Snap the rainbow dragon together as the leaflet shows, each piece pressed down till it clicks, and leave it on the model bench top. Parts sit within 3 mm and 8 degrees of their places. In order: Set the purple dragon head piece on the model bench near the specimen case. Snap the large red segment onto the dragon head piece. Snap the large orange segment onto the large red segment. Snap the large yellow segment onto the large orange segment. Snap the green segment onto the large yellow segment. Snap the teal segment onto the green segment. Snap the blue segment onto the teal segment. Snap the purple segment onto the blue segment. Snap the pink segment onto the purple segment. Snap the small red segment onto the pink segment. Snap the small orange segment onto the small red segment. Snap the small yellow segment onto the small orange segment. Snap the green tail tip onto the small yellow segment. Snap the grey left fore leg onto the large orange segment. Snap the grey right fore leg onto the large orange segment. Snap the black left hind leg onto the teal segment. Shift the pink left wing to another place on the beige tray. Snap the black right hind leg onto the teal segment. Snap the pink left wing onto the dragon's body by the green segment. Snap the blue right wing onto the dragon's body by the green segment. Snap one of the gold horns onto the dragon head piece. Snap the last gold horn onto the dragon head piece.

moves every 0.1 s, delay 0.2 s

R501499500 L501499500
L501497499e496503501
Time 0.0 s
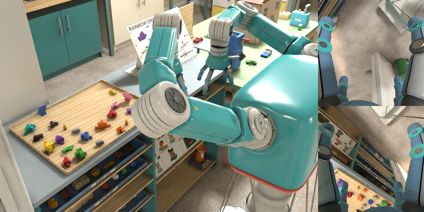C535 R549655505501600500435501424126t500427623i572500623m500572623r428500623e583611568 L503631452500600499565500576126t500573623i573500623m500427623r427500623e498595382

R500500499e500498500 L501493499e491505503
R500500499e499496500 L500489499e488504504
Re500494501 L500486499e488500505
Re500493501 L501483499e489497505
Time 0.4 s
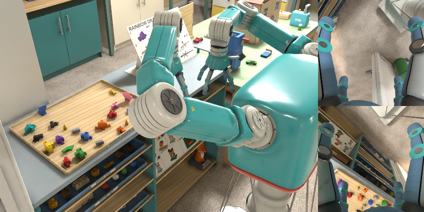C535 R549655505501600500435501424126t500427623i572500623m500572623r428500623e583610568 L503628451500600499565500576126t500573623i573500623m500427623r427500623e495597383

Re500492501 L501482500e490495506
Re500492501 L501482500e490495507
Re500492501 L501484500e490497507
R500498500e500494501 L500487499e490500507
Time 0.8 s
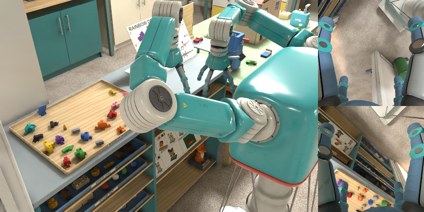C535 R549655505501600500435501424126t500427623i572500623m500572623r428500623e583606569 L503620451500600499565500576126t500573623i573500623m500427623r427500623e490595386

Re500496500 L500491499e490504508
L500495500e491508509
Le494507506
hold
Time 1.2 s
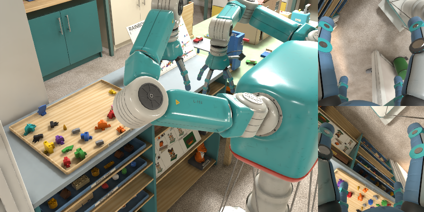C535 R549655505501600500435501424126t500427623i572500623m500572623r428500623e583604569 L503618452500600500565500576126t500573623i573500623m500427623r427500623e486596389

hold
hold
hold
B500500505
B501500516
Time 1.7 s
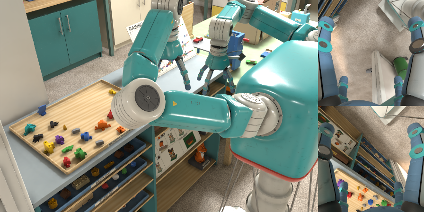C535 R549655505501600500435501424126t500427623i572500623m500572623r428500623e583604569 L503617452500600499565500576126t500573623i573500623m500427623r427500623e486597390

B502500532
L501499498 B503501545
R500499498 L501499498 B503503554
B504504562
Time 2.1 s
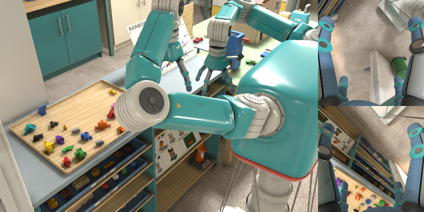C535 R547655502501600500440501420126t500427623i572500623m500572623r428500623e574604568 L504617446500600499560500580126t500573623i573500623m500427623r427500623e492597381

B505506568
L500499499 B505508568
B505511566
B504513563
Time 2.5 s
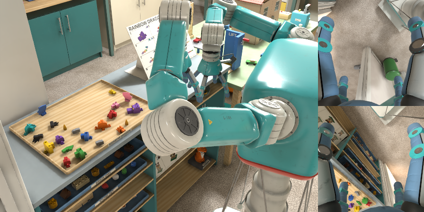C535 R538655490501600500460501408126t500427623i572500623m500572623r428500623e552604561 L510617425501600500540500592126t500573623i573500623m500427623r427500623e511597361

B504516558
B505518555
B506520546
B506521533
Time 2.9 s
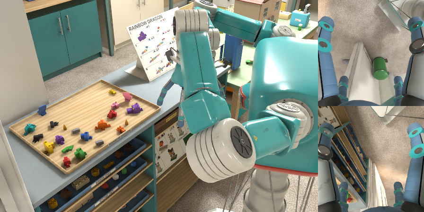C535 R535655481501600501476501403126t500427623i572500623m500572623r428500623e534604552 L517617412501600500524500597126t500573623i573500623m500427623r427500623e532597348

B505523518
B504524507
L501498500 B509524511
B519525528
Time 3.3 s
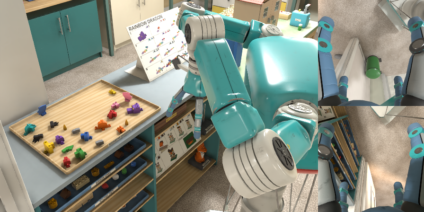C535 R532655476501600501485501401126t500427623i572500623m500572623r428500623e527604548 L521618406501600500515500599126t500573623i573500623m500427623r427500623e539597344

B529525532
B535524536
B537524538
B534525530
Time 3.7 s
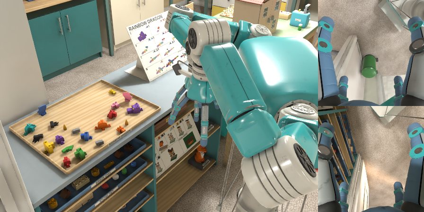C535 R523655467501600501498501400126t500427623i572500623m500572623r428500623e505604536 L520618396501600500502500600126t500573623i573500623m500427623r427500623e548597337

B526527517
B516528500
hold
hold
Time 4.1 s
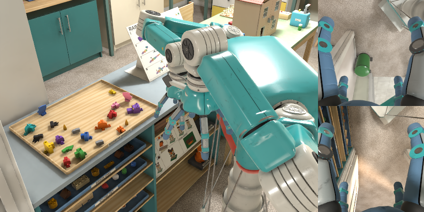C535 R510655458501600501512501401126t500427623i572500623m500572623r428500623e486604526 L518618388501600500488500599126t500573623i573500623m500427623r427500623e553597333

hold
hold
hold
hold
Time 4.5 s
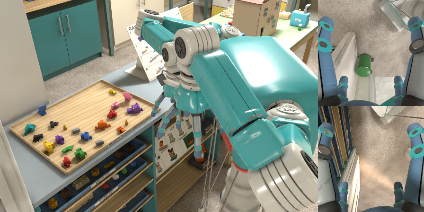C535 R510655460501600501508501400126t500427623i572500623m500572623r428500623e488604529 L515617390501600500492500600126t500573623i573500623m500427623r427500623e547597334

hold
hold
hold
B500500500
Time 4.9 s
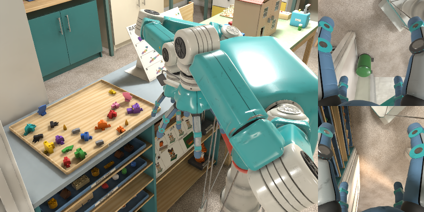C535 R510655460501600501508501400126t500427623i572500623m500572623r428500623e488604529 L515617390501600500492500600126t500573623i573500623m500427623r427500623e547597334

Ri502500499r498500499
Ri509500496r491500496
Ri512500494r488500494
Ri520500487r480500487
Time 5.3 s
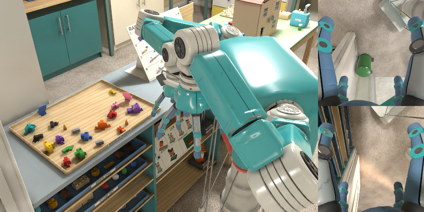C535 R510655460501600501508501400126t500427623i573500623m500572623r427500623e488604529 L515617390501600500492500600126t500573623i573500623m500427623r427500623e547597334

hold
hold
Ri506500496r494500496
hold
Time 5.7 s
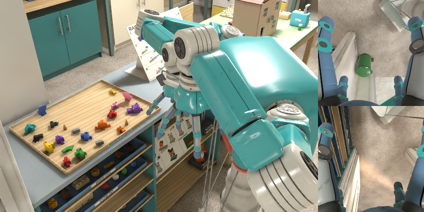C535 R510655460501600501508501400126t500427623i592500612m500572623r408500612e488604529 L515617390501600500492500600126t500573623i573500623m500427623r427500623e547597334

Rt500501500m500499500
R498500504t500509500m500491500
R493501511t500512500m500488500
R486502520500499499500t500511500m500489500
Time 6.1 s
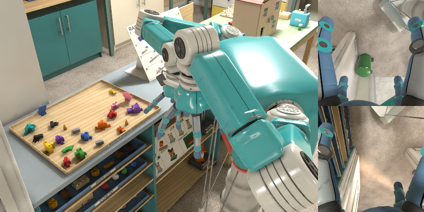C535 R510655461501600501508501400126t500428623i596500608m500571623r404500608e488604530 L515617390501600500492500600126t500573623i573500623m500427623r427500623e547597334

R480504529500499498500t500508499m500490499
R476506536500499498500t500506500m500489500
R473507539500499498500t500505500m500489500
R472507540501499498500t500506500m500488500
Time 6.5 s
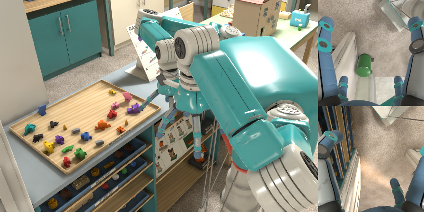C535 R501657473503600501510500400098t500443623i596500608m500555623r404500608e487608544 L515617390501600500492500600126t500573623i573500623m500427623r427500623e547597334

R471507541501499499500t500507500m500489500
R471507541500498499500t500508500m500488500
R472508541500498498500t500508500m500488500
R472508541501499498500t500508500m500488500e512505534
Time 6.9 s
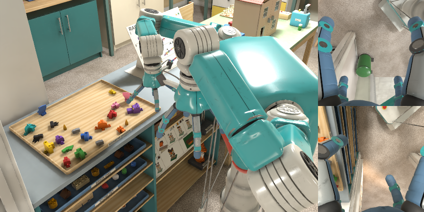C535 R490660489505600501511500401080t500450623i596500608m500543623r404500608e490614563 L515617390501600500492500600126t500573623i573500623m500427623r427500623e547597334

R471508540501499498500t500507500m500494500
R472509540501499498500t500512500m500494500
R472511541501499498500t500512500
R472512540t500503499m500493498
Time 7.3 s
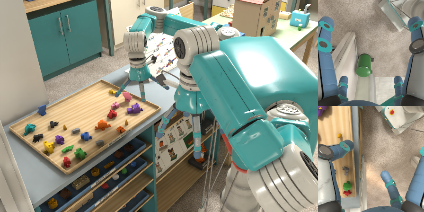C535 R478665507509600501514500401059t500460623i596500608m500532623r404500608e495617577 L515617390501600500492500600126t500573623i573500623m500427623r427500623e547597334

R472514539500499499500t500512496i496500503m500480492r504500503
R474519537500498498500t500504499i499500500m500495498r501500500
R475524535t500512497i497500503m500489496r503500503
R481530527501499499500t500498502i503500498m500511504r497500498
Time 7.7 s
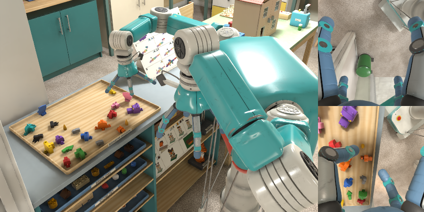C535 R466671525512599501515500401034t500472621i594500610m500519620r406500610e500621585 L515617390501600500492500600126t500573623i573500623m500427623r427500623e547597334

R489535517e501512502
R495532508e500513501
R498524503e499512499
R500515500
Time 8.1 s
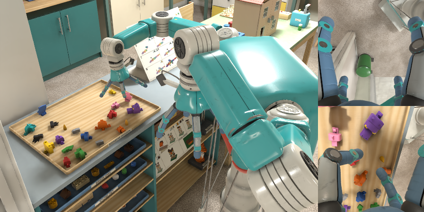C535 R458685535514599502517500401040t500473623i596500609m500526622r404500609e501627587 L515617390501600500492500600126t500573623i573500623m500427623r427500623e547597334

hold
hold
hold
hold
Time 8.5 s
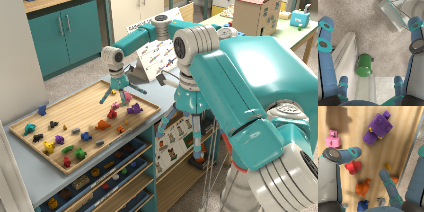C535 R458691536514599502517500401043t500472623i597500608m500529623r403500608e501629587 L515617390501600500492500600126t500573623i573500623m500427623r427500623e547597334

hold
hold
R501497501
hold
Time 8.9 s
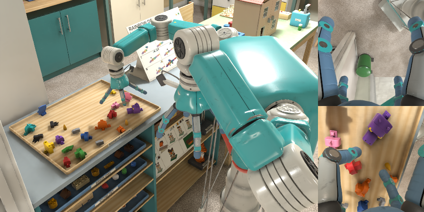C535 R458691536514599502517500401043t500472623i597500608m500529623r403500608e501629587 L515617390501600500492500600126t500573623i573500623m500427623r427500623e547597334

R501498500
hold
hold
B499500499
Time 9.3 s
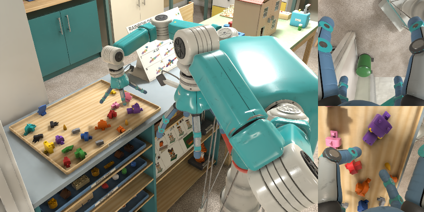C535 R458691536514599502517500401043t500472623i597500608m500529623r403500608e501629587 L515617390501600500492500600126t500573623i573500623m500427623r427500623e547597334

B493500491
B487500481
B486500480
B492498489
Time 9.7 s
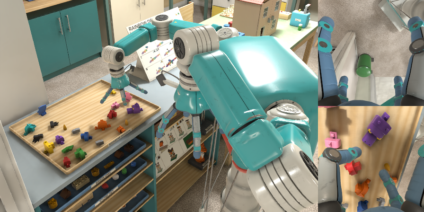C535 R461691538514599502515500401043t500472623i597500608m500529623r403500608e507629589 L515618391501600500494500600126t500573623i573500623m500427623r427500623e546597335

hold
hold
hold
hold
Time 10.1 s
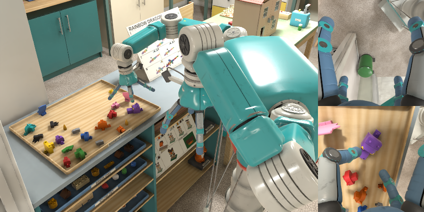C535 R466691541514599502512500401043t500472623i597500608m500529623r403500608e511629590 L515618392501600500496500600126t500573623i573500623m500427623r427500623e546597335

hold
hold
R504512501500501500500 B500500500
R509524503
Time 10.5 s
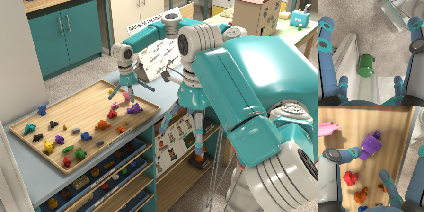C535 R467691541514599502512500401043t500472623i597500608m500529623r403500608e511629590 L516617392501600500496500600126t500573623i573500623m500427623r427500623e546597335

R508528502500501500500
R504526501
R502519500
R501509500t500504500m500496500
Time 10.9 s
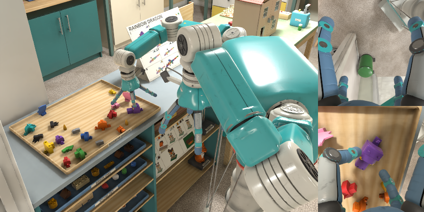C535 R469702542514599502510500401043t500472623i597500608m500529623r403500608e512634591 L516617393501600500496500600126t500573623i573500623m500427623r427500623e546597335

R501502500t500505500m500495500
Rt500505500m500495500
Rt500505500m500495500
Rt500505500m500495500
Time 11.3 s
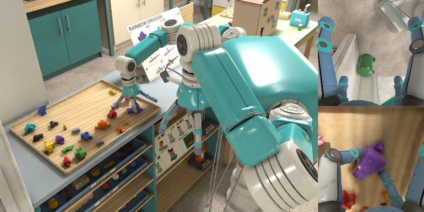C535 R469705542514599502510500401036t500475623i597500608m500525623r403500608e512636591 L516617393501600500496500600126t500573623i573500623m500427623r427500623e546597335

Rt500501499m500498499
Rt500504498i498500501m500492497r502500501
Rt500507497i495500504m500489495r505500504
Rt500507497i495500504r505500504
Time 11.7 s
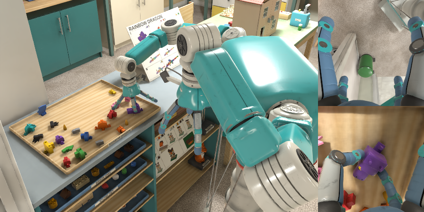C535 R469705542514599502510500401033t500477623i596500608m500524624r404500608e512636591 L516617393501600500496500600126t500573623i573500623m500427623r427500623e546597335

Rt500508497i495500504r505500504
Ri495500504r505500504
R501497500i495500504r505500504
R501495500500499500500i494500504r506500504
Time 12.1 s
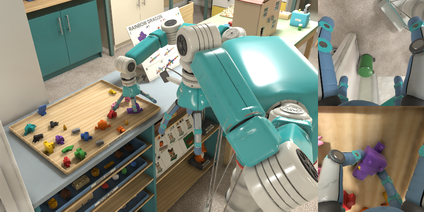C535 R469705542514599502510500401031t500478623i591500613m500522623r409500613e512636591 L516617393501600500496500600126t500573623i573500623m500427623r427500623e546597335

R503487501500496500500
R507480504500490500500i494500504r506500504
R515481509500477500500i494500503r506500503
R523486513500463500500
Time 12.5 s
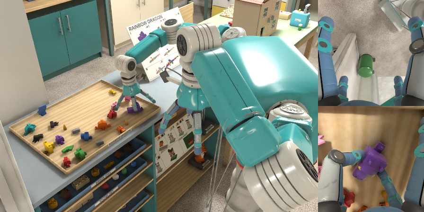C535 R470702542514599502515500401031t500478623i585500617m500522623r415500617e513633592 L516617393501600500496500600126t500573623i573500623m500427623r427500623e546597335

R528491516500455500500e517487518
R530495518501452500500i496500502r504500502e519486518
R531497518501452500500
R531498518500451500500
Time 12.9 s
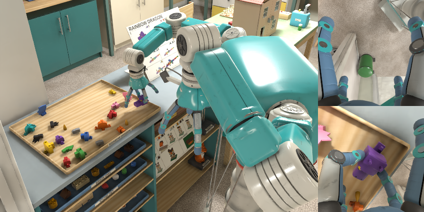C535 R480697548510599509566500425031t500478623i579500620m500522623r421500620e521628600 L516617393501600500496500600126t500573623i573500623m500427623r427500623e546597335

R531499518500451500500
R531499518501451500500
R531500519501451499500
R530502519501452499500
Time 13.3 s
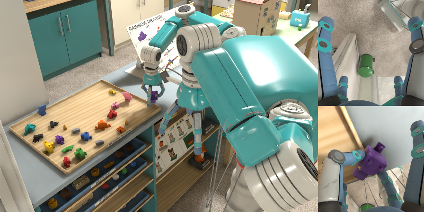C535 R494697556501599514600500490031t500478623i576500622m500522623r424500622e533623608 L516617393501600500496500600126t500573623i573500623m500427623r427500623e546596335

R528506517500454500500
R525509515500459500500
R517514510500473500500
R508517505500487500500
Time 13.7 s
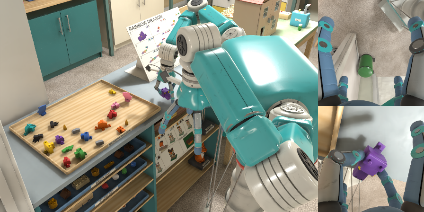C535 R506699564492599511582500558031t500478623i576500622m500522623r424500622e549617614 L516617393501600500496500600126t500573623i573500623m500427623r427500623e546596335

R503511502500495499500
R501503500
hold
R501499500500500501500
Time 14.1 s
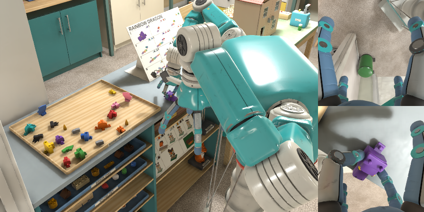C535 R509705566490599510569500573031t500478623i576500622m500522623r424500622e550618615 L516617393501600500496500600126t500573623i573500623m500427623r427500623e546596335

hold
hold
R500500501498499499500
R499502501496498499500
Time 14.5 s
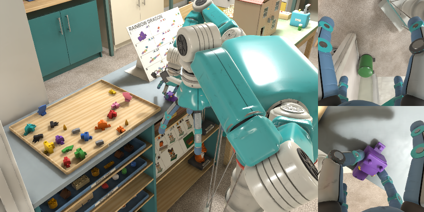C535 R510705566490599510569500573031t500478623i576500622m500522623r424500622e550618615 L516617393501600500496500600126t500573623i573500623m500427623r427500623e546596335

R499502501
R500502501499499500500
hold
hold
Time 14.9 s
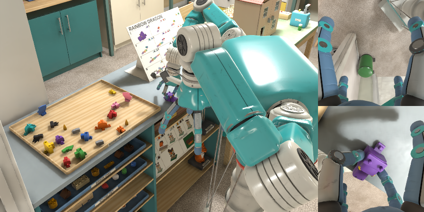C535 R509706566490599506567502574031t500478623i576500622m500522623r424500622e551618615 L516617393501600500496500600126t500573623i573500623m500427623r427500623e546596335

hold
Rt500504499m500495499
Rt500501500m500499500
Rt500499500m500502500
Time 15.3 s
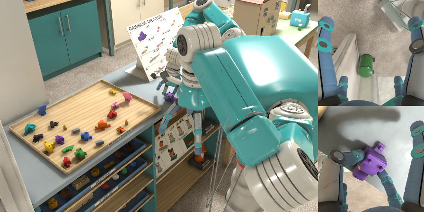C535 R509706566490599506567502574031t500478623i576500622m500522623r424500622e551618615 L516617393501600500496500600126t500573623i573500623m500427623r427500623e546596335

Rt500497500m500503500
Rt500496500m500504500
hold
Rt500497500i508500496r492500496
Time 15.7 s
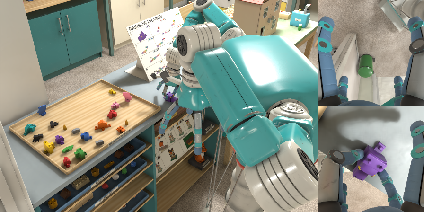C535 R509706566490599506567502574037t500475623i576500622m500525623r424500622e551618615 L516617393501600500496500600126t500573623i573500623m500427623r427500623e546596335

Ri512500493m500502500r488500493
Ri514500491r488500493
Ri511500492r489500492
Ri509500493r490500493
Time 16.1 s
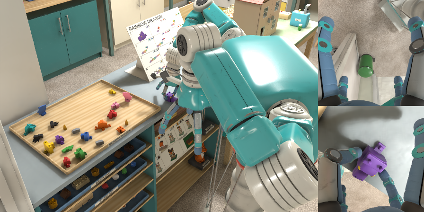C535 R509706566490599505567502574042t500472623i584500618m500528623r416500618e551618615 L516617393501600500496500600126t500573623i573500623m500427623r427500623e546596335

Rr493500494
Ri504500497
Rr498500498
R500493500500501500500i502500499
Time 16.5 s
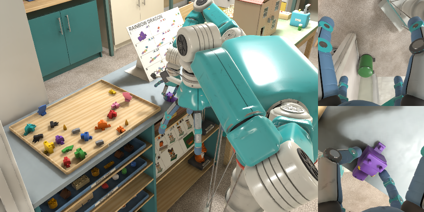C535 R509706566490599505567502574043t500472623i594500610m500528623r406500610e551618615 L516617393501600500496500600126t500573623i573500623m500427623r427500623e546596335

R500483499
R493476496500509500500
R482472490500522500500
R472476485499533500500
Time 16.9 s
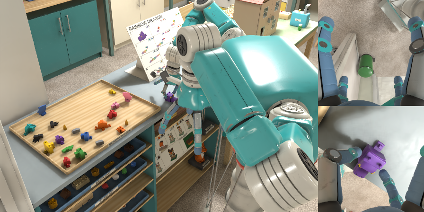C535 R509702565491599506569502572043t500472623i597500608m500528623r404500609e551616615 L516617393501600500496500600126t500573623i573500623m500427623r427500623e546596335

R466484481499540499500e462510487
R464490480499544499500e458511482
R463493480499545499500
R463495480499545500500
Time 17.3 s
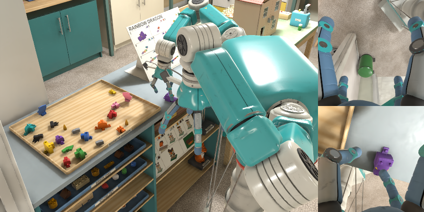C535 R496693559495600509596502528043t500472623i596500608m500528623r404500609e536619609 L516617393501600500496500600126t500573623i573500623m500427623r427500623e546597335

R462495480499545500500
R463497480499545500500
R463497479499545500500
R463498480499545500500
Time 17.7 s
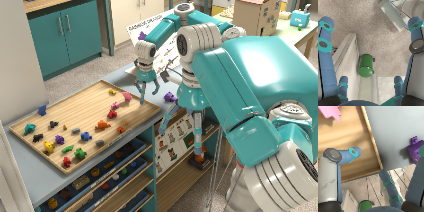C535 R479692550503600508592501460043t500472623i596500608m500528623r404500609e521625600 L516617393501600500496500600126t500573623i573500623m500427623r427500623e546597335

R463498481499545501500
R464499480499545501500e477506472
R464499480499545501500e477504469
R465499481500543501500e481504470
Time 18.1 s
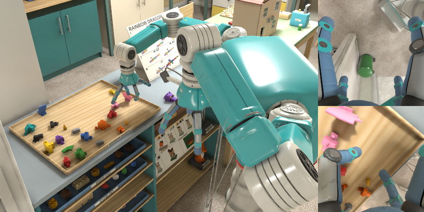C535 R462691541507600504546500411043t500472623i596500608m500528623r404500609e509629588 L516617393501600500496500600126t500573623i573500623m500427623r427500623e546597335

R468500483500539501500e484505471
R475503487499531501500e488506477
R483504491499521501500
R491503495500512501500
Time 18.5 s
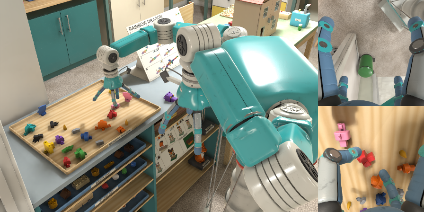C535 R447692534508600499485500401043t500472623i596500608m500528623r404500609e501631575 L516617392501600500496500600126t500573623i573500623m500427623r427500623e546597335

hold
hold
R501499501500500500500
hold
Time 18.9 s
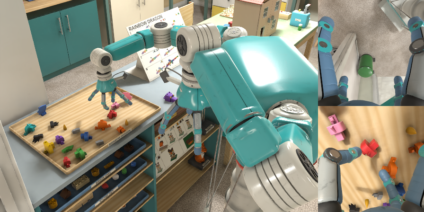C535 R443693532507600498470500405043t500472623i596500608m500528623r404500609e500632573 L516617392501600500496500600126t500573623i573500623m500427623r427500623e546597335

hold
R502508500500499500500
R502519501
R502523501
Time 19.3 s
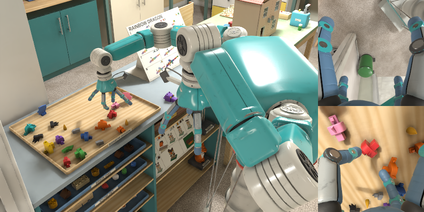C535 R443694532507600498470500405043t500472623i596500608m500528623r404500609e500633572 L516617392501600500496500600126t500573623i573500623m500427623r427500623e546597335

R502521501
R501513501
R501506500
R501502500
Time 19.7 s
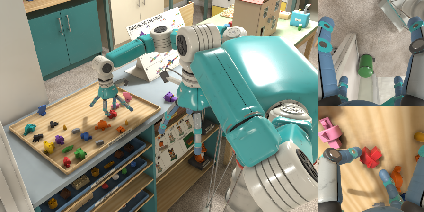C535 R444704532507600498470500404043t500472623i596500608m500528623r404500609e501638572 L516617392501600500496500600126t500573623i573500623m500427623r427500623e546597335

hold
hold
Rt500505500m500496500
Rt500506500m500495500
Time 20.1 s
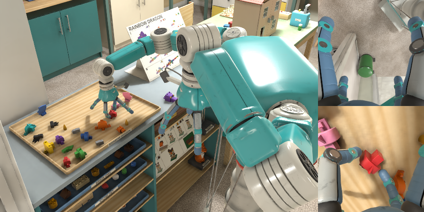C535 R444705532507600498470500404043t500472623i596500608m500528623r404500609e501638572 L516617393501600500496500600126t500573623i573500623m500427623r427500623e546597335

Rt500506500m500495500
Rt500506500m500495500
Rt500506500m500495500
Rt500503499m500497499
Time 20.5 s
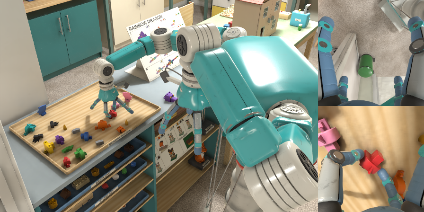C535 R444705532507600498470500404033t500478624i596500608m500524623r404500609e501638572 L516617392501600500496500600126t500573623i573500623m500427623r427500623e546597335

Rt500505497i498500502m500491496r502500502
Rt500505497i495500504m500490496r504500504
Rt500508497i494500505m500489496r505500504
Ri495500504r505500504
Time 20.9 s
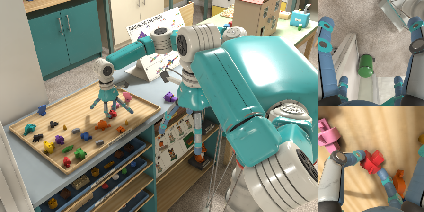C535 R444705532507600498470500404030t500479623i595500610m500523623r405500610e501638572 L516617392501600500496500600126t500573623i573500623m500427623r427500623e546597335

Ri495500504r505500504
Rt500507497i495500504r506500504
hold
R501497500r505500503
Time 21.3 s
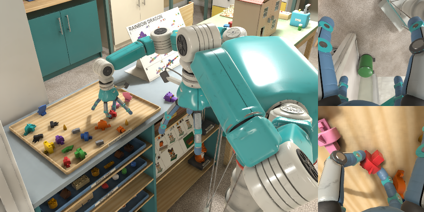C535 R444705532507600498470500404030t500480624i589500614m500523623r411500614e501638572 L516617392501600500496500600126t500573623i573500623m500427623r427500623e546597335

R501495500i499500500r505500503
R501488500
R502481501r504500502
R510474507500501501500
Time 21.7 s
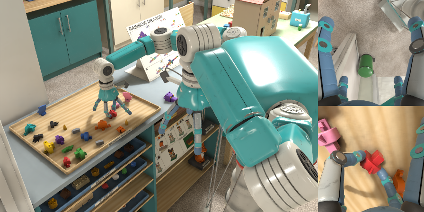C535 R444704532507600498471500404030t500480623i585500617m500523623r417500618e501637572 L516617392501600500496500600126t500573623i573500623m500427623r427500623e546597335

R520471514500503500500
R530476522500504500500e520482536
R537485527500505500500e525484540
R541492530500506500500
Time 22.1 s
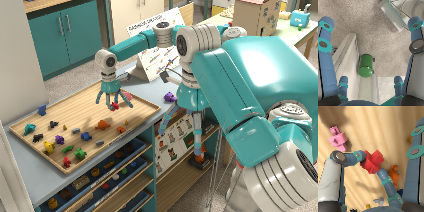C535 R450693536506600498468500405030t500480623i582500619m500523623r420500620e506630583 L516617393501600500496500600126t500573623i573500623m500427623r427500623e546597335

R542495530500506499500
R541496530500506499500
R541498530500506499500
R541499530500506500500
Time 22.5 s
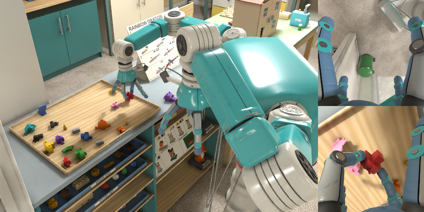C535 R468690549506600497460500409030t500480623i582500619m500523623r420500620e521626600 L516617393501600500496500600126t500573623i573500623m500427623r427500623e546597336

R541501530500506500500
R541504530500506499500
R539507529500506499500
R533513525500505500500
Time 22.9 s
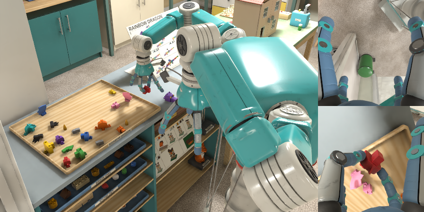C535 R486691562506600497451500413030t500480623i582500619m500523623r420500620e539620611 L516617393501600500496500600126t500573623i573500623m500427623r427500623e546597336

R526519519500503500500
R515521510
R505517504
R501509501
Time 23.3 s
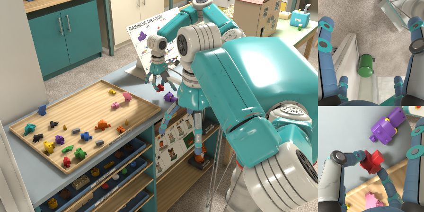C535 R500698572506600496446500416030t500480623i582500619m500523623r420500620e550617614 L516617393501600500496500600126t500573623i573500623m500427623r427500623e546597336

R500502500500501500500
hold
hold
R502501500499501500500
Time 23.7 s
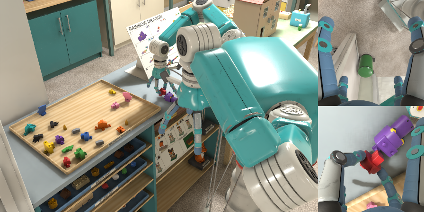C535 R500702572506600496445500417030t500480623i582500619m500523623r420500620e549619614 L516617392501600500496500600126t500573623i573500623m500427623r427500623e546597336

R503503501
R503503501
R501502500
R500502499
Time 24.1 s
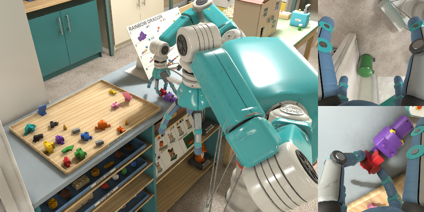C535 R501703572506600495444499417030t500480623i582500619m500523623r420500620e550619615 L516617393501600500496500600126t500573623i573500623m500427623r427500623e546597336

hold
R500501500
R500501500
R500501499
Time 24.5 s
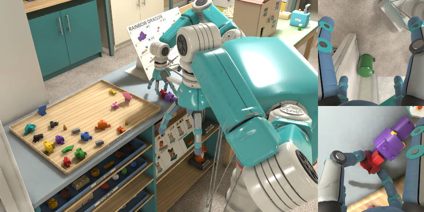C535 R501704572506600495444499417030t500480623i582500619m500523623r420500620e549619615 L516617393501600500496500600126t500573623i573500623m500427623r427500623e546597336

R501501499
R501501500
hold
hold
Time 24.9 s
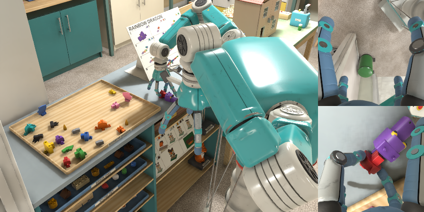C535 R501705572506600495444499417030t500480623i582500619m500523623r420500620e549620615 L516617392501600500496500600126t500573623i573500623m500427623r427500623e546597336

hold
Rt500503499i502500499m500495499
Rt500501500i501500500m500499500
Rt500498500m500501500
Rt500497500m500502500
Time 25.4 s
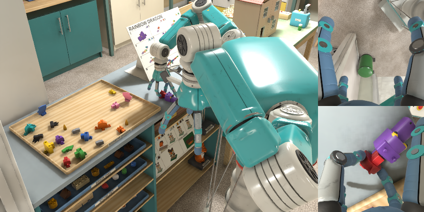C535 R501705572506600495444499417031t500479624i583500619m500524624r420500620e549620615 L516617392501600500496500600126t500573623i573500623m500427623r427500623e546597336

Rt500496499i499500500m500504499
Rt500496500i500500501r499500499
Ri507500495m500501500r491500495
Rt500498500i510500493r490500494
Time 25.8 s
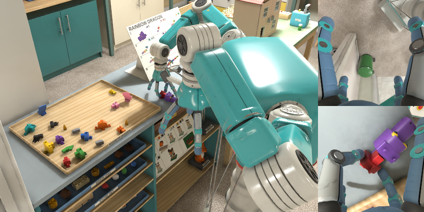C535 R501705572506600495444499417037t500476623i582500619m500526623r420500620e549620615 L516617392501600500496500600126t500573623i573500623m500427623r427500623e546597336

R503494498i509500493r490500493
R508486495i506500495r491500493
R509486495501499500500t500510500i507500494m500491500r492500494
R505493497t500513500m500487500
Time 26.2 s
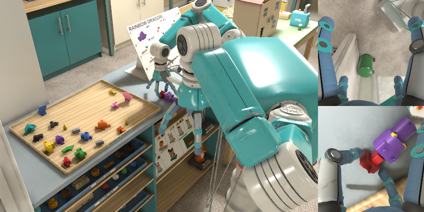C535 R501704571506600495444499417040t500473623i590500614m500527623r410500614e550618615 L516617393501600500496500600126t500573623i573500623m500427623r427500623e546597336

Rt500506499m500494499
Rt500505498i503500497m500491497r501500501
Rt500504500i503500497m500495500r501500500
hold
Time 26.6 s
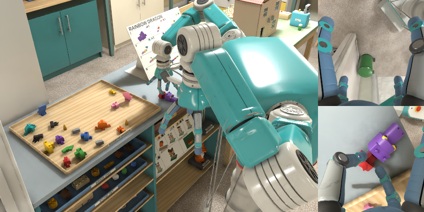C535 R503701570506600496445500417020t500483623i594500611m500517623r404500608e551618615 L516617393501600500496500600126t500573623i573500623m500427623r427500623e546597336

Rt500503501m500497501
Rt500505500m500495500r498500498
Rt500505500m500494500
Rt500505500m500494500
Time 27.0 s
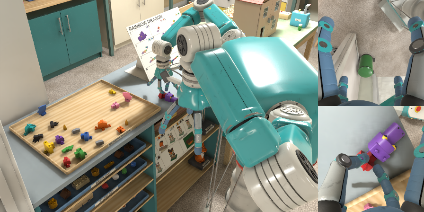C535 R503701570506600496445500417010t500488623i593500611m500512624r407500612e551618615 L516617393501600500496500600126t500573623i573500623m500427623r427500623e546597336

Rt500505500m500494500
Rt500505500m500494499
R500500500t500503498i503500497m500494497
R501505500t500508496i501500499m500488493r499500499e496500499
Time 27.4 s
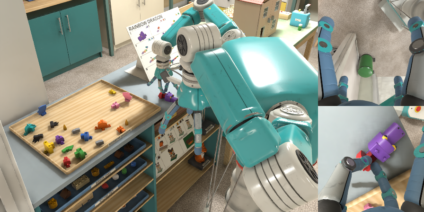C535 R503701570506600496445500417000t500494623i593500611m500506624r407500611e551618615 L516617392501600500496500600126t500573623i573500623m500427623r427500623e546597336

R501509500t500507496i497500503r503500503
R500510500t500504498m500494497
R501514501t500507496i499500501m500491495
R501514501t500509496m500490495
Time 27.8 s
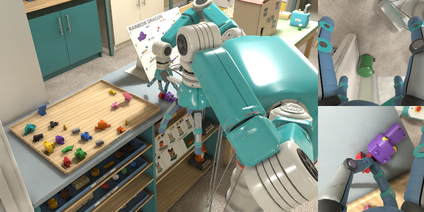C535 R503703570505600496445500416000t500494624i591500613m500503622r409500613e549618614 L517617392501600500496500600126t500573623i573500623m500427623r427500623e546597335

Rt500510495i499500501m500489494r501500501
Rt500511494m500487493r502500501
Ri497500502m500486492r502500502
R501512502t500512494
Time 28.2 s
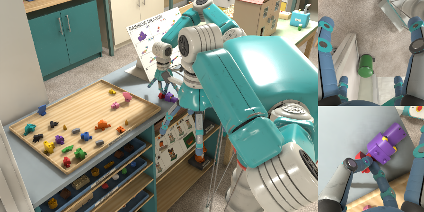C535 R503703570505600497445500416000t500494623i590500614m500503622r411500615e549618614 L517617392501600500496500600126t500573623i573500623m500427623r427500623e546597335

R501507502t500508495i501500499m500490494r498500499
R501501501t500502498i506500495m500499499r494500496
R501493501t500498500i508500494m500504501r492500494
R500484501500499500500t500497500i507500494m500505501
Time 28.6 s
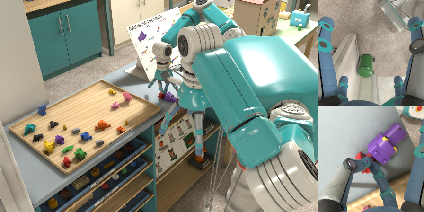C535 R503703570506600496445500416000t500494623i589500614m500503622r410500614e549618615 L516617392501600500496500600126t500573623i573500623m500427623r427500623e546597335

R498478498500496500500t500498500
R493478493500490500500r498500498
R482483484500477499500
R472488475499464498500t500496500m500505500
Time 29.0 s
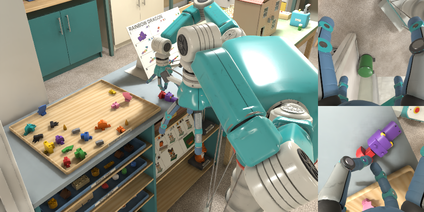C535 R501696569506600497451500413002t500492623i596500609m500508623r406500610e550616614 L516617392501600500496500600126t500573623i573500623m500427623r427500623e546597335

R466492470500456497500t500487500m500513500r497500497
R464495468501453497500t500480500m500521500e450518476
R463496467501452498500t500482500m500519500e452515470
R463497467501452498500e454512465
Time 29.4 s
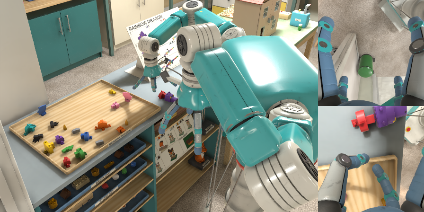C535 R487692557511599501512500401025t500480623i596500608m500518623r406500610e531623607 L516617393501600500496500600126t500573623i573500623m500427623r427500623e546596335

R464498467501452498500r498500498e458510462
R464498467502452499500e463508461
R465499467502452500500e467506460
R465500468502452499500r497500497e472505461
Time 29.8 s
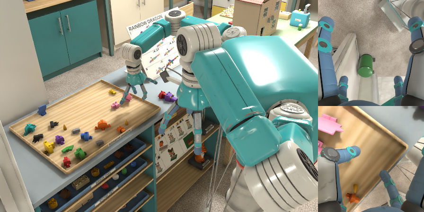C535 R468692541509599512581500442048t500469623i596500608m500531623r406500611e512628591 L516617393501600500496500600126t500573623i573500623m500427623r427500623e546596335

R467500470503455500500e477502463
R471501473502460501500
R479502480501470501500
R487504488501481500500
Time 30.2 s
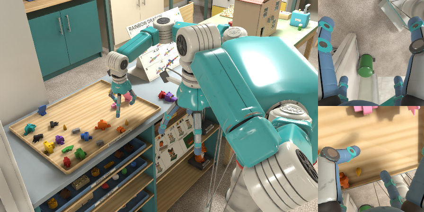C535 R454692529500598518600500502048t500469623i596500608m500531623r406500611e501629575 L516617392501600500496500600126t500573623i573500623m500427623r427500623e546597335

R494503495501491500500
hold
hold
hold
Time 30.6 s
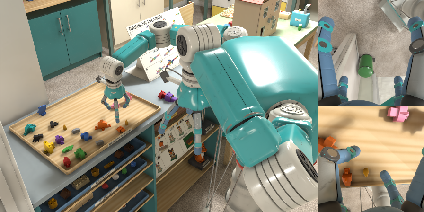C535 R451694527498598519599499514048t500469623i596500608m500531623r406500611e499630570 L516617392501600500496500600126t500573623i573500623m500427623r427500623e546597335

R501499500
hold
hold
R501500500
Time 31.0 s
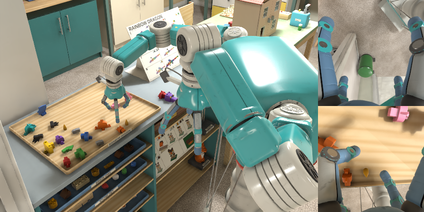C535 R451694527498598519599499514048t500469623i596500608m500531623r406500611e499630571 L516617392501600500496500600126t500573623i573500623m500427623r427500623e546597335

hold
R501499500
hold
hold
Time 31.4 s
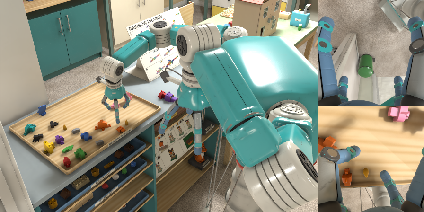C535 R451694527498598519599499514048t500469623i596500608m500531623r406500611e499630571 L516617392501600500496500600126t500573623i573500623m500427623r427500623e546597335

B503500505
B512500518
L500499500 B522501534
R498500498 B525501541
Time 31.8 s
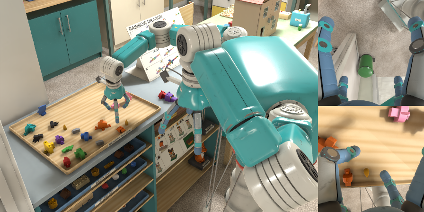C535 R448694525497598519599500515048t500469623i596500608m500531623r406500611e495630569 L516617392500600500495500600126t500573623i573500623m500427623r427500623e545597335

B519502532
hold
R504497503
hold
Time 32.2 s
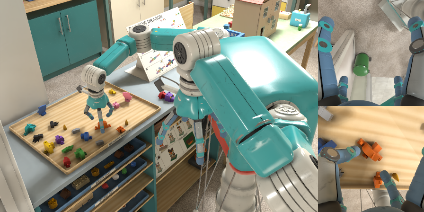C535 R435694511496598519597499524048t500469623i596500608m500531623r406500611e479630561 L515618385501600500485500599126t500573623i573500623m500427623r427500623e551597332

hold
hold
hold
hold
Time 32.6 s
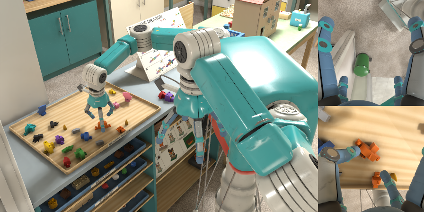C535 R436694513496598519597499524048t500469623i596500608m500531623r406500611e479630561 L514617386501600500486500599126t500573623i573500623m500427623r427500623e550597332

hold
hold
hold
R501508500500498500500 B500500500
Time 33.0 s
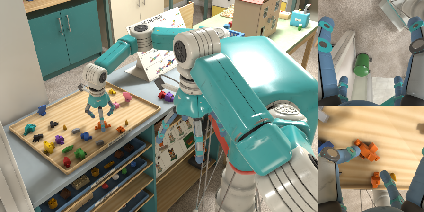C535 R436694513496598519597499524048t500469623i596500608m500531623r406500611e479630562 L514617386501600500486500599126t500573623i573500623m500427623r427500623e549597332

R501517501500497501500
R501521501
R501519501
R501513501
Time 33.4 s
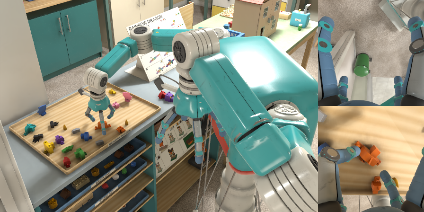C535 R436701513495598519596500526048t500469623i596500608m500531623r406500611e480634561 L514617386501600500486500599126t500573623i573500623m500427623r427500623e549597332

R500506501t500504500m500497500r498500498
Rt500505500m500496500
hold
Rt500505500m500496500
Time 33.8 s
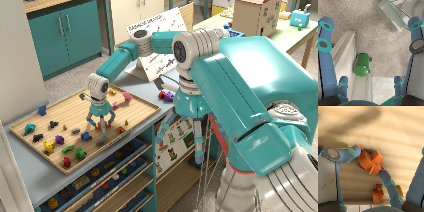C535 R436705513495598519596500526043t500472623i596500608m500529623r406500611e480636561 L514617386501600500486500599126t500573623i573500623m500427623r427500623e549597332

Rt500505500m500496500
Rt500505500m500496500
Rt500501500m500499500
R501499500t500503498i498500502m500494498r498500498
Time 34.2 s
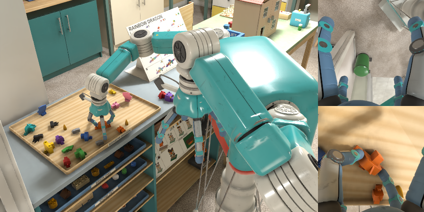C535 R436705513495598519596500526036t500477623i596500608m500526623r407500611e480636561 L514617386501600500486500599126t500573623i573500623m500427623r427500623e549597332

Rt500505498i495500504m500491497r501500501
Rt500505498i495500504m500492497r503500503
Rt500506498i495500504m500492497r504500503
Ri495500504r504500503
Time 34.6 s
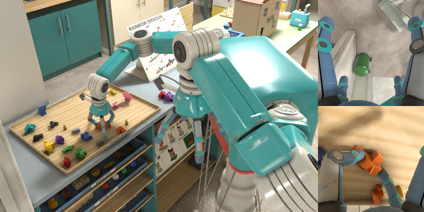C535 R436705513495598519597500526034t500477623i593500611m500525623r408500613e480636561 L514617386501600500486500599126t500573623i573500623m500427623r427500623e549597332

Ri495500504r503500502
R501498500i494500504r504500502
R501495500i494500504r503500502
R501485501i495500503r504500503
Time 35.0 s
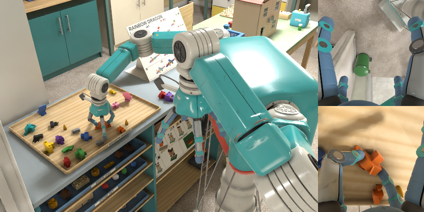C535 R436705513495598519596500526034t500477623i587500616m500525623r413500616e480636561 L514617386501600500486500599126t500573623i573500623m500427623r427500623e549597332

R503474503500503500500i495500503r505500503
R512466513499514500500r502500501
R522464525499527500500
R531472537500538500500i498500501r501500500e516483538
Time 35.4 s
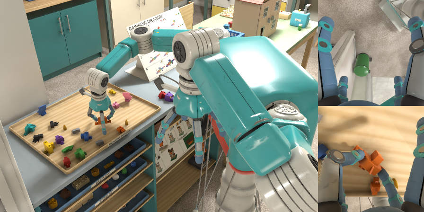C535 R438695516496598519599500517034t500477623i581500619m500525623r418500619e481631565 L514617386501600500486500599126t500573623i573500623m500427623r427500623e549597332

R536483543500546499500e521487542
R539490546500549499500r503500501e528490547
R540495547500550499500e533491547
R540497546499550499500e539491546
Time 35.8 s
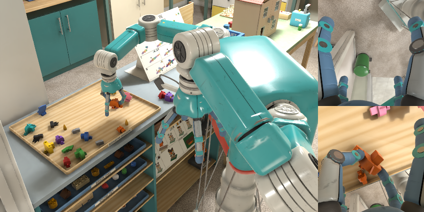C535 R454687533508598517589501454034t500477623i580500620m500525623r419500619e490625583 L514617386501600500486500599126t500573623i573500623m500427623r427500623e549597332

R539498546499550499500e544487543
R539500547500550499500
R540502547500549500500
R540504546500549500500
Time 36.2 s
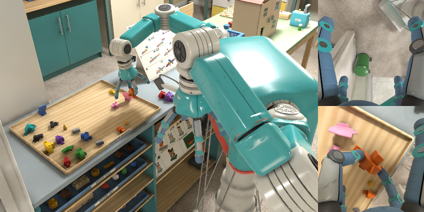C535 R471687553518598506532500405034t500477623i580500620m500525623r421500620e510619602 L514617386501600500486500599126t500573623i573500623m500427623r427500623e549597332

R539508545500548499500
R534517540500543499500
R527525533500535500500
R516527519500520500500
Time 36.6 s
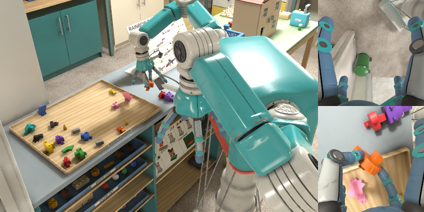C535 R488691572518598493462500408034t500477623i580500620m500525623r421500620e535610612 L515617386501600500486500599126t500573623i573500623m500427623r427500623e549597332

R506524507500507500500
R501514501
R501503500
hold
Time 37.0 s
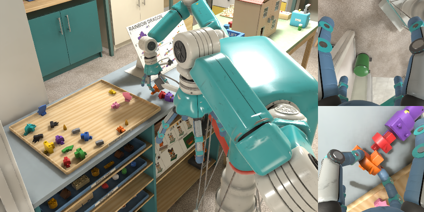C535 R493701577516598490445500416034t500477623i580500620m500525623r421500620e537610612 L514617386501600500486500599126t500573623i573500623m500427623r427500623e549597332

hold
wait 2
R499499500
hold
R500498500
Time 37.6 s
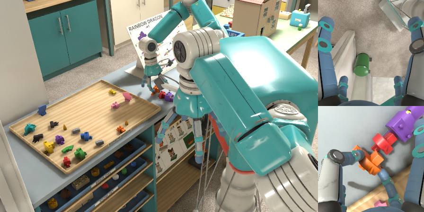C535 R493701577516598490445500416034t500477623i580500620m500525623r421500620e537610612 L514617386501600500486500599126t500573623i573500623m500427623r427500623e549597332

R500498500
hold
hold
R503502499500500499500
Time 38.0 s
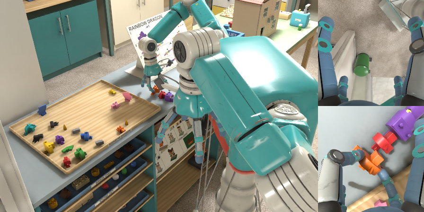C535 R492701577516598490445500416034t500477623i580500620m500525623r421500620e537610612 L514617386501600500486500599126t500573623i573500623m500427623r427500623e549597332

R505504498501499499500
R504504499
R502502500
R501502500
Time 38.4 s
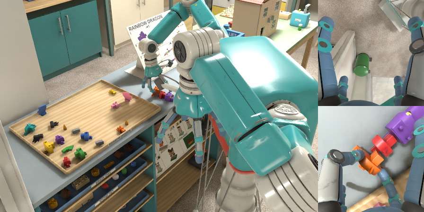C535 R494703576517598491446502416034t500477623i580500620m500525623r421500620e537611613 L514617386501600500486500599126t500573623i573500623m500427623r427500623e549597332

R501502499
R500501499
R500501499
R500501500
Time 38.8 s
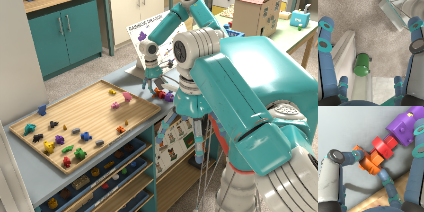C535 R494704576517598491446502416034t500477623i580500620m500525623r421500620e536611613 L514617386501600500486500599126t500573623i573500623m500427623r427500623e549597332

R501501501
hold
hold
R500499500
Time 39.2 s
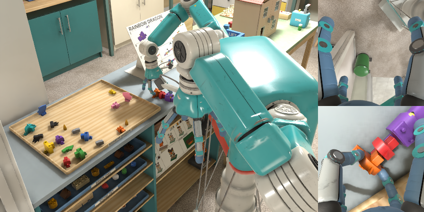C535 R494705576517598491446502416034t500477623i580500620m500525623r421500620e536612613 L514617386501600500486500599126t500573623i573500623m500427623r427500623e549597332

hold
Rt500504498m500494498
R501499500t500501500m500498500
Rt500499500m500501500
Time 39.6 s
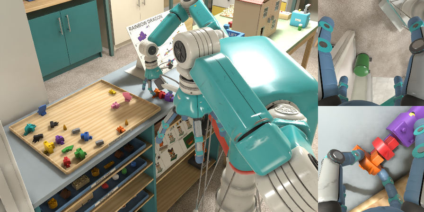C535 R494705576517598491446502416034t500477623i580500620m500525623r421500620e536612613 L514617386501600500486500599126t500573623i573500623m500427623r427500623e549597332

Rt500498500m500502500
Rt500497500m500503500
hold
Rt500497500i506500496m500501500r494500497
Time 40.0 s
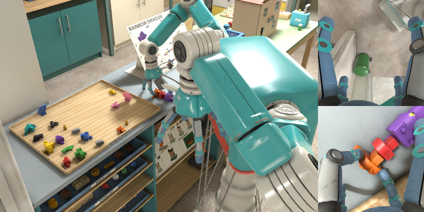C535 R494705576517598491446502416039t500474623i580500620m500527623r421500620e536612613 L514617386501600500486500599126t500573623i573500623m500427623r427500623e549597332

Ri511500493r490500494
R501497499t500498500i512500492r490500493
R505490497i510500493m500501500r491500493
R509484495499500500500t500504500i508500494m500496500r491500493
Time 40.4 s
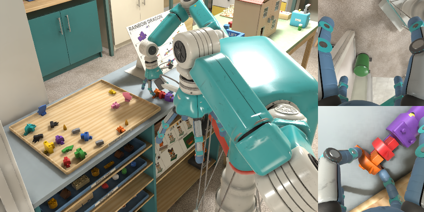C535 R494705576517598491446502416042t500472623i589500615m500528623r413500615e536611613 L514617386501600500486500599126t500573623i573500623m500427623r427500623e549597332

R507488496t500512500m500488500
R503496498499500501500t500512500
Rm500491500
Rt500504498i499500501m500494497r500500501
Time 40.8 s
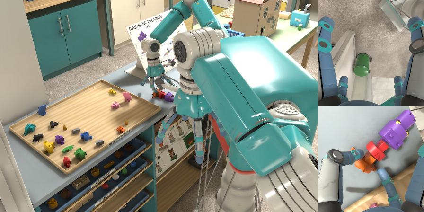C535 R496701574516598490446500416025t500481623i596500608m500520623r404500609e539609612 L515617386501600500486500599126t500573623i573500623m500427623r427500623e549597332

Rt500503500i499500500m500497500r499500500
Rt500504500m500496500
Ri501500499m500498501
Rt500504500m500496500
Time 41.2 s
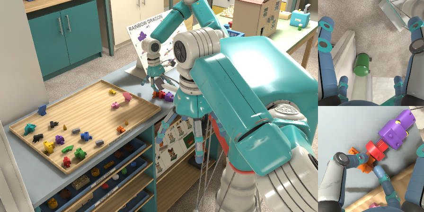C535 R496701574516598490446500416015t500486623i594500611m500515623r403500608e539609613 L514617386501600500486500599126t500573623i573500623m500427623r427500623e549597332

Rt500504500m500496500
Rt500504500m500496500
Rt500504500m500495500
Rt500504500m500495500
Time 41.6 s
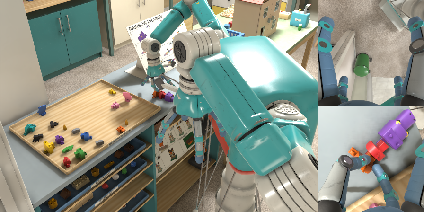C535 R496701574516598490446500416006t500491623i595500610m500511623r404500609e539609613 L514617386501600500486500599126t500573623i573500623m500427623r427500623e549597332

Rt500504500m500495500
Rt500504500m500495500
Rt500503498i501500499m500495497
R500502500t500508495i499500501m500488493r502500501
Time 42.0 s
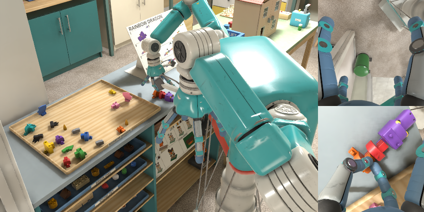C535 R496701574516598490446500416000t500495623i595500610m500506624r404500609e539609613 L514617386501600500486500599126t500573623i573500623m500427623r427500623e549597332

R500507500t500505498i497500503m500493497r504500503
R501511500i497500503m500494497r504500503
R501513500t500506497m500492496
R501515501t500510495i497500502m500486492r499500500
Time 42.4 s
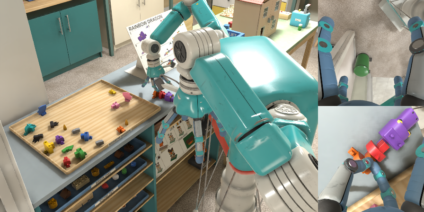C535 R496702574516598490446500416000t500496623i593500612m500505623r411500614e538609613 L515617386501600500486500599126t500573623i573500623m500427623r427500623e549597332

R501515501t500512493i496500503m500483489r500500499
Ri497500502r501500501
Ri498500501r505500503
Rr506500504
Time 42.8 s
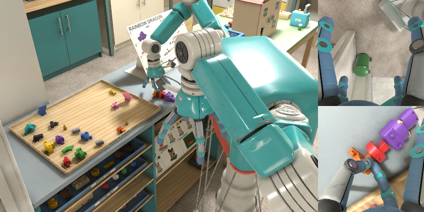C535 R496702574516598490446500416000t500497622i586500617m500505622r412500615e538610613 L515617385500600500486500599126t500573623i573500623m500427623r427500623e550597332

R501511500t500510494i503500498m500485491r504500502
R501506500t500504497i507500495m500492495r495500496
R501498500t500497500i511500492m500500499r489500493
R501490500t500495501i508500494m500503501r484500488
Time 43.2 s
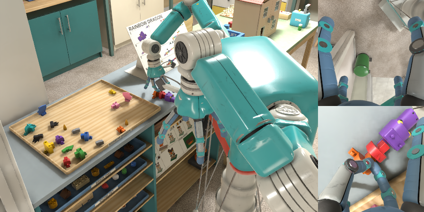C535 R496702574516598490446500416000t500497622i585500618m500505622r419500620e538609613 L515617386501600500486500599126t500573623i573500623m500427623r427500623e549597332

R500482499
R498478498500499500500i503500497
R488479493500494500500i503500497r497500497
R475483483501489501500i503500497m500501500r498500498
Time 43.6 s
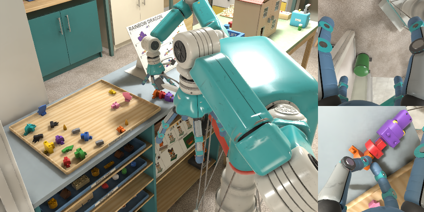C535 R496696574516598490447500415002t500492623i592500612m500507623r406500610e540607612 L515617386501600500486500599126t500573623i573500623m500427623r427500623e549597332

R465487475501485501500t500492500i502500498m500509500r497500498
R461491472501482501500t500484500m500517500e457520490
R459494472500481502500t500478500i502500498m500524500r498500498
R459496471500481502500t500483500
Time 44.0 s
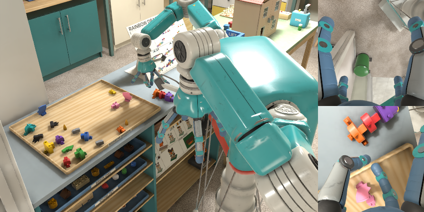C535 R482691565517598494466501406016t500484623i591500613m500514623r405500609e526614610 L514617386501600500486500599126t500573623i573500623m500427623r427500623e549597332

R459498471501481502500i504500497
R459498471500482502500m500505500
R459498471500482502500
R460498471500481502500i503500497
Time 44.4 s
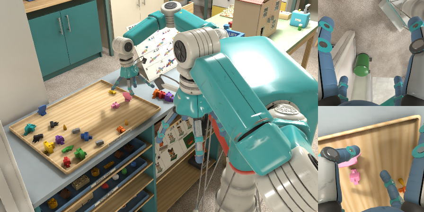C535 R460690551515599500498500400051t500468623i593500612m500532623r404500609e507622601 L514617386501600500486500599126t500573623i573500623m500427623r427500623e549597332

R460499471500481503500i503500497e467508466
R459499471500482503500i503500497
R461499473500482502500
R464501475499483502500
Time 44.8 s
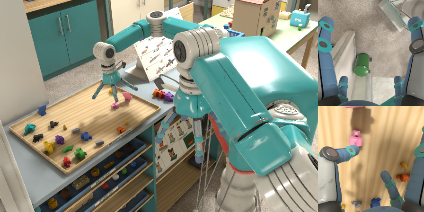C535 R444690540512599503523500403052t500468623i593500611m500533623r404500609e492627585 L514617386501600500486500599126t500573623i573500623m500427623r427500623e550597332

R471502480500487502500
R481504486500491501500
R490504493500495501500
R496501498
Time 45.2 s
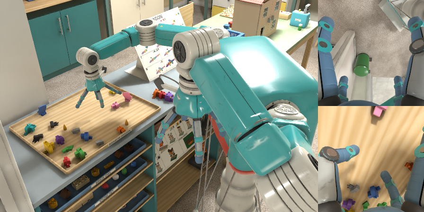C535 R431691531510599505543500410052t500468623i593500611m500533623r404500609e483630572 L514617386501600500486500599126t500573623i573500623m500427623r427500623e550597332

R500499500
hold
R501499500
hold
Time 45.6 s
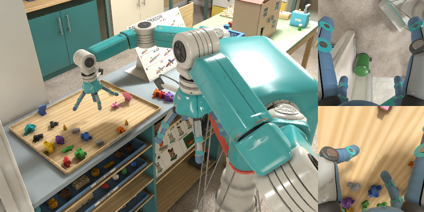C535 R430692530510599505544500410052t500468623i593500611m500533623r404500609e483630570 L514617386501600500486500599126t500573623i573500623m500427623r427500623e549597332

hold
hold
hold
B503500504
B512500516
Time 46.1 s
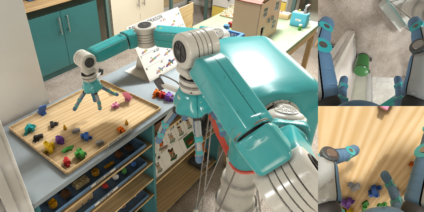C535 R430692530510599505544500410052t500468623i593500611m500533623r404500609e483631570 L514617386501600500486500599126t500573623i573500623m500427623r427500623e549597332

B523501535
R499500498500499500500 L499500498 B533502550
B541503560
R500499499 B545504561
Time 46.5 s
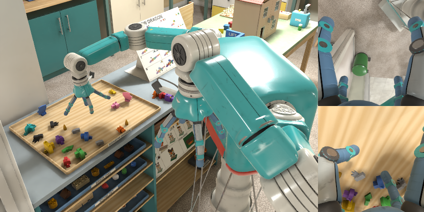C535 R416692515509599506553500415052t500468623i593500611m500533623r404500609e465631560 L514617379501600500477500597126t500573623i573500623m500427623r427500623e553597329

R500499499 B544506554
B538507541
B529509520
R501498503 L502498502 B518511501
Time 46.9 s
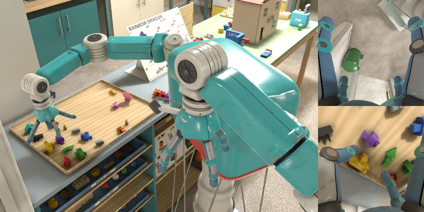C535 R389692474507599508571500430052t500468623i593500611m500533623r404500609e429631532 L515617365501600500455500589126t500573623i573500623m500427623r427500623e566597326

R501498504 L501498503
hold
L502498502
hold
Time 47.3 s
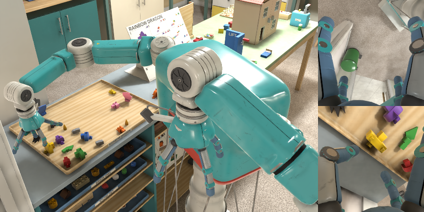C535 R386692475507599508570500429052t500468623i593500611m500533623r404500609e424630530 L511617364501600500456500590126t500573623i573500623m500427623r427500623e561597323

hold
hold
hold
hold
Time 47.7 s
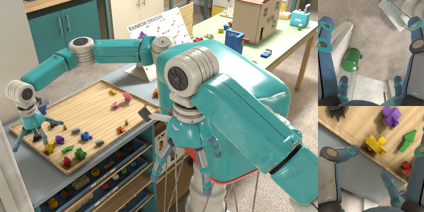C535 R386692475507599508570500429052t500468623i593500611m500533623r404500609e424631530 L511617364501600500456500590126t500573623i573500623m500427623r427500623e561597323

hold
hold
R507505506 B500500500
R512512510
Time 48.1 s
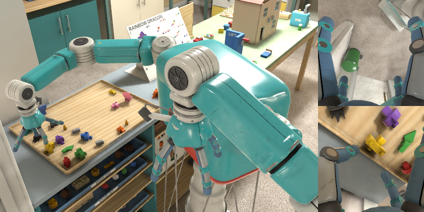C535 R386692475507599508570500429052t500468623i593500611m500533623r404500609e424631530 L511617364501600500456500590126t500573623i573500623m500427623r427500623e561597323

R508520508
R505522505
R503517501
R500509500
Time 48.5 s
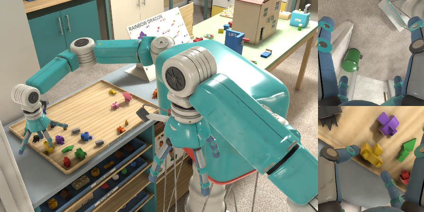C535 R389701478507599508570500429052t500468623i593500611m500533623r404500609e425634534 L511617364501600500457500590126t500573623i573500623m500427623r427500623e560597323

R500502500
R501499500
Rt500505500m500496500
Rt500506500m500495500 L501499500
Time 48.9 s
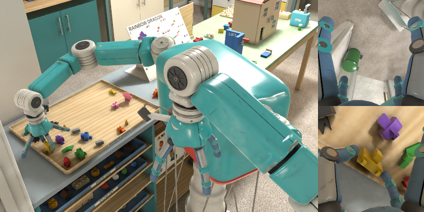C535 R390703478507599508570500428052t500468623i593500611m500533623r404500609e425636534 L511617364501600500457500590126t500573623i573500623m500427623r427500623e560597323

Rt500506500m500495500
Rt500506500m500495500
Rt500501500m500498500
Rt500504498i502500498m500494498r501500501
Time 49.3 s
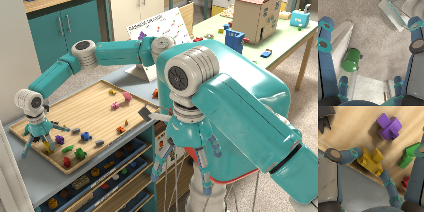C535 R390703478507599508570500428041t500474624i593500611m500529624r404500609e425636534 L511617364501600500457500590126t500573623i573500623m500427623r427500623e561597323

Rt500506497i499500500m500490496r505500504
Ri497500502m500491497
Rt500507498i497500503m500491497r505500504
Ri498500502r505500504
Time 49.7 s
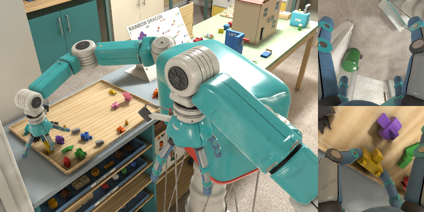C535 R389703478507599508570500428040t500474623i590500614m500527623r407500611e425636534 L511617364501600500457500590126t500573623i573500623m500427623r427500623e561597323

Rr505500504
Ri499500501r506500504
R501495500r506500504
R501486500
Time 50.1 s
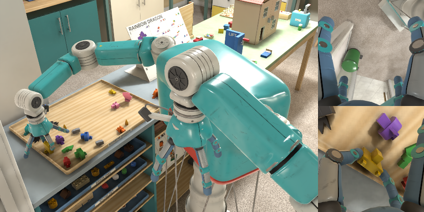C535 R389703478507599508570500428040t500474623i587500616m500528623r413500616e425636534 L511617364501600500457500590126t500573623i573500623m500427623r427500623e561597323

R501477501r504500502
R500468501
R501466500
R501477500i499500500r502500501
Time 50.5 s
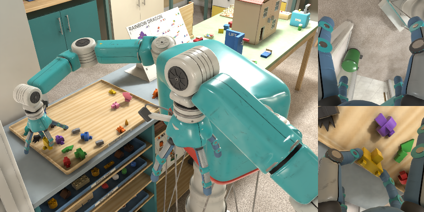C535 R389692478507599507570500428040t500474623i587500616m500528623r419500619e425632535 L511617364501600500457500590126t500573623i573500623m500427623r427500623e561597323

hold
hold
R501499501i496500502
Ri494500503 B499500499
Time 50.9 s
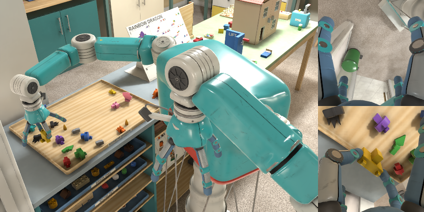C535 R389689478507599508570500429040t500474623i586500616m500528623r420500620e425629535 L511617364501600500457500590126t500573623i573500623m500427623r427500623e561597323

B490500490
B476501474
L504497504 B463500462
R503496503 L504497503 B456499457
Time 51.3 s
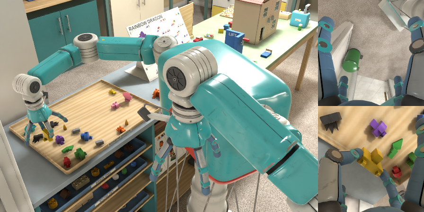C535 R397689489508599507566500425040t500474623i580500619m500528623r420500620e433629542 L512617368501600500461500592126t500573623i573500623m500427623r427500623e560597324

B457498452
B466497456
B480496467
R499500499
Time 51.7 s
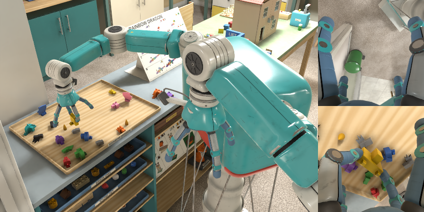C535 R416689509508599506559500419039t500474623i580500619m500528623r420500620e458629558 L519617378500600500470500595126t500573623i573500623m500427623r427500623e562597329

hold
R500499498 L500499499
hold
R502497500
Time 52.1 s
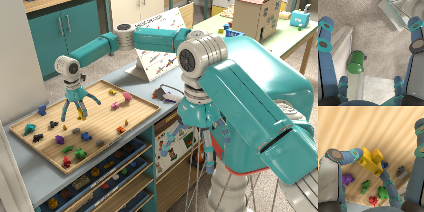C535 R417689512509599506557500418039t500474623i580500619m500528623r420500620e463629562 L517617378501600500473500596126t500573623i573500623m500427623r427500623e559597330

hold
hold
hold
hold
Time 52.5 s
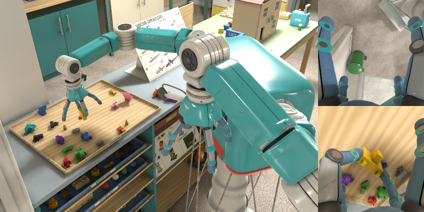C535 R418689512509599506557500418039t500474623i580500619m500528623r420500620e463629562 L517617378501600500473500596126t500573623i573500623m500427623r427500623e560597330

R501498501 B500500500
R504493504500502500500
R510487509500504500500
R518488517500508500500
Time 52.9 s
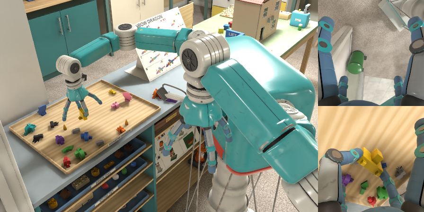C535 R419688513509599506555500417039t500474623i580500619m500528623r420500620e464629563 L518617379501600500473500596126t500573623i573500623m500427623r427500623e560597330

R526492527500513500500
R532494534500516500500
R535496536500517500500
R536497537500517500500
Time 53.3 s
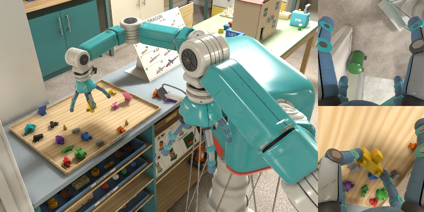C535 R429684524509599505540501408039t500474623i580500619m500528623r420500620e471626577 L517617379501600500473500596126t500573623i573500623m500427623r427500623e560597330

R536498536499517499500
R536499536499518499500
R536499537500518500500
R536499537500517500500
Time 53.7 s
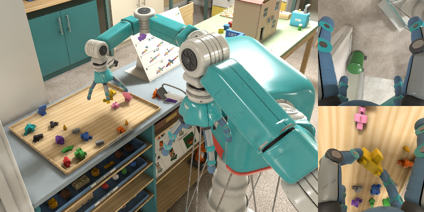C535 R445684539510599501514500401039t500474623i580500619m500528623r420500620e486620594 L517617379501600500473500596126t500573623i573500623m500427623r427500623e559597330

R535500537500517499500
R535501537500517499500
R536501537500517500500 L501499500
R536502537500518500500
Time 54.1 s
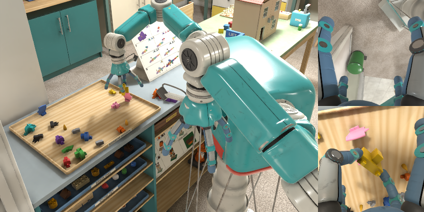C535 R461685556510599499487500401039t500474623i580500619m500528623r420500620e506610604 L517617379501600500473500596126t500573623i573500623m500427623r427500623e559597330

R536504537500518499500
R535507536500517499500e542476500
R533511534500516500500
R526519528500513500500
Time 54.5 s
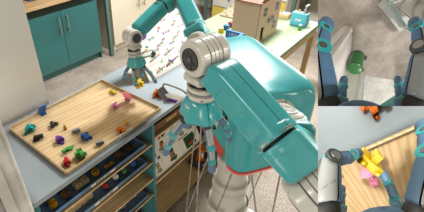C535 R477687571510599496461500408039t500474623i580500619m500528623r420500620e526597606 L518617378501600500473500596126t500573623i573500623m500427623r427500623e560597330

R519526521500509500500
R510524512500505500500
R504518504
R501510500
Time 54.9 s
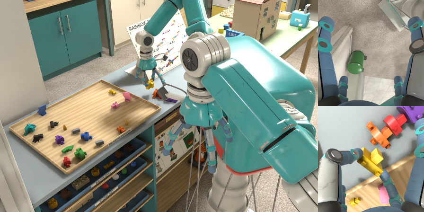C535 R486698581509599494447500415039t500474623i580500619m500528623r420500620e530594605 L518617379501600500473500596126t500573623i573500623m500427623r427500623e560597330

hold
hold
hold
R502501500
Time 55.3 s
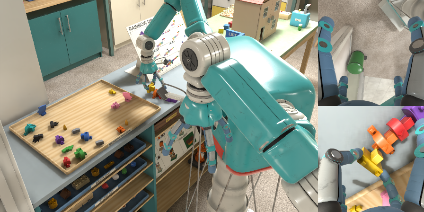C535 R486700580509599495447500415039t500474623i580500619m500528623r420500620e528596605 L518617378501600500473500596126t500573623i573500623m500427623r427500623e560597330

R504503500501500499500
R503503499
R501502499
R500502499
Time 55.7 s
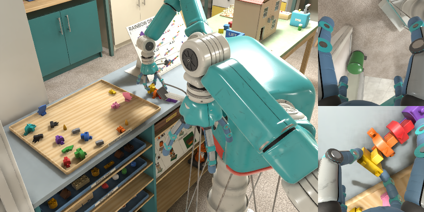C535 R487701580510599496447501415039t500474623i580500619m500528623r420500620e528596606 L518617378501600500473500596126t500573623i573500623m500427623r427500623e560597330

R501502500
R500501500
R500501500
R500501500
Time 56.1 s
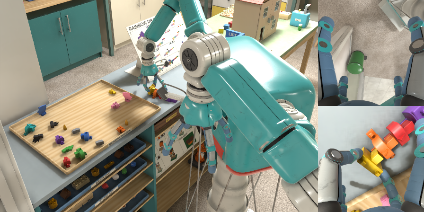C535 R487702580510599495447501415039t500474623i580500619m500528623r420500620e527597606 L518617378501600500473500596126t500573623i573500623m500427623r427500623e560597330

R501501500
hold
hold
hold
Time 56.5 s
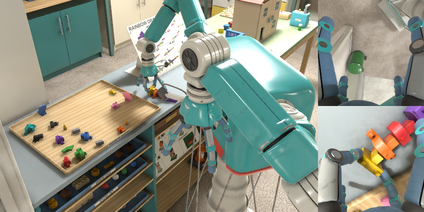C535 R487703580510599496447501415039t500474623i580500619m500528623r420500620e526597606 L518617378501600500473500596126t500573623i573500623m500427623r427500623e560597330

R500499501t500503499m500496499
Rt500499500m500499500
Rt500498500m500501500
Rt500497500m500503500
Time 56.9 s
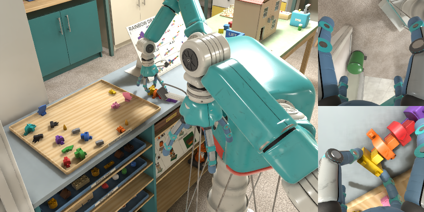C535 R487703580510599496447501415041t500474623i580500619m500528623r420500620e526597606 L518617378501600500473500596126t500573623i573500623m500427623r427500623e560597330

hold
hold
Rt500498500i508500496m500501500r492500495
Ri510500494r489500493
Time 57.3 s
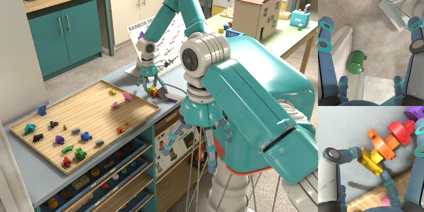C535 R487703580510599496447501415046t500471623i580500619m500531623r420500620e526597606 L518617378501600500473500596126t500573623i573500623m500427623r427500623e560597330

R503496498i511500493r487500491
R509490495500500501500i509500493r490500493
R509489495t500509500i507500494m500492500r493500494
R505495497499500501500t500513500m500488500
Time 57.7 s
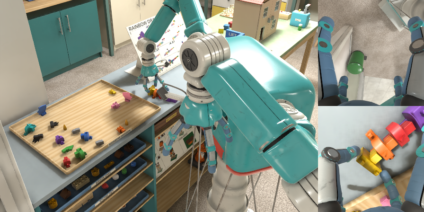C535 R489702579509599496447501415048t500469623i592500612m500531623r407500611e528596605 L518617379501600500473500596126t500573623i573500623m500427623r427500623e560597330

Rt500513500m500488500r499500499
Rt500506500m500488500
Rt500506500m500494500
Rt500506500m500494500
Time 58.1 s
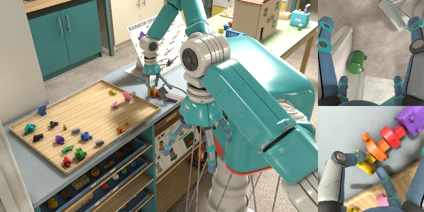C535 R490701578508600495447500415023t500483624i596500609m500519623r406500610e529594605 L518617378501600500473500596126t500573623i573500623m500427623r427500623e560597330

Rt500506500m500494500
Rt500506500m500494500
Rt500506499m500494499
Rt500506499m500494499
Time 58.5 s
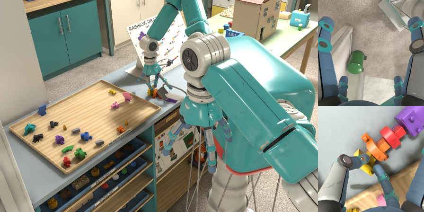C535 R490701578508600495447500415009t500489624i596500608m500512624r405500610e529594605 L518617378501600500473500596126t500573623i573500623m500427623r427500623e560597330

Rt500506500m500494500
R500502500t500504500m500495500
R501507500t500501499m500498499
R501510500t500506497i499500501m500491495r500500499
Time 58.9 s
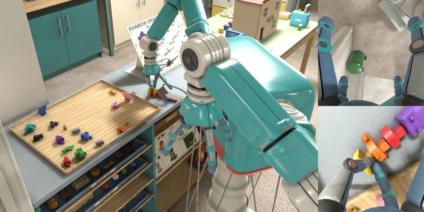C535 R490701578508600495447500415000t500496624i596500608m500507624r405500610e529595605 L518617378501600500473500596126t500573623i573500623m500427623r427500623e560597330

R501514500t500510494i497500503m500485491r502500502
R501515500t500513493i495500504m500482489r505500504
R500515500i495500504r505500504
Ri495500504r505500504
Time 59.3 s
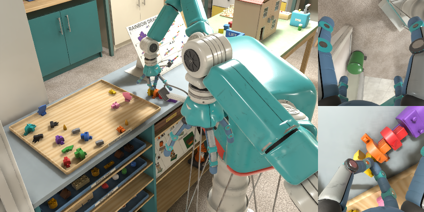C535 R490702578507600496447500415000t500497622i594500611m500505622r408500612e528595605 L518617378500600500473500596126t500573623i573500623m500427623r427500623e560597330

Rt500511494i495500504r505500504
Ri494500504
R500512500t500510494i497500502m500484491r501500501
R500506500t500504498i503500498m500492496r496500497
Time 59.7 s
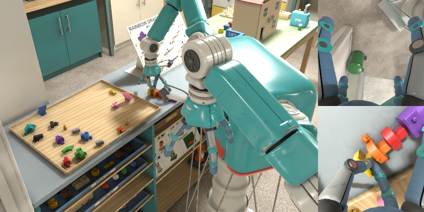C535 R490702578507600496447500415000t500497622i588500615m500505622r414500617e528595605 L518617378500600500473500596126t500573623i573500623m500427623r427500623e560597330

R500499500t500497500i509500494m500500499
R500490500t500495501i509500493m500503501r491500493
R499483498500502500500r492500493
R496479494500504500500
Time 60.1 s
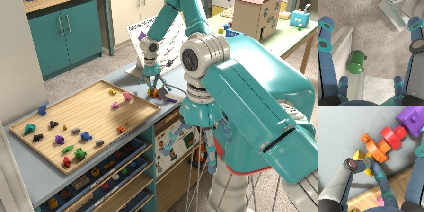C535 R490700578508600495447500415000t500494623i594500611m500506622r410500614e529594605 L518617379501600500473500596126t500573623i573500623m500427623r427500623e560597330

R487482484499509499500r497500497
R474487471499517499500r498500498
R466491460499523499500t500492500m500508500r498500498
R463493454499527499500t500483500i502500498m500517500r496500496
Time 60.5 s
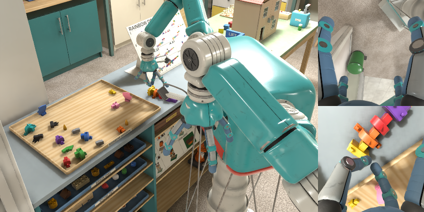C535 R483693571508599493435500424002t500492623i594500610m500508623r408500612e527595605 L518617378501600500473500596126t500573623i573500623m500427623r427500623e560597330

R463495451498528499500t500478500m500523500
R463497450498528500500
R464498449499529500500i503500497m500511500e451530487
R465498448499529500500e451528481 L500499500
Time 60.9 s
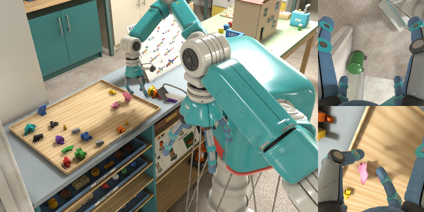C535 R464692547505599488408500461045t500470623i594500610m500529623r408500612e508609605 L518617378501600500473500596126t500573623i573500623m500427623r427500623e560597330

R466497447498529500500
R469499447498529500500
R470498446498529501500
R470498445498529501500
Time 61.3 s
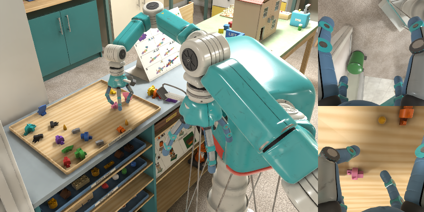C535 R449691524500599486400501504050t500469623i594500610m500532623r408500612e487621595 L518617379501600500473500596126t500573623i573500623m500427623r427500623e560597330

R471499445498528501500
R473499445498528501500e467512453
R474499444498529501500
R475499443498529501500
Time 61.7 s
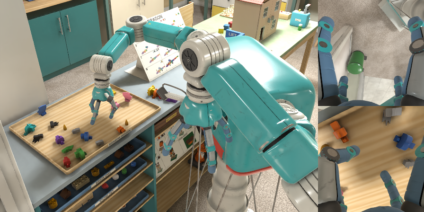C535 R437691503494599485408500540050t500469623i594500610m500532623r408500612e470629576 L517617378501600500473500596126t500573623i573500623m500427623r427500623e560597330

R478500445498527501500
R481500449499525501500
R485502458499520501500
R490504472499513501500
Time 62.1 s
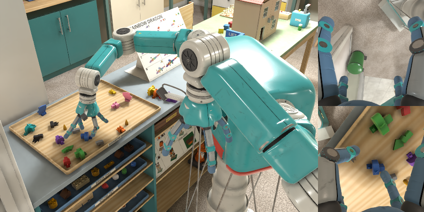C535 R426692478487598488433500574050t500469623i594500610m500532623r408500612e460633552 L517617378501600500473500596126t500573623i573500623m500427623r427500623e560597330

R495503485499507501500
R499500494500503501500
hold
hold
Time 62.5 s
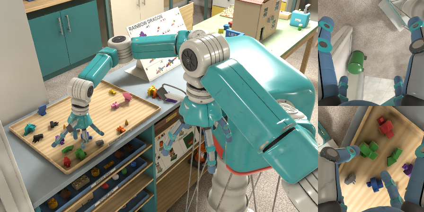C535 R423693470485598490443500582050t500469623i594500610m500532623r408500612e459635543 L517617378501600500473500596126t500573623i573500623m500427623r427500623e560597330

hold
hold
R500509501499500500500
R499519501e501508501
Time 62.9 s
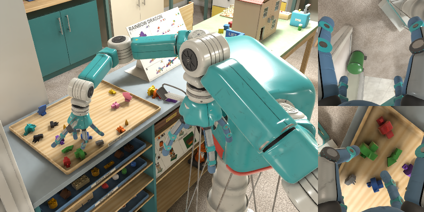C535 R423693470484598490443500582050t500469623i594500610m500532623r408500612e459635543 L517617378501600500473500596126t500573623i573500623m500427623r427500623e560597330

R499523501
R499520500
R500514499
R500506500t500505500i502500498m500496500
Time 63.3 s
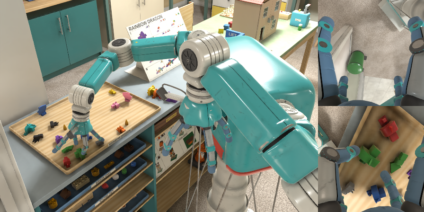C535 R422703470484598489443500582050t500469623i594500610m500532623r408500612e459639542 L517617378501600500473500596126t500573623i573500623m500427623r427500623e560597330

R501502501m500495500
Rt500505500
Rt500505500m500495500
Rt500505500m500495500
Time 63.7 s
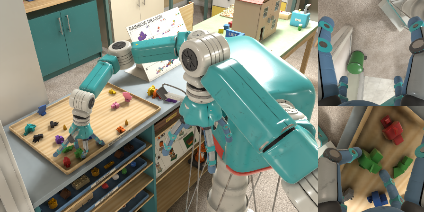C535 R422705470484598489443500582041t500473623i594500611m500528623r408500612e459640542 L517617378501600500473500596126t500573623i573500623m500427623r427500623e560597330

Rt500505500m500495500
Rt500503499i502500498m500496499r496500497
Rt500506497i499500500m500491496r499500499
R500499500i497500502r502500502
Rt500508497i496500503m500490496r505500504
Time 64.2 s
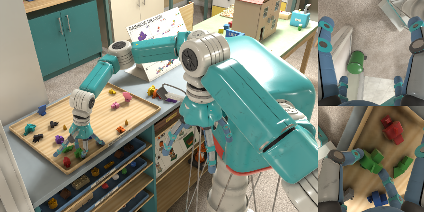C535 R422705470484598489443500582037t500476624i593500611m500526624r406500611e459640542 L518617378501600500473500596126t500573623i573500623m500427623r427500623e560597330

Ri498500502m500490497r505500504
Ri499500501r505500503
R501498500r504500502
R501497500t500507498r504500502
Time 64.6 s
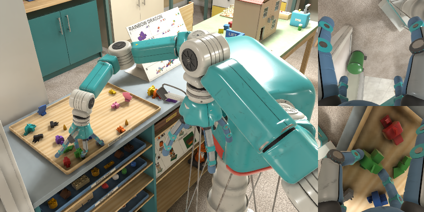C535 R422705470484598489443500582035t500477623i587500616m500526623r411500614e459640542 L517617378501600500473500596126t500573623i573500623m500427623r427500623e560597330

R501495500r506500503
R501486501
R502476504500498500500
R508469516500492500500r503500502
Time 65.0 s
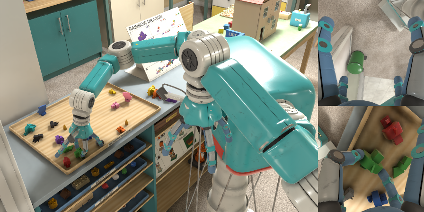C535 R422702470484598489443500582035t500477624i587500616m500526623r418500618e459639542 L517617378501600500473500596126t500573623i573500623m500427623r427500623e560597330

R515467530500486500500
R521474544500480500500e510481551
R525484553500476500500
R527490556501474500500
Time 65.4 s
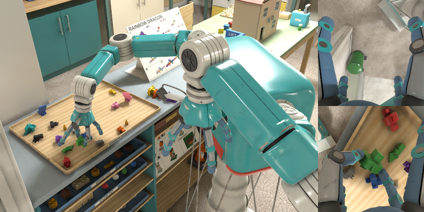C535 R426691479486598486431500572035t500477624i587500616m500526623r420500620e461631557 L517617378501600500473500596126t500573623i573500623m500427623r427500623e560597330

R528493557501474500500
R527495557501473499500
R527497557501473499500
R527498556500474500500
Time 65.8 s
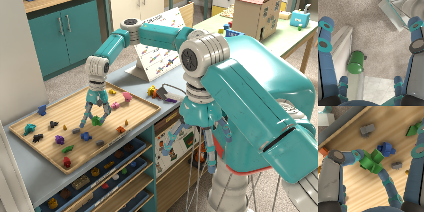C535 R439687504492598482409500541035t500477624i587500616m500526623r421500620e474626582 L517617378501600500473500596126t500573623i573500623m500427623r427500623e560597330

R527498556500474500500
R527498557501473500500
R527499556501473500500
R527500556501473499500
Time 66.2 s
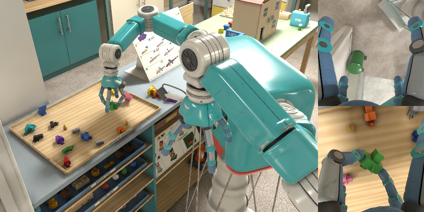C535 R453686532500598481400500496035t500477624i587500616m500526623r421500620e493617600 L518617378501600500473500596126t500573623i573500623m500427623r427500623e560597330

R527501556501473499500
R526502556500473500500
R526503556500473500500
R527506556501473500500
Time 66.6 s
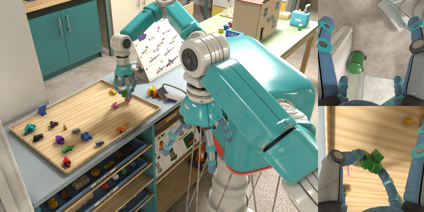C535 R465687556508598482409500457035t500477624i587500616m500526623r421500620e513605606 L518617378501600500473500596126t500573623i573500623m500427623r427500623e560597330

R526509554501474500500e527485500
R522517547501477500500
R517524537500481500500
R511525522500489500500
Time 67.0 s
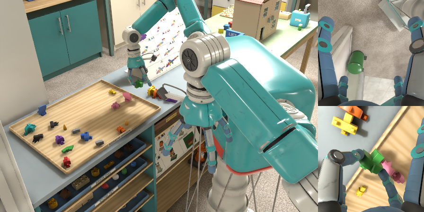C535 R475691577513598486429500430035t500477624i587500616m500526623r421500620e525598606 L518617378501600500473500596126t500573623i573500623m500427623r427500623e560597330

R504521508501496500500
R501512502
hold
hold
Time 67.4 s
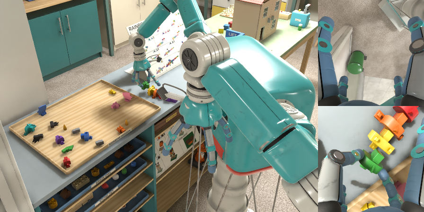C535 R479701585515598488439500421035t500477624i587500616m500526623r421500620e523600606 L518617378501600500473500596126t500573623i573500623m500427623r427500623e560597330

hold
hold
hold
R499499500
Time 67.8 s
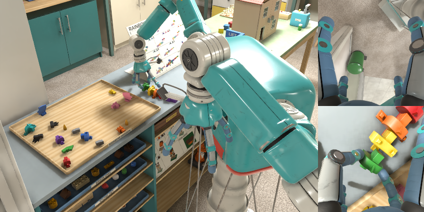C535 R479702585515598489439500421035t500477624i587500616m500526623r421500620e523600606 L518617378501600500473500596126t500573623i573500623m500427623r427500623e560597330

hold
hold
hold
R502500500499499499500
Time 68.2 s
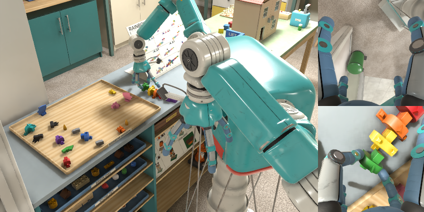C535 R479702585515598489439500421035t500477624i587500616m500526623r421500620e522600606 L518617378501600500473500596126t500573623i573500623m500427623r427500623e560597330

R504502500499498498500
R503503500
R502502499
R501501499
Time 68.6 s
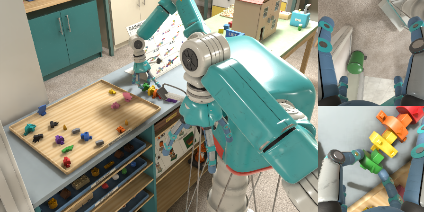C535 R480702585517598488440501420035t500477624i587500616m500526623r421500620e522600607 L518617378501600500473500596126t500573623i573500623m500427623r427500623e560597330

R500501499
R500502500
R500502500
R500501500
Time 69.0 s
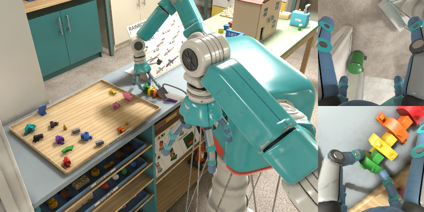C535 R480704584517598488441501420035t500477624i587500616m500526623r421500620e521601607 L518617378501600500473500596126t500573623i573500623m500427623r427500623e560597330

R501501500
R501501500
hold
hold
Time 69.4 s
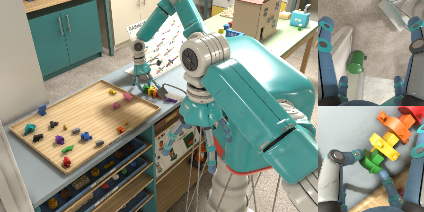C535 R480705584517598488441501420035t500477624i587500616m500526623r421500620e521602607 L518617378501600500473500596126t500573623i573500623m500427623r427500623e560597330

hold
R500496501
R500494501
R500494501
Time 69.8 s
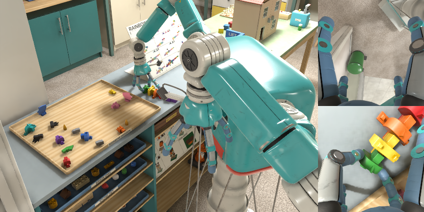C535 R480705584517598488441501420035t500477624i587500616m500526623r421500620e521601607 L518617378501600500473500596126t500573623i573500623m500427623r427500623e560597330

R499495500
hold
hold
hold
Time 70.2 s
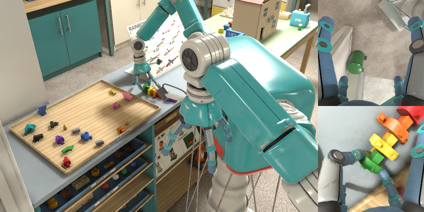C535 R480703585517598488441501420035t500477624i587500616m500526623r421500620e521601607 L518617378501600500473500596126t500573623i573500623m500427623r427500623e560597330

R501499500501499500500
hold
R501499500501499500500
hold
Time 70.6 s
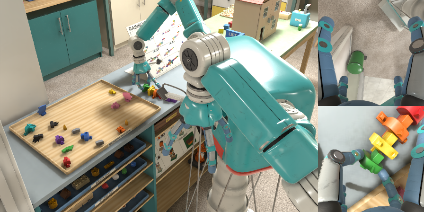C535 R480703585517598489441501419035t500477624i587500616m500526623r421500620e521601607 L518617378501600500473500596126t500573623i573500623m500427623r427500623e560597330

R501500499
R500501499
R500501500
R500501500
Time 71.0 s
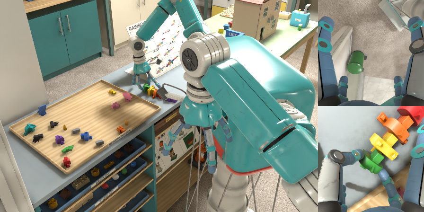C535 R480703584517598490442502419035t500477624i587500616m500526623r421500620e521601607 L518617378501600500473500596126t500573623i573500623m500427623r427500623e560597330

R500501500
R501501501
R501501500
hold
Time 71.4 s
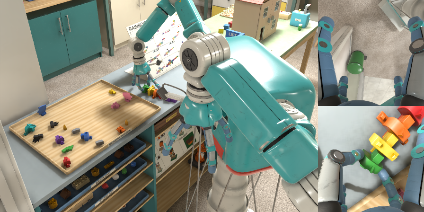C535 R480704584517598490442502419035t500477624i587500616m500526623r421500620e521602607 L518617378501600500473500596126t500573623i573500623m500427623r427500623e560597330

R500499500
hold
hold
R500496500
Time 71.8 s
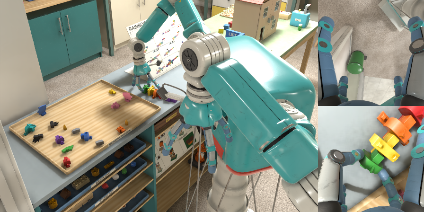C535 R480705584517598490442502419035t500477624i587500616m500526623r421500620e520602607 L518617378501600500473500596126t500573623i573500623m500427623r427500623e560597330

R500494500
R500494501
R499495501
hold
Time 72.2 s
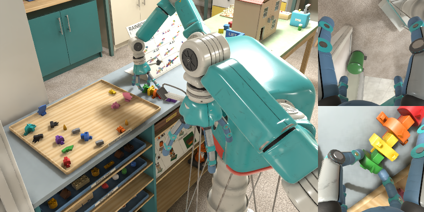C535 R480703584517598490442502419035t500477624i587500616m500526623r421500620e521601607 L518617378501600500473500596126t500573623i573500623m500427623r427500623e560597330

hold
hold
hold
hold
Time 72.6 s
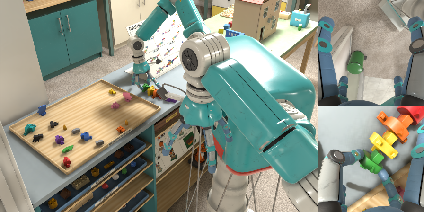C535 R479703585517598490442502419035t500477624i587500616m500526623r421500620e521601607 L518617378501600500473500596126t500573623i573500623m500427623r427500623e560597330

R501499500
hold
R501499501
hold
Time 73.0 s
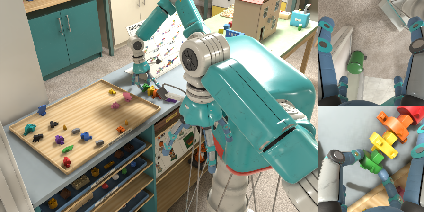C535 R479703585517598490442502419035t500477624i587500616m500526623r421500620e521601607 L518617378501600500473500596126t500573623i573500623m500427623r427500623e560597330

hold
R502500500
R503500500
R502500501
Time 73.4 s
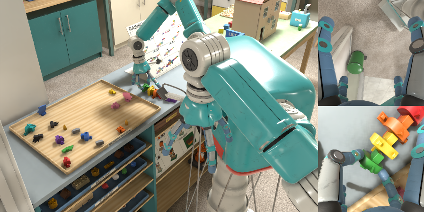C535 R479703585517598490442502419035t500477624i587500616m500526623r421500620e521601607 L518617378501600500473500596126t500573623i573500623m500427623r427500623e560597330

hold
R500500500
R500501499
R500501499
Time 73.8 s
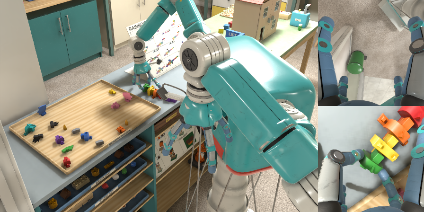C535 R480703585517598490442502419035t500477624i587500616m500526623r421500620e521601607 L518617378501600500473500596126t500573623i573500623m500427623r427500623e560597330

R500501500
R500502500
R501502500
hold
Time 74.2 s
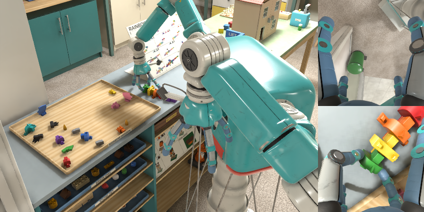C535 R480704585517598490442502419035t500477624i587500616m500526623r421500620e521601607 L518617378501600500473500596126t500573623i573500623m500427623r427500623e560597330

hold
hold
R500497500
R500495500
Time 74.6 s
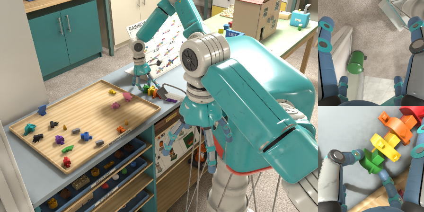C535 R480705585517598490442502419035t500477624i587500616m500526623r421500620e520602607 L518617378501600500473500596126t500573623i573500623m500427623r427500623e560597330

R500495501
R499495501
R499496501
hold
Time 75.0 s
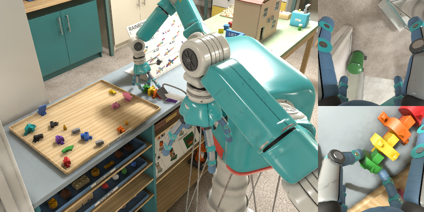C535 R480703585517598490442502419035t500477624i587500616m500526623r421500620e521601607 L518617378501600500473500596126t500573623i573500623m500427623r427500623e560597330

hold
R502499499500500501500
R504500498501501502500
hold
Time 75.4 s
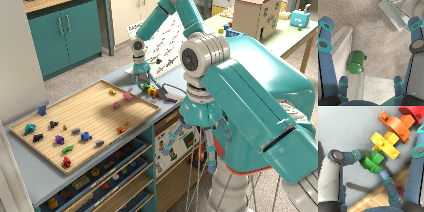C535 R479703585517598490442502419035t500477624i587500616m500526623r421500620e522600607 L518617378501600500473500596126t500573623i573500623m500427623r427500623e560597330

R501499500500500500500
R500500500
R500501499
R500501499
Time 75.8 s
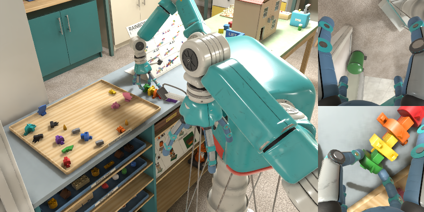C535 R480703585516598491441502419035t500477624i587500616m500526623r421500620e522600607 L518617378501600500473500596126t500573623i573500623m500427623r427500623e560597330

R500501500
R500501500
R501502500
hold
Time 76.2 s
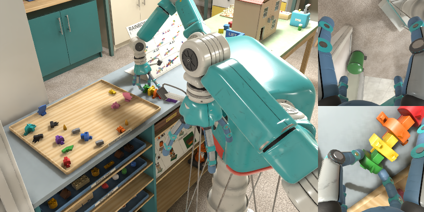C535 R480704584516598490441502419035t500477624i587500616m500526623r421500620e521601607 L518617378501600500473500596126t500573623i573500623m500427623r427500623e560597330

hold
hold
Rt500504499m500495499
Rt500501500m500499500
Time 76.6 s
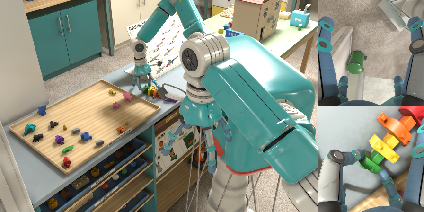C535 R480705584516598490441502419035t500477624i587500616m500526623r421500620e521601607 L518617378501600500473500596126t500573623i573500623m500427623r427500623e560597330

Rt500498500m500501500
Rt500497500m500503500
Rt500496499m500504499
Rt500495500i501500499r498500499
Rt500496500i505500496m500501500r491500494
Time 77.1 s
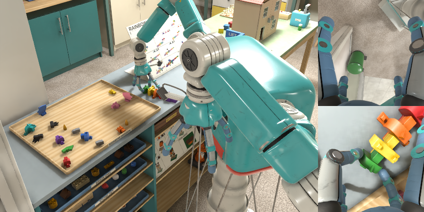C535 R480705584516598490441502419041t500474624i587500616m500529623r421500620e521601607 L518617378501600500473500596126t500573623i573500623m500427623r427500623e560597330

Rt500498500i507500494r489500493
R504494499500499500500r489500493
R509486495499497500500i506500495r492500495
R510486494499495500500t500510500i507500494m500492500r493500494
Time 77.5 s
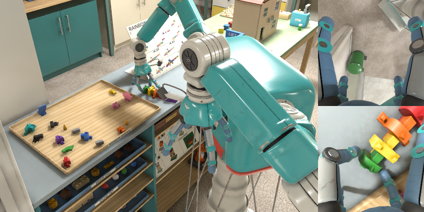C535 R481704584516598491442502419046t500470624i590500614m500530623r411500614e522600607 L517617378501600500473500596126t500573623i573500623m500427623r427500623e560597330

R505493497499495500500t500513500i506500495m500488500
R501499500499496500500t500513500m500487500r498500498
Rt500506499m500494499
Rt500505499m500494499
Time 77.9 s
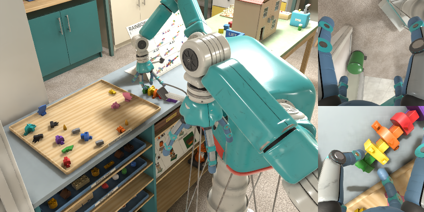C535 R483701582516598490447500415025t500482624i595500610m500520624r407500611e524598606 L518617378501600500473500596126t500573623i573500623m500427623r427500623e560597330

Rt500504498m500495498
Rt500506497i498500501m500491496r500500499
Rt500504501i500500499m500496501r498500498
Rt500502502i501500499r497500497
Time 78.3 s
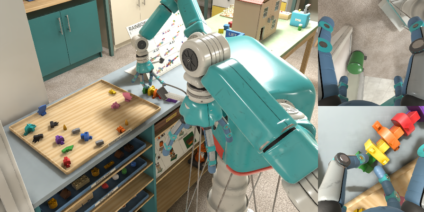C535 R483701583516598490448500415012t500488622i595500609m500513622r407500611e524598606 L518617378501600500473500596126t500573623i573500623m500427623r427500623e560597330

Rt500501502m500499502
Rt500505500m500495500
Rt500505500m500494500
Rt500506500m500495500
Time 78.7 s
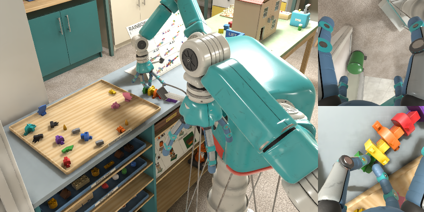C535 R483701583516598490448500415006t500491623i597500608m500510623r407500612e524598606 L518617378501600500473500596126t500573623i573500623m500427623r427500623e560597330

Rt500504500m500494500
R500502500t500504498i499500501m500493497r497500497
R500507500t500509495i496500504m500486492r499500499
R501510500i495500504m500488493r503500503
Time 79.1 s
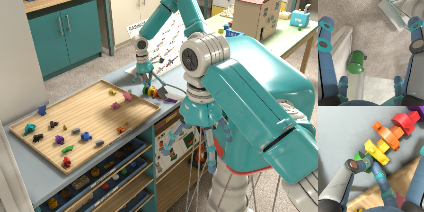C535 R483701582516598490448500415000t500495624i596500608m500506624r407500612e524598606 L518617378501600500473500596126t500573623i573500623m500427623r427500623e560597330

R501513500t500507497i495500504m500491496
R501515500t500507496i495500504m500491495
Ri495500504
Ri496500503
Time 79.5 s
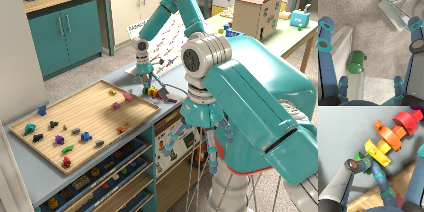C535 R483702582516598491447500415000t500496623i590500614m500505623r411500614e523599606 L518617378500600500473500596126t500573623i573500623m500427623r427500623e560597330

Ri499500501
hold
R501511500t500506497i501500499m500491496r499500499
R501505500t500502499i504500497m500496498r497500497
R501498500t500498500m500501500r494500495
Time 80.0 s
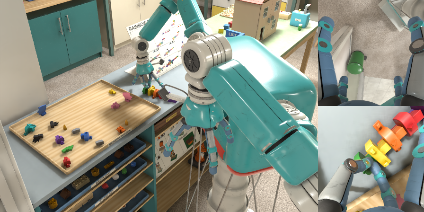C535 R483702582516598491447500415000t500496623i589500615m500505623r411500614e523599606 L518617378501600500473500596126t500573623i573500623m500427623r427500623e560597330

R501489500t500496500i505500496m500503500r494500495
R501482500m500503500
R500480500i503500497r498500498
R494479499500501500500i503500497
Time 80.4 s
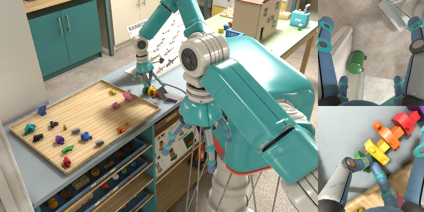C535 R483698583516598490448500415001t500492623i592500613m500507623r405500609e525597606 L518617378501600500473500596126t500573623i573500623m500427623r427500623e560597330

R484477499500504500500i506500495
R472480498500507501500t500491500i505500496m500509500
R462487497500509501500t500483500m500517500
R455493497500511500500t500479500m500521500
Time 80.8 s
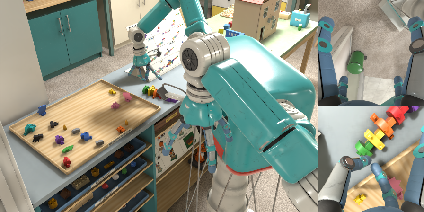C535 R476690582515598489443500418006t500490623i594500611m500510623r404500609e526596606 L518617378501600500473500596126t500573623i573500623m500427623r427500623e560597330

R453496496500512500500
R457498496500511501500
R463500497501509501500
R471502498501507501500
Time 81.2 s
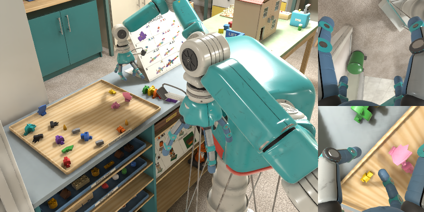C535 R454688581513598487429500430046t500469623i596500609m500529623r404500608e513606606 L518617378501600500473500596126t500573623i573500623m500427623r427500623e560597330

R481505499500505501500
R491504499
R498502500
hold
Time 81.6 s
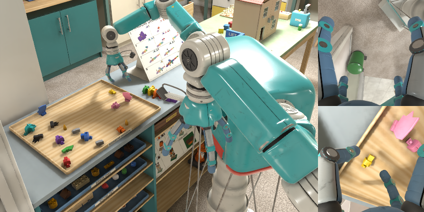C535 R447690580511598487425500434048t500469623i596500609m500530623r404500608e506611605 L518617378501600500473500596126t500573623i573500623m500427623r427500623e560597330

R501499500
hold
B503500504
B513500516
B526501534
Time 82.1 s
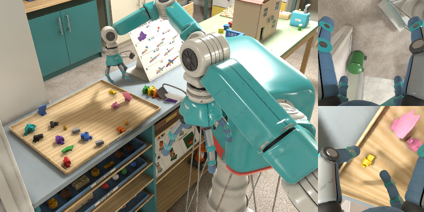C535 R447690580511598487425500434048t500469623i596500609m500530623r404500608e506611605 L517617378501600500473500596126t500573623i573500623m500427623r427500623e559597330

R497500497 B538501550
R497500498 L499500498 B546502562
B550503569
R500499499 B551505566
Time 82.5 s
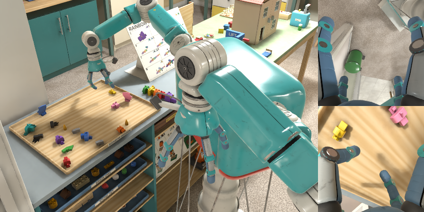C535 R413690554513598488436500423048t500469623i596500609m500530623r404500608e474611591 L515617366501600500458500591126t500573623i573500623m500427623r427500623e563597325

B547506555
B539507539
R502498503 B527509516
R502498504 L501498502 B513510493
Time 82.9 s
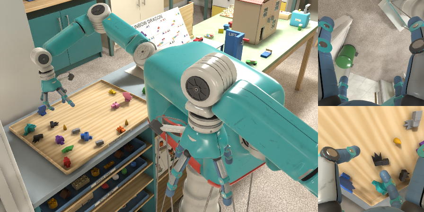C535 R382690519515598491452500413048t500469623i596500609m500530623r404500608e430612564 L518617354501600500442500581126t500573623i573500623m500427623r427500623e574597323

L502498503
hold
R501499500500500500500
hold
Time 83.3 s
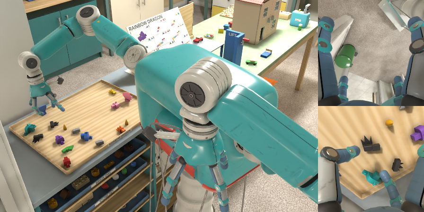C535 R380690519515598491451500413048t500469623i596500609m500530623r404500608e428611563 L514617353501600500442500582126t500573623i573500623m500427623r427500623e570597320

hold
hold
hold
hold
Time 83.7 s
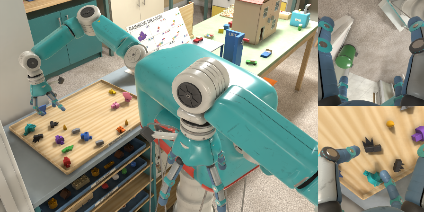C535 R381690520515598491450500413048t500469623i596500609m500530623r404500608e429611563 L513617352501600500443500582126t500573623i573500623m500427623r427500623e569597320

R494495497 B500500500
R486491494
R473493488
R465497485
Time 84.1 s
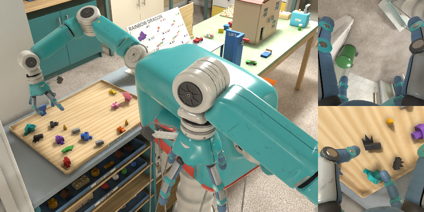C535 R377689518515598491450500413048t500469623i596500609m500530623r404500608e427613561 L513617352501600500443500582126t500573623i573500623m500427623r427500623e568597320

R462503483
R463507483
R476511489
R491513496
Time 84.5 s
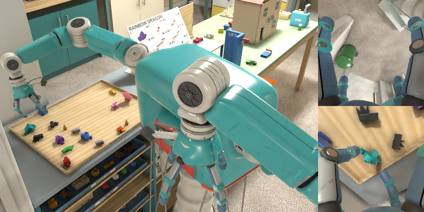C535 R361690511516598491450500413048t500469623i596500609m500530623r404500608e416623550 L513617352501600500443500582126t500573623i573500623m500427623r427500623e569597320

R499509500
hold
hold
hold
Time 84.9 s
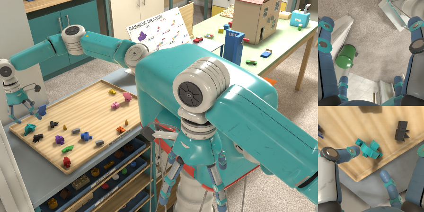C535 R359694510515598491450500413048t500469623i596500609m500530623r404500608e414626548 L513617352501600500443500582126t500573623i573500623m500427623r427500623e569597320

R501508500500501500500
R502518498
R502522498
R502521499
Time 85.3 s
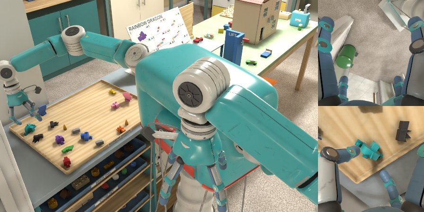C535 R359698510515598491450500414048t500469623i596500609m500530623r404500608e413628547 L513617352501600500443500582126t500573623i573500623m500427623r427500623e569597320

R502514499
R501506500
R501501500
hold
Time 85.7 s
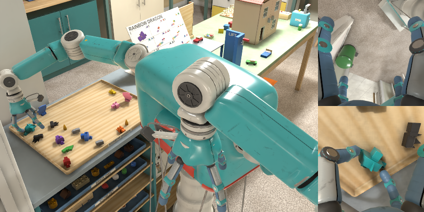C535 R360705510515598491450500414048t500469623i596500609m500530623r404500608e413631547 L513617352501600500443500582126t500573623i573500623m500427623r427500623e569597320

hold
Rt500504500m500497500
Rm500496500
Rt500504500
Rt500504500m500496500
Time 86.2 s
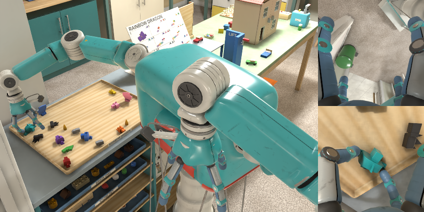C535 R360705509515598491450500414045t500471623i596500609m500529623r404500608e413631547 L513617352501600500443500582126t500573623i573500623m500427623r427500623e569597320

Rt500504500m500496500
Rt500504500m500496500
R500499500t500501500m500499500
Rt500504498i499500501m500495498r502500502
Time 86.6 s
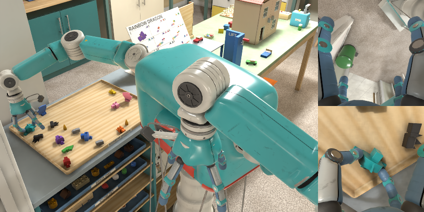C535 R360705509515598491450500414037t500475623i596500609m500525623r404500608e413631547 L513617352501600500443500582126t500573623i573500623m500427623r427500623e569597320

Ri497500503m500493497r504500503
Rt500505498i495500504m500493498r505500504
Ri495500504r505500504
Ri496500503r505500504
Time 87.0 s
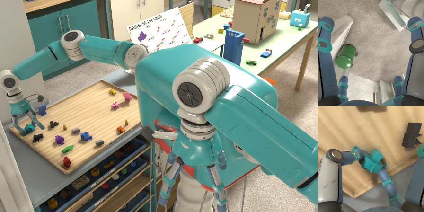C535 R360705509515598491450500414035t500476623i594500610m500524623r407500611e413631547 L513617352501600500443500582126t500573623i573500623m500427623r427500623e569597320

Ri495500503r505500504
R501498501i495500503r506500504
R501496501i495500503r505500503
R500493500i496500503
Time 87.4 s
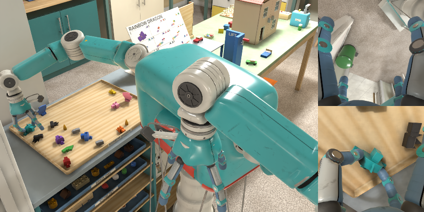C535 R360705509515598491450500414035t500476623i587500615m500524623r413500615e413631547 L513617352501600500443500582126t500573623i573500623m500427623r427500623e569597320

R500489499
R501485500
R501483501e501489502
R501488501
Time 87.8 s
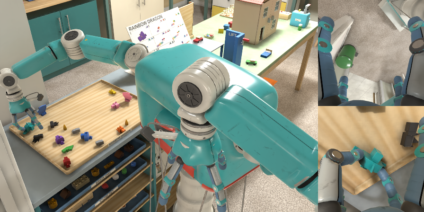C535 R360702509515598491450500414035t500476623i584500618m500524623r416500617e413629547 L513617352501600500443500582126t500573623i573500623m500427623r427500623e569597320

hold
hold
hold
B496500496
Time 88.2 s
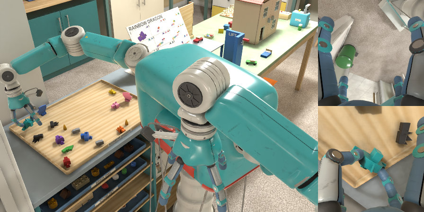C535 R360698509515598491450500414035t500476623i583500618m500524623r416500617e414627548 L513617352501600500443500582126t500573623i573500623m500427623r427500623e569597320

B484500484
B469501467
R504496505 B458500457
L503498502 B452499450
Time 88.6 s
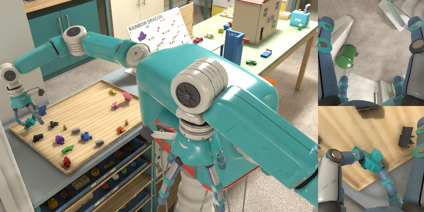C535 R369699521515598491445501416035t500476623i583500618m500524623r416500617e425627557 L514617356501600501447500585126t500573623i573500623m500427623r427500623e568597322

B452498444
R499500501500501500500 L498499500 B459498446
B472496456
R499499499 L499500499 B487496469
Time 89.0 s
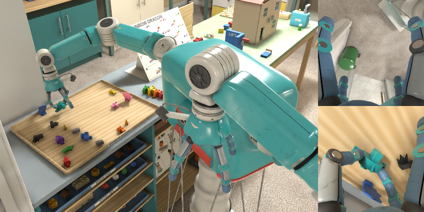C535 R393698547513598489437500422035t500476623i583500618m500524623r416500617e454627578 L520617368501600500456500590126t500573623i573500623m500427623r427500623e570597328

hold
R498500498
R501498498 L503498499
hold
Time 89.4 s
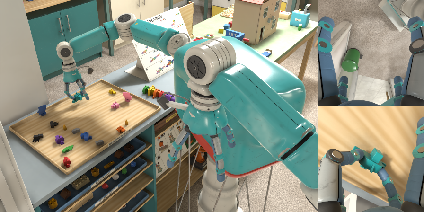C535 R402699558513598488432500427035t500476623i583500618m500524623r416500617e463627584 L518617372501600500462500592126t500573623i573500623m500427623r427500623e566597328

hold
hold
hold
L502499501
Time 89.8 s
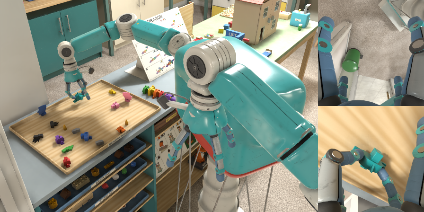C535 R403698559513598488431500427035t500476623i583500618m500524623r416500617e464627584 L518617372501600500462500592126t500573623i573500623m500427623r427500623e566597329

hold
R501498500 B500500500
R504493502
R511487505
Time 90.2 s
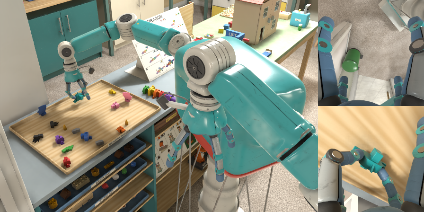C535 R403698559513598488431500427035t500476623i583500618m500524623r416500617e464627584 L519617372501600500462500593126t500573623i573500623m500427623r427500623e566597329

R522488510
R533492515
R542494520500499500500
R546495521
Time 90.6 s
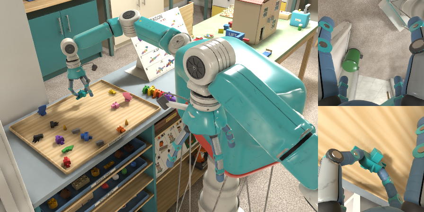C535 R412694563513599488431500427035t500476623i583500618m500524623r416500617e472621591 L519617372501600500462500593126t500573623i573500623m500427623r427500623e566597329

R546497521
R546498520
R546499521
R546499521500499500500
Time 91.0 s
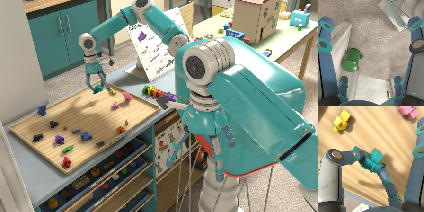C535 R430693570512599488432500427035t500476623i583500618m500524623r416500617e487608598 L519617372501600500462500593126t500573623i573500623m500427623r427500623e566597328

R546500521
R546501521500499499500
R546502521e528479497
R545504520
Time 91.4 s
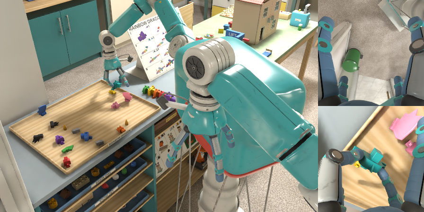C535 R450694579512599489432500426035t500476623i583500618m500524623r416500617e501595597 L519617372501600500462500593126t500573623i573500623m500427623r427500623e566597329

R540507518
R533511516500499500500 L500498500
R520514510
R509514504t500504499m500493497r501500501
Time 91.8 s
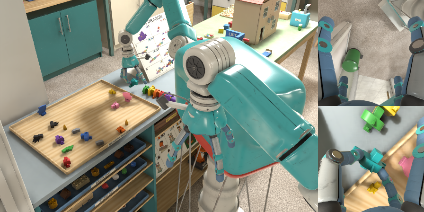C535 R469697587513599489433500426035t500476623i583500618m500524623r416500617e510588596 L519617372501600500462500593126t500573623i573500623m500427623r427500623e566597329

R503509501
hold
hold
hold
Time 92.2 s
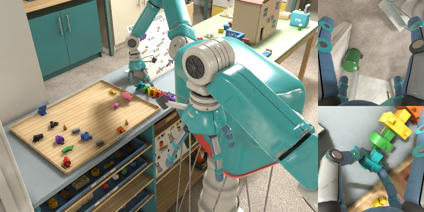C535 R473702589513599488433500425035t500476623i583500618m500524622r417500618e508590596 L518617372501600500462500593126t500573623i573500623m500427623r427500623e566597329

hold
hold
R499499500
hold
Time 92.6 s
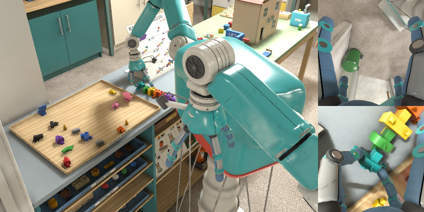C535 R473702589513599489433500425035t500475623i583500618m500524622r417500618e508590596 L519617372501600500462500593126t500573623i573500623m500427623r427500623e566597329

hold
R500498500
hold
hold
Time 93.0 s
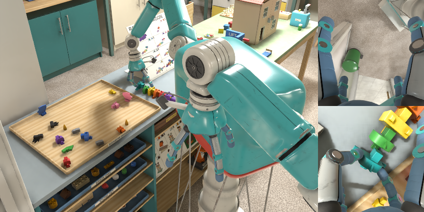C535 R472702589513599489433500425035t500475623i583500618m500524622r417500618e508590596 L519617372501600500462500593126t500573623i573500623m500427623r427500623e566597329

R502501499501499499500
R503504497501498498500
R503504498501499498500
R502503499
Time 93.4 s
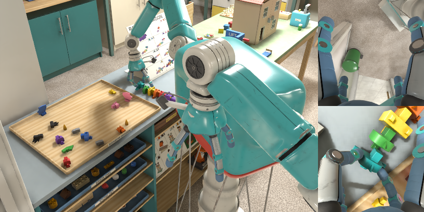C535 R473702589514598490434501425035t500475623i583500618m500524622r417500618e507590597 L519617372501600500462500593126t500573623i573500623m500427623r427500623e566597329

R501502500
R500501500
R499501500
R499501500
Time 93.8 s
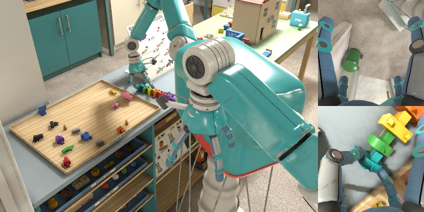C535 R473704588515598490435503424035t500475623i583500618m500524622r417500618e506591597 L519617372501600500462500593126t500573623i573500623m500427623r427500623e566597329

R500501500
R501502500
hold
Rt500505498m500495498
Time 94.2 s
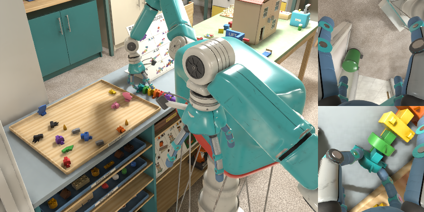C535 R473705588515598490435503424035t500475623i583500618m500524622r417500618e505592597 L519617372501600500462500593126t500573623i573500623m500427623r427500623e566597329

hold
hold
Rt500502499m500497499
Rt500499500m500499500
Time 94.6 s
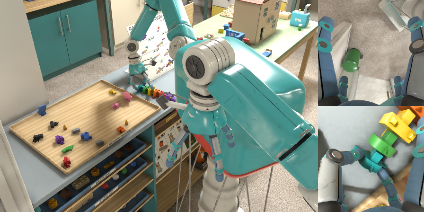C535 R473705588515598490434503424035t500476623i583500618m500524622r417500618e505592597 L519617372501600500462500593126t500573623i573500623m500427623r427500623e566597329

Rt500498500m500501500
Rt500497500m500503500
hold
Rt500498500i504500497r496500497
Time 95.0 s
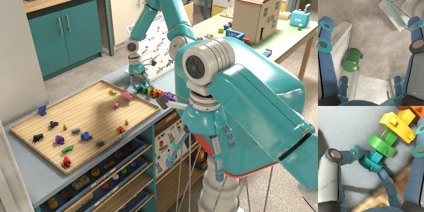C535 R473705588515598490435503424038t500474623i583500618m500525623r417500618e505592597 L519617372501600500462500593126t500573623i573500623m500427623r427500623e566597329

R504494498500497500500i508500494m500502500r491500494
R510487494499493501500i510500493r490500493
R511486494499490502500t500508500i510500492m500493501r490500492
R506493497499489501500t500512500m500490501r494500495
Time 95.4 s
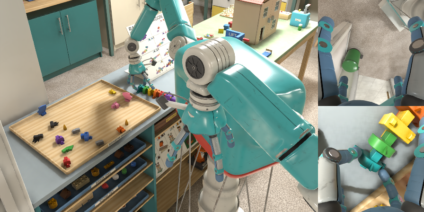C535 R474704587516598490437502422042t500472623i588500615m500528622r411500615e508590596 L518617372501600500462500593126t500573623i573500623m500427623r427500623e566597329

R501499500499491501500t500512500m500489500
Rt500502499m500497499
Rt500505497i502500498m500491496r502500502
Rt500501500i503500497m500499500r501500500
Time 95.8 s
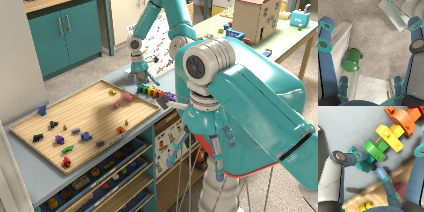C535 R476701586514599491449500414022t500483623i593500612m500518623r404500608e509588596 L518617372501600500462500593126t500573623i573500623m500427623r427500623e566597329

Rt500504499i503500497m500495498r501500501
Rt500499502i504500496m500501502r499500499
Rt500503501m500498501
hold
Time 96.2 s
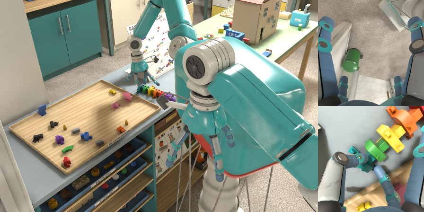C535 R476701586514599491448500414016t500486622i592500612m500515621r406500611e509588596 L519617372501600500462500593126t500573623i573500623m500427623r427500623e566597329

Rt500505500m500496500
Rt500505500m500496500
Rt500505500m500496500
Rt500505500m500495500
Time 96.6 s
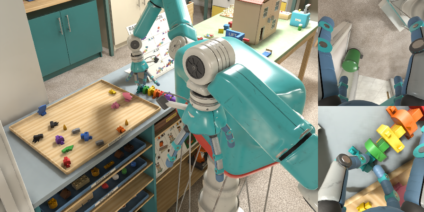C535 R476701586514599491448500414010t500489623i592500612m500513623r405500610e509588596 L519617372501600500462500593126t500573623i573500623m500427623r427500623e566597329

Rt500505500m500495500
Rt500504500m500495500
R501502500t500503500m500495500
R501507500t500502499m500496498
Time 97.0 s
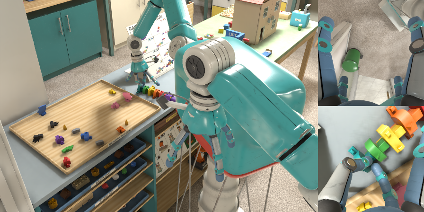C535 R476701586514599491448500414000t500495623i592500612m500508623r405500610e509588596 L519617372501600500462500593126t500573623i573500623m500427623r427500623e566597329

R500510500t500508496i502500498m500489494r501500500
R500513499t500511493i499500501m500483489r503500503
R500514499t500512493i497500503m500480488r505500504
Rt500510494i496500503r505500504
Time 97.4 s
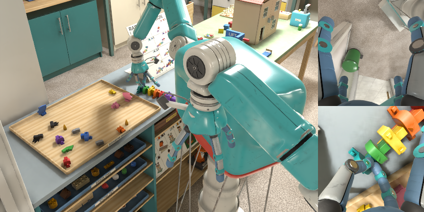C535 R477703586514599492448500415000t500498622i592500612m500508624r407500611e508589596 L519617372501600500462500593126t500573623i573500623m500427623r427500623e566597329

R500513501i496500503r505500504
Ri496500503m500482489r505500503
hold
R500510500t500508495i498500501m500483490r501500500
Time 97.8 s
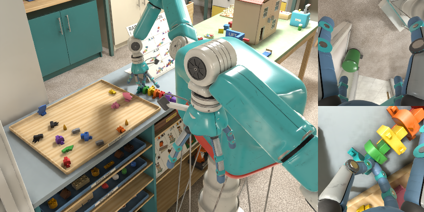C535 R476703586514599491448500415000t500499621i588500616m500507623r412500616e508590596 L519617371501600500462500593126t500573623i573500623m500427623r427500623e566597329

R500504500t500502499i504500497m500490495r494500496
R500497500t500495501i507500494m500498499r490500493
R500488501t500493502i509500493m500501500r490500492
R500481499500501500500r494500495
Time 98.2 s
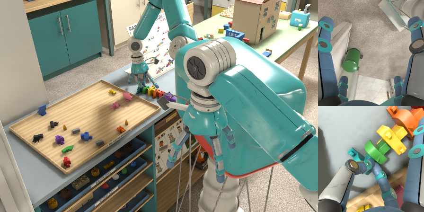C535 R476703586514599491448500414000t500497622i587500616m500507623r410500614e508589596 L519617372501600500462500593126t500573623i573500623m500427623r427500623e566597329

R499477496500502500500i505500496
R493479487500509500500
R484482473500521500500
R478486460499530500500t500492500i503500497m500508500
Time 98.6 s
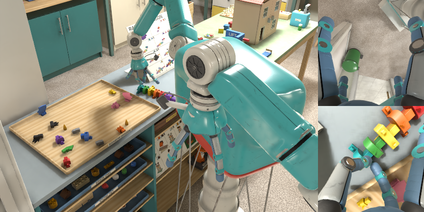C535 R476695584514599491445500416002t500492623i590500614m500508623r405500609e513585594 L519617372501600500462500593126t500573623i573500623m500427623r427500623e566597329

R474490452499536500500t500483500i503500497m500516500
R473494450499538500500t500481500m500519500
R473496450499538500500i504500497
R474497451499537500500e472514501
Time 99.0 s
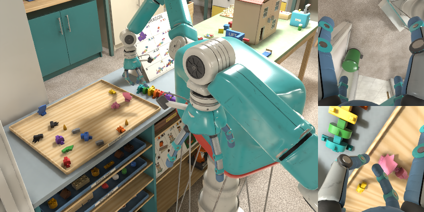C535 R465690566508599485413500450022t500481623i590500613m500517623r404500609e507587594 L519617372501600500462500593126t500573623i573500623m500427623r427500623e566597329

R475497454499535500500i503500497e470515499
R477498455499534500500i503500497e470524503
R477499455499534500500i503500497
R475499455498534501500
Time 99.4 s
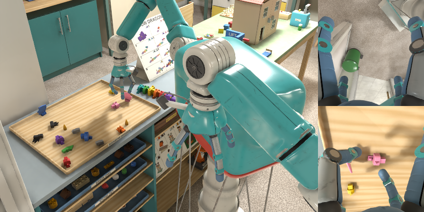C535 R452689543499599483400501508043t500472623i592500612m500528623r404500609e494595595 L519617372501600500462500593126t500573623i573500623m500427623r427500623e566597329

R473498453498537501500
R472498450499539501500e453578484
R471499448499540501500i502500498
R472500447499540500500
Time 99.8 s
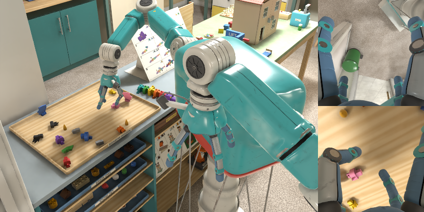C535 R439690522489598485419500559043t500471623i593500612m500528623r404500609e476627595 L519617372501600500462500593126t500573623i573500623m500427623r427500623e566597329

R475502451499537500500
R478504456500533500500i502500498
R484507468500524501500
R491510481500514501500
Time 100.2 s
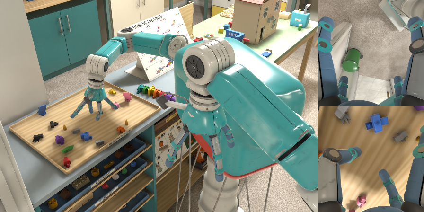C535 R428690503484598492457500590043t500471623i591500613m500528623r404500609e457646574 L519617372501600500462500593126t500573623i573500623m500427623r427500623e565598329

R496508492500507500500
R499503498i504500497
hold
hold
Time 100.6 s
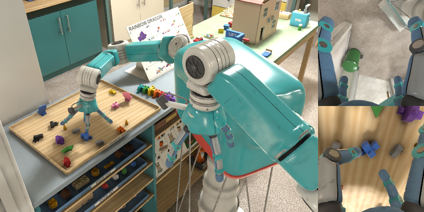C535 R424694496482598496475499597043t500471623i590500614m500528623r404500609e454650567 L519617372501600500462500593126t500573623i573500623m500427623r427500623e565598329

Ri503500497
Ri503500497
Ri503500497
R502498501
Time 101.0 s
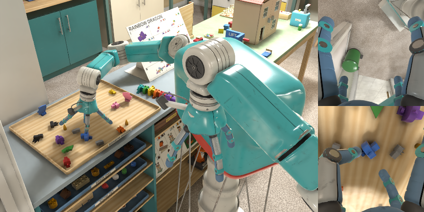C535 R424694496482598496475500597043t500471623i593500611m500528623r404500609e454650567 L519617372501600500462500593126t500573623i573500623m500427623r427500623e565598329

hold
hold
hold
R500499500e500495500
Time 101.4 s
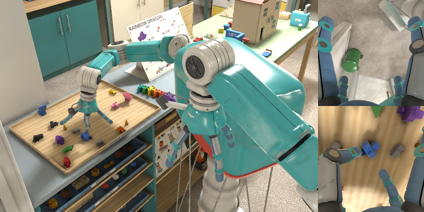C535 R424694496482598496475500597043t500471623i593500611m500528623r404500609e454650568 L519617372501600500462500593126t500573623i573500623m500427623r427500623e565598329

Re498484502
Re496475503
R501499500e496473504
Re496471502
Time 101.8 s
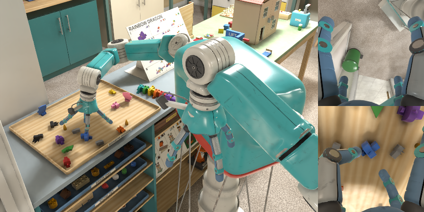C535 R424694496482598496475499597043t500471623i593500611m500528623r404500609e453644568 L519617372501600500462500593126t500573623i573500623m500427623r427500623e566597329

R501498500499500500500e497471501
R501498500e497473498
R501499500e497474496
Re498475497
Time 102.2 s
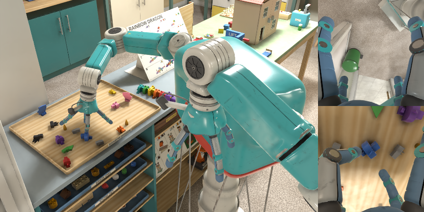C535 R424694496482598495475500597043t500471623i593500611m500528623r404500609e452631568 L519617372501600500462500593126t500573623i573500623m500427623r427500623e566597329

Re498477496
Re499478494
Re499479494
hold
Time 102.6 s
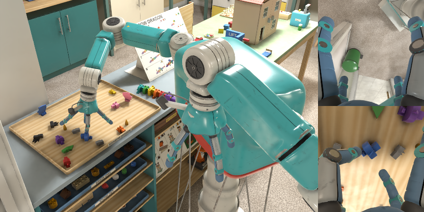C535 R424694496482598495475500597043t500471623i593500611m500528623r404500609e451621566 L519617372501600500462500593126t500573623i573500623m500427623r427500623e566597329

hold
hold
R500508500500499500500e498503496
R498518499e496508493
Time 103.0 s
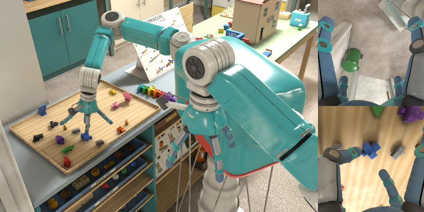C535 R424694496482598495475500597043t500471623i593500611m500528623r404500609e451618565 L519617372501600500462500593126t500573623i573500623m500427623r427500623e566597328

R497522499e496512495
R498521500e496512494
R499514500
R500506500t500505500m500496500
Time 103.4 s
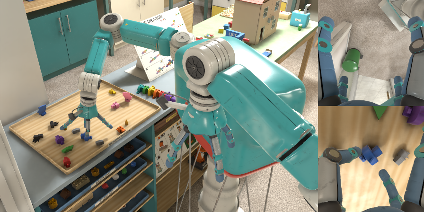C535 R423704496482598495475500597043t500471623i593500611m500528623r404500609e449622563 L518617372501600500462500593126t500573623i573500623m500427623r427500623e566597329

R500502501t500506500m500495500
R501500501t500506500m500495500
Rt500506500m500495500
Rt500506500m500495500
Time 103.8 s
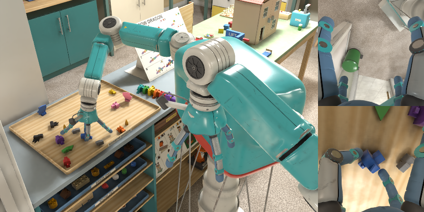C535 R423706496482598495474500597035t500476623i593500611m500525623r404500609e449623563 L519617372501600500462500593126t500573623i573500623m500427623r427500623e566597329

Rt500503499i503500498m500496499
Rt500504497i500500499m500492496r502500502
Ri498500502r504500504
Rt500507498i495500504m500490497r505500505
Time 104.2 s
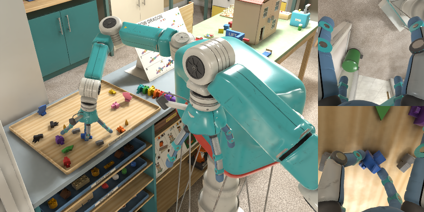C535 R423706496482598495474500597031t500479624i594500610m500524624r404500609e449623563 L519617372501600500462500593126t500573623i573500623m500427623r427500623e566597329

Ri495500504m500492498r505500504
hold
R500498500
R500495500
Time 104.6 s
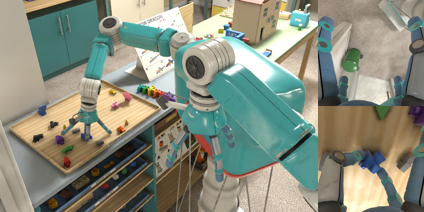C535 R423706496482598495474500597030t500479624i588500615m500523624r410500614e449623563 L519617372501600500462500593126t500573623i573500623m500427623r427500623e566597329

R501486501500499500500
R502477506500496500500
R505472521500486501500
R508472539500474501500
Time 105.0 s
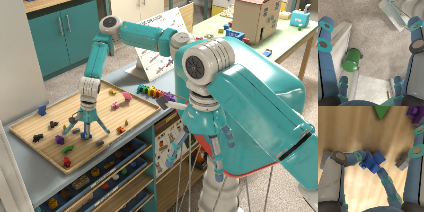C535 R423702496482598495473500596030t500479624i585500617m500523624r413500616e450620565 L518617372501600500462500593126t500573623i573500623m500427623r427500623e566597329

R511480552500466500500
R514488557501461500500
R515492556501460500500
R516495554501461500500
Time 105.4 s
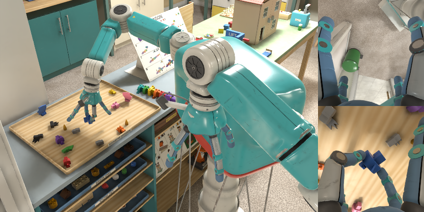C535 R427692514485598488437500577030t500479624i585500618m500523624r413500616e466612585 L519617372501600500462500593126t500573623i573500623m500427623r427500623e566597329

R517497553501462500500
R518498553501462500500
R520498553501461500500
R522499553501460500500
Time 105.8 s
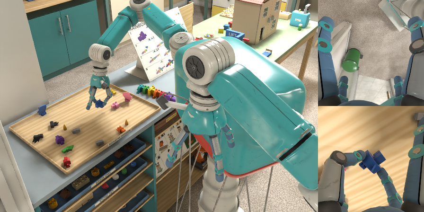C535 R435691538494598482405500530030t500480624i585500618m500523624r413500616e486607597 L519617372501600500462500593126t500573623i573500623m500427623r427500623e566597329

R523499553501459500500
R526500554501458499500e531494508
R529502555501456499500
R531503555500456500500
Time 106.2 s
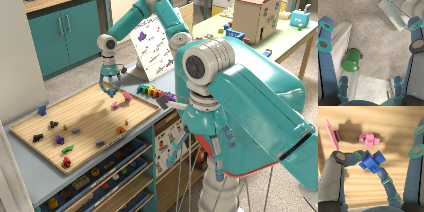C535 R445690561505598482405500470030t500480624i585500618m500523624r412500616e501602601 L519617372501600500462500593126t500573623i573500623m500427623r427500623e566597329

R532506553500457500500
R530512546501461500500
R525518538501468500500
R515521522501481500500
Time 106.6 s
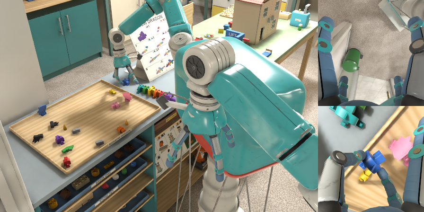C535 R460693584515598488441499419030t500480624i585500618m500523624r412500616e512600602 L519617372501600500462500593126t500573623i573500623m500427623r427500623e566597329

R506519509501492500500
R502510502
R500502500
hold
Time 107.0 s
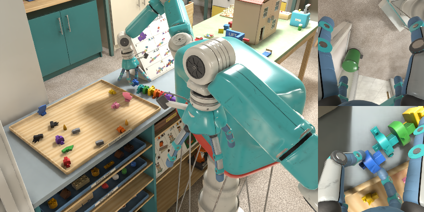C535 R466702593518598493463500407030t500480624i585500618m500523624r412500616e510600602 L519617372501600500462500593126t500573623i573500623m500427623r427500623e566597329

hold
R502502499500502500500
R504504499500504499500
R503504499
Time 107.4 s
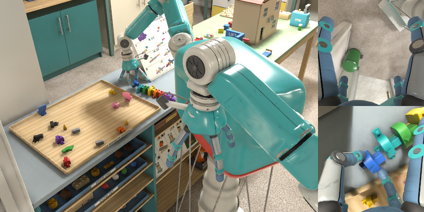C535 R466702593518598493463500407030t500480624i585500617m500523624r412500616e510600602 L519617372501600500462500593126t500573623i573500623m500427623r427500623e566597329

R501502500
R500501500
R500501499
R500502499
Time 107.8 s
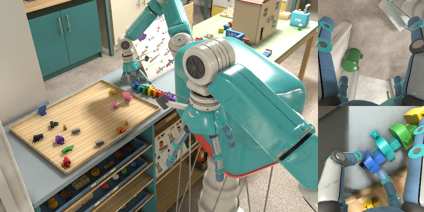C535 R467704592519598493460501408030t500480624i585500617m500523624r412500615e509601602 L519617372501600500462500593126t500573623i573500623m500427623r427500623e566597329

R500502500
R501501500
R501501500
R501501500
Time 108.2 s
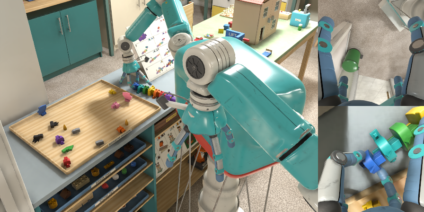C535 R466705592519598493460501408030t500480624i585500617m500523624r412500615e508601602 L519617372501600500462500593126t500573623i573500623m500427623r427500623e566597329

hold
hold
R501497500
R500495500e505502502
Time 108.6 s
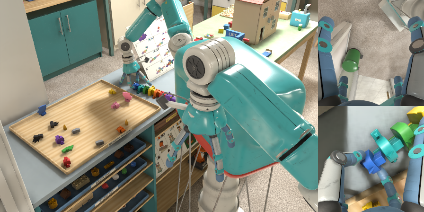C535 R467705592519598493460501408030t500480624i585500617m500523624r412500615e507601602 L519617372501600500462500593126t500573623i573500623m500427623r427500623e566597329

R499495501
R499495501
hold
R500498500
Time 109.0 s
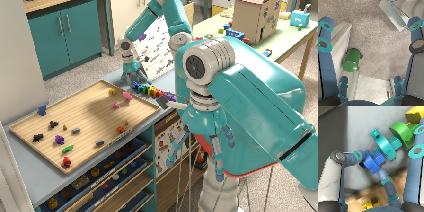C535 R466704592519598493460501408030t500480624i586500617m500523624r412500615e509602602 L519617372501600500462500593126t500573623i573500623m500427623r427500623e566597329

hold
R500499501
hold
R502499500500500502500
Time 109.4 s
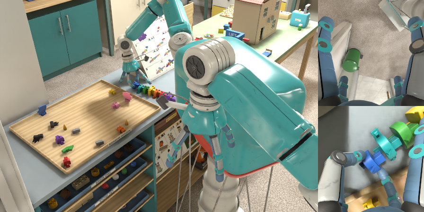C535 R466704592519598493460501408030t500480624i586500617m500523624r412500615e509601602 L519617372501600500462500593126t500573623i573500623m500427623r427500623e566597329

R504499500501500503500
R504499500m500490496r499500499
R501499500501500501500
R500500499
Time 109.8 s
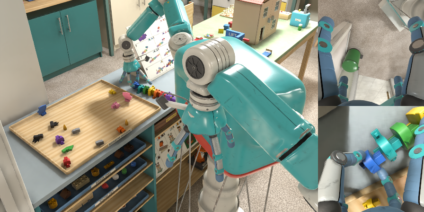C535 R467704592516598494460501408030t500480624i586500617m500523624r412500615e511601602 L519617372501600500462500593126t500573623i573500623m500427623r427500623e566597329

R500501499
R500502499
hold
R500501500
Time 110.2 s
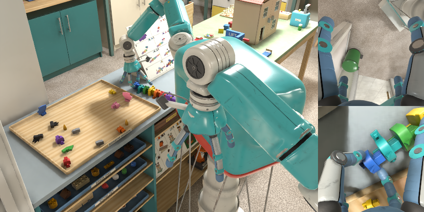C535 R467704592516599494460501408030t500479624i586500617m500523624r414500617e510601602 L519617372501600500462500593126t500573623i573500623m500427623r427500623e566597329

R500502500
hold
hold
hold
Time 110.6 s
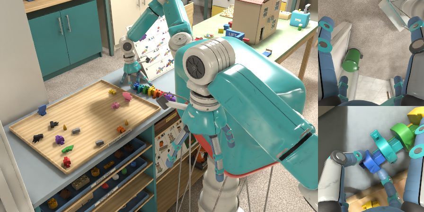C535 R467706592516599494460501408030t500479624i586500617m500523624r414500617e509601602 L519617372501600500462500593126t500573623i573500623m500427623r427500623e566597329

Rt500503499i501500499m500495499r498500499
Rt500499500i501500500m500499500r499500500
Rt500498500m500501500
Rt500497500i501500499m500503500
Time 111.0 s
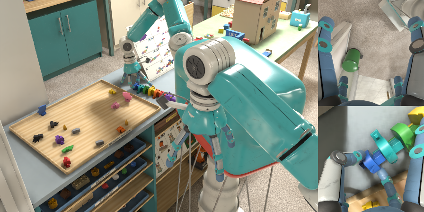C535 R467706592516599494460501408031t500479624i585500617m500523624r414500617e509601602 L519617372501600500462500593126t500573623i573500623m500427623r427500623e566597329

Rt500497500m500504500
Rt500497500
Rr499500499
hold
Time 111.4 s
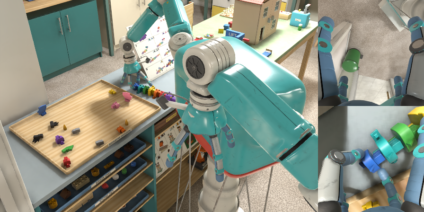C535 R467706592516599494460501408037t500475624i586500617m500526624r415500618e510601602 L519617372501600500462500593126t500573623i573500623m500427623r427500623e566597329

hold
hold
R504494499499502500500
R510486495499506500500
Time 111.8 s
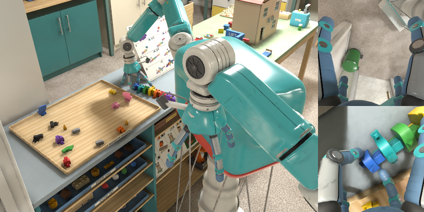C535 R467706592516599494460501408040t500474624i586500617m500528624r418500619e510601602 L519617372501600500462500593126t500573623i573500623m500427623r427500623e566597329

R511486494499509500500t500508499i510500492m500489499r486500489
R506493498499509500500m500486499
R501499500500507500500t500507499
Rt500506500
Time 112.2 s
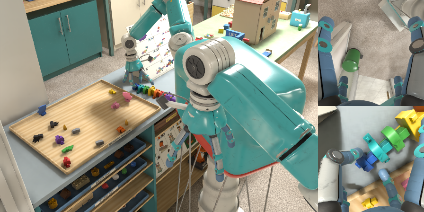C535 R470701590515599491451500413032t500478624i590500613m500523624r413500616e515599602 L519617372501600500462500593126t500573623i573500623m500427623r427500623e566597329

Rt500501500m500498499
Rt500505498i499500501m500493497r497500497
Rt500504500i501500499m500497500r496500497
Rt500504500m500497501
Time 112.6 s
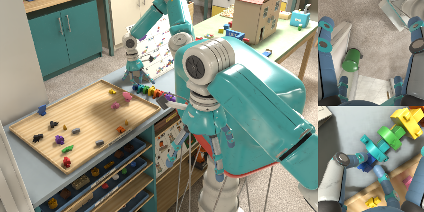C535 R470702590514599491447500415017t500484623i596500609m500514623r407500612e515599602 L519617372501600500462500593126t500573623i573500623m500427623r427500623e566597329

Rt500503501i501500499m500498501
Rt500505500m500496500
Rt500505500m500495500
Rt500505500m500495500
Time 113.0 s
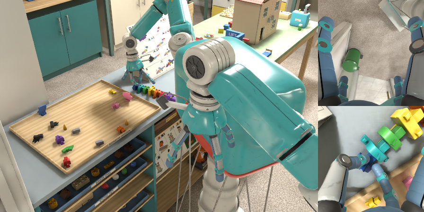C535 R470702590514599491447500415008t500489623i596500608m500510623r406500610e515599602 L519617372501600500462500593126t500573623i573500623m500427623r427500623e566597329

Rt500505500m500495500
Rt500501499m500498499
R500502500t500505497i498500502m500492495r499500499
R500507500t500510494i496500504m500485491r502500502
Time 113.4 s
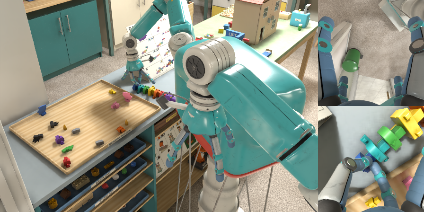C535 R470702590514599491447500415000t500494624i596500608m500506624r405500610e515599602 L519617372501600500462500593126t500573623i573500623m500427623r427500623e566597329

R501510501t500509495i495500504m500487492r506500505
R501511501t500503499i495500504m500495498r507500505
R501514500t500507497i495500504m500490495r504500503
Rt500510494i495500504m500484490r502500502
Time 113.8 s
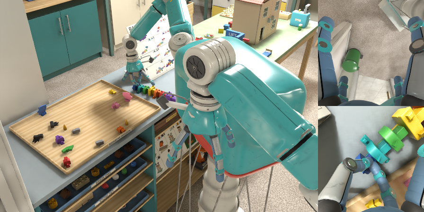C535 R470703590514599491447500415000t500496622i591500613m500504622r410500614e513600602 L519617371501600500462500593126t500573623i573500623m500427623r427500623e566597329

Rt500511494i494500504r505500503
Ri495500504r504500503
Ri496500503r502500502
R500510501t500509495i499500501m500485492r497500498
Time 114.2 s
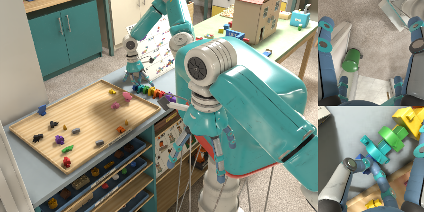C535 R470704590514599492447500415000t500496622i586500617m500504622r415500617e513600602 L519617371501600500462500593126t500573623i573500623m500427623r427500623e566597328

R501504501t500504498i504500497m500493496
R501497501t500498500i505500496m500501500r492500494
R501489501t500496501i510500492m500504501
R498481498499498500500i510500492
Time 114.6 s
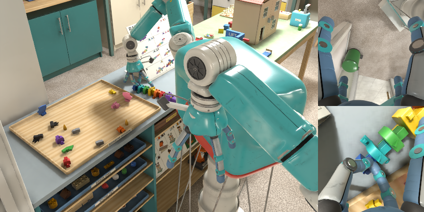C535 R470703590514599491447500415000t500495622i586500617m500504622r415500617e514599602 L519617372501600500462500593126t500573623i573500623m500427623r427500623e566597329

R495479494499495500500
R485483485500487500500i506500495r496500497
R473488473500477500500
R464491462500469500500t500491500m500509500
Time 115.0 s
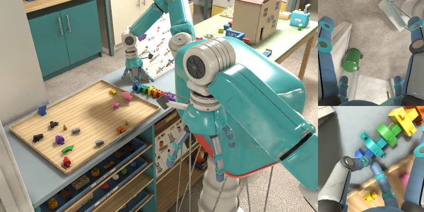C535 R467696587515599492456499410002t500492623i595500610m500508623r410500614e515598602 L519617372501600500462500593126t500573623i573500623m500427623r427500623e566597329

R460494457501464500500t500483500m500517500r497500497
R460496454501462500500t500484500m500517500r497500497
R460497453500461500500r497500497
R461497452500461500500r498500498
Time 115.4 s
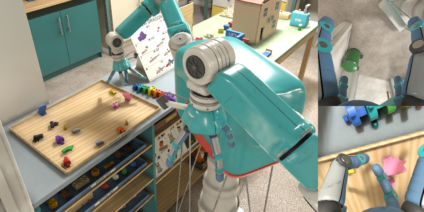C535 R452693572517598500500500400023t500480623i596500609m500517623r408500612e495604600 L519617372501600500462500593126t500573623i573500623m500427623r427500623e566597329

R462497451500461500500r498500498e448513474
R464498450500461501500
R465498450500461501500
R467499449500462500500r496500497
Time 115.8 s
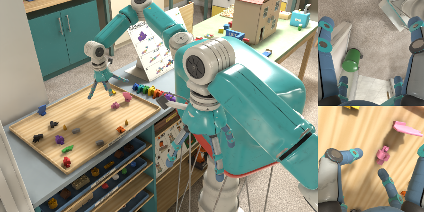C535 R434692551515598510557500418038t500474623i596500609m500526623r410500614e472610589 L519617372501600500462500593126t500573623i573500623m500427623r427500623e566597328

R467499448500462500500
R469498448500461501500e467507457
R470498447500461501500r497500497
R471499447500461501500r497500497
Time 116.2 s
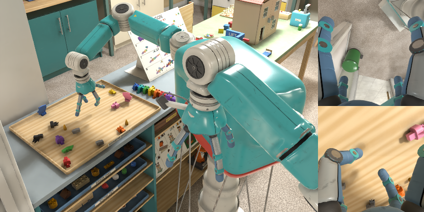C535 R417693526506598517596499471038t500474623i596500609m500526623r407500611e455615572 L518617372501600500462500593126t500573623i573500623m500427623r427500623e566597329

R472500446500461501500r497500497
R475500448500463501500
R478500452500466501500
R483501462500473500500
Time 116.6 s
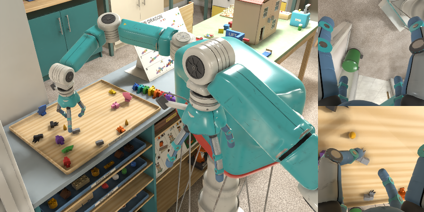C535 R405693505497598517597499523038t500474623i596500609m500526623r407500611e445620551 L518617372501600500462500593126t500573623i573500623m500427623r427500623e566597329

R489503474500481500500
R494503486499489501500e498503488
R498502495e499500495
hold
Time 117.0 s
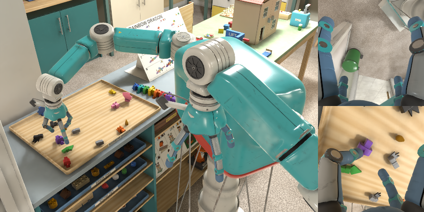C535 R398694490491598515583499556038t500474623i596500609m500526623r407500611e442623540 L518617372501600500462500593126t500573623i573500623m500427623r427500623e566597329

hold
hold
R501508502500501500500
R500518503500502500500
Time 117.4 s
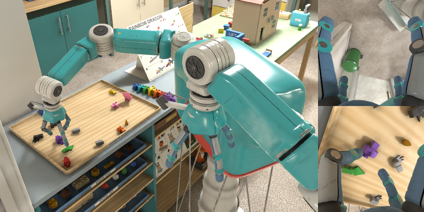C535 R397695489490598514582500557038t500474623i596500609m500526623r407500611e442622540 L518617372501600500462500593126t500573623i573500623m500427623r427500623e566597329

R500522503
R500520502
R500514501
R500506501t500504500m500496500r497500497
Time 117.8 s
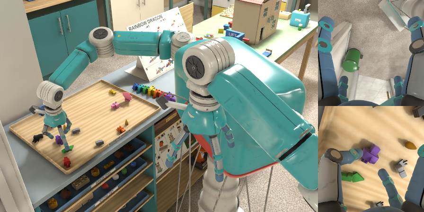C535 R397703490491598515583500556038t500474623i596500609m500526623r407500611e442627539 L518617372501600500462500593126t500573623i573500623m500427623r427500623e566597329

R501501501t500505500
Rm500495500
Rt500505500m500495500
Rt500505500m500495500
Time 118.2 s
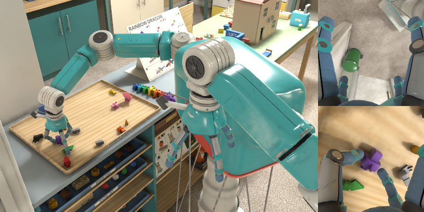C535 R397706491490598514583500556032t500478623i596500609m500523623r407500611e442629539 L518617372501600500462500593126t500573623i573500623m500427623r427500623e566597329

Rt500501500m500499500
Rt500503498i498500501m500493497r498500498
Rt500504497i496500503r501500500
Rt500506498i495500504m500491497r502500501
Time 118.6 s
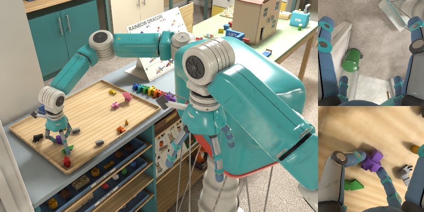C535 R397706491490598514583500556028t500480624i596500609m500522624r407500611e442629539 L519617372501600500462500593126t500573623i573500623m500427623r427500623e566597329

Ri495500504m500493497r502500501
Ri495500504
Ri495500504r499500499
Ri494500504
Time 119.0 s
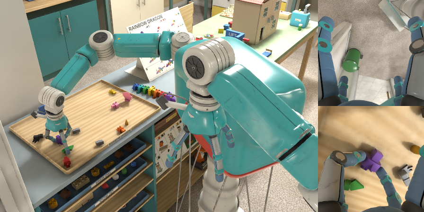C535 R397706491490598514583500556026t500480623i591500613m500520623r413500616e442629539 L518617372501600500462500593126t500573623i573500623m500427623r427500623e566597329

R500498500
R500496501
R502487503500502500500
R505479508500506500500i498500501
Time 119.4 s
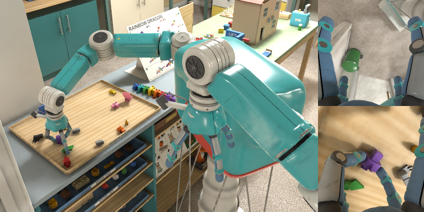C535 R397706491490598514583500556026t500481623i585500617m500520623r415500617e442628539 L518617372501600500462500593126t500573623i573500623m500427623r427500623e566597329

R513478522500517500500e504482522
R522481537500529500500
R527486548500537500500
R530491553500540499500
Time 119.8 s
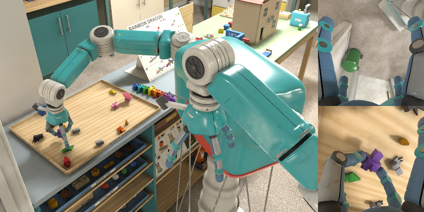C535 R401698497493598516592500539026t500480623i583500618m500520623r415500617e444621549 L518617372501600500462500593126t500573623i573500623m500427623r427500623e566597329

R531494555500542499500
R531496555499543500500
R531497556500543500500e529487544
R530497555500542499500
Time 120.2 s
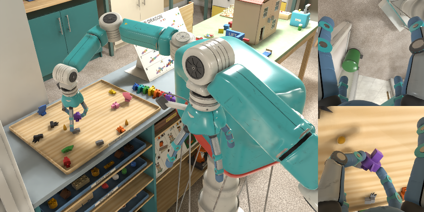C535 R415695521504598517598500479026t500481623i583500618m500520623r415500617e454617571 L518617372501600500462500593126t500573623i573500623m500427623r427500623e566597328

R530498555500542499500
R531499556500542499500
R531499555500542500500
R531499555500542500500
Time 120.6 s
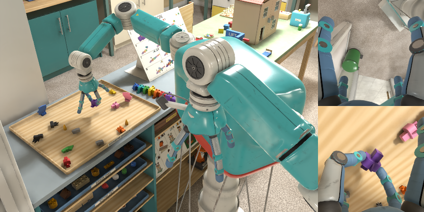C535 R429694545513598511565500424026t500481623i583500618m500520623r415500617e471612588 L518617372501600500462500593126t500573623i573500623m500427623r427500623e566597329

R531500555500542500500
R531501556500542499500
R531501556500542499500
R530503555500541500500e542488510
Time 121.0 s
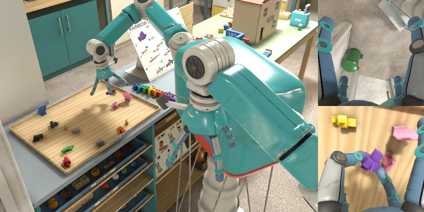C535 R443695568517598501505500400026t500480623i583500618m500520623r415500617e492605599 L519617372501600500462500593126t500573623i573500623m500427623r427500623e566597329

R528506550500538500500e536491507
R525509543500533500500
R516513529500522500500
R508515514500511500500
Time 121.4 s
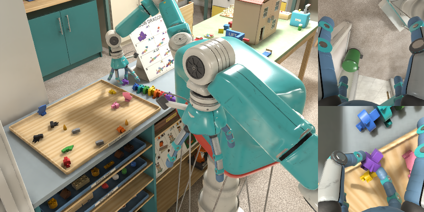C535 R456697591515598491447500415026t500480623i583500618m500520623r415500617e507601602 L519617372501600500462500593126t500573623i573500623m500427623r427500623e566597329

R503510505
hold
hold
hold
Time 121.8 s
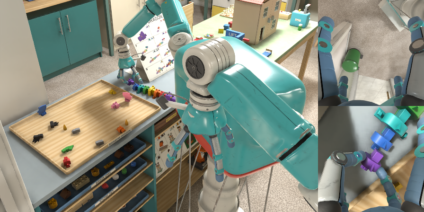C535 R459702597514598489435500424026t500480623i583500618m500520623r415500617e507601602 L518617372501600500462500593126t500573623i573500623m500427623r427500623e566597329

hold
hold
R500499499
R499499499
hold
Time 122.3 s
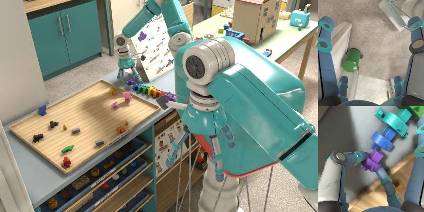C535 R459702597514598489435500424026t500480623i583500618m500520623r415500617e507601602 L519617372501600500462500593126t500573623i573500623m500427623r427500623e566597329

R500499500
hold
hold
R503502499501499499500
R504504499502498498500
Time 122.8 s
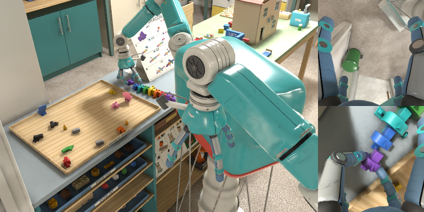C535 R459702596514598489435500424026t500480623i583500618m500520623r415500617e506601602 L519617372501600500462500593126t500573623i573500623m500427623r427500623e566597329

R503504499
R502502499
R501501500
R501501500
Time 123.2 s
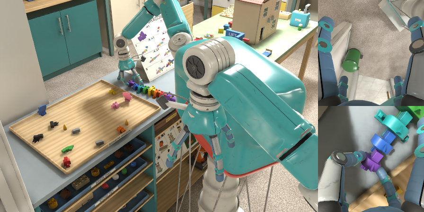C535 R460704596516598491436503423026t500480623i583500618m500520623r415500617e505602602 L519617372501600500462500593126t500573623i573500623m500427623r427500623e566597329

R500502500
R500502500t500506497m500494498
R500501500
R500501500
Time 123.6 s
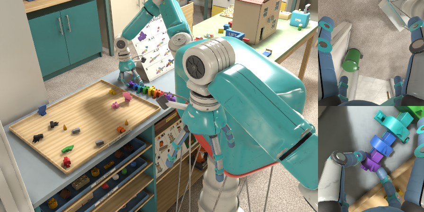C535 R460705596516598491436503423026t500480623i583500618m500520623r415500617e504602602 L519617372501600500462500593126t500573623i573500623m500427623r427500623e566597329

R501501500
R501500500
hold
hold
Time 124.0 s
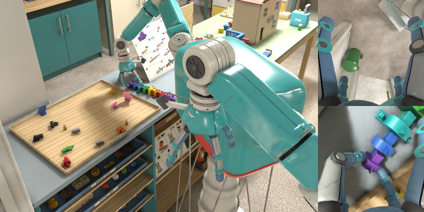C535 R460706596515598491436503423026t500481623i583500618m500521623r414500617e504602602 L519617372501600500462500593126t500573623i573500623m500427623r427500623e566597329

hold
R500497500
R500495500
R499494501
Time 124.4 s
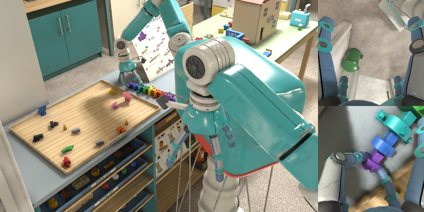C535 R460706596516598491436503423026t500481623i583500618m500521623r414500617e504602602 L519617372501600500462500593126t500573623i573500623m500427623r427500623e566597329

R499495501
R499496501
hold
hold
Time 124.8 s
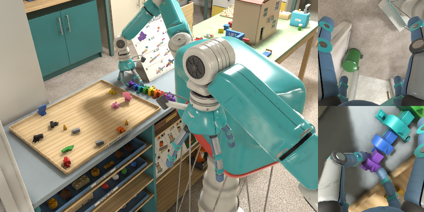C535 R460704596516598491436503423026t500481623i583500618m500521623r414500617e505602602 L519617372501600500462500593126t500573623i573500623m500427623r427500623e566597329

hold
hold
Rt500504498m500492497
R501499501
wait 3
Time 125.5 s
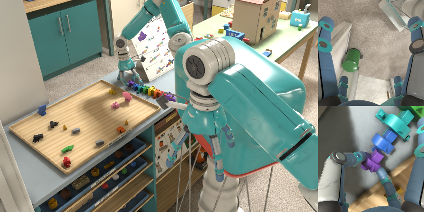C535 R460704596515598491436503423026t500481623i583500618m500521623r414500617e505602602 L519617372501600500462500593126t500573623i573500623m500427623r427500623e566597329

R503500499500499502500
R504500499499499504500
R503499499
hold
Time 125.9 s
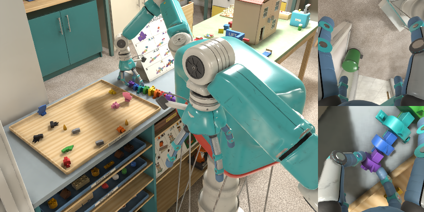C535 R461704596513599490437501423026t500481623i583500618m500521623r414500617e507601602 L519617372501600500462500593126t500573623i573500623m500427623r427500623e566597329

R500501500
hold
R500501500
R500502500
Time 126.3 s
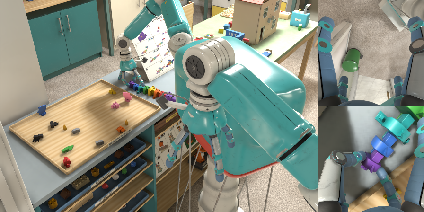C535 R461705596512599490437500422026t500481623i583500618m500521623r414500617e507601602 L519617372501600500462500593126t500573623i573500623m500427623r427500623e566597329

R500502500
R501502500
hold
hold
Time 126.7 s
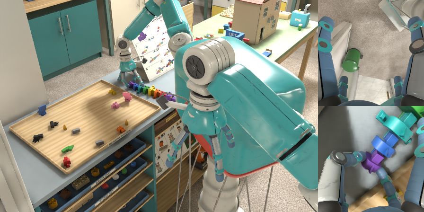C535 R461706596512599490437500422026t500481622i583500618m500521623r414500617e506601602 L519617372501600500462500593126t500573623i573500623m500427623r427500623e566597329

R501497500
R501495500
R500495501
R498495501
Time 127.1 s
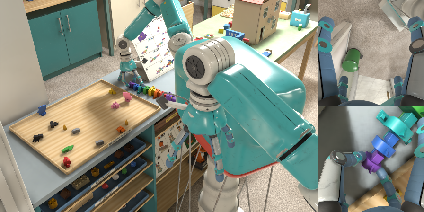C535 R461705596512599490437500422026t500481622i583500618m500521623r414500617e506601602 L519617372501600500462500593126t500573623i573500623m500427623r427500623e566597329

hold
hold
hold
R502499499502500502500
R503499498503500504500
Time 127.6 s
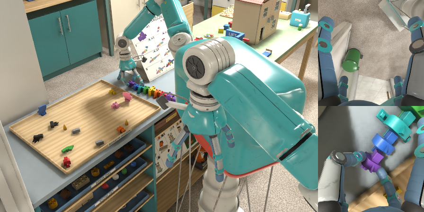C535 R460704596512599490437500422026t500481622i583500618m500521623r413500616e507601602 L519617372501600500462500593126t500573623i573500623m500427623r427500623e566597329

R502498498 L501499500
hold
R500500500
R500501500
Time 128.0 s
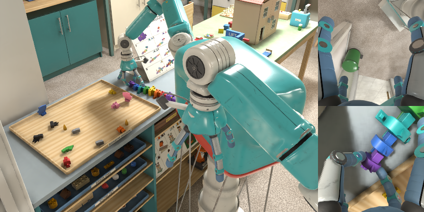C535 R461704595509599493437500422026t500481622i583500618m500521623r413500616e508600602 L519617372501600500462500593126t500573623i573500623m500427623r427500623e566597329

R500502500
R500502500
R500501500
R501501500
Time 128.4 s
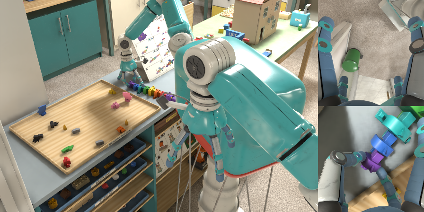C535 R461705595509599493437500422026t500481622i583500618m500521623r413500616e507600602 L519617372501600500462500593126t500573623i573500623m500427623r427500623e566597329

hold
hold
hold
R500497500
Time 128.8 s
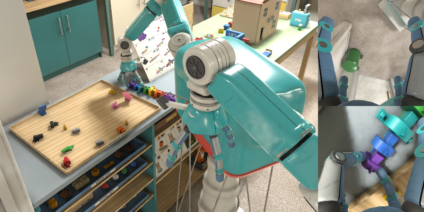C535 R461706595509599493437500422026t500481622i583500618m500521623r413500616e507601602 L519617372501600500462500593126t500573623i573500623m500427623r427500623e566597328

R500495501
R499494501
R499495501
hold
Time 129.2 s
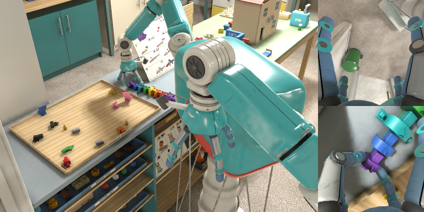C535 R461705595509599493437500422026t500481622i583500618m500521623r413500616e508600602 L519617372501600500462500593126t500573623i573500623m500427623r427500623e566597328

hold
hold
R502499500
R503500500
hold
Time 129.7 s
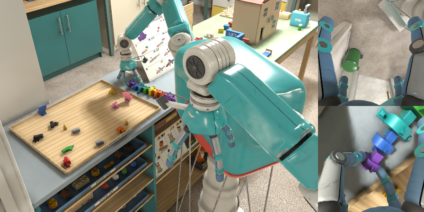C535 R461704596509599493437500422026t500481622i583500618m500521623r413500616e508600602 L519617372501600500462500593126t500573623i573500623m500427623r427500623e566597329

hold
R500500499
R500501499t500504499m500491497
R500501500
R500501500
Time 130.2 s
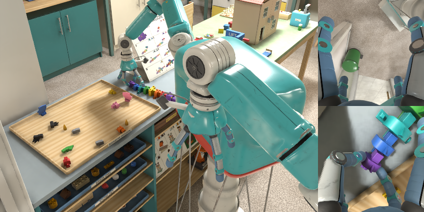C535 R461704595509599493437500422026t500481623i583500618m500521623r413500616e508600602 L519617372501600500462500593126t500573623i573500623m500427623r427500623e566597329

R500501500
R501501500
hold
R500500500
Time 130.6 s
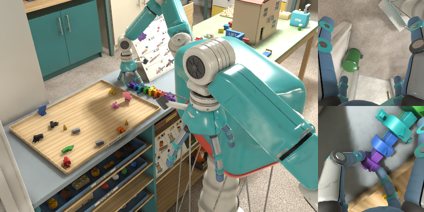C535 R461705595509599493437500422026t500480623i583500618m500520623r413500616e507600602 L519617372501600500462500593126t500573623i573500623m500427623r427500623e566597329

hold
hold
Rt500504498m500495498r499500499
Rt500502499m500498499
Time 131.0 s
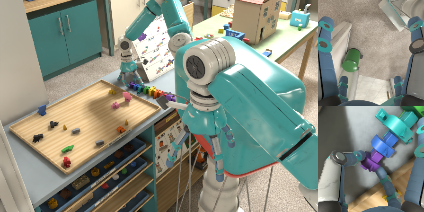C535 R461706595509599493437500422027t500480623i583500618m500520623r413500616e507601602 L519617372501600500462500593126t500573623i573500623m500427623r427500623e566597329

Rt500499500m500501500r499500500
Rt500498500m500502500
Rt500496500m500503500
hold
Rm500502500
hold
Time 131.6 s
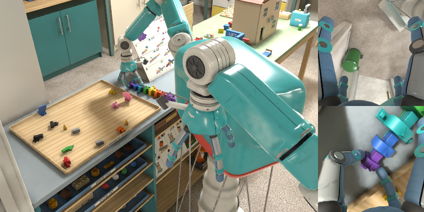C535 R461706595509599493437500422033t500476623i583500618m500523623r413500616e507601602 L519617372501600500462500593126t500573623i573500623m500427623r427500623e566597329

R502498500500499500500
R506491497499496499500
R510485495498492497500t500505500i514500490m500496500r491500493
R508490496497490496500t500511500m500495500
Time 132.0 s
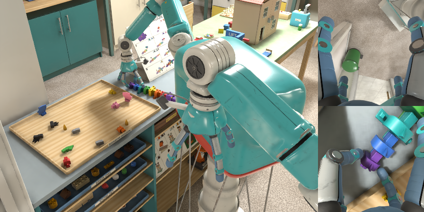C535 R462704595510599492439500421035t500475623i582500618m500524623r413500616e508600602 L519617372501600500462500593126t500573623i573500623m500427623r427500623e566597329

R503497499497491496500t500506500m500495500
R500500500499495497500t500506500m500495500
Rm500495500
Rt500503499m500497499
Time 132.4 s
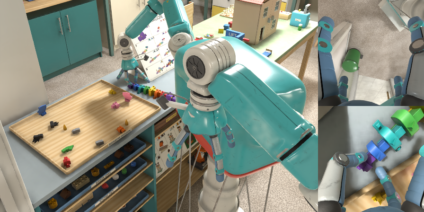C535 R464702594516598491449500414022t500484623i596500609m500519623r404500609e509600602 L519617372501600500462500593126t500573623i573500623m500427623r427500623e566597329

Rt500506497i498500502m500492496r501500501
Rt500505500i500500499m500495500r500500499
Rm500497501
Rt500502501m500498501r499500499
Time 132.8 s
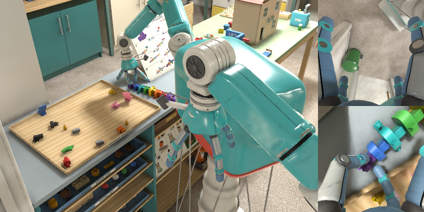C535 R464702594516598491449500414009t500489622i596500609m500512621r405500609e509600602 L519617372501600500462500593126t500573623i573500623m500427623r427500623e566597329

Rt500504500m500496500
Rt500505500m500495500
Rt500505500i503500497
Rt500504500m500495500
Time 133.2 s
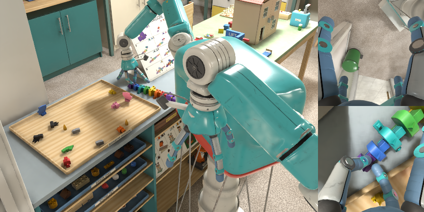C535 R464702594516598491449500414002t500494623i593500611m500509623r406500610e509600602 L519617372501600500462500593126t500573623i573500623m500427623r427500623e566597329

R500500500m500495500
R500504500t500504498i503500497m500494497r499500499
R501509500t500505497i501500499m500493496r501500501
R501511500i499500500r502500502
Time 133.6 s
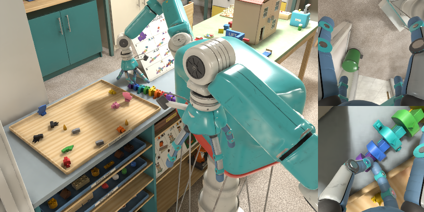C535 R464703593516598491449500414000t500496624i592500612m500506624r405500610e508600602 L519617372501600500462500593126t500573623i573500623m500427623r427500623e566597328

R501514501t500509495m500488493r502500502
R501514501t500512493i499500501m500483490r504500503
Ri498500501r505500504
Ri498500501r505500504
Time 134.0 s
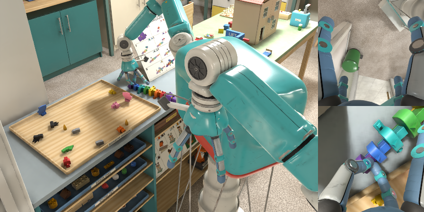C535 R464704593515598491449500414000t500497622i588500615m500506622r408500612e507600602 L519617371500600500462500593126t500573623i573500623m500427623r427500623e566597328

Ri497500502m500483490r506500504
Ri497500502r504500503
R500508500t500507496i501500500m500487493r499500499
R500501501t500500499i507500495m500496498r493500495
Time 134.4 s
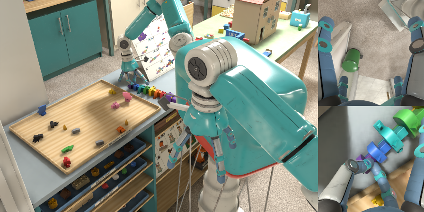C535 R464704593515598491449500414000t500498622i586500617m500506622r414500617e507600602 L519617371500600500462500593126t500573623i573500623m500427623r427500623e566597328

R500493501t500495501i508500494m500502501r495500496
R501485500t500495501m500503501r495500496e512500502
R501478498500501500500i504500497r496500496e515497501
R499477496500504500500i503500497r494500495e513495500
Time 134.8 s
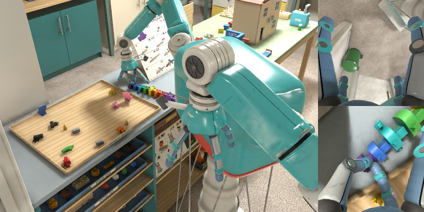C535 R464701594516598491449500414000t500493623i592500612m500507623r410500613e510600602 L519617372501600500462500593126t500573623i573500623m500427623r427500623e566597329

R495479486500516500500i503500497
R490481474500529501500t500496500i503500497m500504500
R488486466500538501500t500488500m500512500
R487492463500543501500t500484500m500516500
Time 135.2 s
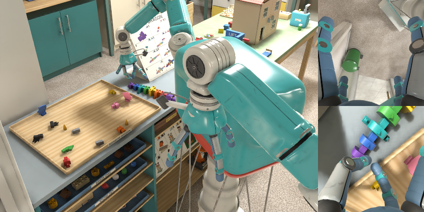C535 R461692587513598488430500429004t500491623i595500610m500509623r404500608e514598602 L519617372501600500462500593126t500573623i573500623m500427623r427500623e566597329

R487496461499544500500
R487498461499544500500
R487499462500543500500
R487500464500542500500
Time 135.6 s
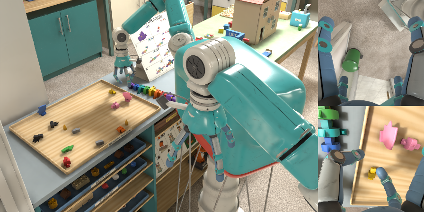C535 R454690568501599483400500494035t500476623i596500608m500524623r403500608e510597601 L519617372501600500462500593126t500573623i573500623m500427623r427500623e566597329

R488502466500539500500
R489504469500536500500
R492508477500526500500
R496511487500515500500
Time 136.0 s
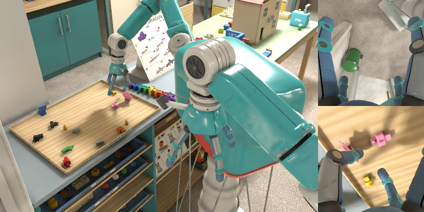C535 R449691555493599486410500543036t500475623i596500608m500525623r403500608e501599600 L519617372501600500462500593126t500573623i573500623m500427623r427500623e566597329

R499508495500507500500
R500503499
hold
hold
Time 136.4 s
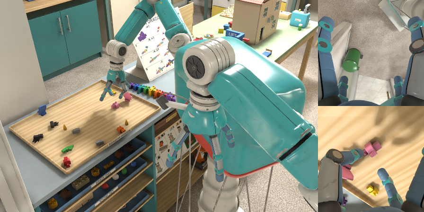C535 R447695552492599487417500556036t500475623i596500608m500525623r403500608e497602599 L519617372501600500462500593126t500573623i573500623m500427623r427500623e566597329

R500509499499501501500
R499518498
R498521498
R498520499
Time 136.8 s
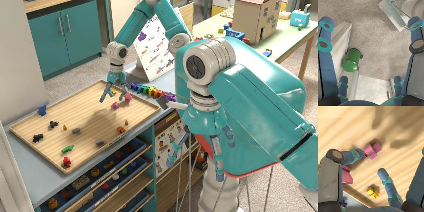C535 R447699551491599487417500556036t500475623i596500608m500525623r403500608e494603599 L519617372501600500462500593126t500573623i573500623m500427623r427500623e566597329

R499514499
R500507499t500505500m500495500
Rt500506500
Rt500506500m500494500
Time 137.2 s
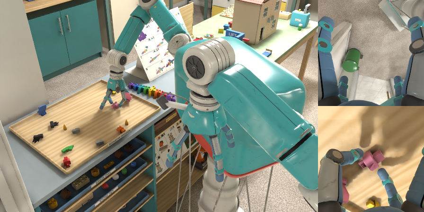C535 R446706551491599487417500556034t500476623i596500608m500524623r403500608e490607599 L519617372501600500462500593126t500573623i573500623m500427623r427500623e566597329

Rt500506500m500494500
Rt500504500m500497500
Rt500504498i499500501m500494497r501500501
Rt500504497i496500503m500492496r504500503
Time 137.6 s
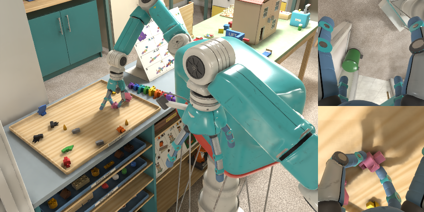C535 R446706551491599487417500556025t500482624i596500608m500520624r403500608e490607599 L519617372501600500462500593126t500573623i573500623m500427623r427500623e566597329

Rt500506497i495500504m500489496r505500504
Ri495500504m500491497r505500504
Rt500507498i496500503r505500504
Ri495500503r505500504
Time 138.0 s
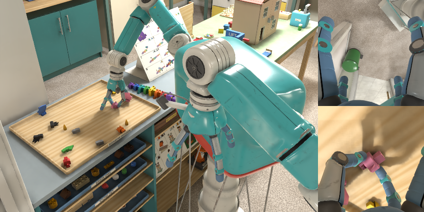C535 R446706551491599487417500556023t500482623i591500612m500519624r409500613e490607599 L519617372501600500462500593126t500573623i573500623m500427623r427500623e566597329

Ri495500503r505500504
R500496501
R500486502500499500500r501500500
R499478505500495500500i499500501r498500499
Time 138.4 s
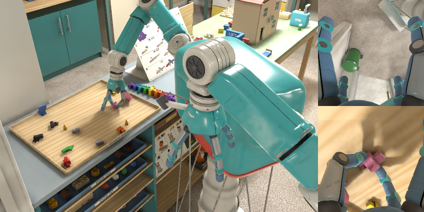C535 R446706551491599487417500556023t500482624i587500615m500519624r413500616e490607599 L519617372501600500462500593126t500573623i573500623m500427623r427500623e566597329

R496477517501483500500
R493481529501472500500
R492486535500466500500i498500502e515496504
R495491536500462500500
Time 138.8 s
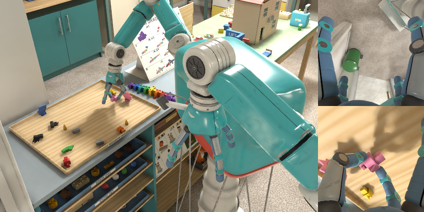C535 R445697558494599485406500535023t500482624i586500616m500519624r413500616e497602599 L519617372501600500462500593126t500573623i573500623m500427623r427500623e566597329

R497495537501460500500i497500502
R501497541501457500500
R504498543501454500500
R509500544501453500500
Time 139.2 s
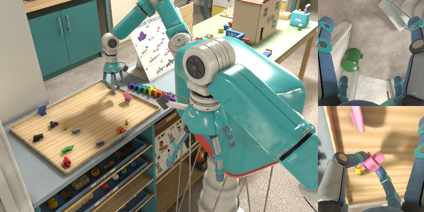C535 R444695575504599484403500476023t500482624i583500618m500519624r413500616e500602600 L519617372501600500462500593126t500573623i573500623m500427623r427500623e566597329

R513502544501452500500
R517506541501454500500
R518511536501460500500
R512515523501473500500
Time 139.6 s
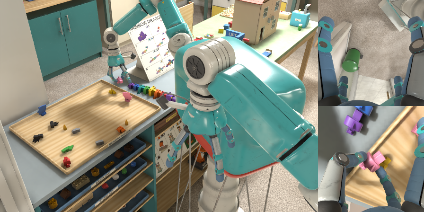C535 R450696593513599490441500419023t500482624i583500618m500519624r413500616e502601601 L519617372501600500462500593126t500573623i573500623m500427623r427500623e566597329

R506517510500487500500
R502511503
hold
R501499500
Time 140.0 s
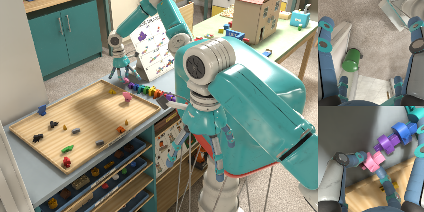C535 R453703600515599494464500407023t500482624i583500618m500519624r413500616e500602601 L519617372501600500462500593126t500573623i573500623m500427623r427500623e566597329

hold
R501499500
R502502499501502498500
R504504499502504497500
R503504499501503498500
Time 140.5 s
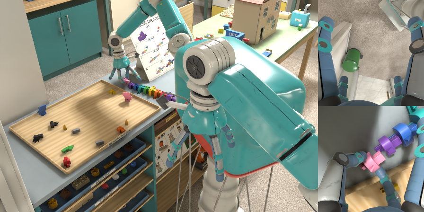C535 R453703600515599494463500407023t500482624i583500618m500519624r413500616e500602601 L519617372501600500462500593126t500573623i573500623m500427623r427500623e566597329

R502503499
R501502500
R500502500
R499501499
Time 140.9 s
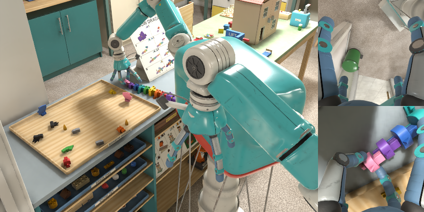C535 R455705599517598495460502408023t500482624i583500618m500519624r413500616e499603601 L519617372501600500462500593126t500573623i573500623m500427623r427500623e566597329

R500501499
R500501500
R501502500
hold
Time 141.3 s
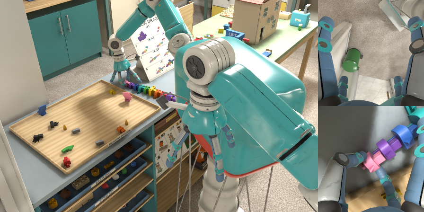C535 R454706599517598495460502408023t500482624i583500618m500519624r413500616e498603601 L519617372501600500462500593126t500573623i573500623m500427623r427500623e566597329

hold
hold
Rt500503498m500495498r499500499
Rt500499500m500499500r499500500
Rt500499500m500502500
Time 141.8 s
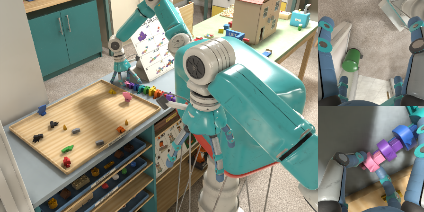C535 R454707599517598495460502408023t500482624i583500618m500519624r413500616e498604601 L519617372501600500462500593126t500573623i573500623m500427623r427500623e566597329

Rt500498500m500503500
Rt500497500m500504500
Rt500495500i504500498m500504500r497500498
Rt500497499i508500494m500501499r494500496
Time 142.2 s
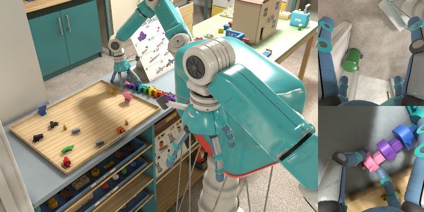C535 R454707599517598495460502408028t500480624i583500618m500522624r413500616e498604601 L519617372501600500462500593126t500573623i573500623m500427623r427500623e566597329

Ri510500493r494500495
Ri509500494r495500496
hold
R504494498500502500500i503500497
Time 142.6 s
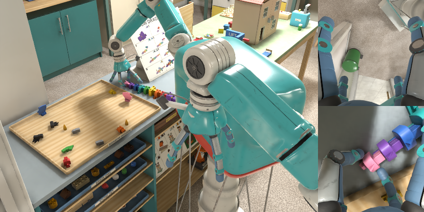C535 R454707599517598495460502408033t500477623i591500613m500523623r409500613e498604601 L519617372501600500462500593126t500573623i573500623m500427623r427500623e566597329

R510487495499505500500r497500497
R511486495498508500500t500508500m500495500
R506493498498509500500t500510500
R501498500499507500500t500505500m500495500
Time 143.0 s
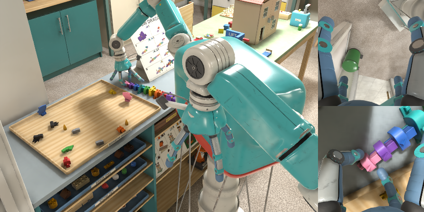C535 R457703598517598493456501410033t500477623i593500611m500523623r406500610e502601601 L519617372501600500462500593126t500573623i573500623m500427623r427500623e566597329

R500500500t500504500m500495500
Rm500495500
Rt500504499m500496498
Rt500503500m500497500
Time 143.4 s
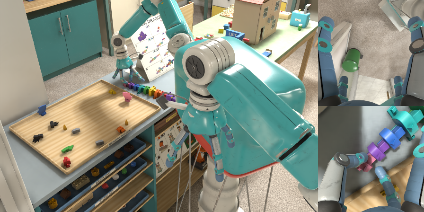C535 R458703597516598491448500414018t500485623i592500612m500517623r407500611e503601601 L519617372501600500462500593126t500573623i573500623m500427623r427500623e566597329

Rt500505500m500496500
hold
Rt500505500m500495500
Rt500505500m500495500
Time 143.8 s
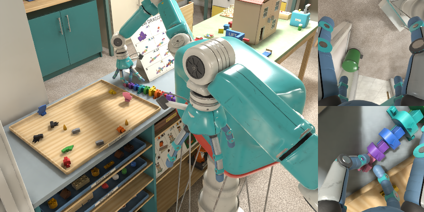C535 R458703597516598491448500414009t500490623i592500612m500513623r407500611e502601601 L519617372501600500462500593126t500573623i573500623m500427623r427500623e566597329

Rt500505500m500495500
Rt500504500m500495500
Rm500495500
R500502500t500503498m500495497
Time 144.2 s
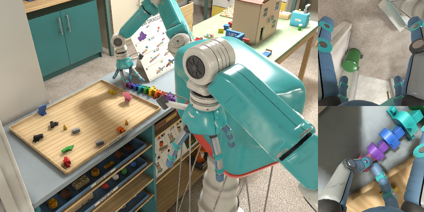C535 R458703597516598491448500414000t500496623i592500612m500508623r407500611e502601601 L519617372501600500462500593126t500573623i573500623m500427623r427500623e566597329

R500507500t500508495i502500498m500488493r499500499
R501510501t500505497i499500500m500493496r501500501
R501512501t500506497m500492496
R501514501t500510495i499500500m500486492r502500501
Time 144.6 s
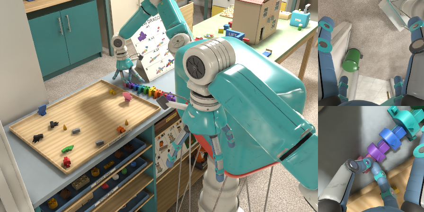C535 R458704597516598491448500414000t500497623i592500612m500506623r407500612e501601601 L519617372501600500462500593126t500573623i573500623m500427623r427500623e566597329

Rt500512493i499500501m500483490r504500503
Ri499500501r505500503
Ri499500501r506500504
Ri498500501r506500504
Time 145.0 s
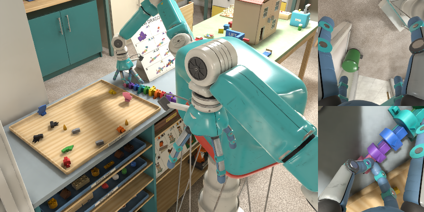C535 R458704597516598491448500414000t500498622i587500616m500506622r411500614e501602601 L519617371500600500462500593126t500573623i573500623m500427623r427500623e566597328

R501510500t500510494i499500500m500485491r502500502
R501504500t500504497i505500497m500491495r496500497
R501497500t500497500i509500494m500499500r492500494
R501489500t500494501i510500492m500503501e508499502
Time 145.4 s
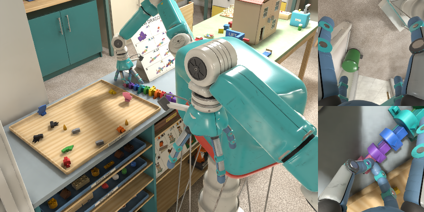C535 R458704597516598491448500414000t500498622i585500617m500506622r415500617e501601601 L519617371501600500462500593126t500573623i573500623m500427623r427500623e566597329

R500481499r493500495
R499478496m500502500
R496480486500502501500i502500498r496500497
R491483470500504501500r496500496
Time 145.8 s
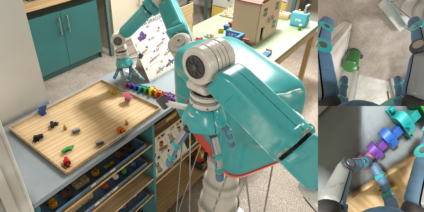C535 R457699597516598491448500414002t500492623i593500612m500508623r409500613e506600601 L519617372501600500462500593126t500573623i573500623m500427623r427500623e566597329

R488486458501505501500t500493500i502500498m500507500r496500497
R485490451501506502500i502500498
R484494449501507502500i502500498r497500497
R484496448500507502500i502500498r499500499
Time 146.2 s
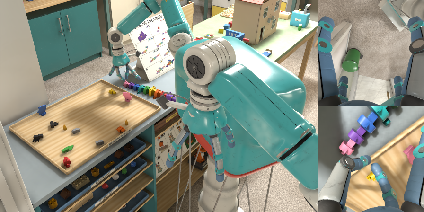C535 R452692580513599491442500418012t500487623i591500613m500512623r405500610e504600601 L519617372501600500462500593126t500573623i573500623m500427623r427500623e566597329

R484497448500507502500
R484497448501507501500
R484497448501507501500i504500497
R484497448501507502500
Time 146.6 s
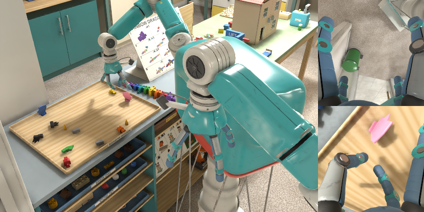C535 R445691560510599491435500424016t500485623i590500614m500515623r404500609e491605599 L519617372501600500462500593126t500573623i573500623m500427623r427500623e566597329

R485498448501507502500
R485498448501506502500i503500497
R484498448501506501500i503500497e461513474
R484498448501507501500i503500497e461511468
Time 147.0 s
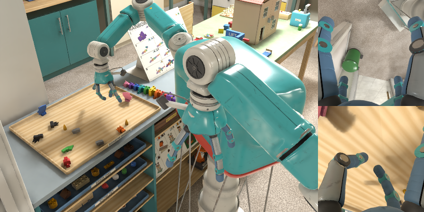C535 R437691537507599493428500431017t500485623i593500611m500515623r404500609e475612591 L519617372501600500462500593126t500573623i573500623m500427623r427500623e566597328

R484498448501507502500
R485499449501507502500
R484499449501507501500
R484499449501507501500
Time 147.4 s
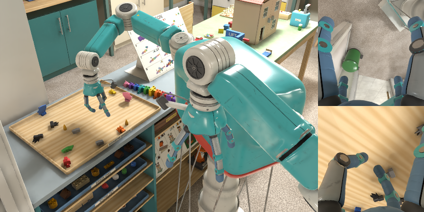C535 R430690514505600494421500438017t500485623i593500612m500515623r404500609e458617576 L519617372501600500462500593126t500573623i573500623m500427623r427500623e566597329

R484498448501506502500
R485499448502506502500e478506450
R485499448501507501500e482504447
R485499448501507501500
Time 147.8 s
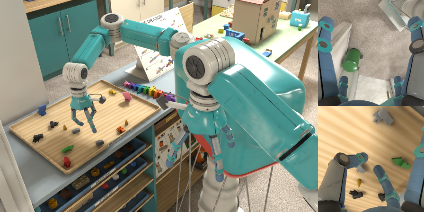C535 R422691491503600496415500447017t500485623i593500611m500515623r404500609e446621556 L519617372501600500462500593126t500573623i573500623m500427623r427500623e566597329

R486500451501506501500
R487500454501506501500
R489501463501505501500
R493503475501503501500
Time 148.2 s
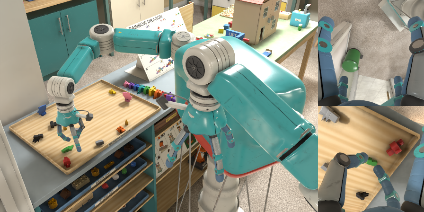C535 R415691469502600499410501456017t500485623i593500611m500515623r404500609e441624532 L519617372501600500462500593126t500573623i573500623m500427623r427500623e566597328

R496504487
hold
R500499499500500501500
hold
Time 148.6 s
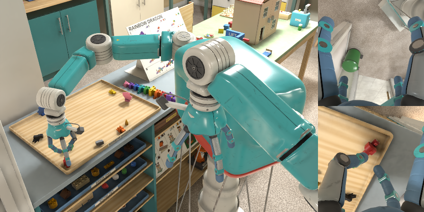C535 R411693459501600500409501459017t500485623i593500611m500515623r404500609e441626524 L519617372501600500462500593126t500573623i573500623m500427623r427500623e566597328

hold
R501508502
R501518503
R501522502
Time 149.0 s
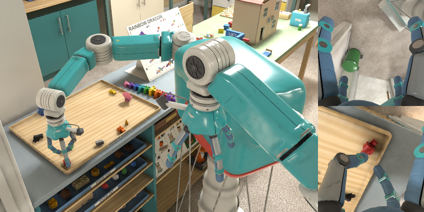C535 R411693459500600500409500459017t500485623i593500611m500515623r404500609e441627524 L519617372501600500462500593126t500573623i573500623m500427623r427500623e566597328

R500519501
R500513501
R500506500t500505500m500496500
Rm500495500
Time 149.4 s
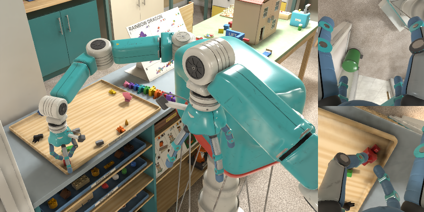C535 R411702460500600500409500459017t500485623i593500611m500515623r404500609e442631523 L519617372501600500462500593126t500573623i573500623m500427623r427500623e566597328

Rt500506500m500495500
Rt500506500m500495500
Rt500506500m500499500
R501499501t500503499m500498499
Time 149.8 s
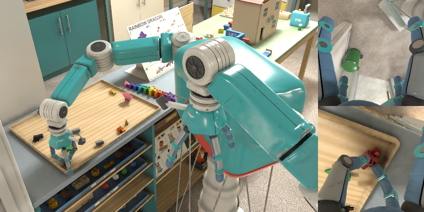C535 R411704459500600500409500459007t500490624i593500611m500511623r404500609e442632523 L519617372501600500462500593126t500573623i573500623m500427623r427500623e566597328

Rt500504497i503500498m500493496r501500501
Rt500505495i500500499m500489494r504500504
Rt500505497i498500502r505500504
Ri495500504r505500504
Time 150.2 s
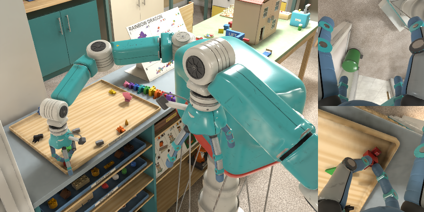C535 R411703460500600500409500459003t500493623i594500611m500510623r404500609e442632523 L519617372501600500462500593126t500573623i573500623m500427623r427500623e566597328

Rt500505498i495500504m500493497r505500504
Rt500505497i494500504r503500502
Ri497500502r502500501
R501498500i499500501r502500501
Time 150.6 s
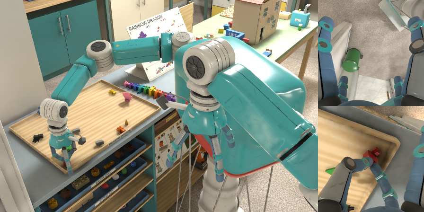C535 R411703460500600500409500459000t500494622i586500616m500507622r413500616e442632523 L519617372501600500462500593126t500573623i573500623m500427623r427500623e566597328

R501496501
R501488506499502500500
R502481514499506500500e498487517
R505482531500514500500e499484533
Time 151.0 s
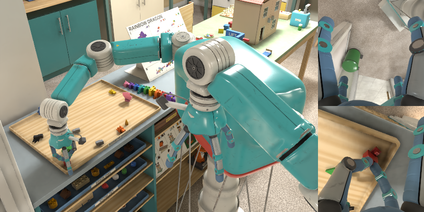C535 R411702461500600500408500460000t500494622i585500618m500507622r419500620e441631525 L518617372501600500462500593126t500573623i573500623m500427623r427500623e566597328

R508486549500522500500e502484550
R509491560500527500500e507486559
R509494564500529500500e512487559
R510495565500530499500
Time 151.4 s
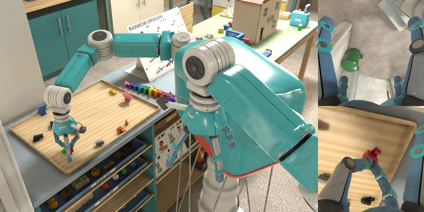C535 R414696480499600500401499490000t500494622i585500617m500507622r419500620e443624545 L519617372501600500462500593126t500573623i573500623m500427623r427500623e566597328

R510496565500530499500
R509497566500530500500
R509497565500529500500
R510498565500529499500
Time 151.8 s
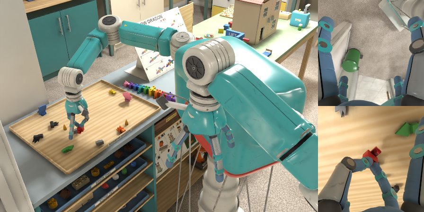C535 R418695505500600500404500529000t500494622i585500617m500507622r419500620e453619569 L519617372501600500462500593126t500573623i573500623m500427623r427500623e566597328

R510499565500530499500
R509499565500530500500
R509498565500529500500
R510498565501529499500
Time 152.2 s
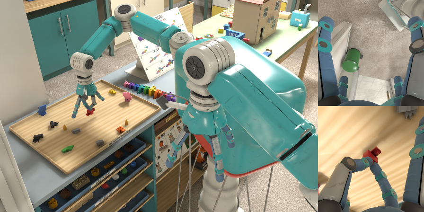C535 R423694534500600500427500569000t500494622i585500617m500507622r419500620e469614588 L519617372501600500462500593126t500573623i573500623m500427623r427500623e566597328

R510499565501529499500
R509500565500529500500
R509500566500529500500
R509500566500530500500
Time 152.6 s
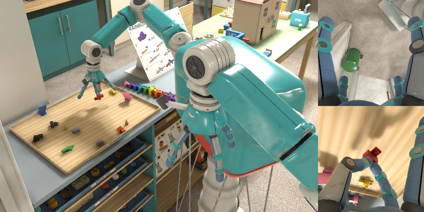C535 R427694562500600500465500594000t500494622i585500617m500507622r419500620e485608597 L519617372501600500462500593126t500573623i573500623m500427623r427500623e566597328

R509501565500530500500
R510502565500529500500
R509503564500529500500e512500504
R509506560500527500500
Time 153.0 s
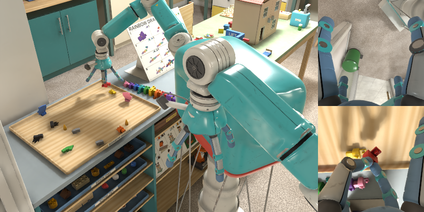C535 R432695591500600500510500600000t500494622i585500617m500507622r419500620e494604600 L519617372501600500462500593126t500573623i573500623m500427623r427500623e566597328

R507508553500524501500
R506513537501516500500
R503515519501508500500
R501510506
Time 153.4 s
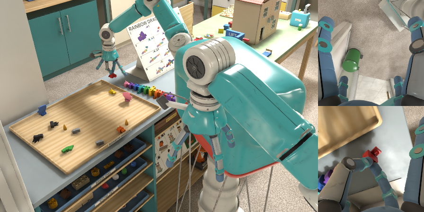C535 R436699616500600500547500588000t500494622i585500617m500507622r419500620e494606600 L519617372501600500462500593126t500573623i573500623m500427623r427500623e566597329

hold
R501499500500500500500
hold
hold
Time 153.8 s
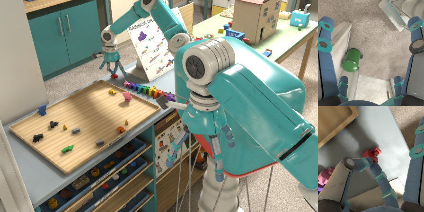C535 R436702619500600500551500586000t500494622i585500617m500507622r419500620e493607600 L519617372501600500462500593126t500573623i573500623m500427623r427500623e566597329

R500501499501501500500
R500503498
R500504499501501500500
R500503500
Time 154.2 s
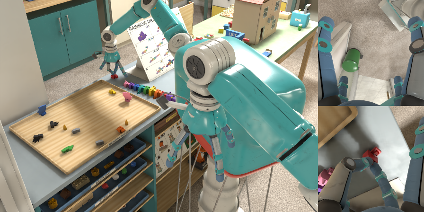C535 R436703618500600501552499586000t500494622i585500617m500507622r419500620e492607600 L519617372501600500462500593126t500573623i573500623m500427623r427500623e566597329

hold
hold
Rt500504498m500495497r497500498
Rt500501499m500498499r499500499
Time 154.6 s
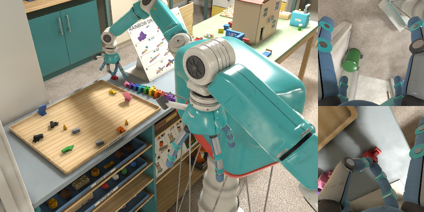C535 R436704618500600502552498585000t500494622i585500617m500507622r419500620e492607600 L519617372501600500462500593126t500573623i573500623m500427623r427500623e566597329

Rt500499500m500501500r499500500
Rt500498500m500502500
Rt500497500m500504500
Rt500496500m500505500
Rt500494501i505500496m500505501r492500495
Rt500495501i508500494m500504501r492500494
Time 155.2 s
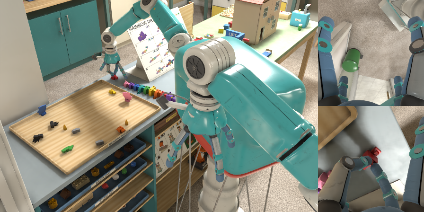C535 R436704618500600502552498585004t500491622i585500617m500509622r419500620e492607600 L519617372501600500462500593126t500573623i573500623m500427623r427500623e566597328

Ri506500495m500503501r493500495
Rt500498500r493500494
Ri505500496r492500494
Ri506500495
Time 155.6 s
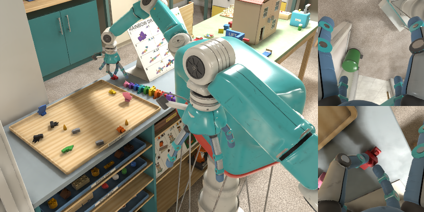C535 R436704618500600502552498585014t500486623i590500614m500514623r411500615e492607600 L519617372501600500462500593126t500573623i573500623m500427623r427500623e566597328

hold
Rm500501500
R501497500r499500499
R501488500
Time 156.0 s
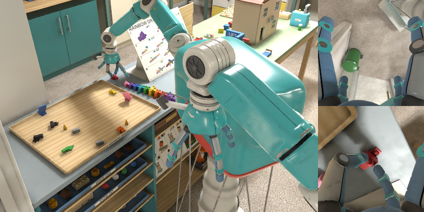C535 R436704618500600502552498585016t500485623i595500609m500515623r404500609e492607600 L519617372501600500462500593126t500573623i573500623m500427623r427500623e566597328

R500476500500498500500
R499465497500488500500
R499459494500477501500t500495500m500505500
R498466490500466501500t500492500m500508500
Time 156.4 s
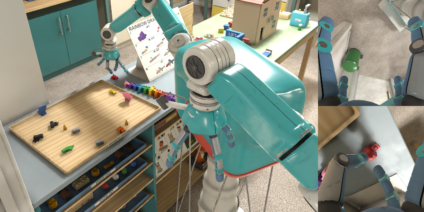C535 R436695618500600502545498589017t500485623i595500610m500515623r404500608e496604600 L519617372501600500462500593126t500573623i573500623m500427623r427500623e566597329

R497477488501458502500
R495486488500454502500t500496500
R496490487500454501500
R496492487499454502500
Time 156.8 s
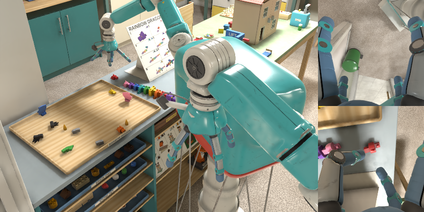C535 R434684613496600501487499599031t500477623i595500610m500522623r403500608e502601601 L519617372501600500462500593126t500573623i573500623m500427623r427500623e566597329

R496494488499453502500
R496495488499453501500
R496496487498454501500
R496496487498454501500
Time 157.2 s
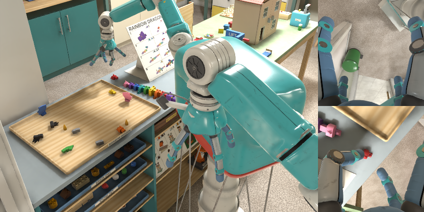C535 R432682607495600496425499567033t500477623i595500610m500523623r403500608e502601601 L519617372501600500462500593126t500573623i573500623m500427623r427500623e566597329

R496497488498453500500
R495497488499453500500
R495497487499454500500
R496497487498453499500
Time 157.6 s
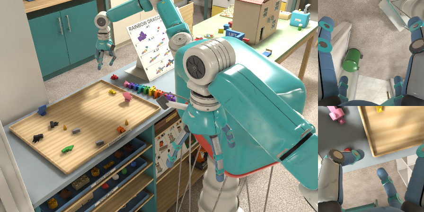C535 R430681602499600490400500502033t500477623i595500610m500523623r403500608e499603600 L519617372501600500462500593126t500573623i573500623m500427623r427500623e566597329

R496498487498454499500
R496498488499457499500
R496498490499462499500
R497498492499472499500
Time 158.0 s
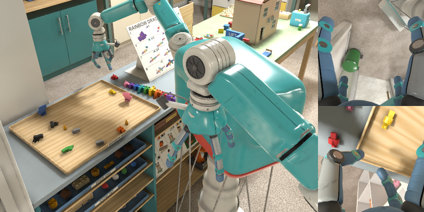C535 R428680596508599490422500438033t500477623i595500610m500523623r403500608e493604599 L519617372501600500462500593126t500573623i573500623m500427623r427500623e566597329

R499498495500482499500
R500499498500491500500
R500499499500497500500
R501499500
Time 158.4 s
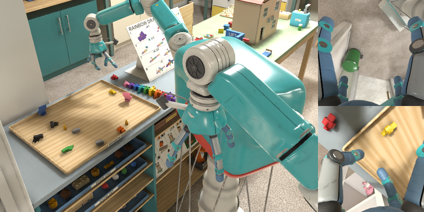C535 R427680593512599492444500417033t500477623i595500610m500523623r403500608e491605598 L519617372501600500462500593126t500573623i573500623m500427623r427500623e566597329

hold
B500500499
B498500489
B494500473
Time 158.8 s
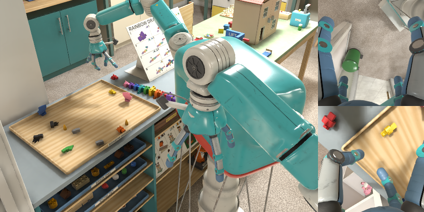C535 R427680593512599492444500417033t500477623i595500610m500523623r403500608e490605598 L519617372501600500462500593126t500573623i573500623m500427623r427500623e566597329

R502498502 B491500460
R503498503 L502498502 B491498458
B493497467
hold
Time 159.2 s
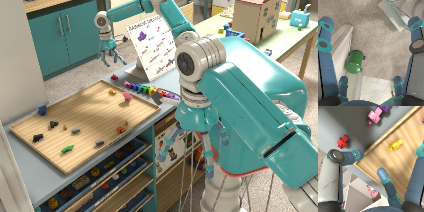C535 R445680607511599491436500423033t500477623i595500610m500523623r403500608e506605604 L513617377501600500472500596126t500573623i573500623m500427623r427500623e557597329

R499499498 L501499499
hold
hold
hold
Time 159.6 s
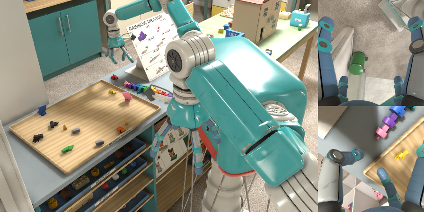C535 R447680608511599491435500424033t500477623i595500610m500523623r403500608e511605606 L511617377501600500473500596126t500573623i573500623m500427623r427500623e553597329

hold
hold
hold
hold
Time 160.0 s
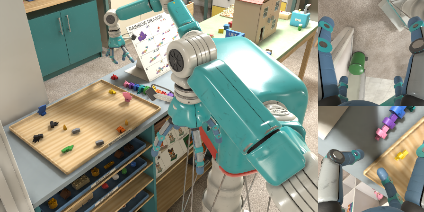C535 R448680609511599491435500424033t500477623i595500610m500523623r403500608e511605606 L512617378501600500473500596126t500573623i573500623m500427623r427500623e553597329

hold
R495495505 B500500500
R488492510
R479499518
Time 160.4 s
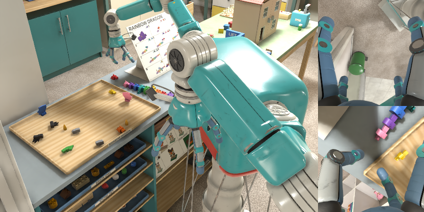C535 R447679610511599491435500424033t500477623i595500610m500523623r403500608e511605606 L512617378501600500473500596126t500573623i573500623m500427623r427500623e554597329

R472512523
R478528518
R489538510
R497534505
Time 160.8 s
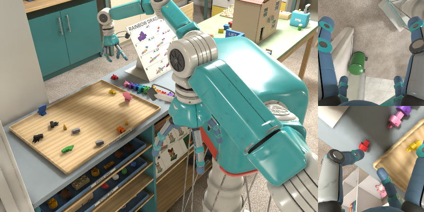C535 R437685618511599490435500424033t500477623i595500610m500523623r403500608e499612603 L512617378501600500473500596126t500573623i573500623m500427623r427500623e554597329

R499523501
R500511500
hold
R501499500
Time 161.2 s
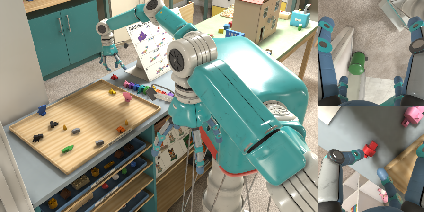C535 R436696619511599491435500424033t500477623i595500610m500523623r403500608e495617602 L512617378501600500473500596126t500573623i573500623m500427623r427500623e553597329

hold
hold
hold
R501508500
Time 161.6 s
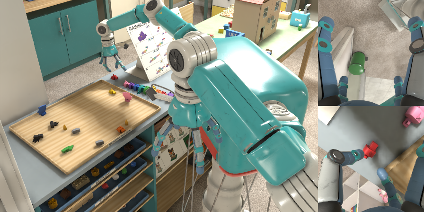C535 R436696619511599491435500424033t500477623i595500610m500523623r403500608e495617602 L512617378501600500473500596126t500573623i573500623m500427623r427500623e553597329

R501518500
R501522500
R501520499
R501513499500500501500
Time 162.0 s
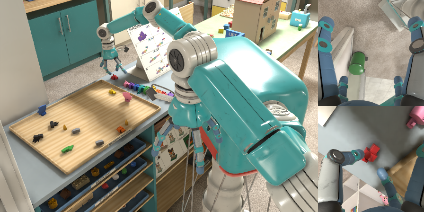C535 R436703619511599491435500424033t500477623i595500610m500523623r403500608e493620602 L512617378501600500474500596126t500573623i573500623m500427623r427500623e553597329

R501506500
R501502500
hold
hold
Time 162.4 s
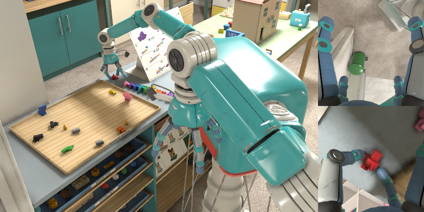C535 R436707618510599491435500424033t500477623i595500610m500523623r403500608e492621601 L512617378501600500474500596126t500573623i573500623m500427623r427500623e553597329

Rt500504500m500496500
Rt500505500
Rt500505500m500495500
Rt500505500m500495500
Rt500505500m500495500
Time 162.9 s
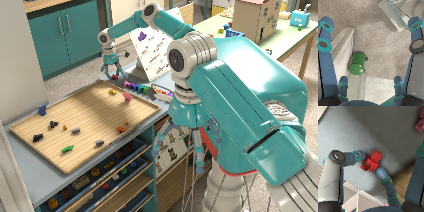C535 R436707618510599491435500424026t500481623i595500610m500520623r403500608e492622601 L512617378501600500474500596126t500573623i573500623m500427623r427500623e553597329

Rt500501499m500498499
Rt500504498i499500500m500493497r503500502
Ri497500502m500493496r505500504
Rt500505498i496500503m500493497r505500504
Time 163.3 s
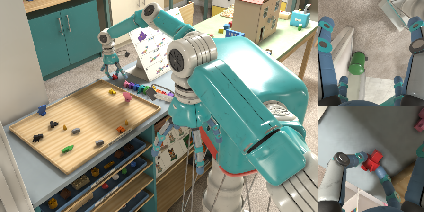C535 R436707618510599491435500424022t500483623i595500610m500518624r404500608e492621601 L512617378501600500474500596126t500573623i573500623m500427623r427500623e553597329

Ri498500502r505500504
Rr505500504
Ri501500499r505500504
Rr506500504
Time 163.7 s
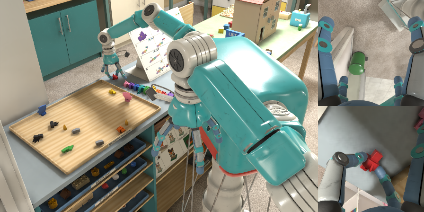C535 R436707618510599491435500424021t500483623i588500615m500517623r409500613e492621601 L512617378501600500474500596126t500573623i573500623m500427623r427500623e553597329

R500497500
R500495500
R501490499
R504486496
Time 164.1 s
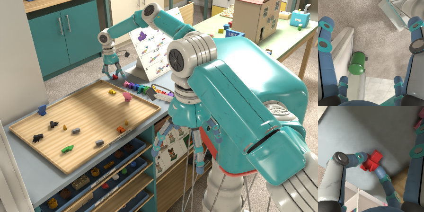C535 R436707618510599491435500424021t500483623i586500617m500517623r415500617e492621602 L512617378501600500474500596126t500573623i573500623m500427623r427500623e553597329

R511486487
R517488477
R520493473
R519498474
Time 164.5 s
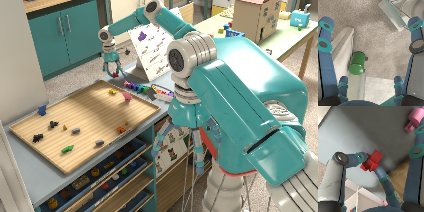C535 R440702614510599491435500424021t500483623i586500617m500517623r416500617e498615604 L512617378501600500474500596126t500573623i573500623m500427623r427500623e553597329

R514503481
R509506489
R505505495
R502501499
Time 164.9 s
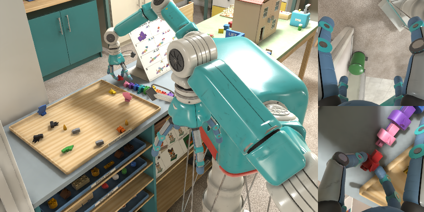C535 R446702604510599491435500424021t500483623i586500617m500517623r416500617e503612605 L512617378501600500473500596126t500573623i573500623m500427623r427500623e553597329

hold
hold
R502501499501498500500
R504503498502496501500
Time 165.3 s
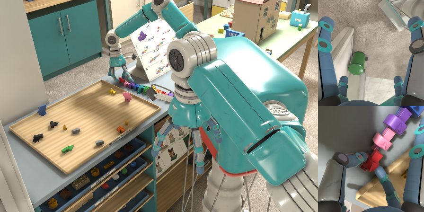C535 R447703604510599491435500424021t500483623i586500617m500517623r416500617e503612605 L512617378501600500474500596126t500573623i573500623m500427623r427500623e553597329

R504503499
R502502500
R500502500
hold
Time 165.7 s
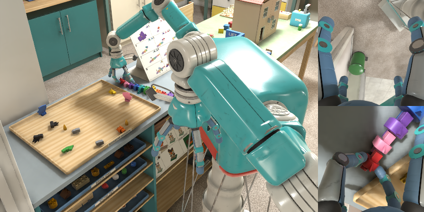C535 R448705603510599493437501422021t500483623i586500617m500517623r416500617e504612605 L512617378501600500473500596126t500573623i573500623m500427623r427500623e553597329

R500501500
R500501500
R500502500
hold
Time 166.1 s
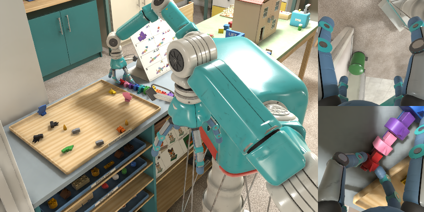C535 R448706603510599493437501422021t500483623i586500617m500517623r416500617e503612605 L512617378501600500473500596126t500573623i573500623m500427623r427500623e553597329

R501500500
hold
R500499500
R500499500
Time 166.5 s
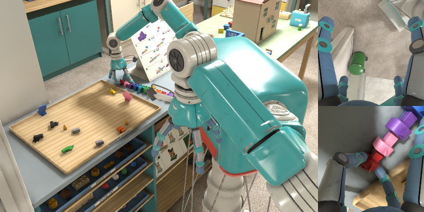C535 R448707603510599493437501422021t500483623i586500617m500517623r416500617e503612605 L512617378501600500473500596126t500573623i573500623m500427623r427500623e553597329

hold
hold
Rt500503499i501500499m500497499
Rt500499500i501500500m500499500
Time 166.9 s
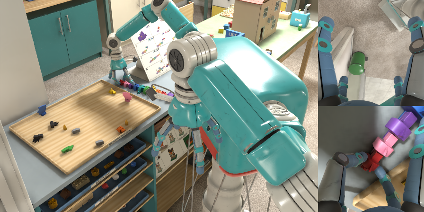C535 R448707603510599493437501422021t500483623i586500617m500517623r416500617e503613605 L512617378501600500473500596126t500573623i573500623m500427623r427500623e553597329

Rt500498500m500501500
Rt500497500m500503500
hold
Rt500498500i502500499r498500499
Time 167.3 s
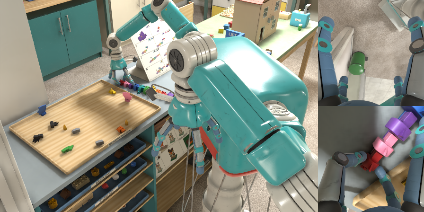C535 R448707603510599493437501422024t500481623i586500617m500518623r416500617e503613605 L512617378501600500473500596126t500573623i573500623m500427623r427500623e553597329

Ri506500496r493500495
Ri507500494r491500494
R504495498499498499500r491500494
R509489495498494498500i506500495r494500495
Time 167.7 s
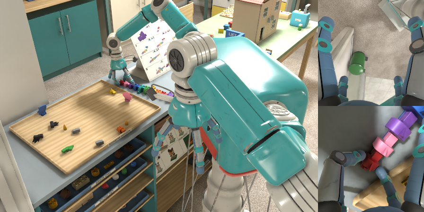C535 R448707603510599493437501422028t500479623i590500614m500521623r412500615e503613605 L512617378501600500473500596126t500573623i573500623m500427623r427500623e553597329

R509488495498491497500t500505500m500495500r497500497
R505494498497491496500
R501499500497493497500t500505500m500495500
Rt500502499m500497499
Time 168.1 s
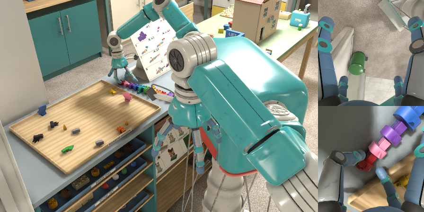C535 R451703601515598491446500416022t500483623i595500610m500518623r407500611e504611605 L512617378501600500473500596126t500573623i573500623m500427623r427500623e553597329

R501499500t500506497i499500501m500492496r498500498
Rt500502499i500500499m500497499r497500497
Rt500504498i499500501m500494497r498500498
Rt500501502i501500499m500499502r496500496
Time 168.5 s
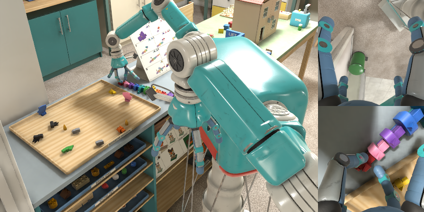C535 R451703601516598490449500414012t500487622i596500609m500512621r408500612e503612605 L512617378501600500473500596126t500573623i573500623m500427623r427500623e553597329

hold
Rt500502501m500500502
Rt500504500m500497501
Rt500505500m500496500
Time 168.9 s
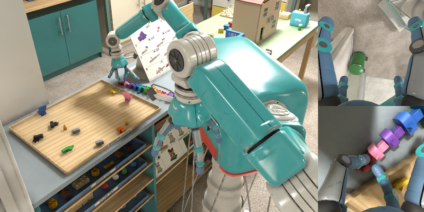C535 R451704601516598490449500414009t500488623i595500610m500511623r408500612e503612605 L512617378501600500473500596126t500573623i573500623m500427623r427500623e553597329

Rt500504500m500495500
Rt500505500m500494500
R500502500t500502500m500497500
R500507500t500505497i501500499m500492495r497500497
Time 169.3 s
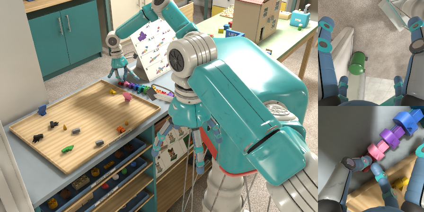C535 R451704601516598490449500414000t500494623i595500610m500507624r408500612e503612605 L512617378501600500473500596126t500573623i573500623m500427623r427500623e553597329

R501511500t500510494i498500501m500485491r499500500
R501513501t500513493i495500504m500483489r503500502
R501515500500499499500i494500505r505500503
Rt500511494i496500503r505500504
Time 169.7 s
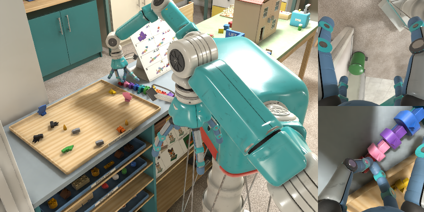C535 R451705601516598490449499414000t500496622i592500612m500504622r408500612e503613605 L512617377501600500473500596126t500573623i573500623m500427623r427500623e553597329

Ri497500502r506500504
hold
Ri498500501r505500503
R501511500t500509494i499500500m500485491r501500501
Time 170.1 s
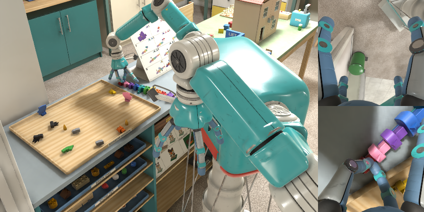C535 R451705601516598490449500414000t500497622i586500617m500505622r415500617e502613605 L512617377500600500473500596126t500573623i573500623m500427623r427500623e553597329

R501505500t500504497i505500497m500492495r495500497
R501498500t500498500i510500493m500501500r490500493
R501490500t500496501i510500492m500504501r489500492
R501480500i507500494r492500493
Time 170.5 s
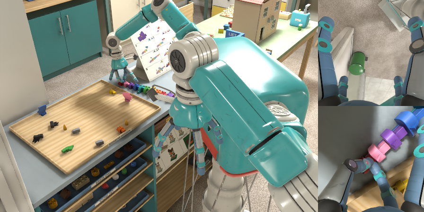C535 R451705601517598490449500414000t500495622i589500614m500505622r412500615e503612605 L512617378501600500473500596126t500573623i573500623m500427623r427500623e553597329

R501474500r496500497
R502466498500505500500t500499500r497500497
R506455496501512501500r497500497
R512455492501523502500t500492500m500508500
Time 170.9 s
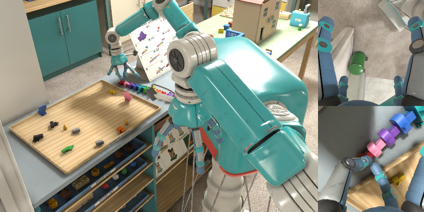C535 R451696601517598490448500414002t500492623i595500609m500508623r406500611e507608606 L512617378501600500473500596126t500573623i573500623m500427623r427500623e553597329

R518465487502537502500t500483500m500516500e535485504
R521476484502545502500t500481500m500519500e536487503
R522484483502547502500e534487500
R522489483503548501500e530487498
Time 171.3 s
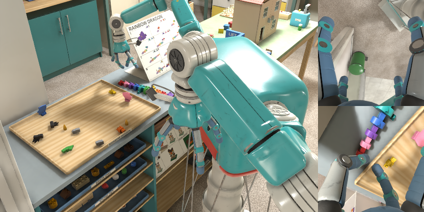C535 R456680596509599488417500444023t500481623i596500609m500517623r404500608e522601607 L512617378501600500473500596126t500573623i573500623m500427623r427500623e553597329

R522492483503548500500
R521494483503548500500
R521495483503547499500
R521495482503547499500
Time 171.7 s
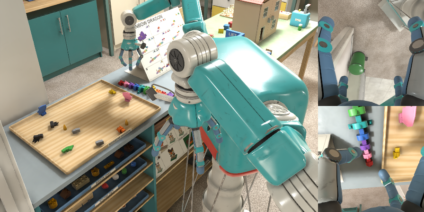C535 R465675589499600491401500513043t500471623i596500609m500528623r404500608e534595605 L512617378501600500473500596126t500573623i573500623m500427623r427500623e553597329

R521495482502548498500
R520496484502546497500e510493495
R518497485501542497500e507495496
R515498488501535498500e505495496
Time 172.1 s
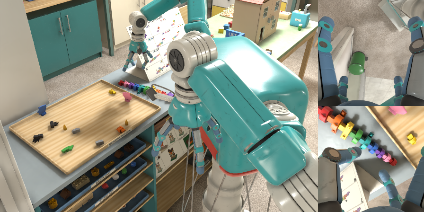C535 R474674581497600498434500575043t500471623i596500609m500528623r404500608e540590602 L512617378501600500473500596126t500573623i573500623m500427623r427500623e553597329

R511498492501525498500e503495498
R507498495500514499500
R503499498499506500500
hold
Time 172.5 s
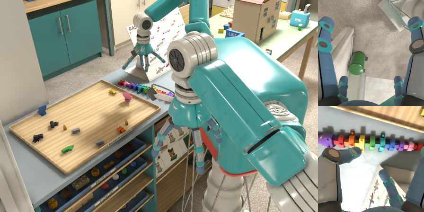C535 R480673576500600500475499597043t500471623i596500609m500528623r404500608e541588601 L512617378501600500473500596126t500573623i573500623m500427623r427500623e553597329

hold
hold
R497499491500492500500t500505500m500495500
R493499479500482501500
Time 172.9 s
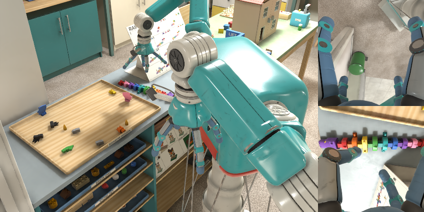C535 R481673576500600500477500597043t500471623i596500609m500528623r404500608e542588601 L512617378501600500473500596126t500573623i573500623m500427623r427500623e553597329

R489499467500472502500t500505500m500495500
R485499457499463502500t500502499m500496499
R483500450498457501500t500506498i497500502m500491497r503500503
R482501446498454502500t500502499i501500500m500497499r500500501
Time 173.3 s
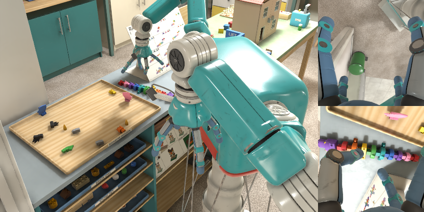C535 R477673565498600499447500585033t500477623i596500609m500524623r404500608e530593604 L512617378501600500473500596126t500573623i573500623m500427623r427500623e553597329

R481501445498453502500t500505498i498500502m500493497r502500502
R481502445497453501500t500497501i502500499m500503501r499500499
R481503445497454500500t500498502m500504502
R481506445497453500500e436531471
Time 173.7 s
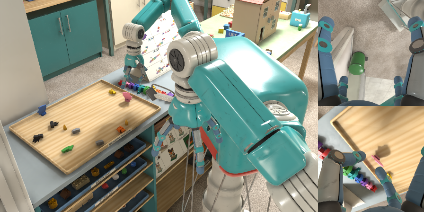C535 R468674541498600495404500529023t500481621i595500610m500517621r406500610e503606603 L512617378501600500473500596126t500573623i573500623m500427623r427500623e553597329

R482511445497453500500m500502501e441530464
R483518447497456500500e448531460
R487530460498466499500e463533466
R492538475499478500500e477529475
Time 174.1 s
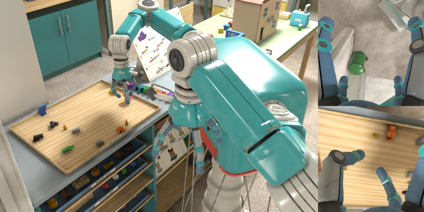C535 R459678517505599491409500460030t500478623i596500609m500522623r405500610e476621589 L512617378501600500473500596126t500573623i573500623m500427623r427500623e553597329

R497535488499489500500
R500526497
R501513500
R501503500
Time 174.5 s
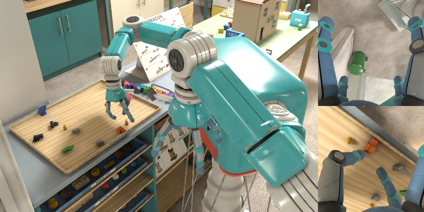C535 R456695507508599491424500435030t500478623i596500609m500522623r405500610e470631582 L512617378501600500473500596126t500573623i573500623m500427623r427500623e553597329

R500499500
hold
R501500501
R501508500
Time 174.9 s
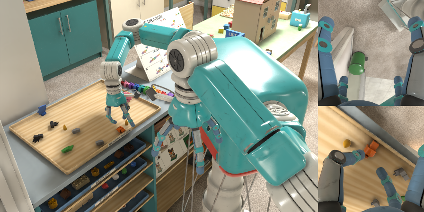C535 R456696507508599491424500435030t500478623i596500609m500522623r405500610e470631582 L512617378501600500473500596126t500573623i573500623m500427623r427500623e553597329

R501516499
R501520499
R502519499
R502513499500499501500
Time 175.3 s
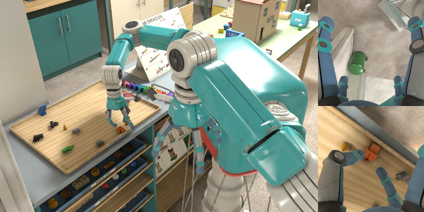C535 R456702507508599491424500435030t500478623i596500609m500522623r405500610e469635581 L512617378501600500473500596126t500573623i573500623m500427623r427500623e553597329

R501506500
hold
R500500500
R500499500t500505500m500496500
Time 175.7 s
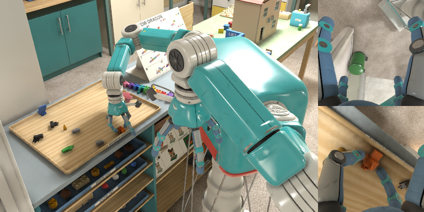C535 R456706507508599491424500435030t500478623i596500609m500522623r405500610e469637581 L512617378501600500473500596126t500573623i573500623m500427623r427500623e553597329

Rt500506500m500495500
Rt500506500
Rt500506500m500495500
Rt500506500m500495500
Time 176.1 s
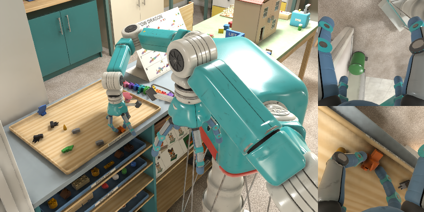C535 R456706507508599491424500435021t500484624i596500609m500518623r405500610e469637581 L512617378501600500473500596126t500573623i573500623m500427623r427500623e553597329

Rt500503498m500496498r499500499
Rt500504497i497500502m500492496r501500501
Ri495500504r503500502
Rt500507497i495500504m500491496r504500503
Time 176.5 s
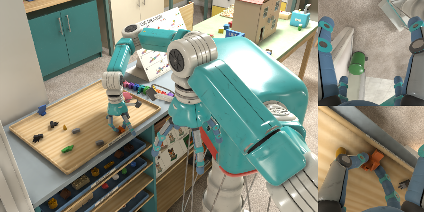C535 R456706507507599491424500435018t500485624i595500609m500517623r406500610e469637581 L512617378501600500473500596126t500573623i573500623m500427623r427500623e553597329

Ri495500504
Ri495500504r505500504
R501498500i494500504r505500504
R501495500
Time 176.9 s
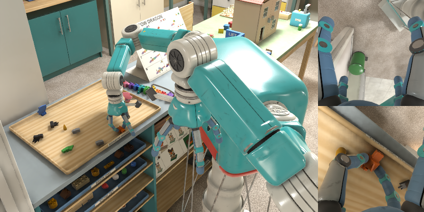C535 R456706507508599491424500435017t500486623i589500614m500517623r410500614e469637581 L512617378501600500473500596126t500573623i573500623m500427623r427500623e553597329

R500488502r501500501
R498482506i497500502
R492480519r498500499
R487481533500499500500
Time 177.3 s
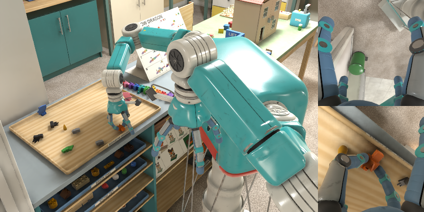C535 R456702508507599491424500435017t500486623i585500617m500517623r413500616e470635582 L512617378501600500473500596126t500573623i573500623m500427623r427500623e553597329

R484486544500498500500
R483491548500497500500
R484495550
R485496551501498500500
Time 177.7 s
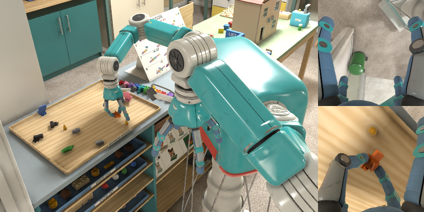C535 R449696526508599491426500433017t500486623i583500618m500517623r413500616e480627592 L512617378501600500473500596126t500573623i573500623m500427623r427500623e553597329

R487497552501497500500
R488497552
R489498552500498500500
R491498552500497500500
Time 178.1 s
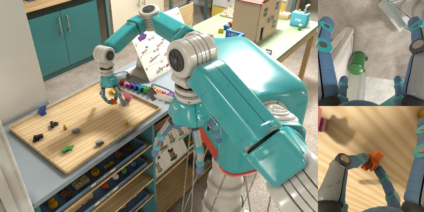C535 R443695551508599491428500430017t500486623i583500618m500517623r413500616e490621600 L512617378501600500473500596126t500573623i573500623m500427623r427500623e553597329

R493499553
R494499553501498500500
R495500553501497500500
R496501553500497500500
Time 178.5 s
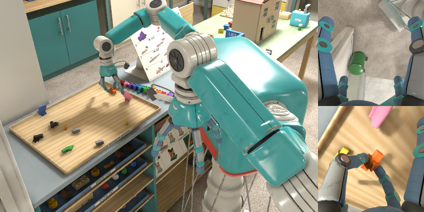C535 R440695572509599492431500428017t500486623i583500618m500517623r413500616e498616604 L512617378501600500473500596126t500573623i573500623m500427623r427500623e553597329

R498502553500498500500
R500503552501498500500
R501506548501498500500
R501510541500498500500
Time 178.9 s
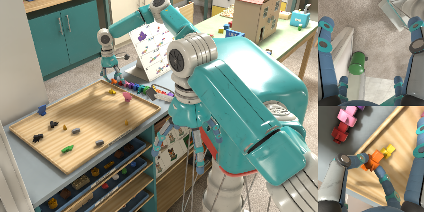C535 R439697595509599492433500426017t500486623i583500618m500517623r413500616e501615605 L512617378501600500473500596126t500573623i573500623m500427623r427500623e553597329

R501514526
R501515512e496506499
R501509504e495501498
Re499499499
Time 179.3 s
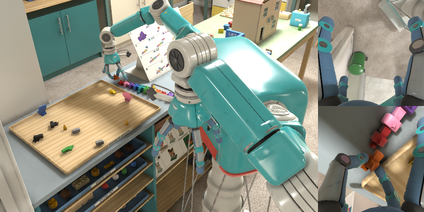C535 R440703608510599492435500424017t500486623i583500618m500517623r413500616e500618605 L512617378501600500473500596126t500573623i573500623m500427623r427500623e553597329

hold
hold
R503500499500497501500
R505502499499494502500
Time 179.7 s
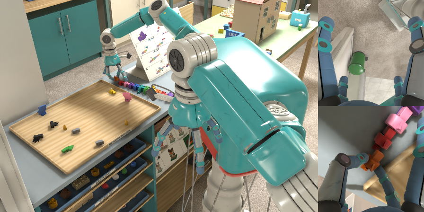C535 R440704608509599492435500424017t500486623i583500618m500517623r413500616e500618605 L512617378501600500473500596126t500573623i573500623m500427623r427500623e553597329

R504502500
R502502500
R501502500
R500502500
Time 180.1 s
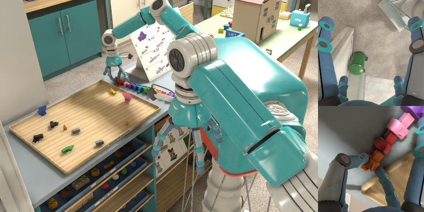C535 R441705608508599492439498421017t500486623i583500618m500517623r413500616e501617605 L512617378501600500473500596126t500573623i573500623m500427623r427500623e553597329

R500501500
R500501499
R500501499
R501502500
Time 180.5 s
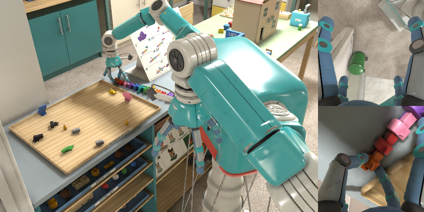C535 R441706607508599492439498421017t500486623i583500618m500517623r413500616e500618605 L512617378501600500473500596126t500573623i573500623m500427623r427500623e553597329

hold
hold
hold
Rt500503499m500496499r499500499
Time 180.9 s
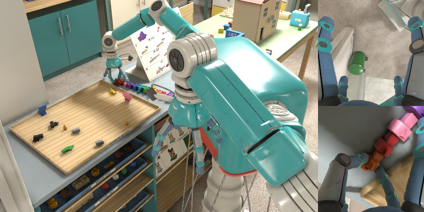C535 R441707607508599492439498421017t500486623i583500618m500517623r413500616e500618605 L512617378501600500473500596126t500573623i573500623m500427623r427500623e553597329

Rt500501500m500499500r499500500
Rt500499500m500501500
Rt500497499m500503499
Rt500496499m500503499r499500500
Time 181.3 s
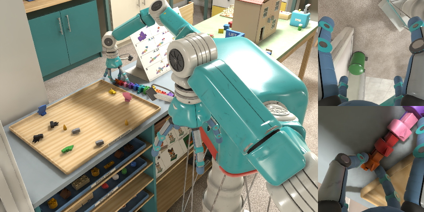C535 R441707607508599492439498421020t500485624i583500618m500518624r413500616e500618605 L512617378501600500473500596126t500573623i573500623m500427623r427500623e553597329

Rt500497500
Rt500497500i506500496m500501500r497500497
Ri510500493r496500496
R503495498500498499500i510500493r496500497
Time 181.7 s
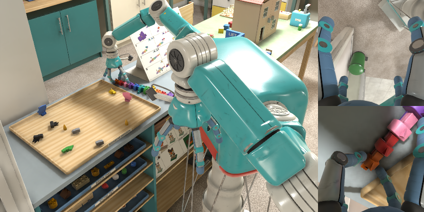C535 R441707607508599492439498421026t500481623i584500618m500520623r413500616e500618605 L512617378501600500473500596126t500573623i573500623m500427623r427500623e553597329

R509489495499494497500i508500494r495500497
R510488494499492496500t500505500i505500495m500496500r492500493
R505494497499492497500
R501499499499493497500t500505500m500495500
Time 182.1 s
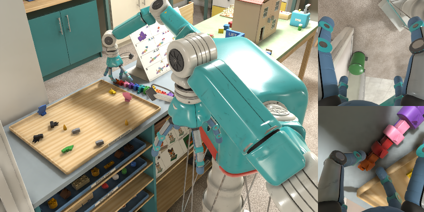C535 R444704606512599491444500417025t500481623i595500610m500520623r409500613e501616605 L512617378501600500473500596126t500573623i573500623m500427623r427500623e553597329

Rt500501500m500499500
Rt500504498i502500498m500494497r500500501
Rt500501500i503500497m500497500r499500500
Rt500504501m500496501
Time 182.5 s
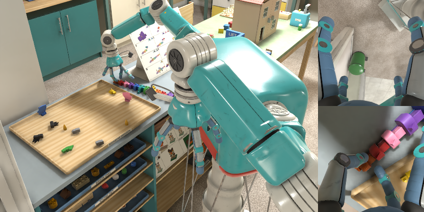C535 R444704605515598491450500414016t500486623i593500612m500515622r404500608e500617605 L512617378501600500473500596126t500573623i573500623m500427623r427500623e553597329

Rt500503501
Rt500505500m500496500
Rt500506500m500494500
Rt500505500
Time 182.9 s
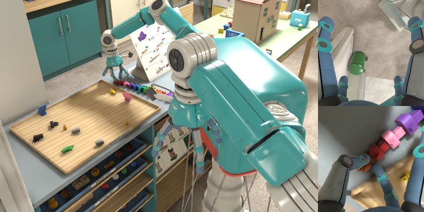C535 R444704605515598491450500414008t500490623i592500612m500512623r404500609e500617605 L512617378501600500473500596126t500573623i573500623m500427623r427500623e553597329

Rt500505500m500495500
R501502500m500495499
R501507501t500504497i503500497m500493496r501500501
R500510501t500509495i501500499m500487493r504500503
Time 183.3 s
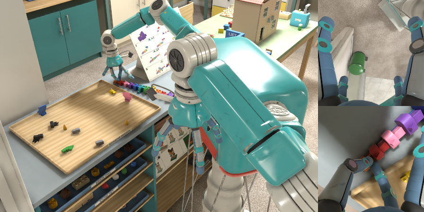C535 R444704605515598491450500414000t500495624i592500612m500507624r404500609e500618605 L512617378501600500473500596126t500573623i573500623m500427623r427500623e553597329

R500512500i497500502r505500504
R501513501t500511494i496500503m500487493r505500504
Rt500512493i497500502m500487492r505500504
R501512501i499500501m500486491r505500504
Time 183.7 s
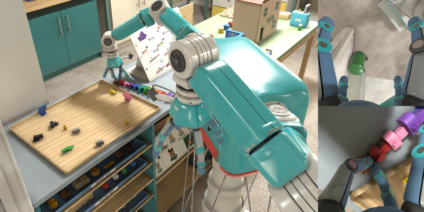C535 R444706605515599492449500414000t500495623i586500616m500504622r409500613e500619605 L512617377500600500473500596126t500573623i573500623m500427623r427500623e553597329

Rt500513492m500485491r506500504
Ri501500499r506500504
R501509500t500511493i501500499m500487492r503500502
R501503500t500505497i505500496m500494497r496500497
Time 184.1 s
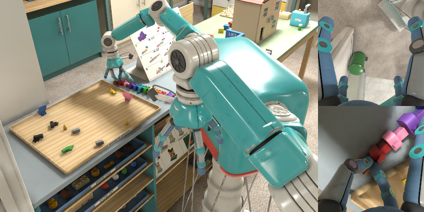C535 R444706605515599492449500414000t500495623i585500617m500504621r415500617e500619605 L512617377501600500473500596126t500573623i573500623m500427623r427500623e553597329

R501496500t500499499i510500492m500502500r490500493
R501487500t500497500m500505502r490500492
R500479499500498501500t500497500i507500494r492500494
R500476497500495501500
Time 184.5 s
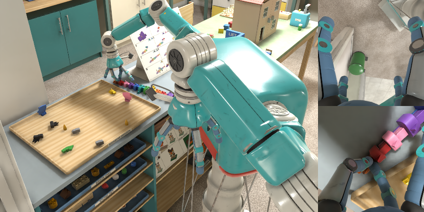C535 R444704605516598491450500414000t500494623i593500611m500506622r407500611e501617605 L512617378501600500473500596126t500573623i573500623m500427623r427500623e553597329

R499478492500484501500
R497484483501470501500
R496489477501459502500t500492500m500508500r498500498
R495494474500454502500t500484500m500517500
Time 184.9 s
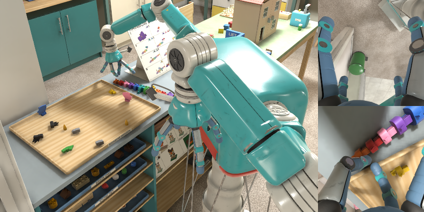C535 R443695602515599496473500404003t500492623i596500608m500508623r405500610e502614605 L512617378501600500473500596126t500573623i573500623m500427623r427500623e553597329

R495497473500452503500t500479500m500522500
R495498473499451503500t500484500
R496499474499453502500
R496500476499457502500
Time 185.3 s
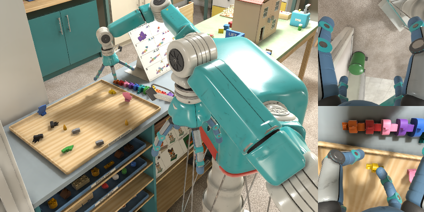C535 R441694590511599505544500410042t500472623i596500608m500527623r406500610e501614605 L512617378501600500473500596126t500573623i573500623m500427623r427500623e553597329

R497502481499465502500
R498504487499476501500
R499505493499487500500
R500502497499495500500
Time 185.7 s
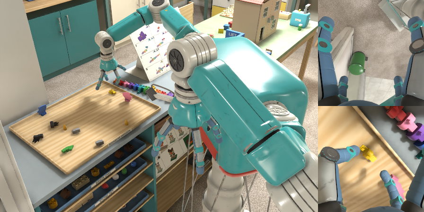C535 R439695581505600508585500447049t500468623i596500608m500531623r406500610e499616604 L512617378501600500473500596126t500573623i573500623m500427623r427500623e553597329

hold
hold
hold
Re498495498
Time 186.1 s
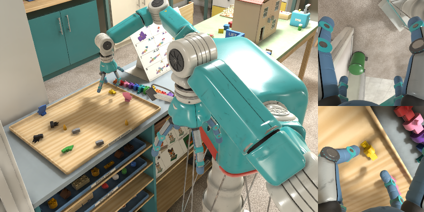C535 R439696581505600507586500449049t500468623i596500608m500531623r406500610e499616604 L512617378501600500473500596126t500573623i573500623m500427623r427500623e553597329

hold
R500499500e497493497
Re497493497
hold
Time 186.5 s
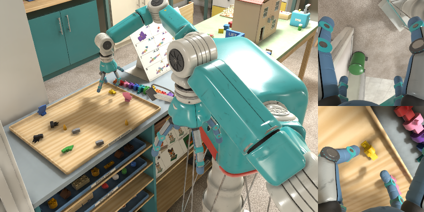C535 R439696581505600507586499449049t500468623i596500608m500531623r406500610e498614603 L512617378501600500473500596126t500573623i573500623m500427623r427500623e553597329

Re497494497
hold
Re498492497
hold
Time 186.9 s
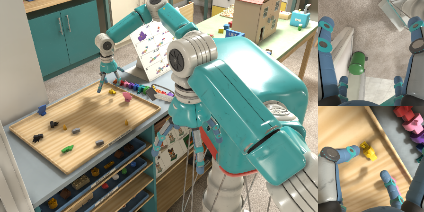C535 R438696581504600507586500449049t500468623i596500608m500531623r406500610e497611602 L512617378501600500473500596126t500573623i573500623m500427623r427500623e553597329

Re497492496
hold
Re497493496
hold
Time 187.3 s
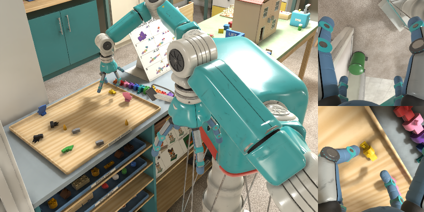C535 R438696581504600507586500449049t500468623i596500608m500531623r406500610e496608601 L512617378501600500473500596126t500573623i573500623m500427623r427500623e553597329

Re496492495
R501500500
hold
hold
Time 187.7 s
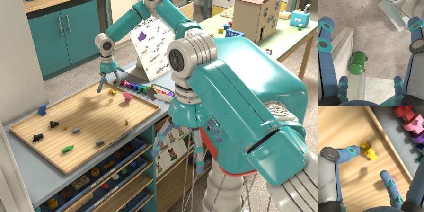C535 R438696581504600507586500449049t500468623i596500608m500531623r406500610e495605599 L512617378501600500473500596126t500573623i573500623m500427623r427500623e553597329

hold
R502508499
R502519499500499500500
R501523499
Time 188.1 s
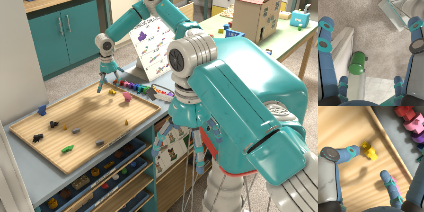C535 R439697581504600507586500449049t500468623i596500608m500531623r406500610e494606599 L512617378501600500473500596126t500573623i573500623m500427623r427500623e553597329

R501520500e492509498
R501513500e495507499
R501507501e497504499
R500502500
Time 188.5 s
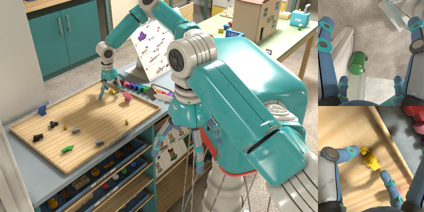C535 R439706580505600507586500449049t500468623i596500608m500531623r406500610e490609598 L512617378501600500473500596126t500573623i573500623m500427623r427500623e553597329

hold
Rt500505500m500496500
Rm500495500
Rt500505500m500495500
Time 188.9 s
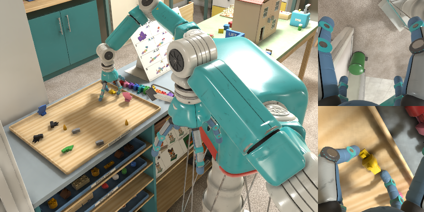C535 R439707580505600507586500449048t500469623i596500608m500531623r406500610e490609598 L512617378501600500473500596126t500573623i573500623m500427623r427500623e553597329

Rt500505500m500495500
Rt500505500m500495500
Rt500501499m500498499
Rt500504498i498500502m500492497r500500499
Rt500505498i496500504r502500502
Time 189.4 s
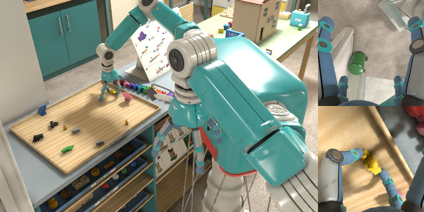C535 R439707580504600507586500449038t500475624i596500608m500527624r406500610e490609598 L512617378501600500473500596126t500573623i573500623m500427623r427500623e553597329

Ri495500504r503500503
Ri495500504r503500502
Ri495500504
Ri495500504r502500502
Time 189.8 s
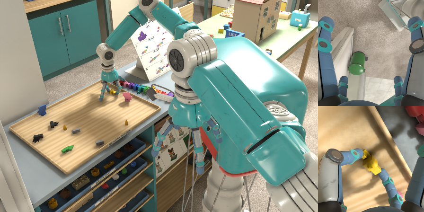C535 R439707580504600507586500449037t500475623i591500612m500525623r409500613e490609598 L512617378501600500473500596126t500573623i573500623m500427623r427500623e553597329

Ri495500504r504500503
R501498500
R501496500i499500500r502500501
R500489500i502500498
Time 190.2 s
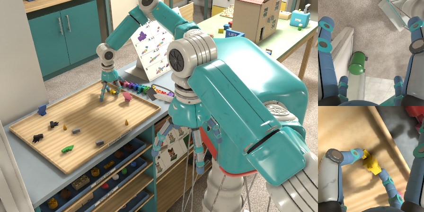C535 R439707580505600507586500449037t500475623i587500616m500525623r413500616e490609598 L512617378501600500473500596126t500573623i573500623m500427623r427500623e553597329

R500481500i502500498r501500500
R501472500i498500501r503500502
R502465500i496500503
R501458500
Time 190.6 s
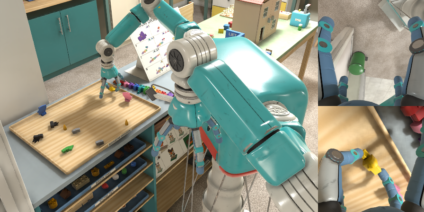C535 R439698580504600507586500449037t500475623i586500616m500525623r415500617e494607599 L512617378501600500473500596126t500573623i573500623m500427623r427500623e553597329

R501456501
R500461501i499500500
R500470500t500505498i501500499
R500483500
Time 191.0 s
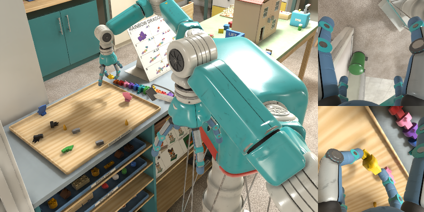C535 R439682580504600507586500450037t500475623i583500618m500525623r417500618e501605602 L512617378501600500473500596126t500573623i573500623m500427623r427500623e553597329

R501493500i499500500
hold
hold
B500500499
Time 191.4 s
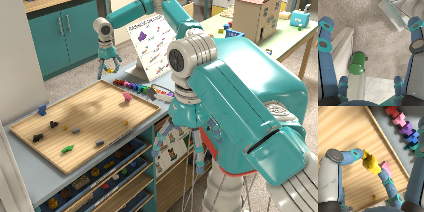C535 R439678580504600507586500450037t500475623i582500618m500525623r417500618e502604602 L512617378501600500473500596126t500573623i573500623m500427623r427500623e553597329

B497500489
B494500473
R503499502 B492500460
R502499502 L501498501 B491498459
B493497468
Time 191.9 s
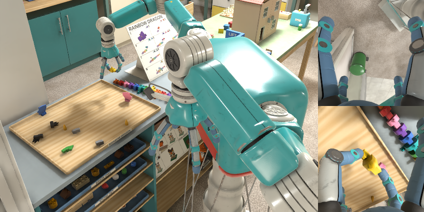C535 R446678586505600507584500445037t500475623i582500618m500525623r417500618e513604606 L509617380501600500478500598126t500573623i573500623m500427623r427500623e547597330

hold
R499499499 L501499499
hold
hold
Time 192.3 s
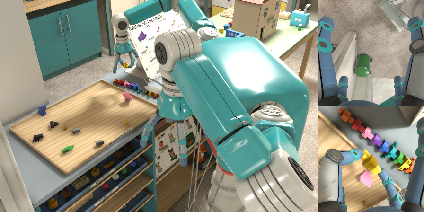C535 R457678594505600507580500440037t500475623i582500618m500525623r417500618e522604608 L505617384501600500485500599126t500573623i573500623m500427623r427500623e541597331

L502499501
hold
hold
hold
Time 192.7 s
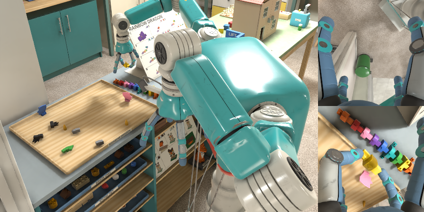C535 R457678594505600507580500440037t500475623i582500618m500525623r417500618e522604608 L506617384501600500485500599126t500573623i573500623m500427623r427500623e541597331

R501494500 B500500500
R501489500
R501485500
R500484500
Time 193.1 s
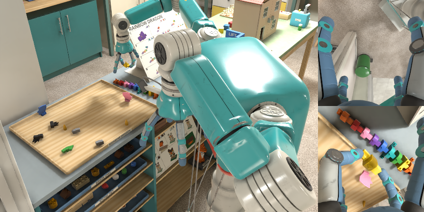C535 R457677594505600507580500440037t500475623i582500618m500525623r417500618e523604608 L506617384501600500485500599126t500573623i573500623m500427623r427500623e541597331

R500489500
hold
R501498500
hold
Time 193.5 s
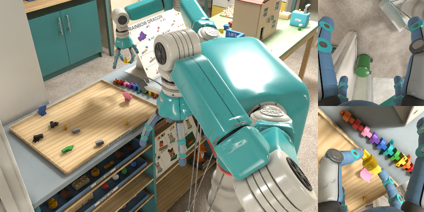C535 R457672594505600507580500440037t500475623i582500618m500525623r417500618e524604608 L505617384501600500485500599126t500573623i573500623m500427623r427500623e541597331

B501500501
B505500511
B513500527
R498500499 B518501543
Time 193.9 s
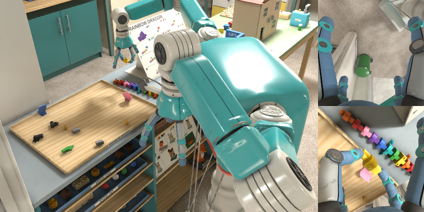C535 R457672594505600507580500440037t500475623i582500618m500525623r417500618e522604608 L505617384501600500485500599126t500573623i573500623m500427623r427500623e540597330

R497500498 L499500498 B517501549
B511502536
L503498501
R504498503 L502498503
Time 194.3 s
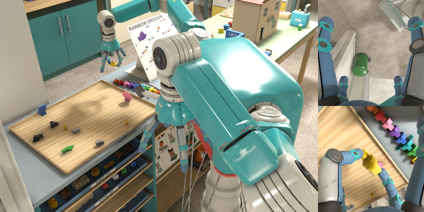C535 R438672582505600507585500448037t500475623i582500618m500525623r417500618e501604603 L507617378501600500475500597126t500573623i573500623m500427623r427500623e548597328

hold
hold
hold
hold
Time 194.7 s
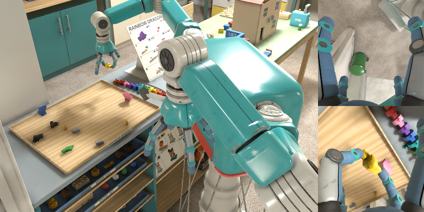C535 R437672581505600507586500449037t500475623i582500618m500525623r417500618e501604603 L507617378501600500474500597126t500573623i573500623m500427623r427500623e548597328

hold
R495504503500498500500 B500500500
R488511507500496500500
R482519511500495500500
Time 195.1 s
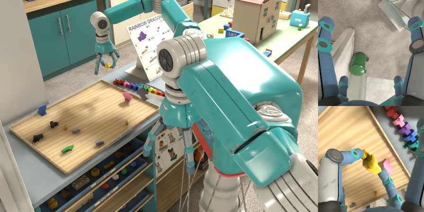C535 R436672581504600507586500449037t500475623i582500618m500525623r417500618e500604602 L507617378501600500474500597126t500573623i573500623m500427623r427500623e548597328

R478527513500493500500
R480536512500493501500
R484542509500495501500
R491543506
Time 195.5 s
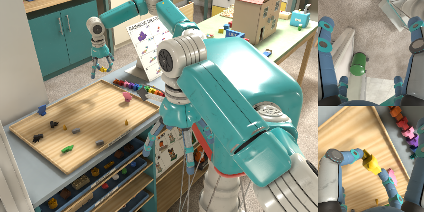C535 R428683586504600507590499457037t500475623i582500618m500525623r417500618e491606599 L507617378501600500474500597126t500573623i573500623m500427623r427500623e548597328

R497540502501499500500
R500531500
R500520500500500501500e492504495
R500509501e496501497
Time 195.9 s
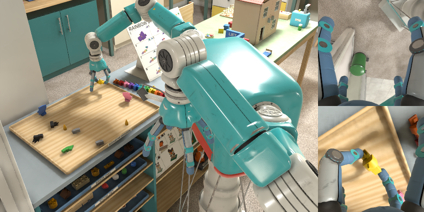C535 R424701588504600508592499460037t500475623i582500618m500525623r417500618e484612595 L507617378501600500474500597126t500573623i573500623m500427623r427500623e548597328

hold
R501499500
hold
R501499500
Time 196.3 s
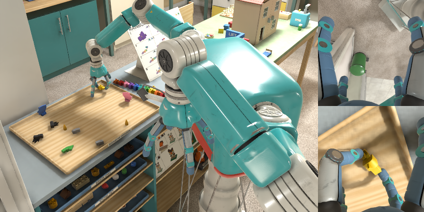C535 R424705588503600508592500460037t500475623i582500618m500525623r417500618e482612595 L507617378501600500474500597126t500573623i573500623m500427623r427500623e548597328

R501501501500500501500
R501504501
R501504500499501501500
R500503500
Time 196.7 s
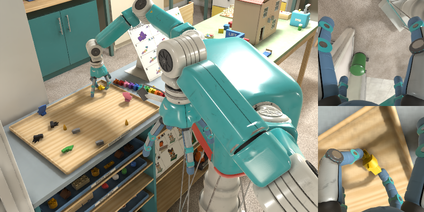C535 R424706588503600508592501460037t500475623i582500618m500525623r417500618e483612595 L507617378501600500474500597126t500573623i573500623m500427623r427500623e548597328

hold
hold
Rt500504499m500495499
Rt500501500m500498500
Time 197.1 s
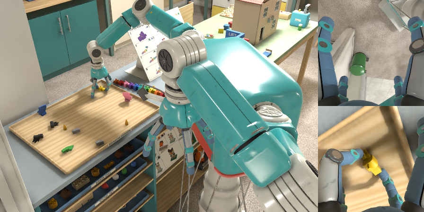C535 R424708588502600507591501459037t500475623i582500618m500526623r417500618e482613595 L507617378501600500474500597126t500573623i573500623m500427623r427500623e548597328

Rt500499500m500501500
Rt500498500m500502500
Rt500497500m500503500
Rt500496500m500504500
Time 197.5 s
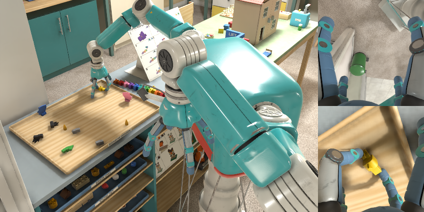C535 R424708588502600507591501459039t500474623i582500618m500527623r417500618e482613595 L507617378501600500474500597126t500573623i573500623m500427623r427500623e548597328

hold
R500498500t500497500i505500497r495500497
Ri508500495r491500494
Ri509500494r491500494
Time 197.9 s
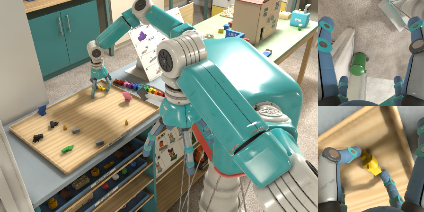C535 R424708588502600507591501459047t500470623i582500618m500530623r417500618e482613595 L507617378501600500474500597126t500573623i573500623m500427623r427500623e548597328

Ri507500495r494500495
Ri506500496r496500497
Ri505500496
hold
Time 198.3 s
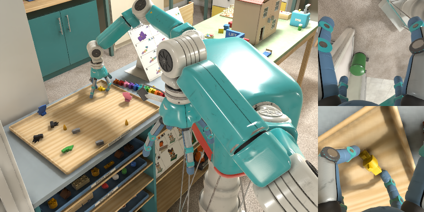C535 R424708588502600507591501459049t500469623i592500612m500531623r409500613e482613595 L507617378501600500474500597126t500573623i573500623m500427623r427500623e548597328

R501497500i501500499r497500497
R501487500i503500497r497500497
R501476500500504500500i503500497r497500497
R500471500501519500500i503500497r498500498
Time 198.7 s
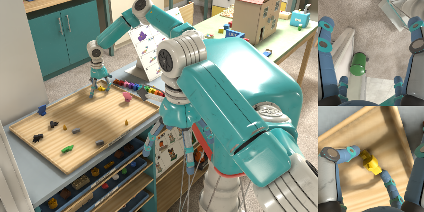C535 R424707588502600507591501459049t500469623i594500611m500531623r407500611e483612595 L507617378501600500474500597126t500573623i573500623m500427623r427500623e548597328

R500472501501534499500t500504500i502500498m500495500r496500497
R499480501500543498500t500510500
R499490500500548498500t500505500m500494500e494495494
R499495501500549498500t500505500m500494500
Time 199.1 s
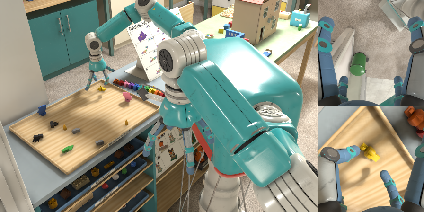C535 R424695589505600507571501430044t500471623i594500611m500529623r407500611e485609596 L507617378501600500474500597126t500573623i573500623m500427623r427500623e548597328

R498496501500549499500m500497500
R499499501500547499500t500505499i502500499m500494498r499500499
R500501501499542499500t500502500i503500498m500497500r498500498
R500504500499530499500t500503499i502500498m500495498r499500499
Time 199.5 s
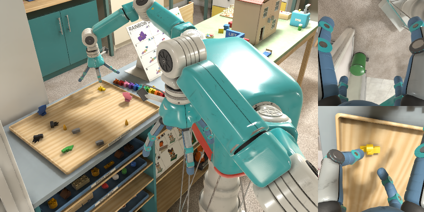C535 R423694589511599501505500400032t500477623i594500611m500523623r405500610e483609594 L507617378501600500474500597126t500573623i573500623m500427623r427500623e548597328

R500505500500519499500t500499500m500501500r498500498
R500503501500510500500t500499500i501500499m500501500
Ri503500497r497500497
R501499500i503500497
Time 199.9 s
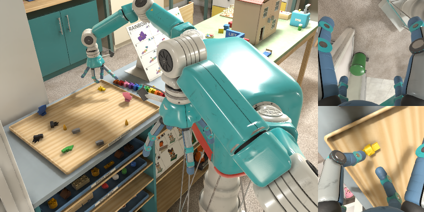C535 R423696589512599496465501407027t500479623i594500611m500520622r406500610e482610594 L507617378501600500474500597126t500573623i573500623m500427623r427500623e548597328

Rm500500501
R501500500r498500498
R501508500500499500500i503500497
R501517500500498499500e493505495
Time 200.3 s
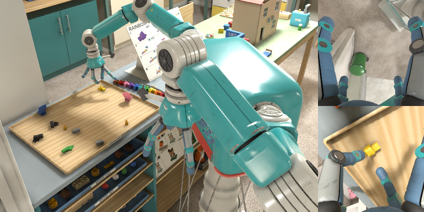C535 R423696589511599496463500407029t500479623i594500610m500521623r406500610e482610594 L507617378501600500474500597126t500573623i573500623m500427623r427500623e548597328

R502521500e491506494
R501520499
R501514500
R501507500
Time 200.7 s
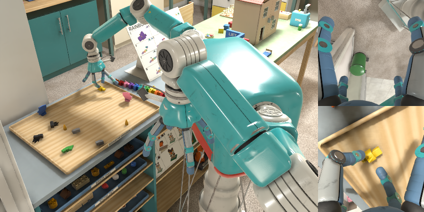C535 R424705588512599496465501406029t500479623i594500610m500521623r406500611e479613592 L507617378501600500474500597126t500573623i573500623m500427623r427500623e548597328

hold
hold
Rt500503501i502500498m500495500
Rt500504501m500494500
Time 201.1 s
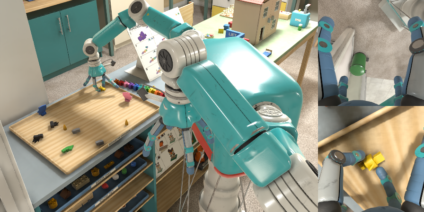C535 R424707588512599496465500406029t500479623i594500610m500521623r406500611e478614592 L507617378501600500474500597126t500573623i573500623m500427623r427500623e548597328

Rt500505500m500494500
Rt500506500m500494500
Rt500506500m500494500
Rt500502499m500497498
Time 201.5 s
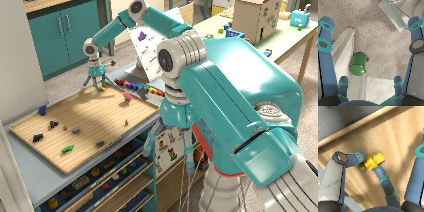C535 R424707588512599496465500406019t500483624i594500611m500516624r406500611e478614592 L507617378501600500474500597126t500573623i573500623m500427623r427500623e548597328

Rt500505497i501500499m500491495r499500499
Ri498500501r501500501
Rt500506497i497500502m500491496r503500502
Ri498500502r503500502
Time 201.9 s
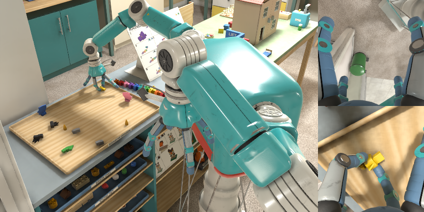C535 R424707588512599496465500406016t500485624i593500611m500514623r407500611e478614592 L507617378501600500474500597126t500573623i573500623m500427623r427500623e548597328

hold
Ri501500499r505500503
Rr506500504
R501498500
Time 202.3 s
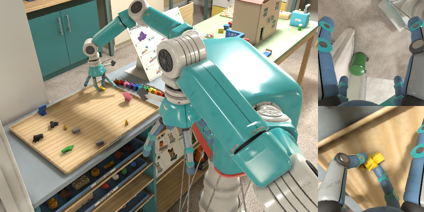C535 R424707588512599496465500406016t500485623i589500615m500514623r410500614e478614592 L507617378501600500474500597126t500573623i573500623m500427623r427500623e548597328

R501495501
R501487502
R503480507
R510481523
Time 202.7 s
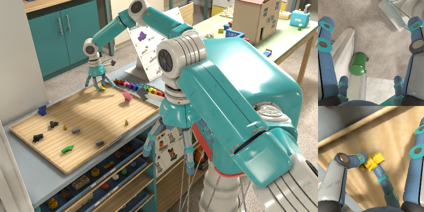C535 R424706589512599496465501406016t500485623i586500617m500514623r416500617e479613593 L507617378501600500474500597126t500573623i573500623m500427623r427500623e548597328

R516486539500501501500
R519494546
R518502544500501500500
R512509531
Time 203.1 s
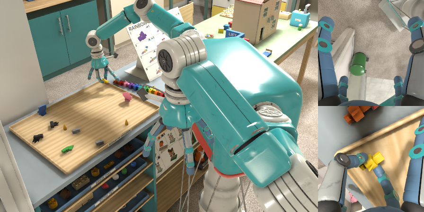C535 R429699601511599496464500407016t500485623i586500617m500514623r416500618e488611598 L507617378501600500474500597126t500573623i573500623m500427623r427500623e548597328

R506513516
R503509505i503500498r501500501
R501502501
hold
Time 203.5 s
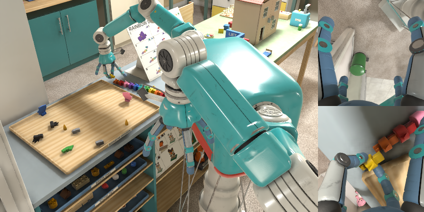C535 R434704612511599496464500407016t500485623i586500617m500514623r416500618e489614599 L507617378501600500474500597126t500573623i573500623m500427623r427500623e548597328

hold
R502502499502503499500r499500499
R502503498503505498500
R502503498
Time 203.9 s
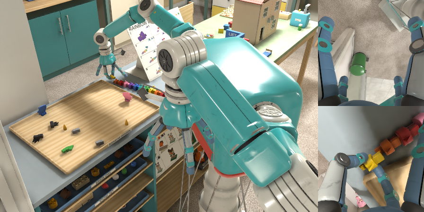C535 R434704612512599496463501407016t500485623i589500615m500514623r417500618e488614599 L507617378501600500474500597126t500573623i573500623m500427623r427500623e548597328

R501502499r501500500
R501502500e498499498
R500501500500501500500e495499497
R500500499
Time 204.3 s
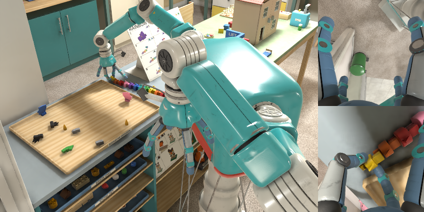C535 R434706611513599498460503409016t500485623i589500615m500514623r417500618e487614598 L507617378501600500474500597126t500573623i573500623m500427623r427500623e548597328

R500501499
R501502500
hold
R501500500
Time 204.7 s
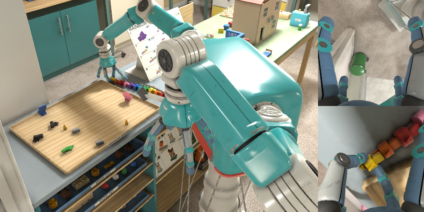C535 R434707611513599498459504409016t500485623i589500615m500514623r418500618e486614598 L507617378501600500474500597126t500573623i573500623m500427623r427500623e548597328

hold
hold
R500499500
Rt500505498m500494498
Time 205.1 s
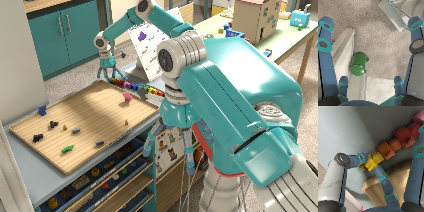C535 R434707611513599498459503409016t500485623i589500615m500514623r418500618e486614598 L507617378501600500474500597126t500573623i573500623m500427623r427500623e548597328

Rt500502499m500498499
Rt500499500m500501500
Rt500498500m500502500
Rt500496500m500503500
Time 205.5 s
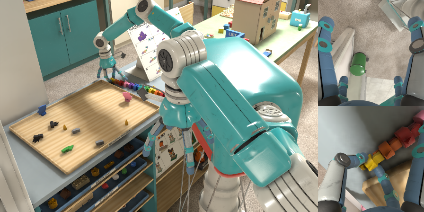C535 R434707611513599498459504409017t500485623i589500615m500515624r418500618e486614598 L507617378501600500474500597126t500573623i573500623m500427623r427500623e548597328

hold
Rt500498500i502500498m500503500r496500498
Ri505500496r492500495
R502498500i506500495m500501499r491500494
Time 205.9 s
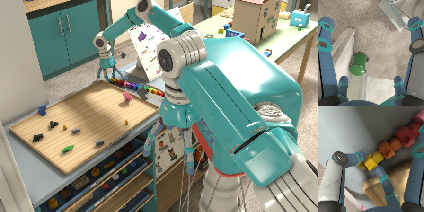C535 R434707611513599498459504409023t500481624i589500615m500518624r417500618e486614598 L507617378501600500474500597126t500573623i573500623m500427623r427500623e548597328

R507491497499503500500r491500494
R511486495498506499500t500505500i505500495m500495500r493500494
R508489496497508499500t500504498i503500497m500495498r496500497
R503496499497507499500t500507497i501500499m500490496r501500501
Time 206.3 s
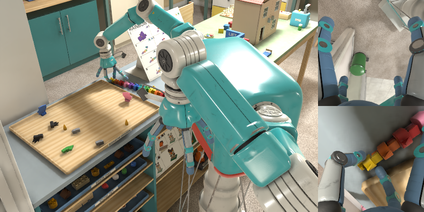C535 R436705610513599497456503410024t500481624i593500612m500519623r407500611e489612599 L507617378501600500474500597126t500573623i573500623m500427623r427500623e548597328

R500500500498504500500t500501499i503500497m500498499r499500499
R500500500t500504499i503500498m500495498r501500501
R501499500500501500500t500507497i500500499m500491496r503500503
Rt500500501i504500497m500501502r498500499
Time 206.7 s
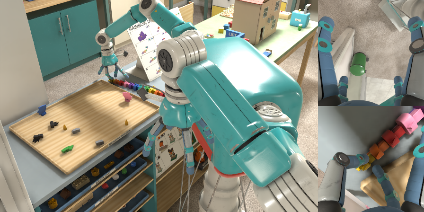C535 R437704609514599492449500414012t500486622i592500612m500512621r406500610e490612600 L507617378501600500474500597126t500573623i573500623m500427623r427500623e548597328

Rt500500502m500501503
Rt500499503m500502504
Rt500502501m500498501
Rt500504500m500496500
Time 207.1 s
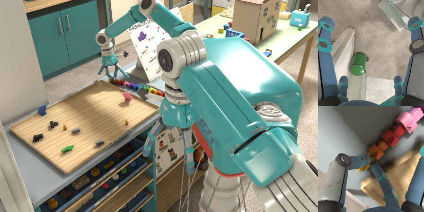C535 R437704609514599492448500414008t500489622i595500609m500510622r405500610e490612600 L507617378501600500474500597126t500573623i573500623m500427623r427500623e548597328

Rt500505500m500495500
Rt500504500m500495500
Rt500504500m500495500
Rt500502499m500496498
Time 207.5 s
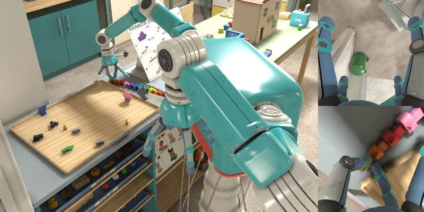C535 R437704609514599492448500414000t500493623i596500609m500507623r405500610e490612600 L507617378501600500474500597126t500573623i573500623m500427623r427500623e548597328

R500504501t500507496i498500502m500490494r500500499
R501510501i495500504r504500503
R501511500t500504498m500494497r504500503
R501513500t500505498i496500503m500492496
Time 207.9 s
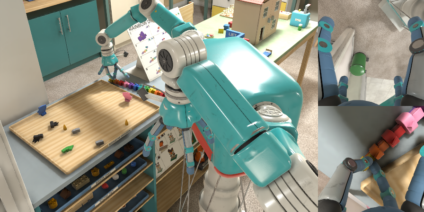C535 R437705609514599492448500414000t500495623i595500609m500504623r406500611e489613599 L507617378501600500474500597126t500573623i573500623m500427623r427500623e548597328

R501513500t500509495i495500504m500486492r499500499
Rt500512494i495500504m500483490r499500500
Ri494500504r501500500
Ri494500504r501500501
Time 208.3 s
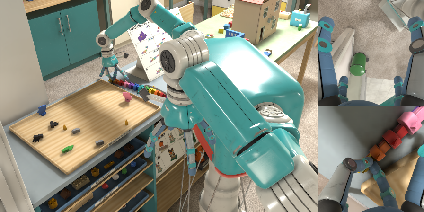C535 R437706609513599492448500415000t500495622i589500615m500504622r413500616e489613599 L508617377500600500474500597126t500573623i573500623m500427623r427500623e548597328

R501512500t500511494
R501507500t500507496i501500499m500488493r498500499
R501501500t500501499i508500494m500497498r494500495
R501493500t500497500i512500491m500504500r492500493
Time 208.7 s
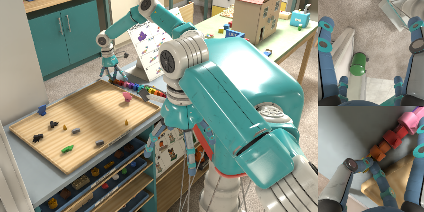C535 R437706609513599493448500414000t500496623i584500618m500504623r413500616e489613599 L508617377501600500474500597126t500573623i573500623m500427623r427500623e548597328

R501484499t500496500i511500492
R500479496500501500500t500498500m500503500r494500495
R498480489500503500500
R495485475500508500500r495500496
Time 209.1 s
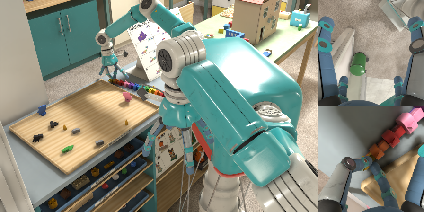C535 R437701609514599492448500414001t500492623i595500609m500507623r410500613e492611600 L507617378501600500474500597126t500573623i573500623m500427623r427500623e548597328

R492488460500512501500t500495500m500505500
R490491451500515501500t500489500m500511500r497500497e495493495
R490494448500517500500e488493491
R490496447500517500500
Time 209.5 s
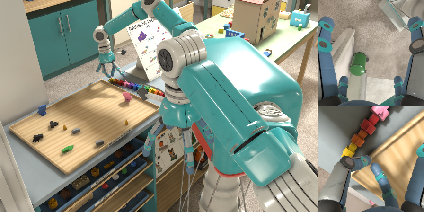C535 R434696596512599491437500422007t500489623i596500609m500510623r405500610e492608600 L507617378501600500474500597126t500573623i573500623m500427623r427500623e548597328

R489497447500517501500
R489497447500517501500r498500498
R490497447500517500500
R490498446500518500500r498500498e477494479
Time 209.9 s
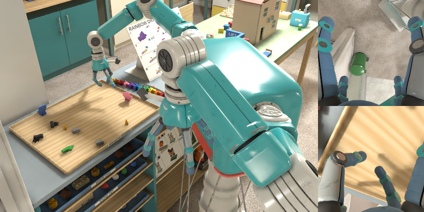C535 R428694572508599489419500441024t500481623i596500609m500518623r407500611e485607595 L507617378501600500474500597126t500573623i573500623m500427623r427500623e548597328

R489498446500518500500
R489498447500517500500
R490498447500517501500r498500498
R490498447500517501500
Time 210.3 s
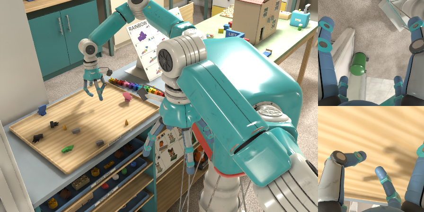C535 R422694546505599488405501467024t500481623i596500609m500519623r407500612e474605585 L507617378501600500474500597126t500573623i573500623m500427623r427500623e548597328

R490498446500517500500r498500498e476497465
R490499447500517500500r498500498e477496461
R489499447500517500500r498500498e479499460
R489499447500517500500e481501458
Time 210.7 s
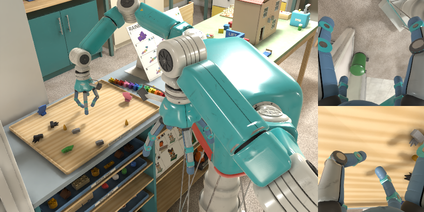C535 R418694525502599488401501490024t500481623i596500609m500519623r409500613e463603570 L507617378501600500474500597126t500573623i573500623m500427623r427500623e548597328

R490499447500517500500e484501457
R490499447500517501500r496500497e486502454
R490499447500517501500
R491500451500516500500
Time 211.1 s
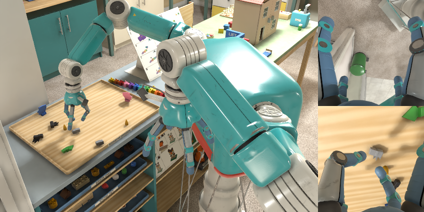C535 R412694502499599489401501516024t500481623i596500609m500519623r410500614e455604550 L507617378501600500474500597126t500573623i573500623m500427623r427500623e548597328

R492501456500514500500r497500497
R494503468500510500500r497500497
R496503480500507500500r497500497
R499502491
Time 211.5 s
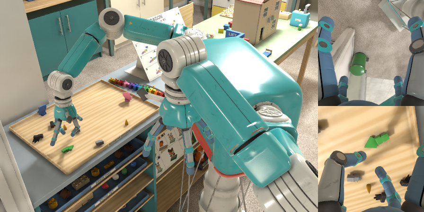C535 R408695481496599490407500537024t500481623i596500609m500519623r407500611e452608533 L507617378501600500474500597126t500573623i573500623m500427623r427500623e548597328

hold
hold
R500498501
R500500501
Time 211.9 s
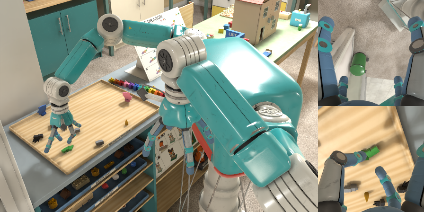C535 R407696477496599490409500542024t500481623i596500609m500519623r407500611e452609531 L507617378501600500474500597126t500573623i573500623m500427623r427500623e548597328

R500508502
R500517503500501500500e499508497
R500522503
R500520501
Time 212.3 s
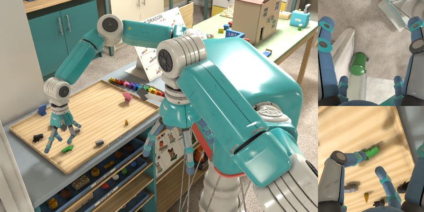C535 R407699478496599490409500542024t500481623i596500609m500519623r407500611e452612530 L507617378501600500474500597126t500573623i573500623m500427623r427500623e548597328

R500514500
R500506500500500501500t500504500m500497500r497500497
R501502500m500496500
Rt500505500m500496500
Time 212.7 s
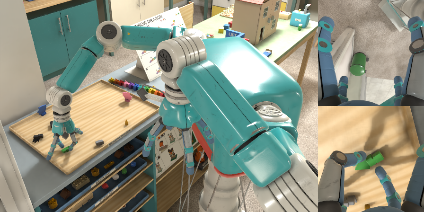C535 R406707478496599490409500542024t500481623i596500609m500519623r407500611e451616529 L507617378501600500474500597126t500573623i573500623m500427623r427500623e548597328

Rt500505500m500495500
Rt500504500m500495500
Rm500497500
Rt500503498i499500500m500495497r498500498
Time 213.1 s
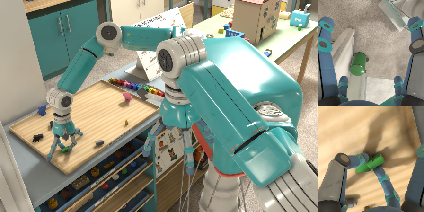C535 R406708478495599491409500542014t500487623i596500609m500515623r407500611e451616529 L507617378501600500474500597126t500573623i573500623m500427623r427500623e548597328

Ri498500502r499500499
Rt500505498i497500502m500493497r501500500
Ri498500501m500494498
Ri499500501
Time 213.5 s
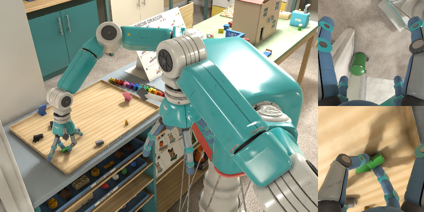C535 R406707478495599491409500542013t500487623i593500612m500514623r408500612e451616529 L507617378501600500474500597126t500573623i573500623m500427623r427500623e548597328

Ri496500503r498500499
hold
R501497500i498500502
R501495501i498500501r499500499
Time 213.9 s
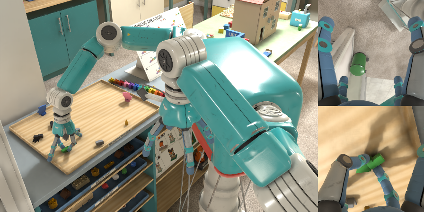C535 R406707478495599491409500542012t500488623i590500614m500514623r411500614e451616529 L507617378501600500474500597126t500573623i573500623m500427623r427500623e548597328

R501486502500499500500
R502477506500495500500i499500500r501500501
R503473523500482500500i499500500r502500502
R505475542500468500500e505483542
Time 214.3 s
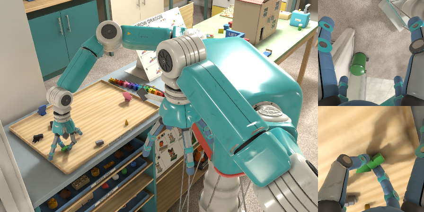C535 R407702479496599491408500539012t500488623i587500616m500514624r409500613e451613531 L507617378501600500474500597126t500573623i573500623m500427623r427500623e548597328

R507483556500459500500r500500499e508488551
R509490562501453500500e510497553
R508494563501451500500t500504498r500500499e512502550
R508497564500451500500r502500502e515503547
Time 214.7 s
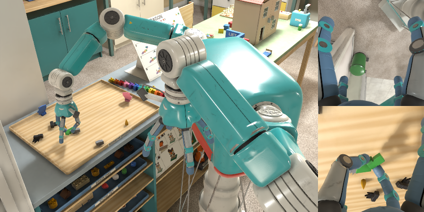C535 R410695502502599490402500482012t500488623i586500616m500514624r411500614e455608552 L507617378501600500474500597126t500573623i573500623m500427623r427500623e548597328

R508498563500451500500
R509499563501451500500
R508499559501454500500m500493497r501500500
R507500552501459500500r498500499e516500525
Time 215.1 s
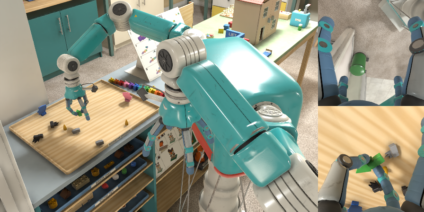C535 R414694530508599494440500420012t500488623i586500616m500514624r412500616e463610572 L507617378501600500474500597126t500573623i573500623m500427623r427500623e548597328

R506503538501469500500r499500499
R504505523500480500500r501500500
R502504511500491500500
hold
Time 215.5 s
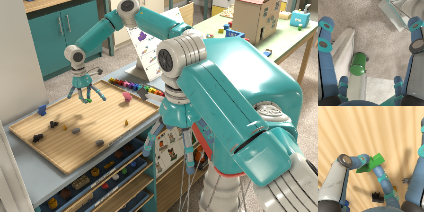C535 R417696546510599498481500402012t500488623i586500616m500514623r412500615e468610580 L507617378501600500474500597126t500573623i573500623m500427623r427500623e548597328

hold
hold
B500500501
B498500509
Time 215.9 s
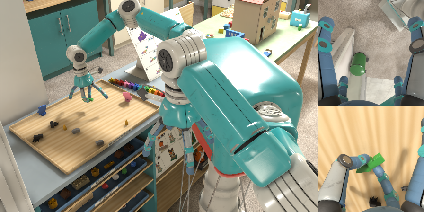C535 R417696548510599498485500401012t500488623i586500616m500514623r414500616e468611580 L507617378501600500474500597126t500573623i573500623m500427623r427500623e548597328

B494500525
B490500543
R501497499500499500500 L504498500 B487501555
B485503563
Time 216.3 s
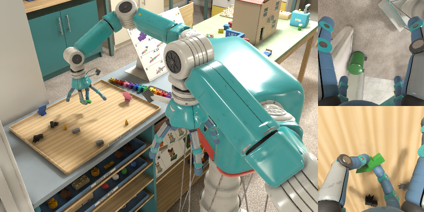C535 R414696540510599499492500400012t500488623i586500616m500514623r414500616e463611576 L515617376501600500468500595126t500573623i573500623m500427623r427500623e559597330

B485504568
R500499500 B486505570
L501499500 B488507564
B491509552
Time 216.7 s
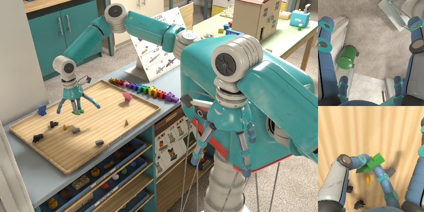C535 R410696519511599501509500400012t500488623i586500616m500514623r414500616e452611562 L536617374501600500453500589126t500573623i573500623m500427623r427500623e587597335

R500499500 B494510534
R500499501 B501512516
R500499502 L499499501 B513513507
R500500500 L498500499 B527513495
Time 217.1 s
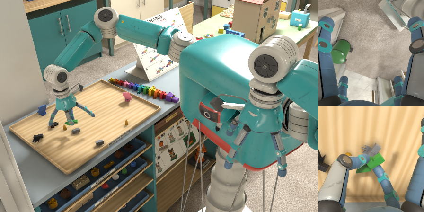C535 R406696503510599502520500402012t500488623i586500616m500514623r414500616e443611550 L549617373500600500444500583126t500573623i573500623m500427623r427500623e603597340

R498501500 B539511485
R498501501500501500500 L496499500 B547510486
R500499500 B552509487
B553509487
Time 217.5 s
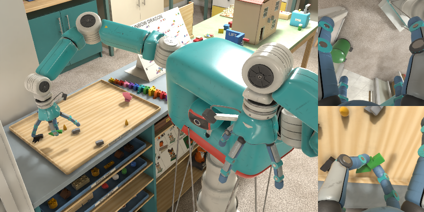C535 R390697486510599503523500403012t500488623i586500616m500514623r414500616e427611535 L537617361501600500441500580126t500573623i573500623m500427623r427500623e594597331

B548509487
B540508485
B529508482
B514508479
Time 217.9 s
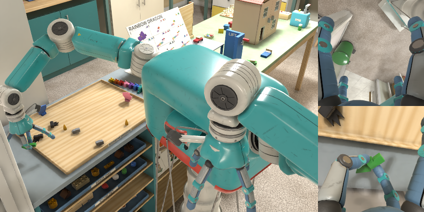C535 R372697469510599503525500403012t500488623i586500616m500514623r414500616e407611519 L522617348501600500438500579126t500573623i573500623m500427623r427500623e580597319

L502498502 B502508474
R502498504 B495507476
B490506473
B487505466
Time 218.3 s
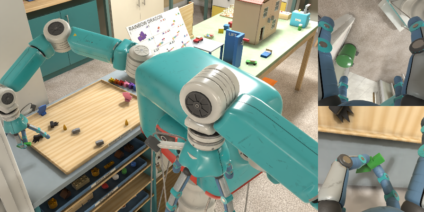C535 R373696479510599502518500402012t500488623i586500616m500514623r414500616e410611525 L513617347501600500445500583126t500573623i573500623m500427623r427500623e569597314

R500499501 B485503459
B483502449
L500499501 B481501439
R501498501 B480499432
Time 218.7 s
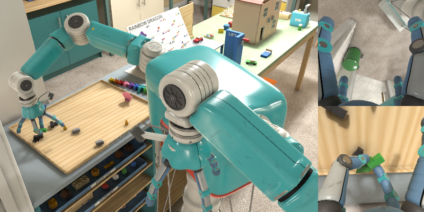C535 R384696501510599501505500400012t500488623i586500616m500514623r414500616e428611543 L506617352501600500456500590126t500573623i573500623m500427623r427500623e556597311

B480497427
B480495422
R500499501 B481494419
L500499500 B483492420
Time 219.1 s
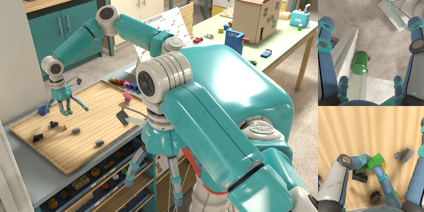C535 R405696530510599499487500401012t500488623i586500616m500514623r414500616e456611563 L497617361501600500473500596126t500573623i573500623m500427623r427500623e538597312

B485490423
L499499500 B487488429
B490487437
B494485450
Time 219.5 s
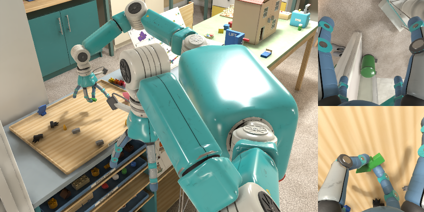C535 R426696552510599497471500404012t500488623i586500616m500514623r414500616e481611576 L489617370501600500489500599126t500573623i573500623m500427623r427500623e522597315

R499500499 L500499500 B497484468
hold
R500498498 L502499498
hold
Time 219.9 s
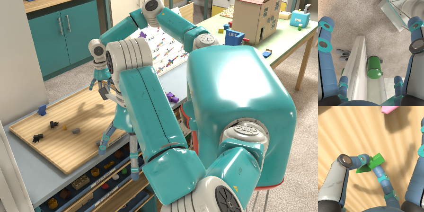C535 R436697562510599496462500407012t500488623i586500616m500514623r414500616e494611581 L483617375501600500498500600126t500573623i573500623m500427623r427500623e511597318

R501498500
hold
R500499499
hold
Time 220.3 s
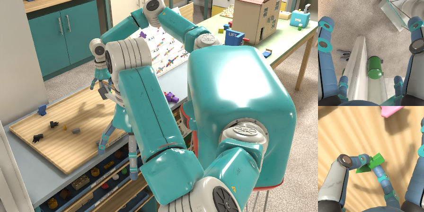C535 R436696562510599496462500407012t500488623i586500616m500514623r414500616e494611581 L483617375501600500498500600126t500573623i573500623m500427623r427500623e511597317

hold
hold
R501494500 B500500500
R501489500
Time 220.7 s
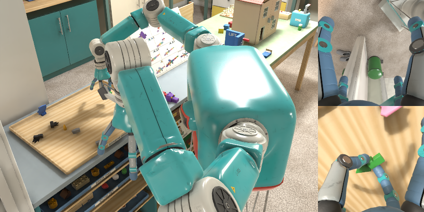C535 R436696562510599496462500407012t500488623i586500616m500514623r414500616e494611581 L483617375501600500498500600126t500573623i573500623m500427623r427500623e511597317

R500485500
R500483499
R501488500
hold
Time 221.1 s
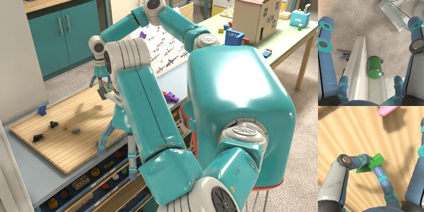C535 R436690562510599496462500407012t500488623i586500616m500514623r414500616e495609582 L483617375501600500498500600126t500573623i573500623m500427623r427500623e511597317

hold
hold
B501500504
B504500517
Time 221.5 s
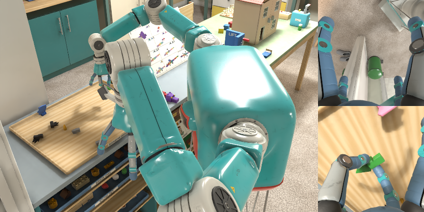C535 R436690562510599496462500407012t500488623i586500616m500514623r414500616e496608582 L483617375501600500498500600126t500573623i573500623m500427623r427500623e511597317

B508500536
R499499499 L501499499 B512501553
B514502564
R499499498 B515504569
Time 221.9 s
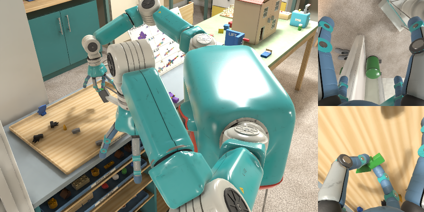C535 R425690553510599497469500405012t500488623i586500616m500514623r414500616e482608577 L487617370501600500490500600126t500573623i573500623m500427623r427500623e519597315

L501499500 B516506564
B514508550
R500499501 B511510533
B507512515
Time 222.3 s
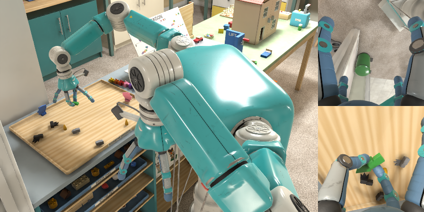C535 R400690525510599499489500401012t500488623i586500616m500514623r414500616e452608561 L498617359501600500470500596126t500573623i573500623m500427623r427500623e541597312

R501498503 L500498501
R502498503
hold
hold
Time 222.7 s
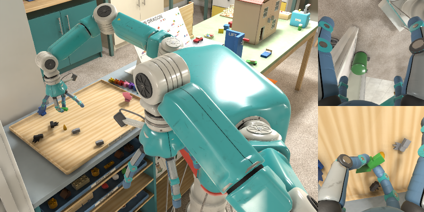C535 R396690521511599499492500400012t500488623i586500616m500514623r414500616e447608559 L498617358501600500468500595126t500573623i573500623m500427623r427500623e542597312

hold
hold
hold
R503496507 B500500500
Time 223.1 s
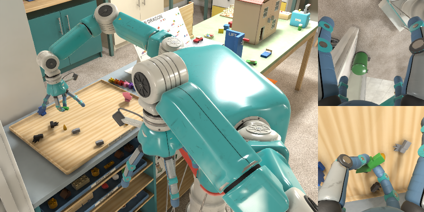C535 R396690522510599499492500400012t500488623i586500616m500514623r414500616e447608559 L497617358501600500468500595126t500573623i573500623m500427623r427500623e542597312

R506493516500501500500
R508494527500503500500
R513495538500504500500
R515497545500504500500 L503498501
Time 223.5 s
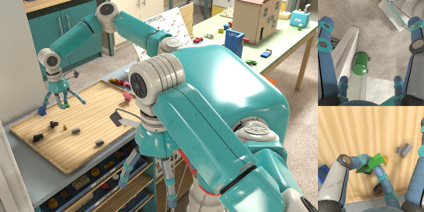C535 R398689529510599499489500401012t500488623i586500616m500514623r414500616e451608564 L496617358501600500468500595126t500573623i573500623m500427623r427500623e541597311

R515498547500504500500
R515498549500504500500
R516498549500504500500
R516499549500504500500
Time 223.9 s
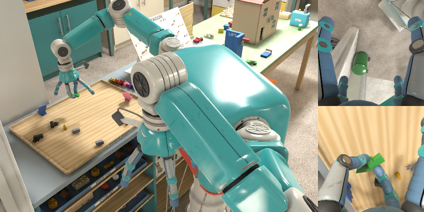C535 R405688549510599498483500401012t500488623i586500616m500514623r414500616e463607575 L497617358501600500468500595126t500573623i573500623m500427623r427500623e541597311

R515500549500504500500
R515500550501504500500
R516500549501504500500 L501499500
R516501549500505500500
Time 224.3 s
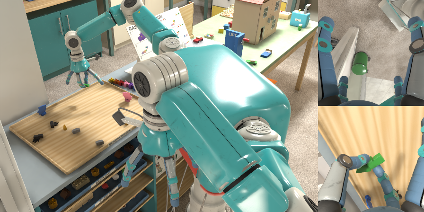C535 R413688574510599498476500403012t500488623i586500616m500514623r414500616e474607582 L497617358501600500468500595126t500573623i573500623m500427623r427500623e541597312

R516502549500505500500
R515503549500504500500
R515504549500504500500
R516507549500504500500
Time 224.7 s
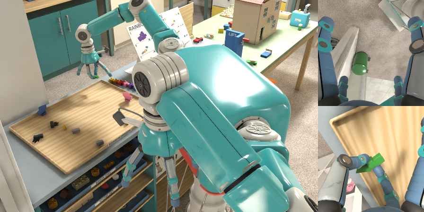C535 R419689592510599497471500404012t500488623i586500616m500514623r414500616e480607585 L498617358501600500468500595126t500573623i573500623m500427623r427500623e542597311

R515511547501504500500
R512518538501503500500
R509525527500502500500 L500499500
R505525515
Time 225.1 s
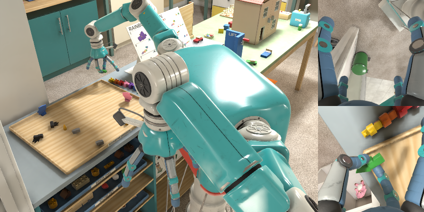C535 R426697613510599496465500406012t500488623i586500616m500514623r414500616e479610585 L498617358501600500468500595126t500573623i573500623m500427623r427500623e542597311

R503519506501501500500
R501509501
R501502500
hold
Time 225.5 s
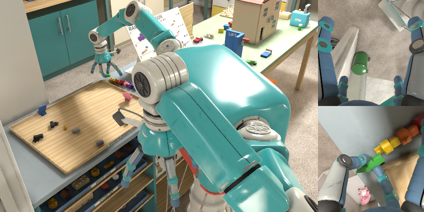C535 R427704616510599497464500407012t500488623i586500616m500514623r414500616e475614584 L498617358501600500468500595126t500573623i573500623m500427623r427500623e542597311

hold
R502501499500502499500
R503504499499503498500
R503504500499502499500
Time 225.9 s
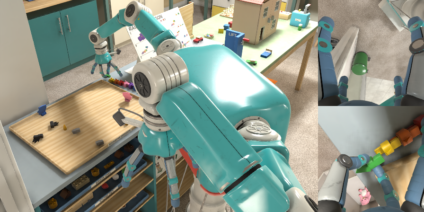C535 R427704616510599497463501407012t500488623i586500616m500514623r414500616e475614584 L498617358501600500468500595126t500573623i573500623m500427623r427500623e542597312

R502503500500501500500
R501501499
R500501499
R499502499
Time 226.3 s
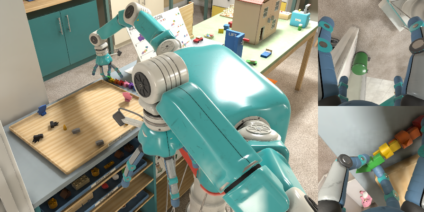C535 R428706615511599496461501408012t500488623i586500616m500514623r414500616e474615584 L498617358501600500468500595126t500573623i573500623m500427623r427500623e542597312

hold
R501501500
R501501500
hold
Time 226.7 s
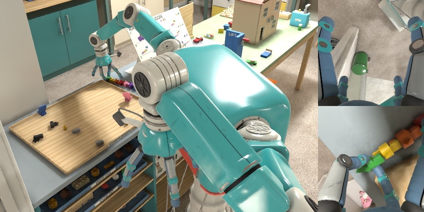C535 R428707615511599496461501408012t500488623i586500616m500514623r414500616e473615584 L498617358501600500468500595126t500573623i573500623m500427623r427500623e542597311

hold
hold
Rt500502499m500496498
Rt500499500m500499500
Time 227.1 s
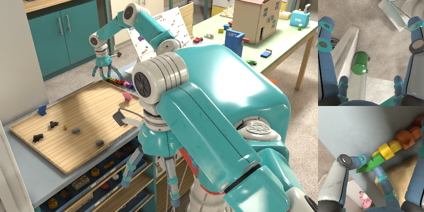C535 R428707615511599496461501408012t500488623i586500616m500514623r414500616e473615584 L498617358501600500468500595126t500573623i573500623m500427623r427500623e542597311

Rt500499500m500502500
Rt500498500m500503500
Rt500497500m500504500
hold
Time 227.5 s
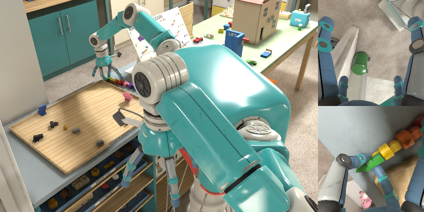C535 R428707615511599496461501408016t500486624i586500616m500516624r414500616e473615584 L498617358501600500468500595126t500573623i573500623m500427623r427500623e542597312

Rt500498500i505500497m500501500r496500497
hold
R503495499500502500500m500501500
R508488496500506500500i501500499r498500499
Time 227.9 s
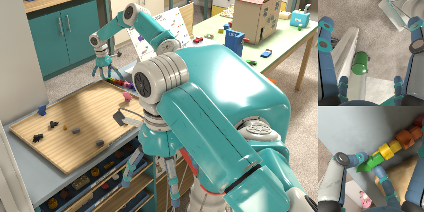C535 R428707615511599496461501408020t500483624i590500614m500517623r411500614e473615584 L498617358501600500468500595126t500573623i573500623m500427623r427500623e542597312

R509486495500509500500t500503499i506500496m500496499r494500495
R506492497499509500500t500507497i503500498m500490496r496500498
R502498500499507500500t500502499i505500496m500497499r495500497
Rt500505498i500500501m500493497r499500500
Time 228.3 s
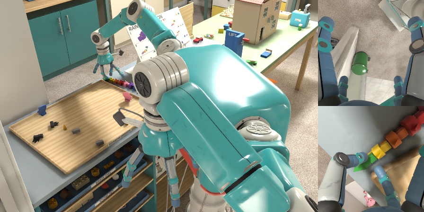C535 R431703613511599494451500413014t500486623i594500610m500514622r406500610e478612585 L498617358501600500468500595126t500573623i573500623m500427623r427500623e542597312

R500500500500501500500t500499500i501500499m500500501r499500499
Rt500504498i499500501m500494497r501500501
R500499500t500501502i501500499m500500502r499500499
Ri502500498m500499502
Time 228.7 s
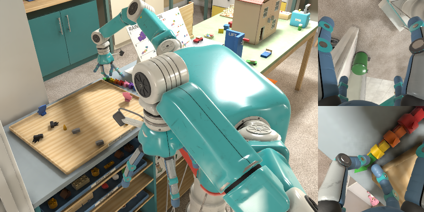C535 R431704614510599494448500415005t500490621i594500611m500509620r405500609e478612585 L498617358501600500468500595126t500573623i573500623m500427623r427500623e542597312

Rt500501502
Rt500504501m500497501
Rt500505500m500496500
Rt500505500m500495500
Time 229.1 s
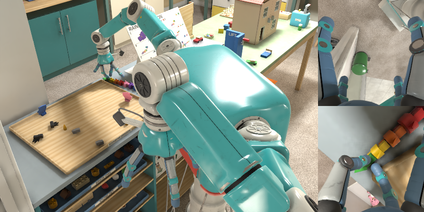C535 R431704614510599494448500415004t500491623i594500611m500509623r405500610e478612585 L498617358501600500468500595126t500573623i573500623m500427623r427500623e542597311

R501502500t500502499m500497499
R501507500t500506496i501500499m500491495r500500499
R501510500t500511494i499500501m500485491r502500502
R501512501t500512493i496500503m500485491r505500504 L500499501
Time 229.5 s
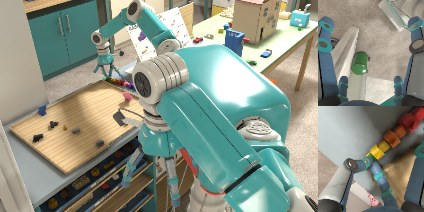C535 R431705613510599494448500415000t500494623i593500611m500505623r406500610e477613585 L498617358501600500468500595126t500573623i573500623m500427623r427500623e542597311

R500513500t500513493i495500504m500485491r505500504
R500513500i495500504r505500504
Ri495500504r505500503
hold
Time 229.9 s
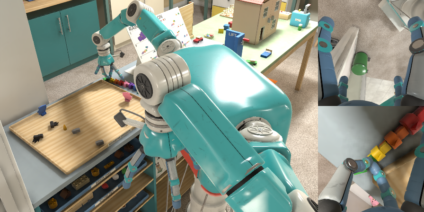C535 R431706614510599494448500415000t500495623i589500615m500503621r411500615e476613585 L498617357500600500468500595126t500573623i573500623m500427623r427500623e542597312

Rr503500502
R500510500t500511494i500500499m500487493r499500500
R500504500t500505497i505500496m500494497r495500497
R500497500t500499499i507500495m500502500r493500495
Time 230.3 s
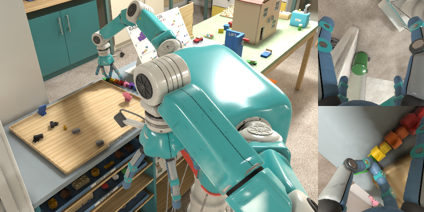C535 R431706614510599494448500415000t500495623i585500617m500503621r414500617e476613585 L498617357501600500468500595126t500573623i573500623m500427623r427500623e542597312

R500488500t500496500i510500492m500505502
R500481498i507500494m500504501
R501478495500499500500r496500497
R498481485500496501500i502500498r496500497
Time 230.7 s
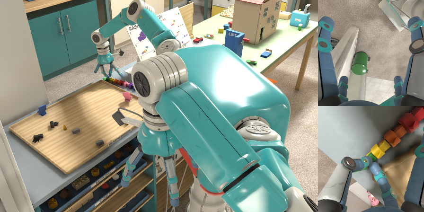C535 R431700613511599494448500414002t500492623i593500611m500507623r408500612e479611585 L498617358501600500468500595126t500573623i573500623m500427623r427500623e541597312

R494484468500493501500
R493488455501490501500t500492500i502500498m500509500r497500497
R492492450501488502500t500491500i502500498m500510500r498500498
R491494448500487502500i504500496
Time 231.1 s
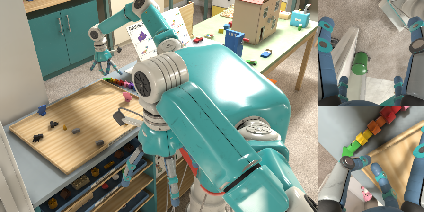C535 R428695601510599496457500410006t500490623i592500612m500509623r405500610e485607586 L498617358501600500468500595126t500573623i573500623m500427623r427500623e542597312

R491496447500487501500
R491497446500488501500
R491498446500488502500
R491498446500488502500
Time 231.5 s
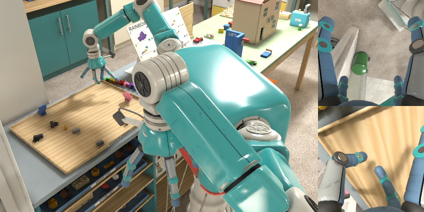C535 R424693577508600498475500403022t500483623i592500612m500518623r404500608e483606586 L498617358501600500468500595126t500573623i573500623m500427623r427500623e542597312

R491498446500488502500
R491498447500487502500
R492499447500487502500e473502486
R492499446499488501500
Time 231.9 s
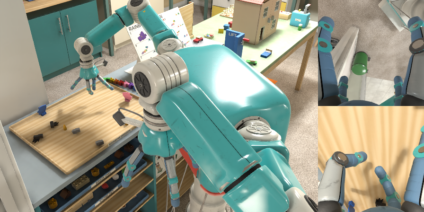C535 R419693554505600500494500400022t500482623i592500612m500518623r404500608e475608583 L498617358501600500468500595126t500573623i573500623m500427623r427500623e542597312

R491498446499488502500
R491500447500487502500
R492500447500487502500
R492500449499488502500
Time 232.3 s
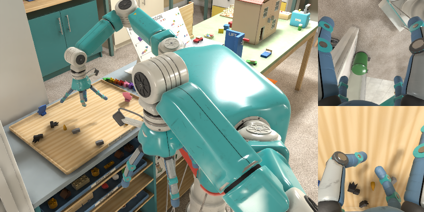C535 R414693530503600501514500401022t500482623i592500612m500518623r404500608e462609575 L498617358501600500468500595126t500573623i573500623m500427623r427500623e542597312

R492500452499489501500
R494501462499491501500
R496504474499494501500
R498504486500497501500e491502489
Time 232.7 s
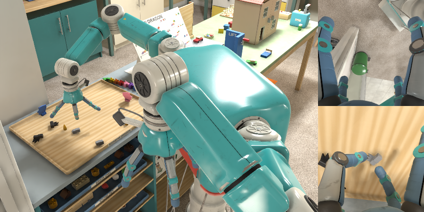C535 R411694509501600500530500405022t500482623i592500612m500518623r404500608e450612564 L497617358501600500468500595126t500573623i573500623m500427623r427500623e542597312

R500501495e496498494
hold
hold
hold
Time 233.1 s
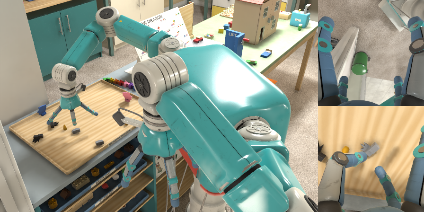C535 R410695506500600500532500405022t500482623i592500612m500518623r404500608e447612561 L498617358501600500468500595126t500573623i573500623m500427623r427500623e542597312

R501509500499499500500
R501518499
R501522500
R501520500
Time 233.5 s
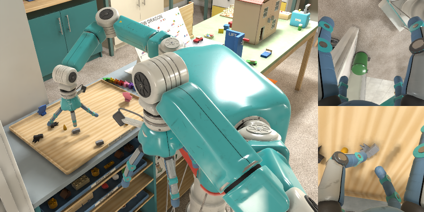C535 R410699506500600499533499406022t500482623i592500612m500518623r404500608e446614560 L498617358501600500468500595126t500573623i573500623m500427623r427500623e542597312

R501514500
R500507500
hold
R501499501
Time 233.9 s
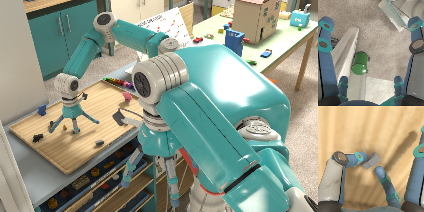C535 R410706505500600499533500406022t500482623i592500612m500518623r404500608e445618559 L498617358501600500468500595126t500573623i573500623m500427623r427500623e542597312

Rt500504500m500496500
Rt500505500
Rt500505500m500495500
Rt500505500m500495500
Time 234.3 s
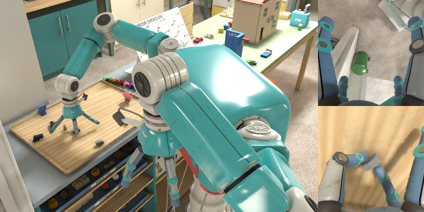C535 R410706506500600499533500406017t500485623i592500612m500516623r404500608e445618559 L498617358501600500468500595126t500573623i573500623m500427623r427500623e542597312

Rt500505500m500495500
Rt500501499m500499499
Rt500506496i503500497m500490494r502500502
Rt500512492i501500500m500481488r505500504
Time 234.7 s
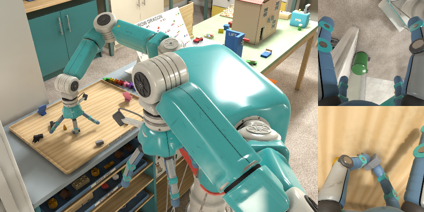C535 R410706506500600499533500406011t500489624i592500612m500513624r404500608e445618559 L498617358501600500468500595126t500573623i573500623m500427623r427500623e542597312

Rt500516490i498500502m500477485
Ri496500503r505500504
Ri495500504r505500504
R501498500i495500504r505500504
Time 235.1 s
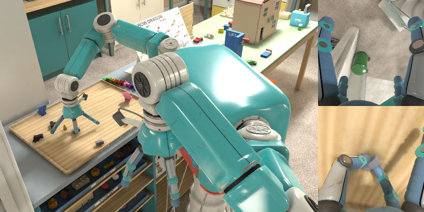C535 R410706506500600499533500406008t500490622i590500613m500511622r409500612e445618559 L498617358501600500468500595126t500573623i573500623m500427623r427500623e542597312

R501496500i496500503r506500504
R500489500r506500504
R500483500r506500504
R501477500r506500503
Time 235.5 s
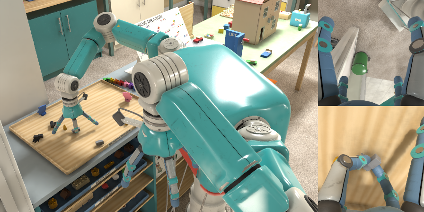C535 R410704506500600499533500406008t500490622i585500617m500511622r416500618e445617560 L497617358501600500468500595126t500573623i573500623m500427623r427500623e542597311

R501475500
R501483500
Rr503500502
R500498500r504500502
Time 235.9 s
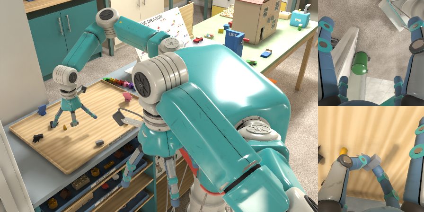C535 R410696506500600499533500406008t500490622i585500618m500511622r421500620e447613561 L498617358501600500468500595126t500573623i573500623m500427623r427500623e542597312

hold
Rr501500500
Rr501500500
B497500495
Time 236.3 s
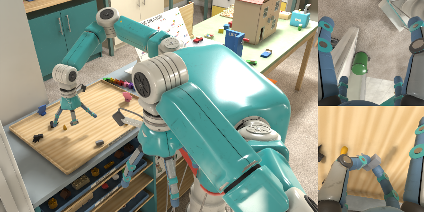C535 R410696505500600499533500406008t500490622i585500618m500511622r425500622e447613561 L498617358501600500468500595126t500573623i573500623m500427623r427500623e542597311

B489500483
B480500465
R504497503 L504497502 B471500450
B466499440
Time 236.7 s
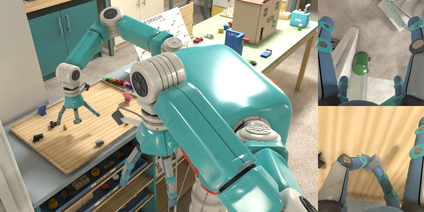C535 R417696512500600500529500404008t500490622i585500618m500511622r425500622e457613567 L498617361501600500473500596126t500573623i573500623m500427623r427500623e540597312

R501499501 L500499501 B465498435
B468497433
B475496439
B485494451
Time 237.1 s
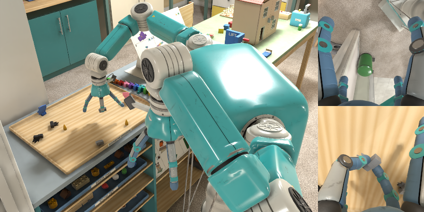C535 R441696531500600499516499401008t500490622i585500618m500511622r425500622e488613579 L501617370501600500485500599126t500573623i573500623m500427623r427500623e535597317

hold
hold
R499499499 L500499498
R501497498 L504498498
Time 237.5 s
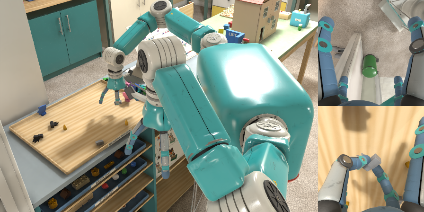C535 R451696541500600499508499400008t500490622i585500618m500511622r425500622e502613585 L497617376501600500494500600126t500573623i573500623m500427623r427500623e528597319

hold
hold
hold
hold
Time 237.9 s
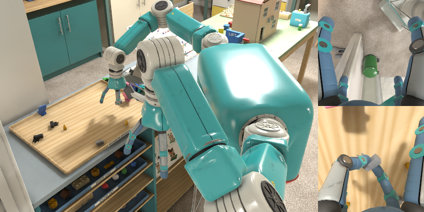C535 R451696541500600500507500400008t500490622i585500618m500511622r425500622e502613585 L497617376501600500494500600126t500573623i573500623m500427623r427500623e528597319

hold
R506492502500505500500 B500500500
R513486505500513500500
R525487512500525500500
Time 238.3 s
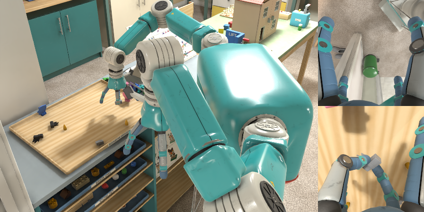C535 R452695541500600500505500400008t500490622i585500618m500511622r425500622e503613586 L497617376501600500494500600126t500573623i573500623m500427623r427500623e528597319

R535492518500536500500
R540495523500543500500
R541497525499546500500
R540498528499547500500
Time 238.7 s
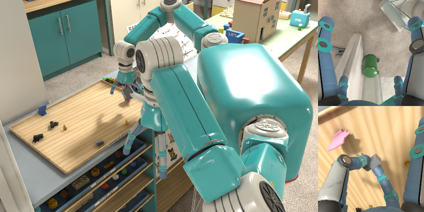C535 R466691548499600500456500410008t500490622i585500618m500511622r425500622e516609593 L497617376501600500494500600126t500573623i573500623m500427623r427500623e528597319

R539499531500547499500
R536500533500547499500
R533500535499548500500
R531501538499548500500
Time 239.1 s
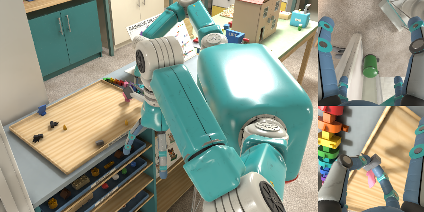C535 R483691561500600500408500462008t500490622i585500618m500511622r425500622e537606599 L497617376501600500494500600126t500573623i573500623m500427623r427500623e528597319

R530504539500546499500e542495500
R526508538500543499500
R520512534500538500500
R513517523500524500500
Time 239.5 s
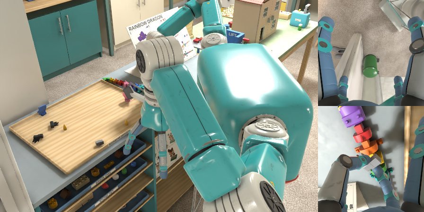C535 R496693578500600500405500531008t500490622i585500618m500511622r425500622e556604598 L497617376501600500494500600126t500573623i573500623m500427623r427500623e528597319

R505518510500510500500
R501511503
R500502500500501500500
hold
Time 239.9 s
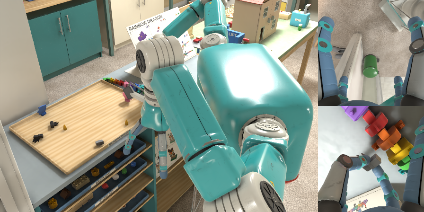C535 R499700584500600500414500552008t500490622i585500618m500511622r425500622e556604598 L497617376501600500494500600126t500573623i573500623m500427623r427500623e528597319

hold
R501505498502499499500
R501510497503498498500
R500510497
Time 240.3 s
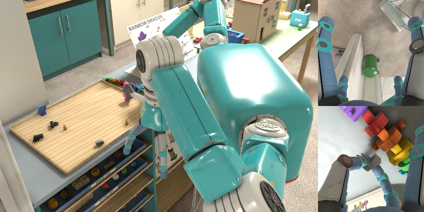C535 R500701584501600501415500552008t500490622i585500618m500511622r425500622e555604598 L497617376501600500494500600126t500573623i573500623m500427623r427500623e528597319

R499506498
R500503498
R500502499
R500502500
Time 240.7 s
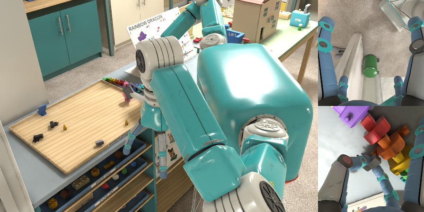C535 R499705583502600503414500551008t500490622i585500618m500511622r425500622e552605599 L497617376501600500494500600126t500573623i573500623m500427623r427500623e528597319

R500502501
R500501501
R500501501
R500501500
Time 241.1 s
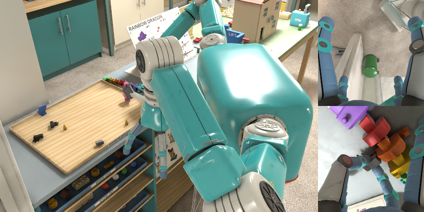C535 R499706583502600503414500551008t500490622i585500618m500511622r425500622e551605599 L497617376501600500494500600126t500573623i573500623m500427623r427500623e528597319

R500501500
R501501500
hold
hold
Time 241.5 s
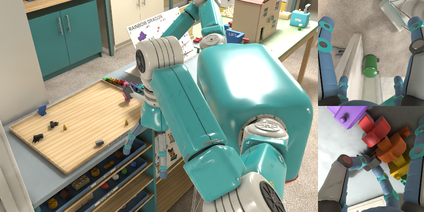C535 R499707583502600503414500551008t500490622i585500618m500511622r425500622e550605599 L497617376501600500494500600126t500573623i573500623m500427623r427500623e528597319

hold
Rt500508496m500489494
Rt500499500m500499500
Rt500498500m500501500
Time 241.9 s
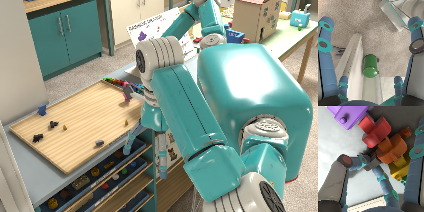C535 R499707583502600503414500551009t500489622i585500618m500512622r425500622e550605599 L497617376501600500494500600126t500573623i573500623m500427623r427500623e528597319

Rt500498500m500502500
hold
hold
R499494498
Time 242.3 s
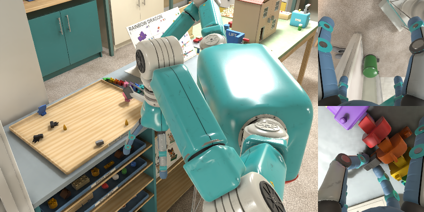C535 R499707583502600503414500551013t500487623i585500618m500514623r425500622e550605599 L497617376501600500494500600126t500573623i573500623m500427623r427500623e528597319

R498486496
R498485496t500499501i511500491m500499501r479500487
Rr483500490
Ri510500492r483500488
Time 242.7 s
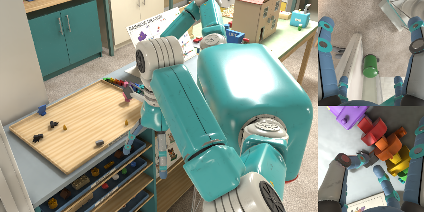C535 R498703582502600503414500551014t500487623i587500616m500514623r420500620e552605599 L497617376501600500494500600126t500573623i573500623m500427623r427500623e528597319

Ri507500494
Rt500506500i504500496m500494500
Ri502500498
Rt500506499m500494499
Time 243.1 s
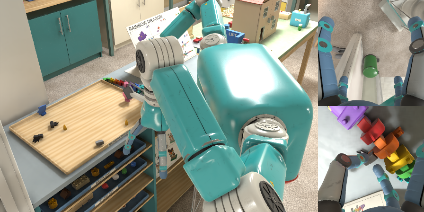C535 R498703582502600503414500551012t500487624i596500609m500513624r404500609e552605599 L497617376501600500494500600126t500573623i573500623m500427623r427500623e528597319

Rt500506499m500493499
R500502499m500495499
R500507499t500504498i499500501m500494497r501500501
R501511500t500508496i495500504m500488493r504500503
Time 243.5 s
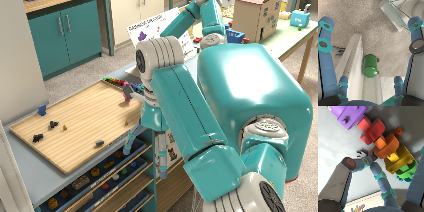C535 R498703581502600502414500551000t500494623i596500608m500506624r404500608e551605599 L497617376501600500494500600126t500573623i573500623m500427623r427500623e528597319

R501511500r505500504
R502512500t500511494i495500504m500486492r505500504
Rt500512493i495500504m500484491r505500504
Ri495500504r505500504
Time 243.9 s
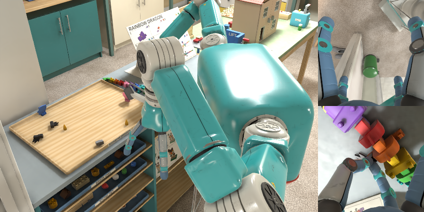C535 R498705581501600503414499551000t500495623i592500612m500504622r408500612e550605599 L498617375500600500494500600126t500573623i573500623m500427623r427500623e528597319

Ri494500504m500485491r506500504
Ri494500504r506500504
R501512501i494500504r506500504
R501513501i494500503r506500503
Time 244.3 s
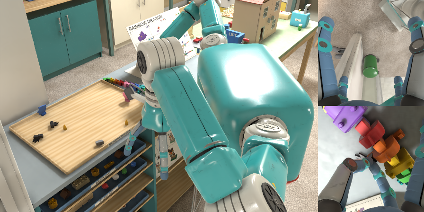C535 R498705581501600503414500551000t500495623i585500617m500503621r415500617e550605599 L498617375501600500494500600126t500573623i573500623m500427623r427500623e528597319

R501514501i495500503r506500503
Ri496500502r506500503
Ri496500502r505500502
hold
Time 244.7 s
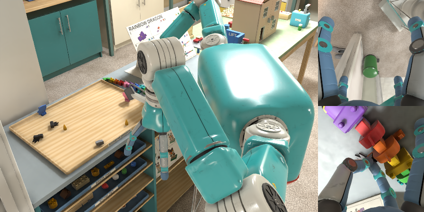C535 R498705581501600503414500551000t500495622i579500621m500504621r422500621e550605599 L498617375500600500494500600126t500573623i573500623m500427623r427500623e528597319

hold
R501506501t500510494i501500499m500487492r498500500
R501499501t500505497i509500495m500494497r490500495
R501491501t500499500i512500493m500502501r484500491
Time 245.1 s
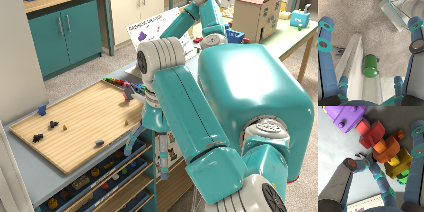C535 R498705581501600503414500551000t500495623i577500621m500503621r424500621e550605599 L498617375501600500494500600126t500573623i573500623m500427623r427500623e528597319

R501483500t500497501i515500491m500505502r484500489
R499479496500501500500i512500491r488500491
R495480491t500498500i509500493r493500494
R486484479499502500500m500501500
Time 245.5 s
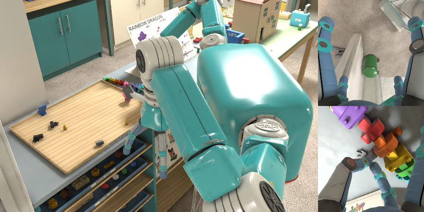C535 R498699581502600502414501551001t500493623i592500612m500507623r407500611e553604599 L497617376501600500494500600126t500573623i573500623m500427623r427500623e527597319

R478487465498504501500t500496500i502500498m500503500
R474491456498505501500t500490500m500509500
R472494454499505501500m500509500
R471496453498505501500
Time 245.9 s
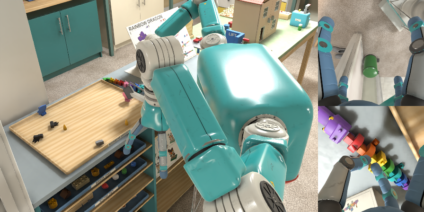C535 R488694565501600500417501556013t500486623i596500609m500512623r404500608e544605599 L497617376501600500494500600126t500573623i573500623m500427623r427500623e528597319

R471497452498505502500t500498500e449506489
R472498452498505502500e449503484
R471498453498505502500
R471498453498505501500
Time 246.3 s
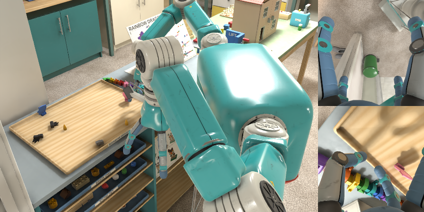C535 R476693546499600499421500562022t500482623i596500608m500517623r404500608e522608595 L497617376501600500494500600126t500573623i573500623m500427623r427500623e528597319

R471498453498505501500
R472498453498505502500
R472498453498505502500
R472499453498505502500
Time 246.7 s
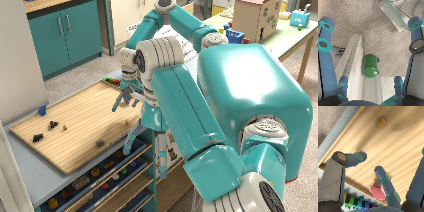C535 R462693526497600496426500568022t500482623i596500608m500517623r404500608e501611584 L497617376501600500494500600126t500573623i573500623m500427623r427500623e528597319

R471499453499505502500e465505462
R471499453499505502500e468504459
R472500453498505502500e472505458
R474500456498504502500e477508461
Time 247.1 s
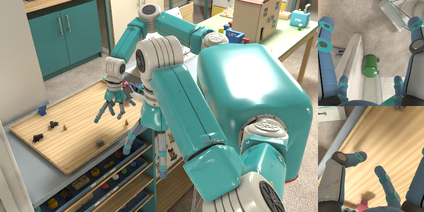C535 R449693505495600495432500573022t500482623i596500608m500517623r404500608e485614567 L497617376501600500494500600126t500573623i573500623m500427623r427500623e528597319

R477500461499504501500e481509463
R483503471499503501500
R490504482
R496503492499501501500
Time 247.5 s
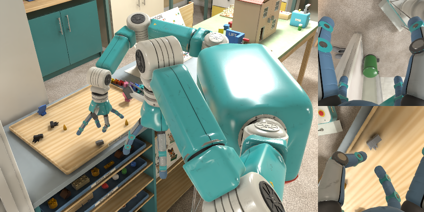C535 R438694488493600494436500577022t500482623i596500608m500517623r404500608e476617551 L497617376501600500494500600126t500573623i573500623m500427623r427500623e528597319

hold
hold
hold
R501509501500499501500
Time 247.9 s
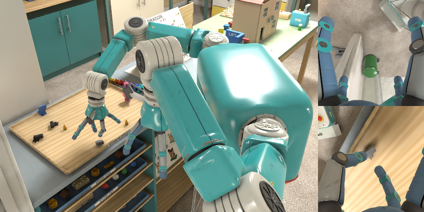C535 R437695486492599493437500578022t500482623i596500608m500517623r404500608e475618550 L497617376501600500494500600126t500573623i573500623m500427623r427500623e528597319

R500519501501498501500
R500522500
R500520500500500500500
R500514500
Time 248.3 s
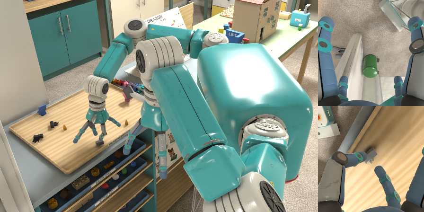C535 R437702486492599494436499577022t500482623i596500608m500517623r404500608e475622549 L497617376501600500494500600126t500573623i573500623m500427623r427500623e528597319

R501507500t500504500m500495500
R501502500t500505500
Rt500505500m500494500
Rt500505500m500494500
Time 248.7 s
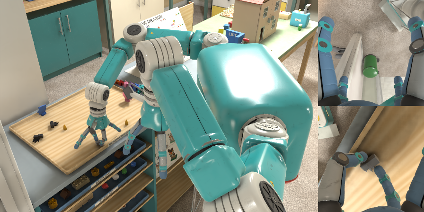C535 R437706486492599494436500577016t500485623i596500608m500515624r404500608e474625548 L497617376501600500494500600126t500573623i573500623m500427623r427500623e528597319

R500498500t500505500m500494500
Rt500503498m500495497
Rt500509494i497500503m500485491r503500503
Rt500514490i495500504m500478484r505500504
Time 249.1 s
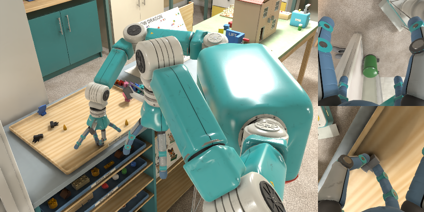C535 R437706486492599494436500577010t500488624i596500608m500512625r404500608e474625548 L497617376501600500494500600126t500573623i573500623m500427623r427500623e528597319

Rt500509495i495500504m500487492r505500504
Rt500507497i495500504m500490495r505500504
Ri495500504r505500504
R501498500i495500504r505500504
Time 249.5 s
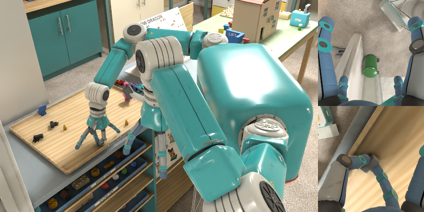C535 R437706486492599494436499577008t500488623i591500613m500510623r409500613e474625548 L497617376501600500494500600126t500573623i573500623m500427623r427500623e528597319

R501495501500499500500t500507496i494500504r506500504
R503487504500496500500i494500504r506500504
R506480508500490500500i494500503r506500503
R513481519500476500500i494500503m500489494r506500503e509486523
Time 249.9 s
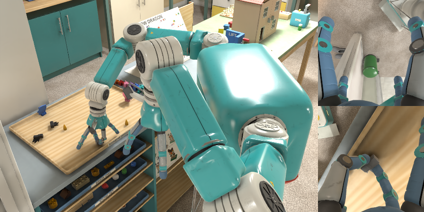C535 R437703487492599493432499574008t500489623i584500618m500511623r416500618e475624549 L497617376501600500494500600126t500573623i573500623m500427623r427500623e528597319

R520486531500462500500e515488535
R524491538500454500500t500508496i495500502m500488493r505500503e520491539
R525494540501452500500t500509495i496500502m500486492
R526496540501451500500t500511494m500484490
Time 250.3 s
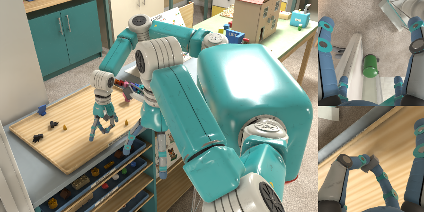C535 R446698501497599490403499524008t500489623i578500621m500510623r422500621e481619563 L497617376501600500494500600126t500573623i573500623m500427623r427500623e528597319

R525496540501450500500t500513493m500482489r501500500
R525497540501450500500t500514492m500480487
R526498540501450500500t500516490m500478485e526494527
R525499540501449500500r501500500e526492524
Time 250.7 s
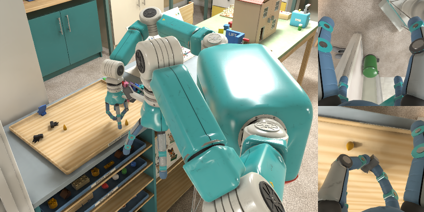C535 R456697516504599491408499460007t500489623i576500622m500510623r424500622e492617577 L497617376501600500494500600126t500573623i573500623m500427623r427500623e528597319

R525499540501449500500
R526499540501450499500t500515491
R526499540501450499500
R525499540501450500500
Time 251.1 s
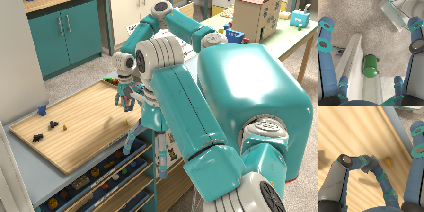C535 R469697536510599497471500404007t500489622i576500622m500510622r425500622e505614588 L497617376501600500494500600126t500573623i573500623m500427623r427500623e528597319

R525500539501450500500
R526500539501450500500
R526501539501450500500
R524502537501453500500
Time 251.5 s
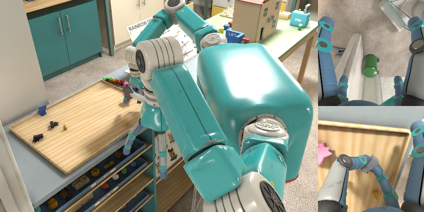C535 R481697553509599505545500410007t500489622i576500622m500510622r425500622e521612595 L497617376501600500494500600126t500573623i573500623m500427623r427500623e528597319

R522504533501458500500
R516508524500470499500
R509510514500482500500
R504507507500492500500t500513492i499500500m500481488
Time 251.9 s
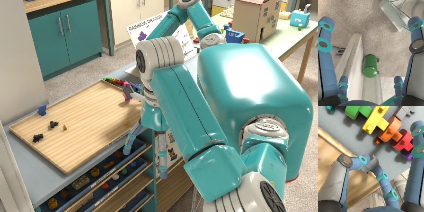C535 R489700565506599508583500444007t500489622i576500622m500510622r425500622e535609599 L497617376501600500494500600126t500573623i573500623m500427623r427500623e528597319

Rt500508496m500488494
R500499500500500500500t500506497m500490495
hold
hold
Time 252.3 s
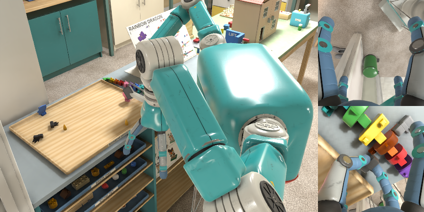C535 R490702567506599509587500450008t500489623i575500622m500511623r425500622e536609599 L497617376501600500494500600126t500573623i573500623m500427623r427500623e528597319

hold
R500503501501498501500
R501508503502497501500
R501507503
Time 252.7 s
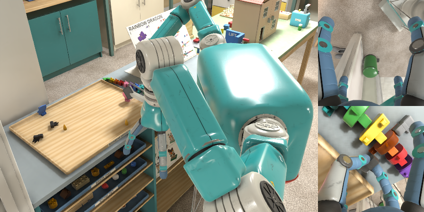C535 R489702567505599509587500451008t500489623i575500622m500511623r425500622e535609599 L497617376501600500494500600126t500573623i573500623m500427623r427500623e528597319

R501503502
R501501500
R501501499
R501502499
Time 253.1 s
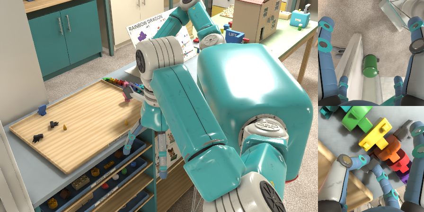C535 R490705568504599511588501452008t500489623i575500622m500511623r425500622e534610599 L497617376501600500494500600126t500573623i573500623m500427623r427500623e528597319

hold
R500501500
R500502500
hold
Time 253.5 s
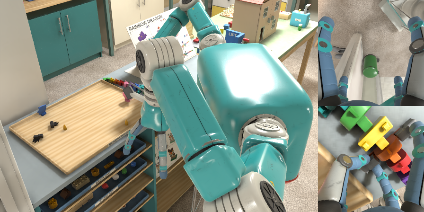C535 R490706568504599511588501452008t500489623i575500622m500511623r425500622e534610599 L497617376501600500494500600126t500573623i573500623m500427623r427500623e528597319

hold
hold
R501496501
R501494500
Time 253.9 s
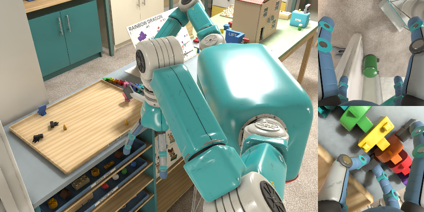C535 R490707568504599511588501452008t500489623i575500622m500511623r425500622e533611599 L497617376501600500494500600126t500573623i573500623m500427623r427500623e528597319

R500494499
R499495499
hold
R500498499
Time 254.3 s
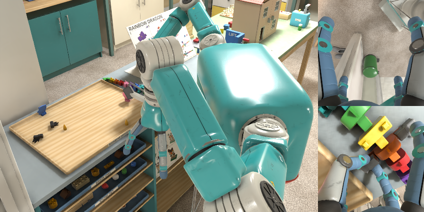C535 R490705567504599511588501452008t500489623i575500622m500511623r425500622e534610599 L497617376501600500494500600126t500573623i573500623m500427623r427500623e528597319

hold
hold
R501499502501502499500
R502500503501503499500
hold
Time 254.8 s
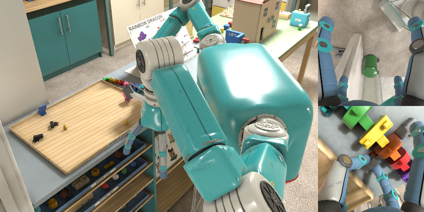C535 R490705568505599511587501451008t500489623i575500622m500511623r425500622e534610599 L497617376501600500494500600126t500573623i573500623m500427623r427500623e528597319

R501499501500501500500
R501500500
R501501499
R501501499
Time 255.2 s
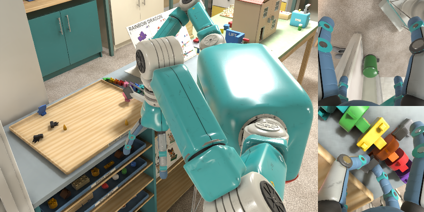C535 R490705568506599511586501449008t500489623i575500622m500511623r425500622e534610599 L497617376501600500494500600126t500573623i573500623m500427623r427500623e528597319

R501501499
R501502500
R500502500
hold
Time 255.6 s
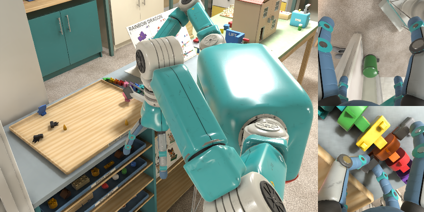C535 R490706568506599511586501449008t500489623i575500622m500511623r425500622e533611599 L497617376501600500494500600126t500573623i573500623m500427623r427500623e528597319

hold
hold
R501496500t500510494i501500500m500486492
R501494500t500511493m500484490
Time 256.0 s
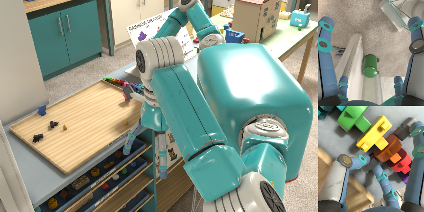C535 R490706568506599511586501449008t500489623i575500622m500510623r425500622e533611599 L497617376501600500494500600126t500573623i573500623m500427623r427500623e528597319

R500494499t500507496m500490494
R499495499i499500500m500490495
hold
hold
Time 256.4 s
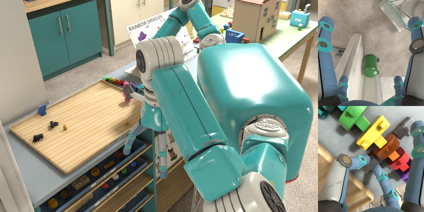C535 R490705567506599511586501449008t500489622i575500622m500511623r425500622e534610599 L497617376501600500494500600126t500573623i573500623m500427623r427500623e528597319

hold
R500499501
R500500502499501500500
R500500502
hold
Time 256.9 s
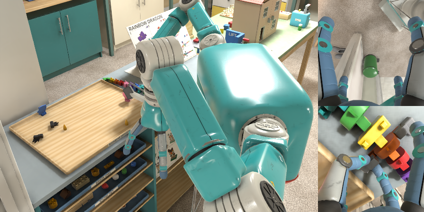C535 R490705568506599511586501449008t500489622i575500622m500511623r425500622e534610599 L497617376501600500494500600126t500573623i573500623m500427623r427500623e528597319

R501500500
R501501499
R501501499
R501501499
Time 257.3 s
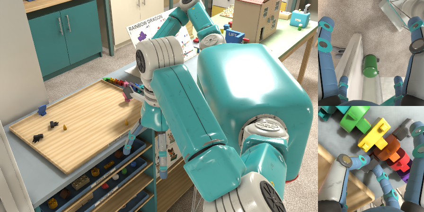C535 R490705568506599510586500449008t500489622i575500622m500511623r425500622e534610599 L497617376501600500494500600126t500573623i573500623m500427623r427500623e528597319

R501502499
R500502500
hold
hold
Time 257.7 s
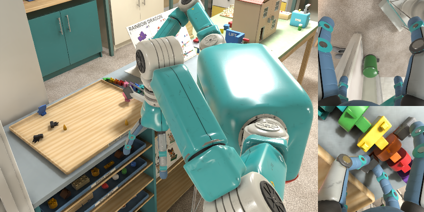C535 R490706568506599511586500449008t500489622i575500622m500511623r425500622e533611599 L497617376501600500494500600126t500573623i573500623m500427623r427500623e528597319

Ri501500500m500488493
Rt500506497m500489494
Rt500505498m500492496
Rt500502499i499500500m500497499
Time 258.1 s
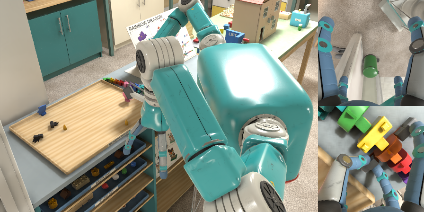C535 R490707568506599510586500449008t500489622i575500622m500511623r425500622e533611599 L497617376501600500494500600126t500573623i573500623m500427623r427500623e528597319

Rt500500499m500501500
Rt500498499m500502500
Rt500497500m500503500
R501499500t500498500
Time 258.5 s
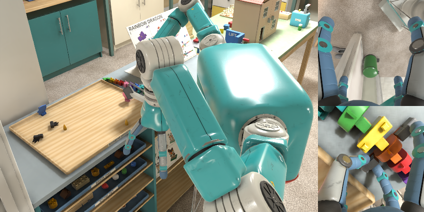C535 R490707568506599510586500449011t500488622i574500622m500513623r425500622e533611599 L497617376501600500494500600126t500573623i573500623m500427623r427500623e528597319

R501498500i503500499m500502500r497500499
R502491501
R502485502t500499501i521500487m500499500r479500487
R502489502t500502499i519500488m500494497r482500488
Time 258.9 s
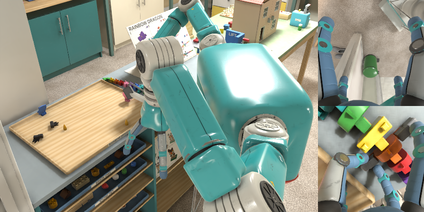C535 R490705568506599510586500449015t500486622i576500621m500515623r423500621e534610599 L497617376501600500494500600126t500573623i573500623m500427623r427500623e528597319

Rt500501501i515500489m500499500r485500489
Rt500503499i505500496m500495498r495500496
Rt500501501i503500498m500499501r497500498
Rt500504501m500497501
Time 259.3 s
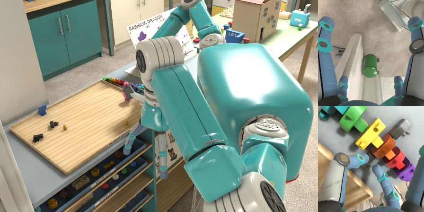C535 R490703568506599510586500449012t500487623i594500610m500512622r405500610e536609599 L497617376501600500494500600126t500573623i573500623m500427623r427500623e528597319

Rt500503501m500498501
Rt500505500m500496500
R500499500t500505500m500495500
Rt500505500m500495500
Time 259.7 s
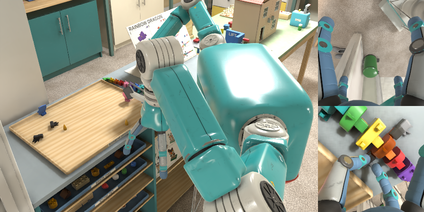C535 R490703568506599510586500449006t500490623i597500608m500509623r405500609e536609599 L497617376501600500494500600126t500573623i573500623m500427623r427500623e528597319

R500500500
R501505500t500505497i499500501m500493496
R501509500t500509494i497500503m500487492r502500502
R501511500t500509495i493500505m500488493r506500505
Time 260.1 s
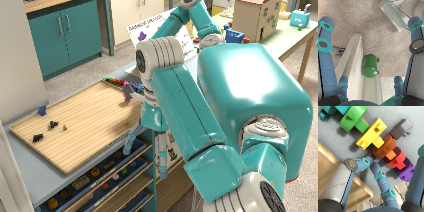C535 R490703568506599511586500449000t500495624i596500608m500506624r405500609e535610599 L497617376501600500494500600126t500573623i573500623m500427623r427500623e528597319

R501513500t500511494i493500505m500485491r507500506
Rt500511494i495500504m500484490r507500505
Ri494500504r505500504
R501512500r503500502
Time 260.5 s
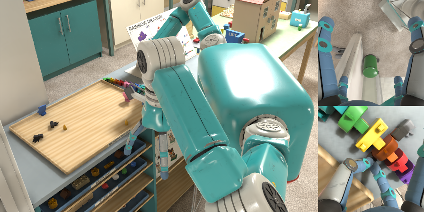C535 R490705568505599511586502449000t500496622i589500614m500504622r410500614e534610599 L498617375500600500494500600126t500573623i573500623m500427623r427500623e528597319

Rt500511494i494500504
R501511500i496500503
R501506500t500507496i501500500m500488494r496500497
R501500500t500501499i508500494m500497498r491500493
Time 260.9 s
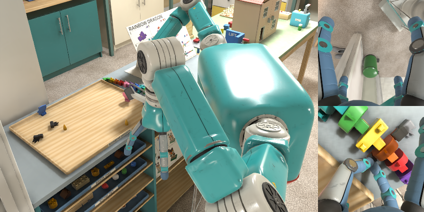C535 R490705568505599511586502449000t500496622i584500618m500504622r416500618e534610599 L498617375501600500494500600126t500573623i573500623m500427623r427500623e528597319

R501492500t500496501m500503501
R500484500t500496501m500504501r487500490
R498477499500502500500i506500496
R494476498500507500500i505500496
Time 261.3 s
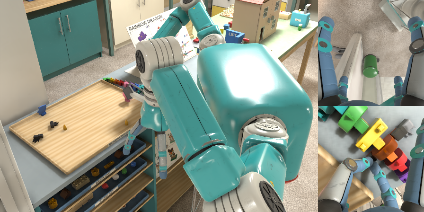C535 R490703568506599510586500449000t500494623i588500616m500506623r413500616e536609599 L497617376501600500494500600126t500573623i573500623m500427623r427500623e528597319

R480479495499521501500r497500497
R466483492498535501500t500496500i505500495m500504500r498500498e476501495
R458488489498543501500t500490500m500509500r498500498
R454492488499546502500m500509500r498500498
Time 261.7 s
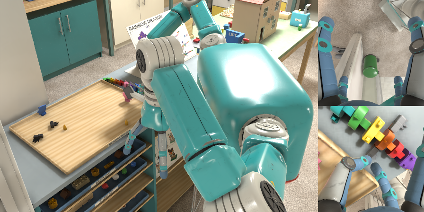C535 R484694567507599508572501430003t500492624i592500612m500508623r406500610e532608598 L497617376501600500494500600126t500573623i573500623m500427623r427500623e528597319

R454496488499547502500r497500497
R454497488499548503500i501500500
R455497488499548503500r498500498
R455498488500547503500e468505483
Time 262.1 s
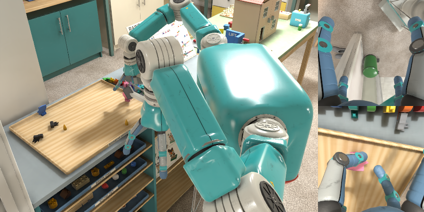C535 R461691561508600500501500400021t500482624i596500608m500517623r406500611e516611593 L497617376501600500494500600126t500573623i573500623m500427623r427500623e528597319

R454499487501547502500e466504479
R454499487501548502500e468506478
R455500488501548502500r498500498e469508476
R455500488501547502500e468508472
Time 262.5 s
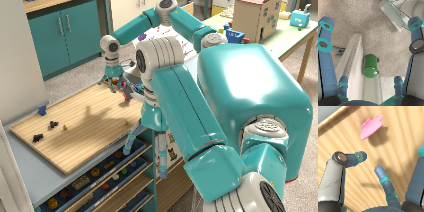C535 R443691556504600498441501419022t500482624i596500609m500518623r407500611e501614585 L497617376501600500494500600126t500573623i573500623m500427623r427500623e528597319

R458502488502544502500
R463504490502539501500r498500498
R475509494501528501500
R486511496501516501500r498500498
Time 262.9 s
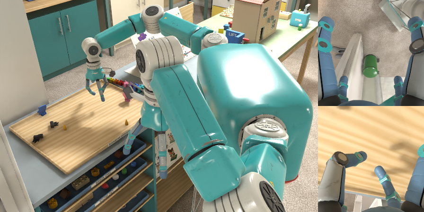C535 R423692552501600499403501475022t500482624i596500609m500518623r408500612e488618572 L497617376501600500494500600126t500573623i573500623m500427623r427500623e528597319

R494507499501507501500r498500498
R499501500r498500498
hold
hold
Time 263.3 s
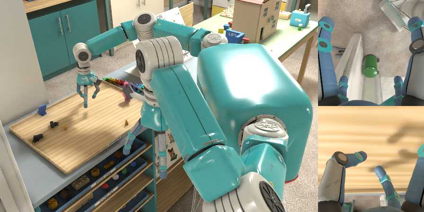C535 R417696550500600500400500497022t500482624i596500609m500518623r409500613e484621568 L497617376501600500494500600126t500573623i573500623m500427623r427500623e528597319

Rr496500497
hold
B503500505
Rr497500497 B511500519
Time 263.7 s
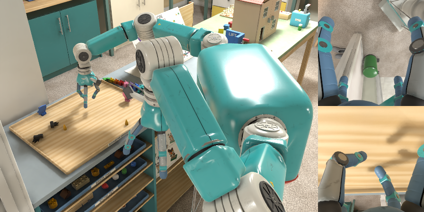C535 R417696550500600500400500497022t500482624i596500609m500518623r409500613e484621568 L497617376501600500494500600126t500573623i573500623m500427623r427500623e528597319

R499499499r497500497 B521501538
R498500497r497500497 L499500498 B529502552
B532503556
B529504548
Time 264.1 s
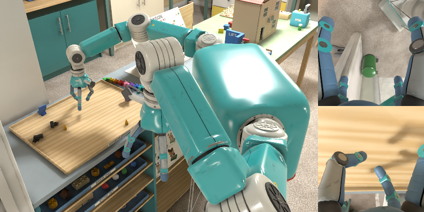C535 R404695539500600500401500489022t500482624i596500609m500518623r407500611e465621559 L497617371501600500487500599126t500573623i573500623m500427623r427500623e533597316

B522506527
B512508501
R502498504 L502498502
hold
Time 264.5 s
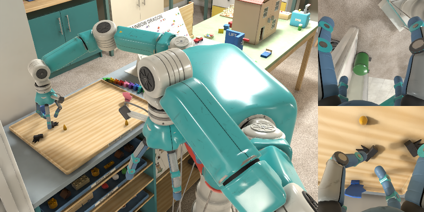C535 R381696513500600501403500474022t500482624i596500609m500518623r407500611e444621547 L498617361501600500472500596126t500573623i573500623m500427623r427500623e540597313

hold
hold
hold
hold
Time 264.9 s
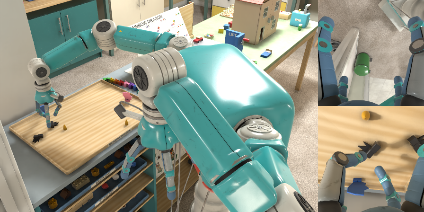C535 R382696517500600500403500476022t500482624i596500609m500518623r407500611e445621548 L496617362501600500474500596126t500573623i573500623m500427623r427500623e538597313

hold
L500499500
hold
B500500500
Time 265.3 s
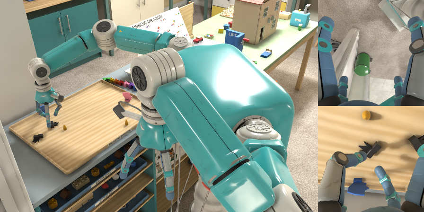C535 R382696517500600500403500476022t500482624i596500609m500518623r407500611e445621548 L496617362501600500474500597126t500573623i573500623m500427623r427500623e537597313

R499505498
R496515494500501500500
R498523496
R500525498
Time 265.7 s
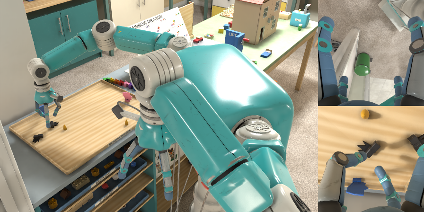C535 R381699516500600500403500477022t500482624i596500609m500518623r407500611e443624546 L496617362501600500474500597126t500573623i573500623m500427623r427500623e537597313

R500519500
R500510500
R501503500
hold
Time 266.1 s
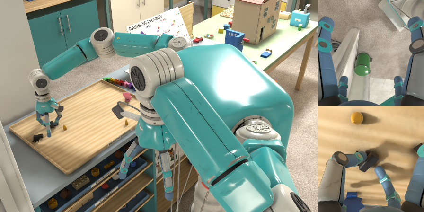C535 R381707515500600500403500477022t500482623i596500609m500518623r407500611e443629544 L496617362501600500474500597126t500573623i573500623m500427623r427500623e537597313

hold
Rt500500501m500497500
Rt500503501m500495500
Rt500503501m500495500
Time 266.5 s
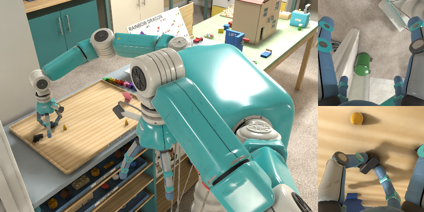C535 R381707515500600501403500477020t500484622i596500609m500518623r407500611e443629544 L496617362501600500474500597126t500573623i573500623m500427623r427500623e537597313

Rt500504501m500494500
Rt500504501m500496500
Rt500504500m500499499
Rt500506500
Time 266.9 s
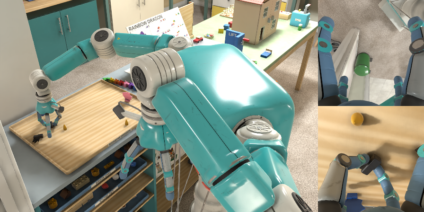C535 R381707515500600501403500477013t500488623i596500609m500514624r407500611e443629544 L496617362501600500474500597126t500573623i573500623m500427623r427500623e537597313

Rt500506499
Rt500503498m500488495r498500498
R500503501t500507495i497500502m500476488r501500500
Rt500513491i495500505m500469481r503500502
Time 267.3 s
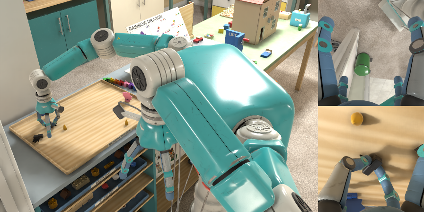C535 R381707515500600501403500477011t500493623i596500609m500517625r407500611e443629544 L496617362501600500474500597126t500573623i573500623m500427623r427500623e537597313

Rt500514490i495500504r504500503
Ri495500504m500473482r503500502
Rt500514491i495500504m500473483r502500501
R502500501i494500504
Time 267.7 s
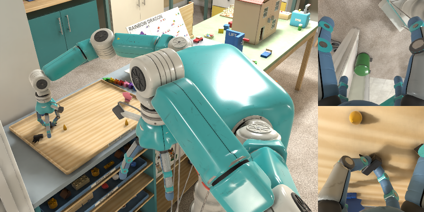C535 R381707515500600500403500477008t500492622i591500613m500513624r413500616e443629544 L496617362501600500474500597126t500573623i573500623m500427623r427500623e537597313

R502492501i494500504r499500499
R503482502
R510471508499502500500i495500503r497500498
R520467516500505500500e514473529 Le500500500
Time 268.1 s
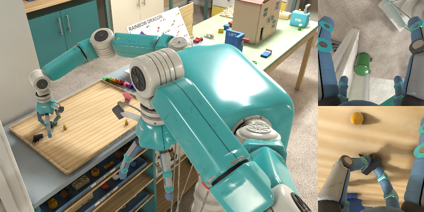C535 R381706516500600501403500477008t500491622i585500617m500513624r418500620e443627546 L496617362501600500474500597126t500573623i573500623m500427623r427500623e537597313

R530472525500507500500e520473537
R538481531500509500500i497500501r497500498e527476542
R542488535500510500500
R542492535499510499500i497500501
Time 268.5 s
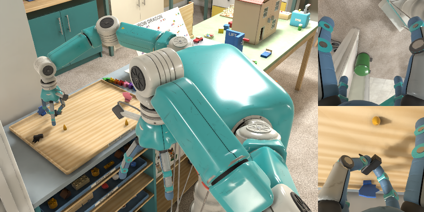C535 R391694524500600500401500485008t500491622i581500620m500513624r418500619e453616561 L496617362501600500474500597126t500573623i573500623m500427623r427500623e537597313

R542494536499510499500i496500502
R543495536500510499500
R543496535500509500500
R542497535500509500500
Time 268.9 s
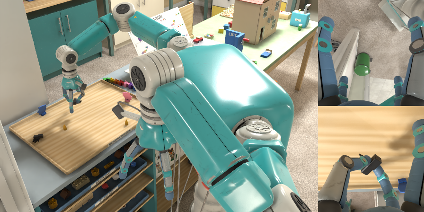C535 R413691541500600500400500503008t500491622i576500622m500513624r418500619e470610578 L496617362501600500474500597126t500573623i573500623m500427623r427500623e537597313

R542498535500510499500
R542499535500510499500
R543499536500510500500
R543499536500510500500
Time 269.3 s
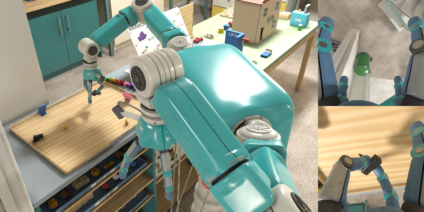C535 R429690554500600500401500516008t500491622i575500622m500513624r418500619e490607589 L496617362501600500474500597126t500573623i573500623m500427623r427500623e537597313

R542500536500510499500
R542500535500510499500e548495506
R542501535500510500500
R542502535500509500500
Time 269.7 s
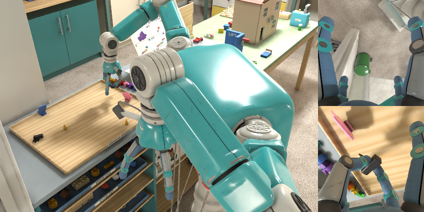C535 R448690570500600500405500531008t500491622i575500622m500513624r417500619e512603592 L496617362501600500474500597126t500573623i573500623m500427623r427500623e537597313

R543504536500509499500 L501499500
R541505535500510500500e540496493
R538510532500509500500
R533516528500508500500e515492494
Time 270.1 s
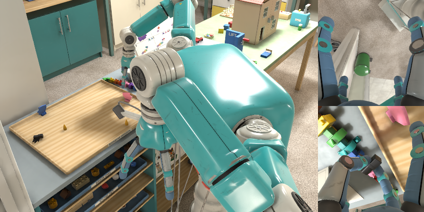C535 R467692585500600500411500545008t500491622i575500622m500513624r417500619e531601590 L496617362501600500474500597126t500573623i573500623m500427623r427500623e537597313

R522519518501505499500e496488496
R509518508501502499500e485491500
R502512502e487496501
Re494497500
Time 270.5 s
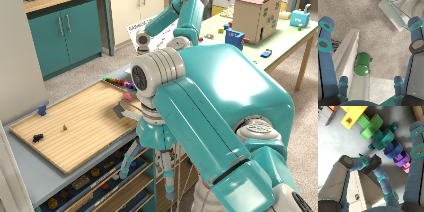C535 R479699595500600500415500553008t500491622i575500622m500513624r417500619e532597589 L496617362501600500474500597126t500573623i573500623m500427623r427500623e537597313

hold
hold
hold
hold
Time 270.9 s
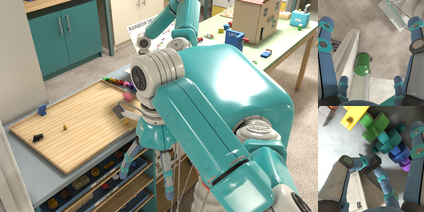C535 R479701595500600500415500553008t500491622i575500622m500513624r417500619e530597589 L496617362501600500474500597126t500573623i573500623m500427623r427500623e537597313

R501502499498504501500
R502506498497507502500
R501506499498505502500
R500505499
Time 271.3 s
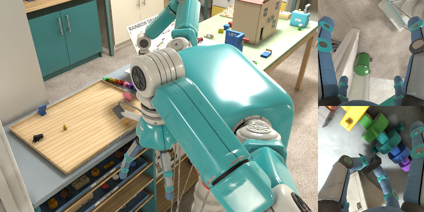C535 R480702595499600498418500557008t500491622i575500622m500513624r417500619e530597589 L496617362501600500474500597126t500573623i573500623m500427623r427500623e537597313

R499504499
R500503499
R500502500
R500501500
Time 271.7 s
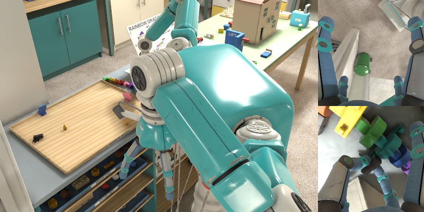C535 R479705594498600497419500559008t500491622i575500622m500513624r417500619e529598589 L496617362501600500474500597126t500573623i573500623m500427623r427500623e537597313

R500501501
R500501501
R500501500
R500502500
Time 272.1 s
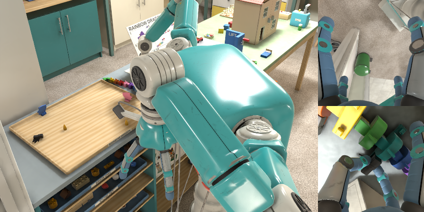C535 R479706594498600497419500559008t500491622i575500622m500513624r417500619e528598590 L496617362501600500474500597126t500573623i573500623m500427623r427500623e537597313

hold
hold
R500498500
R500495500
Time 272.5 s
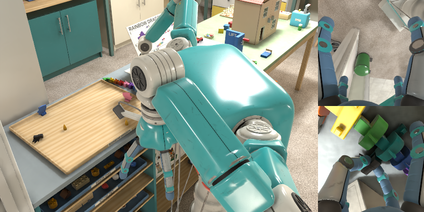C535 R479707594498600497419500559008t500491622i575500622m500513624r417500619e527598590 L496617362501600500474500597126t500573623i573500623m500427623r427500623e537597313

R501494500
R502495501
hold
hold
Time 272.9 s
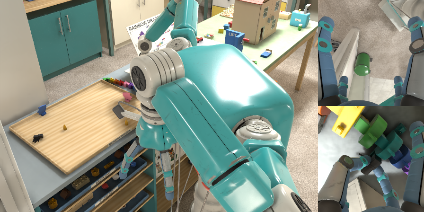C535 R480705594498600497419500559008t500491622i575500622m500513624r417500619e529598589 L496617362501600500474500597126t500573623i573500623m500427623r427500623e537597313

hold
R500499499
R500500498500500499500m500473482
hold
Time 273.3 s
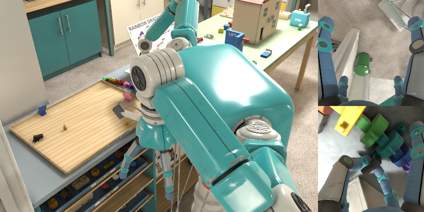C535 R480705595498600497419500559008t500491622i575500622m500513624r417500619e529598589 L496617362501600500474500597126t500573623i573500623m500427623r427500623e537597313

hold
R500500501
R500501502
hold
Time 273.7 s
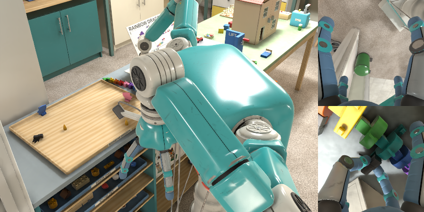C535 R480705594499600497419501559008t500491623i575500622m500512624r417500619e528598590 L496617362501600500474500597126t500573623i573500623m500427623r427500623e537597313

R500501501
R500502500
R500502500
hold
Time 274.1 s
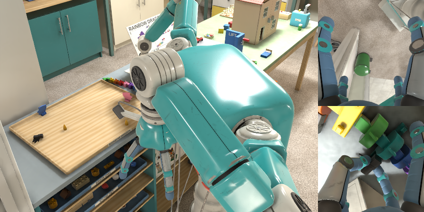C535 R479706595499600497419501559008t500491623i575500622m500512624r417500619e527598590 L496617362501600500474500597126t500573623i573500623m500427623r427500623e537597313

hold
hold
R501497500
R501494500
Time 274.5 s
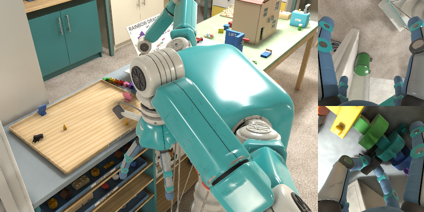C535 R479707595499600497419501559008t500491623i575500622m500512624r417500619e527598590 L496617362501600500474500597126t500573623i573500623m500427623r427500623e537597313

R501494501
R501495501
hold
hold
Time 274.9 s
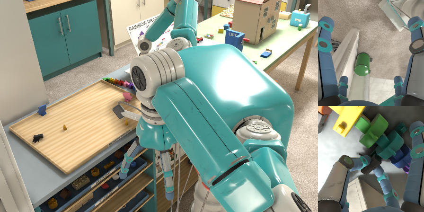C535 R480705595499600497419501559008t500491623i575500622m500512624r417500619e528598589 L496617362501600500474500597126t500573623i573500623m500427623r427500623e537597313

hold
R500499499
R500500498
R500500498500500499500
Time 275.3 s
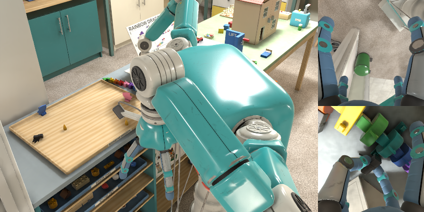C535 R480705595499600497419501559008t500491623i575500622m500512624r417500619e528597589 L496617362501600500474500597126t500573623i573500623m500427623r427500623e537597313

hold
R500500501
R500501501
R500501501
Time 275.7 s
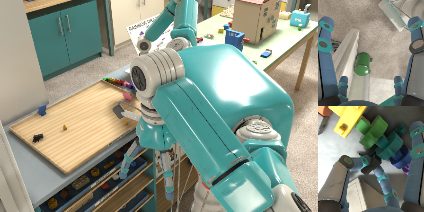C535 R480705594500600497419501559008t500491623i575500622m500512624r417500619e528598590 L496617362501600500474500597126t500573623i573500623m500427623r427500623e537597313

R500501501
R500502500
hold
R501500500
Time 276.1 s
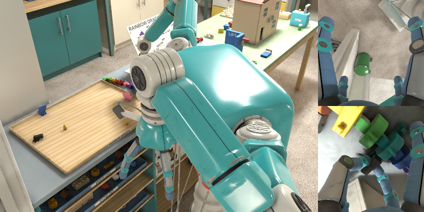C535 R479706595500600497419502559008t500491623i575500622m500512624r417500619e527598590 L496617362501600500474500597126t500573623i573500623m500427623r427500623e537597313

hold
hold
Rt500511494m500479487r499500499
Rt500504498m500492496
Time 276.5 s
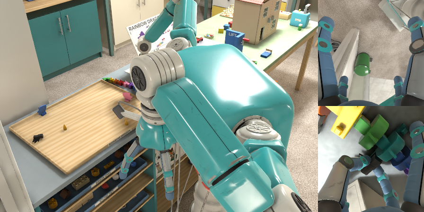C535 R479707595500600497419501559008t500491622i575500622m500512624r417500619e526598590 L496617362501600500474500597126t500573623i573500623m500427623r427500623e537597313

Rt500499500m500501500r499500500
Rt500498500m500502500
Rt500497500m500503500
hold
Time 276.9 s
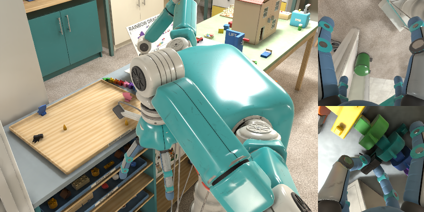C535 R480707595500600497419501559011t500489623i575500622m500514624r418500620e526598590 L496617362501600500474500597126t500573623i573500623m500427623r427500623e537597313

Rm500502500r500500501
Rt500498500i510500495m500501500r494500496
Rt500498500i512500494m500500499r492500494
Ri512500493r492500494
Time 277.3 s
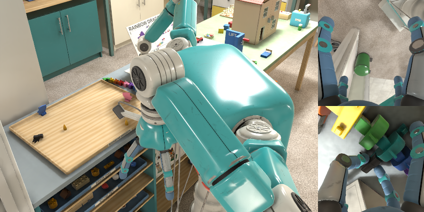C535 R480707595500600497419502559016t500487623i575500622m500517624r416500618e526598590 L496617362501600500474500597126t500573623i573500623m500427623r427500623e537597313

R500498500t500499500i509500494r495500496
R499490498i505500496r496500497
R498483496i509500493m500499500r493500494e513498498
R498488496t500504499i507500494m500494498r494500495
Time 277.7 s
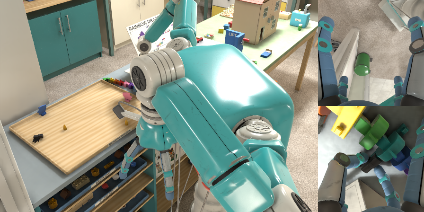C535 R479706594500600497419502559018t500485623i588500615m500516623r411500614e527598589 L496617362501600500474500597126t500573623i573500623m500427623r427500623e537597313

Rt500502500m500498500r495500495
R500500500t500504499m500495498r498500498
Rt500502501m500499501r498500498
Rt500504501m500497501
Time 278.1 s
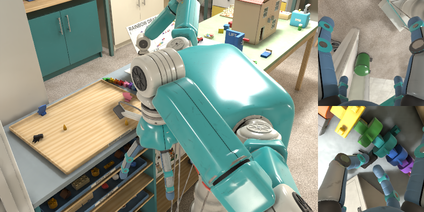C535 R479703593500600497419502559012t500487623i593500611m500513622r406500610e530597589 L496617362501600500474500597126t500573623i573500623m500427623r427500623e537597313

Rt500504500m500497501
Rt500505500m500496500
Rt500505500m500495500
Rt500505500m500495500
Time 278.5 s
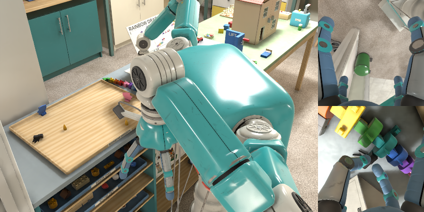C535 R479703593500600497419502559005t500492623i594500611m500510623r406500611e530597589 L496617362501600500474500597126t500573623i573500623m500427623r427500623e537597313

R500500500m500495500
R500505500t500503498m500495497
R500509500t500508496i501500499m500489494r499500499
R500511501t500505497i498500501m500493496r501500501
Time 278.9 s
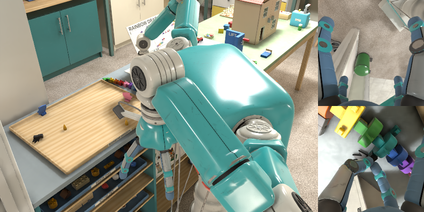C535 R479703593500600497419501559000t500496624i594500611m500507624r406500611e529598590 L496617362501600500474500597126t500573623i573500623m500427623r427500623e537597313

R501512500t500508496m500492496r502500501
R502512500t500510495i498500502m500489495r502500502
Ri499500501m500488494r503500502
R501512501t500511494i499500501m500487493r505500504
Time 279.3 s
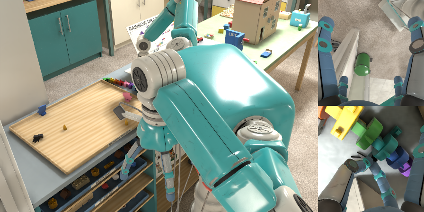C535 R478705593499600498419500559000t500495623i590500614m500505622r409500613e527598590 L497617362501600500474500597126t500573623i573500623m500427623r427500623e538597313

Rt500512493i498500501m500485492r505500504
Rt500513493i497500502m500484491r505500504
R501513501t500513492m500484490r502500502
Ri495500503
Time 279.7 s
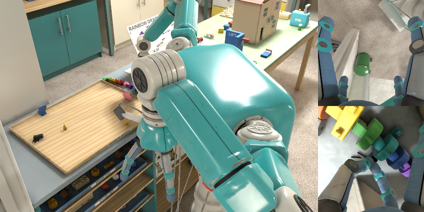C535 R478705593499600498419501559000t500496623i588500616m500505622r413500616e527598590 L497617362501600500474500597126t500573623i573500623m500427623r427500623e537597313

R501514501
Ri495500503r501500500
Ri496500502m500484491
Ri496500502r499500499
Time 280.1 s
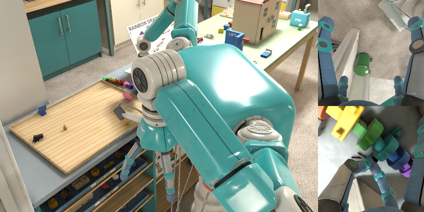C535 R479705593499600498419501559000t500496623i583500618m500504621r416500618e527598590 L497617361501600500474500597126t500573623i573500623m500427623r427500623e537597313

R500512501r496500498
R500506501t500509495i503500498m500489494r496500498
R500499501t500501499i511500493m500497499r492500495
R501491501t500496500i511500493m500503501r491500493
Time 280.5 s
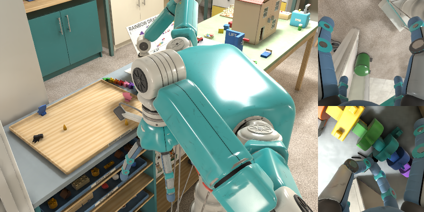C535 R479705593500600498419501559000t500496623i579500620m500504622r417500619e527598590 L497617362501600500474500597126t500573623i573500623m500427623r427500623e537597313

R501483500t500496500i511500492m500504501r491500493
R501477499500498500500i509500493
R500476496500494500500
R498479485500483498500e511499497
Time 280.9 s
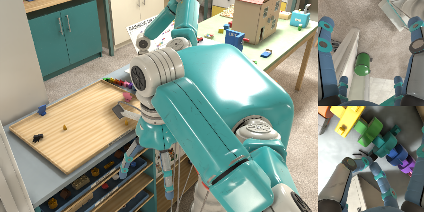C535 R479700593500600497419501559001t500492623i591500612m500507623r411500615e532596588 L496617362501600500474500597126t500573623i573500623m500427623r427500623e537597313

R496481473499470497500t500496500m500504500
R492486468499460496500t500492500m500508500r497500497
R489493467500456494500
R485497468501455494500
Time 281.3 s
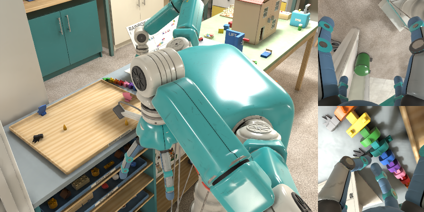C535 R477691585504600497404504529006t500490623i596500608m500510623r409500613e533596588 L496617362501600500474500597126t500573623i573500623m500427623r427500623e537597313

R482498470502455495500r496500497e468509508
R479498472502455495500e463511507
R475499475503456496500r497500498e459511505
R474500480503460497500r497500497e460511501
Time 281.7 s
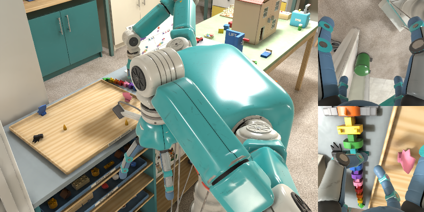C535 R470690571512599505409513461018t500484623i596500608m500516623r409500613e519599591 L496617362501600500474500597126t500573623i573500623m500427623r427500623e537597313

R475501483503465498500r497500497e466510500
R481504489503474499500
R487505494502484499500
R494503497501492499500
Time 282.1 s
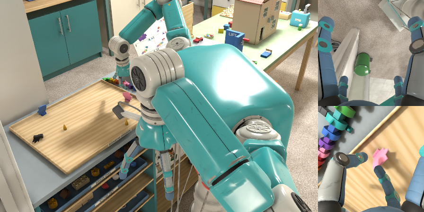C535 R458691563510598517449520416019t500484623i596500608m500516623r405500609e504603591 L496617362501600500474500597126t500573623i573500623m500427623r427500623e537597313

hold
hold
hold
R502508500500501501500
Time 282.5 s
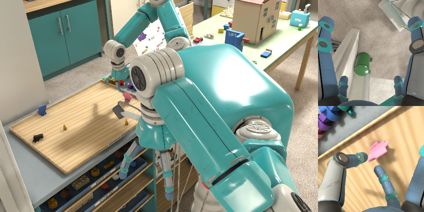C535 R456692562510598518456521413019t500484623i596500608m500516623r404500608e501604591 L496617362501600500474500597126t500573623i573500623m500427623r427500623e537597313

R503516499500502501500
R503519499
R502518501
R502512501
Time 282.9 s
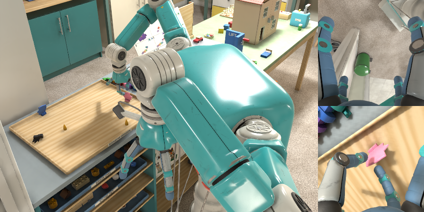C535 R457698562510598518454521414019t500484623i596500608m500516623r404500608e499605591 L496617362501600500474500597126t500573623i573500623m500427623r427500623e537597313

R501506500t500504500m500496500
Rt500505500m500495500
Rt500505500m500495500
Rt500505500m500495500
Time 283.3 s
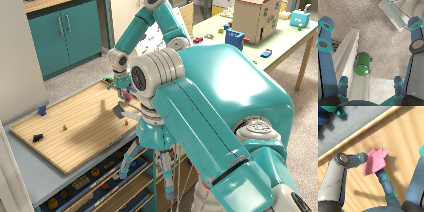C535 R457702562510598518454521414013t500487623i596500608m500514623r404500608e497606591 L496617362501600500474500597126t500573623i573500623m500427623r427500623e537597313

Rt500505500m500495500
Rt500505500m500495500
Rt500505500m500494500
Rt500504500m500494500
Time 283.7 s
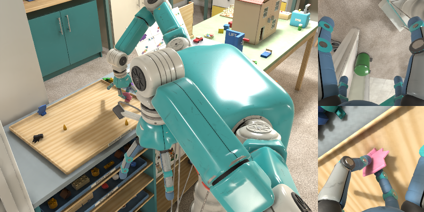C535 R457702562510598518454521414002t500493623i596500608m500509623r404500608e497606591 L496617362501600500474500597126t500573623i573500623m500427623r427500623e537597313

Rt500508495i499500501m500488493r502500502
Rt500515489i496500503m500478483r504500504
Rt500521483i495500504m500471473r505500504
Ri495500504m500472475r505500504
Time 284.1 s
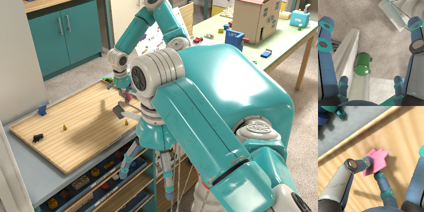C535 R457702562509598518454521414000t500495623i595500609m500506623r405500610e497606591 L496617362501600500474500597126t500573623i573500623m500427623r427500623e537597313

Ri495500504m500471476r505500504
Ri495500504r505500504
Ri494500504r506500504
Rt500520486i494500504r506500504
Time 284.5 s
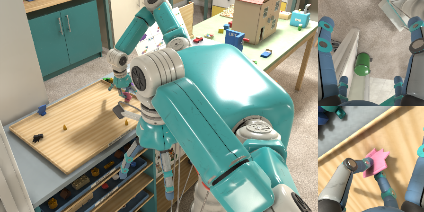C535 R457702562510598518454521414000t500496622i589500614m500505622r411500614e497606591 L496617362501600500474500597126t500573623i573500623m500427623r427500623e537597313

R500496500500501500500i494500504
R497492500500506500500i494500503r505500503
R492489500500513500500
R484491500500525500500
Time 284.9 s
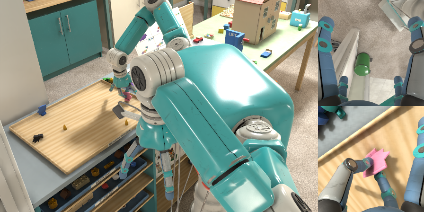C535 R457701562510598518451521416000t500496622i582500619m500506623r417500618e497606591 L496617362501600500474500597126t500573623i573500623m500427623r427500623e537597313

R477494499499536500500t500520485i496500502r502500501
R473497499499542500500
R471497499500545500500
R471498499500546500500
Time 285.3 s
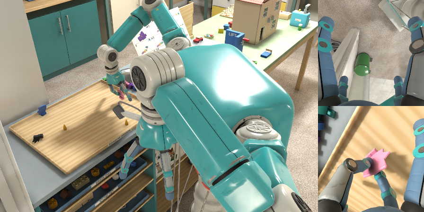C535 R448698562518598510416520449000t500496622i577500621m500506623r420500620e491608589 L496617362501600500474500597126t500573623i573500623m500427623r427500623e537597313

R471499499499546501500i499500500r502500501
R474500499499543501500
R477501499500538500500
R483504499500528500500e489503495
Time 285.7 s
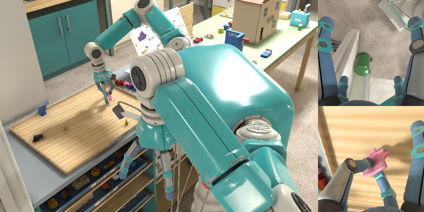C535 R435698561520598497403520514000t500496622i575500622m500506623r421500621e484611587 L496617362501600500474500597126t500573623i573500623m500427623r427500623e537597313

R490505500500517500500
R496502500500508501500
hold
R501499500
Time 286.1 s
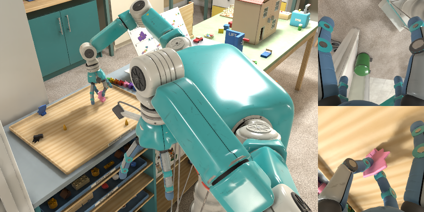C535 R430700561518598491412520542000t500496622i576500621m500506623r422500621e480613586 L496617362501600500474500597126t500573623i573500623m500427623r427500623e537597313

R500499500500500500500
hold
hold
R501501500498498499500
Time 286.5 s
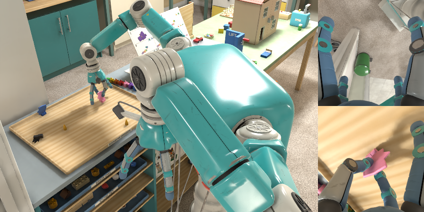C535 R429700561518598491412520543000t500496622i576500621m500506623r422500621e480613586 L496617362501600500474500597126t500573623i573500623m500427623r427500623e537597313

R500502499497497498500
R500503500
R500502500
R501501500
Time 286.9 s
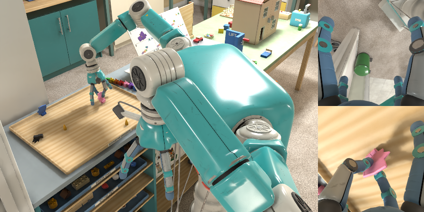C535 R429702561520597489411523540000t500496622i576500621m500506623r422500621e479614585 L496617362501600500474500597126t500573623i573500623m500427623r427500623e537597313

hold
hold
hold
Rt500511493m500484489
Rt500499500m500499500
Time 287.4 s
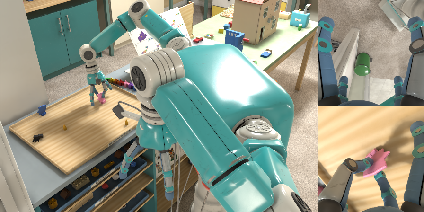C535 R429702561520597489411523540000t500496622i576500621m500506623r422500621e479614585 L496617362501600500474500597126t500573623i573500623m500427623r427500623e537597313

R501498500t500498500m500501500
Rt500498500m500502500
Rt500497499m500503499
Rt500492500i506500497m500508500r495500497
Rt500490500i511500494m500510500r489500494
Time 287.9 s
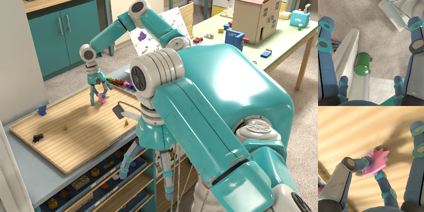C535 R430702561520597489411523540001t500493623i576500621m500508623r422500621e479614585 L496617362501600500474500597126t500573623i573500623m500427623r427500623e537597313

Ri515500491r489500493
Rt500495500i513500492r490500493
Ri510500493r492500494
Ri506500495r493500494
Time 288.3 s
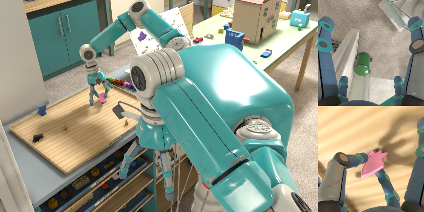C535 R430702561520597489411523540020t500483623i587500615m500517623r412500615e479614585 L496617362501600500474500597126t500573623i573500623m500427623r427500623e537597313

hold
Ri502500498r498500498
Rr497500497
R500497501
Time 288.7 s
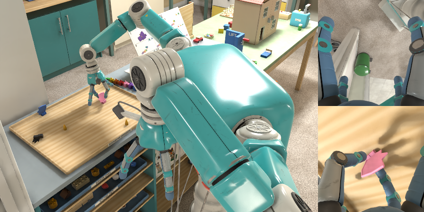C535 R430702561520597489411523540023t500482623i595500609m500518623r407500611e479614585 L496617362501600500474500597126t500573623i573500623m500427623r427500623e537597313

R499493501
R498488501
R497483502
R496480500500497500500
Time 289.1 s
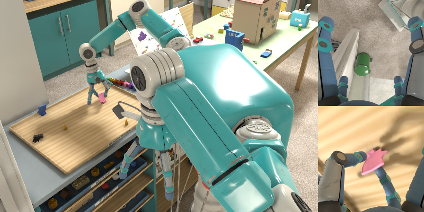C535 R429699561520597489411523540023t500482623i596500609m500518623r407500611e480613586 L496617362501600500474500597126t500573623i573500623m500427623r427500623e537597313

R495481496500492500500
R490485490500483502500
R483490483500471504500
R479494479499462504500t500502500m500497499r497500498
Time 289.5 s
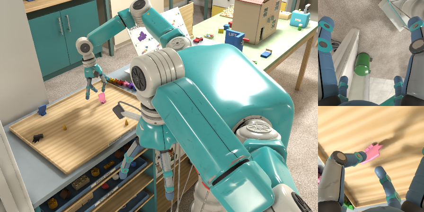C535 R426692559520598491406522527023t500482623i596500609m500518623r407500611e479612585 L496617362501600500474500597126t500573623i573500623m500427623r427500623e537597313

R476496476498458504500t500505498i498500502m500492497r499500499
R475497474498456505500t500501499i501500500m500497499r498500498e475504482
R475498474497455505500t500499501m500502501r498500498
R475498474496454504500
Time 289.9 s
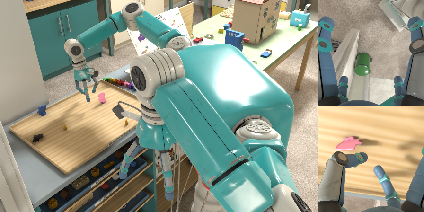C535 R415691549516599500407515467015t500485622i596500609m500513621r406500610e469614579 L496617362501600500474500597126t500573623i573500623m500427623r427500623e537597313

R475499475495454502500
R475499475495455501500
R474500475495455501500e479508477
R476502476495456501500e481508477
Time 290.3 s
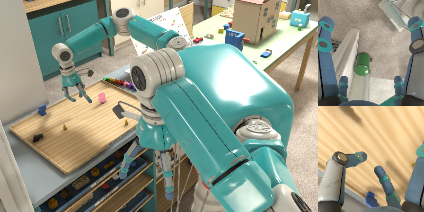C535 R403691538511599502450508414021t500483623i595500610m500517623r404500608e459618570 L496617362501600500474500597126t500573623i573500623m500427623r427500623e537597313

R478503478496460500500e481511476
R483507483497469499500e484511478
R490511489498480500500
R496510495499490500500
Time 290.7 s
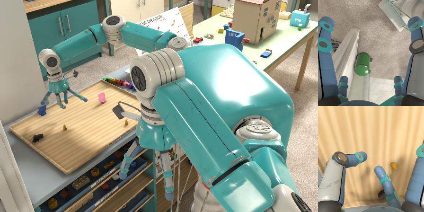C535 R393693529511599502506501400021t500483623i595500610m500517623r404500608e451622560 L496617362501600500474500597126t500573623i573500623m500427623r427500623e537597313

R499504499
hold
hold
hold
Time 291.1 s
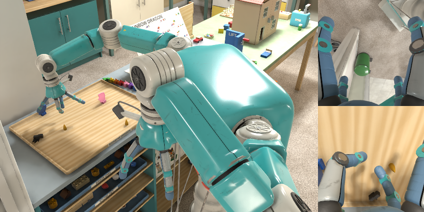C535 R392696527511599502515500401021t500483623i595500610m500517623r404500608e449624558 L496617362501600500474500597126t500573623i573500623m500427623r427500623e537597313

hold
B500500501
B503500511
B509500528
R500499498 B513501545
R499499497500499500500 L500500498 B514502552
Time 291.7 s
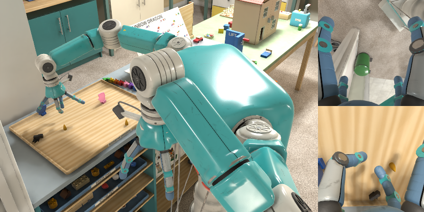C535 R388696522511599502518500402021t500483623i595500610m500517623r404500608e444624554 L498617361501600500471500596126t500573623i573500623m500427623r427500623e540597313

B514503548
B511505532
R500499502 B506507511
R501499503 L500498502
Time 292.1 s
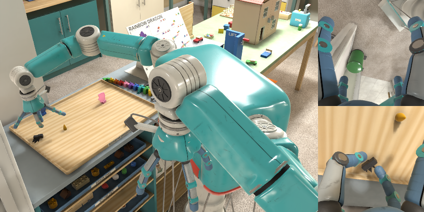C535 R374696498510599504533500406021t500483623i595500610m500517623r404500608e424624537 L506617354501600500457500590126t500573623i573500623m500427623r427500623e556597313

hold
hold
R500499500
hold
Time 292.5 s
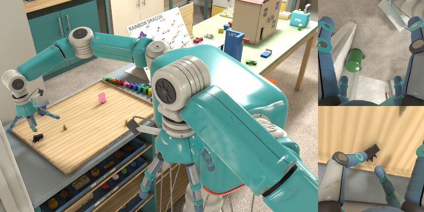C535 R373696497510599504533500406021t500483623i595500610m500517623r404500608e423624537 L506617353501600500457500590126t500573623i573500623m500427623r427500623e555597313

hold
hold
hold
hold
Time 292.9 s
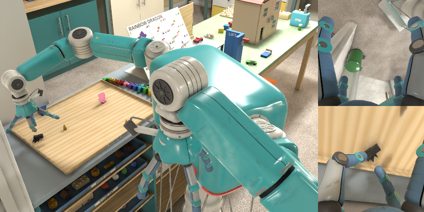C535 R372696497510599504533500406021t500483623i595500610m500517623r404500608e423624537 L505617353501600500457500590126t500573623i573500623m500427623r427500623e554597312

R505505499 B500500500
R509512499
R506520499
R504522502
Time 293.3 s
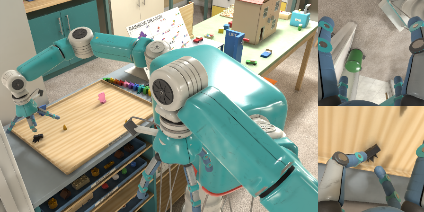C535 R373699496510599504533500406021t500483623i595500610m500517623r404500608e423625538 L504617353501600500457500590126t500573623i573500623m500427623r427500623e553597312

R503516500
R501508499 L501499500
R500502499
R500500500
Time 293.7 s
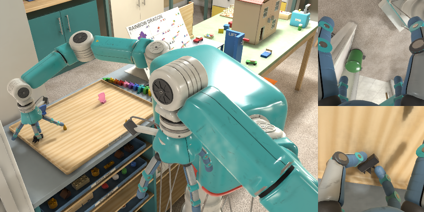C535 R375706497510599504533500406021t500483623i595500610m500517623r404500608e423629538 L504617353501600500457500590126t500573623i573500623m500427623r427500623e554597312

Rt500505500m500496500
hold
Rt500506500m500495500
Rt500505500m500495500
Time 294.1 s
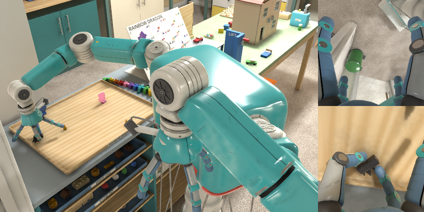C535 R375707497510599504533500406017t500485623i595500610m500516623r404500608e423629537 L505617353501600500457500590126t500573623i573500623m500427623r427500623e554597312

Rt500505500m500495500
Rt500504498i501500499m500494497
Rt500510494i499500501m500485491r504500504
Rt500515489i496500503m500477484r505500504
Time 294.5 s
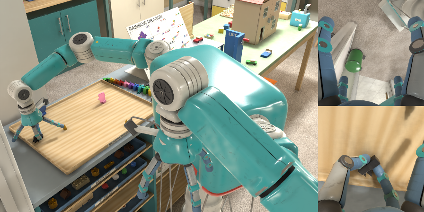C535 R375707497510599504533500406010t500489624i595500610m500513624r404500608e423629537 L505617353501600500457500590126t500573623i573500623m500427623r427500623e554597312

Rt500516489i494500505m500477484r505500504
Rt500517490i494500504m500477485r505500504
R501498501t500516490i495500504r505500504
R501497501i494500504r505500504
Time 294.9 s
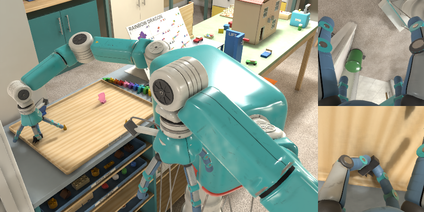C535 R375707496510599504533500406007t500490623i590500614m500511622r409500613e423629537 L505617353501600500457500590126t500573623i573500623m500427623r427500623e554597312

R501495501i494500504r506500504
R501490501i496500502r505500504
R501483501i497500502
R501474500i497500502r503500502
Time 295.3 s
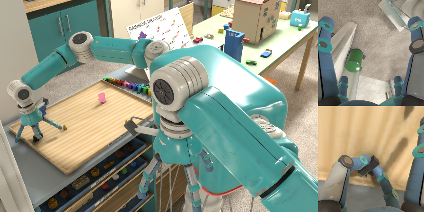C535 R375706497510599504533500406007t500490623i584500618m500511622r415500617e423628538 L505617353501600500457500590126t500573623i573500623m500427623r427500623e554597312

R501467500
R501467501i499500501r501500500
R500472500e502485501
R500483500i502500499r501500500
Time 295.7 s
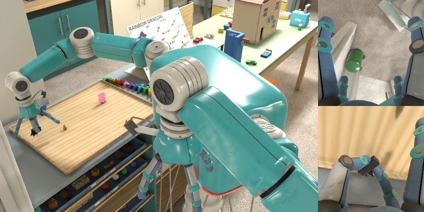C535 R375694497510599503533500406007t500490623i581500620m500511622r418500619e424623540 L505617353501600500457500590126t500573623i573500623m500427623r427500623e554597312

Ri503500498r503500501
Rr504500502
Rr504500502
B500500499
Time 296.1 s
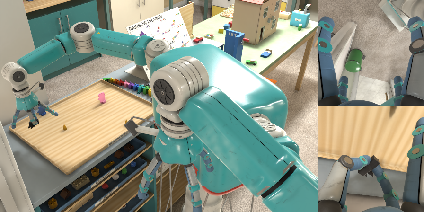C535 R375688497510599504533500406007t500490623i583500619m500511622r420500620e425620540 L505617353501600500457500590126t500573623i573500623m500427623r427500623e555597312

B497500492
B491500477
R502498502 L501498502 B485500460
R503497503 B480499449
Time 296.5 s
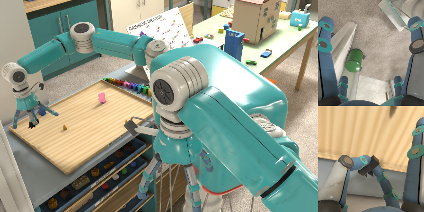C535 R376689499511599504532500405007t500490623i583500619m500511622r423500621e429620543 L504617354501600500458500591126t500573623i573500623m500427623r427500623e552597312

B477498439
R501499500 B475497429
R501499502 B474496423
L501499501 B475494420
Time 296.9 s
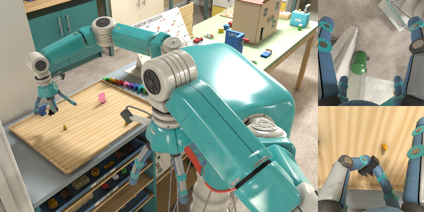C535 R394688524511599502518500402007t500490623i583500619m500511622r423500621e454620561 L500617362501600500472500596126t500573623i573500623m500427623r427500623e541597314

L500499500 B477493420
B481491425
B487490436
R499499500 L500499500 B494489454
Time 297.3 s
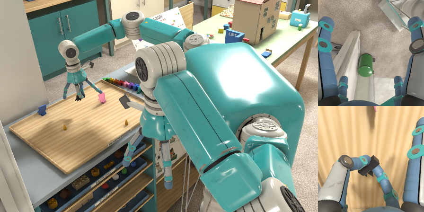C535 R417688547511599500503500400007t500490623i583500619m500511622r423500621e480620575 L496617371501600500486500599126t500573623i573500623m500427623r427500623e529597317

R498500500
R498500498 L500499499
R500498497 L502499498
L504498499
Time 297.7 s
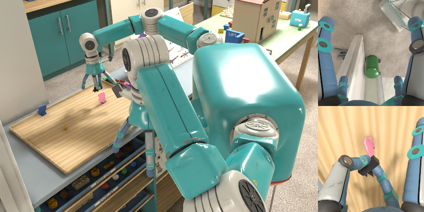C535 R428689561511599499493500400007t500490623i583500619m500511622r423500621e491620580 L490617377501600500496500600126t500573623i573500623m500427623r427500623e519597320

R501498500
hold
hold
hold
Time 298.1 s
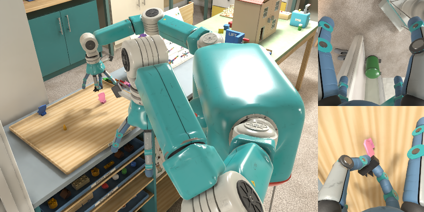C535 R428689560511599499493500400007t500490623i583500619m500511622r423500621e491620580 L490617377501600500496500600126t500573623i573500623m500427623r427500623e520597320

hold
R502498501500499500500 B500500500
R507495503500495500500
R515492507500489500500
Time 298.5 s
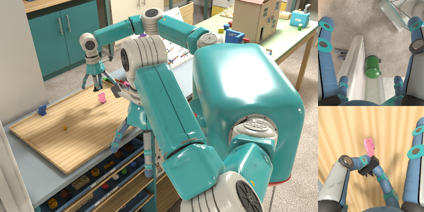C535 R428689560511599499493500400007t500490623i583500619m500511622r423500621e491620580 L490617377501600500496500600126t500573623i573500623m500427623r427500623e519597320

R528493513500479500500
R539496518500470500500
R547499522500464500500
R551501524500460500500
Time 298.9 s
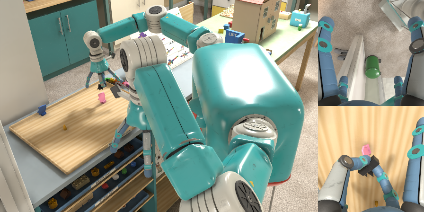C535 R437686564511599502517500401007t500490623i583500619m500511622r423500621e501617588 L490617377501600500496500600126t500573623i573500623m500427623r427500623e519597320

R552505524501459500500
R550510523501461500500
R540520518500470500500
R526528512499480500500
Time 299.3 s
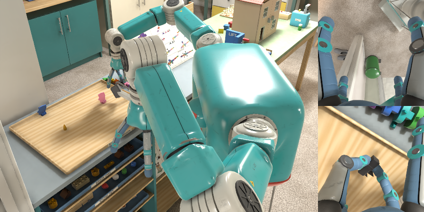C535 R460688574507599508570500428007t500490623i583500619m500511622r423500621e522612597 L490617377501600500496500600126t500573623i573500623m500427623r427500623e519597320

R513527506500489499500
R504520502
R501510500
R501503500
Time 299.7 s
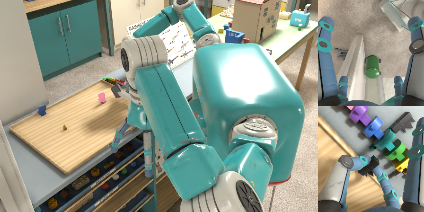C535 R469700579506599509586500450007t500490623i583500619m500511622r423500621e526613598 L490617377501600500496500600126t500573623i573500623m500427623r427500623e519597320

hold
hold
R500503501500502502500
R500506503499503503500
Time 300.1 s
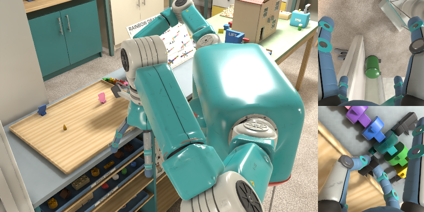C535 R470702579506599509586500449007t500490623i583500619m500511622r423500621e526614598 L490617377501600500496500600126t500573623i573500623m500427623r427500623e519597320

R501506503
R501505502
R501504501
R501503501
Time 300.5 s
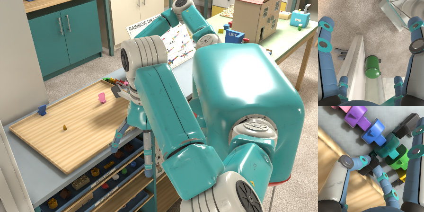C535 R469704580503600508585502447007t500490623i583500619m500511622r423500621e526614599 L490617377501600500496500600126t500573623i573500623m500427623r427500623e519597320

R501502500
R501501499
R501501499
R501501499
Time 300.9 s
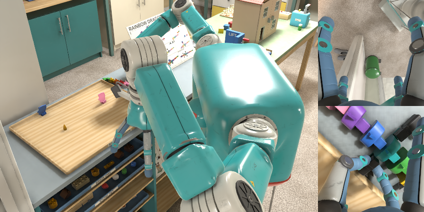C535 R470706580503600508585502447007t500490623i583500619m500511622r423500621e525615599 L490617377501600500496500600126t500573623i573500623m500427623r427500623e519597320

R501501500
R501501500
hold
hold
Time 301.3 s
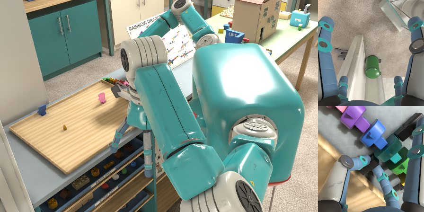C535 R470707580503600508585502447007t500490623i583500619m500511622r423500621e525615599 L490617377501600500496500600126t500573623i573500623m500427623r427500623e519597320

R500499500
hold
Rt500513492m500483490r501500500
Rt500504498i501500500m500494497
Rt500499500m500501500r499500500
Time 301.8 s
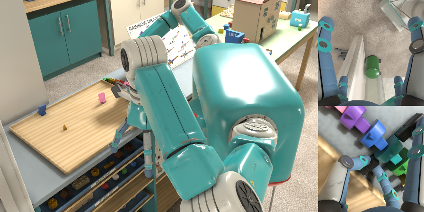C535 R470707580503600508585502447007t500490623i583500619m500511622r423500621e525616599 L490617377501600500496500600126t500573623i573500623m500427623r427500623e519597320

Rt500498500m500502500r499500500
Rt500497500m500503500
Ri499500501
Rt500498500i500500501r499500500
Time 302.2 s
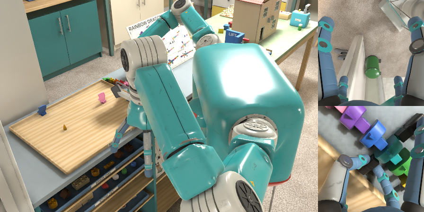C535 R470707580503600508585502447012t500488623i583500619m500513623r423500621e525616599 L490617377501600500496500600126t500573623i573500623m500427623r427500623e519597320

Ri501500500m500500499
R501498501m500499500
R501490501
R502484502i512500491m500501501r482500487
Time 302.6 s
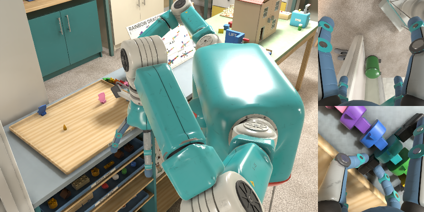C535 R470707580503600508585502447015t500486623i583500619m500514622r421500621e525615599 L490617377501600500496500600126t500573623i573500623m500427623r427500623e519597320

R502488501t500504498m500496498r483500488
R501496500t500501500i509500493m500499500r488500491
Ri504500496r494500495
Rt500502501i503500497m500498501
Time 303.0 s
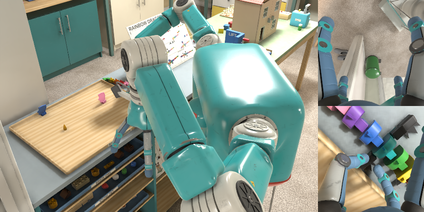C535 R470703580503600508585502447012t500487622i594500611m500513622r406500611e527614599 L490617377501600500496500600126t500573623i573500623m500427623r427500623e519597320

Rt500504501i502500498m500496501
Rt500505500
Rt500505500m500495500
Rt500506500m500494500
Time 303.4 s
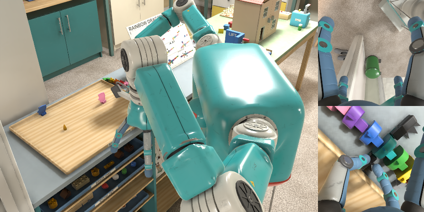C535 R470703580503600508585502447005t500491623i594500611m500510624r404500609e527614599 L490617377501600500496500600126t500573623i573500623m500427623r427500623e519597320

Rt500505500m500494500
R500500500t500502499m500496498
R500504500t500507496i501500499m500490494r501500501
R501509500i498500502m500490495r505500504e495502499
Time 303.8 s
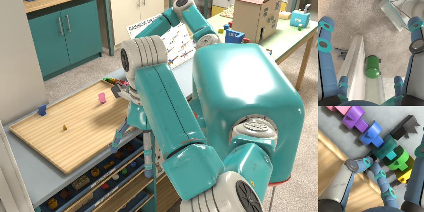C535 R470703580503600508585502447000t500495624i594500611m500506624r404500609e527614599 L490617377501600500496500600126t500573623i573500623m500427623r427500623e519597320

R501511500t500505498m500493497e495502499
R501514500500500500500t500508496m500490495r504500503e494505499
R500514500t500509495i498500501m500490495r505500504
Rt500510494i498500502m500489494r505500504
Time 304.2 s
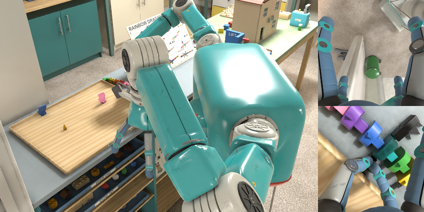C535 R470705580502600509585503447000t500495624i592500612m500504622r409500612e526614599 L491617376500600500496500600126t500573623i573500623m500427623r427500623e520597320

Rt500511494i497500502m500487493r506500504
Rt500512493i495500504m500486492
hold
R500507500t500508495i499500500m500490495r497500498
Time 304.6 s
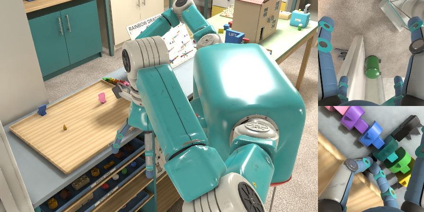C535 R470705580502600509585503447000t500495623i588500616m500503622r415500617e526614599 L491617376500600500496500600126t500573623i573500623m500427623r427500623e520597320

R501501500t500502498i504500497m500498499r492500494
R501493500t500497500i508500494m500504502r490500492
R501485500t500497500m500505501r491500493
R500478500i505500496
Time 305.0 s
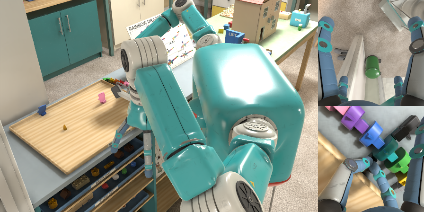C535 R470704580503600508585502447000t500494623i589500615m500505622r409500613e527613599 L490617377501600500496500600126t500573623i573500623m500427623r427500623e519597320

R497476499i503500497
R485475493498499498500i503500497
R472475487496498497500t500496500i503500497m500505501
R461481481495497496500t500492500m500508501
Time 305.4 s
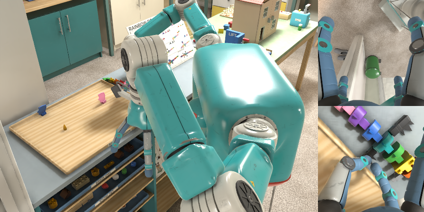C535 R467694579504600507585500447003t500492623i592500612m500508623r403500608e527611598 L491617377501600500496500600126t500573623i573500623m500427623r427500623e519597320

R454489479494497495500m500507500
R451495478494497494500e449515478
R452498477494497495500e449514473
R455499478494497496500
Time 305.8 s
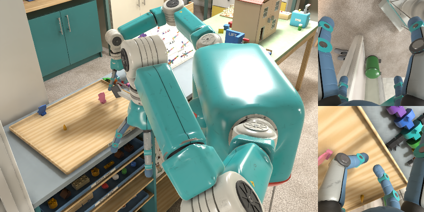C535 R445689569513599498587488452017t500484623i593500612m500515623r403500608e508616592 L490617377501600500496500600126t500573623i573500623m500427623r427500623e519597320

R461501482495497496500
R471503488497498497500
R483505492498499498500
R493503497
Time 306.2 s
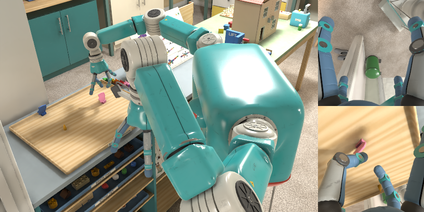C535 R430690562518598492588480456018t500484623i593500612m500516623r403500608e491623580 L490617377501600500496500600126t500573623i573500623m500427623r427500623e519597320

hold
hold
R501499500
R501501500
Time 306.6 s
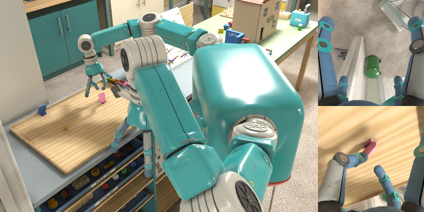C535 R428691561519598491588479457018t500484623i593500612m500516623r403500608e489624578 L490617377501600500496500600126t500573623i573500623m500427623r427500623e519597320

R502509500500499501500
R503517500500498501500
R504521500500498500500
R503521500
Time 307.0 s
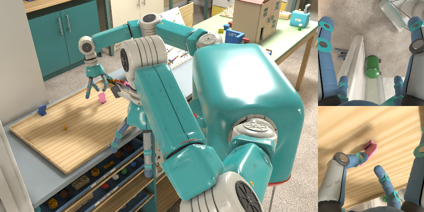C535 R429695561518598491589480458018t500484623i593500612m500516623r403500608e489626578 L490617377501600500496500600126t500573623i573500623m500427623r427500623e519597320

R502514500
R501506500t500504500m500496500
R501501500t500505500
Rt500505500m500495500
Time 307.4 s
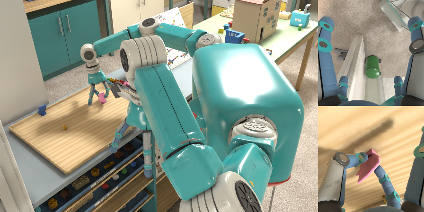C535 R430702561519598491589479459017t500485623i593500612m500515623r403500608e489630578 L490617377501600500496500600126t500573623i573500623m500427623r427500623e519597320

Rt500505500m500495500
Rt500505500m500495500
Rt500505500m500495500
Rt500505500m500495500
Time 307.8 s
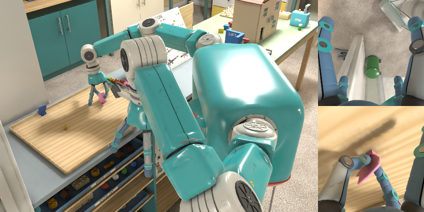C535 R430703561519598491589479459005t500491623i593500612m500510623r403500608e489630578 L490617377501600500496500600126t500573623i573500623m500427623r427500623e519597320

Rt500504500m500495500
Rt500505497m500493496r501500501
Rt500512491i501500499m500481487r503500503
Rt500519484i498500501m500472476r505500505
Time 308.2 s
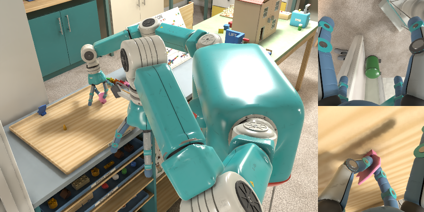C535 R430702561519598491589480459000t500495624i593500612m500507624r403500608e489630578 L490617377501600500496500600126t500573623i573500623m500427623r427500623e519597320

Rt500520484i496500503m500471475r506500505
Rt500520485i496500503m500472476r506500505
Ri497500502m500472477r505500504
Rr505500504
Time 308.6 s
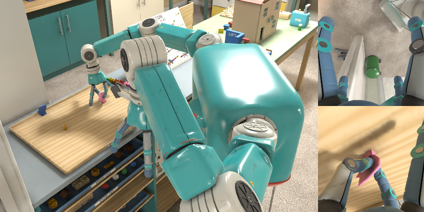C535 R430703561519598491589479459000t500496622i587500616m500505622r409500613e489630578 L490617377501600500496500600126t500573623i573500623m500427623r427500623e519597320

Rr504500503
hold
R501498500
R501495500
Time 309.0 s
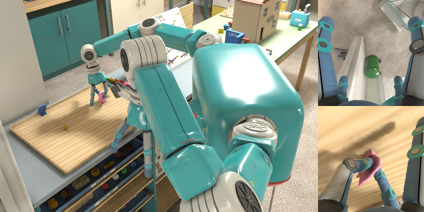C535 R430703561519598491589479459000t500496622i583500619m500505622r414500617e489630578 L490617377501600500496500600126t500573623i573500623m500427623r427500623e519597320

R501487500500501500500
R505478501500503500500i502500499r501500500e506486506
R518474507500514500500e521478519
R534474513500526500500
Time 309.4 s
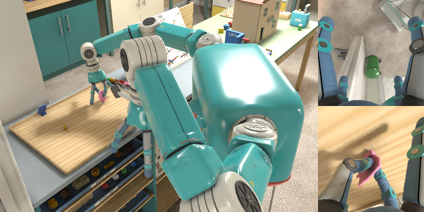C535 R431698562518598491588480457000t500496622i583500619m500505622r415500618e490627579 L490617377501600500496500600126t500573623i573500623m500427623r427500623e519597320

R547481519500536500500m500472476r504500502
R554489522499542500500r506500503
R557493522499545500500
R557495522499546500500r505500502
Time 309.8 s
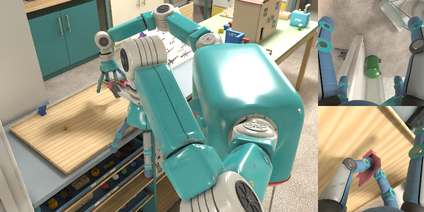C535 R452690570510598483549480415000t500496622i584500618m500505622r420500620e511617593 L490617377501600500496500600126t500573623i573500623m500427623r427500623e519597320

R557497521499546500500
R557498521499545499500
R553500520499541499500
R546501518499536500500
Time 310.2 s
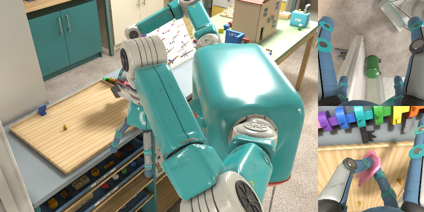C535 R474689578498598480491480403000t500496622i584500618m500505622r424500621e540605599 L490617377501600500496500600126t500573623i573500623m500427623r427500623e519597320

R533503512500526500500
R520505507500516499500e518495497
R509504504499507499500
R502500502500502500500
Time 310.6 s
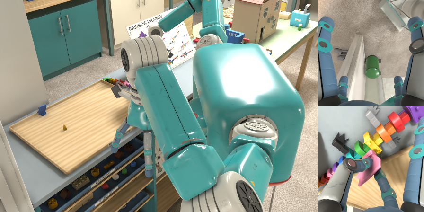C535 R489691583490598482452480415000t500496622i584500618m500505622r424500621e555598596 L491617377501600500496500600126t500573623i573500623m500427623r427500623e519597320

hold
hold
R501503501498500502500
R501506501497500503500
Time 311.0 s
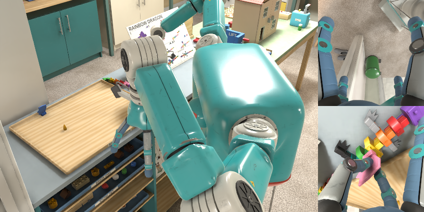C535 R490691583490598482451480416000t500496622i584500618m500505622r424500621e556598596 L490617377501600500496500600126t500573623i573500623m500427623r427500623e519597320

R501505501498500502500
R501503500
R500501500
R499501500
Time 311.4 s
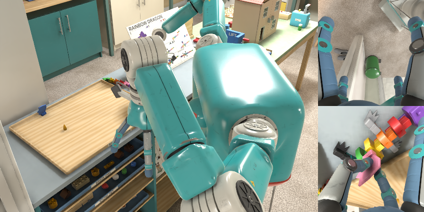C535 R490693584487597479451475416000t500496622i584500618m500505622r424500621e556599596 L490617377501600500496500600126t500573623i573500623m500427623r427500623e519597320

R499501500
R500501499
R500502500
R501503500
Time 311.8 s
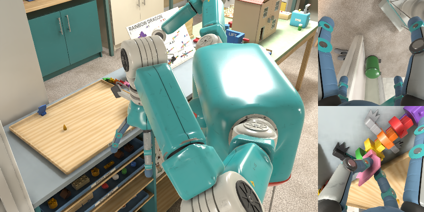C535 R490694583487597479451476416000t500496622i584500618m500505622r424500621e555599596 L490617377501600500496500600126t500573623i573500623m500427623r427500623e519597320

hold
hold
R500504500t500522483m500468470r501500501
R500509500t500525479m500465464
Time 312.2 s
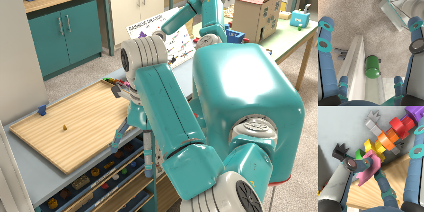C535 R490695583487597479451476416000t500496622i584500618m500505622r424500621e555599597 L490617377501600500496500600126t500573623i573500623m500427623r427500623e519597320

R501513500m500465464
R501515500t500526478
R501508500
R501501500
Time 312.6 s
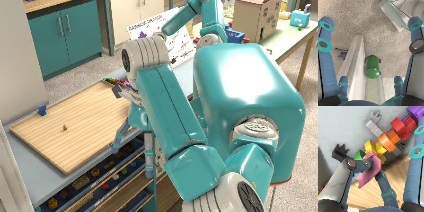C535 R489697584486597480451475416000t500497621i584500618m500506621r425500622e554600597 L491617376501600500496500600126t500573623i573500623m500427623r427500623e520597320

R500497500
R501494499
R501494500
hold
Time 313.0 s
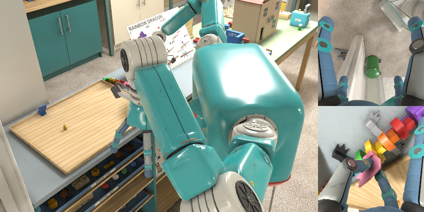C535 R490695583487597479451476416000t500497621i584500618m500506622r425500622e555599597 L490617377501600500496500600126t500573623i573500623m500427623r427500623e519597320

hold
hold
R500499500t500514490m500479485
R500501500t500499500m500499500
Rt500499500m500501500
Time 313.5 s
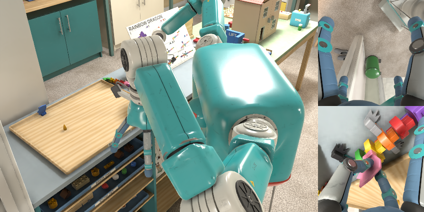C535 R490695584487597479451476416000t500497621i584500618m500506622r425500622e555599597 L490617377501600500496500600126t500573623i573500623m500427623r427500623e519597320

Rt500498500m500502500
Rt500498499m500503499
R501498500t500493500i503500498m500507500r494500497
R501491501t500491500i507500494m500507500r488500494
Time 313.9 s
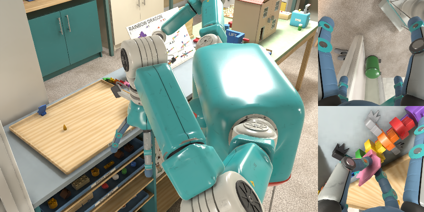C535 R490695584487597479451476416002t500493622i584500618m500508622r425500622e554599597 L490617377501600500496500600126t500573623i573500623m500427623r427500623e519597320

R502483502t500493501i507500494m500506501r488500493
R502478502t500496501i505500496r489500493
R498476501500504500500
R489476501500516500500i509500492r494500495
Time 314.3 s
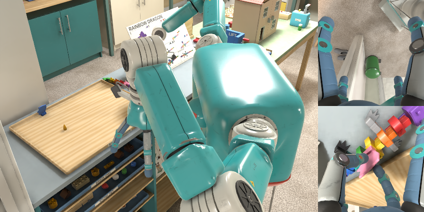C535 R490690584487597479451476416017t500485622i588500616m500515623r413500616e558598595 L490617377501600500496500600126t500573623i573500623m500427623r427500623e519597320

R480478502500529500500r497500497
R474484504500538499500r497500497
R470490504500543499500i506500495
R468495504500545500500
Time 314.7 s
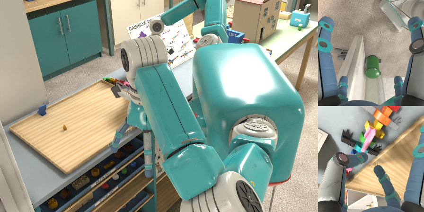C535 R482681586481597486423477441018t500484623i592500612m500516623r410500614e557596595 L491617377501600500496500600126t500573623i573500623m500427623r427500623e519597320

R468497504499546500500i503500497
R468498504499546499500
R468500504499545499500
R468503504499545500500
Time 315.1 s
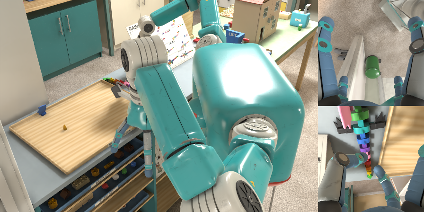C535 R468680588478598501402478504018t500484623i596500609m500516623r410500614e546601598 L490617377501600500496500600126t500573623i573500623m500427623r427500623e520597320

R469505504499545500500
R472512504499540500500
R477519503500533500500e467518497
R487522502500520500500
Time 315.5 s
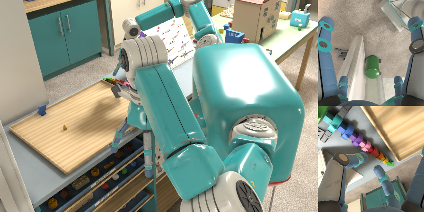C535 R454683590484598513424480562018t500484623i596500608m500516623r410500614e531610599 L490617377501600500496500600126t500573623i573500623m500427623r427500623e520597320

R495518500500508501500
R501511500
hold
R501499500
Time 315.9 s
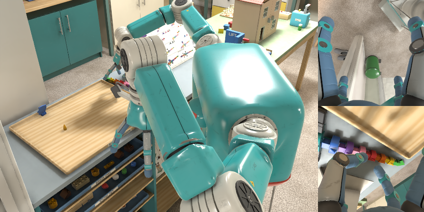C535 R450691591487598516438479575018t500484623i596500608m500516623r410500614e524614598 L490617377501600500496500600126t500573623i573500623m500427623r427500623e520597320

hold
B500500501
B503500509
B508500524
R499500499 B512501542
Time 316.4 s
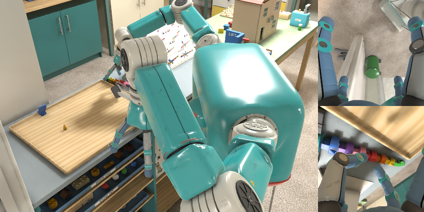C535 R450691591486598516437479575018t500484623i596500608m500516623r410500614e523614598 L490617377501600500496500600126t500573623i573500623m500427623r427500623e520597319

R498499498 L500499499 B516502556
L501499499 B518503562
B520505563
B520506557
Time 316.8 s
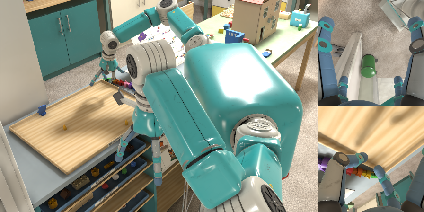C535 R426691574484598514427479566018t500484623i596500608m500516623r410500614e493614591 L496617368501600500482500598126t500573623i573500623m500427623r427500623e536596315

B519508544
L500499500 B515510530
R501499501 B510512513
R502499503 L500499501 B504513496
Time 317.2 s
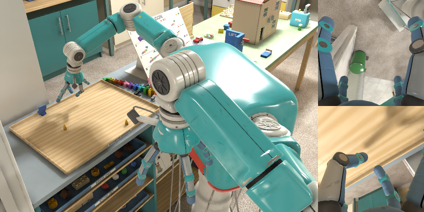C535 R395691545482598510415479549018t500484623i596500608m500516623r410500614e459614576 L506617357501600500462500593126t500573623i573500623m500427623r427500623e555597314

hold
hold
hold
hold
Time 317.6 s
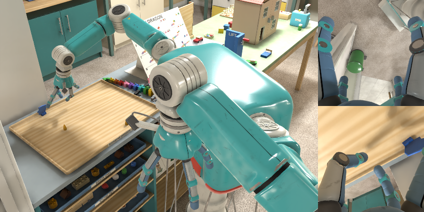C535 R392691543482598510415479548018t500484623i596500608m500516623r410500614e459614576 L505617356501600500462500592126t500573623i573500623m500427623r427500623e552597313

hold
hold
hold
R494495499 B500500500
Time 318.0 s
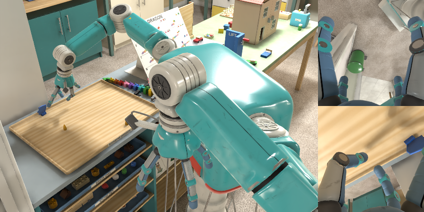C535 R392691543482598510415479549018t500484623i596500608m500516623r410500614e459614576 L504617356501600500462500592126t500573623i573500623m500427623r427500623e552597313

R485492497
R472493492
R463495491
R459498491
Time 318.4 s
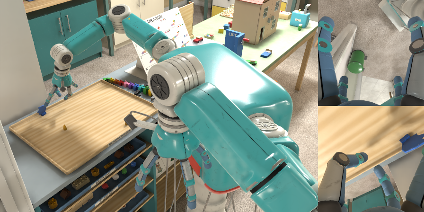C535 R387690542482598510415479549018t500484623i596500608m500516623r410500614e455617573 L503617356501600500462500592126t500573623i573500623m500427623r427500623e551597313

R460501490 L500499500
R471505492
R484507496
R494504499
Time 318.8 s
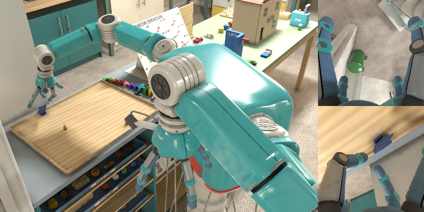C535 R370690538482598510415480549018t500484623i596500608m500516623r410500614e444624562 L504617356501600500462500592126t500573623i573500623m500427623r427500623e551597313

R499501500
L501499500
hold
R501500500
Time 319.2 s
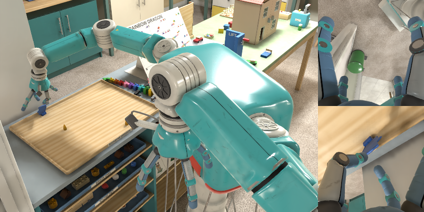C535 R367692538482598510415479549018t500484623i596500608m500516623r410500614e442625561 L504617356501600500462500592126t500573623i573500623m500427623r427500623e552597313

R501508500500499500500
R501517500
R501520501
R500519502
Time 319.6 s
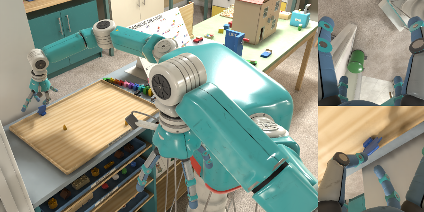C535 R368695538482598510415479548018t500484623i596500608m500516623r410500614e442627560 L504617356501600500462500592126t500573623i573500623m500427623r427500623e552597313

R500513501500500500500
R500507500
hold
hold
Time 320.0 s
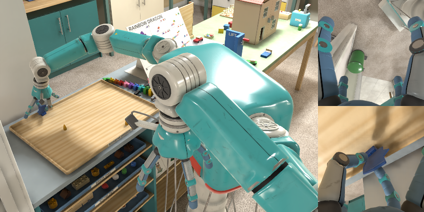C535 R367703538482598510415479548018t500484623i596500608m500516623r410500614e441630559 L504617356501600500462500592126t500573623i573500623m500427623r427500623e552597313

R501498501t500504500m500497500r493500494
Rm500496500
Rt500505500m500496500
R501499501t500505500m500495500
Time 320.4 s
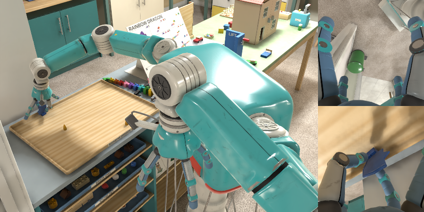C535 R367703538482598510415479548015t500486623i596500608m500515623r409500613e441630559 L504617356501600500462500592126t500573623i573500623m500427623r427500623e552597313

Rt500504500m500495500
Rt500505500m500495500
Rt500505500m500495500
Rt500505500m500495500
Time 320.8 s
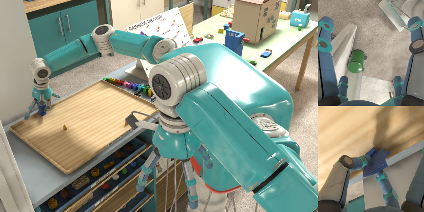C535 R367703538482598510415479548003t500492623i596500608m500509623r405500610e441630560 L504617356501600500462500592126t500573623i573500623m500427623r427500623e552597313

Rt500501499m500498499
Rt500508494i498500502m500486491r500500499
Rt500516488i496500504m500476481r502500502
Rt500521484i495500504m500471475r505500504
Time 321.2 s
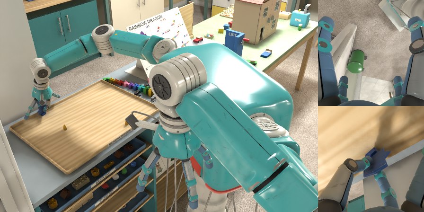C535 R367703538482598510415479548000t500494623i596500608m500507624r405500610e441630560 L505617356501600500462500592126t500573623i573500623m500427623r427500623e552597313

R501498500i495500504m500472477r505500504
R501497500t500519486i495500504r505500504
R500496500i495500504r505500503
R500492500i494500504
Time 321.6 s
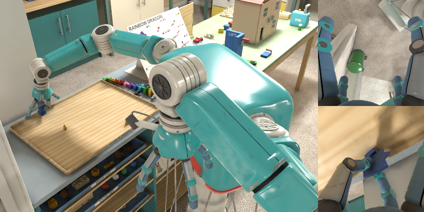C535 R367703538482598510415479548000t500496622i591500613m500505622r411500614e442630560 L504617356501600500462500592126t500573623i573500623m500427623r427500623e552597313

R501489500e499493500
R501485501i495500503r505500503e502490502
R501483500i494500503r506500503
R501489500
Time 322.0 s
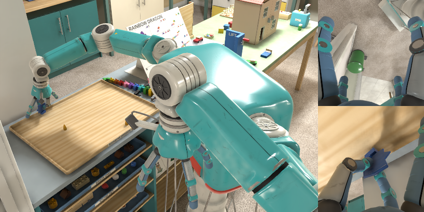C535 R367700538482598510415479548000t500496622i585500617m500505622r415500617e442627560 L504617356501600500462500592126t500573623i573500623m500427623r427500623e552597313

Ri495500503r504500502
Ri495500502r504500502
hold
B499500499
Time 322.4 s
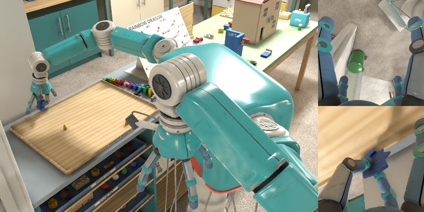C535 R367696538482598510415479548000t500496622i579500620m500505622r421500620e442626560 L504617356501600500462500592126t500573623i573500623m500427623r427500623e552596313

B494500489
B484500472
R503497503 L502498502 B476500457
R504496503 B473499453
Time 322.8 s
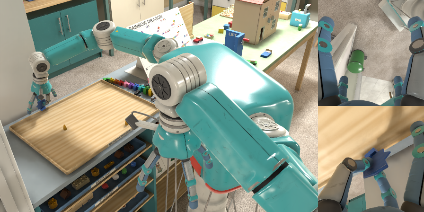C535 R371697542483598511416480550000t500496622i575500622m500505622r424500622e450626565 L504617357501600500464500593126t500573623i573500623m500427623r427500623e550596313

B475497454
B484496463
hold
R498500499
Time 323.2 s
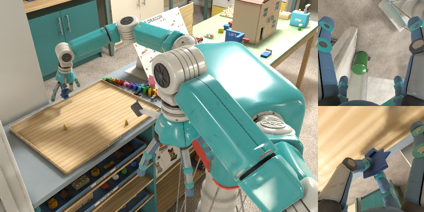C535 R393696564483598512422479558000t500496622i575500622m500505622r424500622e471626577 L505617365501600500474500597126t500573623i573500623m500427623r427500623e544596316

R498500498 L500499499
hold
R503497501500500500500
R501498500
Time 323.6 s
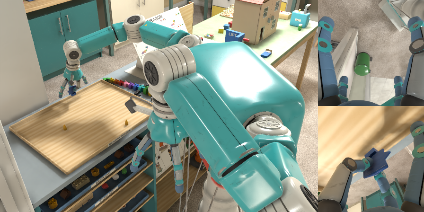C535 R396696568484598513423479561000t500496622i575500622m500505622r424500622e473626578 L502617367501600500477500597126t500573623i573500623m500427623r427500623e542596316

hold
hold
hold
R506490501500502500500 B500500500
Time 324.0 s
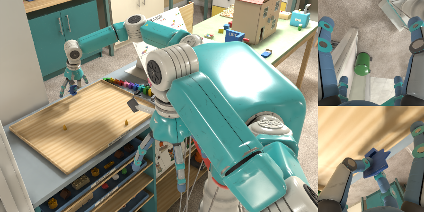C535 R397696568484598513423480561000t500496622i575500622m500505622r424500622e474626578 L503617367501600500477500597126t500573623i573500623m500427623r427500623e542596316

R514482501500506500500
R532482503500515500500
R548488504500523500500
R558493505499527500500
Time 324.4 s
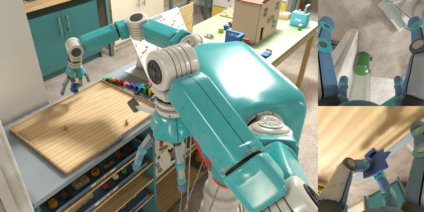C535 R401691568485598514428479566000t500496622i575500622m500505622r424500622e479622582 L503617367501600500477500597126t500573623i573500623m500427623r427500623e543596316

R563495506499529500500
R565496506500530500500
R565498506500530500500
R565499507499530499500
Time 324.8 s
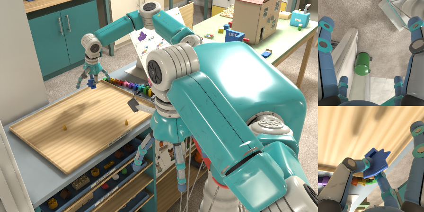C535 R427689570491598519461479590000t500496622i575500622m500505622r424500622e496613592 L503617367501600500477500597126t500573623i573500623m500427623r427500623e542596316

R565499507499530499500
R565500506499531500500
R564500506500530500500
R560500506500528499500e538479498
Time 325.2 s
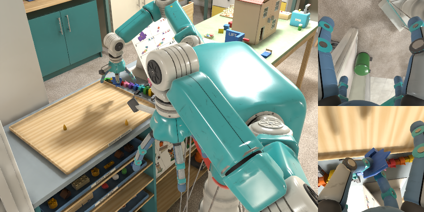C535 R456689573500598521505479598000t500496622i575500622m500505622r424500622e514601594 L503617367501600500477500597126t500573623i573500623m500427623r427500623e542596316

R553501505499525499500e534483496
R538504504499518500500e524488496
R524505503500512500500
R511503501
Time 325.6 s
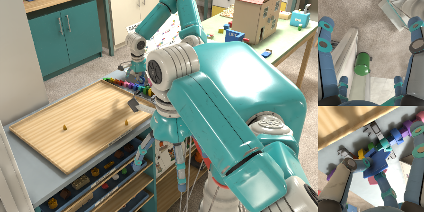C535 R481689575509598519543480588000t500496622i575500622m500505622r424500622e528593593 L503617367501600500477500597126t500573623i573500623m500427623r427500623e542596316

R504501500
R501499500500500499500
hold
hold
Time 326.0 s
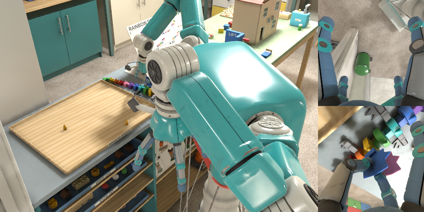C535 R485691575510598518549479585000t500496622i575500622m500505622r424500622e529592592 L503617367501600500477500597126t500573623i573500623m500427623r427500623e542596316

hold
hold
R499503500501500501500
R497507499503500501500
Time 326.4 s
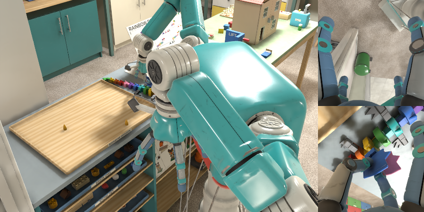C535 R485691575511598518549479585000t500496622i575500622m500505622r424500622e529593592 L503617367501600500477500597126t500573623i573500623m500427623r427500623e542596316

R498506499
R500503500
R502502501
hold
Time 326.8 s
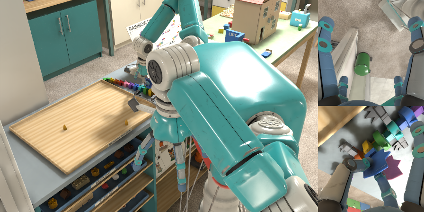C535 R484693575510597521549477584000t500496622i575500622m500505622r424500622e526594593 L503617367501600500477500597126t500573623i573500623m500427623r427500623e542596316

R501501501
R501502501
R501502500
R500502500
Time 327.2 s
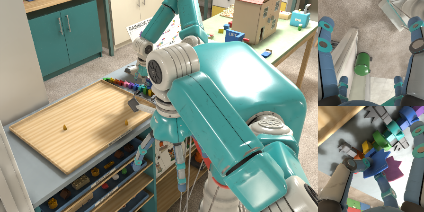C535 R485694575510597521549477584000t500496622i575500622m500505622r424500622e526594593 L503617367501600500477500597126t500573623i573500623m500427623r427500623e542596316

R500501500
hold
hold
R501504500t500524480m500467468
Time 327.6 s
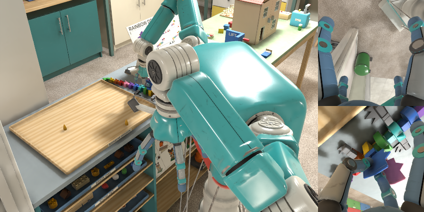C535 R485695575510597521549477584000t500496622i575500622m500505622r424500622e525595593 L503617367501600500477500597126t500573623i573500623m500427623r427500623e542596316

R501509500t500525478m500465465
R501512500t500525479
R501514501
R501507501
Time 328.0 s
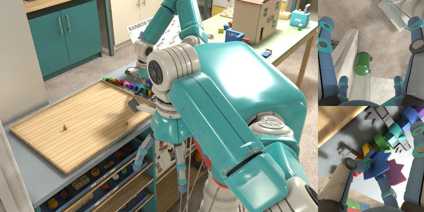C535 R485696575509597522549477584000t500497620i575500622m500506622r424500622e524595594 L503617366501600500477500597126t500573623i573500623m500427623r427500623e542596316

R501500501
R501496501
R501494501
R501494500
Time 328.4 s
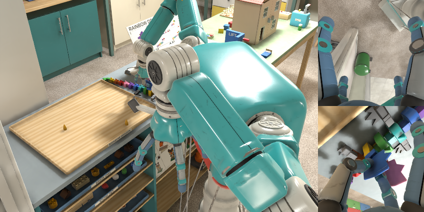C535 R485696575510597521549477584000t500497621i575500622m500506622r424500622e525595593 L503617367501600500477500597126t500573623i573500623m500427623r427500623e542597316

hold
hold
hold
R500500500t500514490m500479485
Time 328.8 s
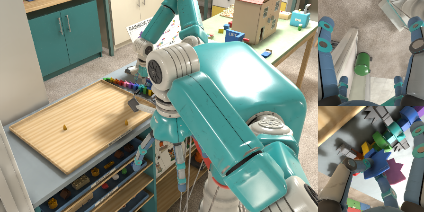C535 R485695575510597521549477584000t500497621i575500622m500506622r424500622e525594593 L503617367501600500477500597126t500573623i573500623m500427623r427500623e542596316

R500502501t500501500m500499500
Rt500499500m500501500
R501499500t500498499m500502499
Rt500497499m500503499
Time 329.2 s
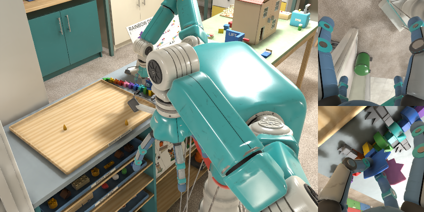C535 R485696575510597521549477584000t500495622i575500622m500507623r424500622e525595593 L503617367501600500477500597126t500573623i573500623m500427623r427500623e542596316

R500498500t500492500i506500497m500507500r494500497
R500490499t500492501i511500494m500507501r488500493
R499483497t500493501i515500491r487500492
R498480496r488500492
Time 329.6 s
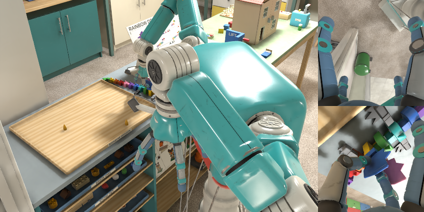C535 R485694575510597521549477584012t500488622i580500619m500513622r419500619e526594593 L503617367501600500477500597126t500573623i573500623m500427623r427500623e542596316

R494481495500499500500t500498501i508500495r491500494
R483484488499496500500i506500496m500501500r493500495
R472487479498494501500t500498500i505500496m500502500
R464491473497493501500t500499500r498500498
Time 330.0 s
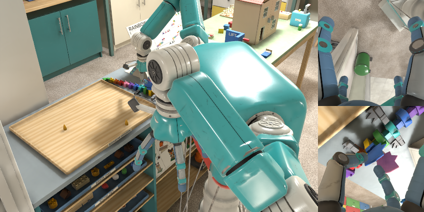C535 R481686572509597520547478586018t500484623i593500611m500515623r406500611e527593593 L503617367501600500477500597126t500573623i573500623m500427623r427500623e542596316

R460493471497492501500t500499500
R459495470497492501500i503500498r499500499
R460497469497492501500r498500498
R460498470497492501500i502500498
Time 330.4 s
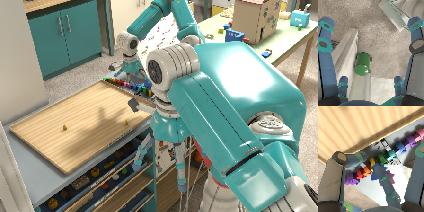C535 R463683559506598517537482591021t500483623i594500610m500517623r406500610e511602594 L503617367501600500477500597126t500573623i573500623m500427623r427500623e543596316

R459498470497492501500
R459498470496492501500e460519485
R460499470496491501500e462517482
R460499470497491501500e463516479
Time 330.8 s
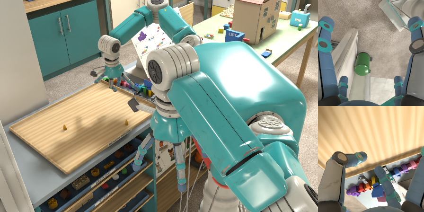C535 R445683546503599512525487596021t500483623i596500608m500517623r406500610e492613590 L503617367501600500477500597126t500573623i573500623m500427623r427500623e543596316

R460500470497492501500
R459500470497492501500
R459501470497492501500
R460502470497492501500
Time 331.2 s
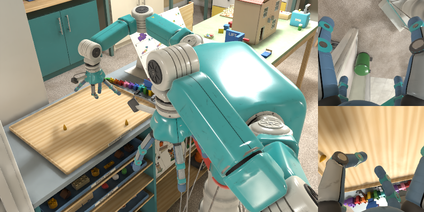C535 R426684533501600508513492599021t500483623i596500608m500517623r406500610e476620580 L503617367501600500477500597126t500573623i573500623m500427623r427500623e543596316

R460503470497492501500
R460504471497492501500
R462508472497492500500
R468515476497493500500
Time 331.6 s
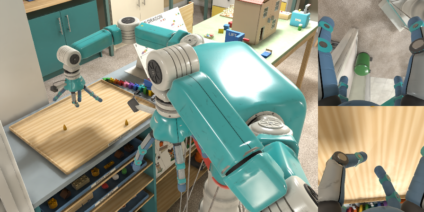C535 R408686520500600503500497600021t500483623i596500608m500517623r406500610e463626565 L503617367501600500477500597126t500573623i573500623m500427623r427500623e543596316

R475521481498495501500
R486522490499497501500
R496518497e497507492
R500509500
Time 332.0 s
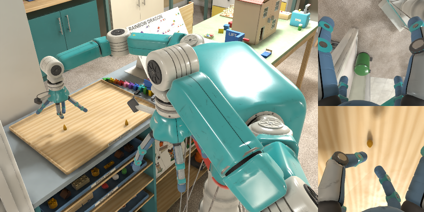C535 R396694511500600500492500600021t500483623i596500608m500517623r406500610e456633552 L503617367501600500477500597126t500573623i573500623m500427623r427500623e543596316

hold
hold
R502508500
R503518499
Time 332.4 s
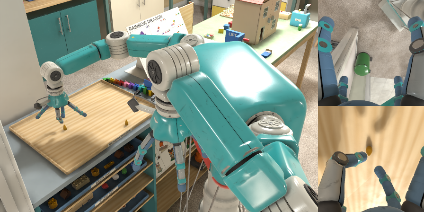C535 R396697511500600500492500600021t500483623i596500608m500517623r406500610e456633551 L503617367501600500477500597126t500573623i573500623m500427623r427500623e543596316

R503522499
R502520499
R501513500
R501506500
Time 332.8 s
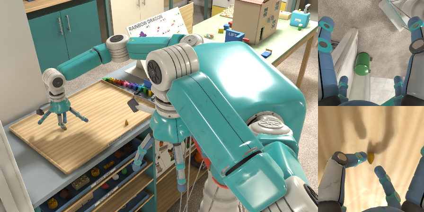C535 R397706511500600500492500600021t500483623i596500608m500517623r406500610e456638550 L503617367501600500477500597126t500573623i573500623m500427623r427500623e542596316

hold
hold
Rt500504500m500496500r498500498
Rm500495500
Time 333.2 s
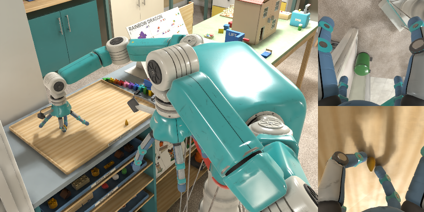C535 R397708511500600500492500600021t500483623i596500608m500517623r406500610e456639550 L503617367501600500477500597126t500573623i573500623m500427623r427500623e542596316

Rt500505500
Rt500505500m500495500
Rt500505500m500495500
Rt500501499m500498499
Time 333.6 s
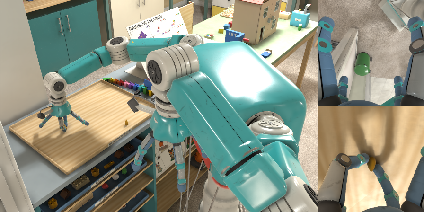C535 R397708511500600500492500600012t500488623i596500608m500513623r406500611e456639550 L503617367501600500477500597126t500573623i573500623m500427623r427500623e542596316

Rt500506496i498500502m500489494r499500499
Rt500512492i495500504m500481487r501500501
Rt500516490m500477484r504500503
Ri495500504m500478485r506500504
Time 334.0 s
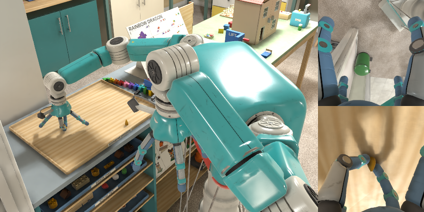C535 R397708511500600500492500600008t500489623i595500610m500511623r407500611e456639550 L503617367501600500477500597126t500573623i573500623m500427623r427500623e542596316

Ri495500504r506500504
R500498500i495500504r506500504
R500496500i494500504m500479486r506500504
R501492500i494500504r506500503
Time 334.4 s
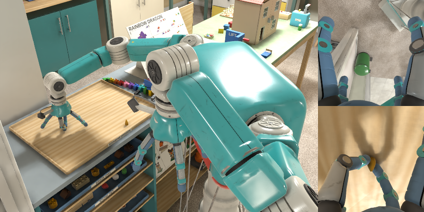C535 R397708511500600500492500600007t500489622i589500615m500510622r414500616e456639550 L503617367501600500477500597126t500573623i573500623m500427623r427500623e543596316

R501489500i494500504r506500503
R501485500i495500503r505500503
R501483500r505500503
R501488501
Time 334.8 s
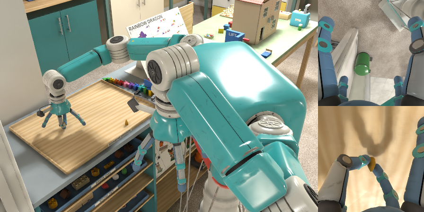C535 R397704510500600500492500600007t500489622i582500619m500510622r421500620e456637551 L503617367501600500477500597126t500573623i573500623m500427623r427500623e542596316

Ri498500501r502500501
hold
hold
B496500500
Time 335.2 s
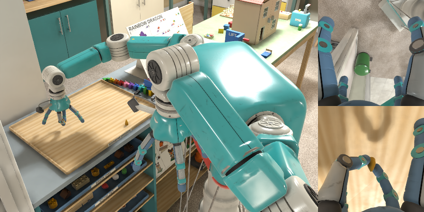C535 R397701511500600500492500600007t500489622i579500620m500510622r424500622e456636551 L503617367501600500477500597126t500573623i573500623m500427623r427500623e543596316

B485500499
B470500497
B458500495
B451500494
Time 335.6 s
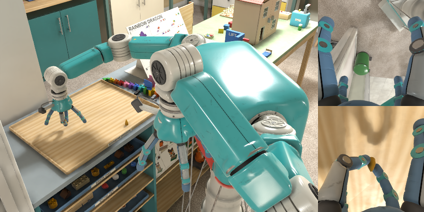C535 R403702512500600500492500600007t500489622i579500621m500510622r424500622e463636553 L509617368501600500477500597126t500573623i573500623m500427623r427500623e550596318

B448501492
B451501492
B460500495
B473500497
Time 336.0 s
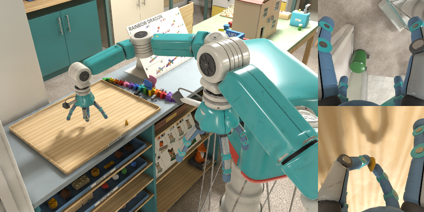C535 R426701519500600500493500600007t500489622i579500621m500510622r424500622e486636559 L530617374501600500478500598126t500573623i573500623m500427623r427500623e569596323

hold
hold
hold
hold
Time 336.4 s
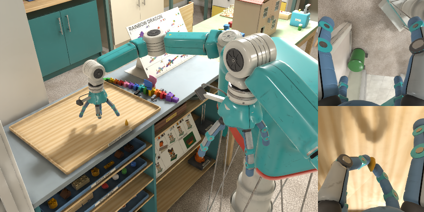C535 R432702521500600500494500600007t500489622i579500621m500510622r424500622e493636561 L535617375501600500479500598126t500573623i573500623m500427623r427500623e575596324

hold
hold
hold
hold
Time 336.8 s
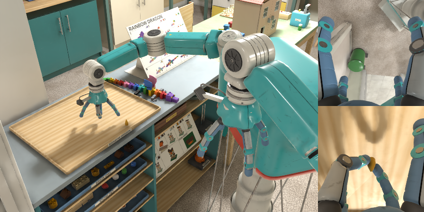C535 R433701522500600500494500600007t500489622i579500621m500510622r424500622e493636561 L535617376501600500479500598126t500573623i573500623m500427623r427500623e574596324

hold
hold
R503492502500499500500 B500500500
R508485505500497500500
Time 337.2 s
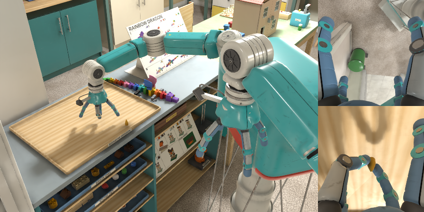C535 R433701522500600500494500600007t500489622i579500621m500510622r424500622e493636561 L535617376501600500479500598126t500573623i573500623m500427623r427500623e574596324

R520484512500493500500
R531488519500489500500
R538492525500487500500
R542495527500485500500
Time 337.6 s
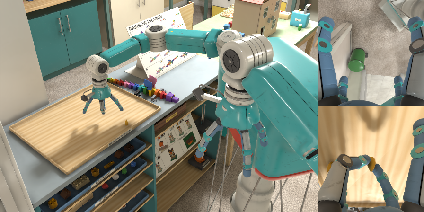C535 R441696526500600500484500599007t500489622i579500621m500510622r424500622e498632571 L535617376501600500479500598126t500573623i573500623m500427623r427500623e574596324

R543496526500484500500
R543497526500484499500
R544498527500485499500e532482531
R543498527500485500500
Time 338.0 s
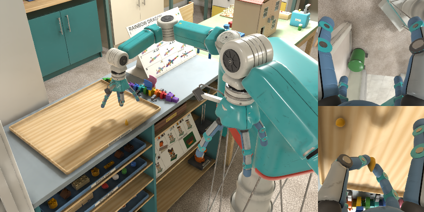C535 R459694538499600500461500592007t500489622i579500621m500510622r424500622e511627588 L535617376501600500479500598126t500573623i573500623m500427623r427500623e574596324

R543498527500484500500
R543499527500484499500
R543499527500485499500
R543499527500485499500
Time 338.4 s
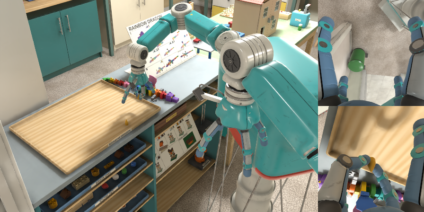C535 R481694551499600500438500578007t500489622i579500621m500510622r424500622e527618599 L535617376501600500479500598126t500573623i573500623m500427623r427500623e574596324

R543499527501484499500
R542500526501485500500
R539501524500486500500
R534501521500488499500
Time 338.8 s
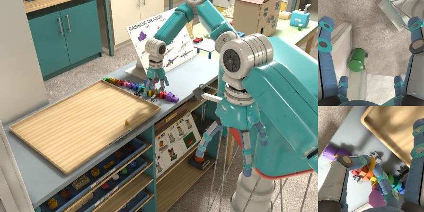C535 R500694562500600500422499562007t500489622i579500621m500510622r424500622e545605603 L536617376501600500479500598126t500573623i573500623m500427623r427500623e574596324

R524503515500491499500
R515505510500494500500
R507503505
hold
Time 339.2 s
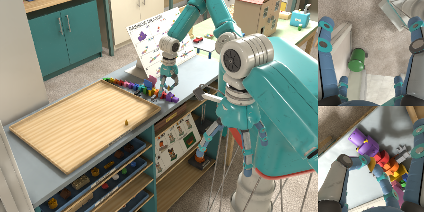C535 R509696568500600500415500552007t500489622i579500621m500510622r424500622e555597602 L536617376501600500479500598126t500573623i573500623m500427623r427500623e574596324

hold
hold
R500501502
R500504504
R501504503
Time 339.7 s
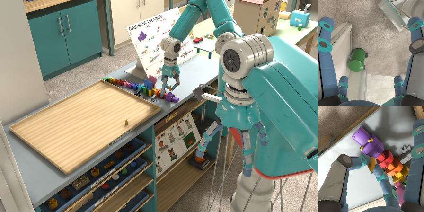C535 R510697568500600500415500552007t500489622i579500621m500510622r424500622e555597602 L536617376501600500479500598126t500573623i573500623m500427623r427500623e574596324

R500503501
R500502500
R500501501
R501501501
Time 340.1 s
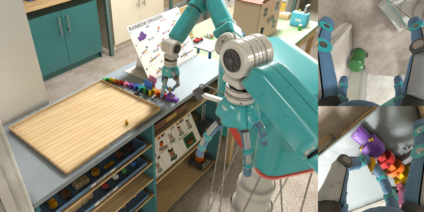C535 R509699569500600500415500552007t500489622i579500621m500510622r424500622e554598602 L536617376501600500479500598126t500573623i573500623m500427623r427500623e574596324

R501502501
R500502500
R500502500
hold
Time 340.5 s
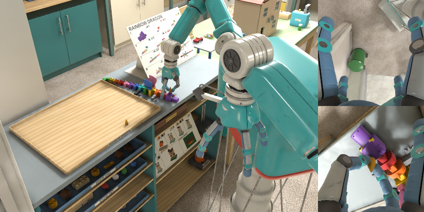C535 R509700569500600500415500552007t500489622i579500621m500510622r424500622e553599603 L536617376501600500479500598126t500573623i573500623m500427623r427500623e574596324

hold
hold
R500504500t500523484m500470477r499500499
R500509500t500527479m500466470
R501511500t500527479i499500500m500465469r501500500
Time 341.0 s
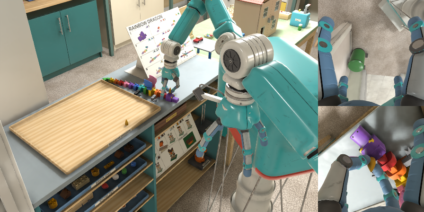C535 R509701569500600500415500552007t500489622i579500621m500510622r424500622e553599603 L536617376501600500479500598126t500573623i573500623m500427623r427500623e574596324

R500513500
R500505500t500525480i499500500m500464467
R500498500i498500501
R500494500
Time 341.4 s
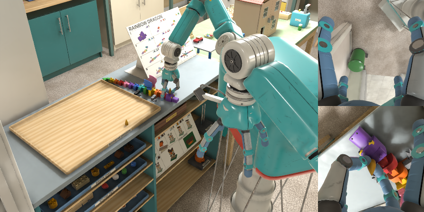C535 R510702569499600501415499552006t500491621i578500621m500511622r424500622e552600603 L536617375501600500479500598126t500573623i573500623m500427623r427500623e574596324

R500491500
R501492500
hold
hold
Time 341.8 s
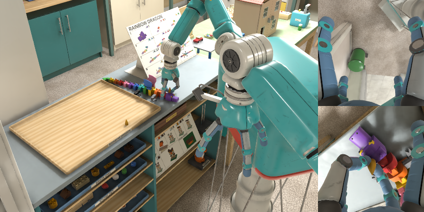C535 R510700569500600500415500552006t500491621i576500622m500511622r424500622e553599603 L536617376501600500479500598126t500573623i573500623m500427623r427500623e574596324

hold
R500500500t500520487m500470477
R500503500t500507496m500488494
Rt500499500m500501500
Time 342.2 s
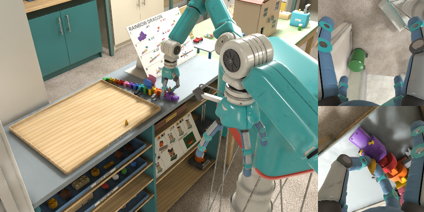C535 R509700569500600500415500552006t500491621i576500622m500511622r424500622e553599603 L536617376501600500479500598126t500573623i573500623m500427623r427500623e574596324

Rt500498500m500502500
Rt500498499m500503499
R501497500
R500490498500499500500t500499499
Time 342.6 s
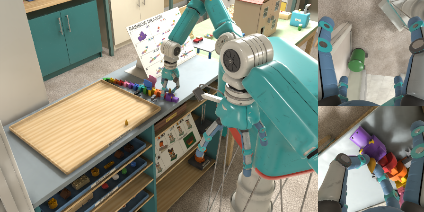C535 R509701569500600500415500552013t500487622i576500622m500513623r424500622e553599603 L536617376501600500479500598126t500573623i573500623m500427623r427500623e574596324

R497482493500498500500t500498501i508500496m500502501r492500496
R491481480500494500500t500497501i512500493m500503501r488500494
R484484466500489500500t500497502i514500491r488500493
R477489458500485499500i511500493r489500492
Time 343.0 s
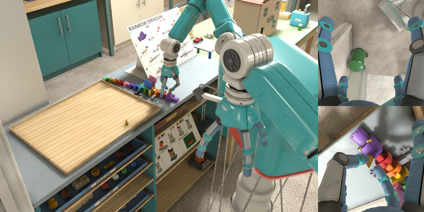C535 R507694563500600500411500546018t500485622i584500618m500516623r416500618e553599602 L536617376501600500479500598126t500573623i573500623m500427623r427500623e574596324

R472493455500484500500t500498501i509500493r491500493
R469496455500484500500i506500495r492500494e451535491
R467497457500483500500
R464498459500483500500
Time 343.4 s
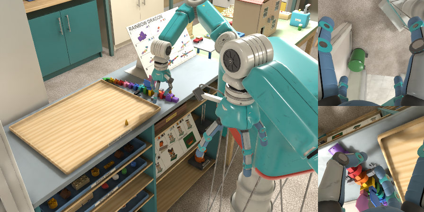C535 R495692546500600500404500526021t500483623i594500611m500517623r406500610e535613601 L536617376501600500479500598126t500573623i573500623m500427623r427500623e574596324

R462499462500483501500i501500499
R460500464500483501500i501500499
R459500467500484500500
R460502471500485500500
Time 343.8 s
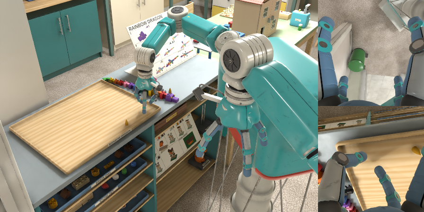C535 R478692529500600500400500500021t500482623i596500609m500517623r404500609e514625590 L536617376501600500479500598126t500573623i573500623m500427623r427500623e574596324

R463505476500487501500
R475509485500491501500
R487510493500495501500
R495506497
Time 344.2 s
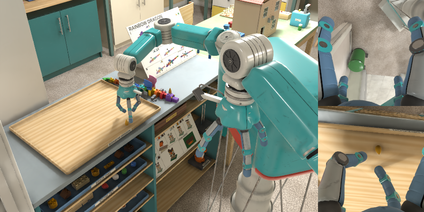C535 R462695519501600500402501481021t500482623i596500608m500517623r404500609e503632578 L535617376501600500479500598126t500573623i573500623m500427623r427500623e574596324

hold
R501499500
hold
R501500501
R501508500499500500500e500501500
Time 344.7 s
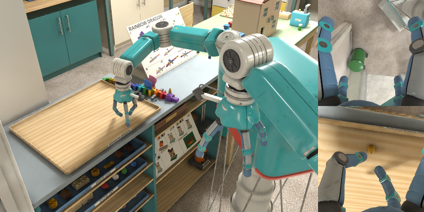C535 R461697518500600500402500479021t500482623i596500608m500517623r404500609e502633577 L535617376501600500479500598126t500573623i573500623m500427623r427500623e574596324

R502517499
R502520498
R501519499
R501513500
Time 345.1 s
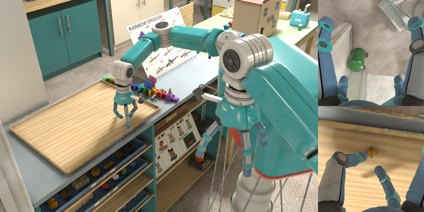C535 R461702518500600500402500479021t500482623i596500608m500517623r404500609e502635577 L535617376501600500479500598126t500573623i573500623m500427623r427500623e574596324

R501506500
R501502500
hold
hold
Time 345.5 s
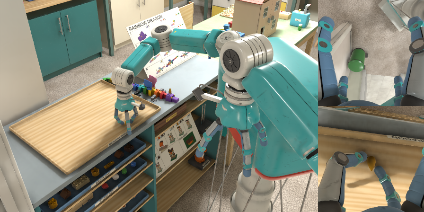C535 R461707518500600500402500479021t500482623i596500608m500517623r404500609e502637576 L535617376501600500479500598126t500573623i573500623m500427623r427500623e574596324

Rt500505500m500496500
hold
Rt500505500m500495500
Rt500505500m500495500
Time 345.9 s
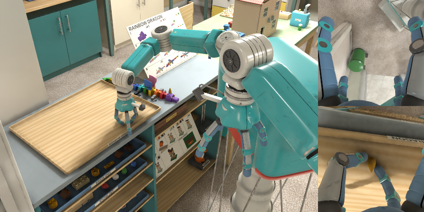C535 R461708518500600500402500479016t500486623i596500608m500515623r404500609e502637576 L535617376501600500479500598126t500573623i573500623m500427623r427500623e574596324

Rt500505500m500495500
Rt500501499m500498499
Rt500507496i498500502m500489494r501500501
R500499500t500513491i496500503m500481487r504500503
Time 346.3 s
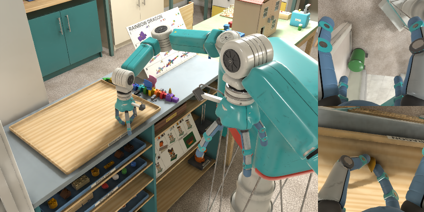C535 R461707518500600500402500479010t500489624i596500608m500513624r404500609e502637576 L536617376501600500479500598126t500573623i573500623m500427623r427500623e574596324

Rt500517489i495500504m500477484r506500505
Ri495500504m500478485r505500504
Ri495500504r505500504
R501498500i495500504r505500504
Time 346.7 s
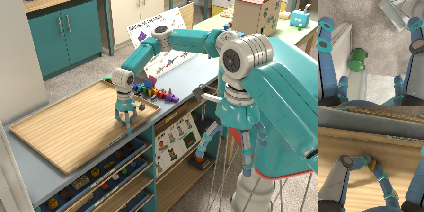C535 R461708518500600500402500479007t500490622i592500612m500511622r409500613e502637576 L536617376501600500479500598126t500573623i573500623m500427623r427500623e574596324

R501495500i494500504r506500504
R501487501i494500504
R502479503500501500500i494500503
R509472510500504500500i494500503r504500502
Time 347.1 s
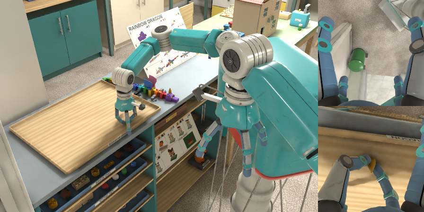C535 R462704518500600499402500479007t500490622i584500617m500511622r416500618e502636576 L535617376501600500479500598126t500573623i573500623m500427623r427500623e574596324

R518469519500508500500i494500503r504500502
R528475529500513500500r504500502
R535485536500516499500i496500502r504500502
R537491538500517499500
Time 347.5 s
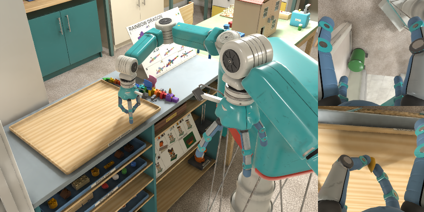C535 R469694525500600500400500491007t500490622i579500620m500511622r419500620e509629585 L535617376501600500479500598126t500573623i573500623m500427623r427500623e574596324

R537494539500517500500i497500501r504500502
R537496539500517500500
R537498539500517499500
R537500539500517499500
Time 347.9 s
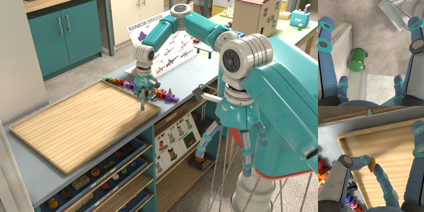C535 R485691542500600500402500517007t500490622i575500621m500511622r423500621e527618599 L536617376501600500479500598126t500573623i573500623m500427623r427500623e574596324

R537501539500517500500
R534502536500516500500
R530504532500514500500
R520509522500509499500
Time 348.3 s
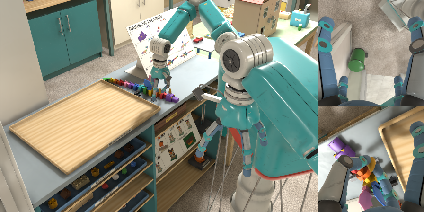C535 R501692559500600500409500542007t500490622i575500622m500511622r424500622e547603603 L536617376501600500479500598126t500573623i573500623m500427623r427500623e574596324

R510511511500505499500
R504507504
hold
hold
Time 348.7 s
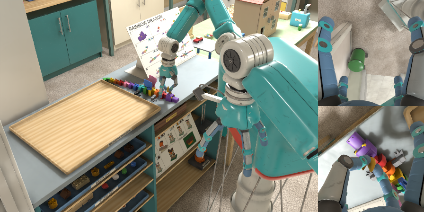C535 R507696565500600500414501551007t500490622i575500622m500511622r424500622e552599602 L535617376501600500479500598126t500573623i573500623m500427623r427500623e574596324

R500499500
hold
hold
R500501499501500501500
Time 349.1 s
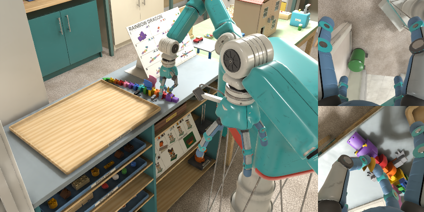C535 R507696565500600500414501551007t500490622i575500622m500511622r424500622e552600603 L536617376501600500479500598126t500573623i573500623m500427623r427500623e574596324

R499504498
R499504498500500501500
R500503500
R501502501
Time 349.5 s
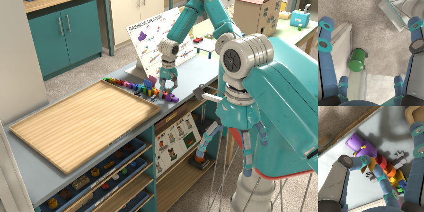C535 R507698564499600500414499551007t500490622i575500622m500511622r424500622e551601603 L535617376501600500479500598126t500573623i573500623m500427623r427500623e574596324

R500501501
R500501501
R500501501
R501502500
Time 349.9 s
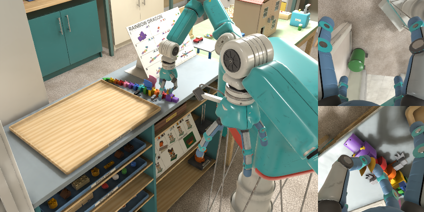C535 R507699565499600500414499551007t500490622i575500622m500511622r424500622e550601603 L536617376501600500479500598126t500573623i573500623m500427623r427500623e574596324

R501503500
hold
hold
hold
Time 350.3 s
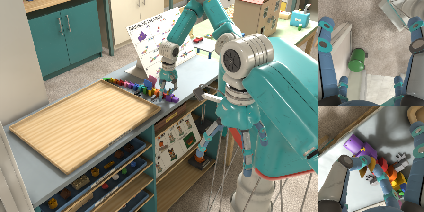C535 R507700565499600500414499551007t500490622i575500622m500511622r424500622e550602603 L536617376501600500479500598126t500573623i573500623m500427623r427500623e574596324

R500503500t500518488i501500500m500474482
R500508500t500526480m500465469
R500510500t500526479m500464468
R500512500t500526479
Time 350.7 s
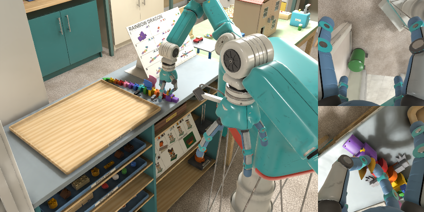C535 R507701565499600501414499551006t500491622i576500621m500511622r424500622e549603603 L536617375501600500479500598126t500573623i573500623m500427623r427500623e574596324

R500506501m500464467
R500499500
R500494500
R501492500
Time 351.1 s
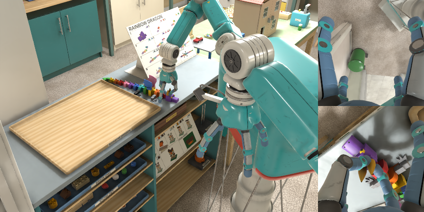C535 R507701565499600500414499551006t500491622i576500621m500510622r424500622e549603603 L536617376501600500479500598126t500573623i573500623m500427623r427500623e574596324

R501494500
R500496500
hold
hold
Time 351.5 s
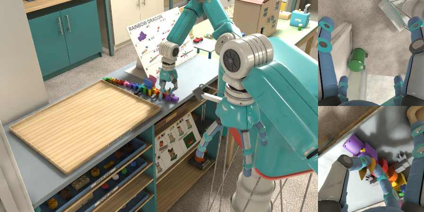C535 R507700565499600500414499551006t500491622i576500621m500511622r424500622e550602603 L536617376501600500479500598126t500573623i573500623m500427623r427500623e574596324

R500500500
R500502500t500521486m500470477
Rt500508496m500488494
Rt500499500m500501500
Rt500498500m500502500
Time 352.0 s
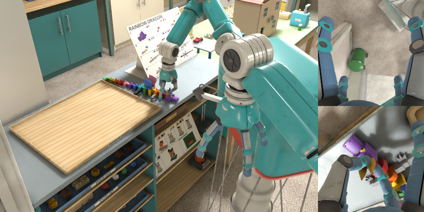C535 R507701564499600500414499551007t500490622i576500621m500511622r424500622e550602603 L536617376501600500479500598126t500573623i573500623m500427623r427500623e574596324

Rt500497499m500503499
hold
hold
Rt500498501i508500496m500502501r492500496
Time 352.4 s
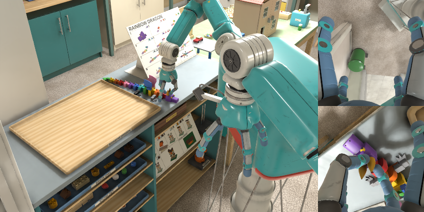C535 R507701565499600500414499551013t500487622i576500621m500513622r424500622e550602603 L536617376501600500479500598126t500573623i573500623m500427623r427500623e574596324

Rt500497501i512500494m500502501r488500493
Rt500497501i512500493m500502501r489500493
Ri511500492r489500493
Ri509500493m500502500r490500493
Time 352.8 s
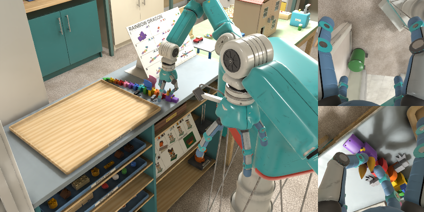C535 R507701565499600500414499551018t500484623i586500616m500516623r415500617e550602603 L536617376501600500479500598126t500573623i573500623m500427623r427500623e574596324

R501498500t500499500i507500494r492500494
R501491500m500501500
R500480500i502500498
R500469501
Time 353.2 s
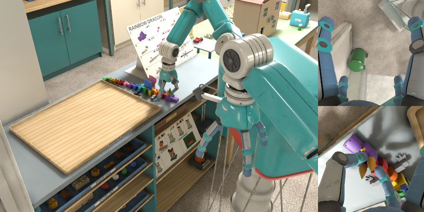C535 R507699565499600501414499551021t500483623i595500610m500517623r405500609e550601603 L536617376501600500479500598126t500573623i573500623m500427623r427500623e574596324

R499461502t500495500m500505500e520485497
R491457505t500488500m500512500e518490498
R483460510
R475473515i501500500
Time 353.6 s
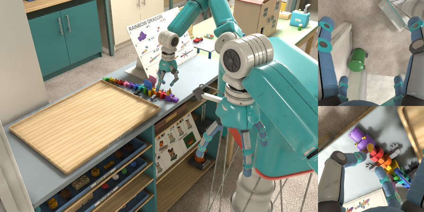C535 R505683566499600500414499551030t500478623i595500609m500521623r404500609e558595602 L536617376501600500479500598126t500573623i573500623m500427623r427500623e574596324

R471485517
R475494514
R484498509
R493499504
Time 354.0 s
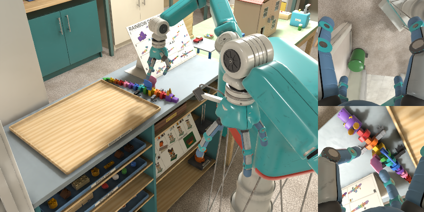C535 R494676572499600500414499551045t500471623i597500608m500529623r404500609e556597602 L535617376501600500479500598126t500573623i573500623m500427623r427500623e574596324

R498498502
hold
hold
hold
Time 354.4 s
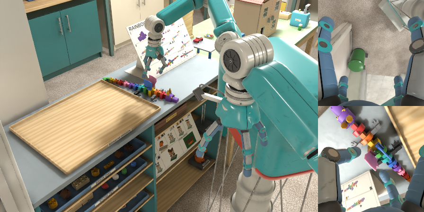C535 R492676574499600500414499551045t500471623i596500608m500529623r404500609e554598602 L536617376501600500479500598126t500573623i573500623m500427623r427500623e574596324

hold
hold
hold
hold
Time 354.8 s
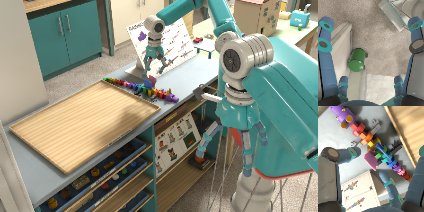C535 R492676574499600500414499551045t500471623i596500608m500529623r404500609e554598602 L536617376501600500479500598126t500573623i573500623m500427623r427500623e574596324

hold
hold
hold
hold
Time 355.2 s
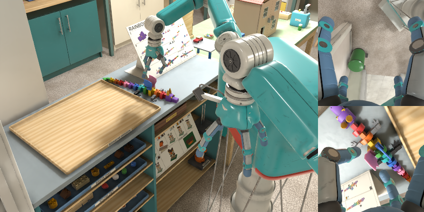C535 R492676574499600500414499551045t500471623i596500608m500529623r404500609e554598602 L536617376501600500479500598126t500573623i573500623m500427623r427500623e574596324

done
